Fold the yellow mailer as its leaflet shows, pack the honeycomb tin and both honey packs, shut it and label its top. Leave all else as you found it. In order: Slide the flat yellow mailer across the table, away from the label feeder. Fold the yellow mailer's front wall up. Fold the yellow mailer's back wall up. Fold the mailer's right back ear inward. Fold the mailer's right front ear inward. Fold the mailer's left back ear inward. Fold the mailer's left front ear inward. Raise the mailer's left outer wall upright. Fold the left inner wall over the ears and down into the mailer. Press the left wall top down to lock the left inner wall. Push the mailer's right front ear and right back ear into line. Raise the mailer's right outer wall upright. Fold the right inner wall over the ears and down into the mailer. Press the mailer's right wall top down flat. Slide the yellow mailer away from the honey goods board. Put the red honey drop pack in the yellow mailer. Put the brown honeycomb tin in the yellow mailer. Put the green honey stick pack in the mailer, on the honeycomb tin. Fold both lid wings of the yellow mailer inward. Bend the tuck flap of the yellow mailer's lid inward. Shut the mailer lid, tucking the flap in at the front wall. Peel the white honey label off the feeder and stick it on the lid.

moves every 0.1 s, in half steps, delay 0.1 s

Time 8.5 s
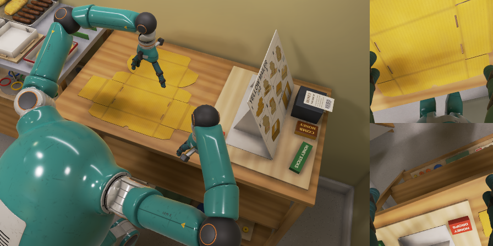C552 R522732383500600500425500566126t500425646i512574647m488574647e529684310 L478732483500600500575500434126t500575645i512426647m488426647e407687501

hold
R500494500e484480496 L500492500e506514508
R500478500e461444492 L500478497e516526512
R499464499501500499500e445416492 L500464497501500499500e522526512
R499462499e442410495 L500462500e520518508
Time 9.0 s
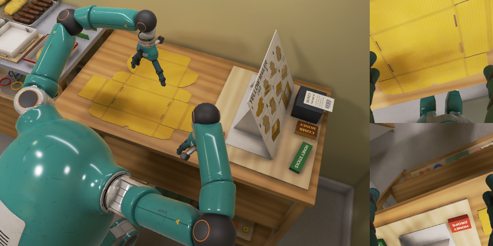C552 R522728383500600500425500566126t500425646i512574647m488574647e522673309 L478727483501600501575500434126t500575645i512426647m488426647e410691503

R500472500e448422503 L501474501500500500500e520518505
R503488503499500501500e458446507 Le519524504
Re475474507
hold
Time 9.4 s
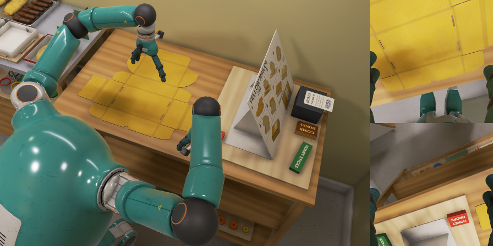C552 R522725383500600499425500566126t500425646i512574647m488574647e513661310 L478724483501600500575500434126t500575645i512426647m488426647e413695504

hold
R500500497
B499500501
R500500500 B493500507
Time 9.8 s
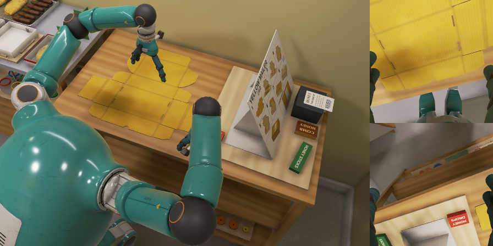C552 R522725383500600499425500566126t500425646i512574647m488574647e513661310 L478724483501600501576500434126t500575645i512426647m488426647e413695504

B482500518
B469499531
L494496495500500500500 B457498543
B448497553
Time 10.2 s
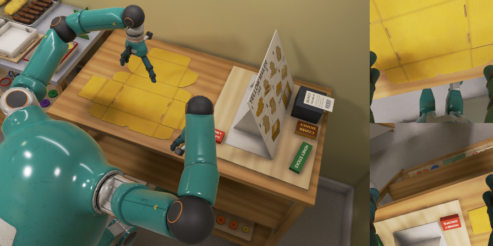C552 R514725383500600499419500559126t500425646i512574647m488574647e510661309 L461724479500600500581500441126t500575645i512426647m488426647e394695494

B441497560
B437497565
B436496566
B438496564
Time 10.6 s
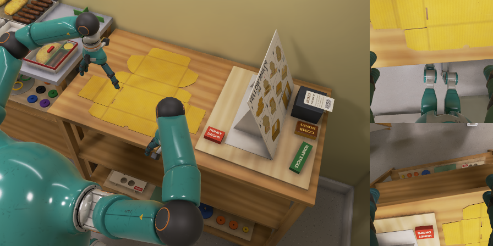C552 R497725381500600499411500545126t500425646i512574647m488574647e506661308 L429724467500600500589500455126t500575645i512426647m488426647e366695475

B443496559
B450497552
B459498542
B470499531
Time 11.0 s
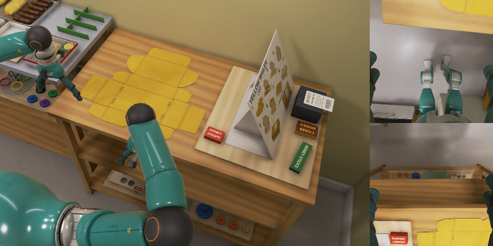C552 R479724375500600499404500528126t500425646i512574647m488574647e501661304 L396724446500600501596500472126t500575645i512426647m488426647e329695439

R502502504 B483500518
hold
hold
hold
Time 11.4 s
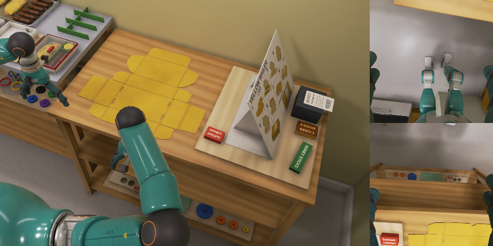C552 R476725374500600499403500525126t500425646i512574647m488574647e500661304 L391724443500600500597500475126t500575645i512426647m488426647e324695433

hold
hold
hold
hold
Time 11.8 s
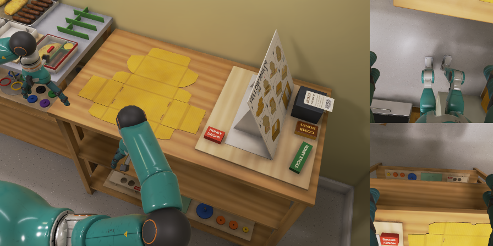C552 R476725374500600499403500525126t500425646i512574647m488574647e500661304 L391724443500600500597500475126t500575645i512426647m488426647e324695433

hold
R500500500500498500500
R504502501503492500500
R512504505506482503500e528528496
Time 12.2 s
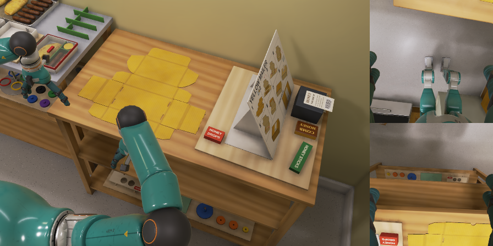C552 R476725374500600500403500523126t500425646i512574647m488574647e501662304 L391724443500600500597500475126t500575645i512426647m488426647e324695433

R516508509509470503500e544546500
R519512515511460502500e554560506
R515514522513452501500e557568515
R508516529514446499500e558574529
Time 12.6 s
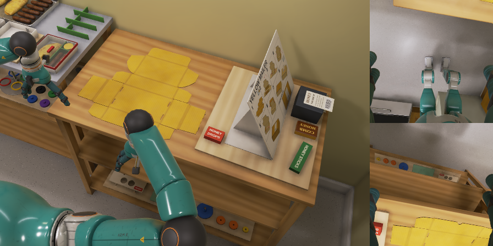C552 R479727377497600507400497500126t500425646i512574647m488574647e509670304 L391724443500600500597500475126t500575645i512426647m488426647e324695433

R500518535514442497500e552572540
R493516540515440492500e544568552
R487514540515444492500e535562557
R483510539514452491500
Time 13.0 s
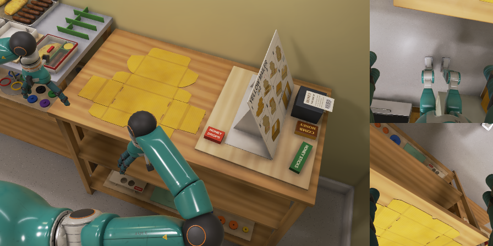C552 R479730386495598517412504453126t500425646i512574647m488574647e522689315 L391724443500600500597500475126t500575645i512426647m488426647e324695433

R483506533511460491500
R485504525508472494500
R491500513504486496500
hold
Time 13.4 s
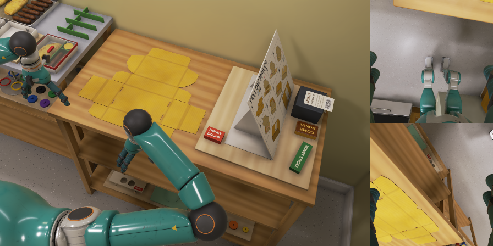C552 R476731391496597522424512436126t500425646i512574647m488574647e524695324 L391724443500600500597500475126t500575645i512426647m488426647e324695433

hold
R498512534500474497500t500501500i500499500m500499500e505528545 L517500488501478496500t500498500i500502500m500502500e498474493
R496524570497450494500t500503501i500498501m500498501e506558593 L532500478504454493500t500490500i500510500m500510500e497452486
R495530585495440493500t500509503i500493502m500493502 L537502475505444491500t500488500i500512500m500512500e502462489
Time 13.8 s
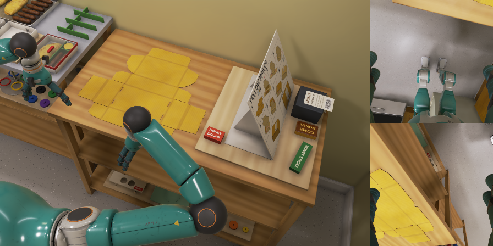C552 R475733398494598520438512423126t500426646i512573647m488573647e525701334 L395724441503600502600498491125t500572646i512430647m488430647e324690431

R495528585497440492500t500503501i500498501m500498501 L537506475504444490500t500489500i500511500m500511500e508480494
R495528582498440493500t500507503i500494502m500494502 L537516472504444490500t500492500i500511500m500511500
R493526581498438493500t500496498i500503499m500503499e476528576 L537524472505444488500t500494500i500511500m500511500
R495528582500438492500i500503498m500503498e472510569 L537536472505444488500t500495500i500511500m500511500
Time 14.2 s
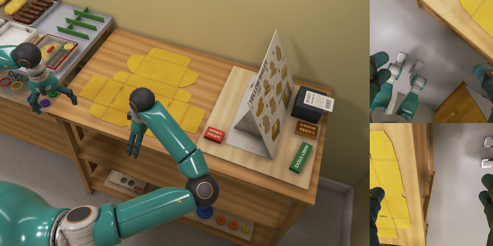C552 R474739416491599514479512403119t500432648i512568649m488568649e521712354 L403727435508599508594490532098t500559646i512444647m488444647e326687431

R493526584500440492500e467500568 L537544472504444490500t500494500i500511500m500511500
R495528582500440492500e464500565 L537552472504444490500t500493500i500511500m500511500
R495526582500440492500 L540552472505446491500t500492500i500511500m500511500
R495526582498440493500e454502567 L540552472505446491500t500492500i500511500m500511500
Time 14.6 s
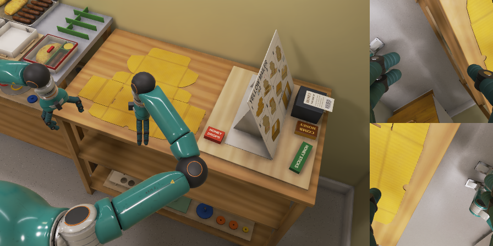C552 R473744434491599509524511404126t500427646i512572646m488572646e514713369 L411737429510598516573482566077t500552646i512457647m488457647e332688431

R495530582497438492500e449494567 L539554473504444490500t500491500i500505500m500505500
R495526582500438492500e446494562 L537550475504444490500t500491500i500505500m500505500
R493524584501438493500 L536546473504448490500t500491500i500504500m500504500
R495526582498440493500 L522532482503466494500t500490500
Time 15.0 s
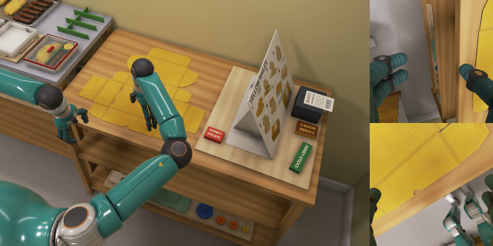C552 R472749450494600504560507420126t500427646i512572646m488572646e505712380 L419747424510597522544476586062t500543646i512463647m488463647e340690431

R493528581498440493500 Lt500494499i500506499m500506499
R493524578498444493500 Lt500498500i500502500m500502500
R494522571498448493500 Lt500493499i500505499m500505499
R498516550500462494500 Lt500499500i500499500m500499500
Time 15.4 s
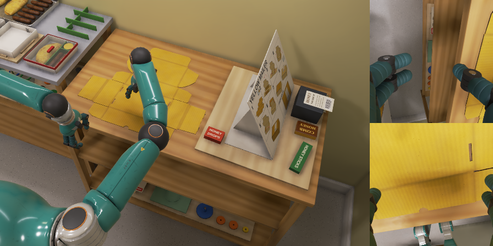C552 R471756469499600499590501457126t500427646i512572646m488572646e482711397 L421749423509597524535474590049t500535646i512468647m488468647e345691431

R500508524503482497500
hold
Lt500501500
hold
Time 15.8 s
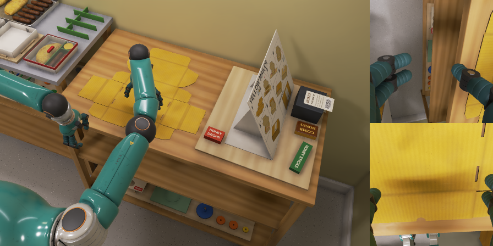C552 R471756472500600500593500464126t500427646i512572646m488572646e478710399 L421749423509597524535474590049t500534646i512468646m488468646e345691431

hold
hold
R500524503
R503560508
R503574508500498500500
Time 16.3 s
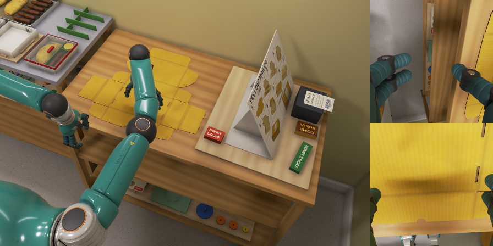C552 R471760472500600500593500464126t500427646i512572646m488572646e478713399 L421749423509597524535474590050t500534646i512468646m488468646e344691431

R503558506
R499542501
R499536499
R497532483 L503508500501500499500
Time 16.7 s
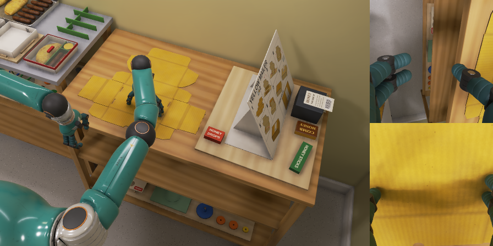C552 R471770473500600501594501465126t500427645i512573646m488573646e478717399 L421749423509597524535474590050t500534646i512468646m488468646e345691431

R491532459i500499501m500499501 L509520503
R488532437i500498501 L513526504503500500500
R487530420i500497502m500496502 L513530504
R485530410t500503502i500497502 L513534504503500500500
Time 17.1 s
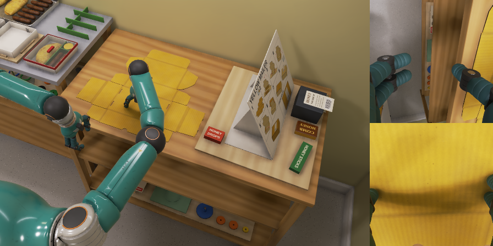C552 R469771466500600502594500465126t500424644i512574646m488574646e491720392 L422753423510596525535473590050t500534646i512468646m488468646e347693432

R486530406t500504502i500497502 L514536502504500498500
R485530404t500505502i500496501m500496501 L514534502
R485530404t500506502m500496502 L514534502503500497500
R487530411i500496501m500495502 L513532504
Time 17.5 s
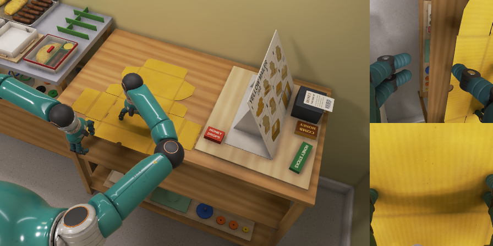C552 R466771448501600502594500465126t500424644i512573646m488574646e504721381 L425761423510596528534471589050t500534646i512468646m488468646e350698432

R491530440t500507503 L509520503503500500500
Rt500508503i500496502
Ri500496502m500495502
Rt500509503m500494502
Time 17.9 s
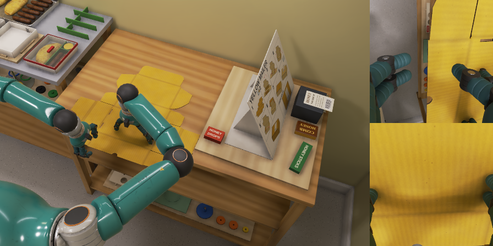C552 R464771439501600502594500466126t500424644i512573646m488573646e507721378 L426764423511595529534469589050t500534646i512468646m488468646e351699432

Rt500510503i500495502
R504530487 L503500500
R504512487t500511504
R504480487m500493502
R510466515t500512504i500495502
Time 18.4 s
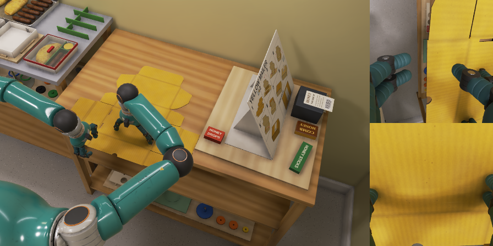C552 R464770438501600500594499466126t500426645i512571647m488571647e507720378 L427764423511595529534469589050t500534646i512468646m488468646e351699432

R518476563t500503501i500499500m500499500
R520502581t500495498i500503499m500504499
R520520570t500493498
R514530543t500494498
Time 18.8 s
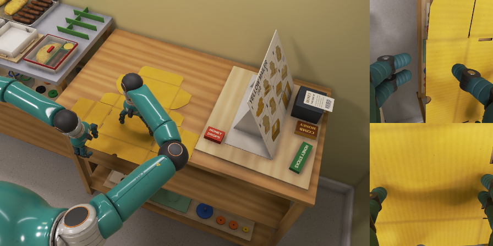C552 R467768450500600499594500465121t500431647i512570647m488569647e500720385 L427764424511595529534469589050t500534646i512468646m488468646e351699432

R506538520
R498534493 L497500492
R493530469 L491502481
R490530449m500499500 L488504472
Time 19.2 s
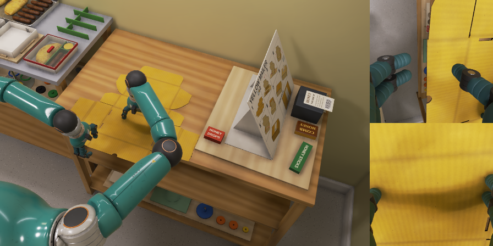C552 R468770454500600501594501465126t500427645i512573646m488573646e499721386 L426764422511595529534469589050t500534646i512468646m488468646e351699432

R488530440 L487500467
R491530448m500498501 L492500473
R497528468i500498500 L497500489
R499528483t500504502m500497502
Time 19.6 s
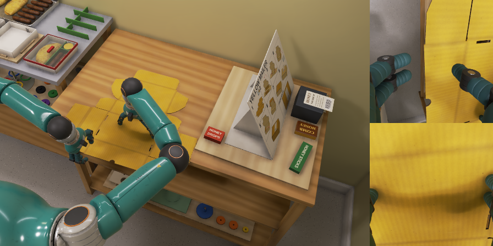C552 R466771445501600502594500466126t500424644i512573646m488574645e504721381 L424764416511595529534469589050t500534646i512467646m488467646e351698432

Rt500505502m500496502
Rt500506502i500498501
Rm500495502
R502528489496502502500t500507502m500494502
Rt500508503
Rm500493503 L504502501
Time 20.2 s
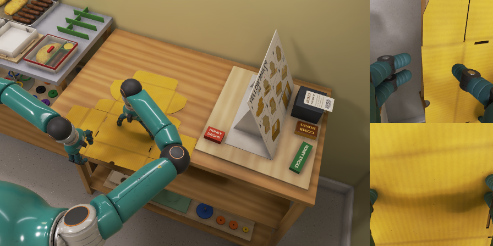C552 R466771445500600501594500465126t500424644i512573646m488575645e504721381 L423764416511595529534469589050t500534646i512467646m488468646e351698432

Rt500509504i500497502
Rt500510504m500492503 L501500501
Rt500510504
Rt500511504m500491503
hold
Rt500512504m500490503 L503508503500498500500
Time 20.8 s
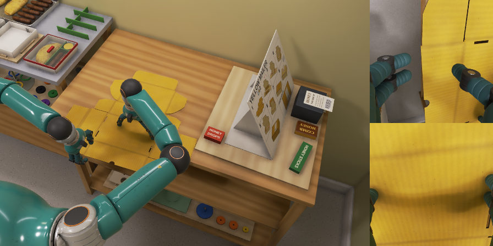C552 R466771445500600501594500465126t500424644i512573647m488574646e504721381 L424764416511595529534469589050t500534646i512467646m488468646e351698432

Ri500496501 L509540505508492497500
Rt500513504m500489503 L515564514515488495500
Rt500513505m500489504 L520538532515492495500
L520492549513498495500
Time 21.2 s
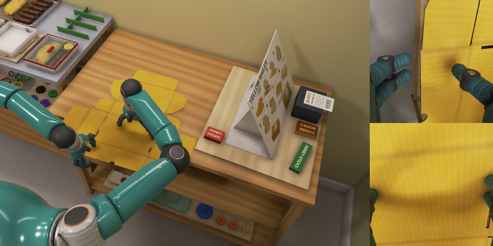C552 R466771445500600501594500465126t500424645i512573646m488574646e504721381 L426772420512592538528461588050t500534646i512467646m488467646e355703432

Rt500514505m500488505 L514456543e490470499
Rm500488504 L510438531e488458495
Rt500514504i500496502m500487504 L511434532
Rt500515504 L516440542i500505500m500504500
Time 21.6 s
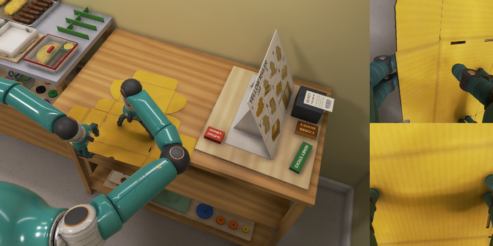C552 R466771445500600501594500465126t500425645i512573646m488574646e504721381 L429762427513591540527458587054t500534646i512463647m488463647e353697431

Rm500486504 L519452553m500505500
Ri500495502 L521466563i500507499m500506499
Rt500515504 L522484570i500508499m500508499
Rt500515504m500485504 L524500571501500499500i500509499
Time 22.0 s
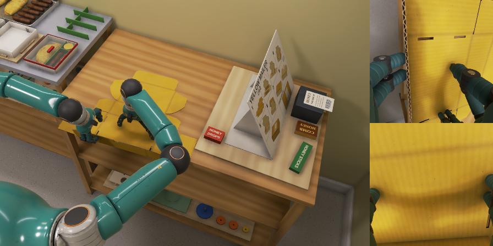C552 R466771445500600501594500465126t500426645i512573647m488574646e504721381 L432755437512591540527458587055t500534646i512463647m488463647e352695431

L522516564i500509499m500509499
Rt500515504 L519526553i500509499
L513520533i500508499m500507499
Rt500515504m500485505 L506510517i500507499m500506499
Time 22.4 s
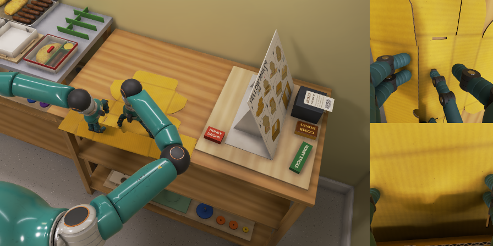C552 R466771444500600502594501465126t500427645i512572647m488573646e504721380 L435758448512591539528459587051t500534646i512466647m488466647e354698431

Rt500515504m500485505
hold
Ri500495501m500484505
Li500509499
Lm500507499
Rt500514504 L503504511
L502478504
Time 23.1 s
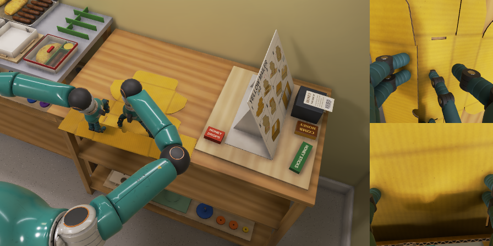C552 R466771444500600501594500466126t500427645i512572646m488573647e504721381 L435758448512591539528459587051t500534646i512466646m488467646e354699431

L497448497i500509499m500507500
L486436495497500500500m500504500e484458494
L477442498492500503500i500501500m500497501
Rm500484504 L485466502492500503500i500495501m500494501
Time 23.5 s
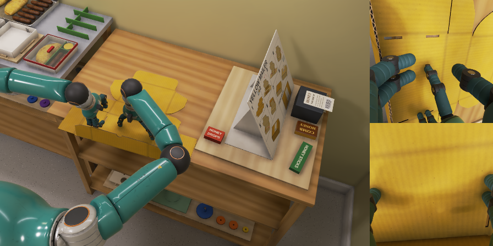C552 R466771444500600501594500466126t500427645i512572646m488573647e504721381 L433747448512592538527460587044t500534646i512474646m488473646e351691430

L496490502i500493501
hold
Ri500496502
hold
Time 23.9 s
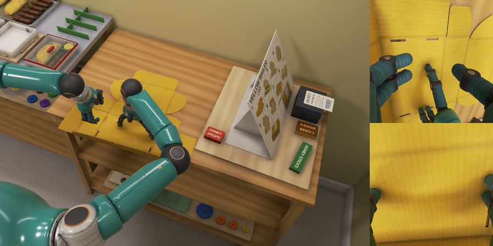C552 R466771444500600501594500466126t500427645i512571646m488572646e504721381 L431744447511593536528463589049t500534646i512468647m488468647e351691430

Ri500497502m500483505
L503502503
Rt500513504
hold
Ri500497501
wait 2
Ri500497500 L480496536489500503500
R501528493497504500500 L459490568477498504500
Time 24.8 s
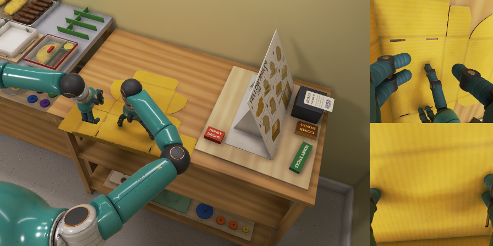C552 R466771444500600501594500466126t500427646i512572647m488572647e504721381 L431744448511593535528463589050t500534646i512467647m488467647e350691430

R501524493497512500500 L452496578470494491500
R500518494497520500500 L460506567467488477500
R500512497497528500500i500498501 L466514561463482469500
R501504499497532500500i500499501 L468518558462480465500
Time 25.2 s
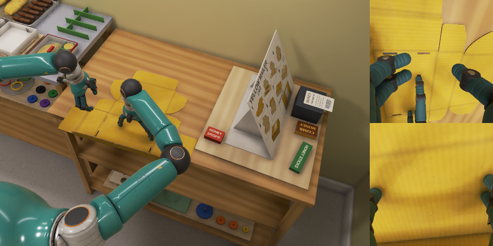C552 R465770444500600500591500458123t500430647i512570647m488569648e504721381 L422744462519597514520483596050t500534646i512467647m488467647e339698434

R501498501497532500500t500508503i500502500m500488503 L470522556462480462500
R500494503500532500500t500505501m500492501 L468522555462478462500
R499488501500530500500t500501500i500502499m500498500 L468522555463478463500
R497484500500530500500t500495498m500507498 L471524552463478463500
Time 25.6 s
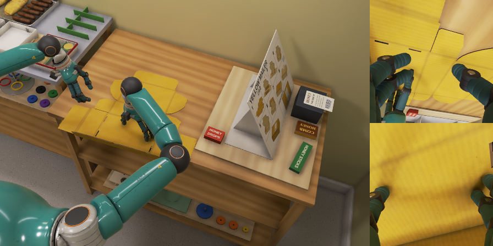C552 R465769444499600500580500439109t500438649i512571647m488557650e504721381 L416748474544589491503509600050t500534646i512467647m488467647e330710435

R497488494500530500500t500490497m500513497 L483538539462476465500
R495496487500532500500t500491497m500512497 L500556524460474466500
R495504482500534500500t500494498m500508498 L516574509459472470500
R494510480500532500500t500497499 L524578503462472476500
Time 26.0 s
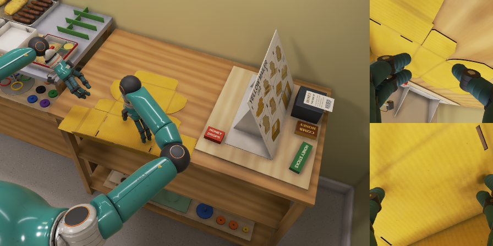C552 R465767443499600500564500423124t500429646i512572646m488569648e505720380 L414757481568570478491538592050t500534646i512467647m488467647e328724435

R495508487500520500500m500502499 L517552499477482484500
hold
L500500500
hold
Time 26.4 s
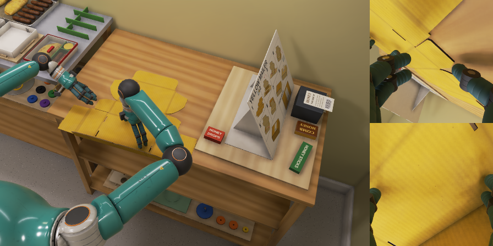C552 R464768440499600500553500416126t500427646i512572646m488572647e506721379 L417766481577560476486552585050t500534646i512467647m488467647e328730434

R500504500
R501510499
R500518497
R500522497
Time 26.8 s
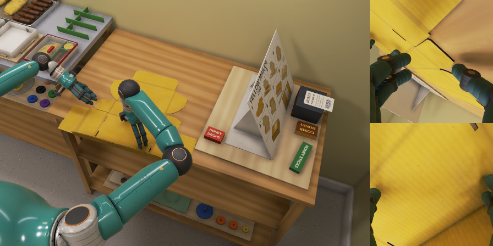C552 R464769440499600500554500416126t500427646i512572646m488572647e506721379 L417766481576560476486551585050t500534646i512467647m488467647e328730434

R500522497501500499500
R501516496508500497500
R501514496517500494500
R501512493522500493500i500499501
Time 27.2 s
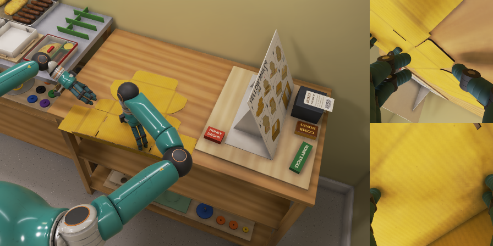C552 R464770440502600504554503416126t500427646i512573646m488573646e507722378 L416766481576560476486551585050t500534646i512467647m488467647e328730434

R501512493524500495500
R503512494524500495500m500498501
R501512496523500496500 L506502500
R503514497517500499500 L527504492
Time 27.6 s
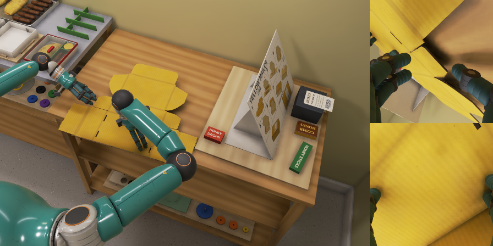C552 R463769439508598519554512417126t500427646i512573646m488573646e510722374 L416766481576560476486551585050t500534646i512467647m488467647e329730434

Rm500497502 L550506484
Ri500498501 L561508478
L563508479
R504518501500500503500 L562504481
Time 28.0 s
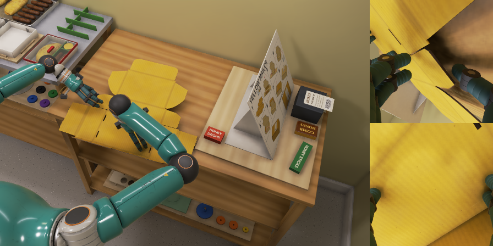C552 R463769439509597523554515417126t500427646i512573646m488573646e511721373 L426767477576560476486551585050t500534646i512467647m488467647e335731434

R504518501499500504500m500497501 L563498482
R504520504496500504500i500498501m500497501 L563498482
R504520504492500506500 L557498482501500499500
R505526507476500511500t500499500m500495502 L537502477511506494500
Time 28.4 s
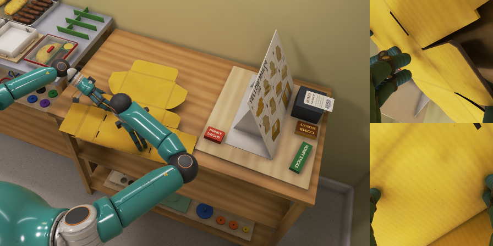C552 R464769439508598520554513417126t500427646i512573646m488574646e510722374 L438767474576560477486551585051t500536645i512467647m488467647e342731434

R502530510464500516500i500494502 L516506477522510491500t500497500
R497528509472498512500i500493503m500490504 L503500473536514487500t500494500
Ri500492503m500488504 L499490469545520487500t500492500
Ri500492503 L496486466549524488500t500490500
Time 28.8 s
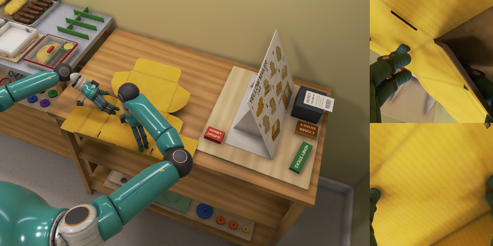C552 R464771440499600501553501415126t500427645i512575646m488576646e506722378 L440767471579560484494533594057t500541646i512467647m488467647e335733434

Ri500491503m500489504 L496488466552524491500t500488500
Ri500491503m500489504 L494492465553526492500t500486499
Ri500490503m500488504 L493496466552528494500t500485499
Rt500501500i500490503 L492502471549530494500t500486498
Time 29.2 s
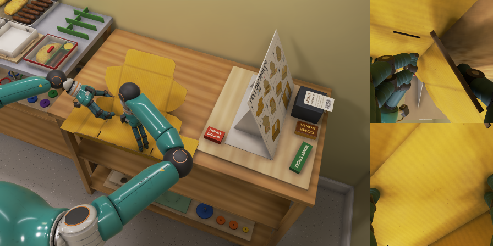C552 R464771440500600501553501415126t500426645i512575646m488575646e506722378 L438765465580559494511496599053t500538646i512467647m488467647e325733434

Ri500490503m500488504 L491504475545528493500t500488498
Ri500489503m500487503 L494504483530518495500
Rt500502501m500487504 Lt500493499
Rt500503501 L501502496t500494499
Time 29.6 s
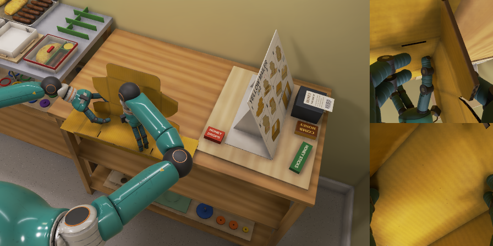C552 R464771440500600500553500415126t500425644i512574646m488574646e506722379 L436766462582557497524470592047t500531645i512467647m488467647e321734433

Rm500487504 Lt500495499
Rt500504502i500489504 L501502496500504500500
Rm500486504 L510504493t500496499
Rt500504502i500488504 L515508490500506500500t500496499
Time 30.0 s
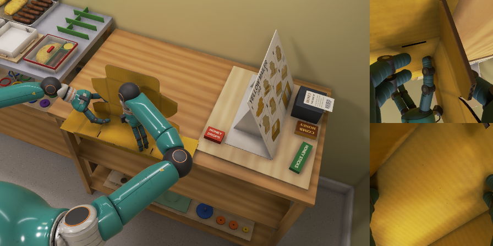C552 R464771440500600500553500415126t500425645i512573646m488574646e506722379 L436766462582557497525469592047t500531645i512467647m488467647e321734433

Rt500504502m500486504 L514516491t500496499
Rt500505502 L507522493t500496499
Ri500487504m500485505 L501528496
R496518502 L500534497t500496499
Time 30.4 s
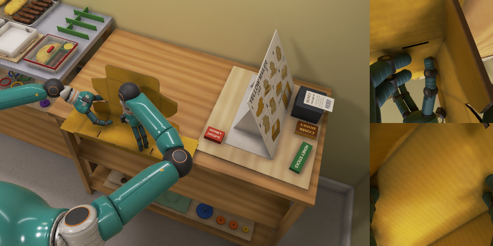C552 R464771440500600500553500415126t500425645i512573646m488573646e506722379 L439767461583556495527469591049t500534645i512469646m488467647e323736433

R496488499t500506502 L499534499i500498501
R494458497
R499460499t500502501i500498501m500496501 L499532501i500496503
R500482500t500498499i500508498m500509497 Lt500494500i500495503
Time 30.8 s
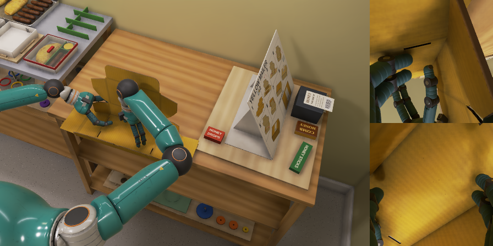C552 R463765439500600500554500416113t500430647i512562650m488560651e506720379 L439768460583556494527470591049t500535645i512470645m488467647e323737433

Rt500497499i500510497m500512496
Rt500497499 Li500494503
R503502503
Li500493503
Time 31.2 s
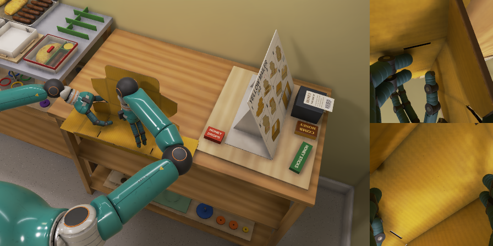C552 R463764439500600500554500416126t500427646i512571647m488571647e506720379 L439767460583556494527470592049t500534646i512469645m488467647e323737433

R504502504
R506504505m500501500 Li500492503
hold
Lt500495499i500491504
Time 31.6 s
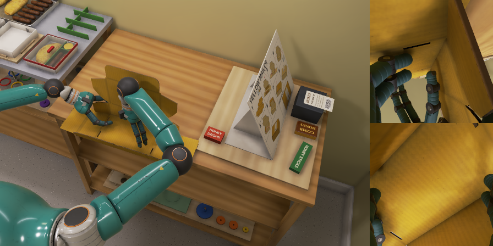C552 R464764439500600500554500416126t500427646i512571647m488572647e506720379 L439767460583556494527470591048t500534646i512469646m488467647e323737433

hold
Li500490504
R506492500500502500500t500506500i500495500m500494500
R518458487500506500500t500512500i500489500m500488500 Li500489503
R535434477500514500500i500489500m500489500e522460477
R550440475500536500500t500509499i500490499m500489499e530446462 Li500488503
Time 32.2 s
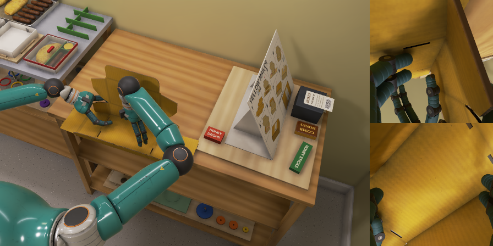C552 R466758437500600500551500414111t500435646i512564647m488564647e509715376 L439767461582556494527470591048t500534646i512469646m488467647e323737433

R559460478500554500500t500506500i500490500m500489500e530456459
R564470481500562500500t500506500i500489500m500489500e528468458 Li500487503
R566480482499558507500t500506500i500489500m500490500
R570488483500548524500t500507500i500496500m500495500 Li500486503
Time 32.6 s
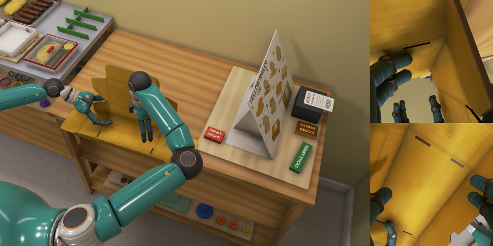C552 R478749432500600500515501401091t500443646i512551647m488551647e515708367 L439767461582556494527470591049t500534646i512469646m488467647e324737433

R576502483503536541500t500508500i500496500m500496500 Lt500496499
R579510483506528552500t500501500i500499500m500499500
R579518486508524556500t500505501i500491500m500491500 Li500485503
R579522486508524556500t500502500i500499500m500499500
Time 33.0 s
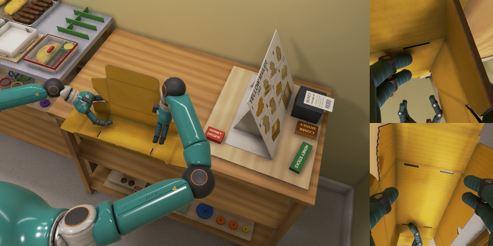C552 R491749428474596505490503401080t500450646i512547647m488547647e521709354 L439767461582556494527470591049t500534646i512469646m488467647e323737433

R579524488509524555500t500503500i500498500m500498500 Li500484503
R573530494509522555500t500502499i500503500m500503500 Li500484502
R563542506509518552500
R545564528510510542500 Li500483502
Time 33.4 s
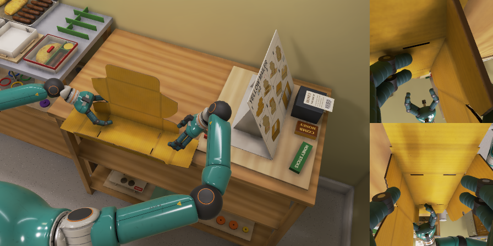C552 R508754426436574521470501405074t500453646i512544647m488544647e525716343 L439767461582556494527470591049t500534646i512469646m488467647e324737433

R521574542508504532500
R486558542505500521500 Li500483503
R459532530503500508500 Li500483503
R451512509 Li500483503
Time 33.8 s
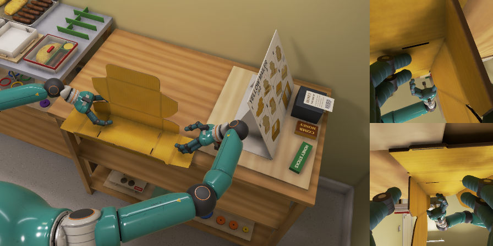C552 R510766433422557526468500405075t500453645i512546647m488545647e522728351 L439767461583556494527470592049t500534645i512468646m488467647e324737433

R453504486500500500500 Li500482503
R459502462
R459500456499500499500
R448496482497500489500
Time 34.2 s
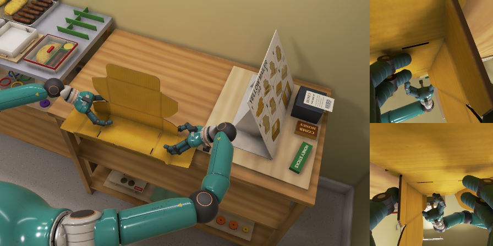C552 R500767429423557527467500405076t500452645i512546647m488545647e526724340 L439767461583556494527470592049t500534645i512468646m488467647e324737433

R435494514492500479500 Li500481503
R430494528490500472500
R429498530489500471500t500501500
R427500528489498471500 Lt500497499
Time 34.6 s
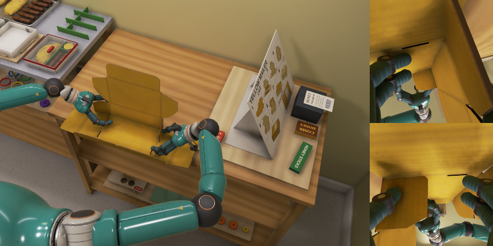C552 R486766430433571524467500406075t500453645i512546647m488545647e525720343 L439767461583556494527470592049t500534645i512468646m488467647e324737433

R437502526490498472500
R465502517495500482500 Li500480503
hold
Lt500495499
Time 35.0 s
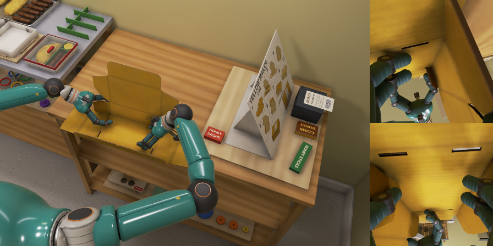C552 R476766434445582519467500406074t500454645i512546647m488545647e523719350 L439767461583556494527471592051t500535645i512468646m488467647e324737433

Rt500499501
Li500480502
Lt500494499
Rt500499500 Li500479502
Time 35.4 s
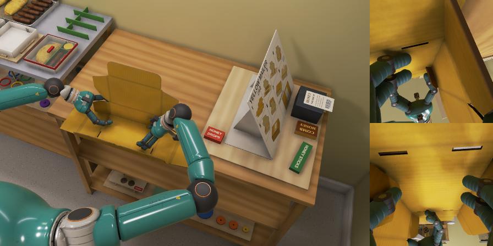C552 R476766434446582519467501406074t500454646i512546647m488545647e523719350 L439767461583556494527471592050t500535645i512468646m488467647e324737433

R517500497500500506500
R556494484505500518500
R588492470511496526500
R599492464518492528500t500499499
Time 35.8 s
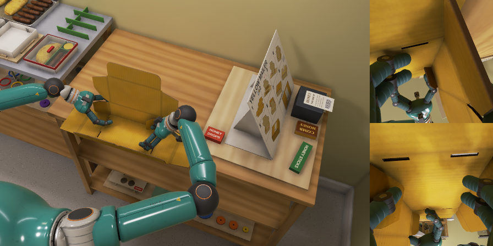C552 R483765431439576521467500406075t500454646i512546647m488545647e525719343 L439767461583556494527470592050t500534645i512467646m488467647e324737433

R595496460522486523500 Li500479502
R590500456528482517500 Lt500495500
R569500446529478513500
R527498430528478505500
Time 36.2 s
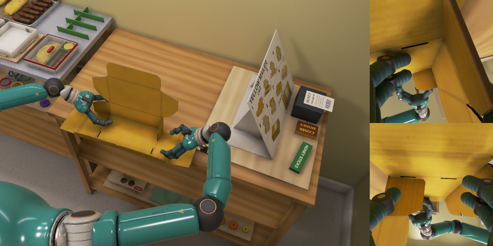C552 R502763422426561526477513404076t500453645i512546647m488545647e527720334 L439767461583556494527470592049t500534646i512467646m488467647e324737433

R485498431524482500500 Li500479502
R456498459515488498500t500501500 Lt500496499i500479502
R447500495507494498500
R454502523
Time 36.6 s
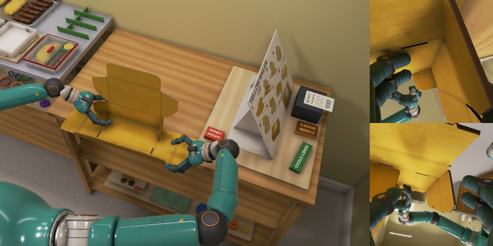C552 R498762411422557527487527405075t500453645i512546647m488545647e527713324 L439767461583556494527470592049t500533646i512467646m488467647e324737433

R469502542
R491502557 Lt500497499
R500506565497500497500e494538560
R487514564492502488500
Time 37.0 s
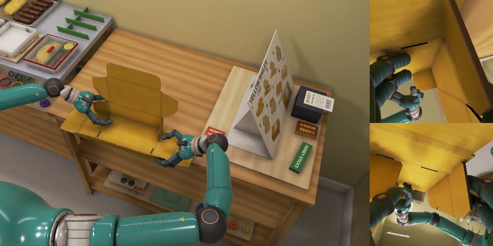C552 R493762420422557526488528405076t500454645i512546647m488547647e527720333 L439767461583556494527470592049t500533646i512467646m488467647e324736433

R465516558489504479500i500499500
R449516546488504472500m500497500
R439510536488504469500m500496500
R432506530489502468500 Lt500497499i500478502
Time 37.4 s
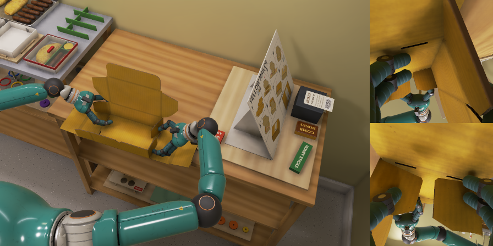C552 R487765430431569523490522403076t500454645i512546647m488548646e525721342 L439767461583556494527470592049t500534645i512467646m488467647e324736433

R440504524492502473500t500499501
R468502514495502485500
R504500501500500500500
R543498486503500514500t500499500
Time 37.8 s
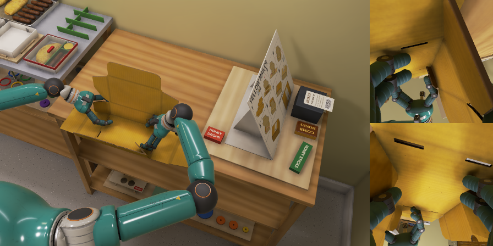C552 R476766434445582519493518402074t500454646i512546647m488544646e523720350 L439767461583556494527470592050t500534645i512467646m488467647e324736433

R570494475507502522500
R580492470504506523500
R580494470498514520500m500501501
R575498469488528516500m500502500 Lt500496500
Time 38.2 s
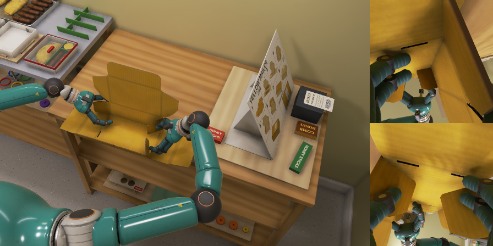C552 R490764429435572523487519403075t500453646i512546647m488544646e526719340 L439767461583556494527470592050t500534645i512467646m488467647e324736433

R563500471483530509500
R535502486489518503500
R510502498
hold
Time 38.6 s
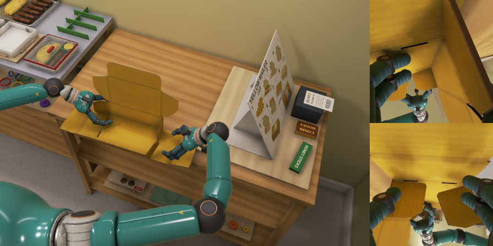C552 R500763424435570528470510405076t500453646i512546647m488545647e527716334 L439767461583556494527470592050t500534646i512467646m488467647e324736433

hold
R501502501
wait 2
R500504500
hold
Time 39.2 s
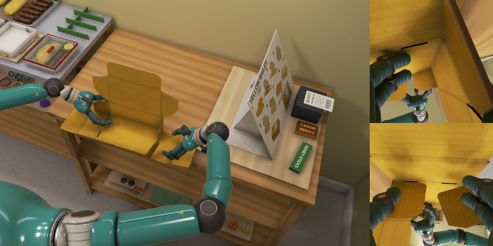C552 R500764424435570528470510405076t500453646i512546647m488546646e527716334 L439767461583556494527470592050t500534646i512467646m488467647e324736433

Lt500497499
hold
Rt500493500i500495500m500507500
Rt500495502i500484500m500509501
Rt500492501i500483500m500515499
Rt500485498i500484499m500520496
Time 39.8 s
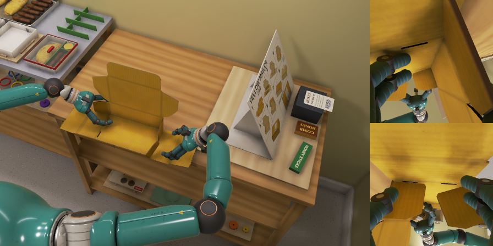C552 R500764424435571528470510405080t500448647i512537647m488552647e527716334 L439767461583556494527470592050t500534645i512467646m488467647e324736433

Rt500480496i500485499m500520495 Li500477502
Rt500482496i500485499m500520494
Rt500487496i500486498m500515495
Rt500490497i500486497m500512496
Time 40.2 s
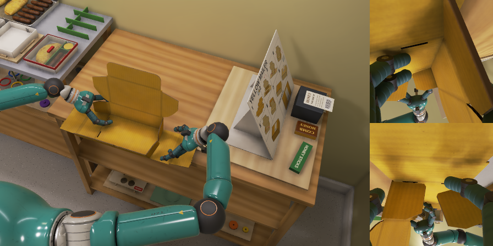C552 R500764424435571528470510405100t500430644i512521646m488573643e527716334 L439767461583556494527470592050t500534645i512467646m488467647e324736433

Rt500491498i500486497m500509497
Rt500493498i500488497m500507497
Rt500493497m500507497
Rt500492496m500507497
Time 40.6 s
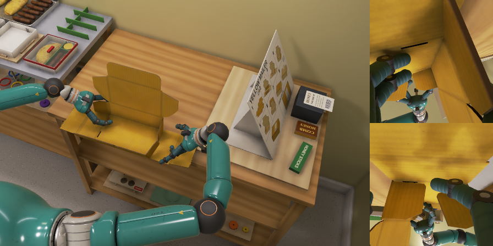C552 R500764424435571528470510405110t500418641i512505643m488586638e527716334 L439767461583556494527470592050t500534645i512467646m488467647e324736433

hold
R500502503t500497499
R488504508499500499500t500498499m500503499
R472508515498500496500t500498499m500503499 Lt500496500
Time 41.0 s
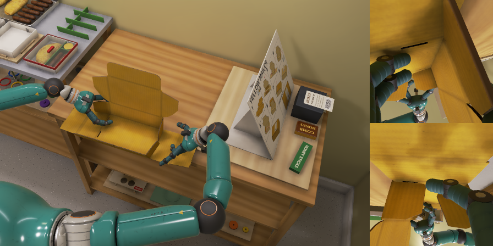C552 R500764424435571528470510405119t500411637i512502642m488593635e527716334 L439767461583556494527470592050t500534645i512467646m488467647e324736433

R463512520497500494500t500497498m500503498
R460512520497498494500m500504497
R464510518498498496500t500497499m500505497
R467510515t500498499m500503498
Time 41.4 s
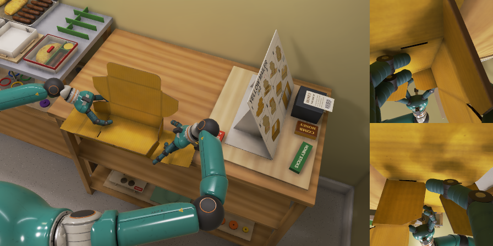C552 R491766428437574526472509405124t500408636i512502642m488597633e526718339 L439767461583556494527470592050t500534646i512467646m488467647e324736433

R468508514t500497498m500504497 Lt500497499
R468508511t500494496
R474512511t500495496
R482518508
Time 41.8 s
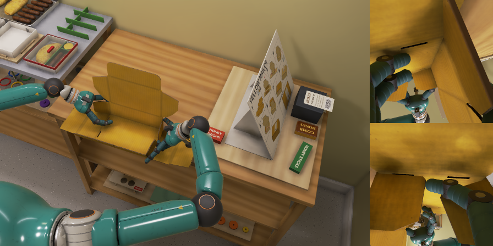C552 R484767430438574526472510405126t500403632i512501642m488602630e526720341 L439767461583556494527470592050t500534646i512467646m488467647e324736433

R487524505t500497498
R489528503
R493524502t500501501
Ri500501502m500496503
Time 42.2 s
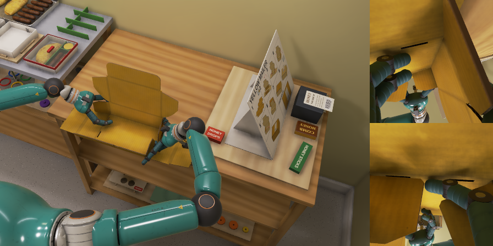C552 R483769430438573527472510405126t500397628i512500640m488605626e526721341 L439767461583556494527470591050t500534645i512467647m488467647e324736433

Rt500505504i500500502m500495504
R496520504496500499500t500507506m500493506
Li500476502
hold
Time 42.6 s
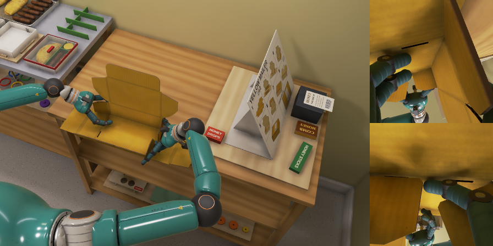C552 R483770430438574527471510405126t500399629i512499640m488603628e526721341 L439767461583556494527470591049t500534645i512468646m488467647e324736433

Rt500503503i500502503m500499502
Rt500511509m500497504
Rt500516511m500493506 Li500475502
R494522503
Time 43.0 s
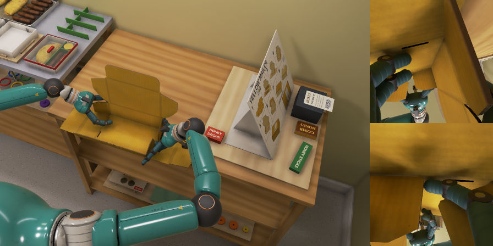C552 R483769431438574527471511405126t500403633i512500641m488605627e526721341 L439767461583556494527469591048t500533645i512468647m488467647e324736433

Ri500502502
Lt500499500
Ri500503503m500497503 Lt500500499
Lt500501500i500474501
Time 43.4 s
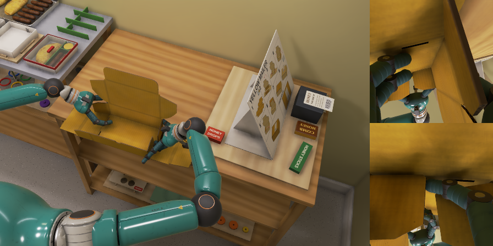C552 R483769431437573527472510405125t500408636i512500641m488600632e526721341 L439767461583556494527469591048t500532645i512468647m488467647e323736433

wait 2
Lt500501500
hold
Li500473501
hold
Lt500503501i500471501m500497500
L496526499t500511501i500461497m500489500
L489514503t500512500i500456495m500488499
L478506507499502504500i500455494m500490500
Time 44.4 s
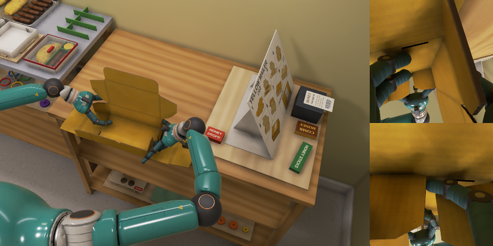C552 R483769431438574527471510405125t500408636i512501641m488600632e526721341 L438767461583556495527469591055t500537646i512467647m488464647e323736433

L466504510493502505500i500460493
L450508516487502505500t500502500i500471492
L433514522480504506500i500484494
Ri500500501 L426514527478504507500i500497498
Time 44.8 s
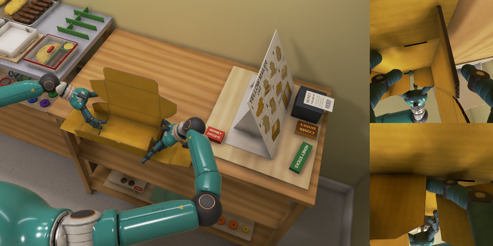C552 R483769431438573527471510405125t500409636i512501641m488600632e526721341 L431766463581557490528477593089t500546645i512426642m488455647e318736432

L427510528476504505500i500510503
Rm500497502 L429508527476502505500i500525506
L432508524476502505500i500527505
L454506517485502502500i500521503
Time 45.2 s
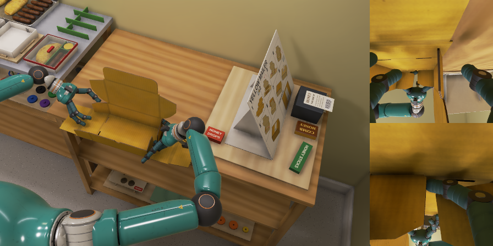C552 R483769431438573527471510405125t500408636i512501641m488600632e526721341 L415767468578558478531495595083t500546645i512438645m488455647e314736431

Rm500497502 L482504508
Ri500502502 Li500505500
hold
L501502501499500501500
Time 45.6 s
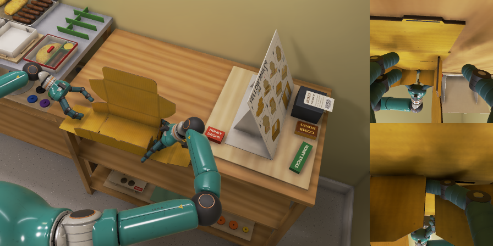C552 R482770431438574527471510405121t500409637i512498640m488596635e526721342 L411768469578557474532500595076t500547646i512454647m488455647e314736431

Rt500496497i500504502
Rt500491493i500507504
Rt500490492i500509505
Ri500510505
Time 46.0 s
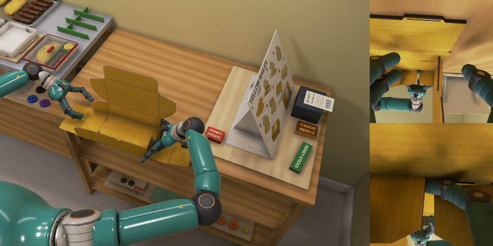C552 R482770431437574526472510405126t500402631i512497639m488595635e525721342 L411768469578557474532500595075t500547645i512454647m488455647e314736431

Rt500499499
Rt500505504
Ri500510505
hold
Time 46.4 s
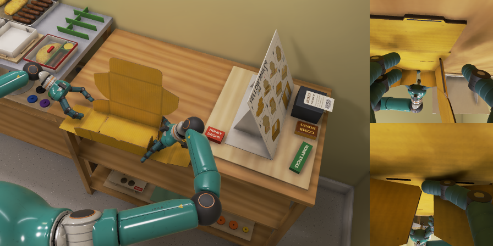C552 R482770431437574526472509404126t500399629i512497638m488595635e525721342 L411768469578557474532500595075t500547645i512454647m488455647e314736431

hold
L499502501
hold
hold
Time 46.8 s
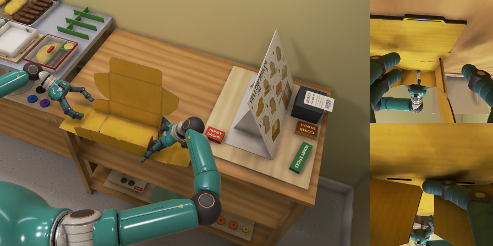C552 R482770431437573526472510405126t500400630i512498638m488595635e525721342 L411768470578557474532500595075t500547645i512454647m488455647e314736431

L501502501
Rt500504504i500504504m500497503
Rt500508507i500504505
Rt500511509
Rt500515511
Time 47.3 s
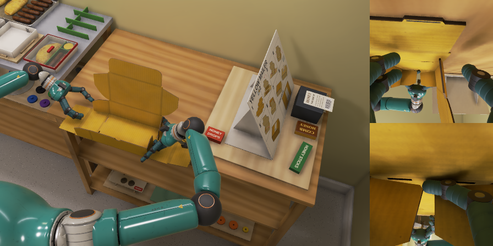C552 R482770431438573527471510405126t500402632i512498639m488593637e526721342 L411768469578557474532500595075t500547645i512454647m488455647e314736431

Rt500515510i500506505
Rt500514508i500508506
hold
hold
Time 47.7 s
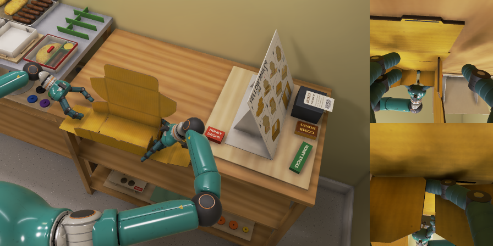C552 R483769431438573528470511405118t500411638i512499641m488594637e526721341 L411768469578557474532500595075t500547645i512454647m488455647e314736431

Rt500501501i500503501m500500501
Rt500496498i500505502
Rt500500501i500507503
Rt500505504i500510505
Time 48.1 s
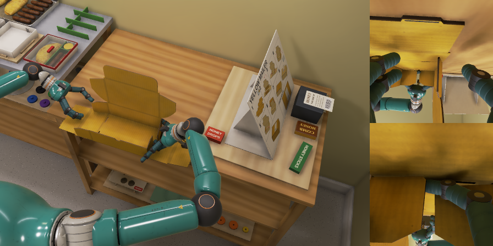C552 R482770431438573527471510405124t500406634i512498639m488595635e526721341 L411768470578557474532500595075t500547645i512454647m488455647e314736431

Rt500512508i500512507
Rt500514509i500512507
hold
hold
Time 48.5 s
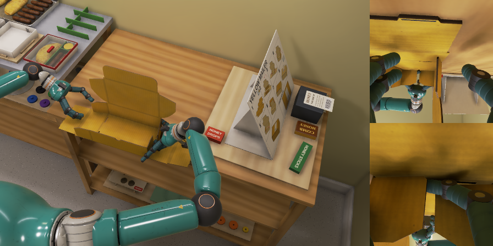C552 R483769431438573528471511405119t500411639i512500640m488595636e526721341 L411768470578557474532500595075t500547645i512454647m488455647e314736431

hold
hold
Rt500514507i500502503m500506495
Rt500515507i500503503m500508493
Ri500504505m500509492
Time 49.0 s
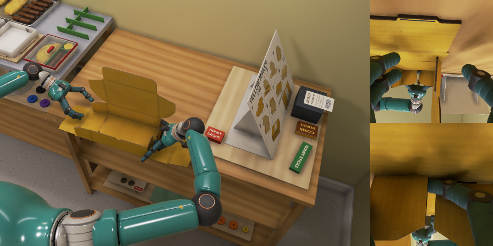C552 R483769432438573528470511405118t500413639i512500640m488596635e526721341 L411768470578557474532500595075t500547645i512454647m488455647e314736431

hold
Rm500502498
Ri500506505m500497503
hold
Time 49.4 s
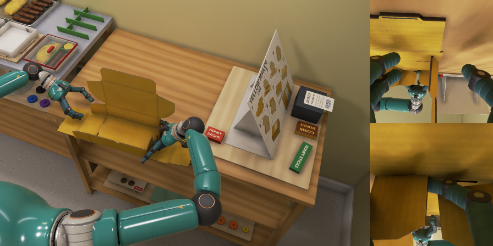C552 R483769432438574527471510405117t500416641i512500641m488602630e526721342 L411768470578557474532500595075t500547645i512454647m488455647e314736431

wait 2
R494524495494502500500
R494524495493508502500
R496524496490510502500i500502501m500495504
R496524496489510503500i500504501m500491507
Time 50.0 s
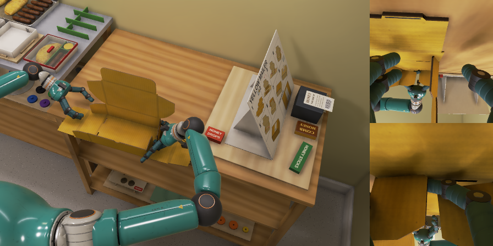C552 R482769432439573529467509406116t500417642i512499641m488601630e526720341 L411768469578557474532500595075t500547645i512454647m488455647e314736431

Ri500506501
Ri500509504m500493506
R498520496i500512507m500493506
Ri500512507
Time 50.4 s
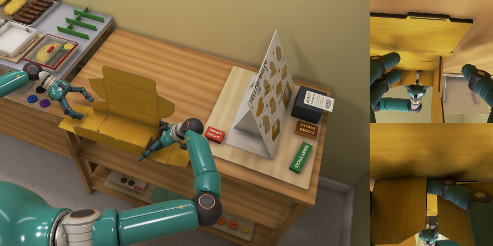C552 R482770432439573529464506407112t500419642i512499639m488597634e526721341 L411768470578557474532500595075t500547645i512454647m488455647e314736431

hold
Ri500502503m500503498 L506502500
Ri500504504m500506495 L529502492500502500500
Rm500507494 L549502480500504500500
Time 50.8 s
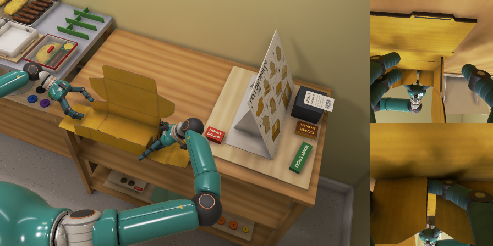C552 R482770432438573529464506407112t500419642i512499640m488597634e526720341 L412768469578557474532500595075t500547645i512454647m488455647e316736431

Ri500505505m500506495 L533502465
Rm500502498 L504500455
R498520496496500499500i500506505m500496503 L497500448500500503500
L515500448502502507500
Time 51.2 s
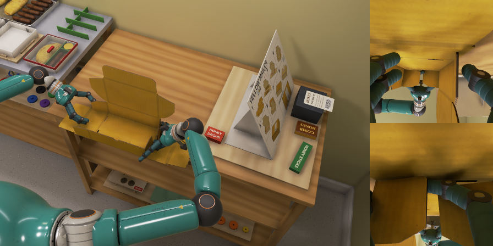C552 R482769432439574529463506407114t500419643i512498640m488602630e526720341 L416768461577558473533500594075t500547645i512454647m488455647e313737431

Ri500503502 L542496460505502513500
R498522496i500505504m500497503 L560492474506500520500t500499500
Ri500508505 L567496478509500525500
Ri500510506 L567500480510502528500t500499500
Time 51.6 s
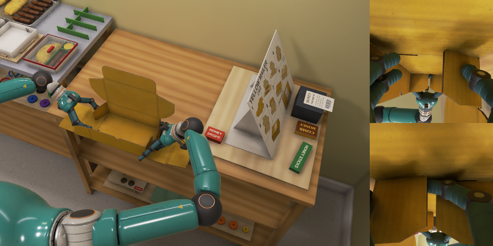C552 R482769432439574529463506407112t500419643i512499640m488597634e526720341 L425767453570567475533500594075t500547645i512454647m488455647e321730434

Ri500511506m500500499 L567502480510502531500
Rm500499501 L562502483511500529500
L539502490508500518500e554466504
Re500500500 L507500501502500504500
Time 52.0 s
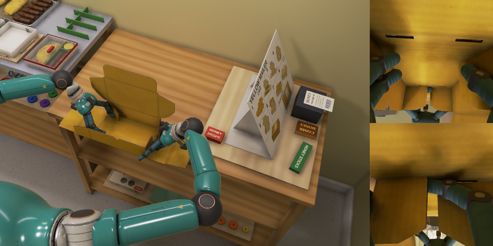C552 R482769432439574529463506407113t500419642i512500640m488598633e526720341 L438767449555581481534500594074t500546645i512454647m488455647e337722435

Ri500502503 L458494516494500486500t500501500
Ri500503504m500495504 L416488529490502472500
Rm500493505 L392492534496508466500
Rm500492506 L392494528503514465500
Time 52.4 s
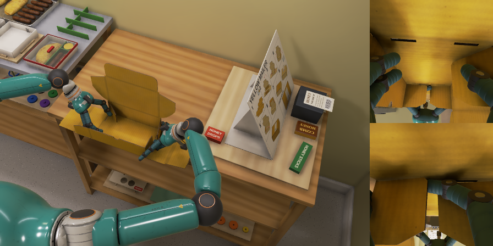C552 R482769432439574529463506407112t500419642i512499640m488598633e526719341 L427766453564573478534499594074t500546645i512454647m488455647e319727434

Ri500506505m500492506 L399498515510520466500
Ri500508505m500493505 L411502499517522470500
L443506464519522477500
L482506437519518485500
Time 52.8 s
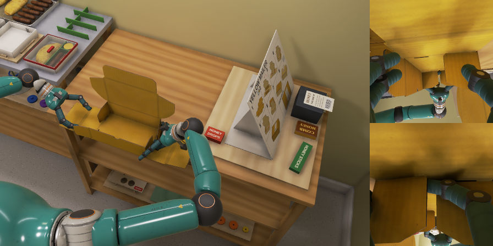C552 R482769432439574529463506407111t500419642i512498640m488595636e526719341 L408765455575560474544483588075t500546645i512454647m488455647e303733428

L528504444512512492500
L557502471
L557502512
L538500544
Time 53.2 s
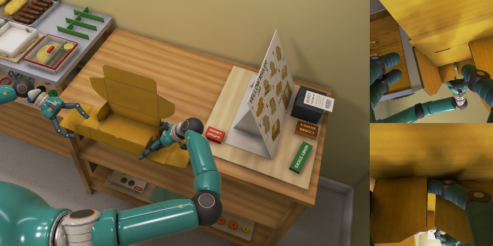C552 R482769432439574529463506407110t500419642i512499640m488592637e526719341 L413765444577557472550472582075t500546645i512454647m488455647e304736428

L517502538
hold
hold
hold
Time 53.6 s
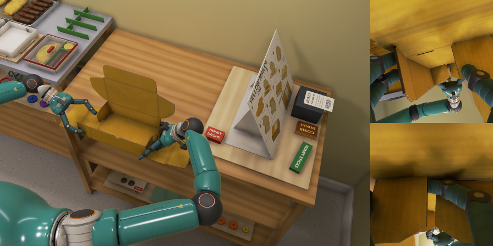C552 R482769432439574529463506407110t500419643i512499640m488592637e526719341 L416765450577557472550472582075t500546645i512453647m488455647e307737429

Li500502500
L504502504501500501500
L529504513502498510500
L555506521503498517500
L571506511505498527500i500503500
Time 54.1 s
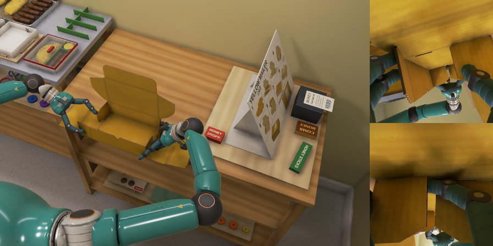C552 R482769432439574529463506407110t500419642i512499640m488592637e526719341 L418766451576559473550473582075t500546645i512453646m488455647e310736430

L576508494508496532500i500502500
L580506481511498535500m500504500
L576506477513498533500i500499500
Ri500503502m500505496 L549506483508498521500
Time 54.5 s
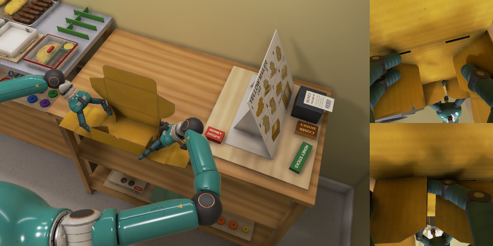C552 R482769432439574529463506407110t500419643i512499640m488593637e526719341 L433767451561576477555480581074t500546645i512456646m488454647e329727435

Ri500504503 L514504494503498506500
Ri500506504m500503498 L462498514495498487500t500501500
Ri500508506m500497503 L422492526489496476500
Rm500493506 L402482526482488481500m500499500
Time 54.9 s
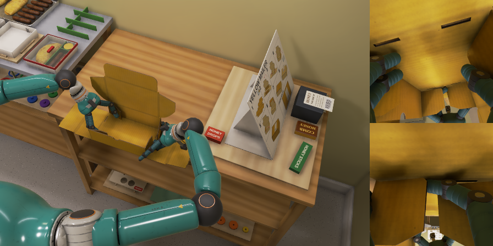C552 R482770432439574529463506407113t500418642i512499640m488599632e526719341 L433767451559578479554481582074t500546645i512455646m488456647e327727435

L402476515477478495500
L410476506476474508500m500499500e417474483
L415480500481478512500m500499500
L429490500504500504500
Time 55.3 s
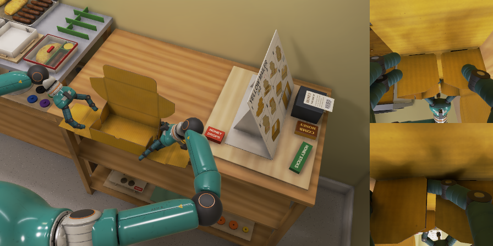C552 R482769431439574529463506407111t500419643i512499640m488595635e526719341 L413761453564574478540493591074t500547645i512455646m488455647e308723431

L443504499530526497500
L452510499542540493500
L455510499544542491500
L453512498542540490500
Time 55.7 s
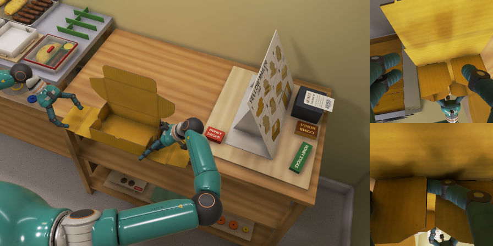C552 R482769431439574529463506407111t500419642i512498640m488595636e526719341 L400762453562576482555473579075t500547645i512455646m488455647e298723427

L453512498542540490500
L453512500544540491500
L453512500545540490500
L453512500545540490500
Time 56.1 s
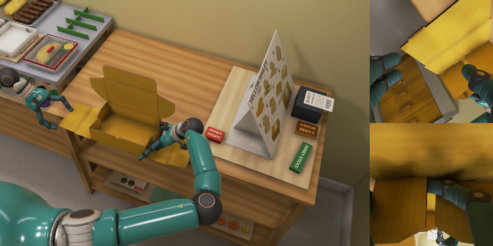C552 R482769431439574529463506407111t500419642i512498640m488595636e526719341 L391764453563577488570451551075t500547645i512455646m488455647e290724423

L452514499544540491500
L452512499544540491500
L457512499541538491500
L475508501524524495500e475490480
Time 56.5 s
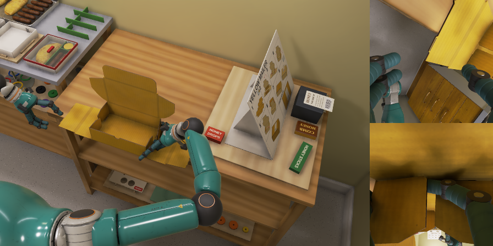C552 R482769431439574529463506407111t500419642i512498640m488595636e526719341 L381766453566575494575435510075t500547645i512455646m488455647e280724416

Le494494495
L500500503501502501500
hold
L500504500500500500500
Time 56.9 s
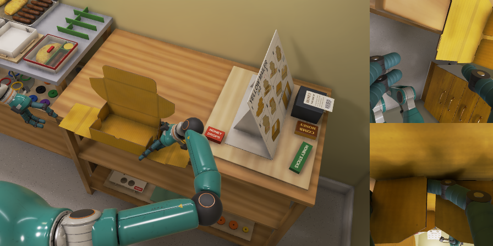C552 R482769431439574529463506407111t500419642i512498640m488595636e526719341 L377767453566575495574433494075t500547645i512455646m488455647e277723413

hold
L501500501
L501500501
hold
Ri500505503m500505496
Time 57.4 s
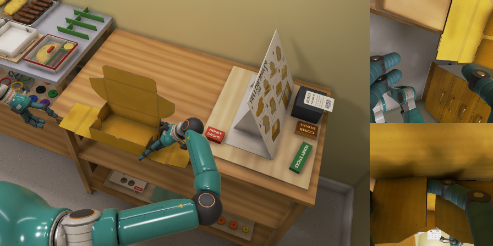C552 R482769431439574529463506407111t500419642i512498640m488595636e526719341 L377767452567574495574433494075t500547645i512455646m488455647e277723413

Ri500507504m500506495
Ri500510505m500507494
Ri500512506
Rm500499501
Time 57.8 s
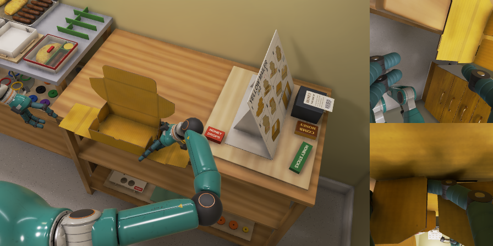C552 R482769432439574529463506407114t500419643i512499640m488601630e526719341 L377767452567574495574433494075t500547645i512455646m488455647e277723413

Rm500493506
hold
Ri500501502m500496503
Ri500502504m500494505
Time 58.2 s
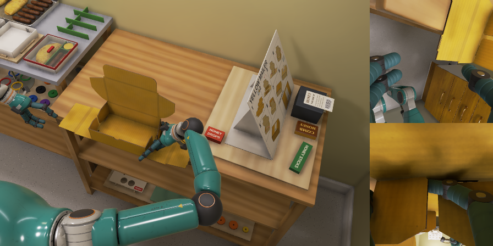C552 R482769432439574529463506407112t500420643i512500640m488599633e526719341 L377767452567574495574433494075t500547645i512455646m488455647e277723413

Rm500492506
Ri500502504m500492506
Ri500504505
Ri500507505m500494504
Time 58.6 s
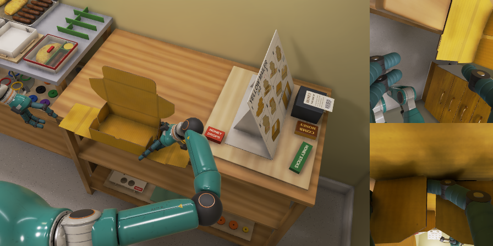C552 R482769431439574529463506407110t500419643i512498640m488594636e526719341 L377767452567574495574433494075t500547645i512455646m488455647e277723413

hold
R497522497497500503500
R497522497499500507500
R498522496500500511500
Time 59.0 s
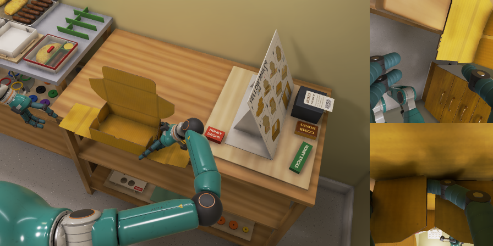C552 R482769431438573529463505407109t500419643i512498640m488592638e526719341 L377767452567574495574433494075t500547645i512455646m488455647e277723413

R498522496501498514500
R497522497500498511500i500505503m500504498
Ri500508504m500503498
R497520497i500511506
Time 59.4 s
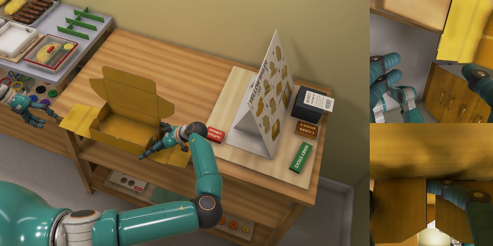C552 R482769431432567531463505407110t500419643i512498639m488594637e526721340 L377767452567574495574433494075t500547645i512455646m488455647e277723413

R497520497i500513507m500498501
Rm500496503
Rm500493505
hold
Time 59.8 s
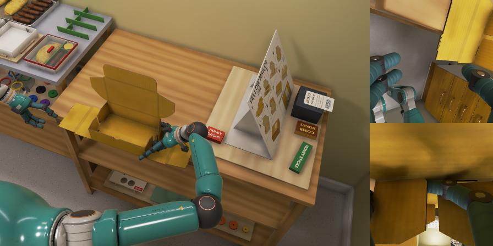C552 R483769432433567531463505407110t500420643i512499639m488594636e526721340 L377767452567574495574433494075t500547645i512455646m488455647e277723413

L502520504500500494500t500491500i500509500m500509500
Ri500503504m500505496 L502552510498500485500t500488500i500512500m500512500
L502578513498500479500t500488500i500512500m500512500
L501586514499500477500t500488500i500512500m500512500
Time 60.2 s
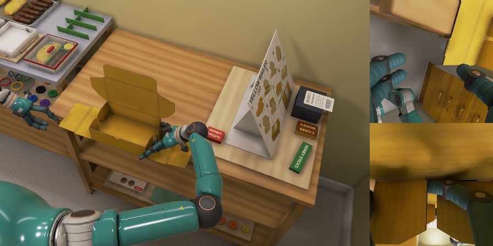C552 R483769432432567531463505407110t500420643i512499639m488594636e526721340 L378774454572570494569428494058t500538645i512463646m488463647e277727413

Rm500500501 L519566509498502482500t500488500i500512500m500512500
Ri500504505m500494505 L552530502t500497500i500502500m500503500
Ri500505505 L562490498501500496500t500488497i500510498m500510498
L541454497500498494500t500499500i500501500m500501500
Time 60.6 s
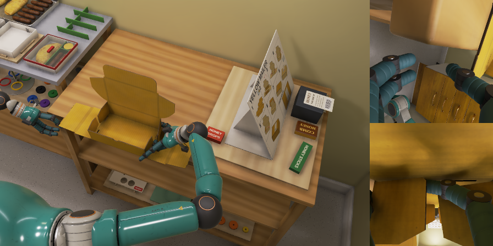C552 R483769431433567531463505407111t500419643i512498639m488597634e526721340 L384784455579561492561421494036t500525645i512473646m488473647e280739412

L531438493500500492500t500491498i500509498m500509498e502478510
Ri500504503m500503498 L534436490500500489500t500483494i500515496m500515496
Ri500507504m500504496 L545450484498500490500t500480492i500517495m500517495
Ri500510506m500504496 L559472478498500493500t500509503i500496502m500495502
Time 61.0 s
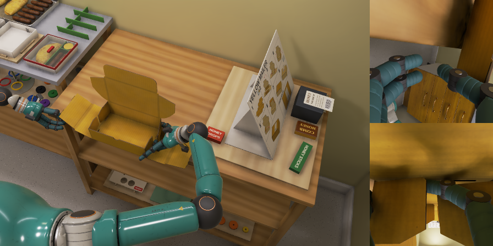C552 R483769431432567531463505407111t500419643i512498639m488596635e526721340 L392772453583555493555417495010t500512641i512485644m488485644e282737415

Ri500512507m500503497 L570488475t500520507
Ri500513507 L573500475500502500500t500524508
Ri500514507m500503498 L567494483506508500500t500516503m500495501
L563482493513518498500
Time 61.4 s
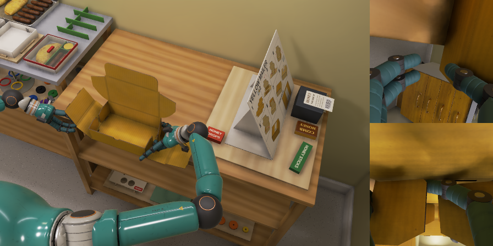C552 R483769432432567531463505407112t500419643i512499640m488598633e526721340 L408769447584553491552415493034t500529647i512478646m488478647e291738421

L558466510520526499500
Ri500502504m500497503 L550458525523526499500t500502501
Ri500503504m500493506 L539450531523522505500t500500501
Ri500502504m500492507 L529442527520516511500t500499500
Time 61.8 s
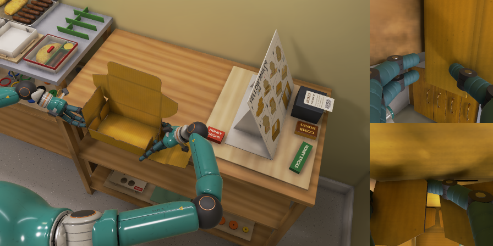C552 R483769432432567531462505408113t500419643i512499640m488600631e526721340 L417762450583554484549417474036t500531647i512478646m488477647e301739426

Rm500490508 L522436518519508520500t500498500
Ri500505505m500490507 L521438503515498531500t500498500
Ri500508506 L529454492513492533500t500499500
L546482483511492529500
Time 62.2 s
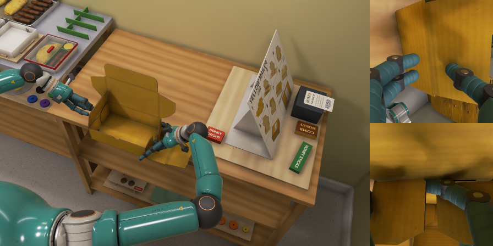C552 R483769431432567530463505407110t500419642i512497640m488593637e526721340 L422749452572569489561431461031t500525646i512478646m488477647e311726432

L554510480507494522500t500501500
Ri500506503m500510492 L550528481505496515500
Ri500510504m500512490 L528536490499500499500e517510502
Ri500513506m500512490 L503538500489506476500
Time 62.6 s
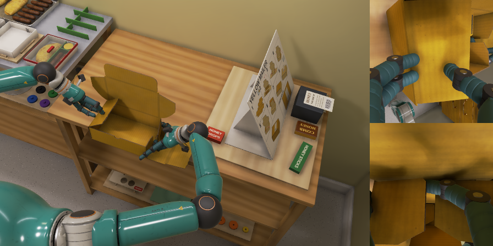C552 R483769431432567531463505407112t500418642i512498639m488597634e526721340 L430749449563578495570441460031t500525646i512478646m488477644e323718435

Ri500515507m500506495 L488544508483508462500t500499500m500496503
Rm500498501 L485544508483508457500t500494498i500502499m500496503
Ri500513507m500496504 L486542506483508457500t500490497i500501500m500495503
L490542505483510457500t500493498i500498501m500492504
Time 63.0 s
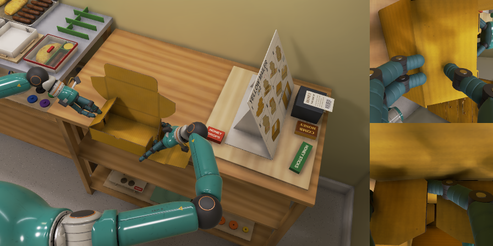C552 R483769432433567531462505408113t500420643i512500639m488600631e526721340 L427753451581556483547420464017t500521645i512485643m488489641e313733431

L494536503486508465500t500498499i500495502m500489505
L499528501t500502501i500492504
Lt500502501
L503508500t500502501i500495502
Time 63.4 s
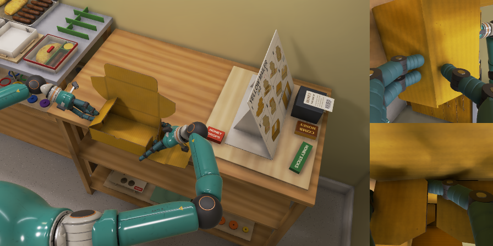C552 R483769432433567531462505408112t500420643i512500639m488599632e526721339 L426756452588542477533412467023t500520644i512482645m488479645e311743428

Lm500498501
hold
R494518495 L500508500t500502501
R494516495 L499508501i500499500
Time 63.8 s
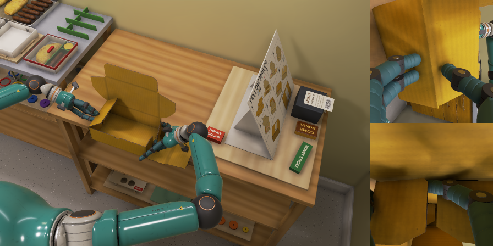C552 R483769432433567531462505408112t500420643i512500639m488599632e526721340 L426757452588541477533411467026t500521645i512479646m488477646e311743428

L497506500t500503501i500498500
R494514495 L497506500
Lt500503500
Lt500503500
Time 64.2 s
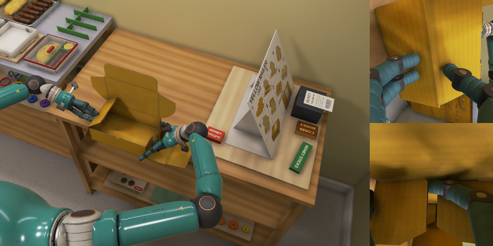C552 R483769432433567531462505408112t500420643i512500639m488599632e526721340 L425757452588541476533411467029t500524645i512477646m488477646e311744428

L500504500t500502501
hold
hold
hold
L493504502
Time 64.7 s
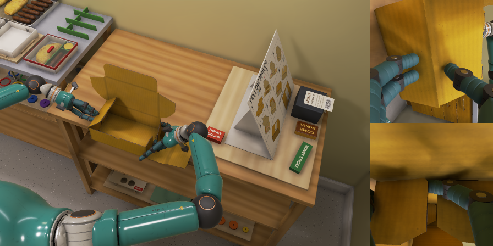C552 R483769432433567531462505408112t500421643i512500640m488599632e526721340 L425757452588541477533411467031t500525646i512477646m488477646e311744428

L486504506
L482504508
L483504506t500498500
L490502505
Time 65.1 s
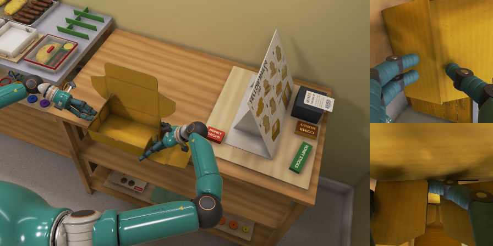C552 R483769432433567531462505407112t500421643i512501640m488599632e526721340 L422757453588542477533411467032t500526646i512477646m488477646e309744427

L496502502
Lt500498499
hold
hold
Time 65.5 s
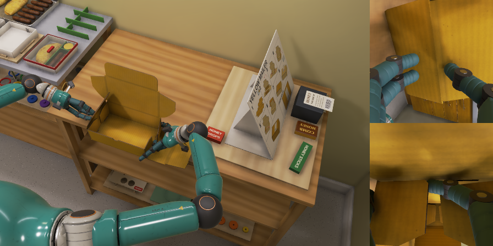C552 R483769432433567531462505407112t500421643i512501640m488599632e526721340 L421757453588542477533411467030t500524646i512477646m488477646e308744427

hold
hold
L500502500
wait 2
L508500497
L515500492
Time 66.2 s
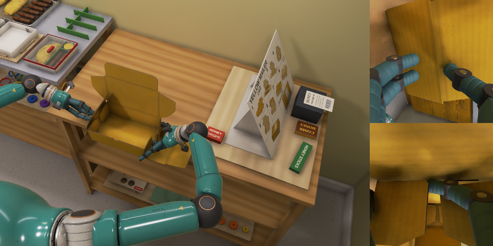C552 R483769432433567531463505407112t500421643i512501640m488599632e526721340 L422757453588542477533411467029t500523645i512477646m488477646e308744427

L518500489t500501500
L517500491
Ri500500503m500498502 L514500494t500502501
Rm500493506
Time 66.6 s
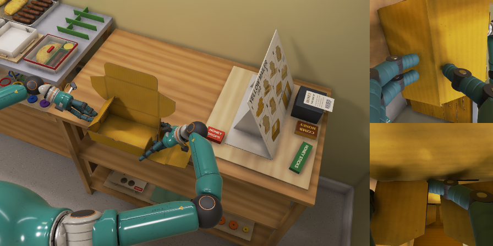C552 R483769432433567531463505407112t500421643i512501640m488600632e526721340 L424757451588541477533411468028t500522645i512477646m488477646e309744427

Ri500498503m500492507 Lt500503501
R497514497499500501500m500490507 Lt500503501
Ri500501503m500490507
R497516500i500504504 Lt500502501
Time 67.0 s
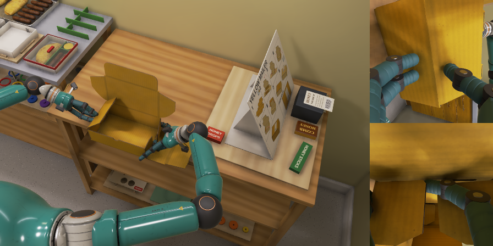C552 R482769431432567530463504407110t500419643i512498641m488593637e526721340 L425757451588541477533411468030t500524645i512477646m488477646e310744428

hold
L503504500500500500500
L504518498497500494500
L507534498495500490500
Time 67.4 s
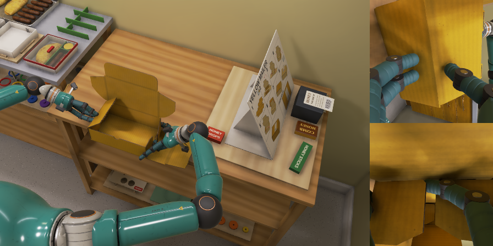C552 R483769431432567530464504407109t500419642i512498641m488592638e526721340 L425758451589540476531411468032t500526646i512477646m488477646e310745427

L506542497
L504544498t500496500
L504536498501502501500t500492499
L504524496502502504500t500487498
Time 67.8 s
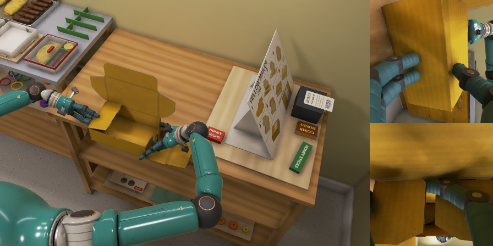C552 R483769431432567530464504407109t500419642i512497641m488592638e526721340 L425762451591535476527409469042t500536647i512477646m488478646e310750425

L505500494503500514500t500483498m500499501
L508480491507496528500t500481497
L511482485514492543500t500481496
L512498484519490556500t500486497
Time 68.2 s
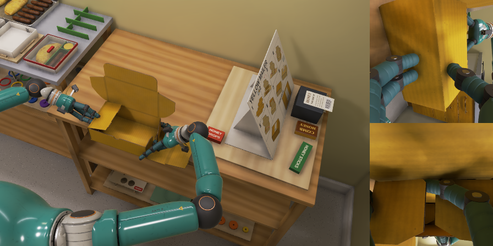C552 R483769431431567530464504407109t500419643i512497641m488592638e526721340 L426759450586547480539414467032t500525646i512477646m488475647e310744427

L511512483521490563500m500502499
L511522483521488563500
R501502501500500500500 L500502503499500499500t500496500
Lt500497500
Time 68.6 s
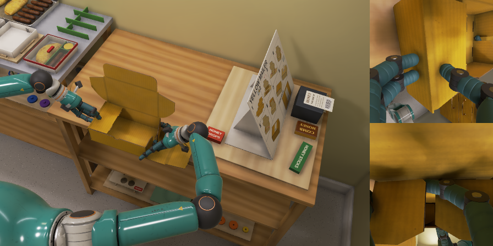C552 R483769431432567530464505407109t500419643i512497641m488592638e526721340 L428756448565576494568438460024t500518644i512477646m488477646e318723434

Ri500504500m500508494 L495508512t500499500
Ri500506499m500512490 Lt500499500
Ri500508499m500513490 Lt500500499
Rm500508493 Lt500501500m500501501
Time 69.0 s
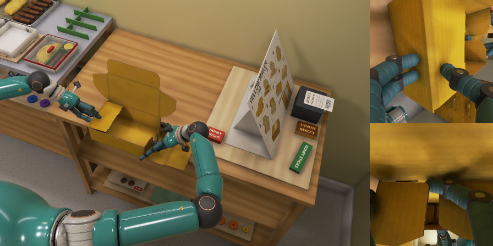C552 R483769431432566530463504407112t500422644i512502641m488599632e526721340 L427757449573567489560429462026t500520645i512477646m488476646e314728433

Rm500501499 Lt500501500
R494506497i500500502m500497503 L510520493510496528500t500501501
R490512496499500499500 L518544484525486573500t500502501m500501500
R491514495 L519556482533482591500
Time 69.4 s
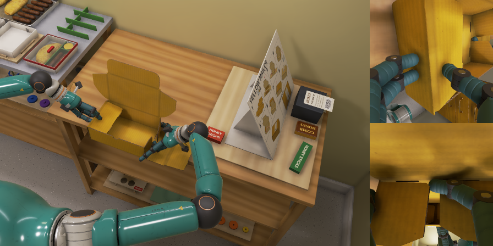C552 R482769431433567531462505408114t500421644i512504641m488600632e526721339 L428760448557582498575447460030t500523645i512477646m488476647e323719435

R493514496497498500500i500495502 L515550492530482577500t500500501
Ri500491500m500499501 L511538500523486557500t500499500
L509534503519488545500i500502501
Ri500492500 L506526503512492531500m500502499
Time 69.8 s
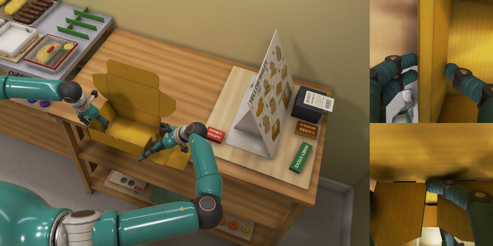C552 R482769431433567531462504408111t500419643i512497640m488598633e526721339 L430768447514597519593494464032t500525646i512476646m488476647e347710434

Ri500498502 L501512501506496514500m500502499
Ri500504503 L499504501m500502499
Lm500502499
Lt500498499i500503499
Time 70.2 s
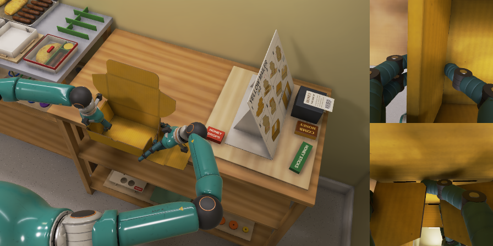C552 R482769431433567531462504408110t500420643i512495640m488598633e526721339 L430770447508597521594500466030t500524646i512477647m488477646e351709433

L500502503499502499500t500489496i500509497m500507498
L496502504497502494500t500480492i500516494m500514496
L493502505497502492500t500475489i500521492m500519493
L494500503498502490500t500482492m500517494
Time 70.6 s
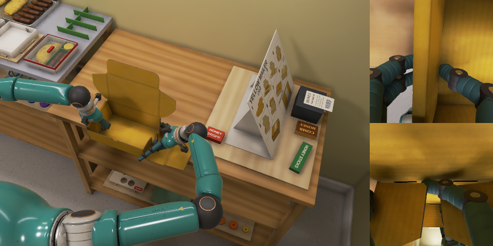C552 R482769431433567531462505408110t500420643i512496640m488598633e526721339 L428770448510597520594497465011t500512641i512484645m488484644e348710434

L497498503497502489500i500518494m500516495
L499498501495502490500t500490497i500516495m500514496
L500498503497502492500t500489496
L501498501498502496500t500487495i500515494m500514495
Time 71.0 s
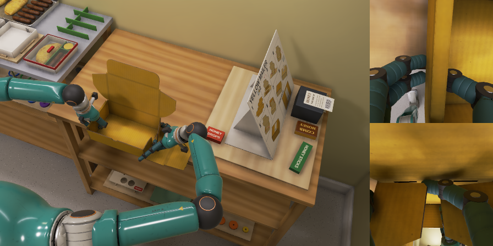C552 R482769431433567531462505408110t500420643i512496640m488598633e526721339 L427770448517597518593491464004t500510642i512488645m488488644e343711435

L503500500501500501500t500485493i500516493m500515494
L504506501503498508500
L504510501505498513500
L504514501505498513500
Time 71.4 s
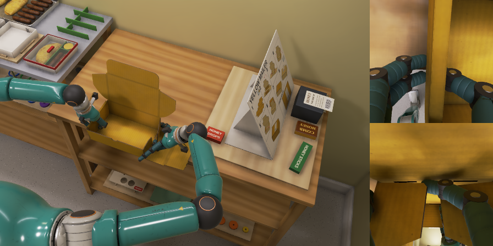C552 R482769431433567531462505408110t500420643i512496640m488598633e526721339 L427770448513597519593495465004t500509642i512488645m488488644e345711435

L504518501505498513500
L504522501503496514500
L501524501502498510500t500487494i500517493m500516494
Lt500485493i500516494m500514495
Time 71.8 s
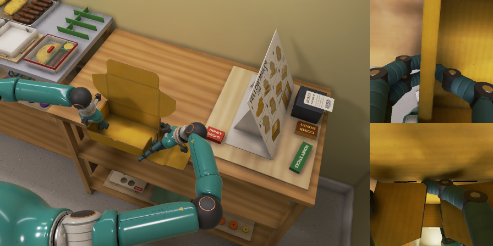C552 R482769431433567531462505408110t500420643i512496640m488598633e526721339 L428771448504597523594504467003t500508641i512488645m488488644e351710433

L500524503500500503500
hold
hold
L500520503t500493497i500508497m500507498
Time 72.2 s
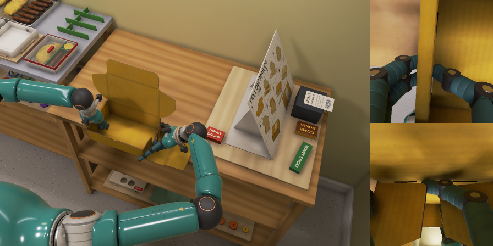C552 R482769431433567531462505408110t500420643i512496640m488598633e526721339 L428771448503597524594506467003t500508641i512487645m488487645e352709433

L500514503t500501500i500501500m500501500
L500508503497500500500t500502500i500499500m500499500
L500502503t500503500i500498500m500498500
L500474503494500497500t500504501i500497500m500497500
L500432503488502492500t500512502i500490500m500490500
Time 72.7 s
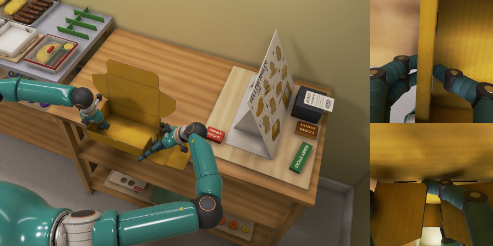C552 R482769431433567531462505408110t500420643i512496640m488598633e526721339 L428769448503598522594504467010t500511641i512485645m488485645e352709433

L504408504481500488500t500517504i500488501m500488501
L510412504477494487500
L524434506475480488500i500494501
L541458505473462491500
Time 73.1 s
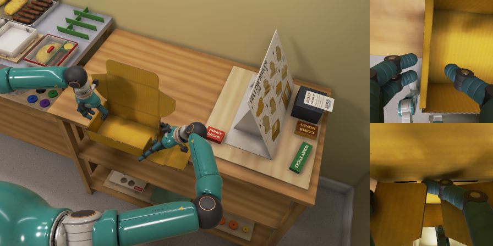C552 R482769431433567531462505407110t500420643i512496640m488598633e526721339 L430751449512599507596491473037t500527645i512474646m488474646e351703433

L540478504479466494500t500502500
L520492502489484498500m500499501
hold
hold
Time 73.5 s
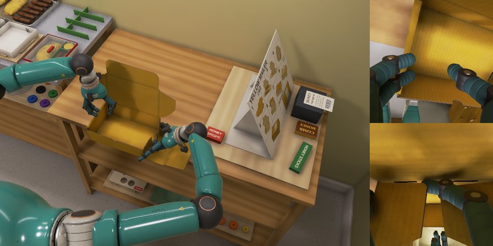C552 R482769431433567531462505407110t500420643i512496640m488598633e526721339 L435748449513599498598486489039t500529645i512473647m488472647e357702431

L500518503
L499536504500502500500
L499554504
L497566503500502500500i500497501
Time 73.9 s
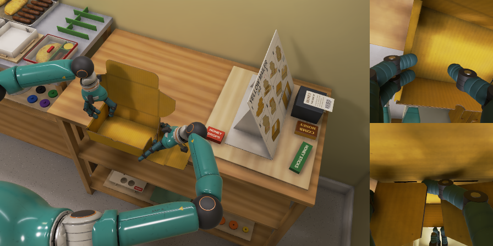C552 R482769431433567531462505407110t500420643i512496640m488598633e526721339 L435753449514599498598486488036t500529645i512478644m488475646e356705432

L497562503i500493502
L493544505i500487504m500492502
L492514506i500482505m500488502
L492486509i500480506m500487503
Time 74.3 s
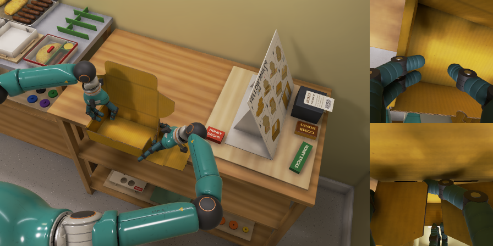C552 R481769431432567531462505407109t500421644i512497641m488598633e526721339 L436755448512599499598488487031t500529645i512483643m488479645e357706431

L492482509i500478505m500487502
Ri500506501 Li500481503m500491501
Ri500510501 Li500484502m500497501
Lm500499500
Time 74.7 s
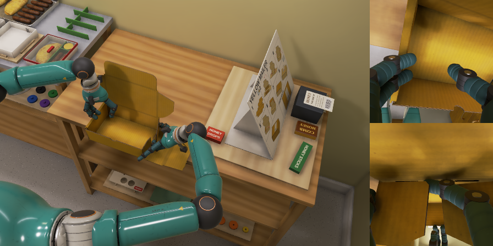C552 R481769431432567531463505407109t500422644i512498641m488598633e526721339 L436752449514599498598486487041t500529645i512473647m488469647e357705431

Ri500512502m500498501 Li500485501
Ri500512505m500496504 L493502505501502501500t500505501i500480501m500496500
Ri500509506m500494505 L494488503501512501500t500513500i500469498m500490499
L496474499500524500500t500521500i500459495m500483499
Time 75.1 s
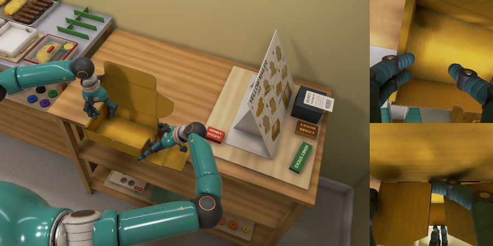C552 R481769431432567531463505407108t500425645i512503640m488596635e526721340 L436752449514599498598486485046t500531646i512470647m488467647e356705432

Ri500493501m500501499 L494466497500530500500t500521500i500454493m500482500
Ri500491500m500504496 L492468500503528503500t500514500i500457491m500487500
Ri500491500m500505496 L497478497506520503500i500497499
Ri500492500m500501500 L499488499507510504500i500516504
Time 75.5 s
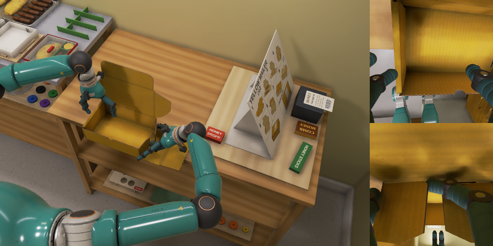C552 R481769431432567530463504407105t500426646i512500641m488595635e526721340 L434746448513599496593486466099t500553646i512425641m488448647e357702431

Ri500494500m500498502 L496496504512504505500i500521505
Ri500497499m500500501 L493502507513500504500
Ri500501500m500501499 L493504507513498504500
Ri500505500 L493504507513500504500i500503501
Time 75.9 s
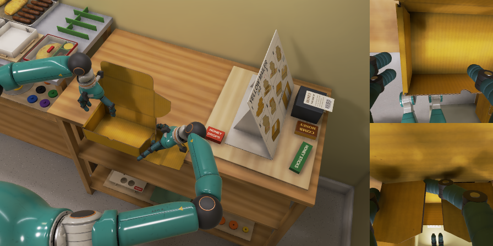C552 R481769430432567530463504407103t500426646i512497642m488595635e526721339 L433745448510599504593492463091t500554646i512445646m488447647e356700431

Ri500509500 L496508504513500504500
Ri500509500 L497518503511500502500
Ri500511502 L506536500
Ri500511505m500500501 L511552497501500501500
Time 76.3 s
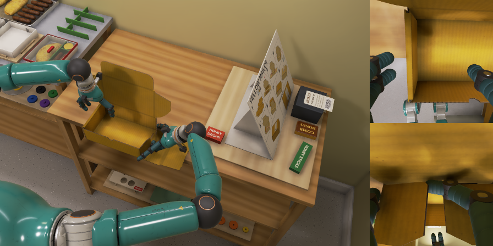C552 R481770431432567530463504407106t500426646i512501638m488597634e526721340 L432748449508599513593497463090t500554646i512447647m488447647e355700431

Ri500507505 L515560495
Ri500501504m500500501 L513564495
Ri500496502 L511566497
Ri500493501m500501499 L510564495
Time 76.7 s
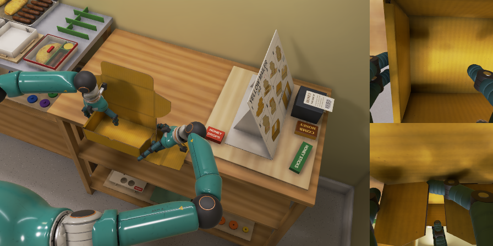C552 R481769431432567530463504407105t500427646i512500639m488596634e526721340 L435762448508599514593498463092t500554646i512445647m488446646e357707432

Ri500492500m500500501 L508556497i500502500
Ri500496502 L507546498m500503500
Ri500502504m500500501 L506538500i500504500
R503510500i500510507 L504540498m500504501
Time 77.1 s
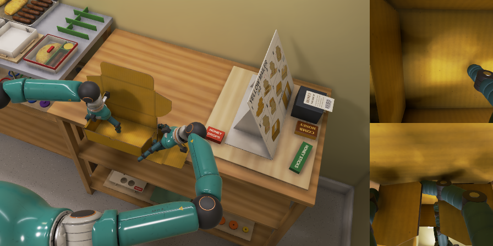C552 R481770431433567530463504407103t500424645i512492639m488596635e526721339 L436770448507599514593498463093t500554646i512444646m488444646e358711432

R514502494i500518508m500502499 L504538498i500505500m500505501
R528494488i500517508m500501500 Li500505501m500507502
R542486481i500516506 Lm500509502
R550478478i500513503m500499500 Li500504501m500510502
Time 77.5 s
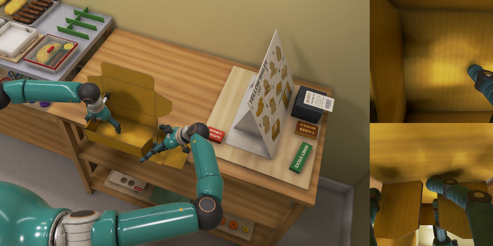C552 R486768428432567530463504407108t500426646i512505645m488597634e526719337 L436771448507599514593499463094t500555645i512447646m488442645e358712432

R556472475i500507499m500501499 Li500504501m500511503
R557472477i500497496m500502498 Lt500499500m500512503
R539484487i500491496m500503498 Lm500514503
R515494498i500491497 Lm500510503
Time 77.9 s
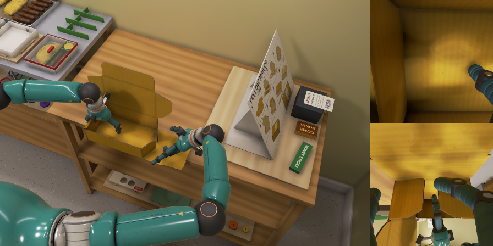C552 R496762423432567530463504407109t500427646i512508643m488598633e527715332 L436771448507599514593499463094t500555645i512447646m488441645e358712432

Ri500493499 Lt500495501i500505501m500509502
Lt500494501i500506501
hold
Rm500501499
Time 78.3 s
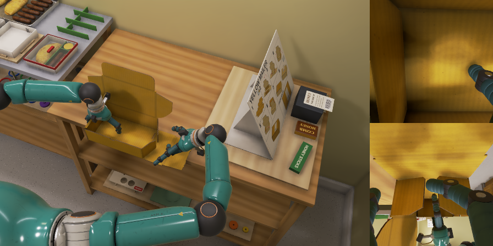C552 R496762423432567530463504407107t500427646i512501642m488600632e527715332 L436771448507599514593499463094t500555645i512448646m488441645e358712432

R500504503t500510500i500542505m500466515
R497506506499498501500t500513500i500544505m500462515
R496506507t500514499
R496506507496500502500t500513499m500484502
R495506506496500502500t500512499m500488500
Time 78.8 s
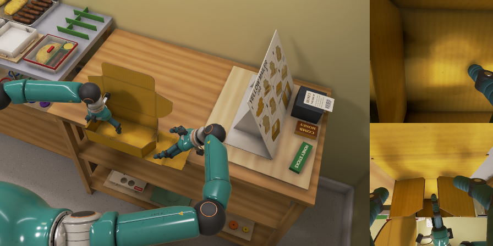C552 R495763424432567529464503407095t500441646i512541647m488564647e527716334 L436771448507599514593499463093t500555645i512448646m488441645e358712432

R495506506t500511500m500488500
R496506507499498501500t500507500m500488500
R496506507497498503500t500501500m500495500
R497506506t500499500m500495500
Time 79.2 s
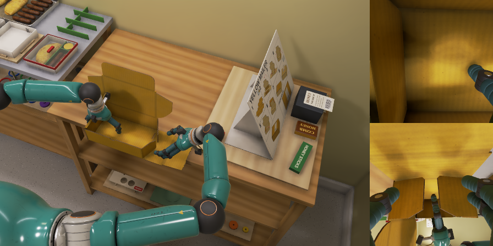C552 R494763424431567527464501407079t500452646i512545647m488552647e527717335 L436771448507599514593499463093t500555645i512448646m488441645e358712432

Rt500501500i500501500m500496500
Rt500501500i500499500m500498500
Rt500510500i500492500m500492500
Rt500502500i500498500m500497500
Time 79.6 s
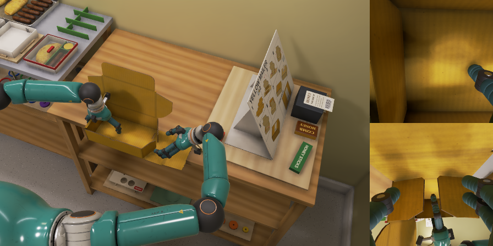C552 R493764425430567526465500406077t500452646i512545647m488547647e527718336 L436771448507599514593499463093t500555645i512448646m488441645e358712432

R489504509501498499500t500499500i500502500m500499500
R467506515505492494500t500496500
R450508522507490490500
R446508523507490490500
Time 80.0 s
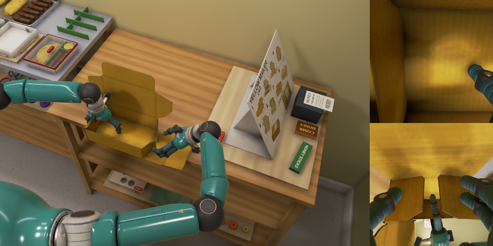C552 R489764426431568525468504405074t500454646i512544647m488545647e526719338 L436771448507599514593499463093t500555645i512448646m488441645e358712432

R444506525502494489500
R444506525497498483500m500501500
R444504525492500479500
R444504525491500478500
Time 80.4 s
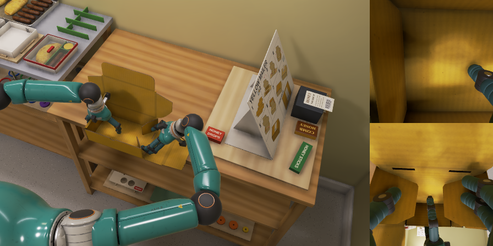C552 R477765431439575523472507404074t500454646i512545647m488545647e525720345 L436771448507599514593499463093t500555645i512448646m488441645e358712432

R457504520494500483500
R481502512497500492500
R499502504
Rm500502500
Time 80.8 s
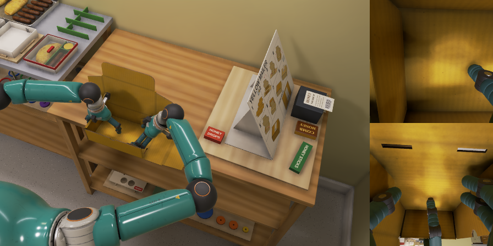C552 R470765434446582520473506404074t500454646i512545647m488545647e523720351 L436771448507599514593499463093t500555645i512448646m488441645e358712432

R525500493503500508500
R564494478508500521500
R589486463507502525500
R592480454501506517500t500500499
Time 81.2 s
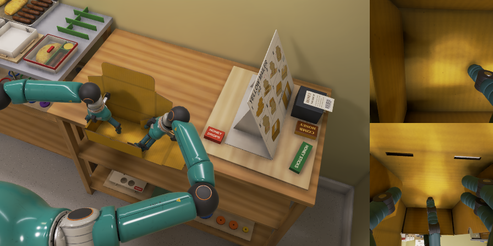C552 R478764430439576523472507404075t500454646i512545647m488545647e526718342 L436771448507599514593499463093t500555645i512448647m488441645e358712432

R582476450496508507500
R573476448493506499500t500500499m500499500
R562486451503494491500t500500501
R551498460519476485500t500500501
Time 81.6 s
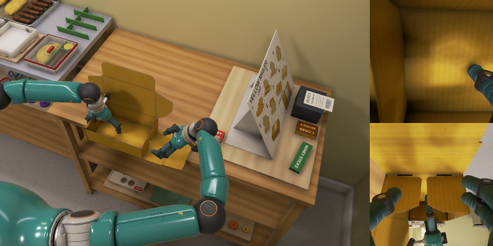C552 R493759420437574524468504405075t500454645i512545647m488546647e527712332 L436771448507599514593499463093t500554645i512448647m488441645e358712432

R543508466533464482500
R538512470539460479500
R538514470539458479500
R538514470539458479500
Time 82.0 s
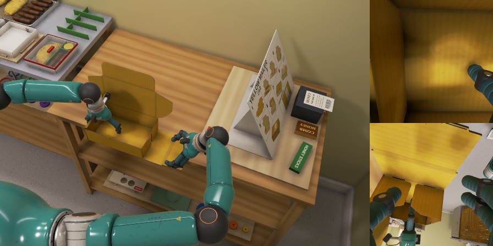C552 R503760411442577527495530405075t500454646i512545647m488546647e526703322 L436771448507599514593499463093t500554645i512448647m488441645e358712432

R538512470540458480500
R537512469540458480500
R538514470539458479500
R538514470539458479500
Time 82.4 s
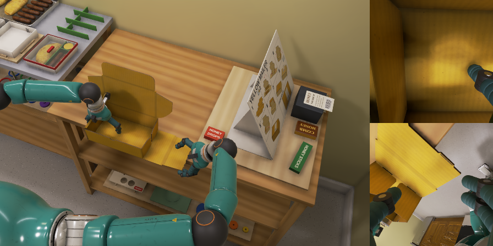C552 R511762404445576533529555421075t500454646i512545647m488546647e524694317 L436771448507599514593499463093t500554645i512448647m488441645e358712432

R538514470539458479500
R537514469539458479500e492482482
R529512478531468485500
R515506492515484492500
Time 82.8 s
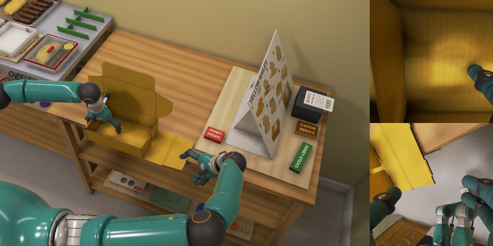C552 R518765398446575538557566452075t500454646i512545647m488546647e522690314 L436771448507599514593499463093t500554645i512448647m488441645e358712432

R506504500
hold
hold
R503538506505500507500t500507500i500492500m500492500
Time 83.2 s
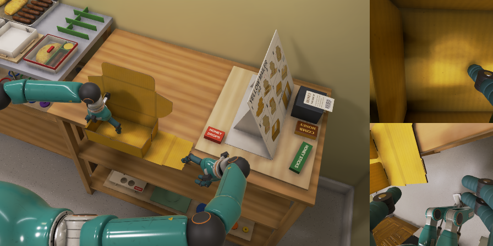C552 R519765397446574539561567457075t500454646i512545647m488546647e522690314 L436771448507599514593499463093t500554645i512448647m488441645e358712432

R506574508510500515500t500511500i500488500m500488500
R507590510514500521500t500511500m500488500
R503582514512500519500t500511500i500488500m500488500
R477552528507500510500t500512500i500488500m500488500
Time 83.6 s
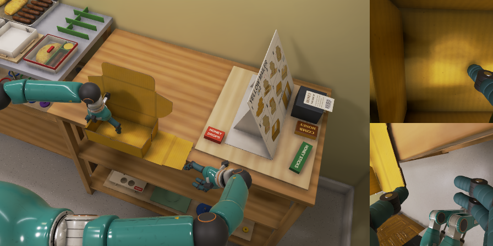C552 R520779398438565544553576462054t500464646i512534647m488535647e525699317 L436771448507599514593499463093t500554645i512448647m488441645e358712432

R453514541503500503500t500503499i500497499m500498499
R457470534503500503500t500513497i500490498m500490498
R465442523505500510500t500499501i500498500m500498500
R458436521505500510500t500504500i500491498m500491498
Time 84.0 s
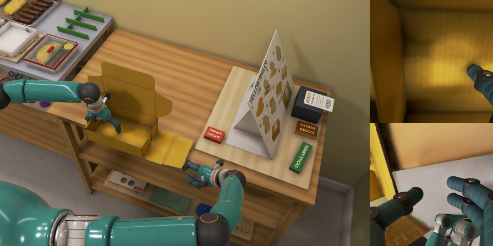C552 R515778404436560547549580465024t500484641i512525646m488525646e526704319 L436771448507599514593499463092t500554645i512447646m488442645e358712432

R449444523506498508500t500510497i500484496m500485496
R436466528505498507500t500489505i500500501m500499501
R435484529502500504500t500484506m500504502
R433496528t500480506
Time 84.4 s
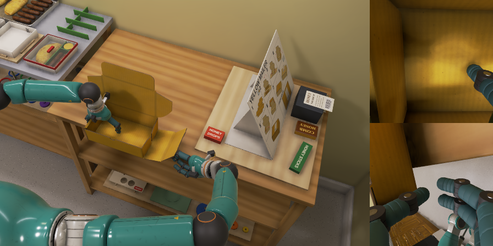C552 R502767409431553550543585469022t500480645i512519646m488519646e525699318 L436771448507599514593499463092t500553646i512447646m488442645e358712432

R435500529500498500500t500487503
R443490535507486495500t500493501
R453474541514476491500
R471462549517474488500t500498500
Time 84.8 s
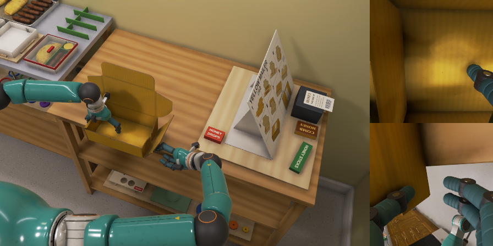C552 R489765416429553546549585478035t500471647i512523647m488523646e526703321 L436771448507599514593499463092t500553646i512447646m488442645e358712432

R485456552516476485500t500499499
R493446543511482480500t500500499
R494438533503488476500t500501499
R491436522495496470500t500501500
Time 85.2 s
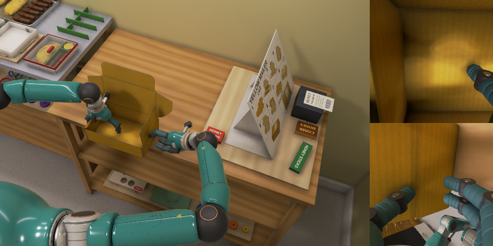C552 R487755423430558541561579492034t500472646i512523647m488523646e527707326 L436771448507599514593499463092t500553646i512447646m488442645e358712432

R481444515489504468500t500502500
R464470516488508469500
R451498520491506475500t500501500
R450520522495504485500e497508535
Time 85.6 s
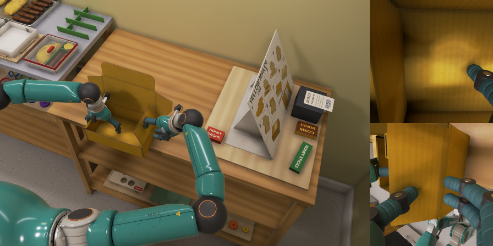C552 R481746426446575537577562485030t500476645i512523647m488523646e526704330 L436771448507599514593499463092t500553646i512447646m488442645e358712432

R461532518
R492534506503498514500
R515538498508492532500
R524542495513490542500t500501500m500501503
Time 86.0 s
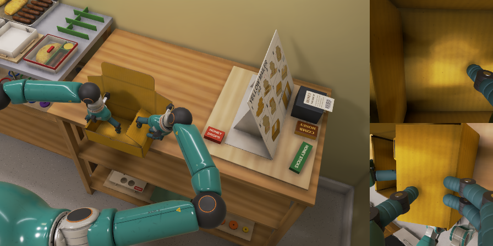C552 R478749428442572538574566488026t500475645i512520646m488517643e526706333 L436771448507599515593499463092t500553646i512447646m488442645e358712432

R522542493514490543500m500507505
R520542494514490543500i500508502m500513506
R514540497513492542500i500511503m500519508
R507530501510496528500i500512503m500522508
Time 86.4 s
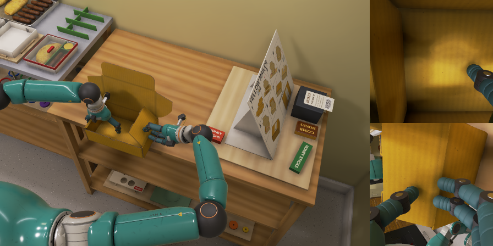C552 R481753427421546540551586501022t500476645i512521646m488507641e527713330 L436771448507599514593499463092t500553646i512447646m488442645e358712432

R503522503503498511500i500503501m500527509
R499512504i500499500m500525506
Rm500508501
Rm500494498
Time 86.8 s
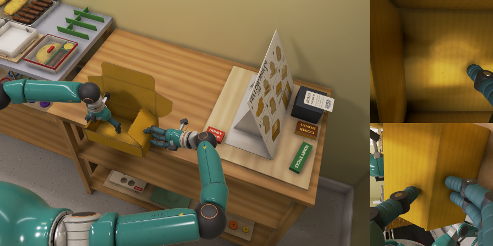C552 R481755427418541540546589503037t500475646i512525647m488534650e527716331 L436771448507599514593499463092t500553646i512448646m488442645e358712432

Rm500489497
Rm500490497
hold
Rt500502500
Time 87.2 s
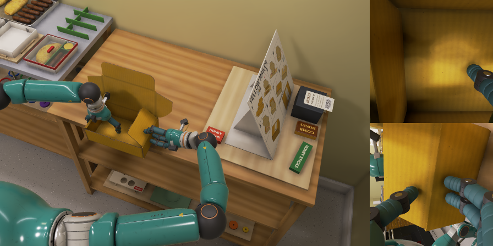C552 R481755427418541540546589503032t500475646i512524647m488524647e527716331 L436771448507599514593499463092t500553646i512448646m488442645e358712432

hold
hold
R500514503500500503500
R499532504503498508500t500502499
R500544506503496508500t500503499
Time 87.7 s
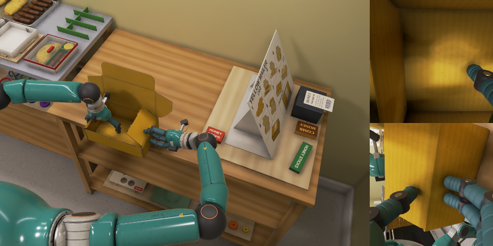C552 R481756427418540540545589503032t500474646i512524647m488523646e527716331 L436771448507599514593499463092t500553646i512448646m488442645e358712432

R499548504
R497542503t500507498i500498499
R496532502t500513497i500496499m500498500
R496508502495502493500
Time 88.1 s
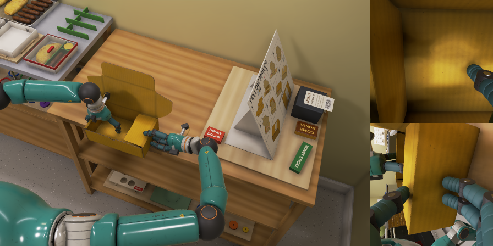C552 R482761427416537540542590506039t500465647i512521645m488520645e527721332 L436771448507599514593499463092t500553646i512448646m488442645e358712432

R493478502491504483500
R489470500486506468500t500515497i500497500m500498500
R483480501483508454500i500495499m500495499
R482498499480512446500t500505499i500497500m500497500
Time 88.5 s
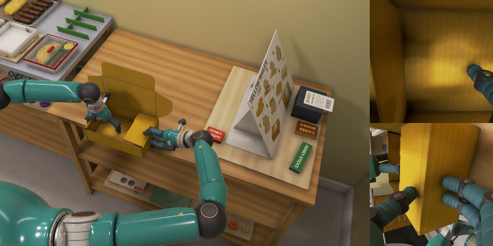C552 R480757427429558539562579495027t500477645i512521646m488521646e527711331 L436771448507599514593499463092t500553646i512448647m488442645e358712432

R482506499479512443500t500503499
R482516499478512441500t500501500i500498500m500498500
R485526505479514440500
R485532508481514441500
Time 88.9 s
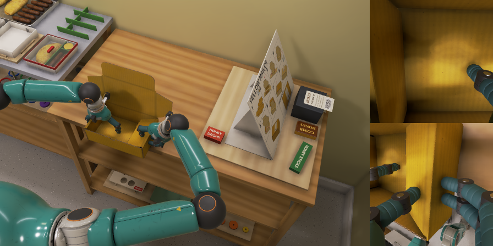C552 R477759426464587534587544479025t500478644i512520646m488520646e526707338 L436771448507599514593499463092t500553646i512448647m488442645e358712432

R486538509479514443500e481514588
R488540510482514448500t500501500i500499500m500499500
R490540510484512455500t500500501i500499500m500500499
R495532506489506471500t500499501i500499500m500499500
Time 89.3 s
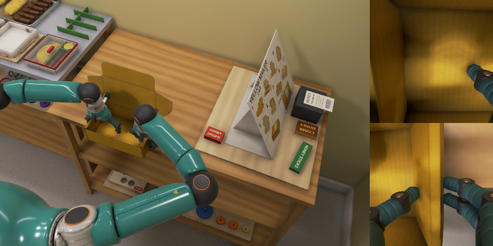C552 R476766427502597524594506466027t500477645i512521646m488522646e521710355 L436771448507599514593499463092t500553646i512448647m488442645e358712432

R497518503494502486500i500499500m500499500
Rt500499500m500499500
hold
Ri500499500m500499500
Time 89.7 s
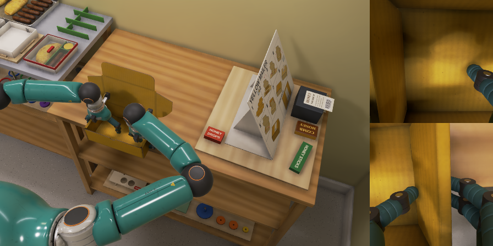C552 R476767428509597522594499465030t500475645i512522647m488523646e520711358 L436771448507599514593499463092t500553646i512448647m488442645e358712432

R503506503499500504500t500506498i500494498m500494498
R504506501502498507500t500512496i500490497m500490497
R507506501503498508500t500513496i500489497m500490497
R507504501502498510500t500512496i500490497m500490497
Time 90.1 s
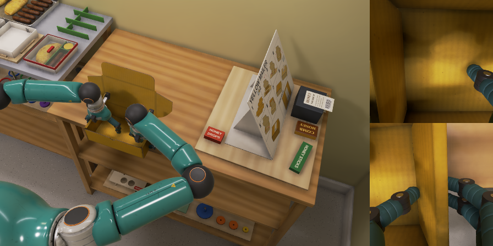C552 R477768427505597523594503466023t500480644i512519646m488520645e521711356 L436771448507599514593499463092t500553646i512448647m488442645e358712432

R510504501502498510500t500511497i500489497m500490498
R510504501502498510500t500512496i500489497m500490497
R509504503502498507500t500513495m500490497
R506504503t500516494i500490497
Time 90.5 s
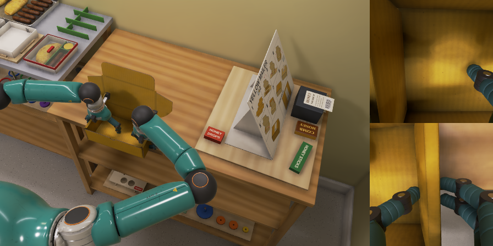C552 R478768427499597525594510467021t500479644i512516645m488517645e522711352 L436771448507599514593499463092t500554646i512448647m488442645e358712432

R504508501500500497500t500517494i500490497m500490498
R503512503497502492500t500518493i500489496m500490497
R503516503494502489500
R503522503492504488500t500519492i500488496m500488496
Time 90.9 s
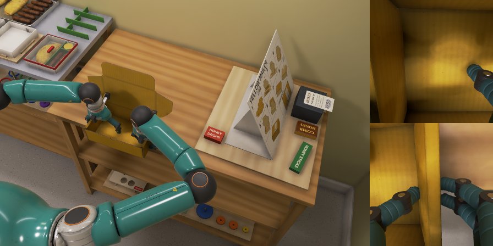C552 R478768427503597524594505467020t500480644i512516645m488517645e521711355 L436771448507599515593499463092t500554646i512448647m488442645e358712432

R504526501494504486500
R504530501492504485500t500520492i500485495m500486495
R506532500
R507532501494502495500t500520492i500483494m500484494
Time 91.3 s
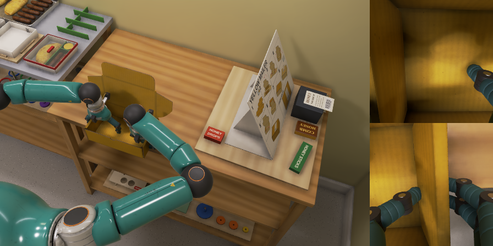C552 R477768427512597521593497464019t500481643i512518646m488518645e519712359 L436771448507599515593499463092t500554646i512448647m488442645e358712432

hold
Rt500521492i500482493m500483494
hold
R508530500t500519493i500483494
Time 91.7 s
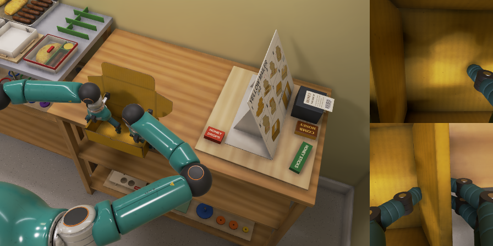C552 R477768427512597521593496464019t500482643i512518646m488518645e519712359 L436771448507599515593499463092t500554646i512448647m488442645e358712432

R508526500t500509497i500491498m500492498
R508522500t500499500i500500501m500500501
R508516500t500498500i500502500m500502500
R507510501t500498500i500503500m500503500
R507478501496500504500t500498500i500504499m500504499
R507436501493498513500t500495501i500507500m500507500
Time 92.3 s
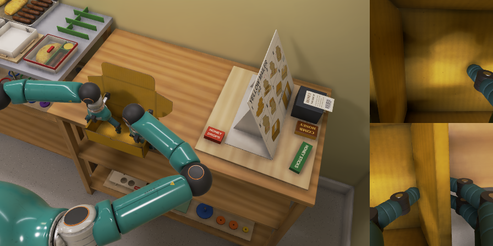C552 R477768427512597519593496464026t500477643i512520646m488520646e519711359 L436771448507599514593499463092t500554646i512448647m488441645e358712432

R503410506492500520500t500493502i500507501m500507501
R496414510491506524500t500493502e496466502 Le496516502
R487436520488522525500t500494502
R473460532484538526500t500497501m500501500
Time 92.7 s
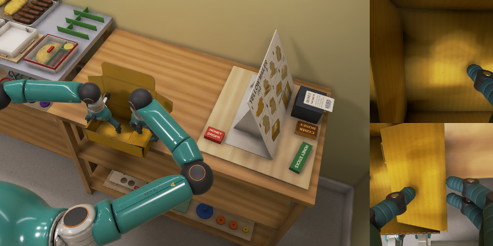C552 R477751428498599514592508461040t500470645i512527647m488528647e518705360 L436771448507599514593499463092t500554646i512448647m488441645e358712432

R474482531485534519500t500500501i500501500
R488496516492516509500t500503500
hold
hold
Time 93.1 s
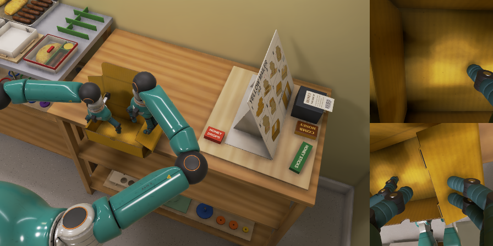C552 R472746432489599507582514444042t500469646i512528647m488528647e515705365 L436771448507599514593499463092t500554646i512448647m488441645e358712432

hold
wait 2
R503504506
hold
hold
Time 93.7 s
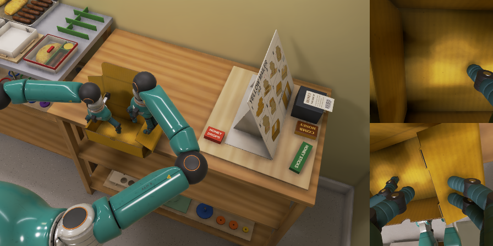C552 R473746432489599508582514444041t500470646i512528647m488528647e515705365 L436771448507599514593499463092t500554646i512448647m488441645e358712432

R503496503t500501500i500499500m500499500
R506462500t500505500i500495500m500495500
R514432497501500501500
R542444487506496505500t500503499i500497499m500498499
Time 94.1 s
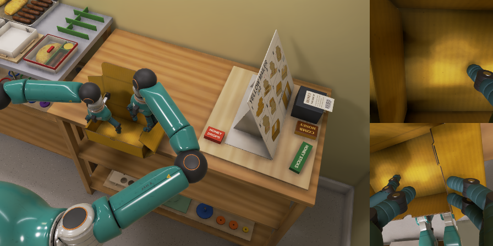C552 R474739432489599508582514444034t500474646i512525647m488525647e515703365 L436771448507599514593499463092t500554646i512448647m488441645e358712432

R573476475512490511500t500511497i500491498m500492498
R595498465517486513500t500501500i500499500m500499500
R602508461517484513500
R603512459516484515500
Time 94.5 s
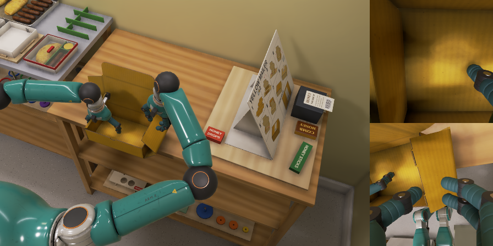C552 R491736425479596518585527455027t500478645i512521646m488522646e523702346 L436771448507599514593499463092t500554646i512448647m488441645e358712432

R605512461516484515500
R605512461517486513500i500501500
R603514462517486513500
R598518462517484513500
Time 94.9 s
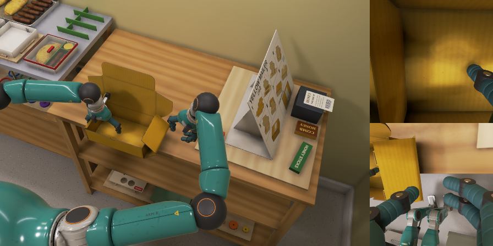C552 R510737417468591526585539466029t500476645i512522647m488523646e525699331 L436771448507599514593499463092t500554646i512448647m488441645e358712432

R588528467516484515500
R557552479513488518500
R528580493509492519500
R507600501508496521500
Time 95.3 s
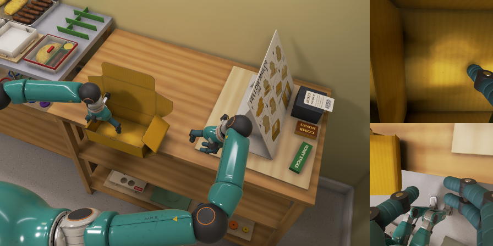C552 R524747411452582532581555481030t500476645i512523647m488523646e525699323 L436771448507599514593499463092t500554646i512448647m488441645e358712432

R493604505508496521500
R472582512506496517500e503520514
R454552520505498510500
R437524526
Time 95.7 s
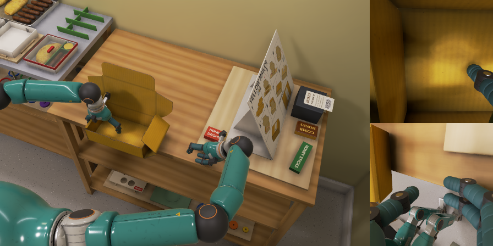C552 R519764413442573535574565486030t500476645i512523647m488523646e526703325 L436771448507599514593499463092t500554646i512448647m488441645e358712432

R430514528
R426506530
R426504530
R429500530500500503500
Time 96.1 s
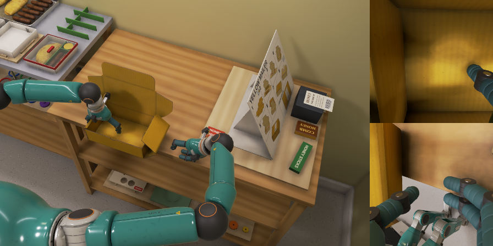C552 R505766418442574535574565485030t500476645i512523647m488523646e526704326 L436771448507599514593499463092t500554645i512448647m488441645e358712432

R433494528503500506500
R444482525506496517500
R456468522511494526500
R468452517512496522500
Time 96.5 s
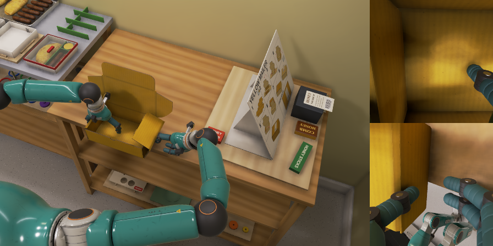C552 R490761424434565537567574490029t500477645i512523647m488523646e527706330 L436771448507599514593499463092t500554645i512448647m488441645e358712432

R476438511510498510500
R481430509500502489500
R481436509489506471500
R465464517489508468500
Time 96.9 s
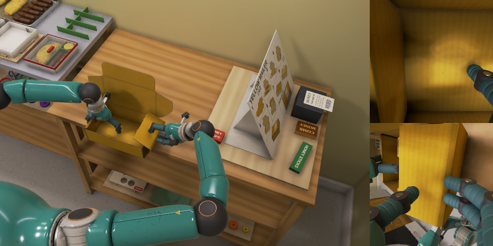C552 R486749425436566539569572491030t500476645i512523647m488523646e526704329 L436771448507599514593499463092t500554645i512448647m488441645e358712432

R450496522491506475500
R447520522494504483500
R460532517
R492534506502498513500
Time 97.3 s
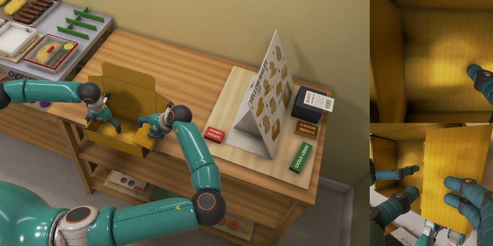C552 R475749429450578537580558485029t500476645i512523647m488522646e526704336 L436771448507599514593499463092t500554645i512448647m488441645e358712432

R523530496508492532500m500501501
R535534492513490542500m500506503e506514470
R532540492514492543500m500511504e505518480
R525544496513492545500i500506502m500517505
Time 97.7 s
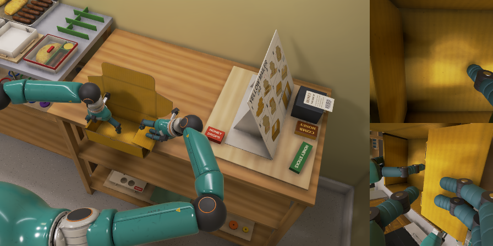C552 R480750427430560540563577495020t500476645i512517645m488509643e526706331 L436771448507599515593499463092t500554645i512448647m488441645e358712432

R516546501513490542500i500509502m500521505
R504542504508492529500i500511503m500526506
Ri500514503m500530506
R490534507500498508500i500515504m500533506
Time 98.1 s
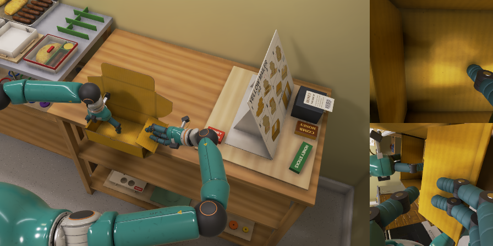C552 R483751426420544540549587503018t500476645i512515644m488507643e527710331 L436771448507599515593499463092t500553646i512448647m488441645e358712432

Ri500517504m500536506
Ri500518504m500538505
Ri500518503m500540504
R492534509i500518503m500542504
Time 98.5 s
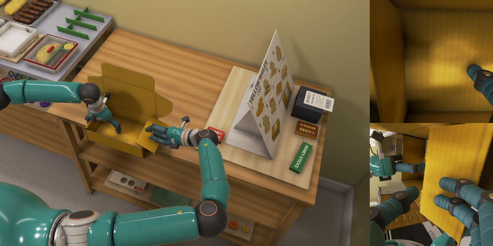C552 R483751426420544541549587503022t500476645i512518645m488511644e527710331 L436771448507599515593499463092t500554645i512448647m488441645e358712432

R500516506i500519503m500543503
R513496501m500544503
R536488490502498510500i500515503m500542502
R559492478503498511500i500508502
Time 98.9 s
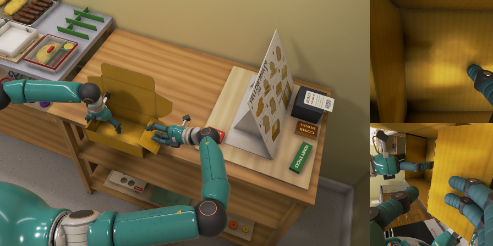C552 R484748425419543539548588502038t500476646i512533648m488529647e527709330 L436771448507599515593499463092t500554645i512448647m488442645e358712432

R561510475505498510500i500492499m500522499
R550528478505498507500i500487498m500504499
R528552488i500488498m500494500
R511562497m500474501
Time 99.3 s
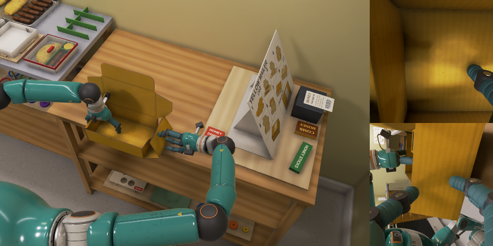C552 R495751420416538539543590505048t500476646i512527647m488555647e527709328 L436771448507599514593499463092t500554645i512448647m488441645e358712432

R504546501m500472500
Rm500476499
hold
hold
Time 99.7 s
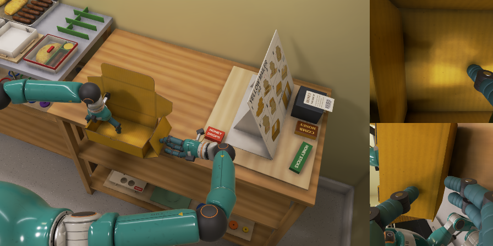C552 R495758420416537539542590505032t500476646i512524647m488527648e527713329 L436771448507599514593499463092t500554645i512448647m488441645e358712432

hold
hold
R490512507
R478520512
R467510515
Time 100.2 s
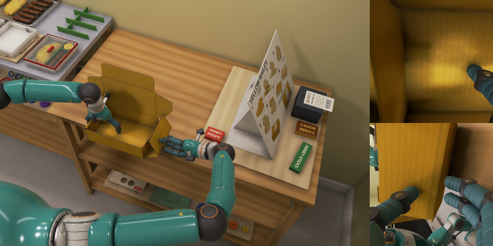C552 R494759420416537539542590505031t500476646i512524647m488523647e527714329 L436771448507599514593499463092t500554645i512448647m488441645e358712432

R462492517
R458482519t500501500
R460482520e497490509 Le499518501
R468488525
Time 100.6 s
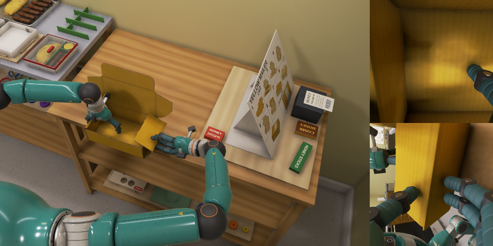C552 R485757423416537539542590505031t500476646i512524647m488523647e527713330 L436771448507599514593499463092t500554645i512448647m488441645e358712432

R480494528i500499500
R489500520
hold
hold
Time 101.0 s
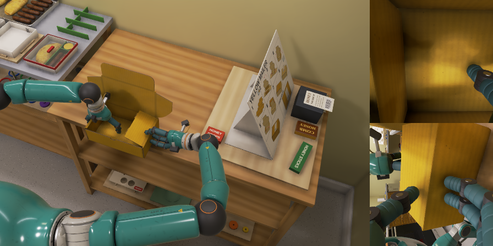C552 R482756427416538539543590505031t500476646i512524647m488524647e527714333 L436771448507599514593499463092t500554645i512448647m488441645e358712432

hold
R500518508
R502534513m500498499
R500544511i500499500
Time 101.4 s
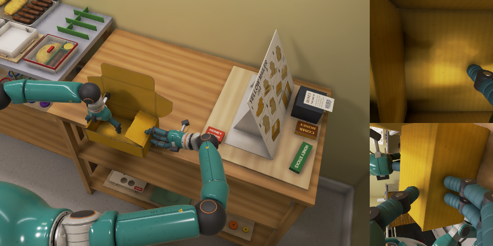C552 R482757427416538539543590505030t500476646i512523647m488523647e527714333 L436771448507599515593499463092t500554645i512448647m488441645e358712432

R497544506
R497534503499500501500t500505499m500501501
R497526503t500509498i500499500m500499500
Rt500518496i500494499m500494499
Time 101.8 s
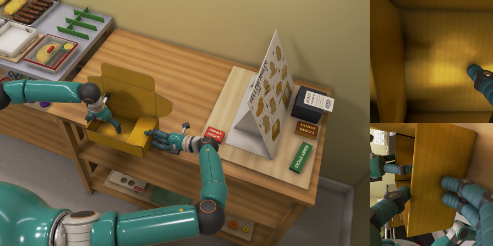C552 R483761428416536540542591506038t500466647i512520646m488522646e527718335 L436771448507599515593499463092t500554645i512448647m488441645e358712432

R494518503497500497500t500528491i500488496m500487496
R494494503495502487500t500537486i500481493m500480493
R492472503489504476500t500537486
R486476501484508461500t500532488i500486495m500485495
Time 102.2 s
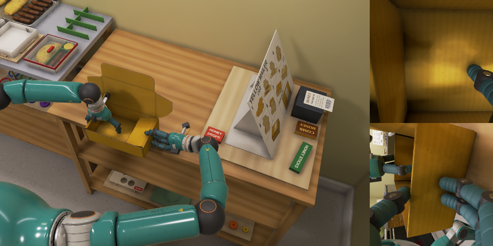C552 R482759428419542540547588503024t500474645i512514643m488516644e527713333 L436771448507599515593499463092t500554645i512448647m488441645e358712432

R482492499480510448500t500520492i500491497m500490497
R476506500478512444500t500509497i500496500m500496500
R474516498478512444500t500502500i500500501m500500501
R475528501478512441500t500497502i500502502m500503502
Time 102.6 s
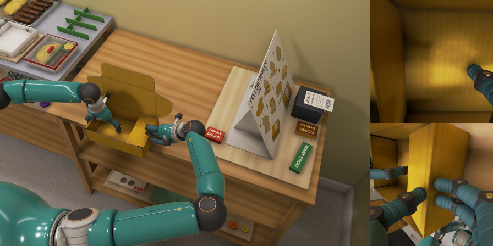C552 R481756428444574538576564487009t500487641i512512643m488513644e526704334 L436771448507599515593499463092t500553645i512448647m488441645e358712432

R475542504478512441500t500495503i500502502
R478550507477514443500i500502501m500502501e483508580
R483548509480514446500t500498502i500501501m500501501
R486542509483510451500
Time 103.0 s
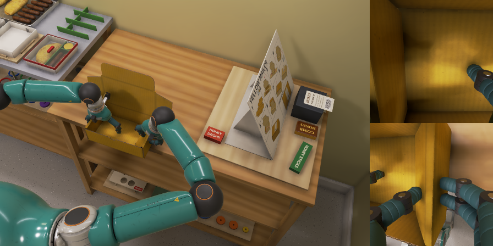C552 R478762428484594529593524472022t500480644i512519646m488519646e523705349 L436771448507599515593499463092t500554645i512448647m488441645e358712432

R490540507486508462500t500499500i500498500m500499500
R495528506491506478500i500497500
Ri500497500
Rm500497500
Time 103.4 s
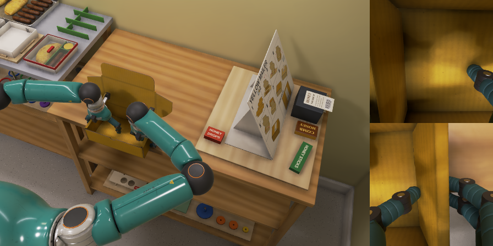C552 R477767429507597522594501466027t500478645i512522647m488522647e519707358 L436771448507599514593499463092t500554645i512448647m488441645e358712432

Rt500500501
R501510501t500501500i500495498m500496499
R504508501500498503500t500509497i500488496m500489496
R507508501502498507500t500513496i500486496m500487496
R508508500502498510500t500513495i500487496m500488496
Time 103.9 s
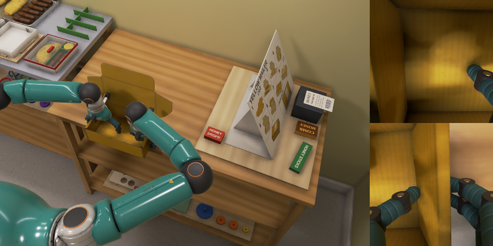C552 R477767429508597522594500466025t500479645i512521646m488521646e519707358 L436771448507599515593499463092t500554645i512448647m488441645e358712432

R508506500502498510500i500488496m500489497
R510506501502498510500t500514495i500488496m500489497
R510506501503498508500t500515494
Rt500516494i500489497m500490497
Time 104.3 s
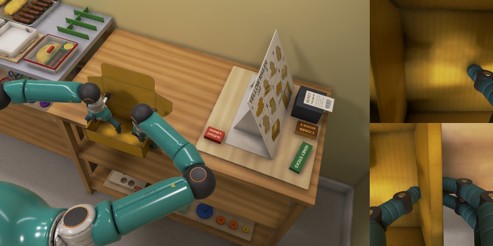C552 R478768429501597524594507467021t500480645i512517645m488517645e521707354 L436771448507599515593499463092t500554645i512448647m488441645e358712432

R507506501t500517493i500489497m500490497
R506510503496502496500t500518493i500488497m500490497
R504516501495502490500t500519492i500488496m500489497
R504520501495502487500t500520491m500489496
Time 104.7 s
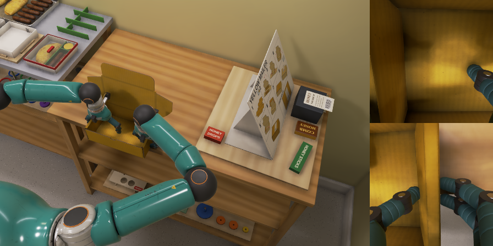C552 R478768429501597524594507467020t500479645i512516645m488517645e521707354 L436771448507599515593499463092t500554645i512448647m488441645e358712432

R504524501492504488500t500521491i500487495m500488496
R504530501491504486500
R507532501492504488500i500484494m500485494
R508532500494502492500
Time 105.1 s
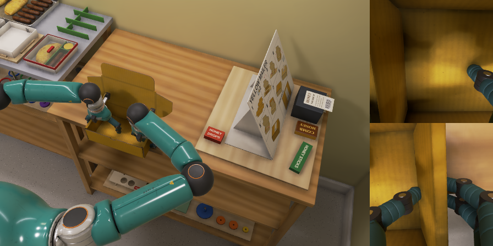C552 R478768429510597522594498465020t500481643i512518646m488518646e519708359 L436771448507599515593499463092t500554645i512448647m488441645e358712432

R510532498494502495500t500520492i500482494m500482494
hold
hold
R511526500499498507500t500522491i500480493m500481493
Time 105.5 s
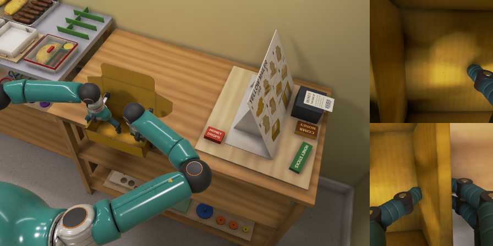C552 R478768429512597521594496465020t500482643i512518646m488518646e519708360 L436771448507599515593499463092t500554645i512448647m488441645e358712432

R511522500502496518500t500523490i500479492m500480492
R511516500504496523500
R508512500504494523500t500524489
R507508501505494524500
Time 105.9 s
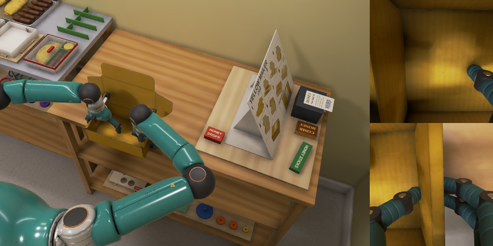C552 R478768429500597525594509468019t500481644i512516645m488517645e522707352 L436771448507599515593499463092t500554645i512448647m488441645e358712432

R504504501507494522500
R503502503503496514500t500526488i500483494m500484495
R500502503502498507500
Rt500518490m500486495
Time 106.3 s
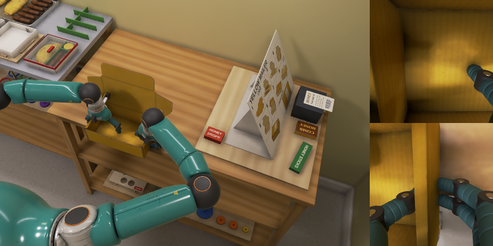C552 R479768428488595528593520471005t500490641i512512644m488512644e523707348 L436771448507599514593499463092t500553645i512448647m488441645e358712432

Rt500516492i500482494m500483494
hold
hold
Rt500517491i500483493
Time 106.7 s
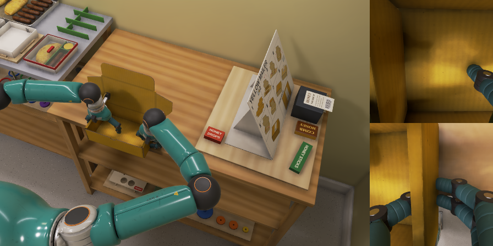C552 R480768428488595528593521471005t500490642i512511644m488511644e523707347 L436771448507599515593499463092t500553645i512448647m488441645e358712432

R493502505
R493502505500500500500
R493506505497500494500
R493510505494502486500e488500530
R493516505494504480500e486500536
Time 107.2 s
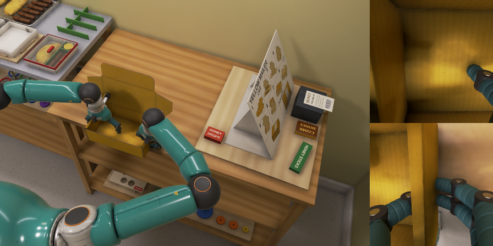C552 R479768428492596527594517470004t500490642i512511644m488511644e523707350 L436771448507599515593499463092t500554645i512448647m488441645e358712432

R493520505492504479500
R493522505491504481500
R496526504491504481500
R497526503492504488500
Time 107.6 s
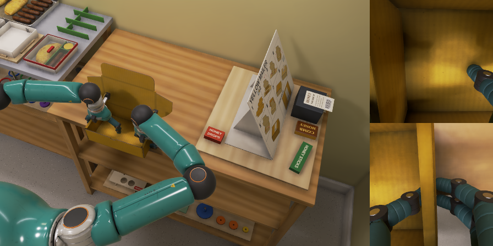C552 R479768428508597523594501466003t500491642i512511644m488511644e520707357 L436771448507599515593499463092t500554645i512448647m488441645e358712432

hold
hold
R499520501t500512494i500487495m500488495
R499514501t500504498i500495499m500496499
R499510501t500499500i500501500m500501500
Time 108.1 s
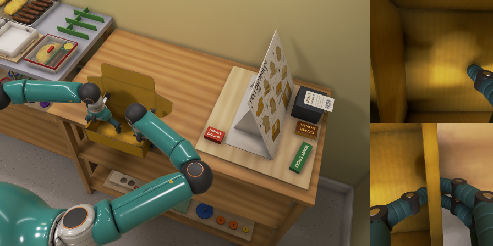C552 R479769428512597521593496464003t500491641i512511644m488512644e519707359 L436771448507599515593499463092t500554645i512448647m488441645e358712432

R500498503497498503500t500498500i500502500m500501500
R500462503496498510500t500497500i500502500m500502500
R502424504494498516500t500496501i500503500m500503500
R497408509492504520500t500486503i500512501m500512501
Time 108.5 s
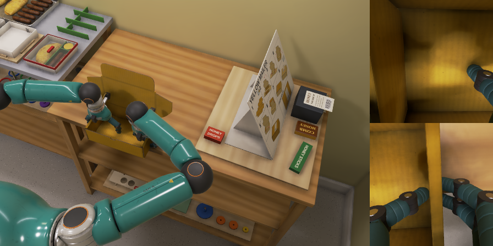C552 R479765428509598519594498465009t500489641i512515645m488515645e519706358 L436771448507599514593499463092t500554645i512448647m488441645e358712432

R492420512488512522500t500486503i500514501m500514501
R478446521485528525500t500488503m500514501
R468470525483538525500t500493501i500505500m500506500e476488541
R477488519488528516500t500496501i500501500m500501500e484492526
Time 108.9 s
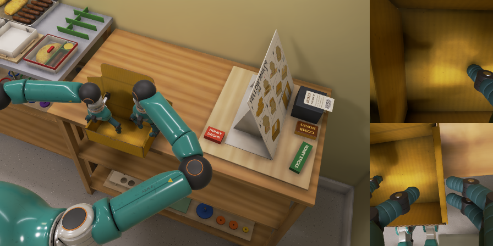C552 R475748431492599511587512452037t500474645i512528646m488529646e516701363 L436771448507599515593499463092t500554645i512448647m488441645e358712432

Rm500498500
hold
Rt500499500
R503506503
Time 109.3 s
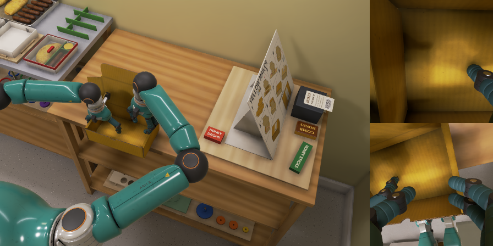C552 R473746432489599508582514445040t500472645i512529646m488529646e515701364 L436771448507599515593499463092t500554645i512448647m488441645e358712432

R503520503
R504538504
R504556504
R501564501
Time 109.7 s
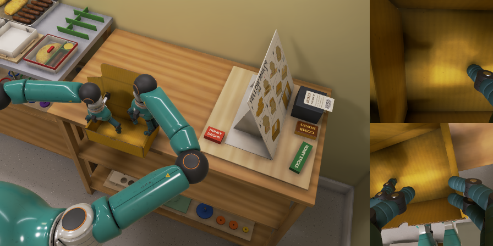C552 R473751433489599508582514445040t500471645i512528645m488528646e516703363 L436771448507599515593499463092t500554645i512448647m488441645e358712432

R500558503
R499548504i500503505m500504502
R497520506m500507503
R505506507499500501500t500499500i500506507m500509504 L505506507500500500500
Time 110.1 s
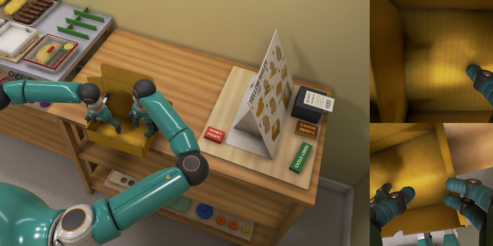C552 R474753432492599509582512444036t500471645i512525642m488523644e516703364 L436771448507599515593499463091t500553645i512448647m488441645e358712432

R505510507501500501500i500507506m500509503
Ri500507505m500507502
Ri500507504 Lt500497500
hold
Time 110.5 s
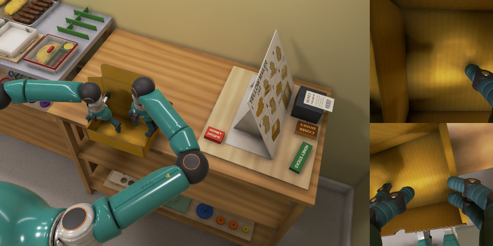C552 R474751433492599510582512444041t500470645i512527647m488529647e516703364 L436770449507599515593499463086t500551646i512450647m488446646e358712432

R508512500497494503500i500507503 L497494500499498499500i500504500
R517504497499484501500i500508503m500505500 L489464500497494497500
R526500489503474497500 L485436502497494497500t500505500i500496500m500499500
R532504480509466487500i500508502m500502500 L485428502
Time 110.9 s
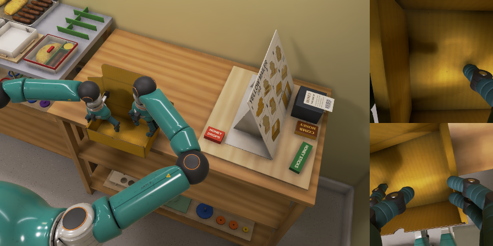C552 R476751432492599509586511450043t500470645i512529648m488532648e517702362 L434765449508599514594498465080t500549646i512453647m488450647e356708432

R529518480511468483500m500497499 L487432502
R517540488508482486500i500504500m500496499 L487438505i500498499
R507560495501496490500i500504499m500497499 L489444506
R503564500501500493500i500503499m500498500 L490444507
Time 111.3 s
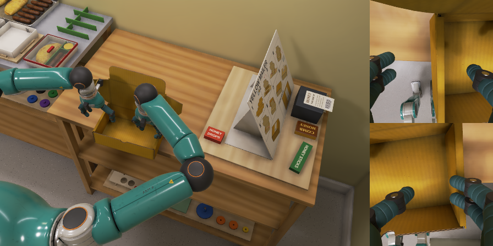C552 R480754429500599515594505467044t500470645i512531649m488531647e519703358 L432752449508599514594497465089t500553646i512447647m488447647e354702432

R497546500503502494500i500497498m500499500 L490454505
R497522497i500495498 L493476502
R499506499500500500500
hold
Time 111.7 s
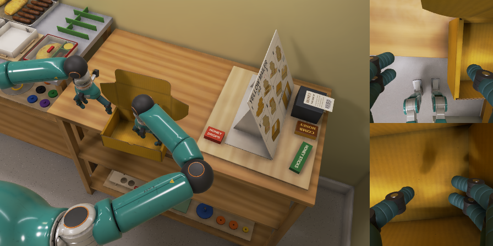C552 R480764429505599515594501466043t500470645i512532647m488529647e519706358 L430743450508599514594497465089t500554646i512447646m488447647e353698431

hold
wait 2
R499498499 L500502497
hold
hold
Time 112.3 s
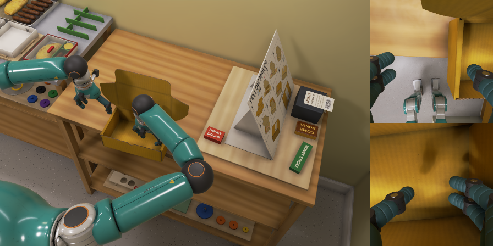C552 R480763429504599515594501466042t500470645i512529647m488529647e519706358 L430743450508599514594497465089t500554646i512447646m488447647e353698431

hold
R511500497t500505500i500495500m500495500 Lt500494500i500506501m500504500
R521500495500498500500 Lt500487500i500513501m500511500
R525502493i500495500m500495500 Li500512500m500511500
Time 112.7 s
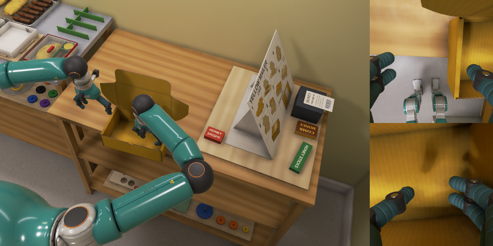C552 R481763429504599515594501467038t500472645i512527647m488527647e520706357 L430743450508599514594497465085t500551646i512450647m488449647e353698431

R525502493500498500500t500505500i500495500m500495500 Li500511500m500511500
R524502495500496500500t500505500i500495500m500495500 Li500512500m500512500
R524500495i500495500m500495500 Lt500497500i500512500m500512500
R525500493500498500500t500505500i500495500m500495500 Lt500493500i500512500m500512500
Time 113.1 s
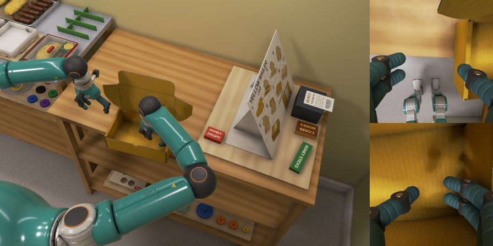C552 R487763427504599516595501469026t500478645i512521646m488521647e521705353 L430743450508599514594497465060t500541646i512465647m488463647e353698431

R525500493500498500500t500504500i500495500m500495500 Lt500489500i500511500m500512500
R524502495t500504500i500495500m500495500 Lt500488500i500506500m500506500
R524502495500498500500t500504500i500495500m500495500 Lt500488500i500505500m500506500
R524502495500496500500t500504500i500495500m500495500e504490484 Lt500497499i500504499m500504499
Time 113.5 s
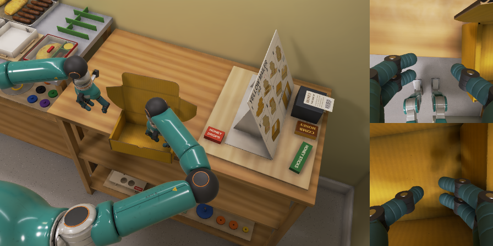C552 R491763426504599516595501470017t500482645i512516646m488516647e522705350 L430743450508599514594497465040t500531646i512475647m488474647e353698431

R518500498t500504500i500495500m500495500 L499498504t500493498i500508498m500509498
R491500519500502500500t500504500i500495500m500495500 L488494522500502500500t500497499i500502499m500502499
R462500544500508500500t500504500i500495500m500495500 L475490542500504500500t500491498i500504499m500504499
R443500559500510500500t500504500i500495500m500495500 L468490555499506499500t500500501i500497501m500498501
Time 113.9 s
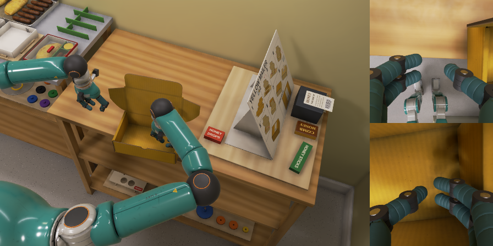C552 R494763427504599516596501471007t500487645i512510647m488511647e522704350 L429743451508599514594497465026t500523645i512481646m488480646e352698432

R441502560500510500500t500504500i500495500m500495500 L467488556500506500500t500501501m500498501
R444500557500508500500t500504500m500496500 L468488555500506500500
R446500556500508500500i500499500m500499500 L468488555500504500500
R444500557500510500500t500504499i500497499m500496499 L468488555500504500500
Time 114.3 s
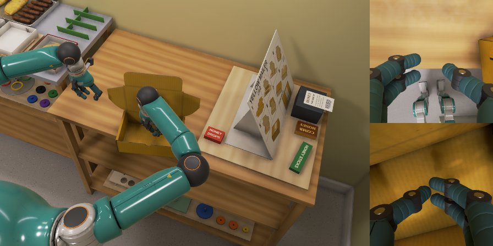C552 R482763440504599515593501464000t500492645i512505647m488505647e516707365 L422740463509599513592497461027t500522645i512479647m488479647e348698432

R448502553500510500500t500508496i500493497m500492497 L471488549503506500500
R467502532t500513494i500488495m500488495 L483492530
R489500512501502499500t500511495i500491496m500491496 L495498512
Rt500503499i500497499m500497499 L501500501500500500500
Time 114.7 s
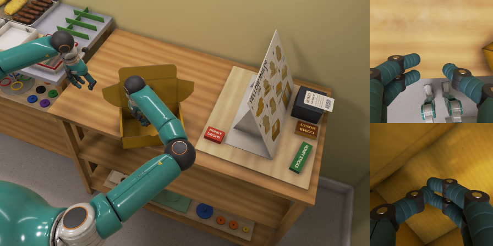C552 R472764450505599514591501459000t500495644i512502646m488502646e507709377 L416738473509599513591497458027t500523645i512479647m488479647e346697433

Rt500501500i500501500m500501500 L501500499
Rt500501500
Rt500501500i500499500
Rt500501499m500498499
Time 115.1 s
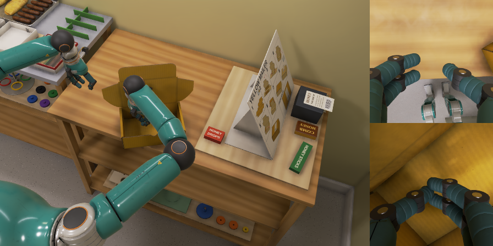C552 R472763450506599515591501458000t500494645i512503647m488503646e507709377 L416738473509599513591497458027t500523645i512479647m488479647e346697433

hold
Rm500498499
hold
Rt500502499i500498499
R500498500 Lt500502500i500498500m500498500
R503478494 L497500468499492499500t500509500i500491500m500491500
R508448486 L494500421498480496500
R512430478 L490500393500474494500
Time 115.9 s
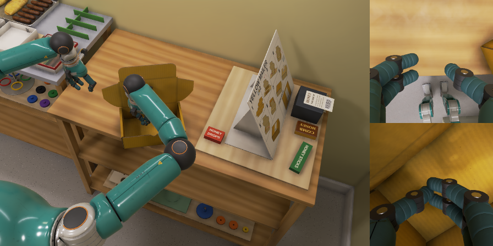C552 R473760449506599515591501458000t500494645i512503646m488503646e507708377 L416738468510599513592496462036t500527645i512474647m488474647e345697433

R515428475e510462477 L491500389500472494500
R525438464 L508502406500472494500
R540448448 L527504432497474494500
R553460431 L546508453497474494500
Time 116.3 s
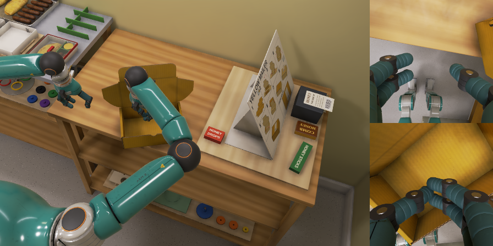C552 R478745440506599515591501458000t500494645i512503646m488503646e512700368 L417738446512598516598491483045t500532645i512470647m488470647e338696433

R561466420 L558510467498474496500
R563468417 L563512474500474494500
R563468417499500501500 L564512475500476494500
R561474428 L570516483501480496500
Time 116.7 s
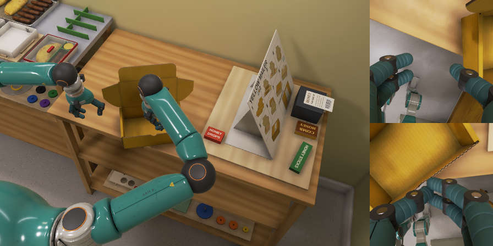C552 R490739425506599516591501458000t500494645i512503646m488503646e519697354 L429740440512598517599488500045t500532645i512470647m488470647e347696432

R559480443 L580524496501482496500
R555486458 L592530509501486496500
R550492470 L598534517500490497500
R535496483 L571526514501494499500
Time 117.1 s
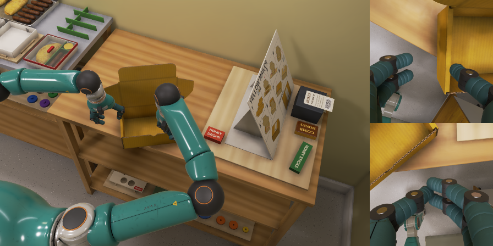C552 R503735413506599515591501458000t500494645i512503646m488503646e524695336 L449747440512598519598485513045t500532645i512470647m488470647e369699426

R515498492 L530510506
hold
hold
L500500500
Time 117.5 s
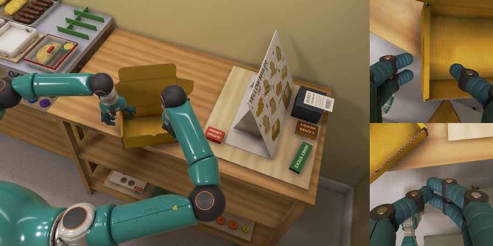C552 R505734412506599515591501458000t500494645i512503646m488503646e524695334 L453748441512597519598485514045t500532645i512470647m488470647e372700424

hold
hold
L501500501
hold
hold
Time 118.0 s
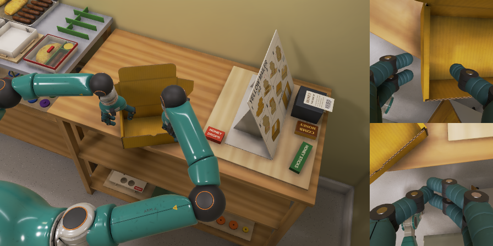C552 R505734412506599515591501458000t500494645i512503646m488503646e524695334 L453748441512597519598485514045t500532645i512470647m488470647e373700424

L501498499
hold
L500504500t500495500i500505500m500505500
L499522501
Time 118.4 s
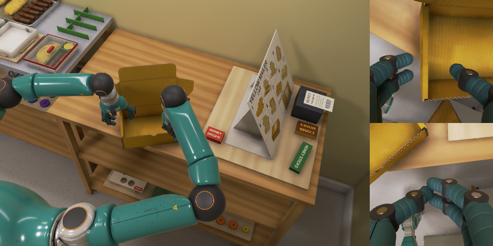C552 R505734412506599515591501458000t500494645i512503646m488503646e524695334 L454748441512597519598485514045t500532645i512470647m488470647e373700424

L497538500t500495500i500505500m500505500
L499544499t500495500i500505500m500505500
L500544500t500495500i500505500m500505500
L500542500t500495500i500505500m500505500
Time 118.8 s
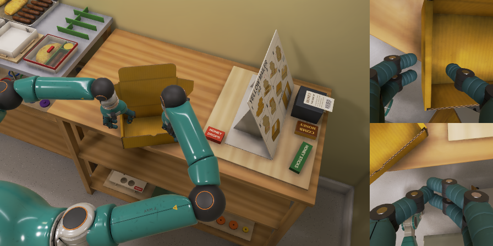C552 R505734412506599515591501458000t500494645i512503646m488503646e524695334 L453756441512597520598485514032t500525645i512476647m488476647e372704425

L500538500t500495500i500505500m500505500
L500522500t500495500i500505500m500505500
Lt500495500i500505500m500505500
L500500500499500499500t500495500i500505500m500505500
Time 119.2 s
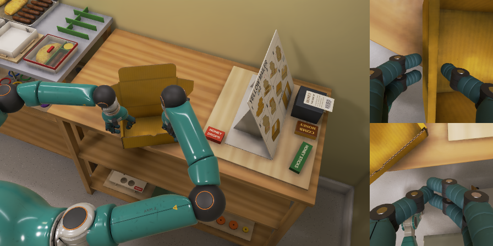C552 R505734412506599515591501458000t500494645i512503646m488503646e524695334 L453762441512597520598485514020t500519645i512482647m488482647e372707425

Lt500495500i500505500m500505500
Lt500495500i500505500m500505500
Lt500495500i500505500m500505500
Lt500495500i500506500m500505500
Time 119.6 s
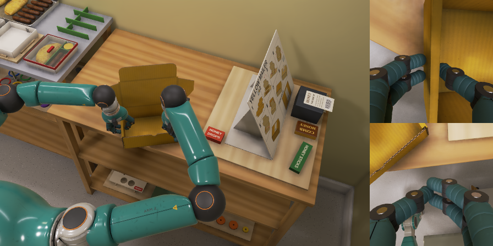C552 R505734412506599515591501458000t500494645i512503646m488503646e524695334 L453762441513597519598484514010t500514645i512486647m488486647e372707425

Lt500499499i500502499m500502499
Lt500493496i500506497m500505497
L499500501t500487493i500509495m500509495
Lt500485493i500511495m500511495
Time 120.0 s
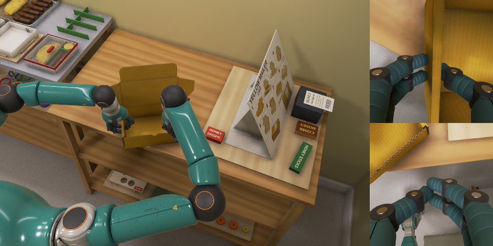C552 R505734412506599515591501458000t500494645i512503646m488503646e524695334 L453762441513597519598484514006t500512645i512489647m488489646e372707425

Lm500510496
hold
hold
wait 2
L477498522500510500500
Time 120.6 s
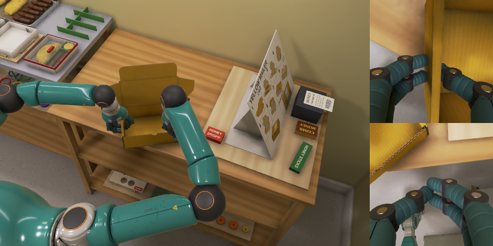C552 R505734412506599515591501458000t500494645i512503646m488503646e524695334 L453762441513597519598485514005t500511645i512489646m488489646e372707425

L455498543500520500500
L444500552500524500500
R499500501 L445500550500526500500
L448500550500526500500
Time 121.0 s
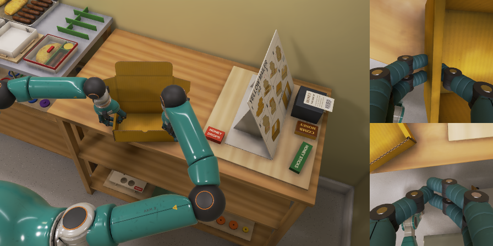C552 R505734412506599515591501458000t500494645i512503646m488503646e524695334 L444762450515597517599485500005t500511645i512489646m488489646e363708429

L448498550500524500500
L448500550500524500500
L447498552501524499500
L447500552501524499500
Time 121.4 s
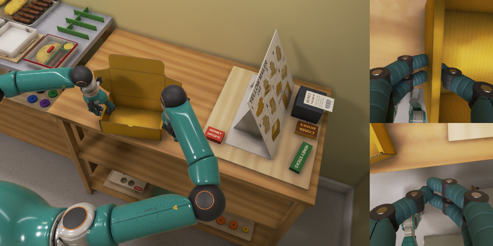C552 R505734412506599515591501458000t500494645i512503646m488503646e524695334 L432762462518597514597485480005t500511645i512489646m488489646e349709434

L447500552500524500500
L450498551500524500500
L452498549500522500500
L469500531500514500500
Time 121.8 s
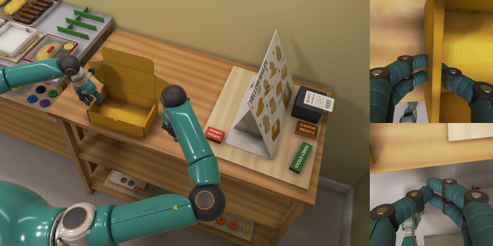C552 R505734412506599515591501458000t500494645i512503646m488503646e524695334 L421762473520597510592485463005t500511645i512489646m488489646e342711435

hold
hold
hold
R495508470507516495500t500501500i500499500m500499500 Lt500490496i500508497m500507498
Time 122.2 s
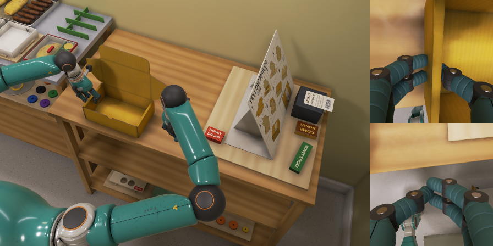C552 R505734412506599515591501458000t500494645i512503646m488503646e524695334 L419762474521597510591485461005t500511645i512489646m488489646e341711435

R489516444512532490500t500489502i500512502m500511502 Lt500497499i500503499m500503499
R493512452510524493500t500467503i500532503m500533503 Lt500501500i500499500m500499500
R498506482504508498500t500455501i500546501m500547501 Lt500502500i500498500m500498500
Rm500537500 Lt500503500i500497500m500497500
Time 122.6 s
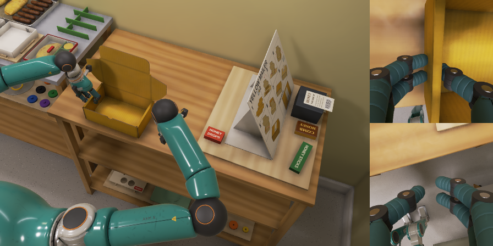C552 R503737404513597520584500445044t500467648i512528650m488529650e524693325 L419762474521597510591485461009t500513645i512488646m488488646e341711435

Rt500477497i500527497m500526497 L499492501t500504500i500496500m500496500
Rt500489498 L500448500t500508500i500492500m500492500
L497404500500496500500
L483394501493476499500t500505500i500494500m500494500
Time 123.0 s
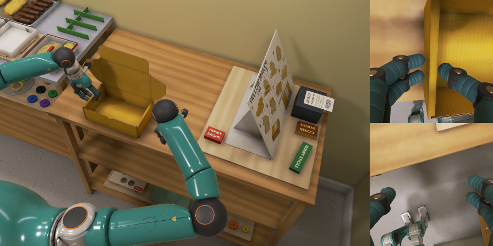C552 R503737404513597520584500445092t500445645i512554647m488554647e524693325 L419751474521597510591484462022t500520645i512481646m488481646e341705435

L466408501484454499500t500503500
L453422503480436498500e484452494
L449432502477428498500
L446436502476426497500
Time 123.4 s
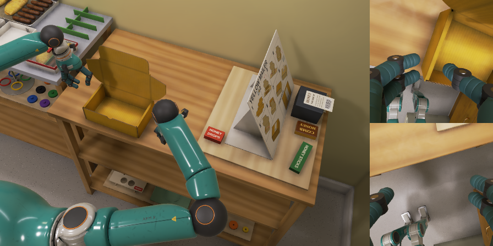C552 R503737404513597520584500445094t500444645i512555647m488555647e524693325 L411735475519598506598481499028t500523645i512478646m488478646e339698434

L446440505476424497500
L444444505476424497500
L441450508474424498500
L433460514474424498500
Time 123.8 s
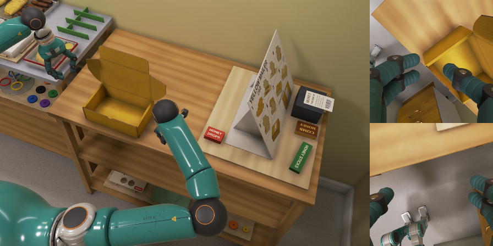C552 R503737404513597520584500445094t500444645i512555647m488555647e524693325 L398722475520598498578485560028t500523645i512478646m488478646e332690432

L427470520476426497500
L423476521476426497500
L427480520477430498500
L455488513486456501500
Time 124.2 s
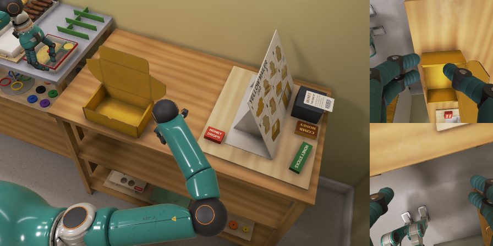C552 R503737404513597520584500445094t500444645i512555647m488555647e524693325 L382716479525597493535498594028t500523645i512478646m488478646e324688431

L486496503494484500500
hold
hold
hold
hold
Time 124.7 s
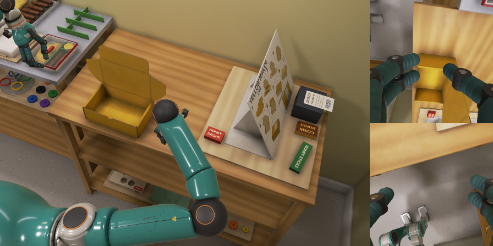C552 R503737404513597520584500445094t500444645i512555647m488555647e524693325 L380715480525596492528500596028t500523645i512478646m488478646e323688431

B500499500
B501496502
R500500500 L500500500 B501492506
B502487509
B503483512
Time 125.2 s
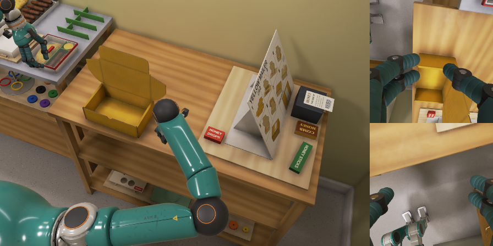C552 R504737405513597520584500446094t500444645i512555647m488555647e527693326 L380715480525596493527500596028t500523645i512478646m488478646e324688429

B503479515
B504475517
B505472519
B505469521
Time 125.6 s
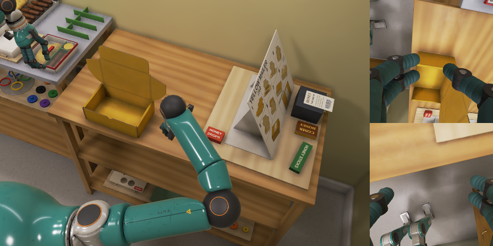C552 R509737409512597520586500450094t500444645i512555647m488555647e534693331 L382715478526596494523500597028t500523645i512478646m488478646e328688426

B505467524
B506465525
B506464526
B507463526
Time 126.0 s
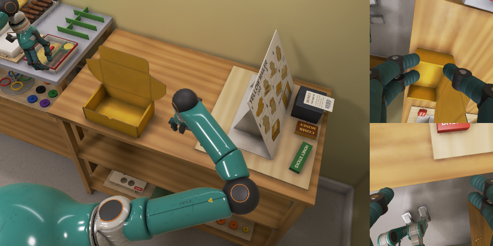C552 R518737417510597521590500456094t500444645i512555647m488555647e550693343 L386715476526596496516500599028t500523645i512478646m488478646e336688420

B507462527
B507461527
B506462527
B506464526
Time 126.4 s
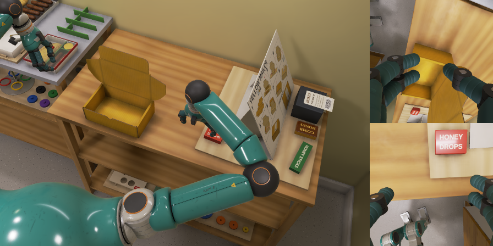C552 R526737427508597522593500464094t500444645i512555647m488555647e564693355 L390715475526596498508500600028t500523645i512478646m488478646e345688414

B506465524
B506467523
B505470522
B504472520
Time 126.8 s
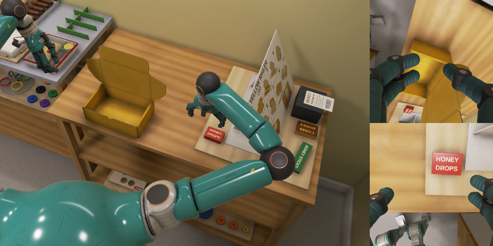C552 R532737434507597522595500470094t500444645i512555647m488555647e573693364 L393715474526596500501500600028t500523645i512478646m488478646e351688411

B504475517
B503479514
B503484512
B502488509
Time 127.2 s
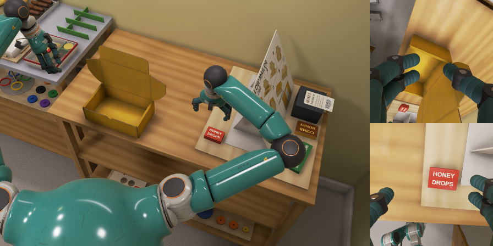C552 R537737442505597523597500476094t500444645i512555647m488555647e582693374 L396715473526596501496500600028t500523645i512478646m488478646e358688408

B501492506
B501496503
hold
hold
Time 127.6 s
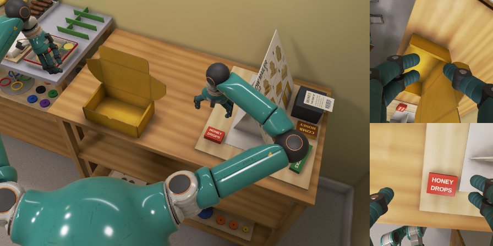C552 R538737444505597523597500477094t500444645i512555647m488555647e584693376 L396715473526596502494500600028t500523645i512478646m488478646e359688407

hold
hold
hold
hold
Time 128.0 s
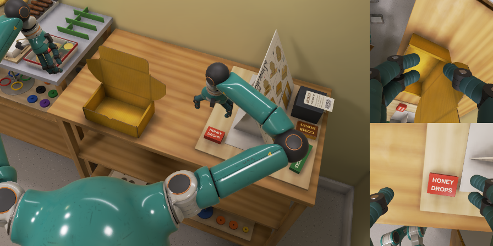C552 R537737444505597523597500477094t500444645i512555647m488555647e584693376 L396715473526596501494500600028t500523645i512478646m488478646e359688407

R515536475513524495500
R527566454522546491500
R520550461517534494500
R505516486506512500500
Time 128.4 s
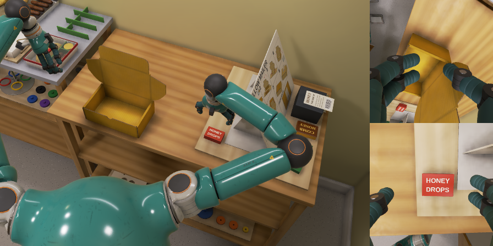C552 R541745438515594530591499458094t500444645i512555647m488555647e586692368 L396715473526596501494500600028t500523645i512478646m488478646e359688407

R500502500
hold
R501506501
R503540503500496500500
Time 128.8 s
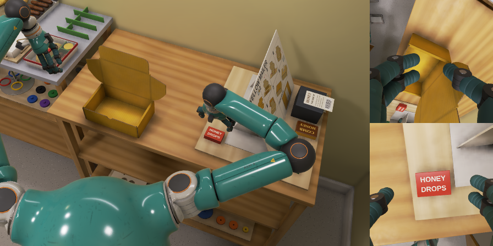C552 R541746437515594531590500456094t500444645i512555647m488555647e586692368 L396715473526596501494500600028t500523645i512478646m488478646e359688407

R504576504500492500500
R504586501
R501578501
R500558500
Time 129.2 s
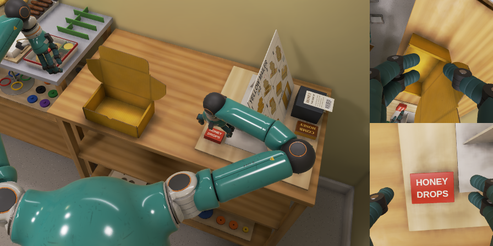C552 R542761438514594531591500459094t500444645i512555647m488555647e586694369 L396715473526596501494500600028t500523645i512478646m488478646e359688407

R500540500501500499500
R500520500
hold
hold
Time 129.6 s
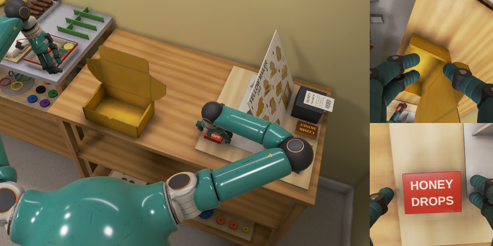C552 R542767438515594532591499459094t500444645i512555647m488556646e586695371 L396715473526596502494500600028t500523645i512478646m488478646e359688407

Rt500506500i500496500m500494501
Rt500507500m500493501
Ri500495500
Rt500502500i500495500m500493501
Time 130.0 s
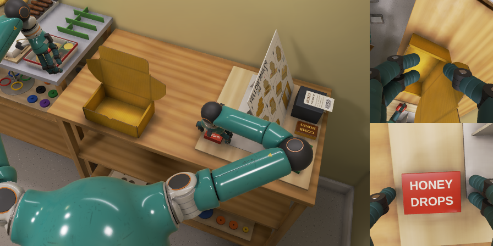C552 R542767438515594531591498459087t500449645i512552647m488554646e586695371 L396715473526596501494500600028t500523645i512478646m488478646e359688407

Ri500495500m500493501
Ri500495500
Rt500502500i500495500m500498501
Ri500495500
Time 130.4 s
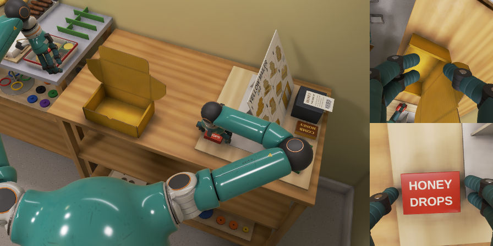C552 R542767438516594531591498459083t500450645i512546647m488554646e586695371 L396715473526596501494500600028t500523645i512478646m488478646e359688407

Rt500503500i500495500
Ri500495500
Rt500502500i500495500
Rt500502500i500495500
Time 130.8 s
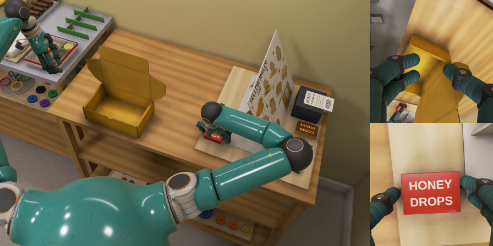C552 R542767438516594531591498459079t500453645i512542647m488555646e586695371 L396715473526596502494500600028t500523645i512478646m488478646e359688407

Rt500502500i500495500
Rt500497500i500499500
Rt500502500i500498499m500495501
Rt500506500i500495499m500492501
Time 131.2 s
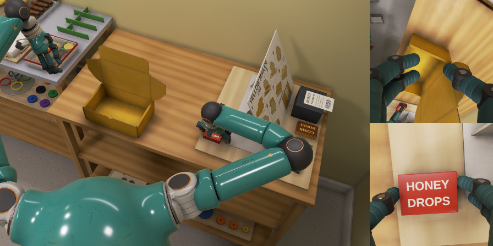C552 R542767438515594531591498459077t500452645i512538647m488555646e586695371 L396715473526596502494500600028t500523645i512478646m488478646e359688407

Rt500510500i500493499m500489501
Ri500493499
Rt500509499i500490499m500487501
Rt500509499i500489499m500487501
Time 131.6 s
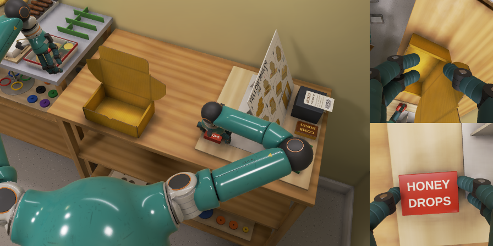C552 R542767438516594531591498459073t500456646i512538646m488553646e586695371 L396715473526596502494500600028t500523645i512478646m488478646e359688407

hold
Ri500488499
R496504502i500487499
R496494502
R497482500
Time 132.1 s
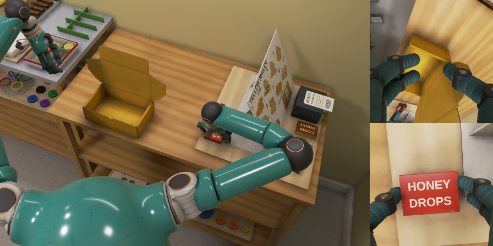C552 R542767438516594531591498459071t500457645i512538647m488552646e586695371 L396715473526596502494500600028t500523645i512478646m488478646e359688407

R500472500
R497464500
R483442498500494503500
R466418496499488501500
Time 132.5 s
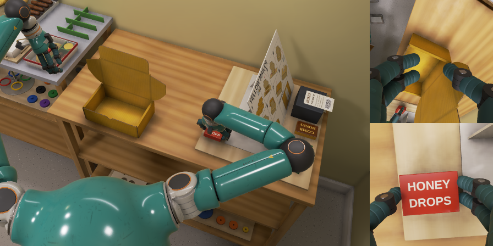C552 R542762438514594531591500459066t500456645i512538647m488541647e586694369 L396715473526596501494500600028t500523645i512478646m488478646e359688407

R436414490500478500500
R406426487501470499500
R390440483501464499500e473502573
R383450482500460500500e465504585
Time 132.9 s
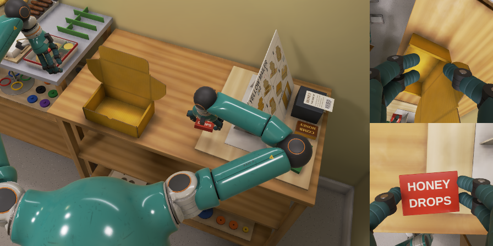C552 R529745436509594534597500474066t500456645i512538647m488541647e585693374 L396715473526596502494500600028t500523645i512478646m488478646e359688407

R380454482500460500500e453500592
R382458480500460500500e439496596
R383456482500460500500e429490592
R383456482500460500500e420486587
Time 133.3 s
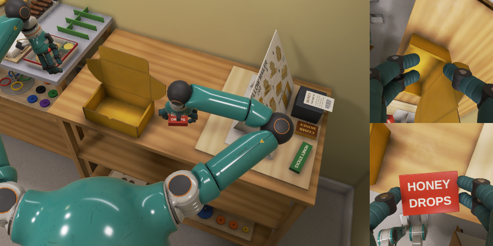C552 R504735432500593536600499503066t500456645i512538647m488541647e575693394 L396715473526596501494500600028t500523645i512478646m488478646e359688407

R380458482500460500500e408482581
R381460485500460500500e401478572
R380470498499456499500
R383488514497452500500
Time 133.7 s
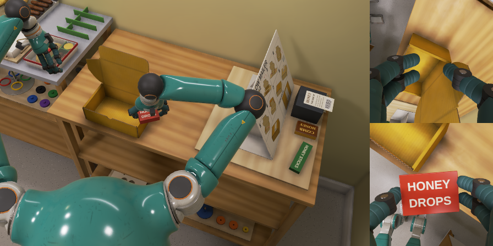C552 R478726429490593534595498532066t500456645i512538647m488541647e556689412 L396715473526596501494500600028t500523645i512478646m488478646e359688407

R395516542499452501500
R413542567501454501500
R428560583501458501500
R438570590499460501500
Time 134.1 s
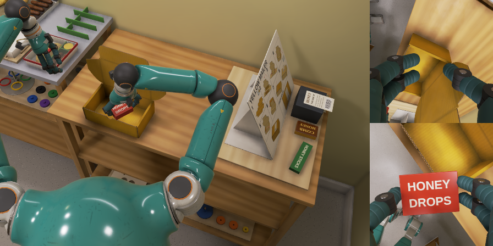C552 R453730439479594527575498566066t500456645i512538647m488541647e536697424 L396715473526596501494500600028t500523645i512478646m488478646e359688407

R444572593499460501500
R445574591500460503500
R450580587501462501500
R454588580501468501500
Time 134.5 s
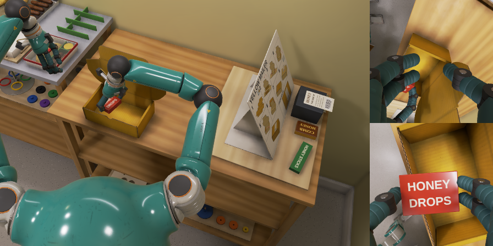C552 R440745458471594518552500585066t500456645i512538647m488541647e525708429 L396715473526596502494500600028t500523645i512478646m488478646e359688407

R465598558501476501500
R482602538501486501500
R495584517501494501500
R500558506e504522498
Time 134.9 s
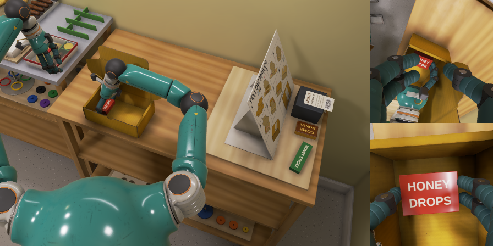C552 R433765469469594513538500592066t500456645i512538647m488541647e519719430 L396715473526596501494500600028t500523645i512478646m488478646e359688407

R501530501
hold
R503512500
hold
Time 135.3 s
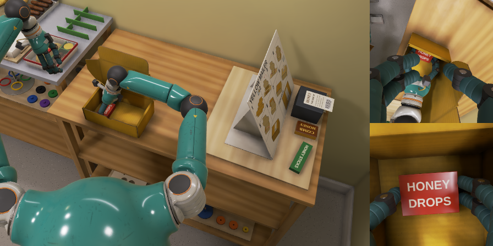C552 R433769469468594514538499593066t500456645i512538647m488541646e519720430 L396715473526596502494500600028t500523645i512478646m488478646e359688407

Rt500507500i500491499
Rt500502500i500497500
Rt500499500i500501500m500501500
Rt500498500i500502500m500503500
Rt500497500i500503500m500504500
Rt500496500i500504500m500506501
Rt500493500i500509500m500510501
Rt500493500m500512501
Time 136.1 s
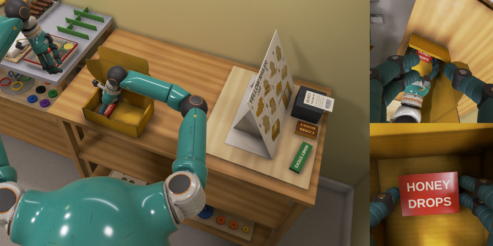C552 R433769469468594514538499593072t500452646i512542647m488541646e519720430 L396715473526596502494500600028t500523645i512478646m488478646e359688407

Rt500493500m500513501
Rm500515501
Rt500496499m500516501
Rm500517501
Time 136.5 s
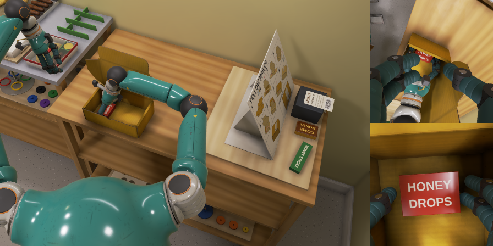C552 R433769469468594514538499593082t500447646i512548647m488543646e519720430 L396715473526596502494500600028t500523645i512478646m488478646e359688407

R503502500t500498499m500516500
R504460498m500515500
R507408495497502500500t500499499m500510499
R522378479497506500500t500503500m500500499
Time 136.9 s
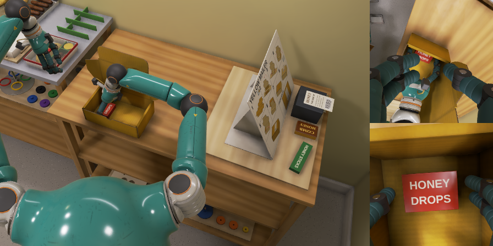C552 R434760468469594514538499592091t500445645i512549647m488559647e520715430 L396715473526596501494500600028t500523645i512478646m488478646e359688407

R538384459497510500500t500504500m500493500
R554398444497516497500t500507501i500497500m500497501
R564410434497518497500t500516500i500489500m500491502
R571422424497520497500t500501500i500501500m500495500
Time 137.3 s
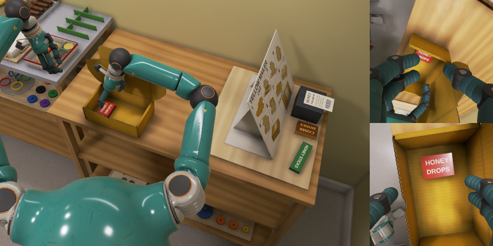C552 R444737457471594516548500588079t500453646i512545647m488554647e530703427 L396715473526596501494500600028t500523645i512478646m488478646e359688407

R576432418496522496500m500497499
R582440415496522496500m500498499
R584446415496522496500
R587450417497522494500e573460453
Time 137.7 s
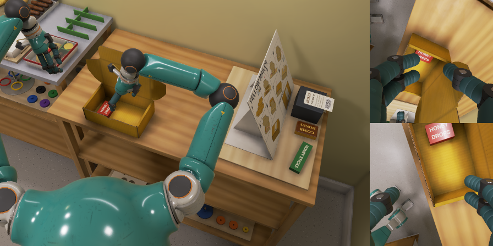C552 R462724439476595518561500579081t500451645i512549647m488550647e545695420 L396715473526596501494500600028t500523645i512478646m488478646e359688407

R590454417497522494500t500499500e574460446
R595456419497524497500
R597458421497524497500
R602464425497522494500
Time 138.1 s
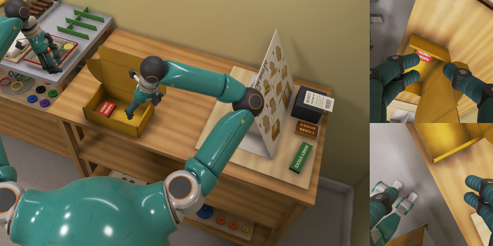C552 R482715422482596522574499567082t500450645i512549647m488549647e561687407 L396715473526596501494500600028t500523645i512478646m488478646e359688407

R603466427497522494500
R606470429497522497500
R611474433497522497500
R617478439498524496500
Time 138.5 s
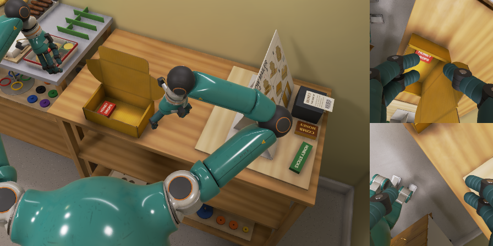C552 R504709406488596523584497554082t500450645i512549647m488549647e578686385 L396715473526596501494500600028t500523645i512478646m488478646e359688407

R620482447500524497500
R623484461500524497500e548522345
R628488477500526497500e530530359
R629492496500526497500e513524371
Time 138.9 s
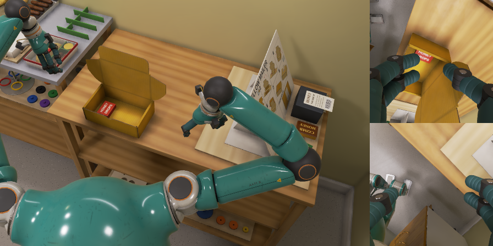C552 R530705398494596526592496538082t500450645i512549647m488549647e588691352 L396715473526596501494500600028t500523645i512478646m488478646e359688407

R629498513501526496500e500514391
R626502535501524496500
R621506552503524497500
R617512565504524498500
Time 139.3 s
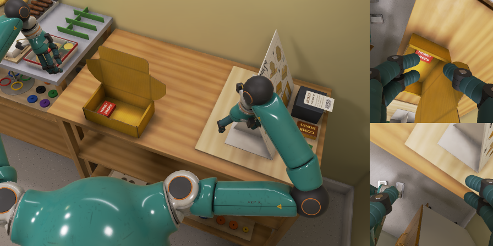C552 R554705402498596527597495523082t500450645i512549647m488549647e588693337 L396715473526596502494500600028t500523645i512478646m488478646e359688407

R614518568504524498500
R612526568504524498500e502498513
R610532569504522498500e504500523
R607540569504522498500e502498524
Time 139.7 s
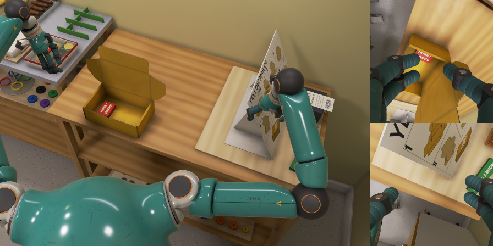C552 R578709415502596529600496506082t500450645i512549647m488549647e587692336 L396715473526596502494500600028t500523645i512478646m488478646e359688407

R607546567504524498500e503496530
R606550565504524498500e503498535
R604556564504522498500e503498541
R603562563506522500500e502500545
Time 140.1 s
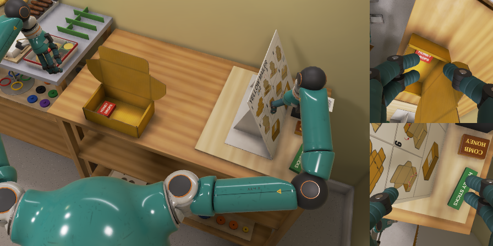C552 R601719429506595530599497489082t500450645i512549647m488549647e588692342 L396715473526596502494500600028t500523645i512478646m488478646e359688407

R600566560506522500500e502502554
R596570559503522500500
R591574557503520500500
R581586551504518498500
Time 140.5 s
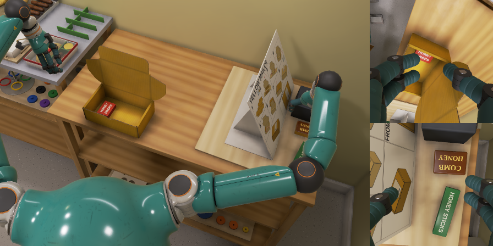C552 R625735442509595531596500472082t500450645i512549647m488549647e588693357 L396715473526596502494500600028t500523645i512478646m488478646e359688407

R567588543504516498500
R538558527
R513522512
hold
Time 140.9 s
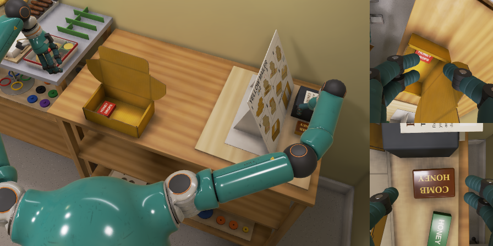C552 R634747447512594532594500465082t500450645i512549647m488549647e587694365 L396715473526596501494500600028t500523645i512478646m488478646e359688407

hold
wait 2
R499502501
hold
hold
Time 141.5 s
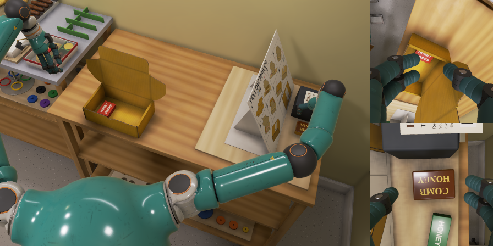C552 R634747448512594532594500465082t500450645i512549647m488549647e587694365 L396715473526596501494500600028t500523645i512478646m488478646e359688407

R499500501
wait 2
R503540500t500492500i500509500m500508500
R506578503t500487500i500514500m500513500
R506588503t500488500m500512500
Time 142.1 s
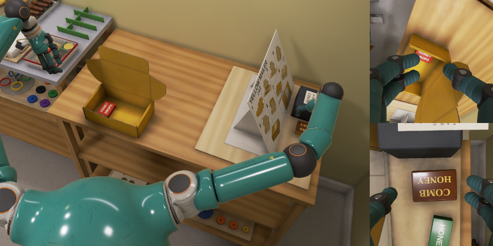C552 R634753448512594532594500465090t500446646i512553647m488553647e587695366 L396715473526596501494500600028t500523645i512478646m488478646e359688407

R503576500
R500558500t500497500
R500540500
R500520500
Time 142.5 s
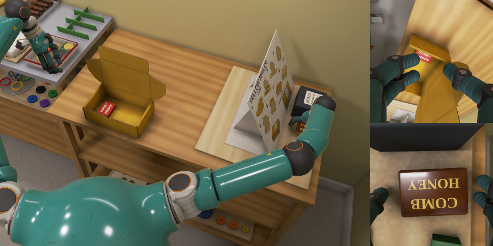C552 R635768448512594532594500465109t500436646i512563647m488562647e587697368 L396715473526596501494500600028t500523645i512478646m488478646e359688407

hold
hold
R500502500t500507500i500496500
hold
Ri500496500
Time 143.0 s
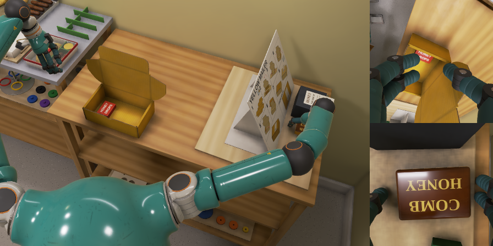C552 R634769448512594532594500465106t500439645i512560647m488563647e587697369 L396715473526596501494500600028t500523645i512478646m488478646e359688407

Rt500504500i500496500
Ri500496500
Rt500499500i500496500
Rt500498500i500495500
Ri500495500
Ri500495500
Ri500495500
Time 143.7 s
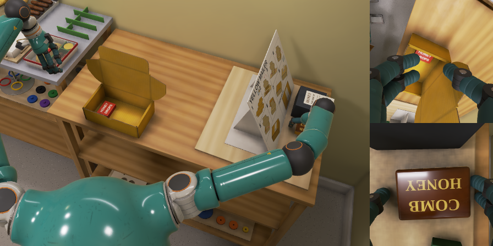C552 R635769448512594532594500465101t500439645i512552647m488563647e587697368 L396715473526596501494500600028t500523645i512478646m488478646e359688407

Ri500495500
Rt500502500i500499500
Rt500506501i500498500m500496501
Rt500510501i500495500m500493501
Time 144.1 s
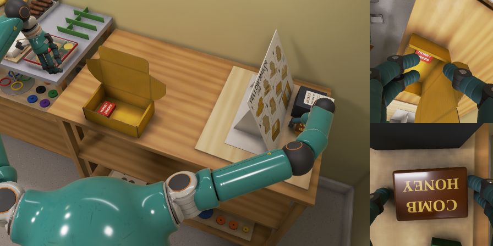C552 R635769448512594532594500465099t500440645i512549647m488563647e587697369 L396715473526596501494500600028t500523645i512478646m488478646e359688407

R500502500t500506501i500497500m500495501
Rt500507501i500496500m500494501
Rt500507501i500496500m500493501
Rt500508501i500496500m500492501
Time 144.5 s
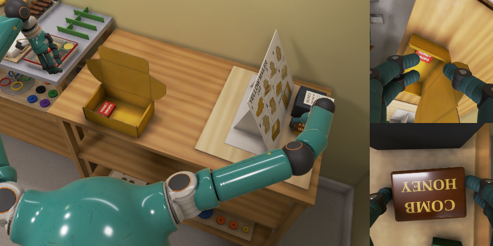C552 R634769448512594532594501465094t500443646i512547647m488561647e587697368 L396715473526596501494500600028t500523645i512478646m488478646e359688407

Rt500509500i500495500m500491501
Rt500510500i500494500m500491501
Rt500511500i500493500m500491501
Ri500491500m500491501
R501498501t500510500
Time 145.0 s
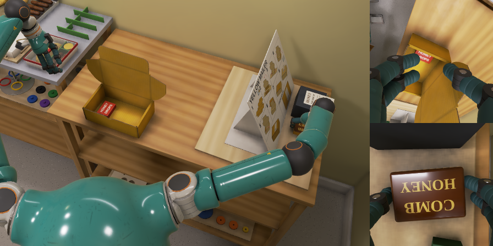C552 R634769448512594532594500465087t500447646i512545647m488557647e587697368 L396715473526596501494500600028t500523645i512478646m488478646e359688407

R500486500t500511500i500490499
R499474501i500488499m500494500
R499468501
R500450500m500495500
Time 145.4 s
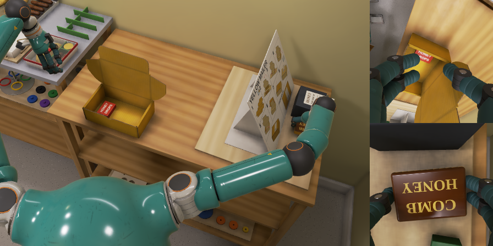C552 R634766448512594532594500465083t500449646i512546647m488551648e588697368 L396715473526596501494500600028t500523645i512478646m488478646e359688407

R500420500
R497394500
R492380500
R487376499
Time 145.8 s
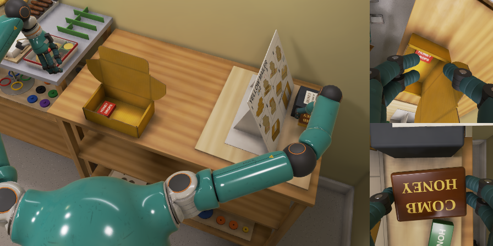C552 R634747448512594532594500465081t500449646i512546647m488548647e587694366 L396715473526596501494500600028t500523645i512478646m488478646e359688407

R482378499
R472380501499500501500
R462382503
R445390504
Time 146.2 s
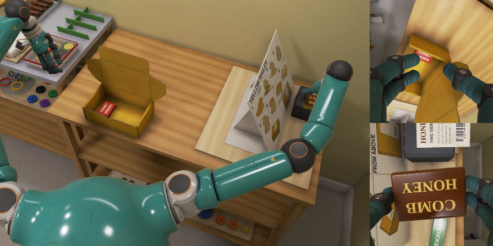C552 R629720448512594532594500465081t500449646i512546647m488548647e585692371 L396715473526596501494500600028t500523645i512478646m488478646e359688407

R425404504
R405424505500500500500
R390450504
R378470505
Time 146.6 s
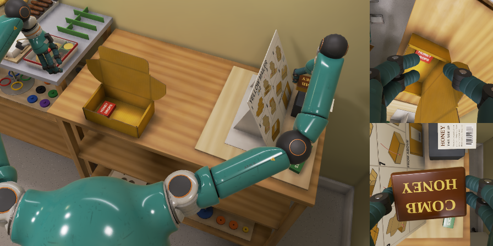C552 R612701449512594532594500465081t500449646i512546647m488548647e584690372 L396715473526596501494500600028t500523645i512478646m488478646e359688407

R376478505
R374480506e492490509
R373480508500500503500
R397482505
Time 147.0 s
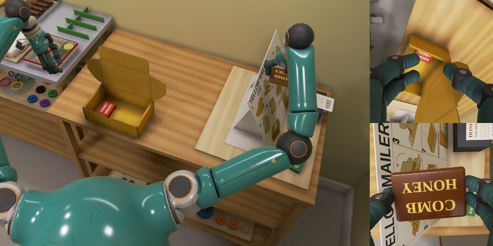C552 R587696450513594532594499465081t500449646i512546647m488548647e583688374 L396715473526596501494500600028t500523645i512478646m488478646e359688407

R449494502
hold
hold
hold
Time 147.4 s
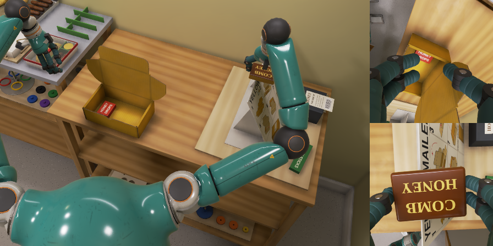C552 R576695450512594532594500465081t500449646i512546647m488548647e583688376 L396715473526596501494500600028t500523645i512478646m488478646e359688407

hold
R448490503
R397482505500502500500
R371484506e472480545
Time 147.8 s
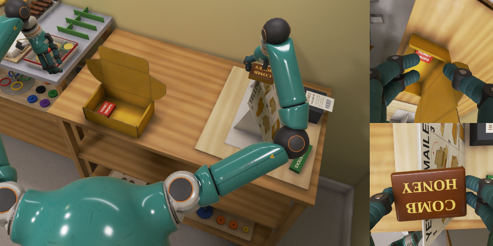C552 R573694450512594532594501465081t500449646i512546647m488548647e582687377 L396715473526596501494500600028t500523645i512478646m488478646e359688407

R370492505e469476542
R374502503e465476544
R376514502
R376522502
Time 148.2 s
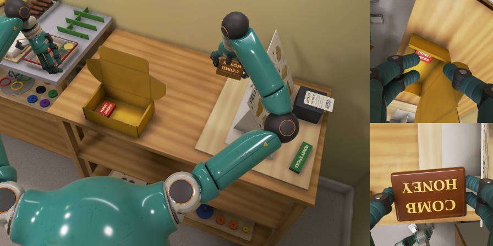C552 R545693452513594532593500464081t500449646i512546647m488548647e575683387 L396715473526596501494500600028t500523645i512478646m488478646e359688407

R376528502e456478544
R378536502e453476541
R383542500
R384546502
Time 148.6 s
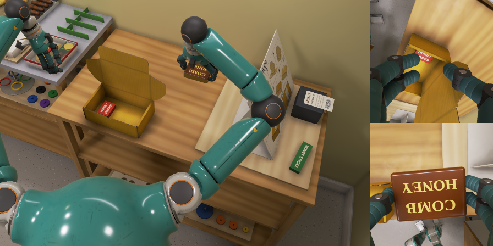C552 R516700452513594532593499464081t500449646i512546647m488548647e563678400 L396715473526596501494500600028t500523645i512478646m488478646e359688407

R384548504
R384552507501502501500
R387554507e423500551
R389556509e418502547
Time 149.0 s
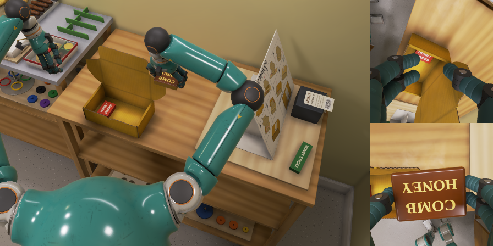C552 R494710453513594532593500463081t500449646i512546647m488548647e552678409 L396715473526596501494500600028t500523645i512478646m488478646e359688407

R392560514e413510547
R397570517e417518543
R407580518
R424594514
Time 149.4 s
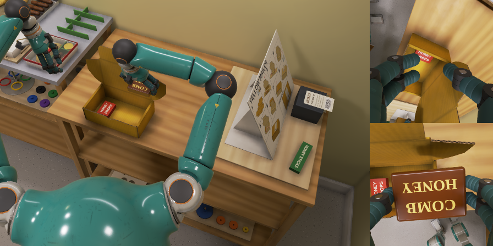C552 R468725457513594532593500463081t500449646i512546647m488548647e530682421 L396715473526596501494500600028t500523645i512478646m488478646e359688407

R441604511
R458614507
R470618505
R483618503500500500500
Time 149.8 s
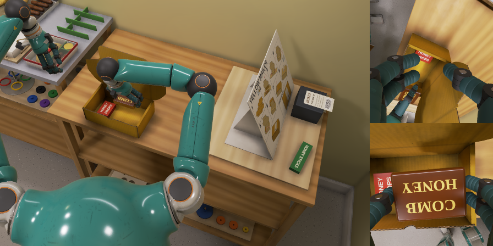C552 R457745459513594532593500463081t500449646i512546647m488548647e523690426 L396715473526596501494500600028t500523645i512478646m488478646e359688407

R492608500
R497582500
R499554499
R501526499
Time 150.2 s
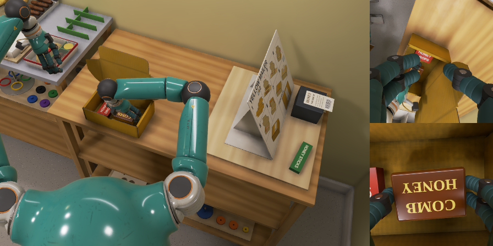C552 R455769460513594531593500462081t500449646i512546647m488548647e519703429 L396715473526596501494500600028t500523645i512478646m488478646e359688407

hold
R501516499
hold
R501516499t500508500i500490499m500499501
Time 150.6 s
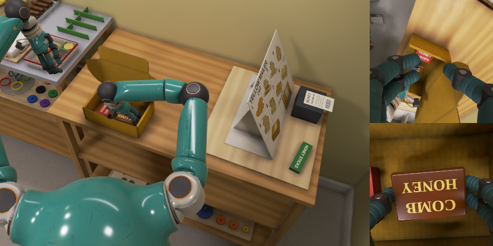C552 R455769460514594531593498463081t500449646i512546647m488548646e519703429 L396715473526596502494500600028t500523645i512478646m488478646e359688407

Rt500503500i500497500m500499500
Rt500499500i500501500m500501500
Rt500498500i500502500m500502500
Rt500496500i500503500m500504501
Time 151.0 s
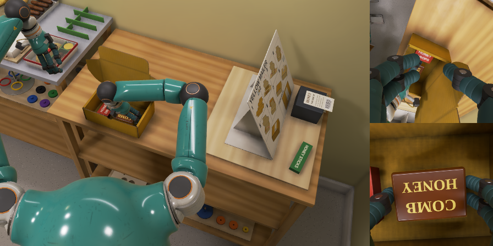C552 R454770460514594531593498463083t500448646i512547647m488549645e519704429 L396715473526596501494500600028t500523645i512478646m488478646e359688407

Rt500496500i500504500m500505501
Rt500495500i500508500m500509502
Rm500510502
Rm500511502
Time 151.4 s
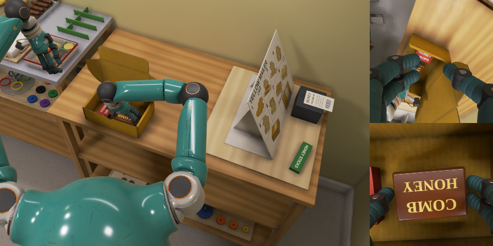C552 R454770460514594531593499463092t500443646i512553647m488550645e519704429 L396715473526596502494500600028t500523645i512478646m488478646e359688407

Rm500512501
Rm500513501
Rt500501500m500514500
Rt500501500m500515500
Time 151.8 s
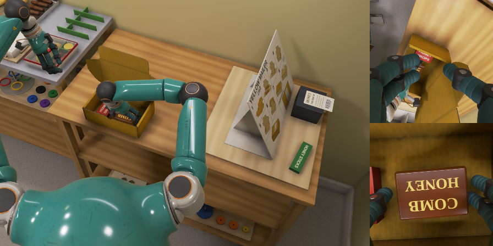C552 R454769460514594531593499463095t500442646i512556647m488552647e518703429 L396715473526596502494500600028t500523645i512478646m488478646e359688407

Rm500514499
R507508498
R506464500
R507412498t500499500m500499500
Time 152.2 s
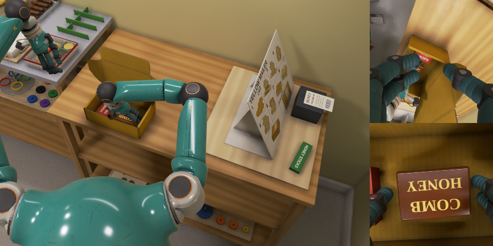C552 R455768459514594531593498463101t500443646i512556647m488566646e519702429 L396715473526596501494500600028t500523645i512478646m488478646e359688407

R519380491502500504500m500493500
R539382479499502504500m500491500
R562398468497502503500m500493500
R579416459496502504500m500496500
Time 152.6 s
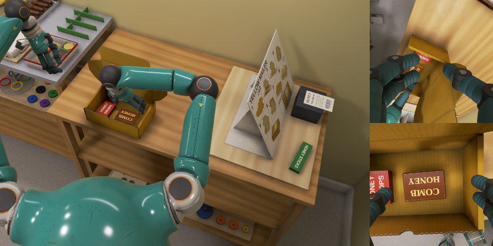C552 R462743455512594531592501462098t500442646i512556647m488558646e529691425 L396715473526596501494500600028t500523645i512478646m488478646e359688407

R594438451495502506500
R604454446493502505500
R610466443494502503500
R611472442493502505500e608490425
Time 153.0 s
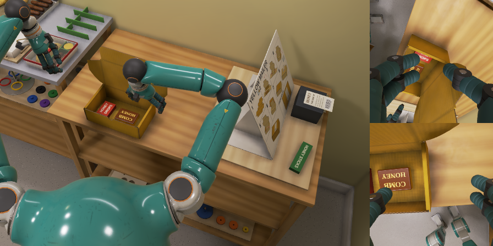C552 R481733445509596528592503461098t500442646i512556647m488557646e546687417 L396715473526596501494500600028t500523645i512478646m488478646e359688407

R611474442493502505500
R611474442493502505500
R611476442493502505500
R612476443493502505500
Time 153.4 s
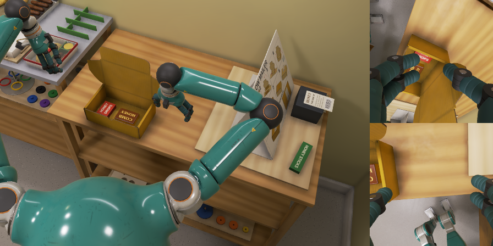C552 R507727431505597524591506459098t500442646i512556647m488557646e573687393 L396715473526596501494500600028t500523645i512478646m488478646e359688407

R612476443493504502500
R612476443493504502500
R613478446494502503500
R616478449493502505500
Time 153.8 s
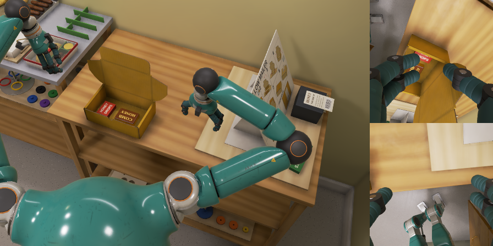C552 R531722418502598520590507457098t500442646i512556647m488557646e586690365 L396715473527596501494500600028t500523645i512478646m488478646e359688407

R617480453492504503500e524528389
R620484459493504502500
R622488468493504502500e501510411
R625490477492504500500e493494425
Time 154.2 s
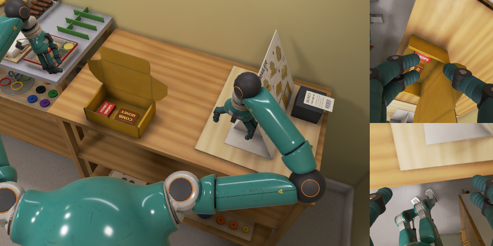C552 R553719410500599516589507455098t500442646i512556647m488557646e589695347 L396715473526596501494500600028t500523645i512478646m488478646e359688407

R624494490493504499500e488482445
R625504501493504499500e490482469
R625520509493504499500e495488490
R619538515493506499500e500496506
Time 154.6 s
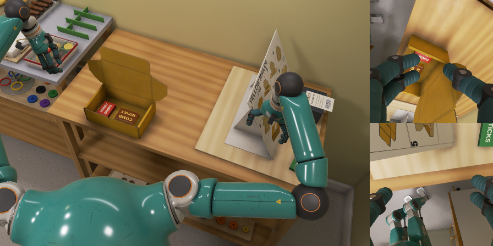C552 R583719408499600510587506452098t500442646i512556647m488557646e587692335 L396715473526596502494500600028t500523645i512478646m488478646e359688407

R613556520494506497500e502500515
R606568521493506496500e504500525
R597578525493504496500e506502535
R592586528494504497500
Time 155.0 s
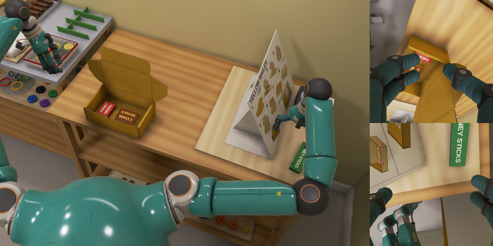C552 R606733412499600504585503448098t500442646i512556647m488557646e588692339 L396715473526596502494500600028t500523645i512478646m488478646e359688407

R587588526494506497500
R577582523494506497500
R546552515
R516520509
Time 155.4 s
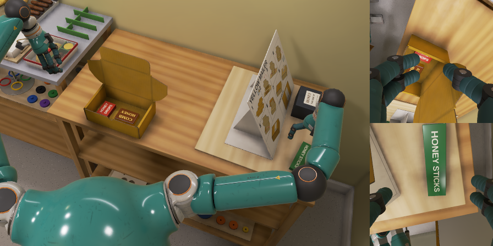C552 R622748415499600500583501445098t500442646i512556647m488557646e589693349 L396715473526596501494500600028t500523645i512478646m488478646e359688407

R500502506500500497500
R497500503
R497508503t500503500i500496500m500495500
R503540503500498500500t500511500i500488500m500487500
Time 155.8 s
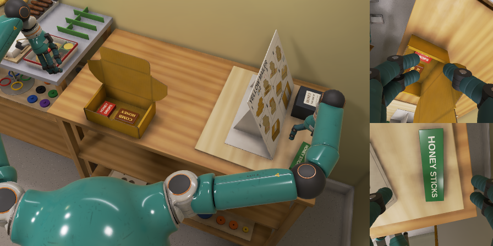C552 R622749416500600500583500445098t500442646i512556647m488557646e589693349 L396715473526596501494500600028t500523645i512478646m488478646e359688407

R506572503t500511500i500488500m500487500
R506582500500498500500t500509500i500488500m500488500
R503574500t500505500i500495500m500494500e503510506
R500556500t500504500i500496500m500496500
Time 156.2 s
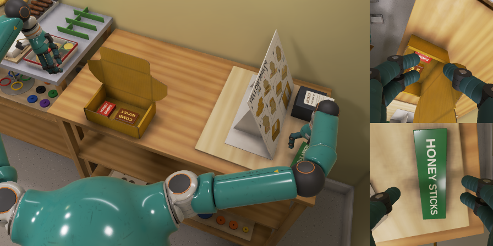C552 R623765416500600500584500446072t500453646i512542647m488542646e589694351 L396715473526596501494500600028t500523645i512478646m488478646e359688407

R499538501t500505500
R499520499t500502500i500493500m500493500
Rt500502500i500498500m500499500
Rt500506500i500495500m500496500
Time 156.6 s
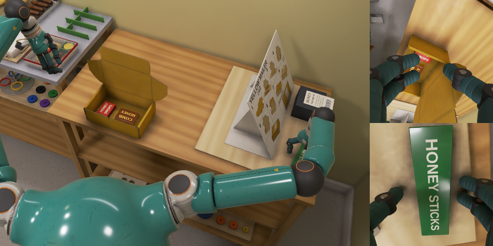C552 R623769416500600501584500446068t500456646i512542647m488539646e589694352 L396715473526596502494500600028t500523645i512478646m488478646e359688407

Rt500515498i500489499m500490499
Rt500519497i500486498m500487498
Rm500489499
Rt500513498i500488499m500491499
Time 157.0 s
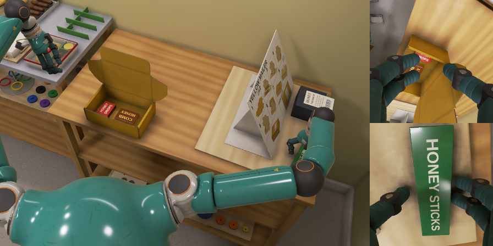C552 R622769416500600501584500446048t500467644i512534645m488530645e589694352 L396715473526596501494500600028t500523645i512478646m488478646e359688407

Rt500509499i500489499m500492499
Rt500504500i500491500m500494500
Rt500504500m500492500
Rt500505500m500492500
Rm500492499
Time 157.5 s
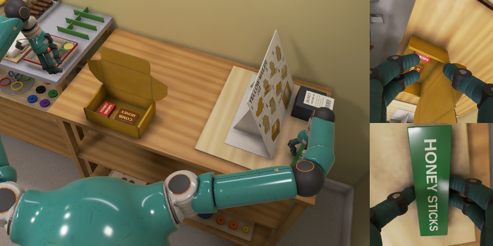C552 R623769416500600500584500446036t500474644i512527646m488527646e589694352 L396715473526596502494500600028t500523645i512478646m488478646e359688407

R499504501t500506499i500494500m500491499
R500494500
R500482500
R500472500t500508498i500494499
R499464499
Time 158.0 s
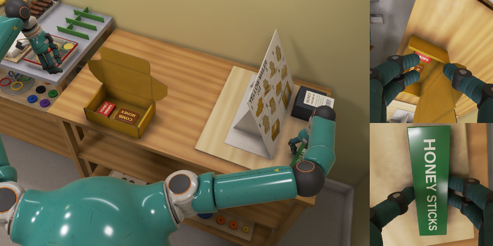C552 R623767416500600500584500446036t500473644i512526647m488526646e589694351 L396715473526596501494500600028t500523645i512478646m488478646e359688407

R491438497
R480412492501504501500
R457402482502508504500e497496459
R431408472503512506500e495498444
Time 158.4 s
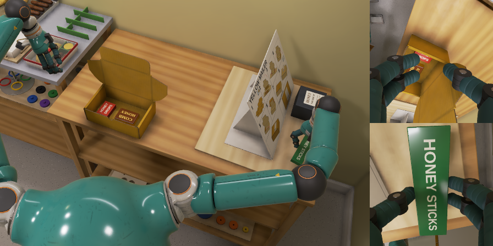C552 R618749414499600501583501444036t500473644i512526647m488526646e588692345 L396715473526596501494500600028t500523645i512478646m488478646e359688407

R410426465505516507500e493498437
R395444457506518508500e490498431
R389462455505518510500e487502431
R385472453505518510500e485504434
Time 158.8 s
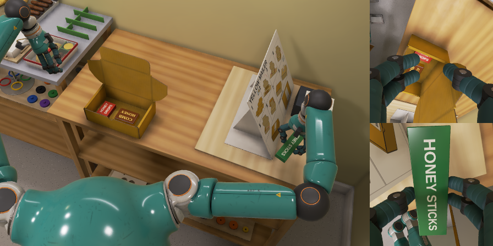C552 R597737406495600505575507434036t500473644i512526647m488526646e586692331 L396715473526596501494500600028t500523645i512478646m488478646e359688407

R380478459505520513500e485504443
R378480464505522513500e487506452
R374482474503522514500e493510472
R374484486503522514500e500512492
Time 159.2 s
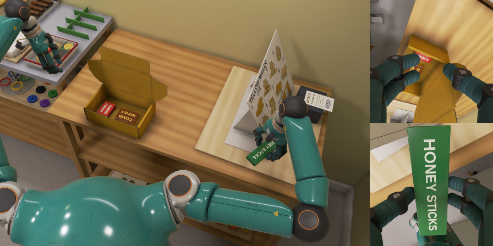C552 R575732398491599509565513425036t500473644i512526647m488526646e584693322 L396715473526596501494500600028t500523645i512478646m488478646e359688407

R374488509503522514500e508502521
R375492529502522513500e515490549
R377496547500522511500e517480581
R380500556499524510500e517478606
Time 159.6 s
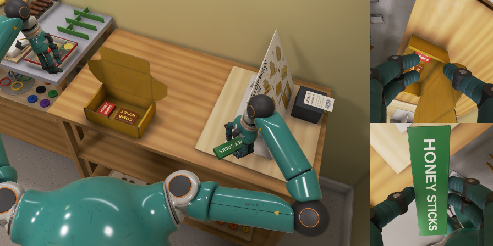C552 R549730401485598514551519416036t500473644i512526647m488526646e585693325 L396715473526596501494500600028t500523645i512478646m488478646e359688407

R381500558497524509500e512482631
R381500558495526506500
R382502557493526505500
R382502557493528505500
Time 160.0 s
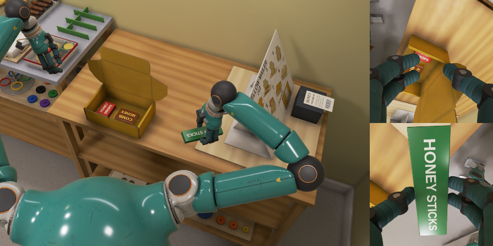C552 R521730415484598513531518407036t500473644i512526647m488526646e587690362 L396715473526596501494500600028t500523645i512478646m488478646e359688407

R383502555493528502500
R382502557493530502500
R385504560493530499500e407512648
R388506562491530497500e399504624
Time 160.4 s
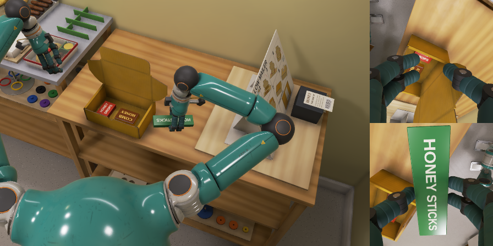C552 R499730426486598511513513402036t500473644i512526647m488526646e577693391 L396715473526596501494500600028t500523645i512478646m488478646e359688407

R388508565491530497500
R391512568493530496500
R394514571493530493500
R397516573493530493500
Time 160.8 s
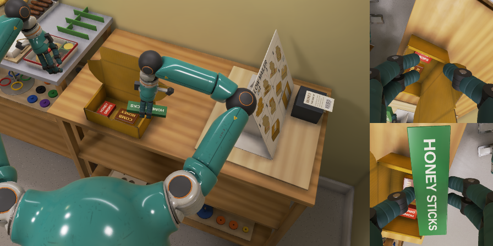C552 R476732441491599507491507401036t500473644i512526647m488526646e553694415 L396715473526596501494500600028t500523645i512478646m488478646e359688407

R401528575493530493500
R408544570493530493500
R422570561494526495500
R438592549496520496500
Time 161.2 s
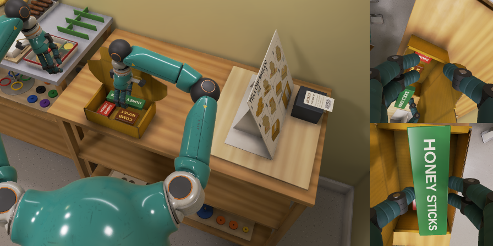C552 R453742458499600501468501405036t500473644i512526647m488526646e521698428 L396715473526596501494500600028t500523645i512478646m488478646e359688407

R462606533497512497500
R481606518500506500500
R493586507
R499556501
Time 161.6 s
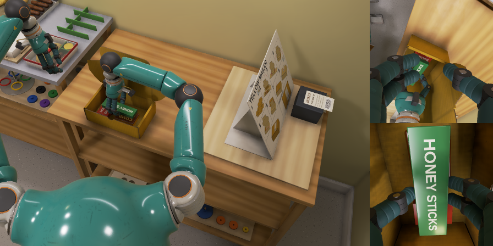C552 R448761463500600499462499408036t500473644i512526647m488526646e515706430 L396715473526596501494500600028t500523645i512478646m488478646e359688407

R501528499
hold
hold
hold
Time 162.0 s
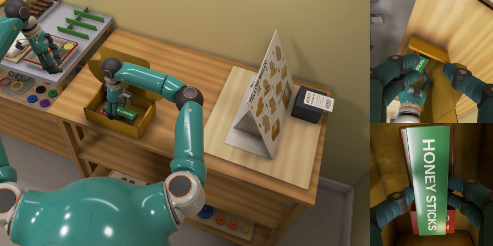C552 R448765462499600500462500408035t500473645i512526646m488525646e515710430 L396715473526596502494500600028t500523645i512478646m488478646e359688407

Rt500507499i500497500m500495500
Rt500502500i500499500m500498500
Rt500499500i500501500m500501500
Rt500498500i500502500m500502500
R501514501t500497499i500504500m500504500
Rt500496500i500505501m500506501
Rt500495500i500508501m500509501
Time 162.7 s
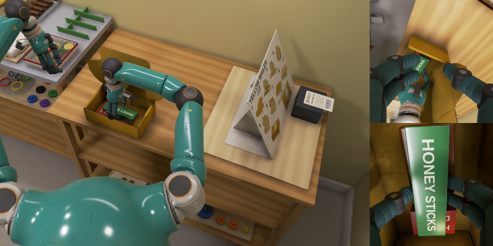C552 R448765463499600500462499408040t500469644i512527645m488526645e515710430 L396715473526596502494500600028t500523645i512478646m488478646e359688407

Ri500510502m500511502
Ri500511502m500512502
Rt500499501i500511503m500512503
R501504496i500511503m500512503
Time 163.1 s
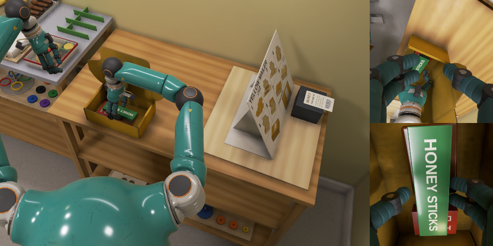C552 R448765463499600500462499408048t500465645i512530645m488530645e515710430 L396715473526596502494500600028t500523645i512478646m488478646e359688407

R504464493i500511503m500512503
R511420488501498499500i500509502e510452495
R534402469503494503500i500499500m500498500e548444490
R560416444502488507500i500495499m500494499e584458483
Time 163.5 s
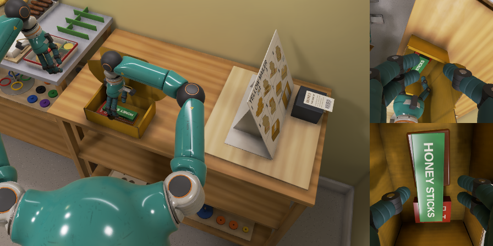C552 R449754461499600500463500407059t500465646i512540648m488541648e516705430 L396715473526596501494500600028t500523645i512478646m488478646e359688407

R577432432500484508500i500494499m500493499e601470476
R574444435499484510500i500496499m500496499e598478471
R547468459e564486478
R516488485499496501500e521496492
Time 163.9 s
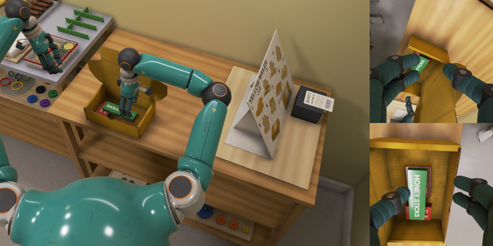C552 R465740447493600501473499404053t500465646i512535647m488534647e538697424 L396715473526596501494500600028t500523645i512478646m488478646e359688407

Re500500500
R500504500
hold
B500503497
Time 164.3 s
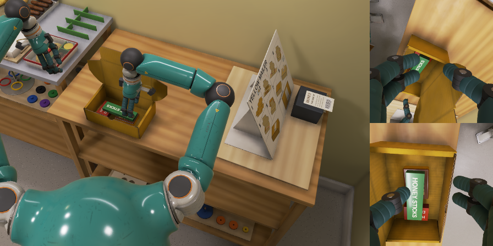C552 R465740447493600501474499404052t500465646i512534647m488534647e538697424 L396715473526596501494500600028t500523645i512478646m488478646e359688407

B501507492
B502512486
B502517481
B503522475
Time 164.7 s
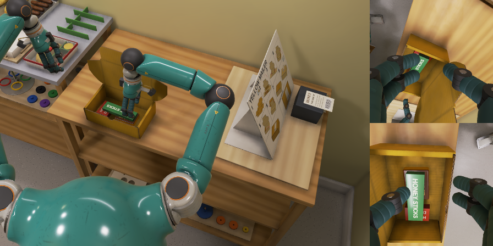C552 R465740447493600501471499404052t500465646i512534647m488534647e538697422 L397715475526596501497500600028t500523645i512478646m488478646e358688410

B503526471
B504529467
B505532464
B505535461
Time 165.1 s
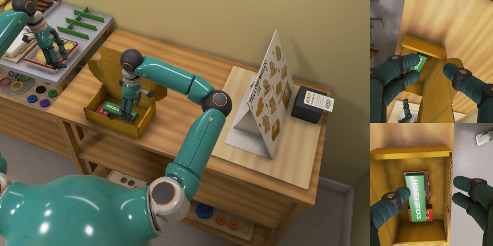C552 R465740446493600502462499407052t500465646i512534647m488534647e535697415 L399715480526596498506500600028t500523645i512478646m488478646e355688418

B505536459
B506537457
B506537457
B506537458
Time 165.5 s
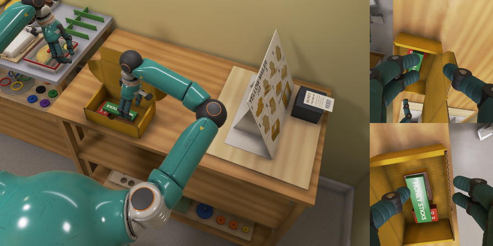C552 R464740445493600502451499413052t500465646i512534647m488534647e531697406 L404715487526596495518500598028t500523645i512478646m488478646e352688431

B505535460
B505533462
B505531464
B504528468
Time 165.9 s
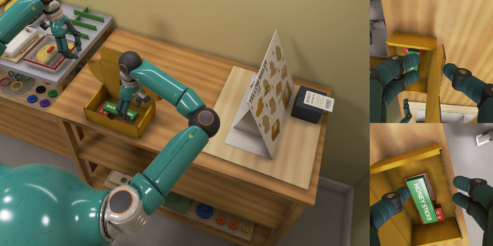C552 R464740444494600503440499420052t500465646i512534647m488534647e524697396 L410715494525596492531500595028t500523645i512478646m488478646e351688447

B503524472
B503520477
B502516482
B501511488
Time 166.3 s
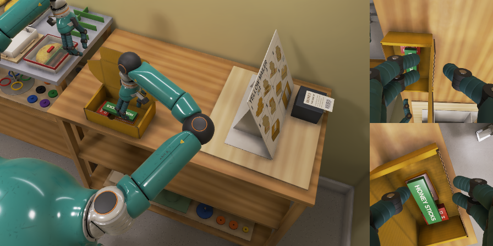C552 R464740444494600504435499424052t500465646i512534647m488534647e521697392 L413715497524596490537500593028t500523645i512478646m488478646e351688453

B501506494
hold
hold
hold
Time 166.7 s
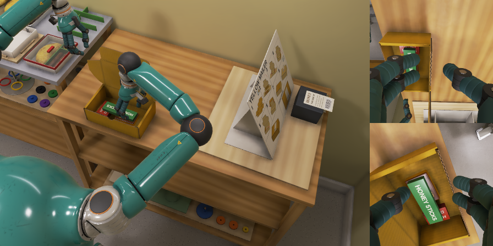C552 R464740444494600504434499425052t500465646i512534647m488534647e519697391 L414715498524596490539500592028t500523645i512478646m488478646e351688456

hold
hold
hold
hold
R519462509502492504500 L528510490
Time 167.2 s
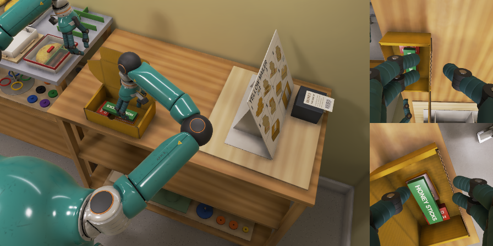C552 R464740444494600504434499425052t500465646i512534647m488534647e519697391 L414715498524596490539500592028t500523645i512478646m488478646e351688456

R539426523506486508500 L552520482501498501500
R557418536509480511500 L543516486
R565432547509476511500 L515506495
R569446561508474512500
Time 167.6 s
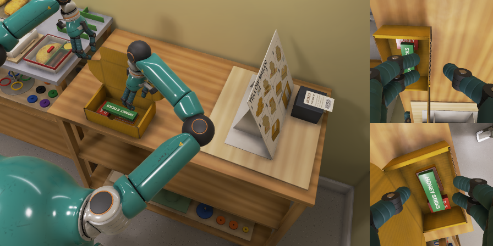C552 R473726450487599507443498418052t500465646i512534647m488534647e520693388 L421718496524597491538500592028t500523645i512478646m488478646e355689456

R572462567509474511500
R567482563507476510500
R559496552507480507500
R534502531504488504500
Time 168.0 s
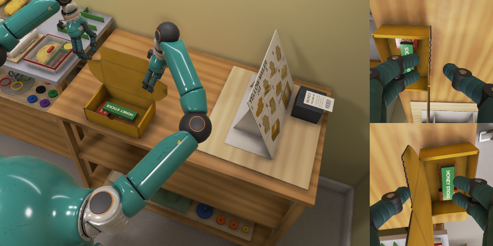C552 R487719463477597509459499409052t500465646i512534647m488534647e516693392 L421718496524597491538500592028t500523645i512478646m488478646e355689456

R512502511
hold
R500500500501500499500
hold
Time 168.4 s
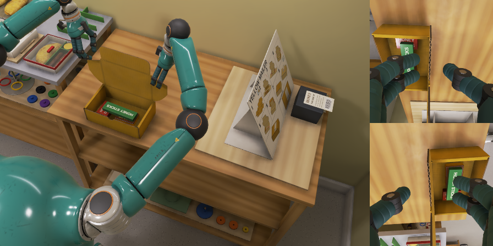C552 R490719466476597510462500407052t500465646i512534647m488534647e516693393 L421718496524597490538500592028t500523645i512478646m488478646e355689456

R500506500t500505500i500496500m500496500 L500506500
R497532500500498500500t500512500i500488500m500488500 L498532496497498500500
R496558502499496501500t500506500i500495500m500495500 L498558493
R497564503t500508498i500493499m500493499 L500566494
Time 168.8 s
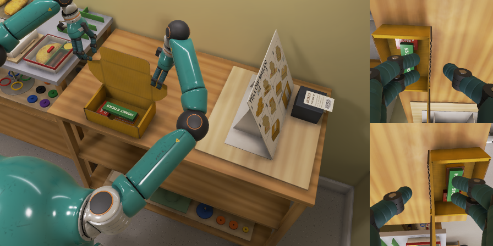C552 R490722466476597510463500407044t500469646i512531647m488531647e517695393 L421721495524597490538500593028t500523645i512478646m488478646e353690456

R499554501t500504500i500497500m500497500 L500554497
R499532499t500508498i500494499m500494499 L501530499
Rt500517494i500487496m500487496 L500510500
Rt500502500i500498500m500498500
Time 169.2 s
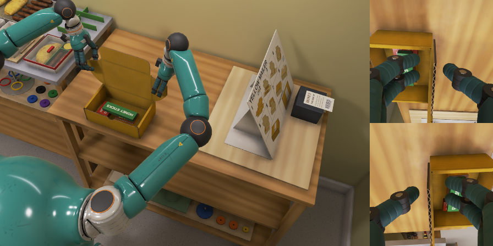C552 R489733466475596509464499407027t500479644i512523646m488523646e519701392 L421732495524597490537501593028t500523645i512478646m488478646e350696458

Rt500495502
hold
hold
R501498499
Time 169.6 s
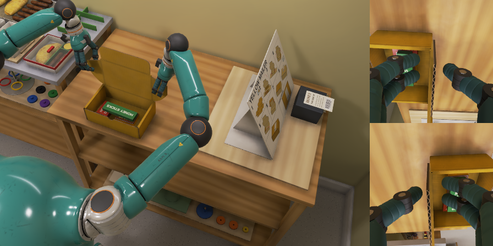C552 R489733466475596509464499407025t500479645i512521646m488521646e519701392 L421732495524597490537501593028t500523645i512478646m488478646e350696458

hold
hold
hold
Rt500505500i500496500m500496500 Lt500495500i500505500m500504500
hold
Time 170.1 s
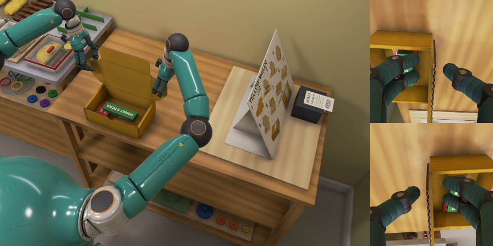C552 R489733466475596509464499407026t500478645i512521646m488521646e519701392 L421732495524597490537501593027t500522645i512479646m488479646e350696458

Ri500496500m500496500 Lm500504500
Rt500505500i500496500m500496500 Lt500495500i500505500m500504500
Rt500505500i500496500m500496500 Lt500496500i500505500m500504500
Ri500496500m500496500 Lt500496500i500505500m500504500
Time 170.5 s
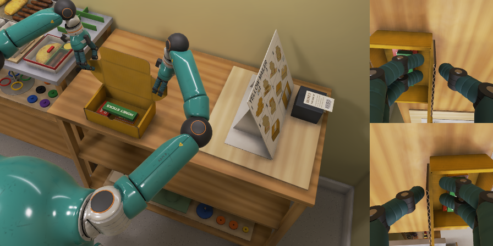C552 R489733466475596509464499407015t500485645i512516646m488516646e519701392 L421732495524597490537501593015t500516645i512485647m488484646e350696458

Rt500505500i500496500m500496500 Lt500496500i500505500m500504500
Rt500505500i500496500m500496500 Lt500496500i500505500m500504500
Ri500496500m500496500 Lt500496500i500505500m500504500
Rt500505500i500496500m500496500 Lt500496500i500505500m500504500
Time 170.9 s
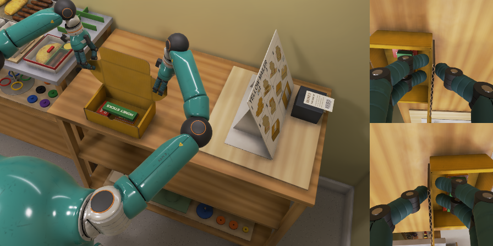C552 R489733466475596509464499407005t500490645i512512646m488512646e519701392 L421732495524597490537501593005t500512645i512490647m488488646e350696458

Rt500499500i500496500m500495500 Lt500496500i500505500m500504500
Rt500499500i500496500m500495500 Lt500495500i500502500m500505500
Ri500500501m500495500 Lt500501500i500500499m500505500
Rt500505498i500498499m500498499 Li500500499m500505500
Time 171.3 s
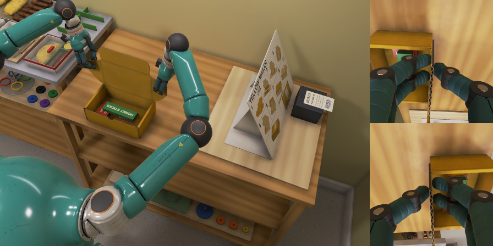C552 R489733466475596509464499407002t500489646i512508647m488507647e519701392 L421732495524597490537501593000t500509646i512492647m488492647e350696458

Rt500513494i500492496m500493496 Lt500491496i500508497m500505498
Rt500520490i500487493m500488493 Lt500482492i500514495m500509495
Rt500521489i500486493m500485492 L500500500t500477488i500517492m500513492
Rt500519490i500486493 Lm500514492
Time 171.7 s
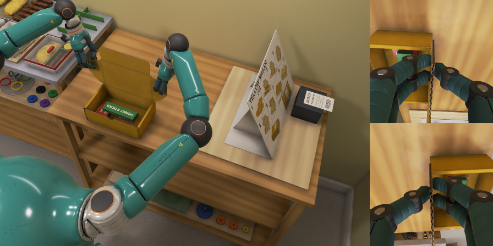C552 R489733466475596509464499407000t500492645i512507646m488507646e519701392 L421732495524597490537501593000t500508645i512494647m488493646e350696458

Li500517492
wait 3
R497498494500516500500 L498500493500484500500
R491498483500544500500 L496500480500456500500
R485498478501562499500 L496500472500438500500
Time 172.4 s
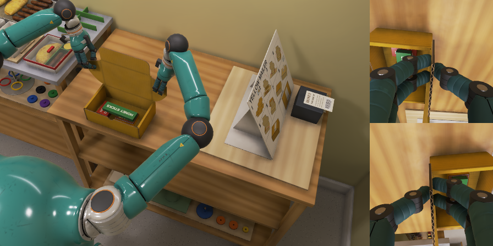C552 R489733465476597511456499410000t500493645i512507646m488507646e520701391 L420732494524597492529501596000t500508645i512494646m488493646e349696458

R479498478501570499500 L500500467500432500500
R474498481500572500500 L504500469499430499500
R470498486499570501500e503480491 L512500470499430499500
R467496491499570501500 L516500471500430500500
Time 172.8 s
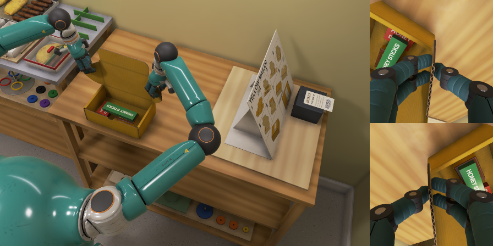C552 R485733460487597522414500449000t500492645i512507645m488507646e525698384 L420732488524597507472500596000t500508645i512494646m488493646e339693456

R466496496500570500500 L520498472500432500500
R463498499500570500500 L524500474499432499500
R463498501500570500500 L527500476500432500500e534478499
R465498508500570500500 L530500482500432500500i500517491m500512494e542476498
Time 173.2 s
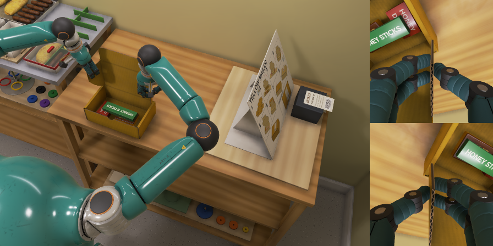C552 R479733459500597525400500499000t500492645i512508646m488505645e522695387 L424732483518597518428500570000t500508645i512494647m488495645e343689455

R467498513500570500500i500485493m500488494 L532500486500430500500e547476497
R480496506500534500500 L518500495500466500500e525490499
R506498497501470501500 L493500505500532500500
R527498492501422501500 L475500515499578499500i500519490m500510495
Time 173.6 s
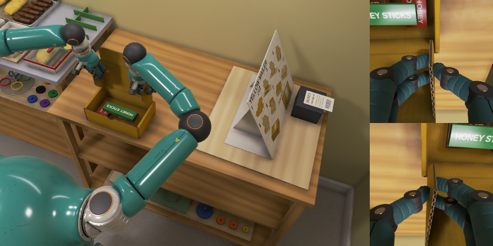C552 R476733460506597524403500526000t500492645i512509646m488504645e518693391 L427732481512597522413500549000t500508645i512493647m488495645e348686455

R537498496500406500500 L472500521500594497500
R530498500500424500500 L480500519501576499500
R514498502501460501500 L490500510501540499500
R503498500 L497500503
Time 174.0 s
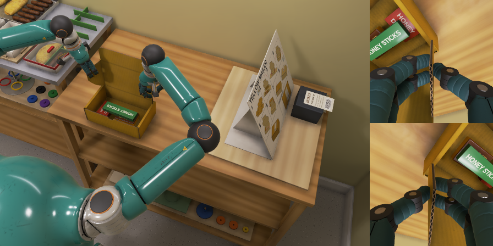C552 R482733459492597524405499470000t500492645i512508646m488505645e524697384 L422732485523597512452501588000t500508645i512493646m488495645e339692456

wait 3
Rt500510495i500492496m500494497 Lt500489495i500510496m500506498
Rt500499500i500499500m500499500 Lt500501500i500501500m500501500
Rt500498500i500501500m500501500 Lt500502500i500499500m500499500
Rt500498500i500503500m500503500 Lt500502500i500497500m500497500
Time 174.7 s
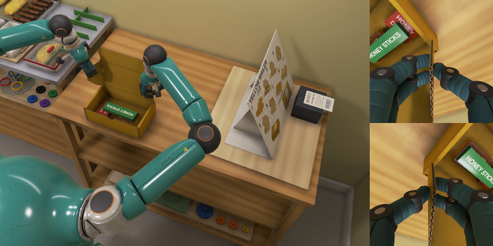C552 R482733459492597524405499469000t500490645i512509646m488506646e524697384 L422732485523597512453501588000t500510646i512493647m488494646e339692456

Rt500497500i500504500m500504500 Lt500503500i500496500m500496500
Rt500493499i500508500m500509500 Lt500507500i500491500m500491500
Rt500482499i500516500m500517500 Lt500517499i500484499m500483500
Rt500478499i500518500m500520501 Lt500519500i500481500m500480501
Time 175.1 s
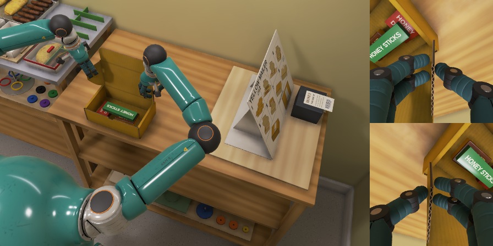C552 R481733459491597524405499469012t500485645i512514646m488512646e524697384 L422732485523597512453501588011t500515646i512487647m488488646e339692456

Rt500486500m500516501 Lt500514500
hold
Rt500500501 Lt500502500m500496500
hold
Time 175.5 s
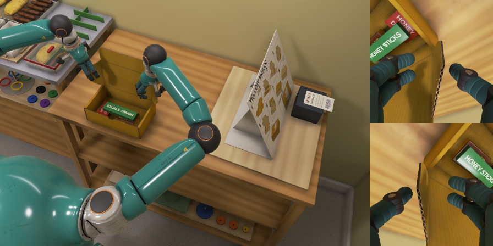C552 R481733459491597524405499469045t500468645i512530646m488529647e524697384 L422732485523597512453501589044t500532646i512471647m488471647e339692456

R503478500500496500500 L499478501500504500500
R507440501500488500500 L497440506500514500500
R520430502504474504500 L488430516503526494500
R538458503513462509500 L474456528504538484500
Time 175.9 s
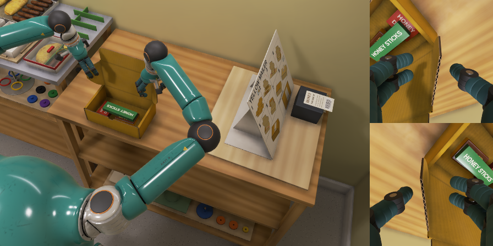C552 R483725460490596524407499463045t500468646i512531646m488530647e524693384 L421724486524596510460501592045t500532646i512470647m488470647e340689455

R554490504520456513500 L462488538505544474500
R561504502525452517500 L459502544506548470500
R554518504525450520500 L465516541504548469500
R540538510525452523500 L480536533502548466500
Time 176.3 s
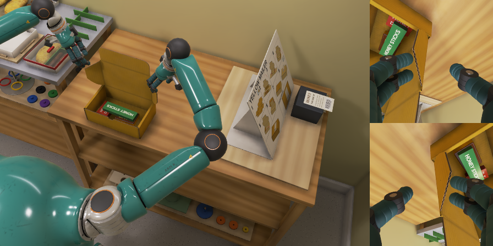C552 R493722460470590532425498434045t500468646i512531646m488530647e531700375 L414721494544590502492502600045t500532646i512470647m488469647e329696454

R519560518522454526500 L498558526499548466500
R501574520521454528500 L513572518497546465500
R475564518515460522500 L530562497498540473500e519552512
R451538512507470510500 L543536474498530487500e530524512
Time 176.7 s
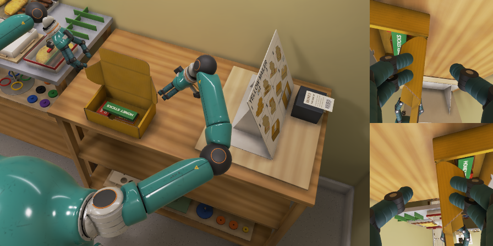C552 R496735463443576530452498413045t500468646i512531646m488530647e533713375 L415734498562576482527501596045t500532646i512470647m488469647e330709456

R434512507503480503500 L552512458500518497500e526506508
R432504505e488504519 L552504456500508500500
R449502505m500501500e493496510 L538502467
R473496502 L522496485
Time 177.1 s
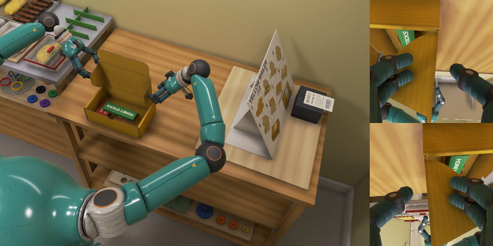C552 R483738465438574524463499407045t500468646i512531646m488529646e530714380 L425736490562574474538501592045t500532646i512470647m488470646e334709458

hold
hold
Rm500502501 L500500500m500499500
R492500503t500505500i500495500m500496500 L508500497t500495500i500505500m500505500
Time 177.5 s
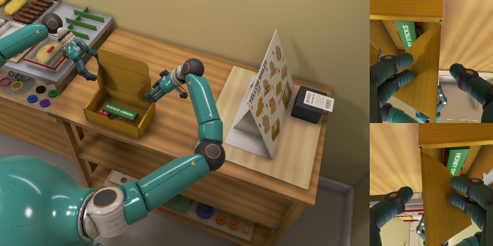C552 R481737465438574525463499407045t500468646i512531646m488530646e530714380 L426736489562574474538501592045t500532646i512470647m488470646e334709458

R478500509 L522502491
R469502512t500505500m500495500 L531502488t500495500i500505500
R472502515t500505500i500496500m500501500 L531502493t500495500i500505500m500499500
R479502516t500505500i500496500m500501500 L527502498t500495500i500505500
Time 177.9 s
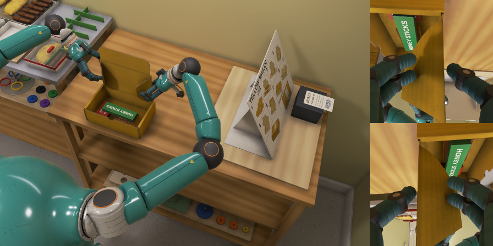C552 R477737467438574524463499407037t500473646i512526646m488527646e528714382 L430736487562574474538501593036t500527646i512474647m488474646e337709458

R488500516t500505500i500496500 L520502502t500495500i500505500
R491500513t500505500i500496500 L514500502t500495500i500505500
R496500510t500505500i500496500 L509500505t500495500i500505500
R499500507t500505500i500496500 L506500505t500495500i500505500
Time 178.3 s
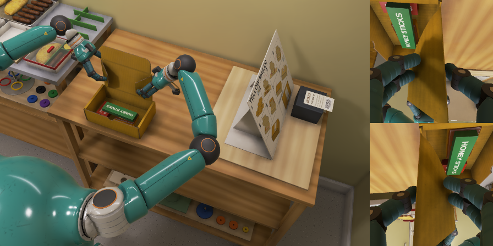C552 R474737470438574524463499407030t500478646i512522646m488529646e526714385 L435736487562574474538501592029t500522646i512480647m488472646e340710459

R499502507t500506500i500496500 L506500505t500495500i500505500
R499502507t500500499i500496500 L506500505t500499499i500501499
R500500508i500496500 L506500505t500493497i500507497m500507499
Rt500508497i500495498m500494499 L504500504t500485493i500513495m500513497
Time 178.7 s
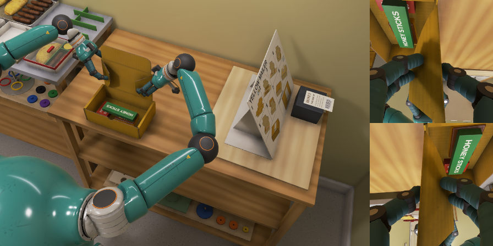C552 R474737472438574524463499407024t500482646i512518647m488529646e525714387 L436736488562574474538501593023t500517645i512483647m488472646e343709459

R500500503t500517494i500490496m500488497 Lt500480491i500517494m500516496
Rt500523490i500486494m500483495 Lt500485493i500513495m500510497
Rt500517492i500486494 Lt500492497i500511496m500504499
Rt500513495i500485495m500490498 Lt500494498i500512495m500503500
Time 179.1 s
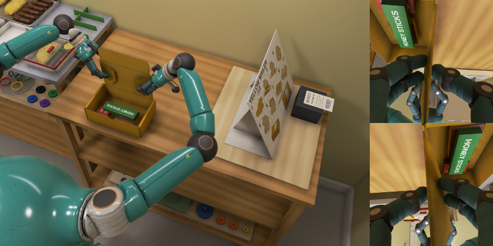C552 R473738472438574525462499407004t500494641i512513644m488517643e524714387 L437736488562574474538501593003t500507641i512489645m488484643e343709459

Ri500485495 L497500503t500492497i500514495m500505499
Rt500506498i500493498m500497500 Lt500495498i500507497m500502499
Rt500500499i500501500m500501500 Lt500500499i500499500m500499500
Rt500499498i500502499m500502499 Lt500501499i500498500m500497500
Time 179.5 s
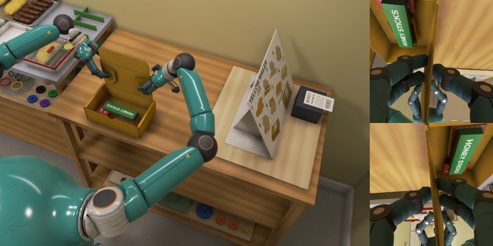C552 R474738472438574525462499407003t500494643i512512645m488516644e524714387 L437736489562574474538501593003t500508642i512489645m488485644e343710459

Rt500498499i500503499m500503499 Lt500502499i500497500m500496500
Rt500497499i500504499m500504499 Lt500503500i500496500m500496500
Rt500489501i500509501m500509501 Lt500511501i500490500m500491501
Rt500484502i500509501m500512502 Lt500515502i500489500m500489502
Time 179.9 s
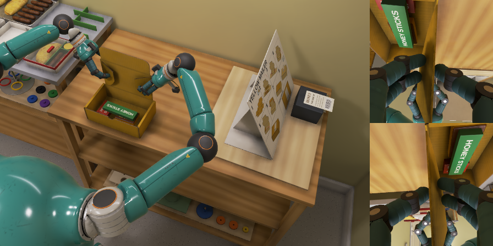C552 R474738472438574525462499407013t500489642i512516644m488521644e525714387 L436736489562574474538501593013t500512643i512484646m488480644e343709459

Rt500483503i500507502m500512503 Lt500516502m500488502
Rt500491502i500504501m500511502 Lt500508502i500496501m500489502
Rt500497501m500507502
R508500491t500501500 L487500499t500499501m500495501
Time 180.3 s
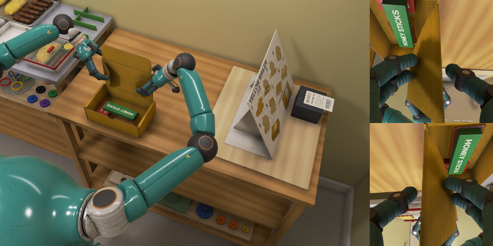C552 R474737472438574525462499407039t500473645i512524646m488534646e525714387 L436736489562574474538501593039t500527645i512475646m488467646e343709459

R526498472 L462498497m500498501
R548496460m500499500 L439496504m500500501
R565492459m500497499 L427492514m500504500
R561474469501500493500m500495499 L426494518499500499500m500503499
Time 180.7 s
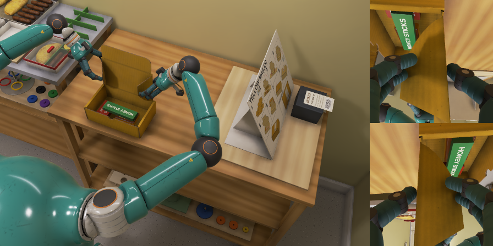C552 R481737466438574525462499407041t500473645i512525646m488537647e530714380 L427736489562574474538500593041t500527646i512475647m488463648e334709458

R543448480502502483500m500494499 L432502511498500496500m500506499
R522422491505504472500m500493500 L442512501497500494500m500506500
R506406497504506463500m500493500 L450518492498500493500m500505500
R496400502505508459500m500494500 L456524489498500493500m500505500
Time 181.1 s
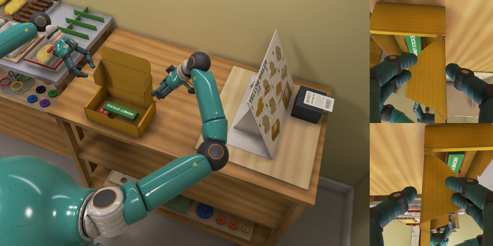C552 R489725462450582528461507408037t500473645i512525646m488531647e530703378 L413736491564572474538500593037t500526646i512475647m488469647e323711454

R492400503505508459500m500496500 L458526486497500492500m500505500
R482410508504508460500 L464524486495500490500
R464428516504508463500 L473524485497500492500
R443450526504506466500 L487522485497500492500
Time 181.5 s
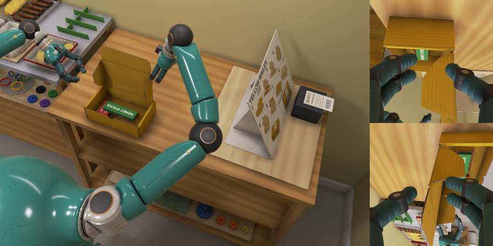C552 R487705463478592533460523411035t500473645i512525646m488526647e521688385 L405742488569567472538500593035t500526646i512475647m488474647e314714450

R425472534503504470500 L499522483497500492500
R414486540503504473500 L506522481495500490500
R408492543503506476500 L509520481495500490500
R405492543503506476500 L511520483497500492500
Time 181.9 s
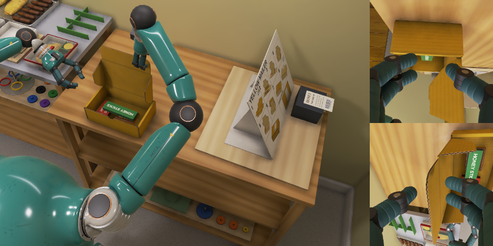C552 R472699471500593536463533413035t500473645i512525646m488526647e504680397 L405746484573562471538500593035t500526646i512475647m488475647e310717448

R407492542505504474500 L511520483497500492500
R429494532505502480500 L507516487497500494500
R464498516503502491500
L503502497
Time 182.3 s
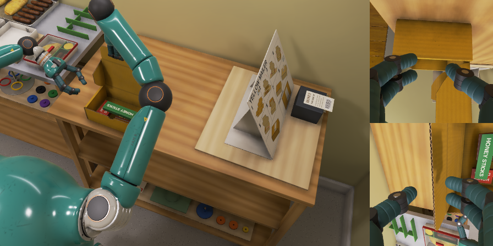C552 R456698479515592538466540415035t500473645i512525646m488526647e488676403 L407750481576558469538500593035t500526646i512475647m488475647e309719448

hold
hold
Lt500504501i500496501m500496501
L499500501t500524503i500476503m500476503
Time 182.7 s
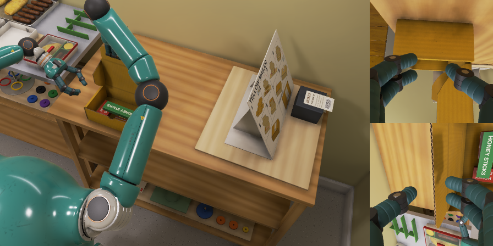C552 R455698479515591538465541415035t500473645i512525646m488526647e487676403 L407750481576558469538500593035t500526646i512475647m488475647e309720447

Lt500550496i500451497m500451497
Lt500562485i500441489m500441489
Lt500553478i500449483m500449483
Lt500531482i500465481m500465481
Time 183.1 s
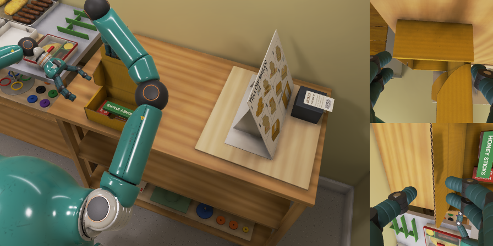C552 R455698479515591538465541415035t500473645i512525646m488526647e487676403 L407750481576558469538500593120t500570645i512433647m488433647e309720447

Lt500514489
Lt500505495i500491493
hold
Lt500503497m500499499
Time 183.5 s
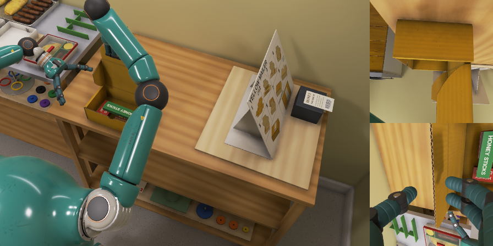C552 R455698479515591538465541415035t500473645i512525646m488526647e487676403 L407750481576558469538500593126t500599628i512400630m488399629e309720447

R501514501t500502500i500499500m500498500 L514512497t500496504i500506504m500506504
R503538506t500511497i500492498m500491498 L539532490499502499500i500512507
R505550507t500503500i500498500m500498500 L555544485i500506503m500506503
R505542507500502500500t500512497i500490498m500490498 L556540484t500494505i500505503m500505503
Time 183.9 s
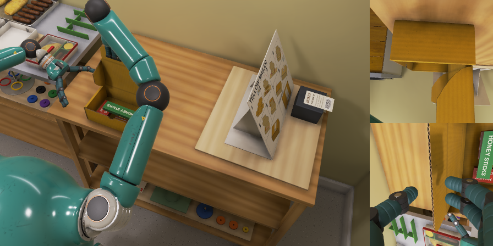C552 R455703480515591538465541415026t500479644i512521646m488521646e489679404 L412754479576557468539500592126t500597630i512405633m488404632e313723450

R501530501t500497501i500502501m500501501 L549530483t500498502i500501500m500501500
R499528499t500497501i500502501 L542526481t500493505i500506504m500504503e519508509
R499520499t500494502 L532520486t500498501i500502501m500503501
R500510500 Lt500493504i500505503m500505503
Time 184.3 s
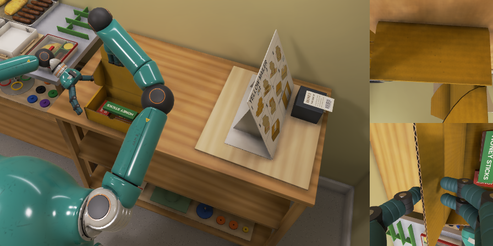C552 R455709480516591538465541416023t500480644i512520646m488520646e491682405 L421760476576557468538500592126t500593633i512408635m488407634e317726451

Lt500501500i500499500m500501501
Lm500499500
L500500500i500498499
Lt500501499
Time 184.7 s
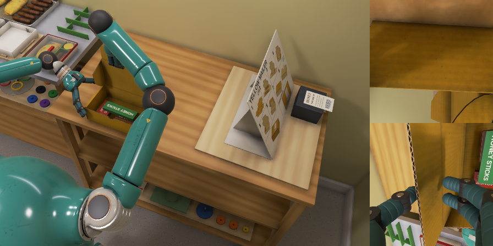C552 R455710480516591538465541416027t500477645i512522646m488521647e492682405 L424762476576557468538500592126t500592635i512409636m488409636e318726452

Rt500504500i500496500m500496500 Lt500494505i500506504m500505504
Rt500505500i500495500m500495500 Lt500486509i500513509m500513509
Rm500495500 Lm500514509
Rt500505500i500495500m500495500 Lt500496502i500506504m500504502
Rt500505500i500495500m500495500 Lm500504502
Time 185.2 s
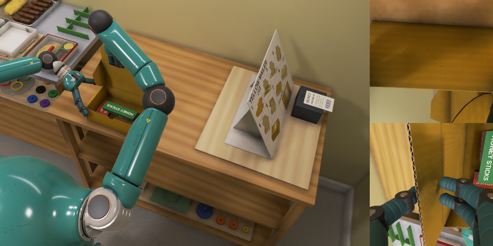C552 R455710480516591538465541416017t500482645i512517646m488516647e492682405 L423761476576557468538500592126t500584640i512418643m488415641e318726452

Rt500505500i500495500m500495500 L501502499t500493503i500505501m500508503
Rt500505500i500495500m500495500
Rt500505500i500495500m500495500 Li500504502
Rt500505500i500495500m500495500
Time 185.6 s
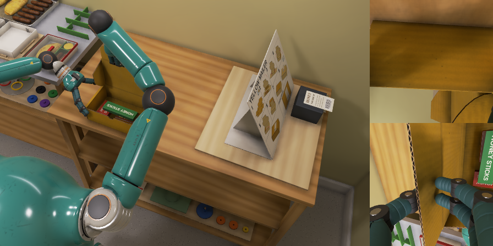C552 R455710480516591538465541416005t500489645i512511647m488511647e492682405 L423761475576557468538501592126t500583640i512420643m488417641e318726452

Rt500505500i500495500m500495500 Lt500492504i500504503
Rt500501500i500499500m500499500 Li500506502m500507503
Rt500508496i500494497m500493497 Lt500491505i500507503m500507504
Rt500516491i500488494m500487493 Lt500490505m500508504
Rt500521488i500484492m500483491 Lt500488505
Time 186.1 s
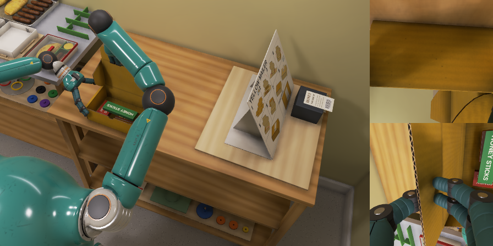C552 R455710480515591538465541416001t500491646i512509647m488509647e492682405 L423761475576557468538501592126t500583641i512420643m488417641e318726452

Li500507503m500510505
Lt500487505i500509503m500511505
hold
Lt500486506i500510504m500512505
R500498500503500497500 Lt500485506i500510504m500513505
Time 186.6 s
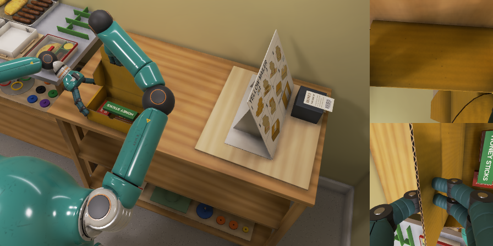C552 R455710480515591537465540416000t500492645i512508646m488508646e491683405 L423761476576557468538501592126t500582641i512421643m488418641e318726452

R497500494515500492500
R495500487529500489500e533490482 Lt500483507i500512505m500513506
R495502485536500487500
R492504485536500487500 Lt500481507i500514505m500514506
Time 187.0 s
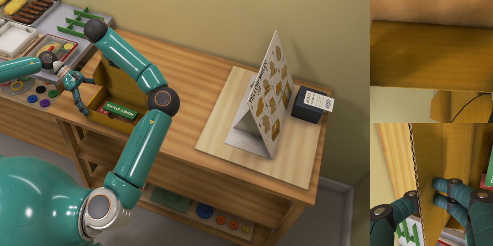C552 R455711478522582552468557424000t500492645i512508646m488508646e497681401 L423761476576557468538501592126t500581641i512421643m488419642e318726452

R492508485535500486500
R491510483536500484500 Lt500479508i500515505m500516506
R492514482535500486500
R492518485532500486500 L501502499503502500500t500477508i500516506m500517507
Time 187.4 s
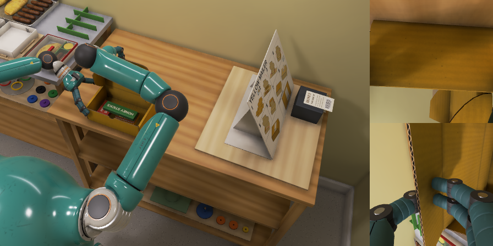C552 R453712475529566569474575439000t500491645i512508646m488508646e501682399 L423761476576557468538501593126t500581641i512421643m488420642e318726452

R494524486529500486500
R492528488528500488500
R494534489525500491500
R495540493519500491500i500487494m500486494
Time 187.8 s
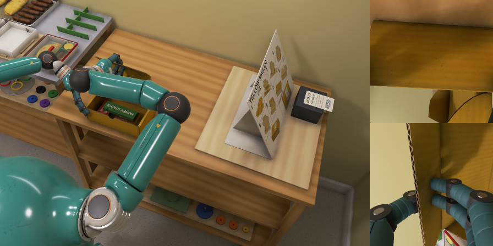C552 R452715472534544583482590459000t500491645i512506645m488506645e503684400 L423761476576557469538501593126t500581641i512421643m488419642e318726452

R499544499515500492500
R500544503512500492500i500489495m500488495
R500542506510500493500
R500540506508500494500
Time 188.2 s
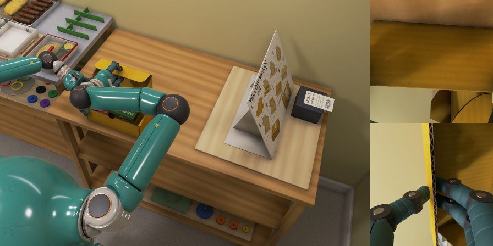C552 R452720471536534587487594469000t500492644i512506646m488507646e502688401 L423761476576557469538501593126t500581641i512421643m488419642e318726452

Rt500518491i500487494m500486493
R500518503
Ri500485492m500485492
hold
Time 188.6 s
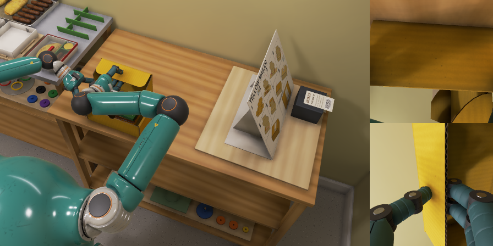C552 R452723472536530588488596473000t500493643i512507646m488507647e502691403 L423761476576557469538501593126t500581641i512421643m488419642e318726452

hold
Rt500513494i500489494m500488494
Rt500504498i500496498m500496498
Rt500499500i500501500m500501500
Rt500498500i500502500m500502500
R500508503497502500500t500497500i500503500m500503500
Rt500498500i500505500m500505500
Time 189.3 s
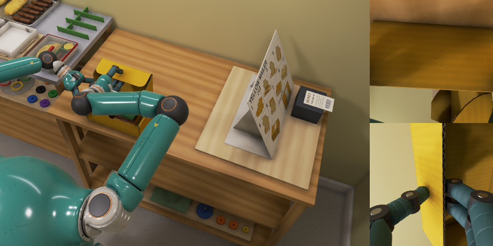C552 R452724472536530588488595472003t500489644i512509646m488509647e502691403 L423761476576557469538501593126t500581641i512421643m488419642e318726452

Rt500488500i500513500m500514500
Rt500482500i500516500m500516500
Rt500481500
Rt500486500
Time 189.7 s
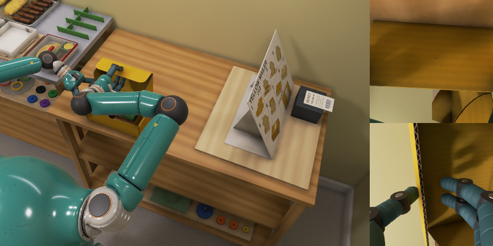C552 R452724472536530588488595472037t500470645i512524646m488524647e501691403 L423761476576557469538501593126t500581641i512421643m488419642e318726452

R500502500t500492500e496488499
R492496482494500503500t500497500e491472495
R484488464487500505500t500501500e491458489
R487470464475500509500t500505501e499454480
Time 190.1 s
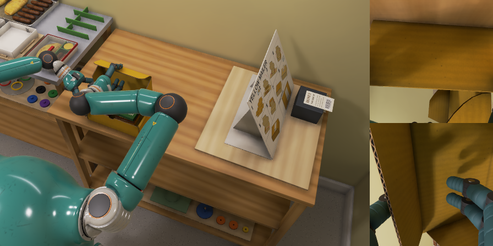C552 R450724468536535587486594468047t500462645i512526647m488526647e500686402 L424761476575557468538501592126t500581641i512421643m488419642e318726452

R493454478462502514500t500507501e509456476
R500440497451502520500t500507501e509460476
R505434510443500523500t500506500
R508434521442500525500
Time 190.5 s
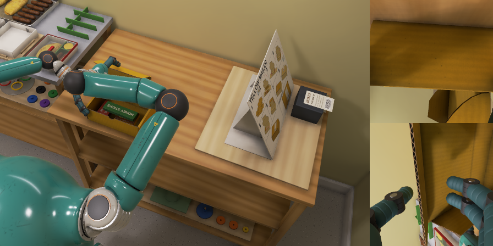C552 R450713466530566569475575439039t500470646i512527647m488526647e501677397 L424761476575557468538501592126t500580642i512421643m488419642e318726452

R510440528443500523500 Lt500477508i500517506m500516506
R514466535447498522500
R520494543454498520500
R522514544460500517500
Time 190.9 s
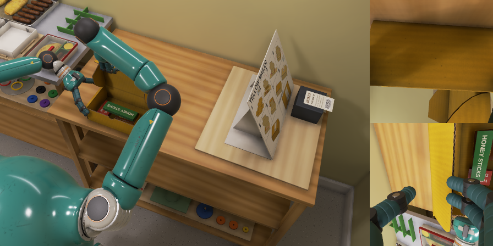C552 R451705471517589541466545417038t500472646i512527647m488526647e496675399 L423761476575557468538501592126t500581642i512421643m488419642e318726452

R514530532467500513500
R505540510475500509500
R494538480
R484532458
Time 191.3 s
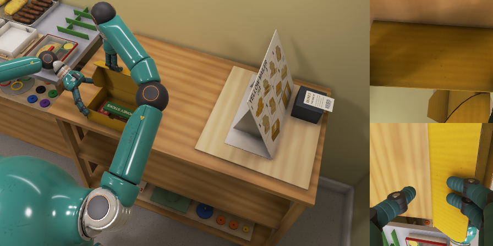C552 R453711475508598520463522410037t500472646i512526646m488526647e487680405 L423761476575557468538501592126t500580642i512421643m488419642e318725452

R481534450504502498500
R481538453507502498500
R481544455508500497500
R483548460510500495500m500502501
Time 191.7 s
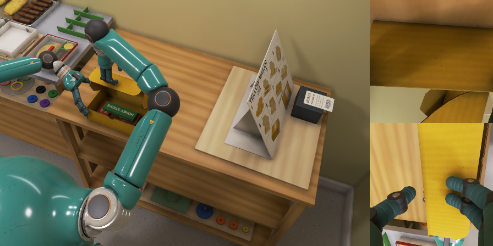C552 R449720464510596525463527411036t500472646i512525646m488525646e497683402 L423761475575557468538501592126t500580642i512421643m488419642e318726452

R486554468514500494500
R491560475517500494500i500502501m500503501
R491564478521500492500i500501501
R491566481522500491500
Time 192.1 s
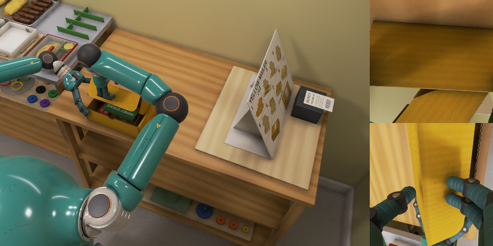C552 R446732457515592536465539415038t500472646i512527647m488527646e502687401 L423761475575557468538501592126t500581642i512421643m488419642e318726452

R492566482525500491500i500499500e507516501
R494566483522500491500
R495564485506500497500m500499500
R497558489492500503500
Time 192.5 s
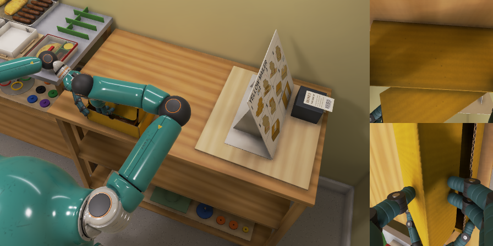C552 R444745453519586547467551421040t500471646i512528647m488529647e503691402 L423761475575557468538501592126t500581642i512421643m488419642e318726452

R498536496490500505500
R501516501i500496499m500497499
Rt500505499i500493498m500494498
R503502506499502499500m500493498
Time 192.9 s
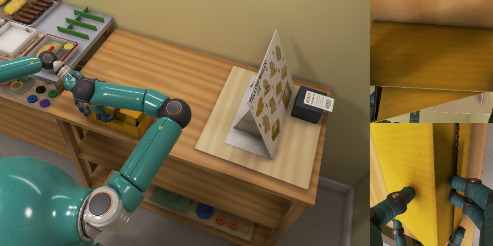C552 R443749452517588544466547419040t500472645i512529647m488529647e504694402 L423761476575557468538501592126t500581642i512421643m488419642e318726452

Rt500505499m500494499
Rt500505499
R502502504t500504499i500496499m500496499
R500504497500500500500t500501500i500499500m500499500
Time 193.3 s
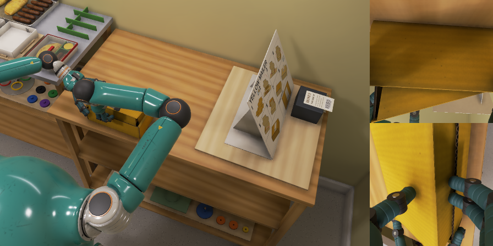C552 R443749452518588544466547419039t500472645i512528647m488528647e503694402 L424761476575557468538501592126t500581642i512421643m488419642e318726452

R498504490t500499500i500501500m500501500
R495506485497500500500t500498500i500503500m500503500
R494506480t500497500i500505500m500505500
R492512479494500503500t500497500i500506500m500506500
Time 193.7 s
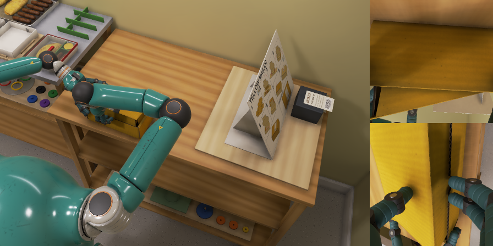C552 R443750449518588543466547418045t500468646i512529647m488529647e504694403 L424761475575557468539501592126t500580642i512421643m488419642e318726452

R491516478492500503500t500489500i500512500m500512500
R491520478490500505500t500485499i500514500m500514500
R491522481492500503500t500487499i500511500m500511500
R492524485492500503500t500492499
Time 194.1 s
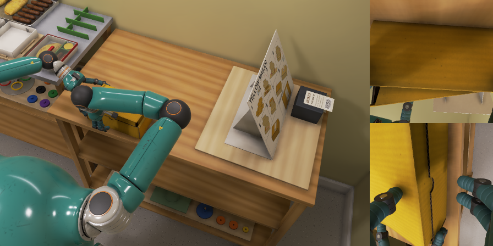C552 R441754444516591538465541416076t500450645i512543647m488543647e504696403 L424761475575557468539501592126t500580642i512421643m488419642e318726452

R495528487492500503500e500512503
R497530489492500503500t500501500e501508501
R495528490492498503500t500505501e500514503
R497520492t500508501e501510501
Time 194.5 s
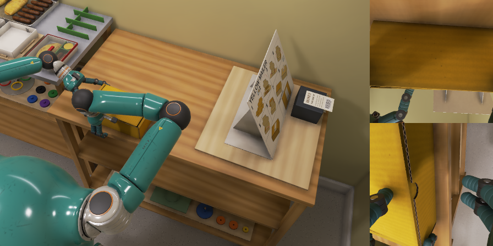C552 R440759441514593533464536414085t500443644i512545647m488545647e504698404 L424761475575557468539501592126t500580642i512421643m488419642e318726452

R498510496496500502500t500511502e499506501
Rt500514502
Rt500516502
R503500497t500515501i500495500m500495500 Lt500484506i500512505m500511505
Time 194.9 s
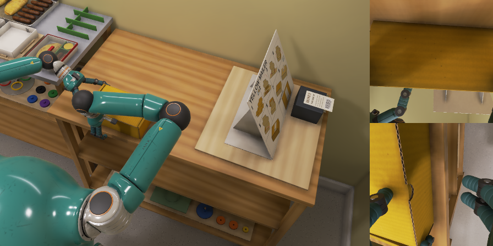C552 R439759441514593533464536414084t500444645i512545647m488545647e503698404 L424761475575557468539501592126t500580642i512421643m488419642e318726452

R515464492497496500500t500519501i500488500m500488500 Lt500496502i500503502m500503502
R535428486499494501500 Lt500501500i500499500m500499500
R563412476504492501500t500509500i500488500m500488500 Lt500502499i500498499m500499499
R585422467507490501500t500509500i500489500m500489500 L490496505t500503498i500498498m500498498
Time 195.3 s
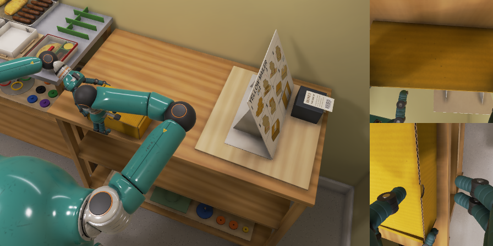C552 R447747438512593534467536413055t500462646i512534647m488534647e511692396 L424761475575557468539501592126t500583640i512418642m488416640e318726452

R595430465508488500500t500512500i500495500m500495500 L453470522t500504496i500495496m500497497
R596434464508486500500t500507500i500495500m500495500e582476388 L417442537500498500500t500510493i500491493m500491494
R595434462508486500500t500508498i500492498m500492498e575480378 L400432546500496503500t500508494m500494496
R596436461508488500500t500502499i500499499m500499499e564488372 L400434552500492508500m500496497
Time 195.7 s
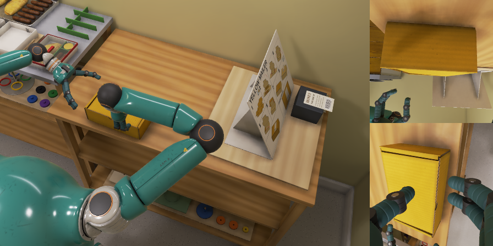C552 R464734431508591541475542413040t500471646i512527647m488527647e525688379 L411754481575558469538500593126t500589636i512413638m488411636e313722450

R598438462508488500500t500511497i500493498m500493498 L405440562502484515500t500502499i500497498
R598438462508486500500t500500501i500502501m500502501 L406446569501478523500
R598436462508486500500 L407450572501474525500m500499500
R599436464508488500500 L405456573501474525500
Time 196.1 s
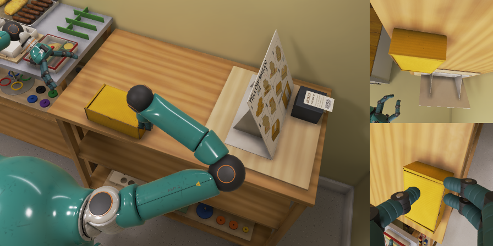C552 R485721422504588548484548414030t500477645i512523646m488523646e536687351 L391741495571567479525504597126t500593634i512409635m488409635e307713446

R598436462508488500500 L402462573500474527500
R598438462508486500500 L401464572500474527500
R598438462508486500500 L402468570501474525500
R598438462510486498500 L415472563502476524500
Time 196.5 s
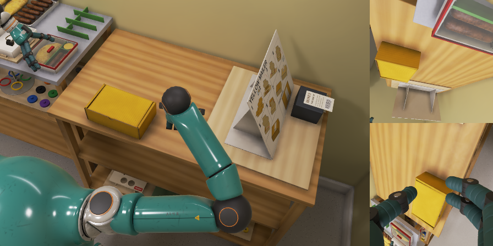C552 R508705413498584554493554416035t500474646i512525647m488525647e537689321 L366732512559581493502507600126t500593634i512408635m488408635e310704447

R595438462510486498500 L451484539502486515500
R584446466508488500500 L485496513
R549468480
R515490495
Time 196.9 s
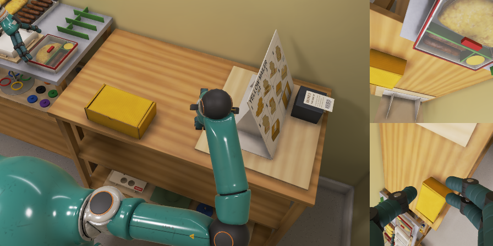C552 R524694407493581559499559419035t500473646i512525647m488525647e535690312 L360730517553584497495506600126t500593634i512408635m488408635e313702449

hold
hold
hold
hold
B500499501
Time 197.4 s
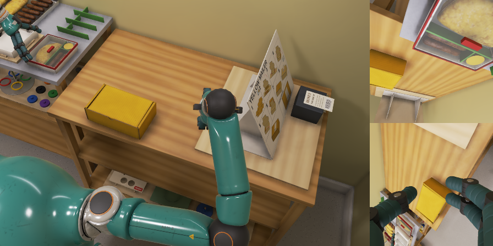C552 R524694407494581559499559419035t500473646i512525647m488525647e535690312 L360730517553585498495506600126t500593634i512408635m488408635e313702449

B501496502
B503492503
B505489505
B506485507
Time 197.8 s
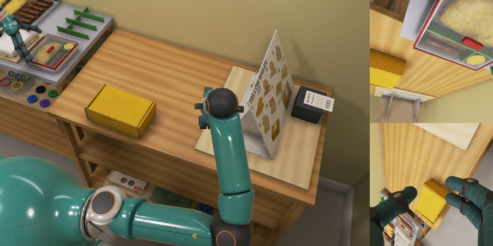C552 R526694408493581559500559419035t500473646i512525647m488525647e538690313 L361730516553585498494506600126t500593634i512408635m488408635e315702448

B507481508
B509478509
B510476511
B511473513
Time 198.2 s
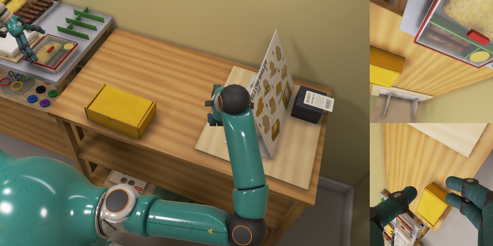C552 R534694411492581558502559419035t500473646i512525647m488525647e548690317 L366730515553585500492506599126t500593634i512408635m488408635e322702446

B512470514
B513467514
B514466515
B514464516
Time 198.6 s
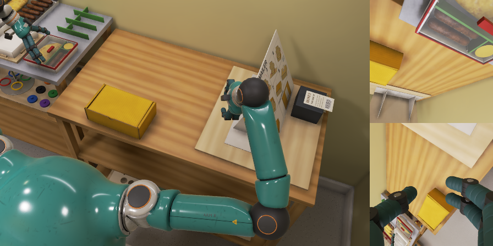C552 R546694417489581558506559419035t500473646i512525647m488525647e564690324 L373730514553585502487506599126t500593634i512408635m488408635e332702442

B515463517
B516462517
B516461517
B516461518
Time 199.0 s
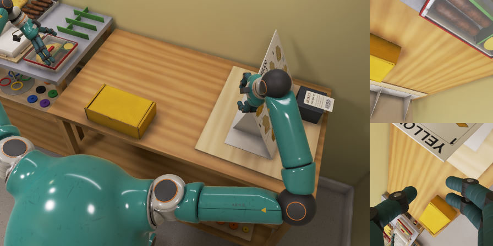C552 R559694425486581557510559420035t500473646i512525647m488525647e582690333 L382730513553585505482506598126t500593634i512408635m488408635e344702439

B515462518
B515462517
B515462516
B515464516
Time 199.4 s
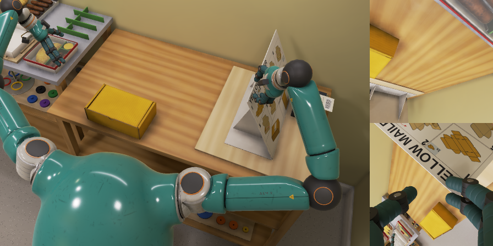C552 R570694433483581557514559420035t500473646i512525647m488525647e595690340 L389730512553585507478506597126t500593634i512408635m488408635e354702437

B514466516
B513467515
B512469514
B511472513
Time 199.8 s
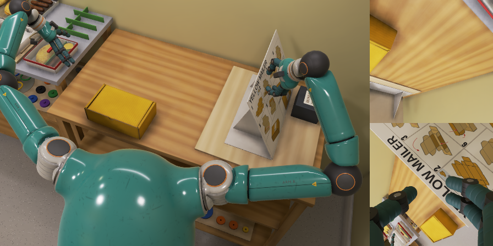C552 R581694441481581556517559421035t500473646i512525647m488525647e611690350 L397730512553585509473506596126t500593634i512408635m488408635e365702435

R500500500 B510475511
B509478510
B508481508
B506484507
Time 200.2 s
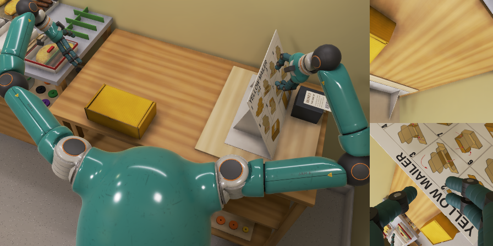C552 R590694448479581555520559422035t500473646i512525647m488525647e624690359 L403730512552585511470506595126t500593634i512408635m488408635e375702434

B505488505
B503492504
B502496502
hold
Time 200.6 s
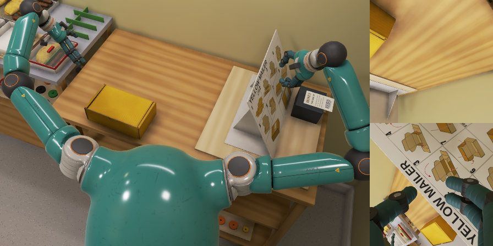C552 R593694450478581555521559422035t500473646i512525647m488525647e628690362 L405730512552585512469506595126t500593634i512408635m488408635e378702434

hold
hold
hold
hold
R546526510504494501500
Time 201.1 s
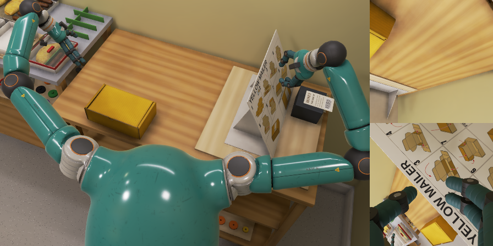C552 R592694450478581555521559422035t500473646i512525647m488525647e628690362 L405730512552585512469506595126t500593634i512408635m488408635e378702434

R590554518509488503500
R613566520510486504500
R614568521510486504500
R613568523510486501500
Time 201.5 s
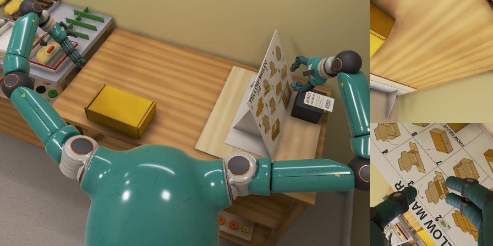C552 R607703453472578557525563426035t500473646i512525647m488525647e628691354 L405730512552585512469506595126t500593634i512408635m488408635e378702434

R611568521510486501500e505510510
R608574518510488501500e506514520
R605580513510488501500
R602584505510486501500
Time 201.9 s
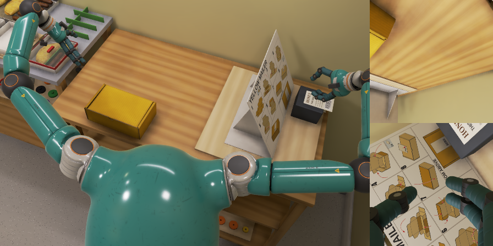C552 R631718458465572559530569434035t500473646i512525647m488525647e628693355 L405730512552585512469506595126t500593634i512408635m488408635e378702434

R596588499510486501500
R595592495508488500500
R589590495508488500500
R568568497507490498500
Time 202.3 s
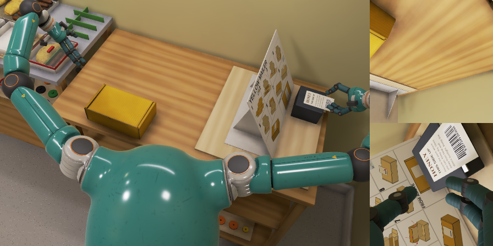C552 R655739458457567560535574443035t500473646i512525647m488525647e630696370 L405730512552585512469506595126t500593634i512408635m488408635e378703434

R545544498506494497500
R535532497504496498500
R534530499503496500500
R533532500503496500500
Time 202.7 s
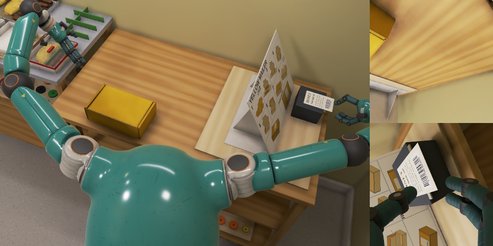C552 R665749457454565561538576448035t500473646i512525647m488525647e629703383 L405730512552585512469506595126t500593634i512408635m488408635e378703434

R521522501
R508510500
hold
hold
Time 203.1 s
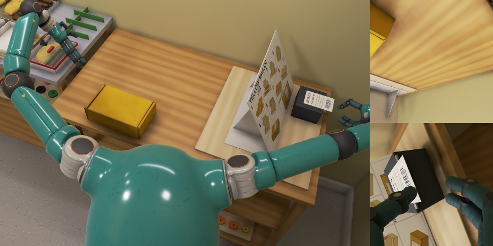C552 R669753457453564561539577449035t500473646i512525647m488525647e629710389 L405730512552585512469506595126t500593634i512408635m488408635e378703434

R484500523
R469502545
R466502545
R474500534e497480509
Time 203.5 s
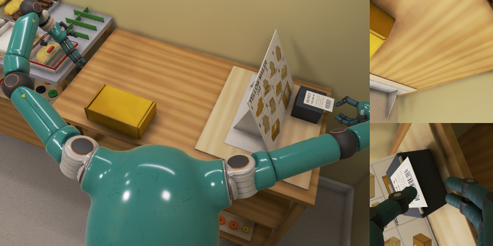C552 R665753462453564561539577449035t500473646i512525647m488525647e629707389 L405730512552585512469506595126t500593634i512408635m488408635e378703434

R478498529e497484509
R480500528
R488502516
hold
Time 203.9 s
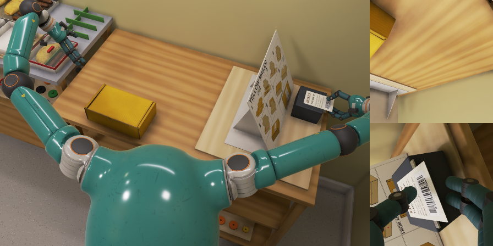C552 R660753469453564561539577449035t500473646i512525647m488525647e628704390 L405730512552585512469506595126t500593634i512408635m488408635e378702434

hold
hold
Rt500505500i500496500m500496500
Rt500506500i500495500m500495500
Ri500495500m500495500
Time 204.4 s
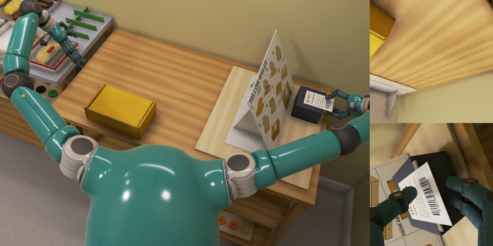C552 R660753469453564561539577449031t500476646i512524647m488524647e628704390 L405730512552585512469506595126t500593634i512408635m488408635e378702434

Rt500506500i500495500m500495500
Rt500506500i500495500m500495500
Rt500506500i500495500m500495500
Rt500506500i500495500m500495500
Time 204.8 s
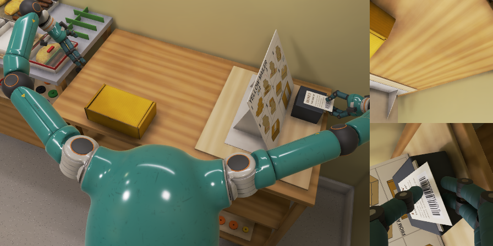C552 R660753469453564561539577449018t500483646i512518647m488518647e628704390 L405730512552585512469506595126t500593634i512408635m488408635e378702434

Rt500506500i500495500m500495500
Rt500506500i500495500m500495500
Rt500501500i500495500m500495500
Ri500495500m500495500
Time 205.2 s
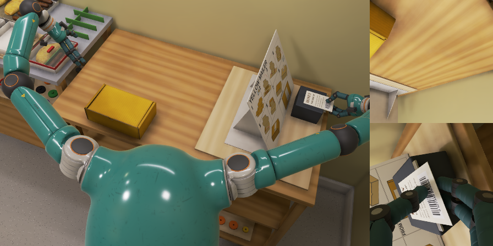C552 R660753469453564561539577449009t500488646i512513647m488513647e628704390 L405730512552585512469506595126t500593634i512408635m488408635e378702434

Ri500495500m500494500
Rt500500499i500494500m500494500
Rt500503498i500499499m500499499
Rt500507497i500498498m500498498
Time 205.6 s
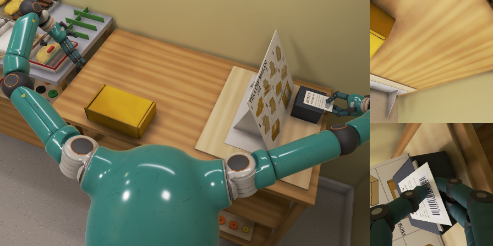C552 R660753469453564561539577449003t500487646i512507647m488507647e628704390 L405730512552585512469506595126t500593634i512408635m488408635e378702434

Rt500509497i500497498m500497498
Rt500509497i500496498m500496498
Ri500495498m500494498
Rt500508497i500494497m500494497
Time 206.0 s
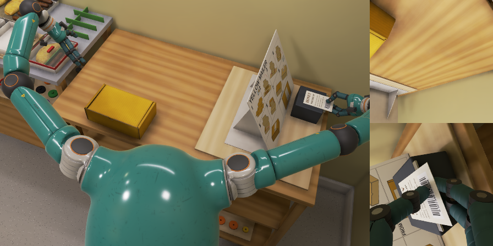C552 R659753469453564561539577449001t500489645i512507646m488507646e628704390 L405730512552585512469506595126t500593634i512408635m488408635e378702434

Rt500509496m500493497
Ri500494497
hold
hold
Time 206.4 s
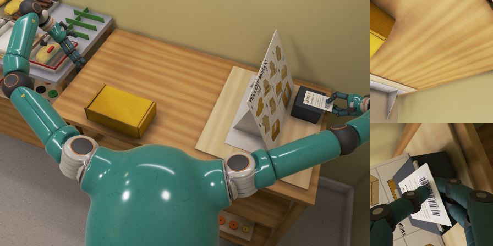C552 R659753469453564561539577449000t500490645i512507646m488507646e628704390 L405730512552585512469506595126t500593634i512408635m488408635e378702434

hold
R503498500
R503488500
R503476500
R501468499
R499462501t500505498i500496499m500493497
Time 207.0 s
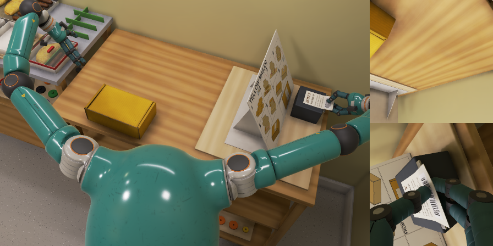C552 R660750469453565560539576449000t500493644i512505645m488509647e628702389 L405730512552585512469506595126t500593634i512408635m488408635e378702434

R496448502t500505498
R494434500
R497428497i500496498
R494438500t500503499m500499499
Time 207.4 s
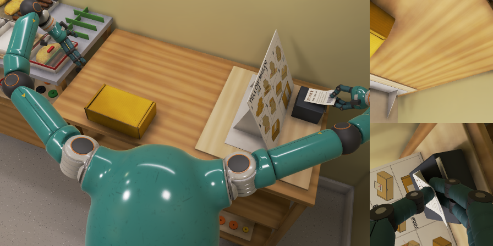C552 R659741470453564561539577449000t500495643i512506646m488509647e628699388 L405730512552585512469506595126t500593634i512408635m488408635e378702434

R489424503499502501500i500493497m500502501
R482406502499504501500
R466402498500510500500i500494497m500499500
R449408496500514500500
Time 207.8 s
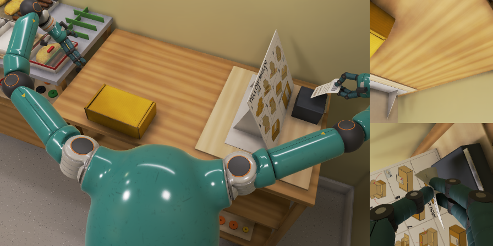C552 R657724470454565561538576448000t500495643i512506646m488511648e627694386 L405730512552585512469506595126t500593634i512408635m488408635e378702434

R433416498500520500500
R419422499500524500500
R408422499500526500500
R401420498500528500500
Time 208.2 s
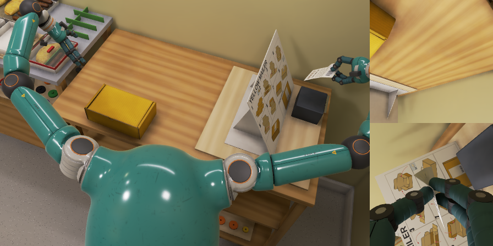C552 R641704469465565568530576443000t500495643i512505645m488511648e629693367 L405730512552585512469506595126t500593634i512408635m488408635e378702434

R395420498500530500500
R395420498500530500500
R397422500500528500500
R398422498499528501500
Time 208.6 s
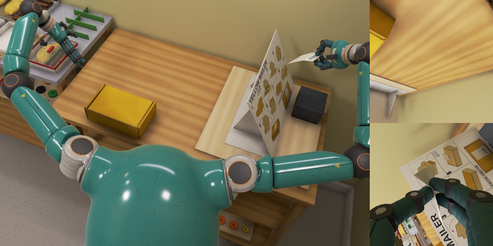C552 R622688469480565573519576438000t500495643i512505645m488511648e629693365 L405730512552585512469506595126t500593634i512408635m488408635e378702434

R419438499500524503500
R457470499
R490494499
Rt500504498m500497499
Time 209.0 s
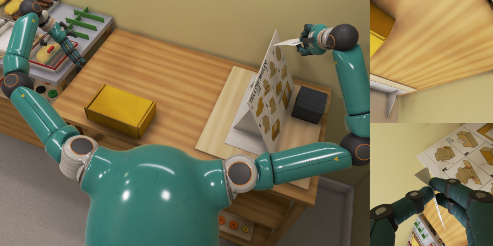C552 R606676469491565576509576436000t500495643i512505645m488511648e627688372 L405730512552585512469506595126t500593634i512408635m488408635e378702434

R501500501500500500500
hold
R500500500
B500501500
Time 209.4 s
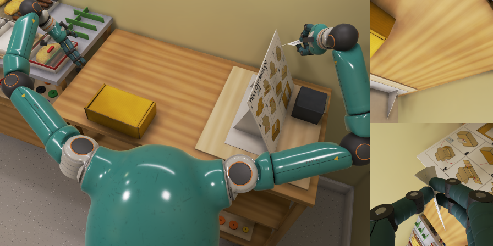C552 R606676469491565576509576436000t500495643i512506645m488511648e627688372 L405730512552585512469506595126t500593634i512408635m488408635e378702434

B499503499
B498507497
B496510495
B495514494
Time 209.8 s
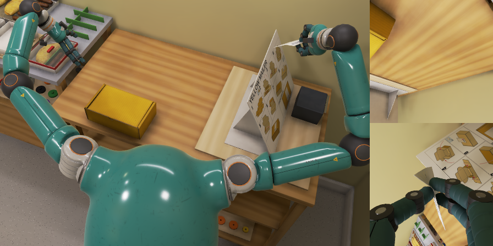C552 R605676468491565576509576436000t500495643i512506645m488511648e626688371 L404730512552585512469506595126t500593634i512408635m488408635e377702434

Ri500493497m500496499 B494518493
B493521491
B492524490
B491527489
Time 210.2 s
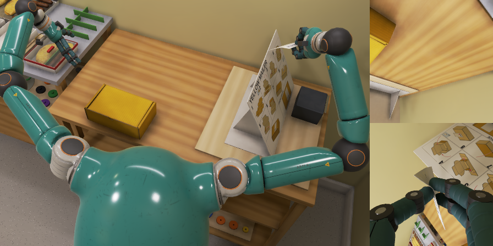C552 R600676464493565576507576435000t500495643i512505645m488511648e619688366 L400730512552585511471506596126t500593634i512408635m488408635e372702435

B490529488
B489531487
B489534486
B488536485
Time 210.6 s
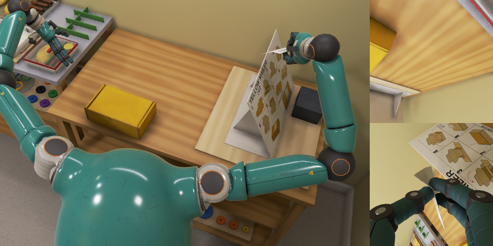C552 R590676456496565576505576435000t500495643i512505645m488510648e603688357 L392730513553585508475506597126t500593634i512408635m488408635e359702437

B488537484
B487538484
B487539484
B487539483
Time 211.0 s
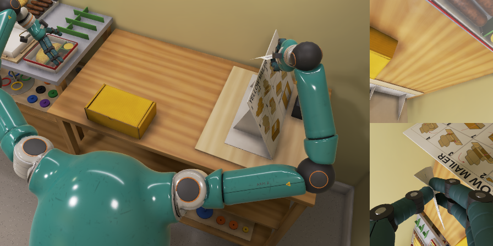C552 R579676448500565576502576435000t500495643i512505645m488510648e587688347 L384730514553585506480506598126t500593634i512408635m488408635e347702439

B487539483
B487539484
B487539484
B488538484
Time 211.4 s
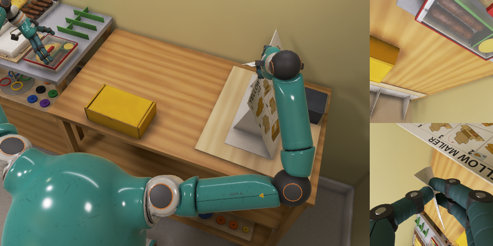C552 R566676439504565576498576435000t500495643i512505645m488510648e569688339 L375730515553585503485506599126t500593634i512408635m488408635e334702443

B488536485
B489534486
B489532486
B490530487
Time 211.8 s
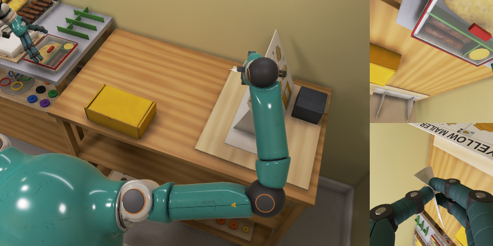C552 R554676433507565576495576435000t500495643i512505645m488510648e553688332 L366730517553585501489506599126t500593634i512408635m488408635e323702446

B491527488
B492525490
B493522491
B494518492
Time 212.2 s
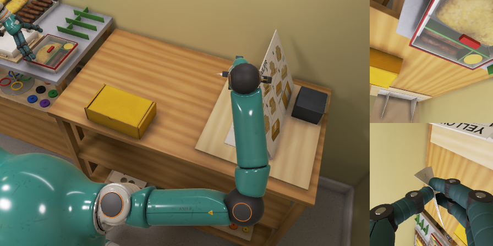C552 R546676428509565576493576435000t500495643i512505645m488510648e544688329 L361730518553585499492506600126t500593634i512408635m488408635e317702449

B495515494
B496511495
B497508497
hold
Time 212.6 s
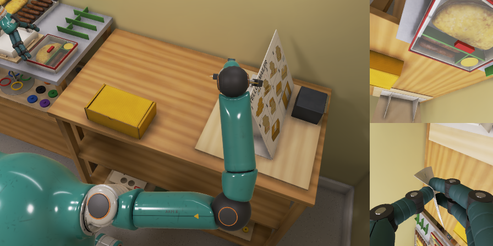C552 R540676425511565575492576436000t500495643i512505645m488510648e536688326 L357730519553585498494506600126t500593634i512408635m488408635e311702451

hold
hold
R464524513500510500500 L548506484499488513500
R420546527500520500500 L591514467500476524500
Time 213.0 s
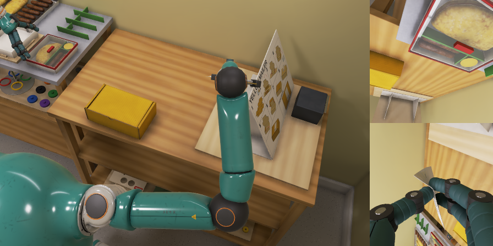C552 R540676426512565575491576436000t500495643i512505645m488510648e536688326 L358730519552585499493506600126t500593634i512408635m488408635e311702450

R399558535500526500500 L616516457500470530500
R395562537501528501500 L623516456500466533500
R392564537501528501500t500505498 L628518455500466533500
R392564537501528501500t500506497i500492496e488464587 L628520455500466533500
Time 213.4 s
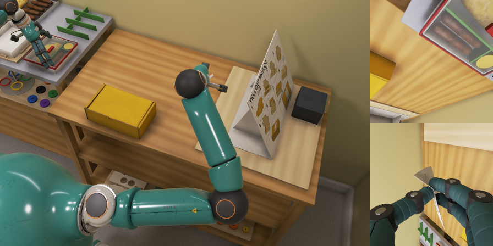C552 R521687432524565572481576438000t500495643i512505645m488510648e536686331 L379733511534594507473502596126t500593634i512408635m488408635e314700452

R391564538501528501500t500507497i500491496e477458607 L627520457500464533500
R391564538501528501500e464458625 L627522460501464534500
R392566537500530503500t500508496e447462639 L626524461501466534500
R392564537500530503500t500506497i500492496e431468646 L619522463501468531500
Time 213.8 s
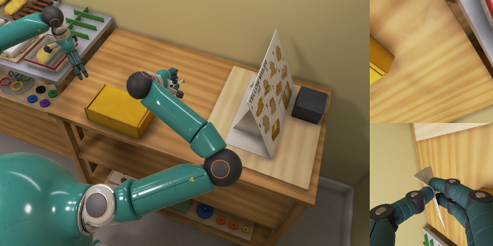C552 R496703441540564565467577445000t500495643i512505645m488511648e529676361 L409739501503599514447490584126t500593634i512408635m488408635e347697460

R391564538500528500500t500505498e412474645 L578514474501478520500
R391564538500528500500t500504499i500493497 L529506489500490508500
R388566538501528501500t500504498e380488623 L501500499
R390568537501528501500e371490604
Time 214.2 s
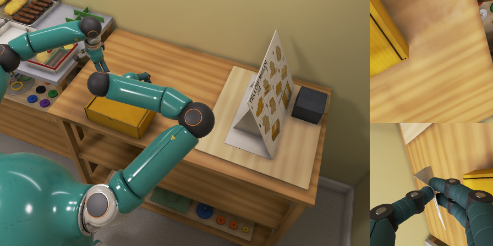C552 R474717449553564555456577453000t500495643i512505645m488511648e507672391 L422741497488598513438482577126t500593634i512408635m488408635e362696459

R411572529501522501500e380492577
R434578521501516501500e406510557
R464554513501510501500e447514533
hold
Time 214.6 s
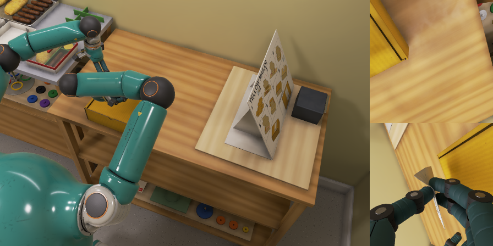C552 R457732455562564546449577462000t500495643i512505645m488511648e487673405 L422741497489598513438483577126t500593634i512408635m488408635e362696460

R497502500
hold
hold
hold
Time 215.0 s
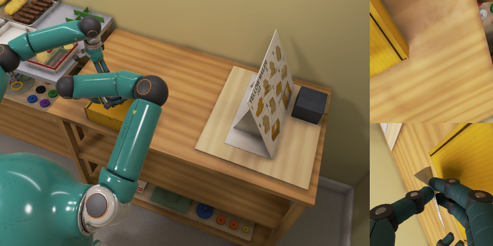C552 R456733455562564546448577462000t500495643i512505645m488511648e487673405 L422741497489598513438483577126t500593634i512408635m488408635e362696460

L499502501
L497502503
hold
hold
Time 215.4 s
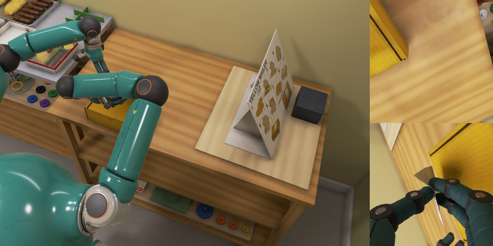C552 R456733455561564546448577462000t500495643i512505645m488511648e487673405 L422741497489598513438483577126t500593634i512408635m488408635e362696460

hold
R486504506500484500500 L504502498
R476512508500470500500 L508502497
R480522498500478500500 L518502492
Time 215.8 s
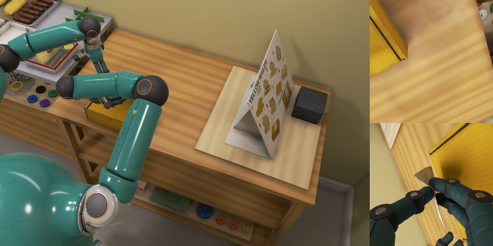C552 R454734456558564551451577458000t500495643i512505645m488511648e488673405 L422741497489598513438483577126t500593634i512408635m488408635e362697460

R491532486 L531504485
R495540479 L553510475
R496540480 L571516470
R498542485 L570524472
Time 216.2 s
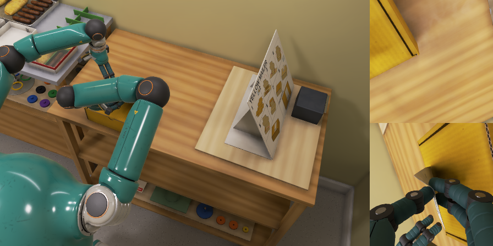C552 R452740454554564554454577455000t500495643i512505645m488511648e488676406 L429743494489598513438483577126t500593634i512408635m488408635e367697459

R500542489 L554530477
R498528493 L532534486
R500512497 L515534492
R500504500 L504532498
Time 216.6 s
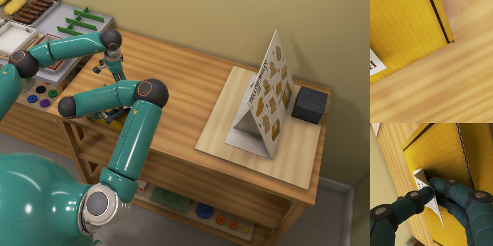C552 R451748451554564554454577455000t500495643i512505645m488511648e487680409 L441749489489598513438483577126t500593634i512408635m488408635e378701457

L503530500
L500520500
hold
hold
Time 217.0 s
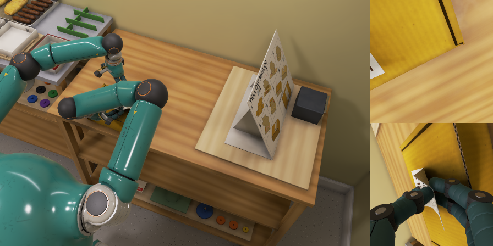C552 R451749451554564554454577455000t500495643i512505645m488511648e487681409 L441753489490599512438485577126t500593634i512407634m488407634e377702457

Lm500502501
Rt500503499i500495498m500497499 Li500501501
Rt500501499i500498499m500499499
Rt500499500i500501500m500501500 Lm500502501
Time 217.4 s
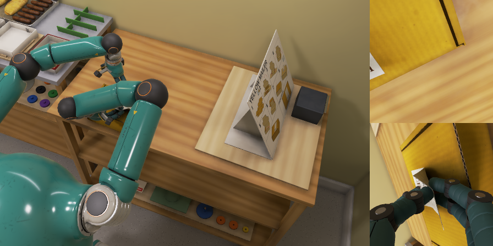C552 R451749451554564554454577455000t500495643i512505645m488511648e487681409 L441753489491599511438486577126t500593634i512407634m488407634e377703457

Rt500498500i500502500m500502500 Li500502501
Rt500497500i500504500m500503500 Lm500503501
Rt500496500i500505500m500504500
Rt500488501i500514500m500509498 Lm500502501
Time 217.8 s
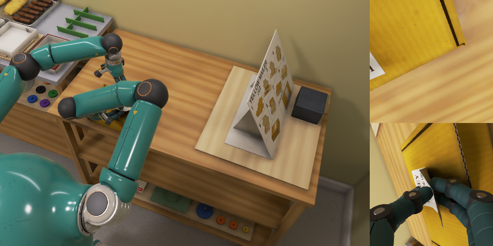C552 R451749451554564554454577455001t500492643i512508646m488514648e487681409 L442753488491599511438486577126t500593634i512408635m488408634e377703457

Rt500489502i500515501m500507499
Rt500491502i500514501m500504499 Li500500501
Rt500495501i500510500
R498500496
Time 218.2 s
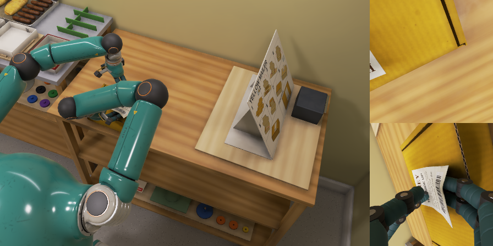C552 R451749451554564554454577455022t500482645i512520646m488521647e487681409 L442753488491599511438486577126t500593634i512408635m488408634e377703457

R495498485i500503500m500499499
R493498472e491488497
R492496465i500498501 Li500502501m500502502
R491494462499498501500i500496500 Lm500503502
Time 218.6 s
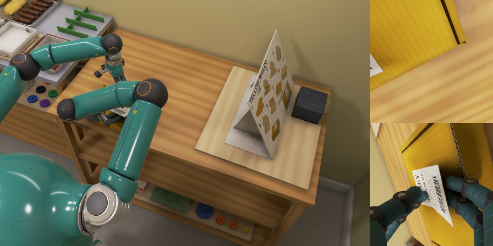C552 R451748448555564554454577455026t500479645i512525646m488520647e486680409 L442753488491599511439486578126t500593634i512406634m488407634e377703457

R498490460494492503500i500495500m500500499 Li500503502
R513482457488486508500 Li500504503
R532470456479474516500 L499508501i500505503m500504503
R548460460471462522500 L499504501m500505503
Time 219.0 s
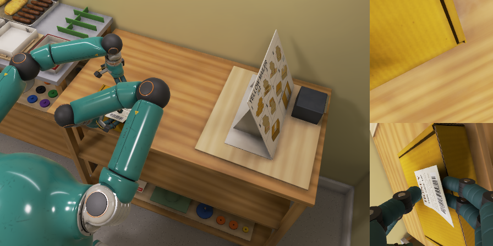C552 R451745438547570554455572447024t500479645i512521646m488520646e496676401 L442753488491599511438486577126t500593634i512406634m488406634e377703457

R560458482468454520500 L499492501i500505503
R567460507468448514500 L497480497m500505503
R573462516469446510500 L488476483i500503501
R577464508471446508500e575522395 L480476465i500499499m500499500
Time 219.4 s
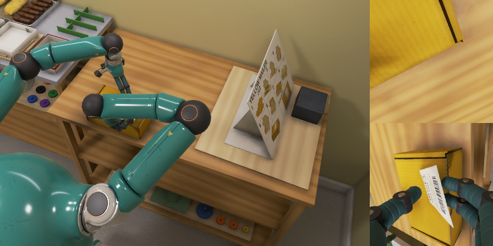C552 R462738435522584549467554422024t500479645i512520646m488520646e518677383 L441751488490599512438484577126t500593634i512410636m488410636e377701457

R583466495470446505500e555520409 L468486446m500497499
R583468490472450504500e538520429 L462494435i500497499m500497498
R553480492482468502500m500500501e518510462 L473500453i500498499
hold
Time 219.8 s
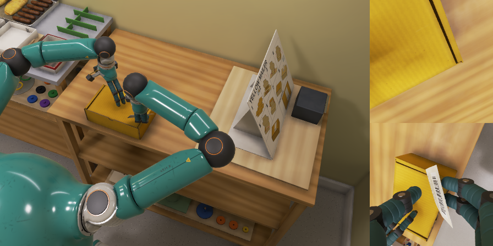C552 R480730434499595532500532405024t500479645i512520646m488520646e531682361 L435748476489598514438482577126t500593634i512408635m488408635e367699459

hold
hold
hold
hold
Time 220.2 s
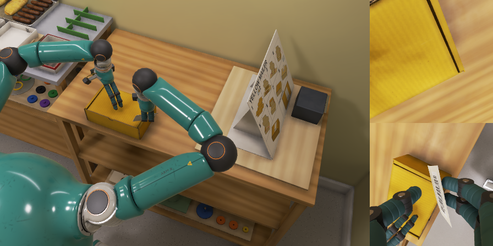C552 R480730434498595531503531405024t500479645i512520646m488520647e531681361 L434748476489598514438482577126t500593634i512408635m488408635e367699459

R500500500500498500500 L500498500
L501498499
hold
hold
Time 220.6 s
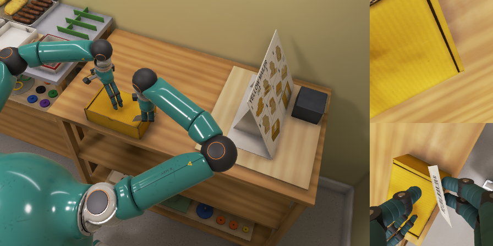C552 R480730434498595531503531405024t500479645i512520646m488520647e531681361 L434747475489598514438482577126t500593634i512408635m488408635e368699459

hold
hold
R499500501501504499500m500500499 L497498503
R489492509513520495500 L484490520
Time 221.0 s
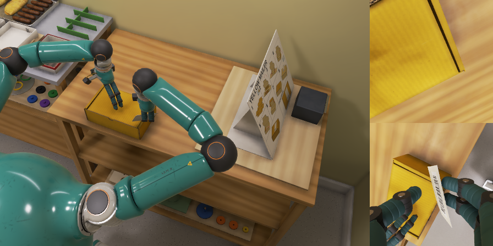C552 R480730434498595531503531405024t500479645i512520646m488520647e531681362 L434747475489598514438482577126t500593634i512408635m488408635e367699459

R477484519525536491500 L470478538500498500500
R468482525529544489500m500501500 L464474545
R463488528529544489500 L465478544
R450500536528540490500 L473486541
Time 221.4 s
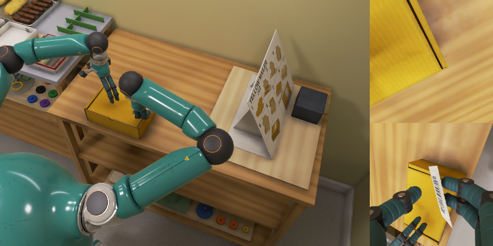C552 R476727439515588545482547414024t500479645i512520646m488520646e526677370 L428743483489598513438483576126t500593634i512408635m488408635e363697460

R438512541525536491500e427472591 L480492536
R432520544524534492500e413478597 L483496536
R429522544524534492500e402486597 L484498535
R429524544524534492500e392494593 L486498533
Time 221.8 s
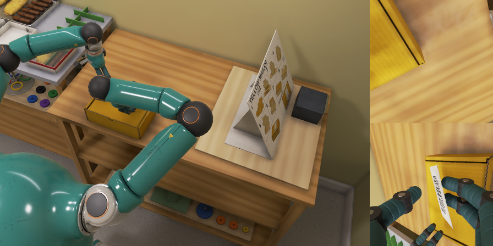C552 R463729448534577554465564431024t500479645i512520646m488520646e508672390 L424741491489599513438483576126t500593634i512408635m488408635e361697460

R434522542522532493500m500500501e394502579 L486500530
R459512527514520497500 L491498519
R486504509
hold
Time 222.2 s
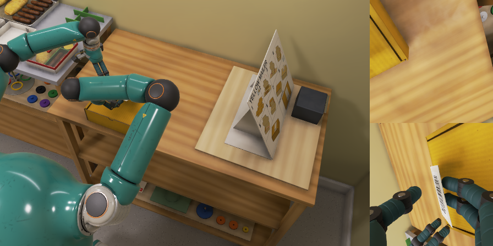C552 R453733455547569555457573447024t500479645i512520646m488521647e494673401 L421741496489599513438483576126t500593634i512408635m488408635e361697460

R503500497500500500500
hold
hold
hold
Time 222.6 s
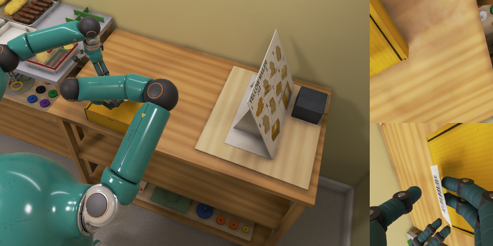C552 R453732455548568555457573447024t500479645i512520646m488520647e494673401 L422741496489598513438483576126t500593634i512408635m488408635e361697460

R500500500m500499499
hold
hold
hold
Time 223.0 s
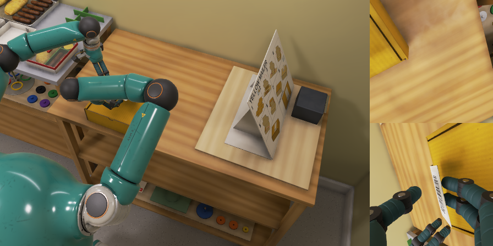C552 R453732455548568555457573447024t500479645i512520646m488519646e494673401 L422741496489598513438483576126t500593634i512408635m488408635e361697460

hold
hold
hold
hold
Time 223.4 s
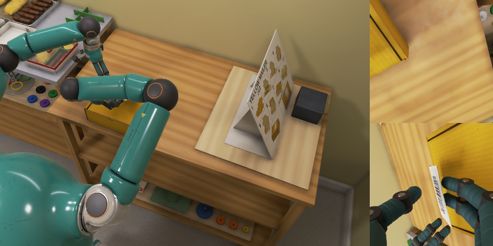C552 R453732455548568555457573447024t500479645i512520646m488519646e494673401 L422741496489598513438483576126t500593634i512408635m488408635e361697460

R503518500
R506534500m500501500 L501502499
R503540494497500500500m500501501 L508504494
R500536489494500503500 L515504487
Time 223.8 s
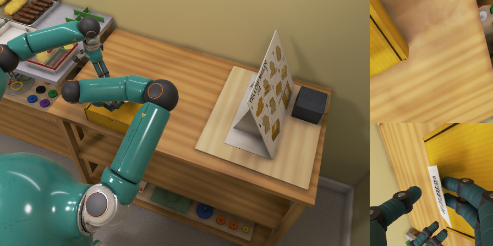C552 R453736455548568555456573447024t500479645i512520646m488519646e494675402 L422741496489598513438483576126t500593634i512408635m488408635e361697460

R497534486493500505500 L525504482
R495534487492500503500 L535506480
R494534489493500502500 L543508480500498500500
R497530492494500503500 L549512480
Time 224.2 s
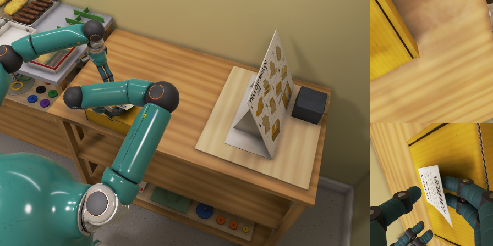C552 R453744452546572552455569444024t500479645i512520646m488521647e494679404 L427742492489598513438483576126t500593634i512408635m488408635e365697459

R500520494 L560524476
R500508497 L564538475
L542538484
Rm500500499 L514532494
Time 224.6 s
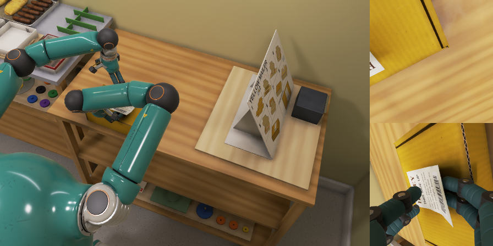C552 R452748451545574550454567442024t500479645i512520646m488520647e494681406 L439747487488598513437483576126t500593634i512408635m488408635e376700457

L499530499
R500500500m500500499 L499528499
L500522503
Rm500499499 Li500502501m500501501
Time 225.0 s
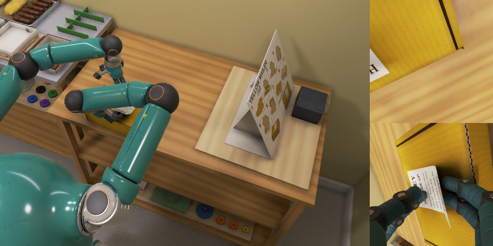C552 R452748451545574550454568442024t500479645i512520646m488521647e495681406 L441753486490599512437485576126t500593634i512406634m488407634e376703457

hold
Rm500499500 L499514501i500503502m500502501
hold
Rm500498500
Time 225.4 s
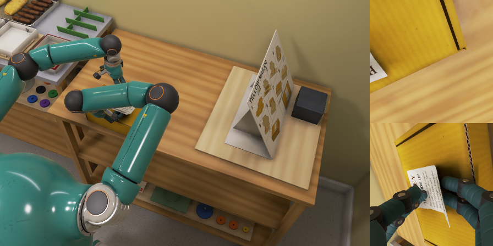C552 R452748451545574550454568442024t500479645i512520646m488521647e494681406 L441753486491599511437486577126t500593634i512406634m488407634e376703458

Li500504502m500503502
hold
R500500500
R498500496 Lm500503502
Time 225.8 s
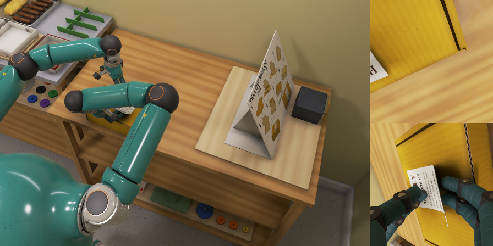C552 R452748451545574550454568442024t500479645i512520646m488520647e494681406 L441753486491599511437486577126t500593634i512407634m488407634e376703458

R497500489e494490497 Li500504503
R494498486m500500499 Li500505503m500503502
R492496482
R492498479m500501500 Lm500504502
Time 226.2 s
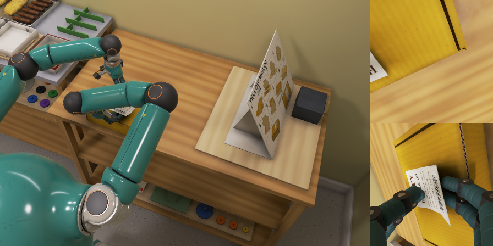C552 R451748449545574550454568442024t500479645i512520646m488519647e494680405 L441753486491599510437487577126t500593634i512407634m488407634e376703458

R492500476497500500500 Li500505503
R489500474 Li500505503
R489500474 Li500505503m500504503
R494500483500500500500
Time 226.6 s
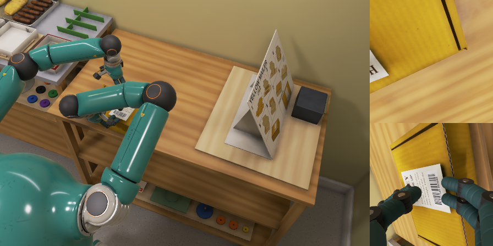C552 R449747443545574550454567442024t500479645i512520646m488520647e492679406 L441753486492599511437486577126t500593634i512408634m488408634e376703458

hold
hold
Li500506503
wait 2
R502502504
Lm500505503
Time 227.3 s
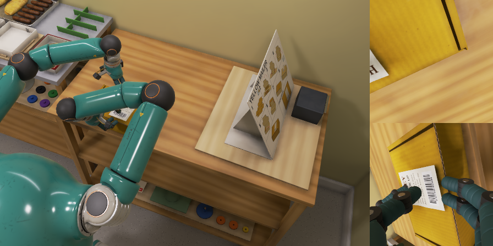C552 R448747441545574550454567442024t500479645i512520646m488520647e492679406 L441753486492599511437486576126t500593634i512408634m488408634e376703458

R501502501
hold
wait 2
R522478482490478505500
R547456464482456508500 Li500505504
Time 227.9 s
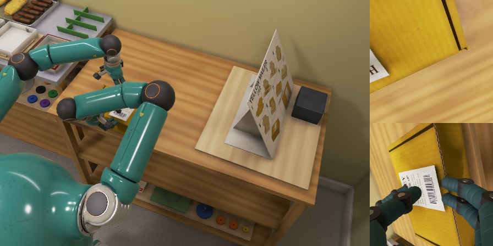C552 R449747441544575550455566440024t500479645i512520646m488520647e496678403 L441753486492599511437487577126t500593634i512408635m488408635e376703458

R568448462479448511500
R578452469479448511500e635502363
R585456476478450509500e619512351 Li500505503
R591458478479450508500e595524353 Le506496500
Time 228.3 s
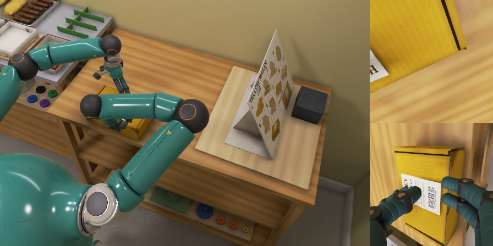C552 R460738434522584550474555420024t500479645i512520646m488520647e518677383 L441753486491599511437486577126t500593634i512408635m488408634e376703458

R594464481482452508500e571534364
R590474482485458508500e548532386
R558486488490474505500
hold
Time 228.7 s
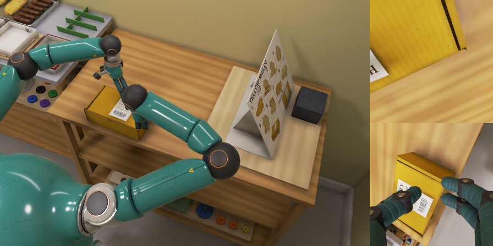C552 R478731429500591542500542409024t500479645i512520646m488520647e534683354 L441753486491599511437486576126t500593634i512408635m488408634e376702458

hold
R500502503
L499510501
L499490501m500506504
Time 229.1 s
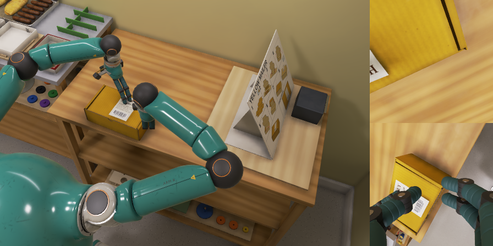C552 R481730428498591541504541409024t500479645i512520646m488520647e534683351 L441753486491599511437486576126t500593634i512408635m488408634e376702458

L497470497506500505500
L489468476
L480482448503502503500i500498499m500498499
L475496436501504501500i500496497m500496497
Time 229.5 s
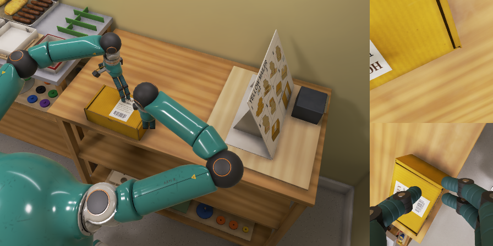C552 R481730428498591541504541409024t500479645i512520646m488520647e534683351 L440748484490599513437484576126t500593634i512412637m488413638e375700457

L476504440
L486514462m500497498
L495524487499500501500
L500530500
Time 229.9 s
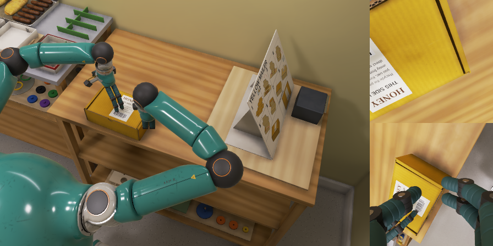C552 R481730428498591541504541409024t500479645i512520646m488520647e534683351 L436750473490598514439482577126t500593634i512409635m488409635e368700459

L500530500
L500518500
L500516500
Li500499500
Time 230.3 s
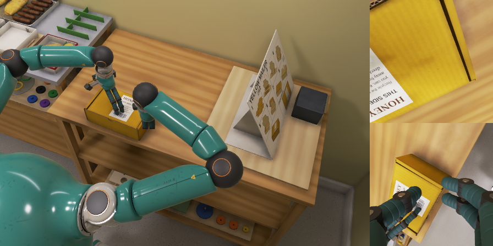C552 R481730428498591541504541409024t500479645i512520646m488520647e534683351 L436753473491599513438484577126t500593634i512409635m488407634e367702460

Lm500501501
hold
hold
L496472502m500502501
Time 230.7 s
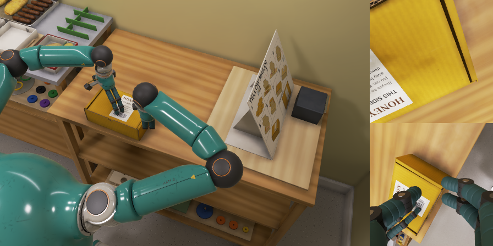C552 R481730428498591541504541409024t500479645i512520646m488520647e534683351 L436753473491599512438485577126t500593634i512408634m488407634e367702460

L485434508
L461422521e473436491
L436436534m500499500e443444494
L424446541
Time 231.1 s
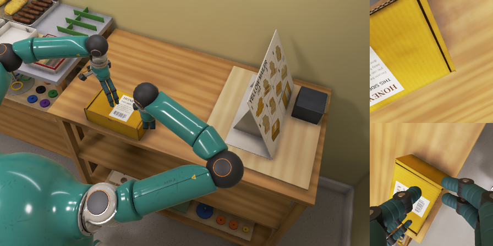C552 R481730428498591541504541409024t500479645i512520646m488520647e534683351 L430741476489599514439483577126t500593634i512407635m488409635e364695459

L421450544e435468494
L422448543e437462488
L426450538e446468488
L453470524
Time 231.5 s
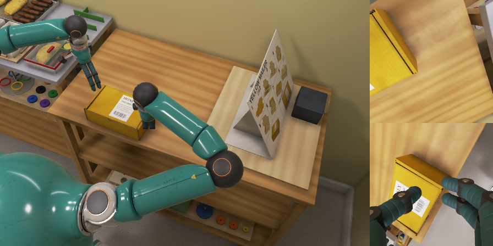C552 R481730428498591541504541409024t500479645i512520646m488520647e534683351 L411729486489599514439483577126t500593634i512407635m488408635e347685457

hold
L501500501
hold
hold
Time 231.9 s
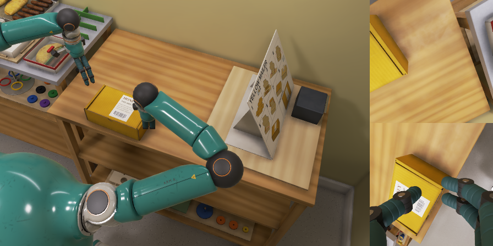C552 R481730428498591541504541409024t500479645i512520646m488520647e534683351 L409727487489598514439483577126t500593634i512407635m488408635e346685457

hold
hold
hold
hold
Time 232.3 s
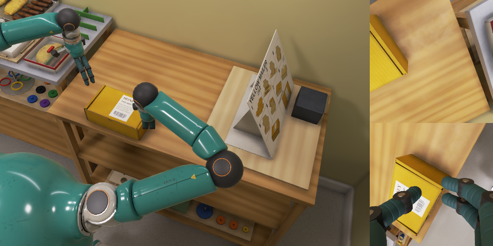C552 R481730428498591541504541409024t500479645i512520646m488520647e534683351 L409727487489598514439482577126t500593634i512407635m488408635e346685457

hold
hold
hold
hold
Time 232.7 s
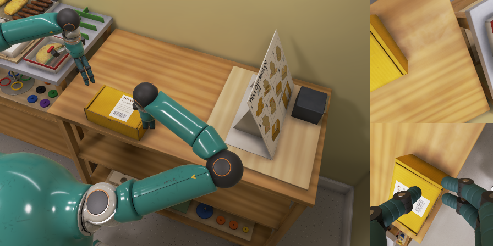C552 R481730428498591541504541409024t500479645i512520646m488520647e534683351 L409727487489598514439482577126t500593634i512407635m488408635e346685457

done
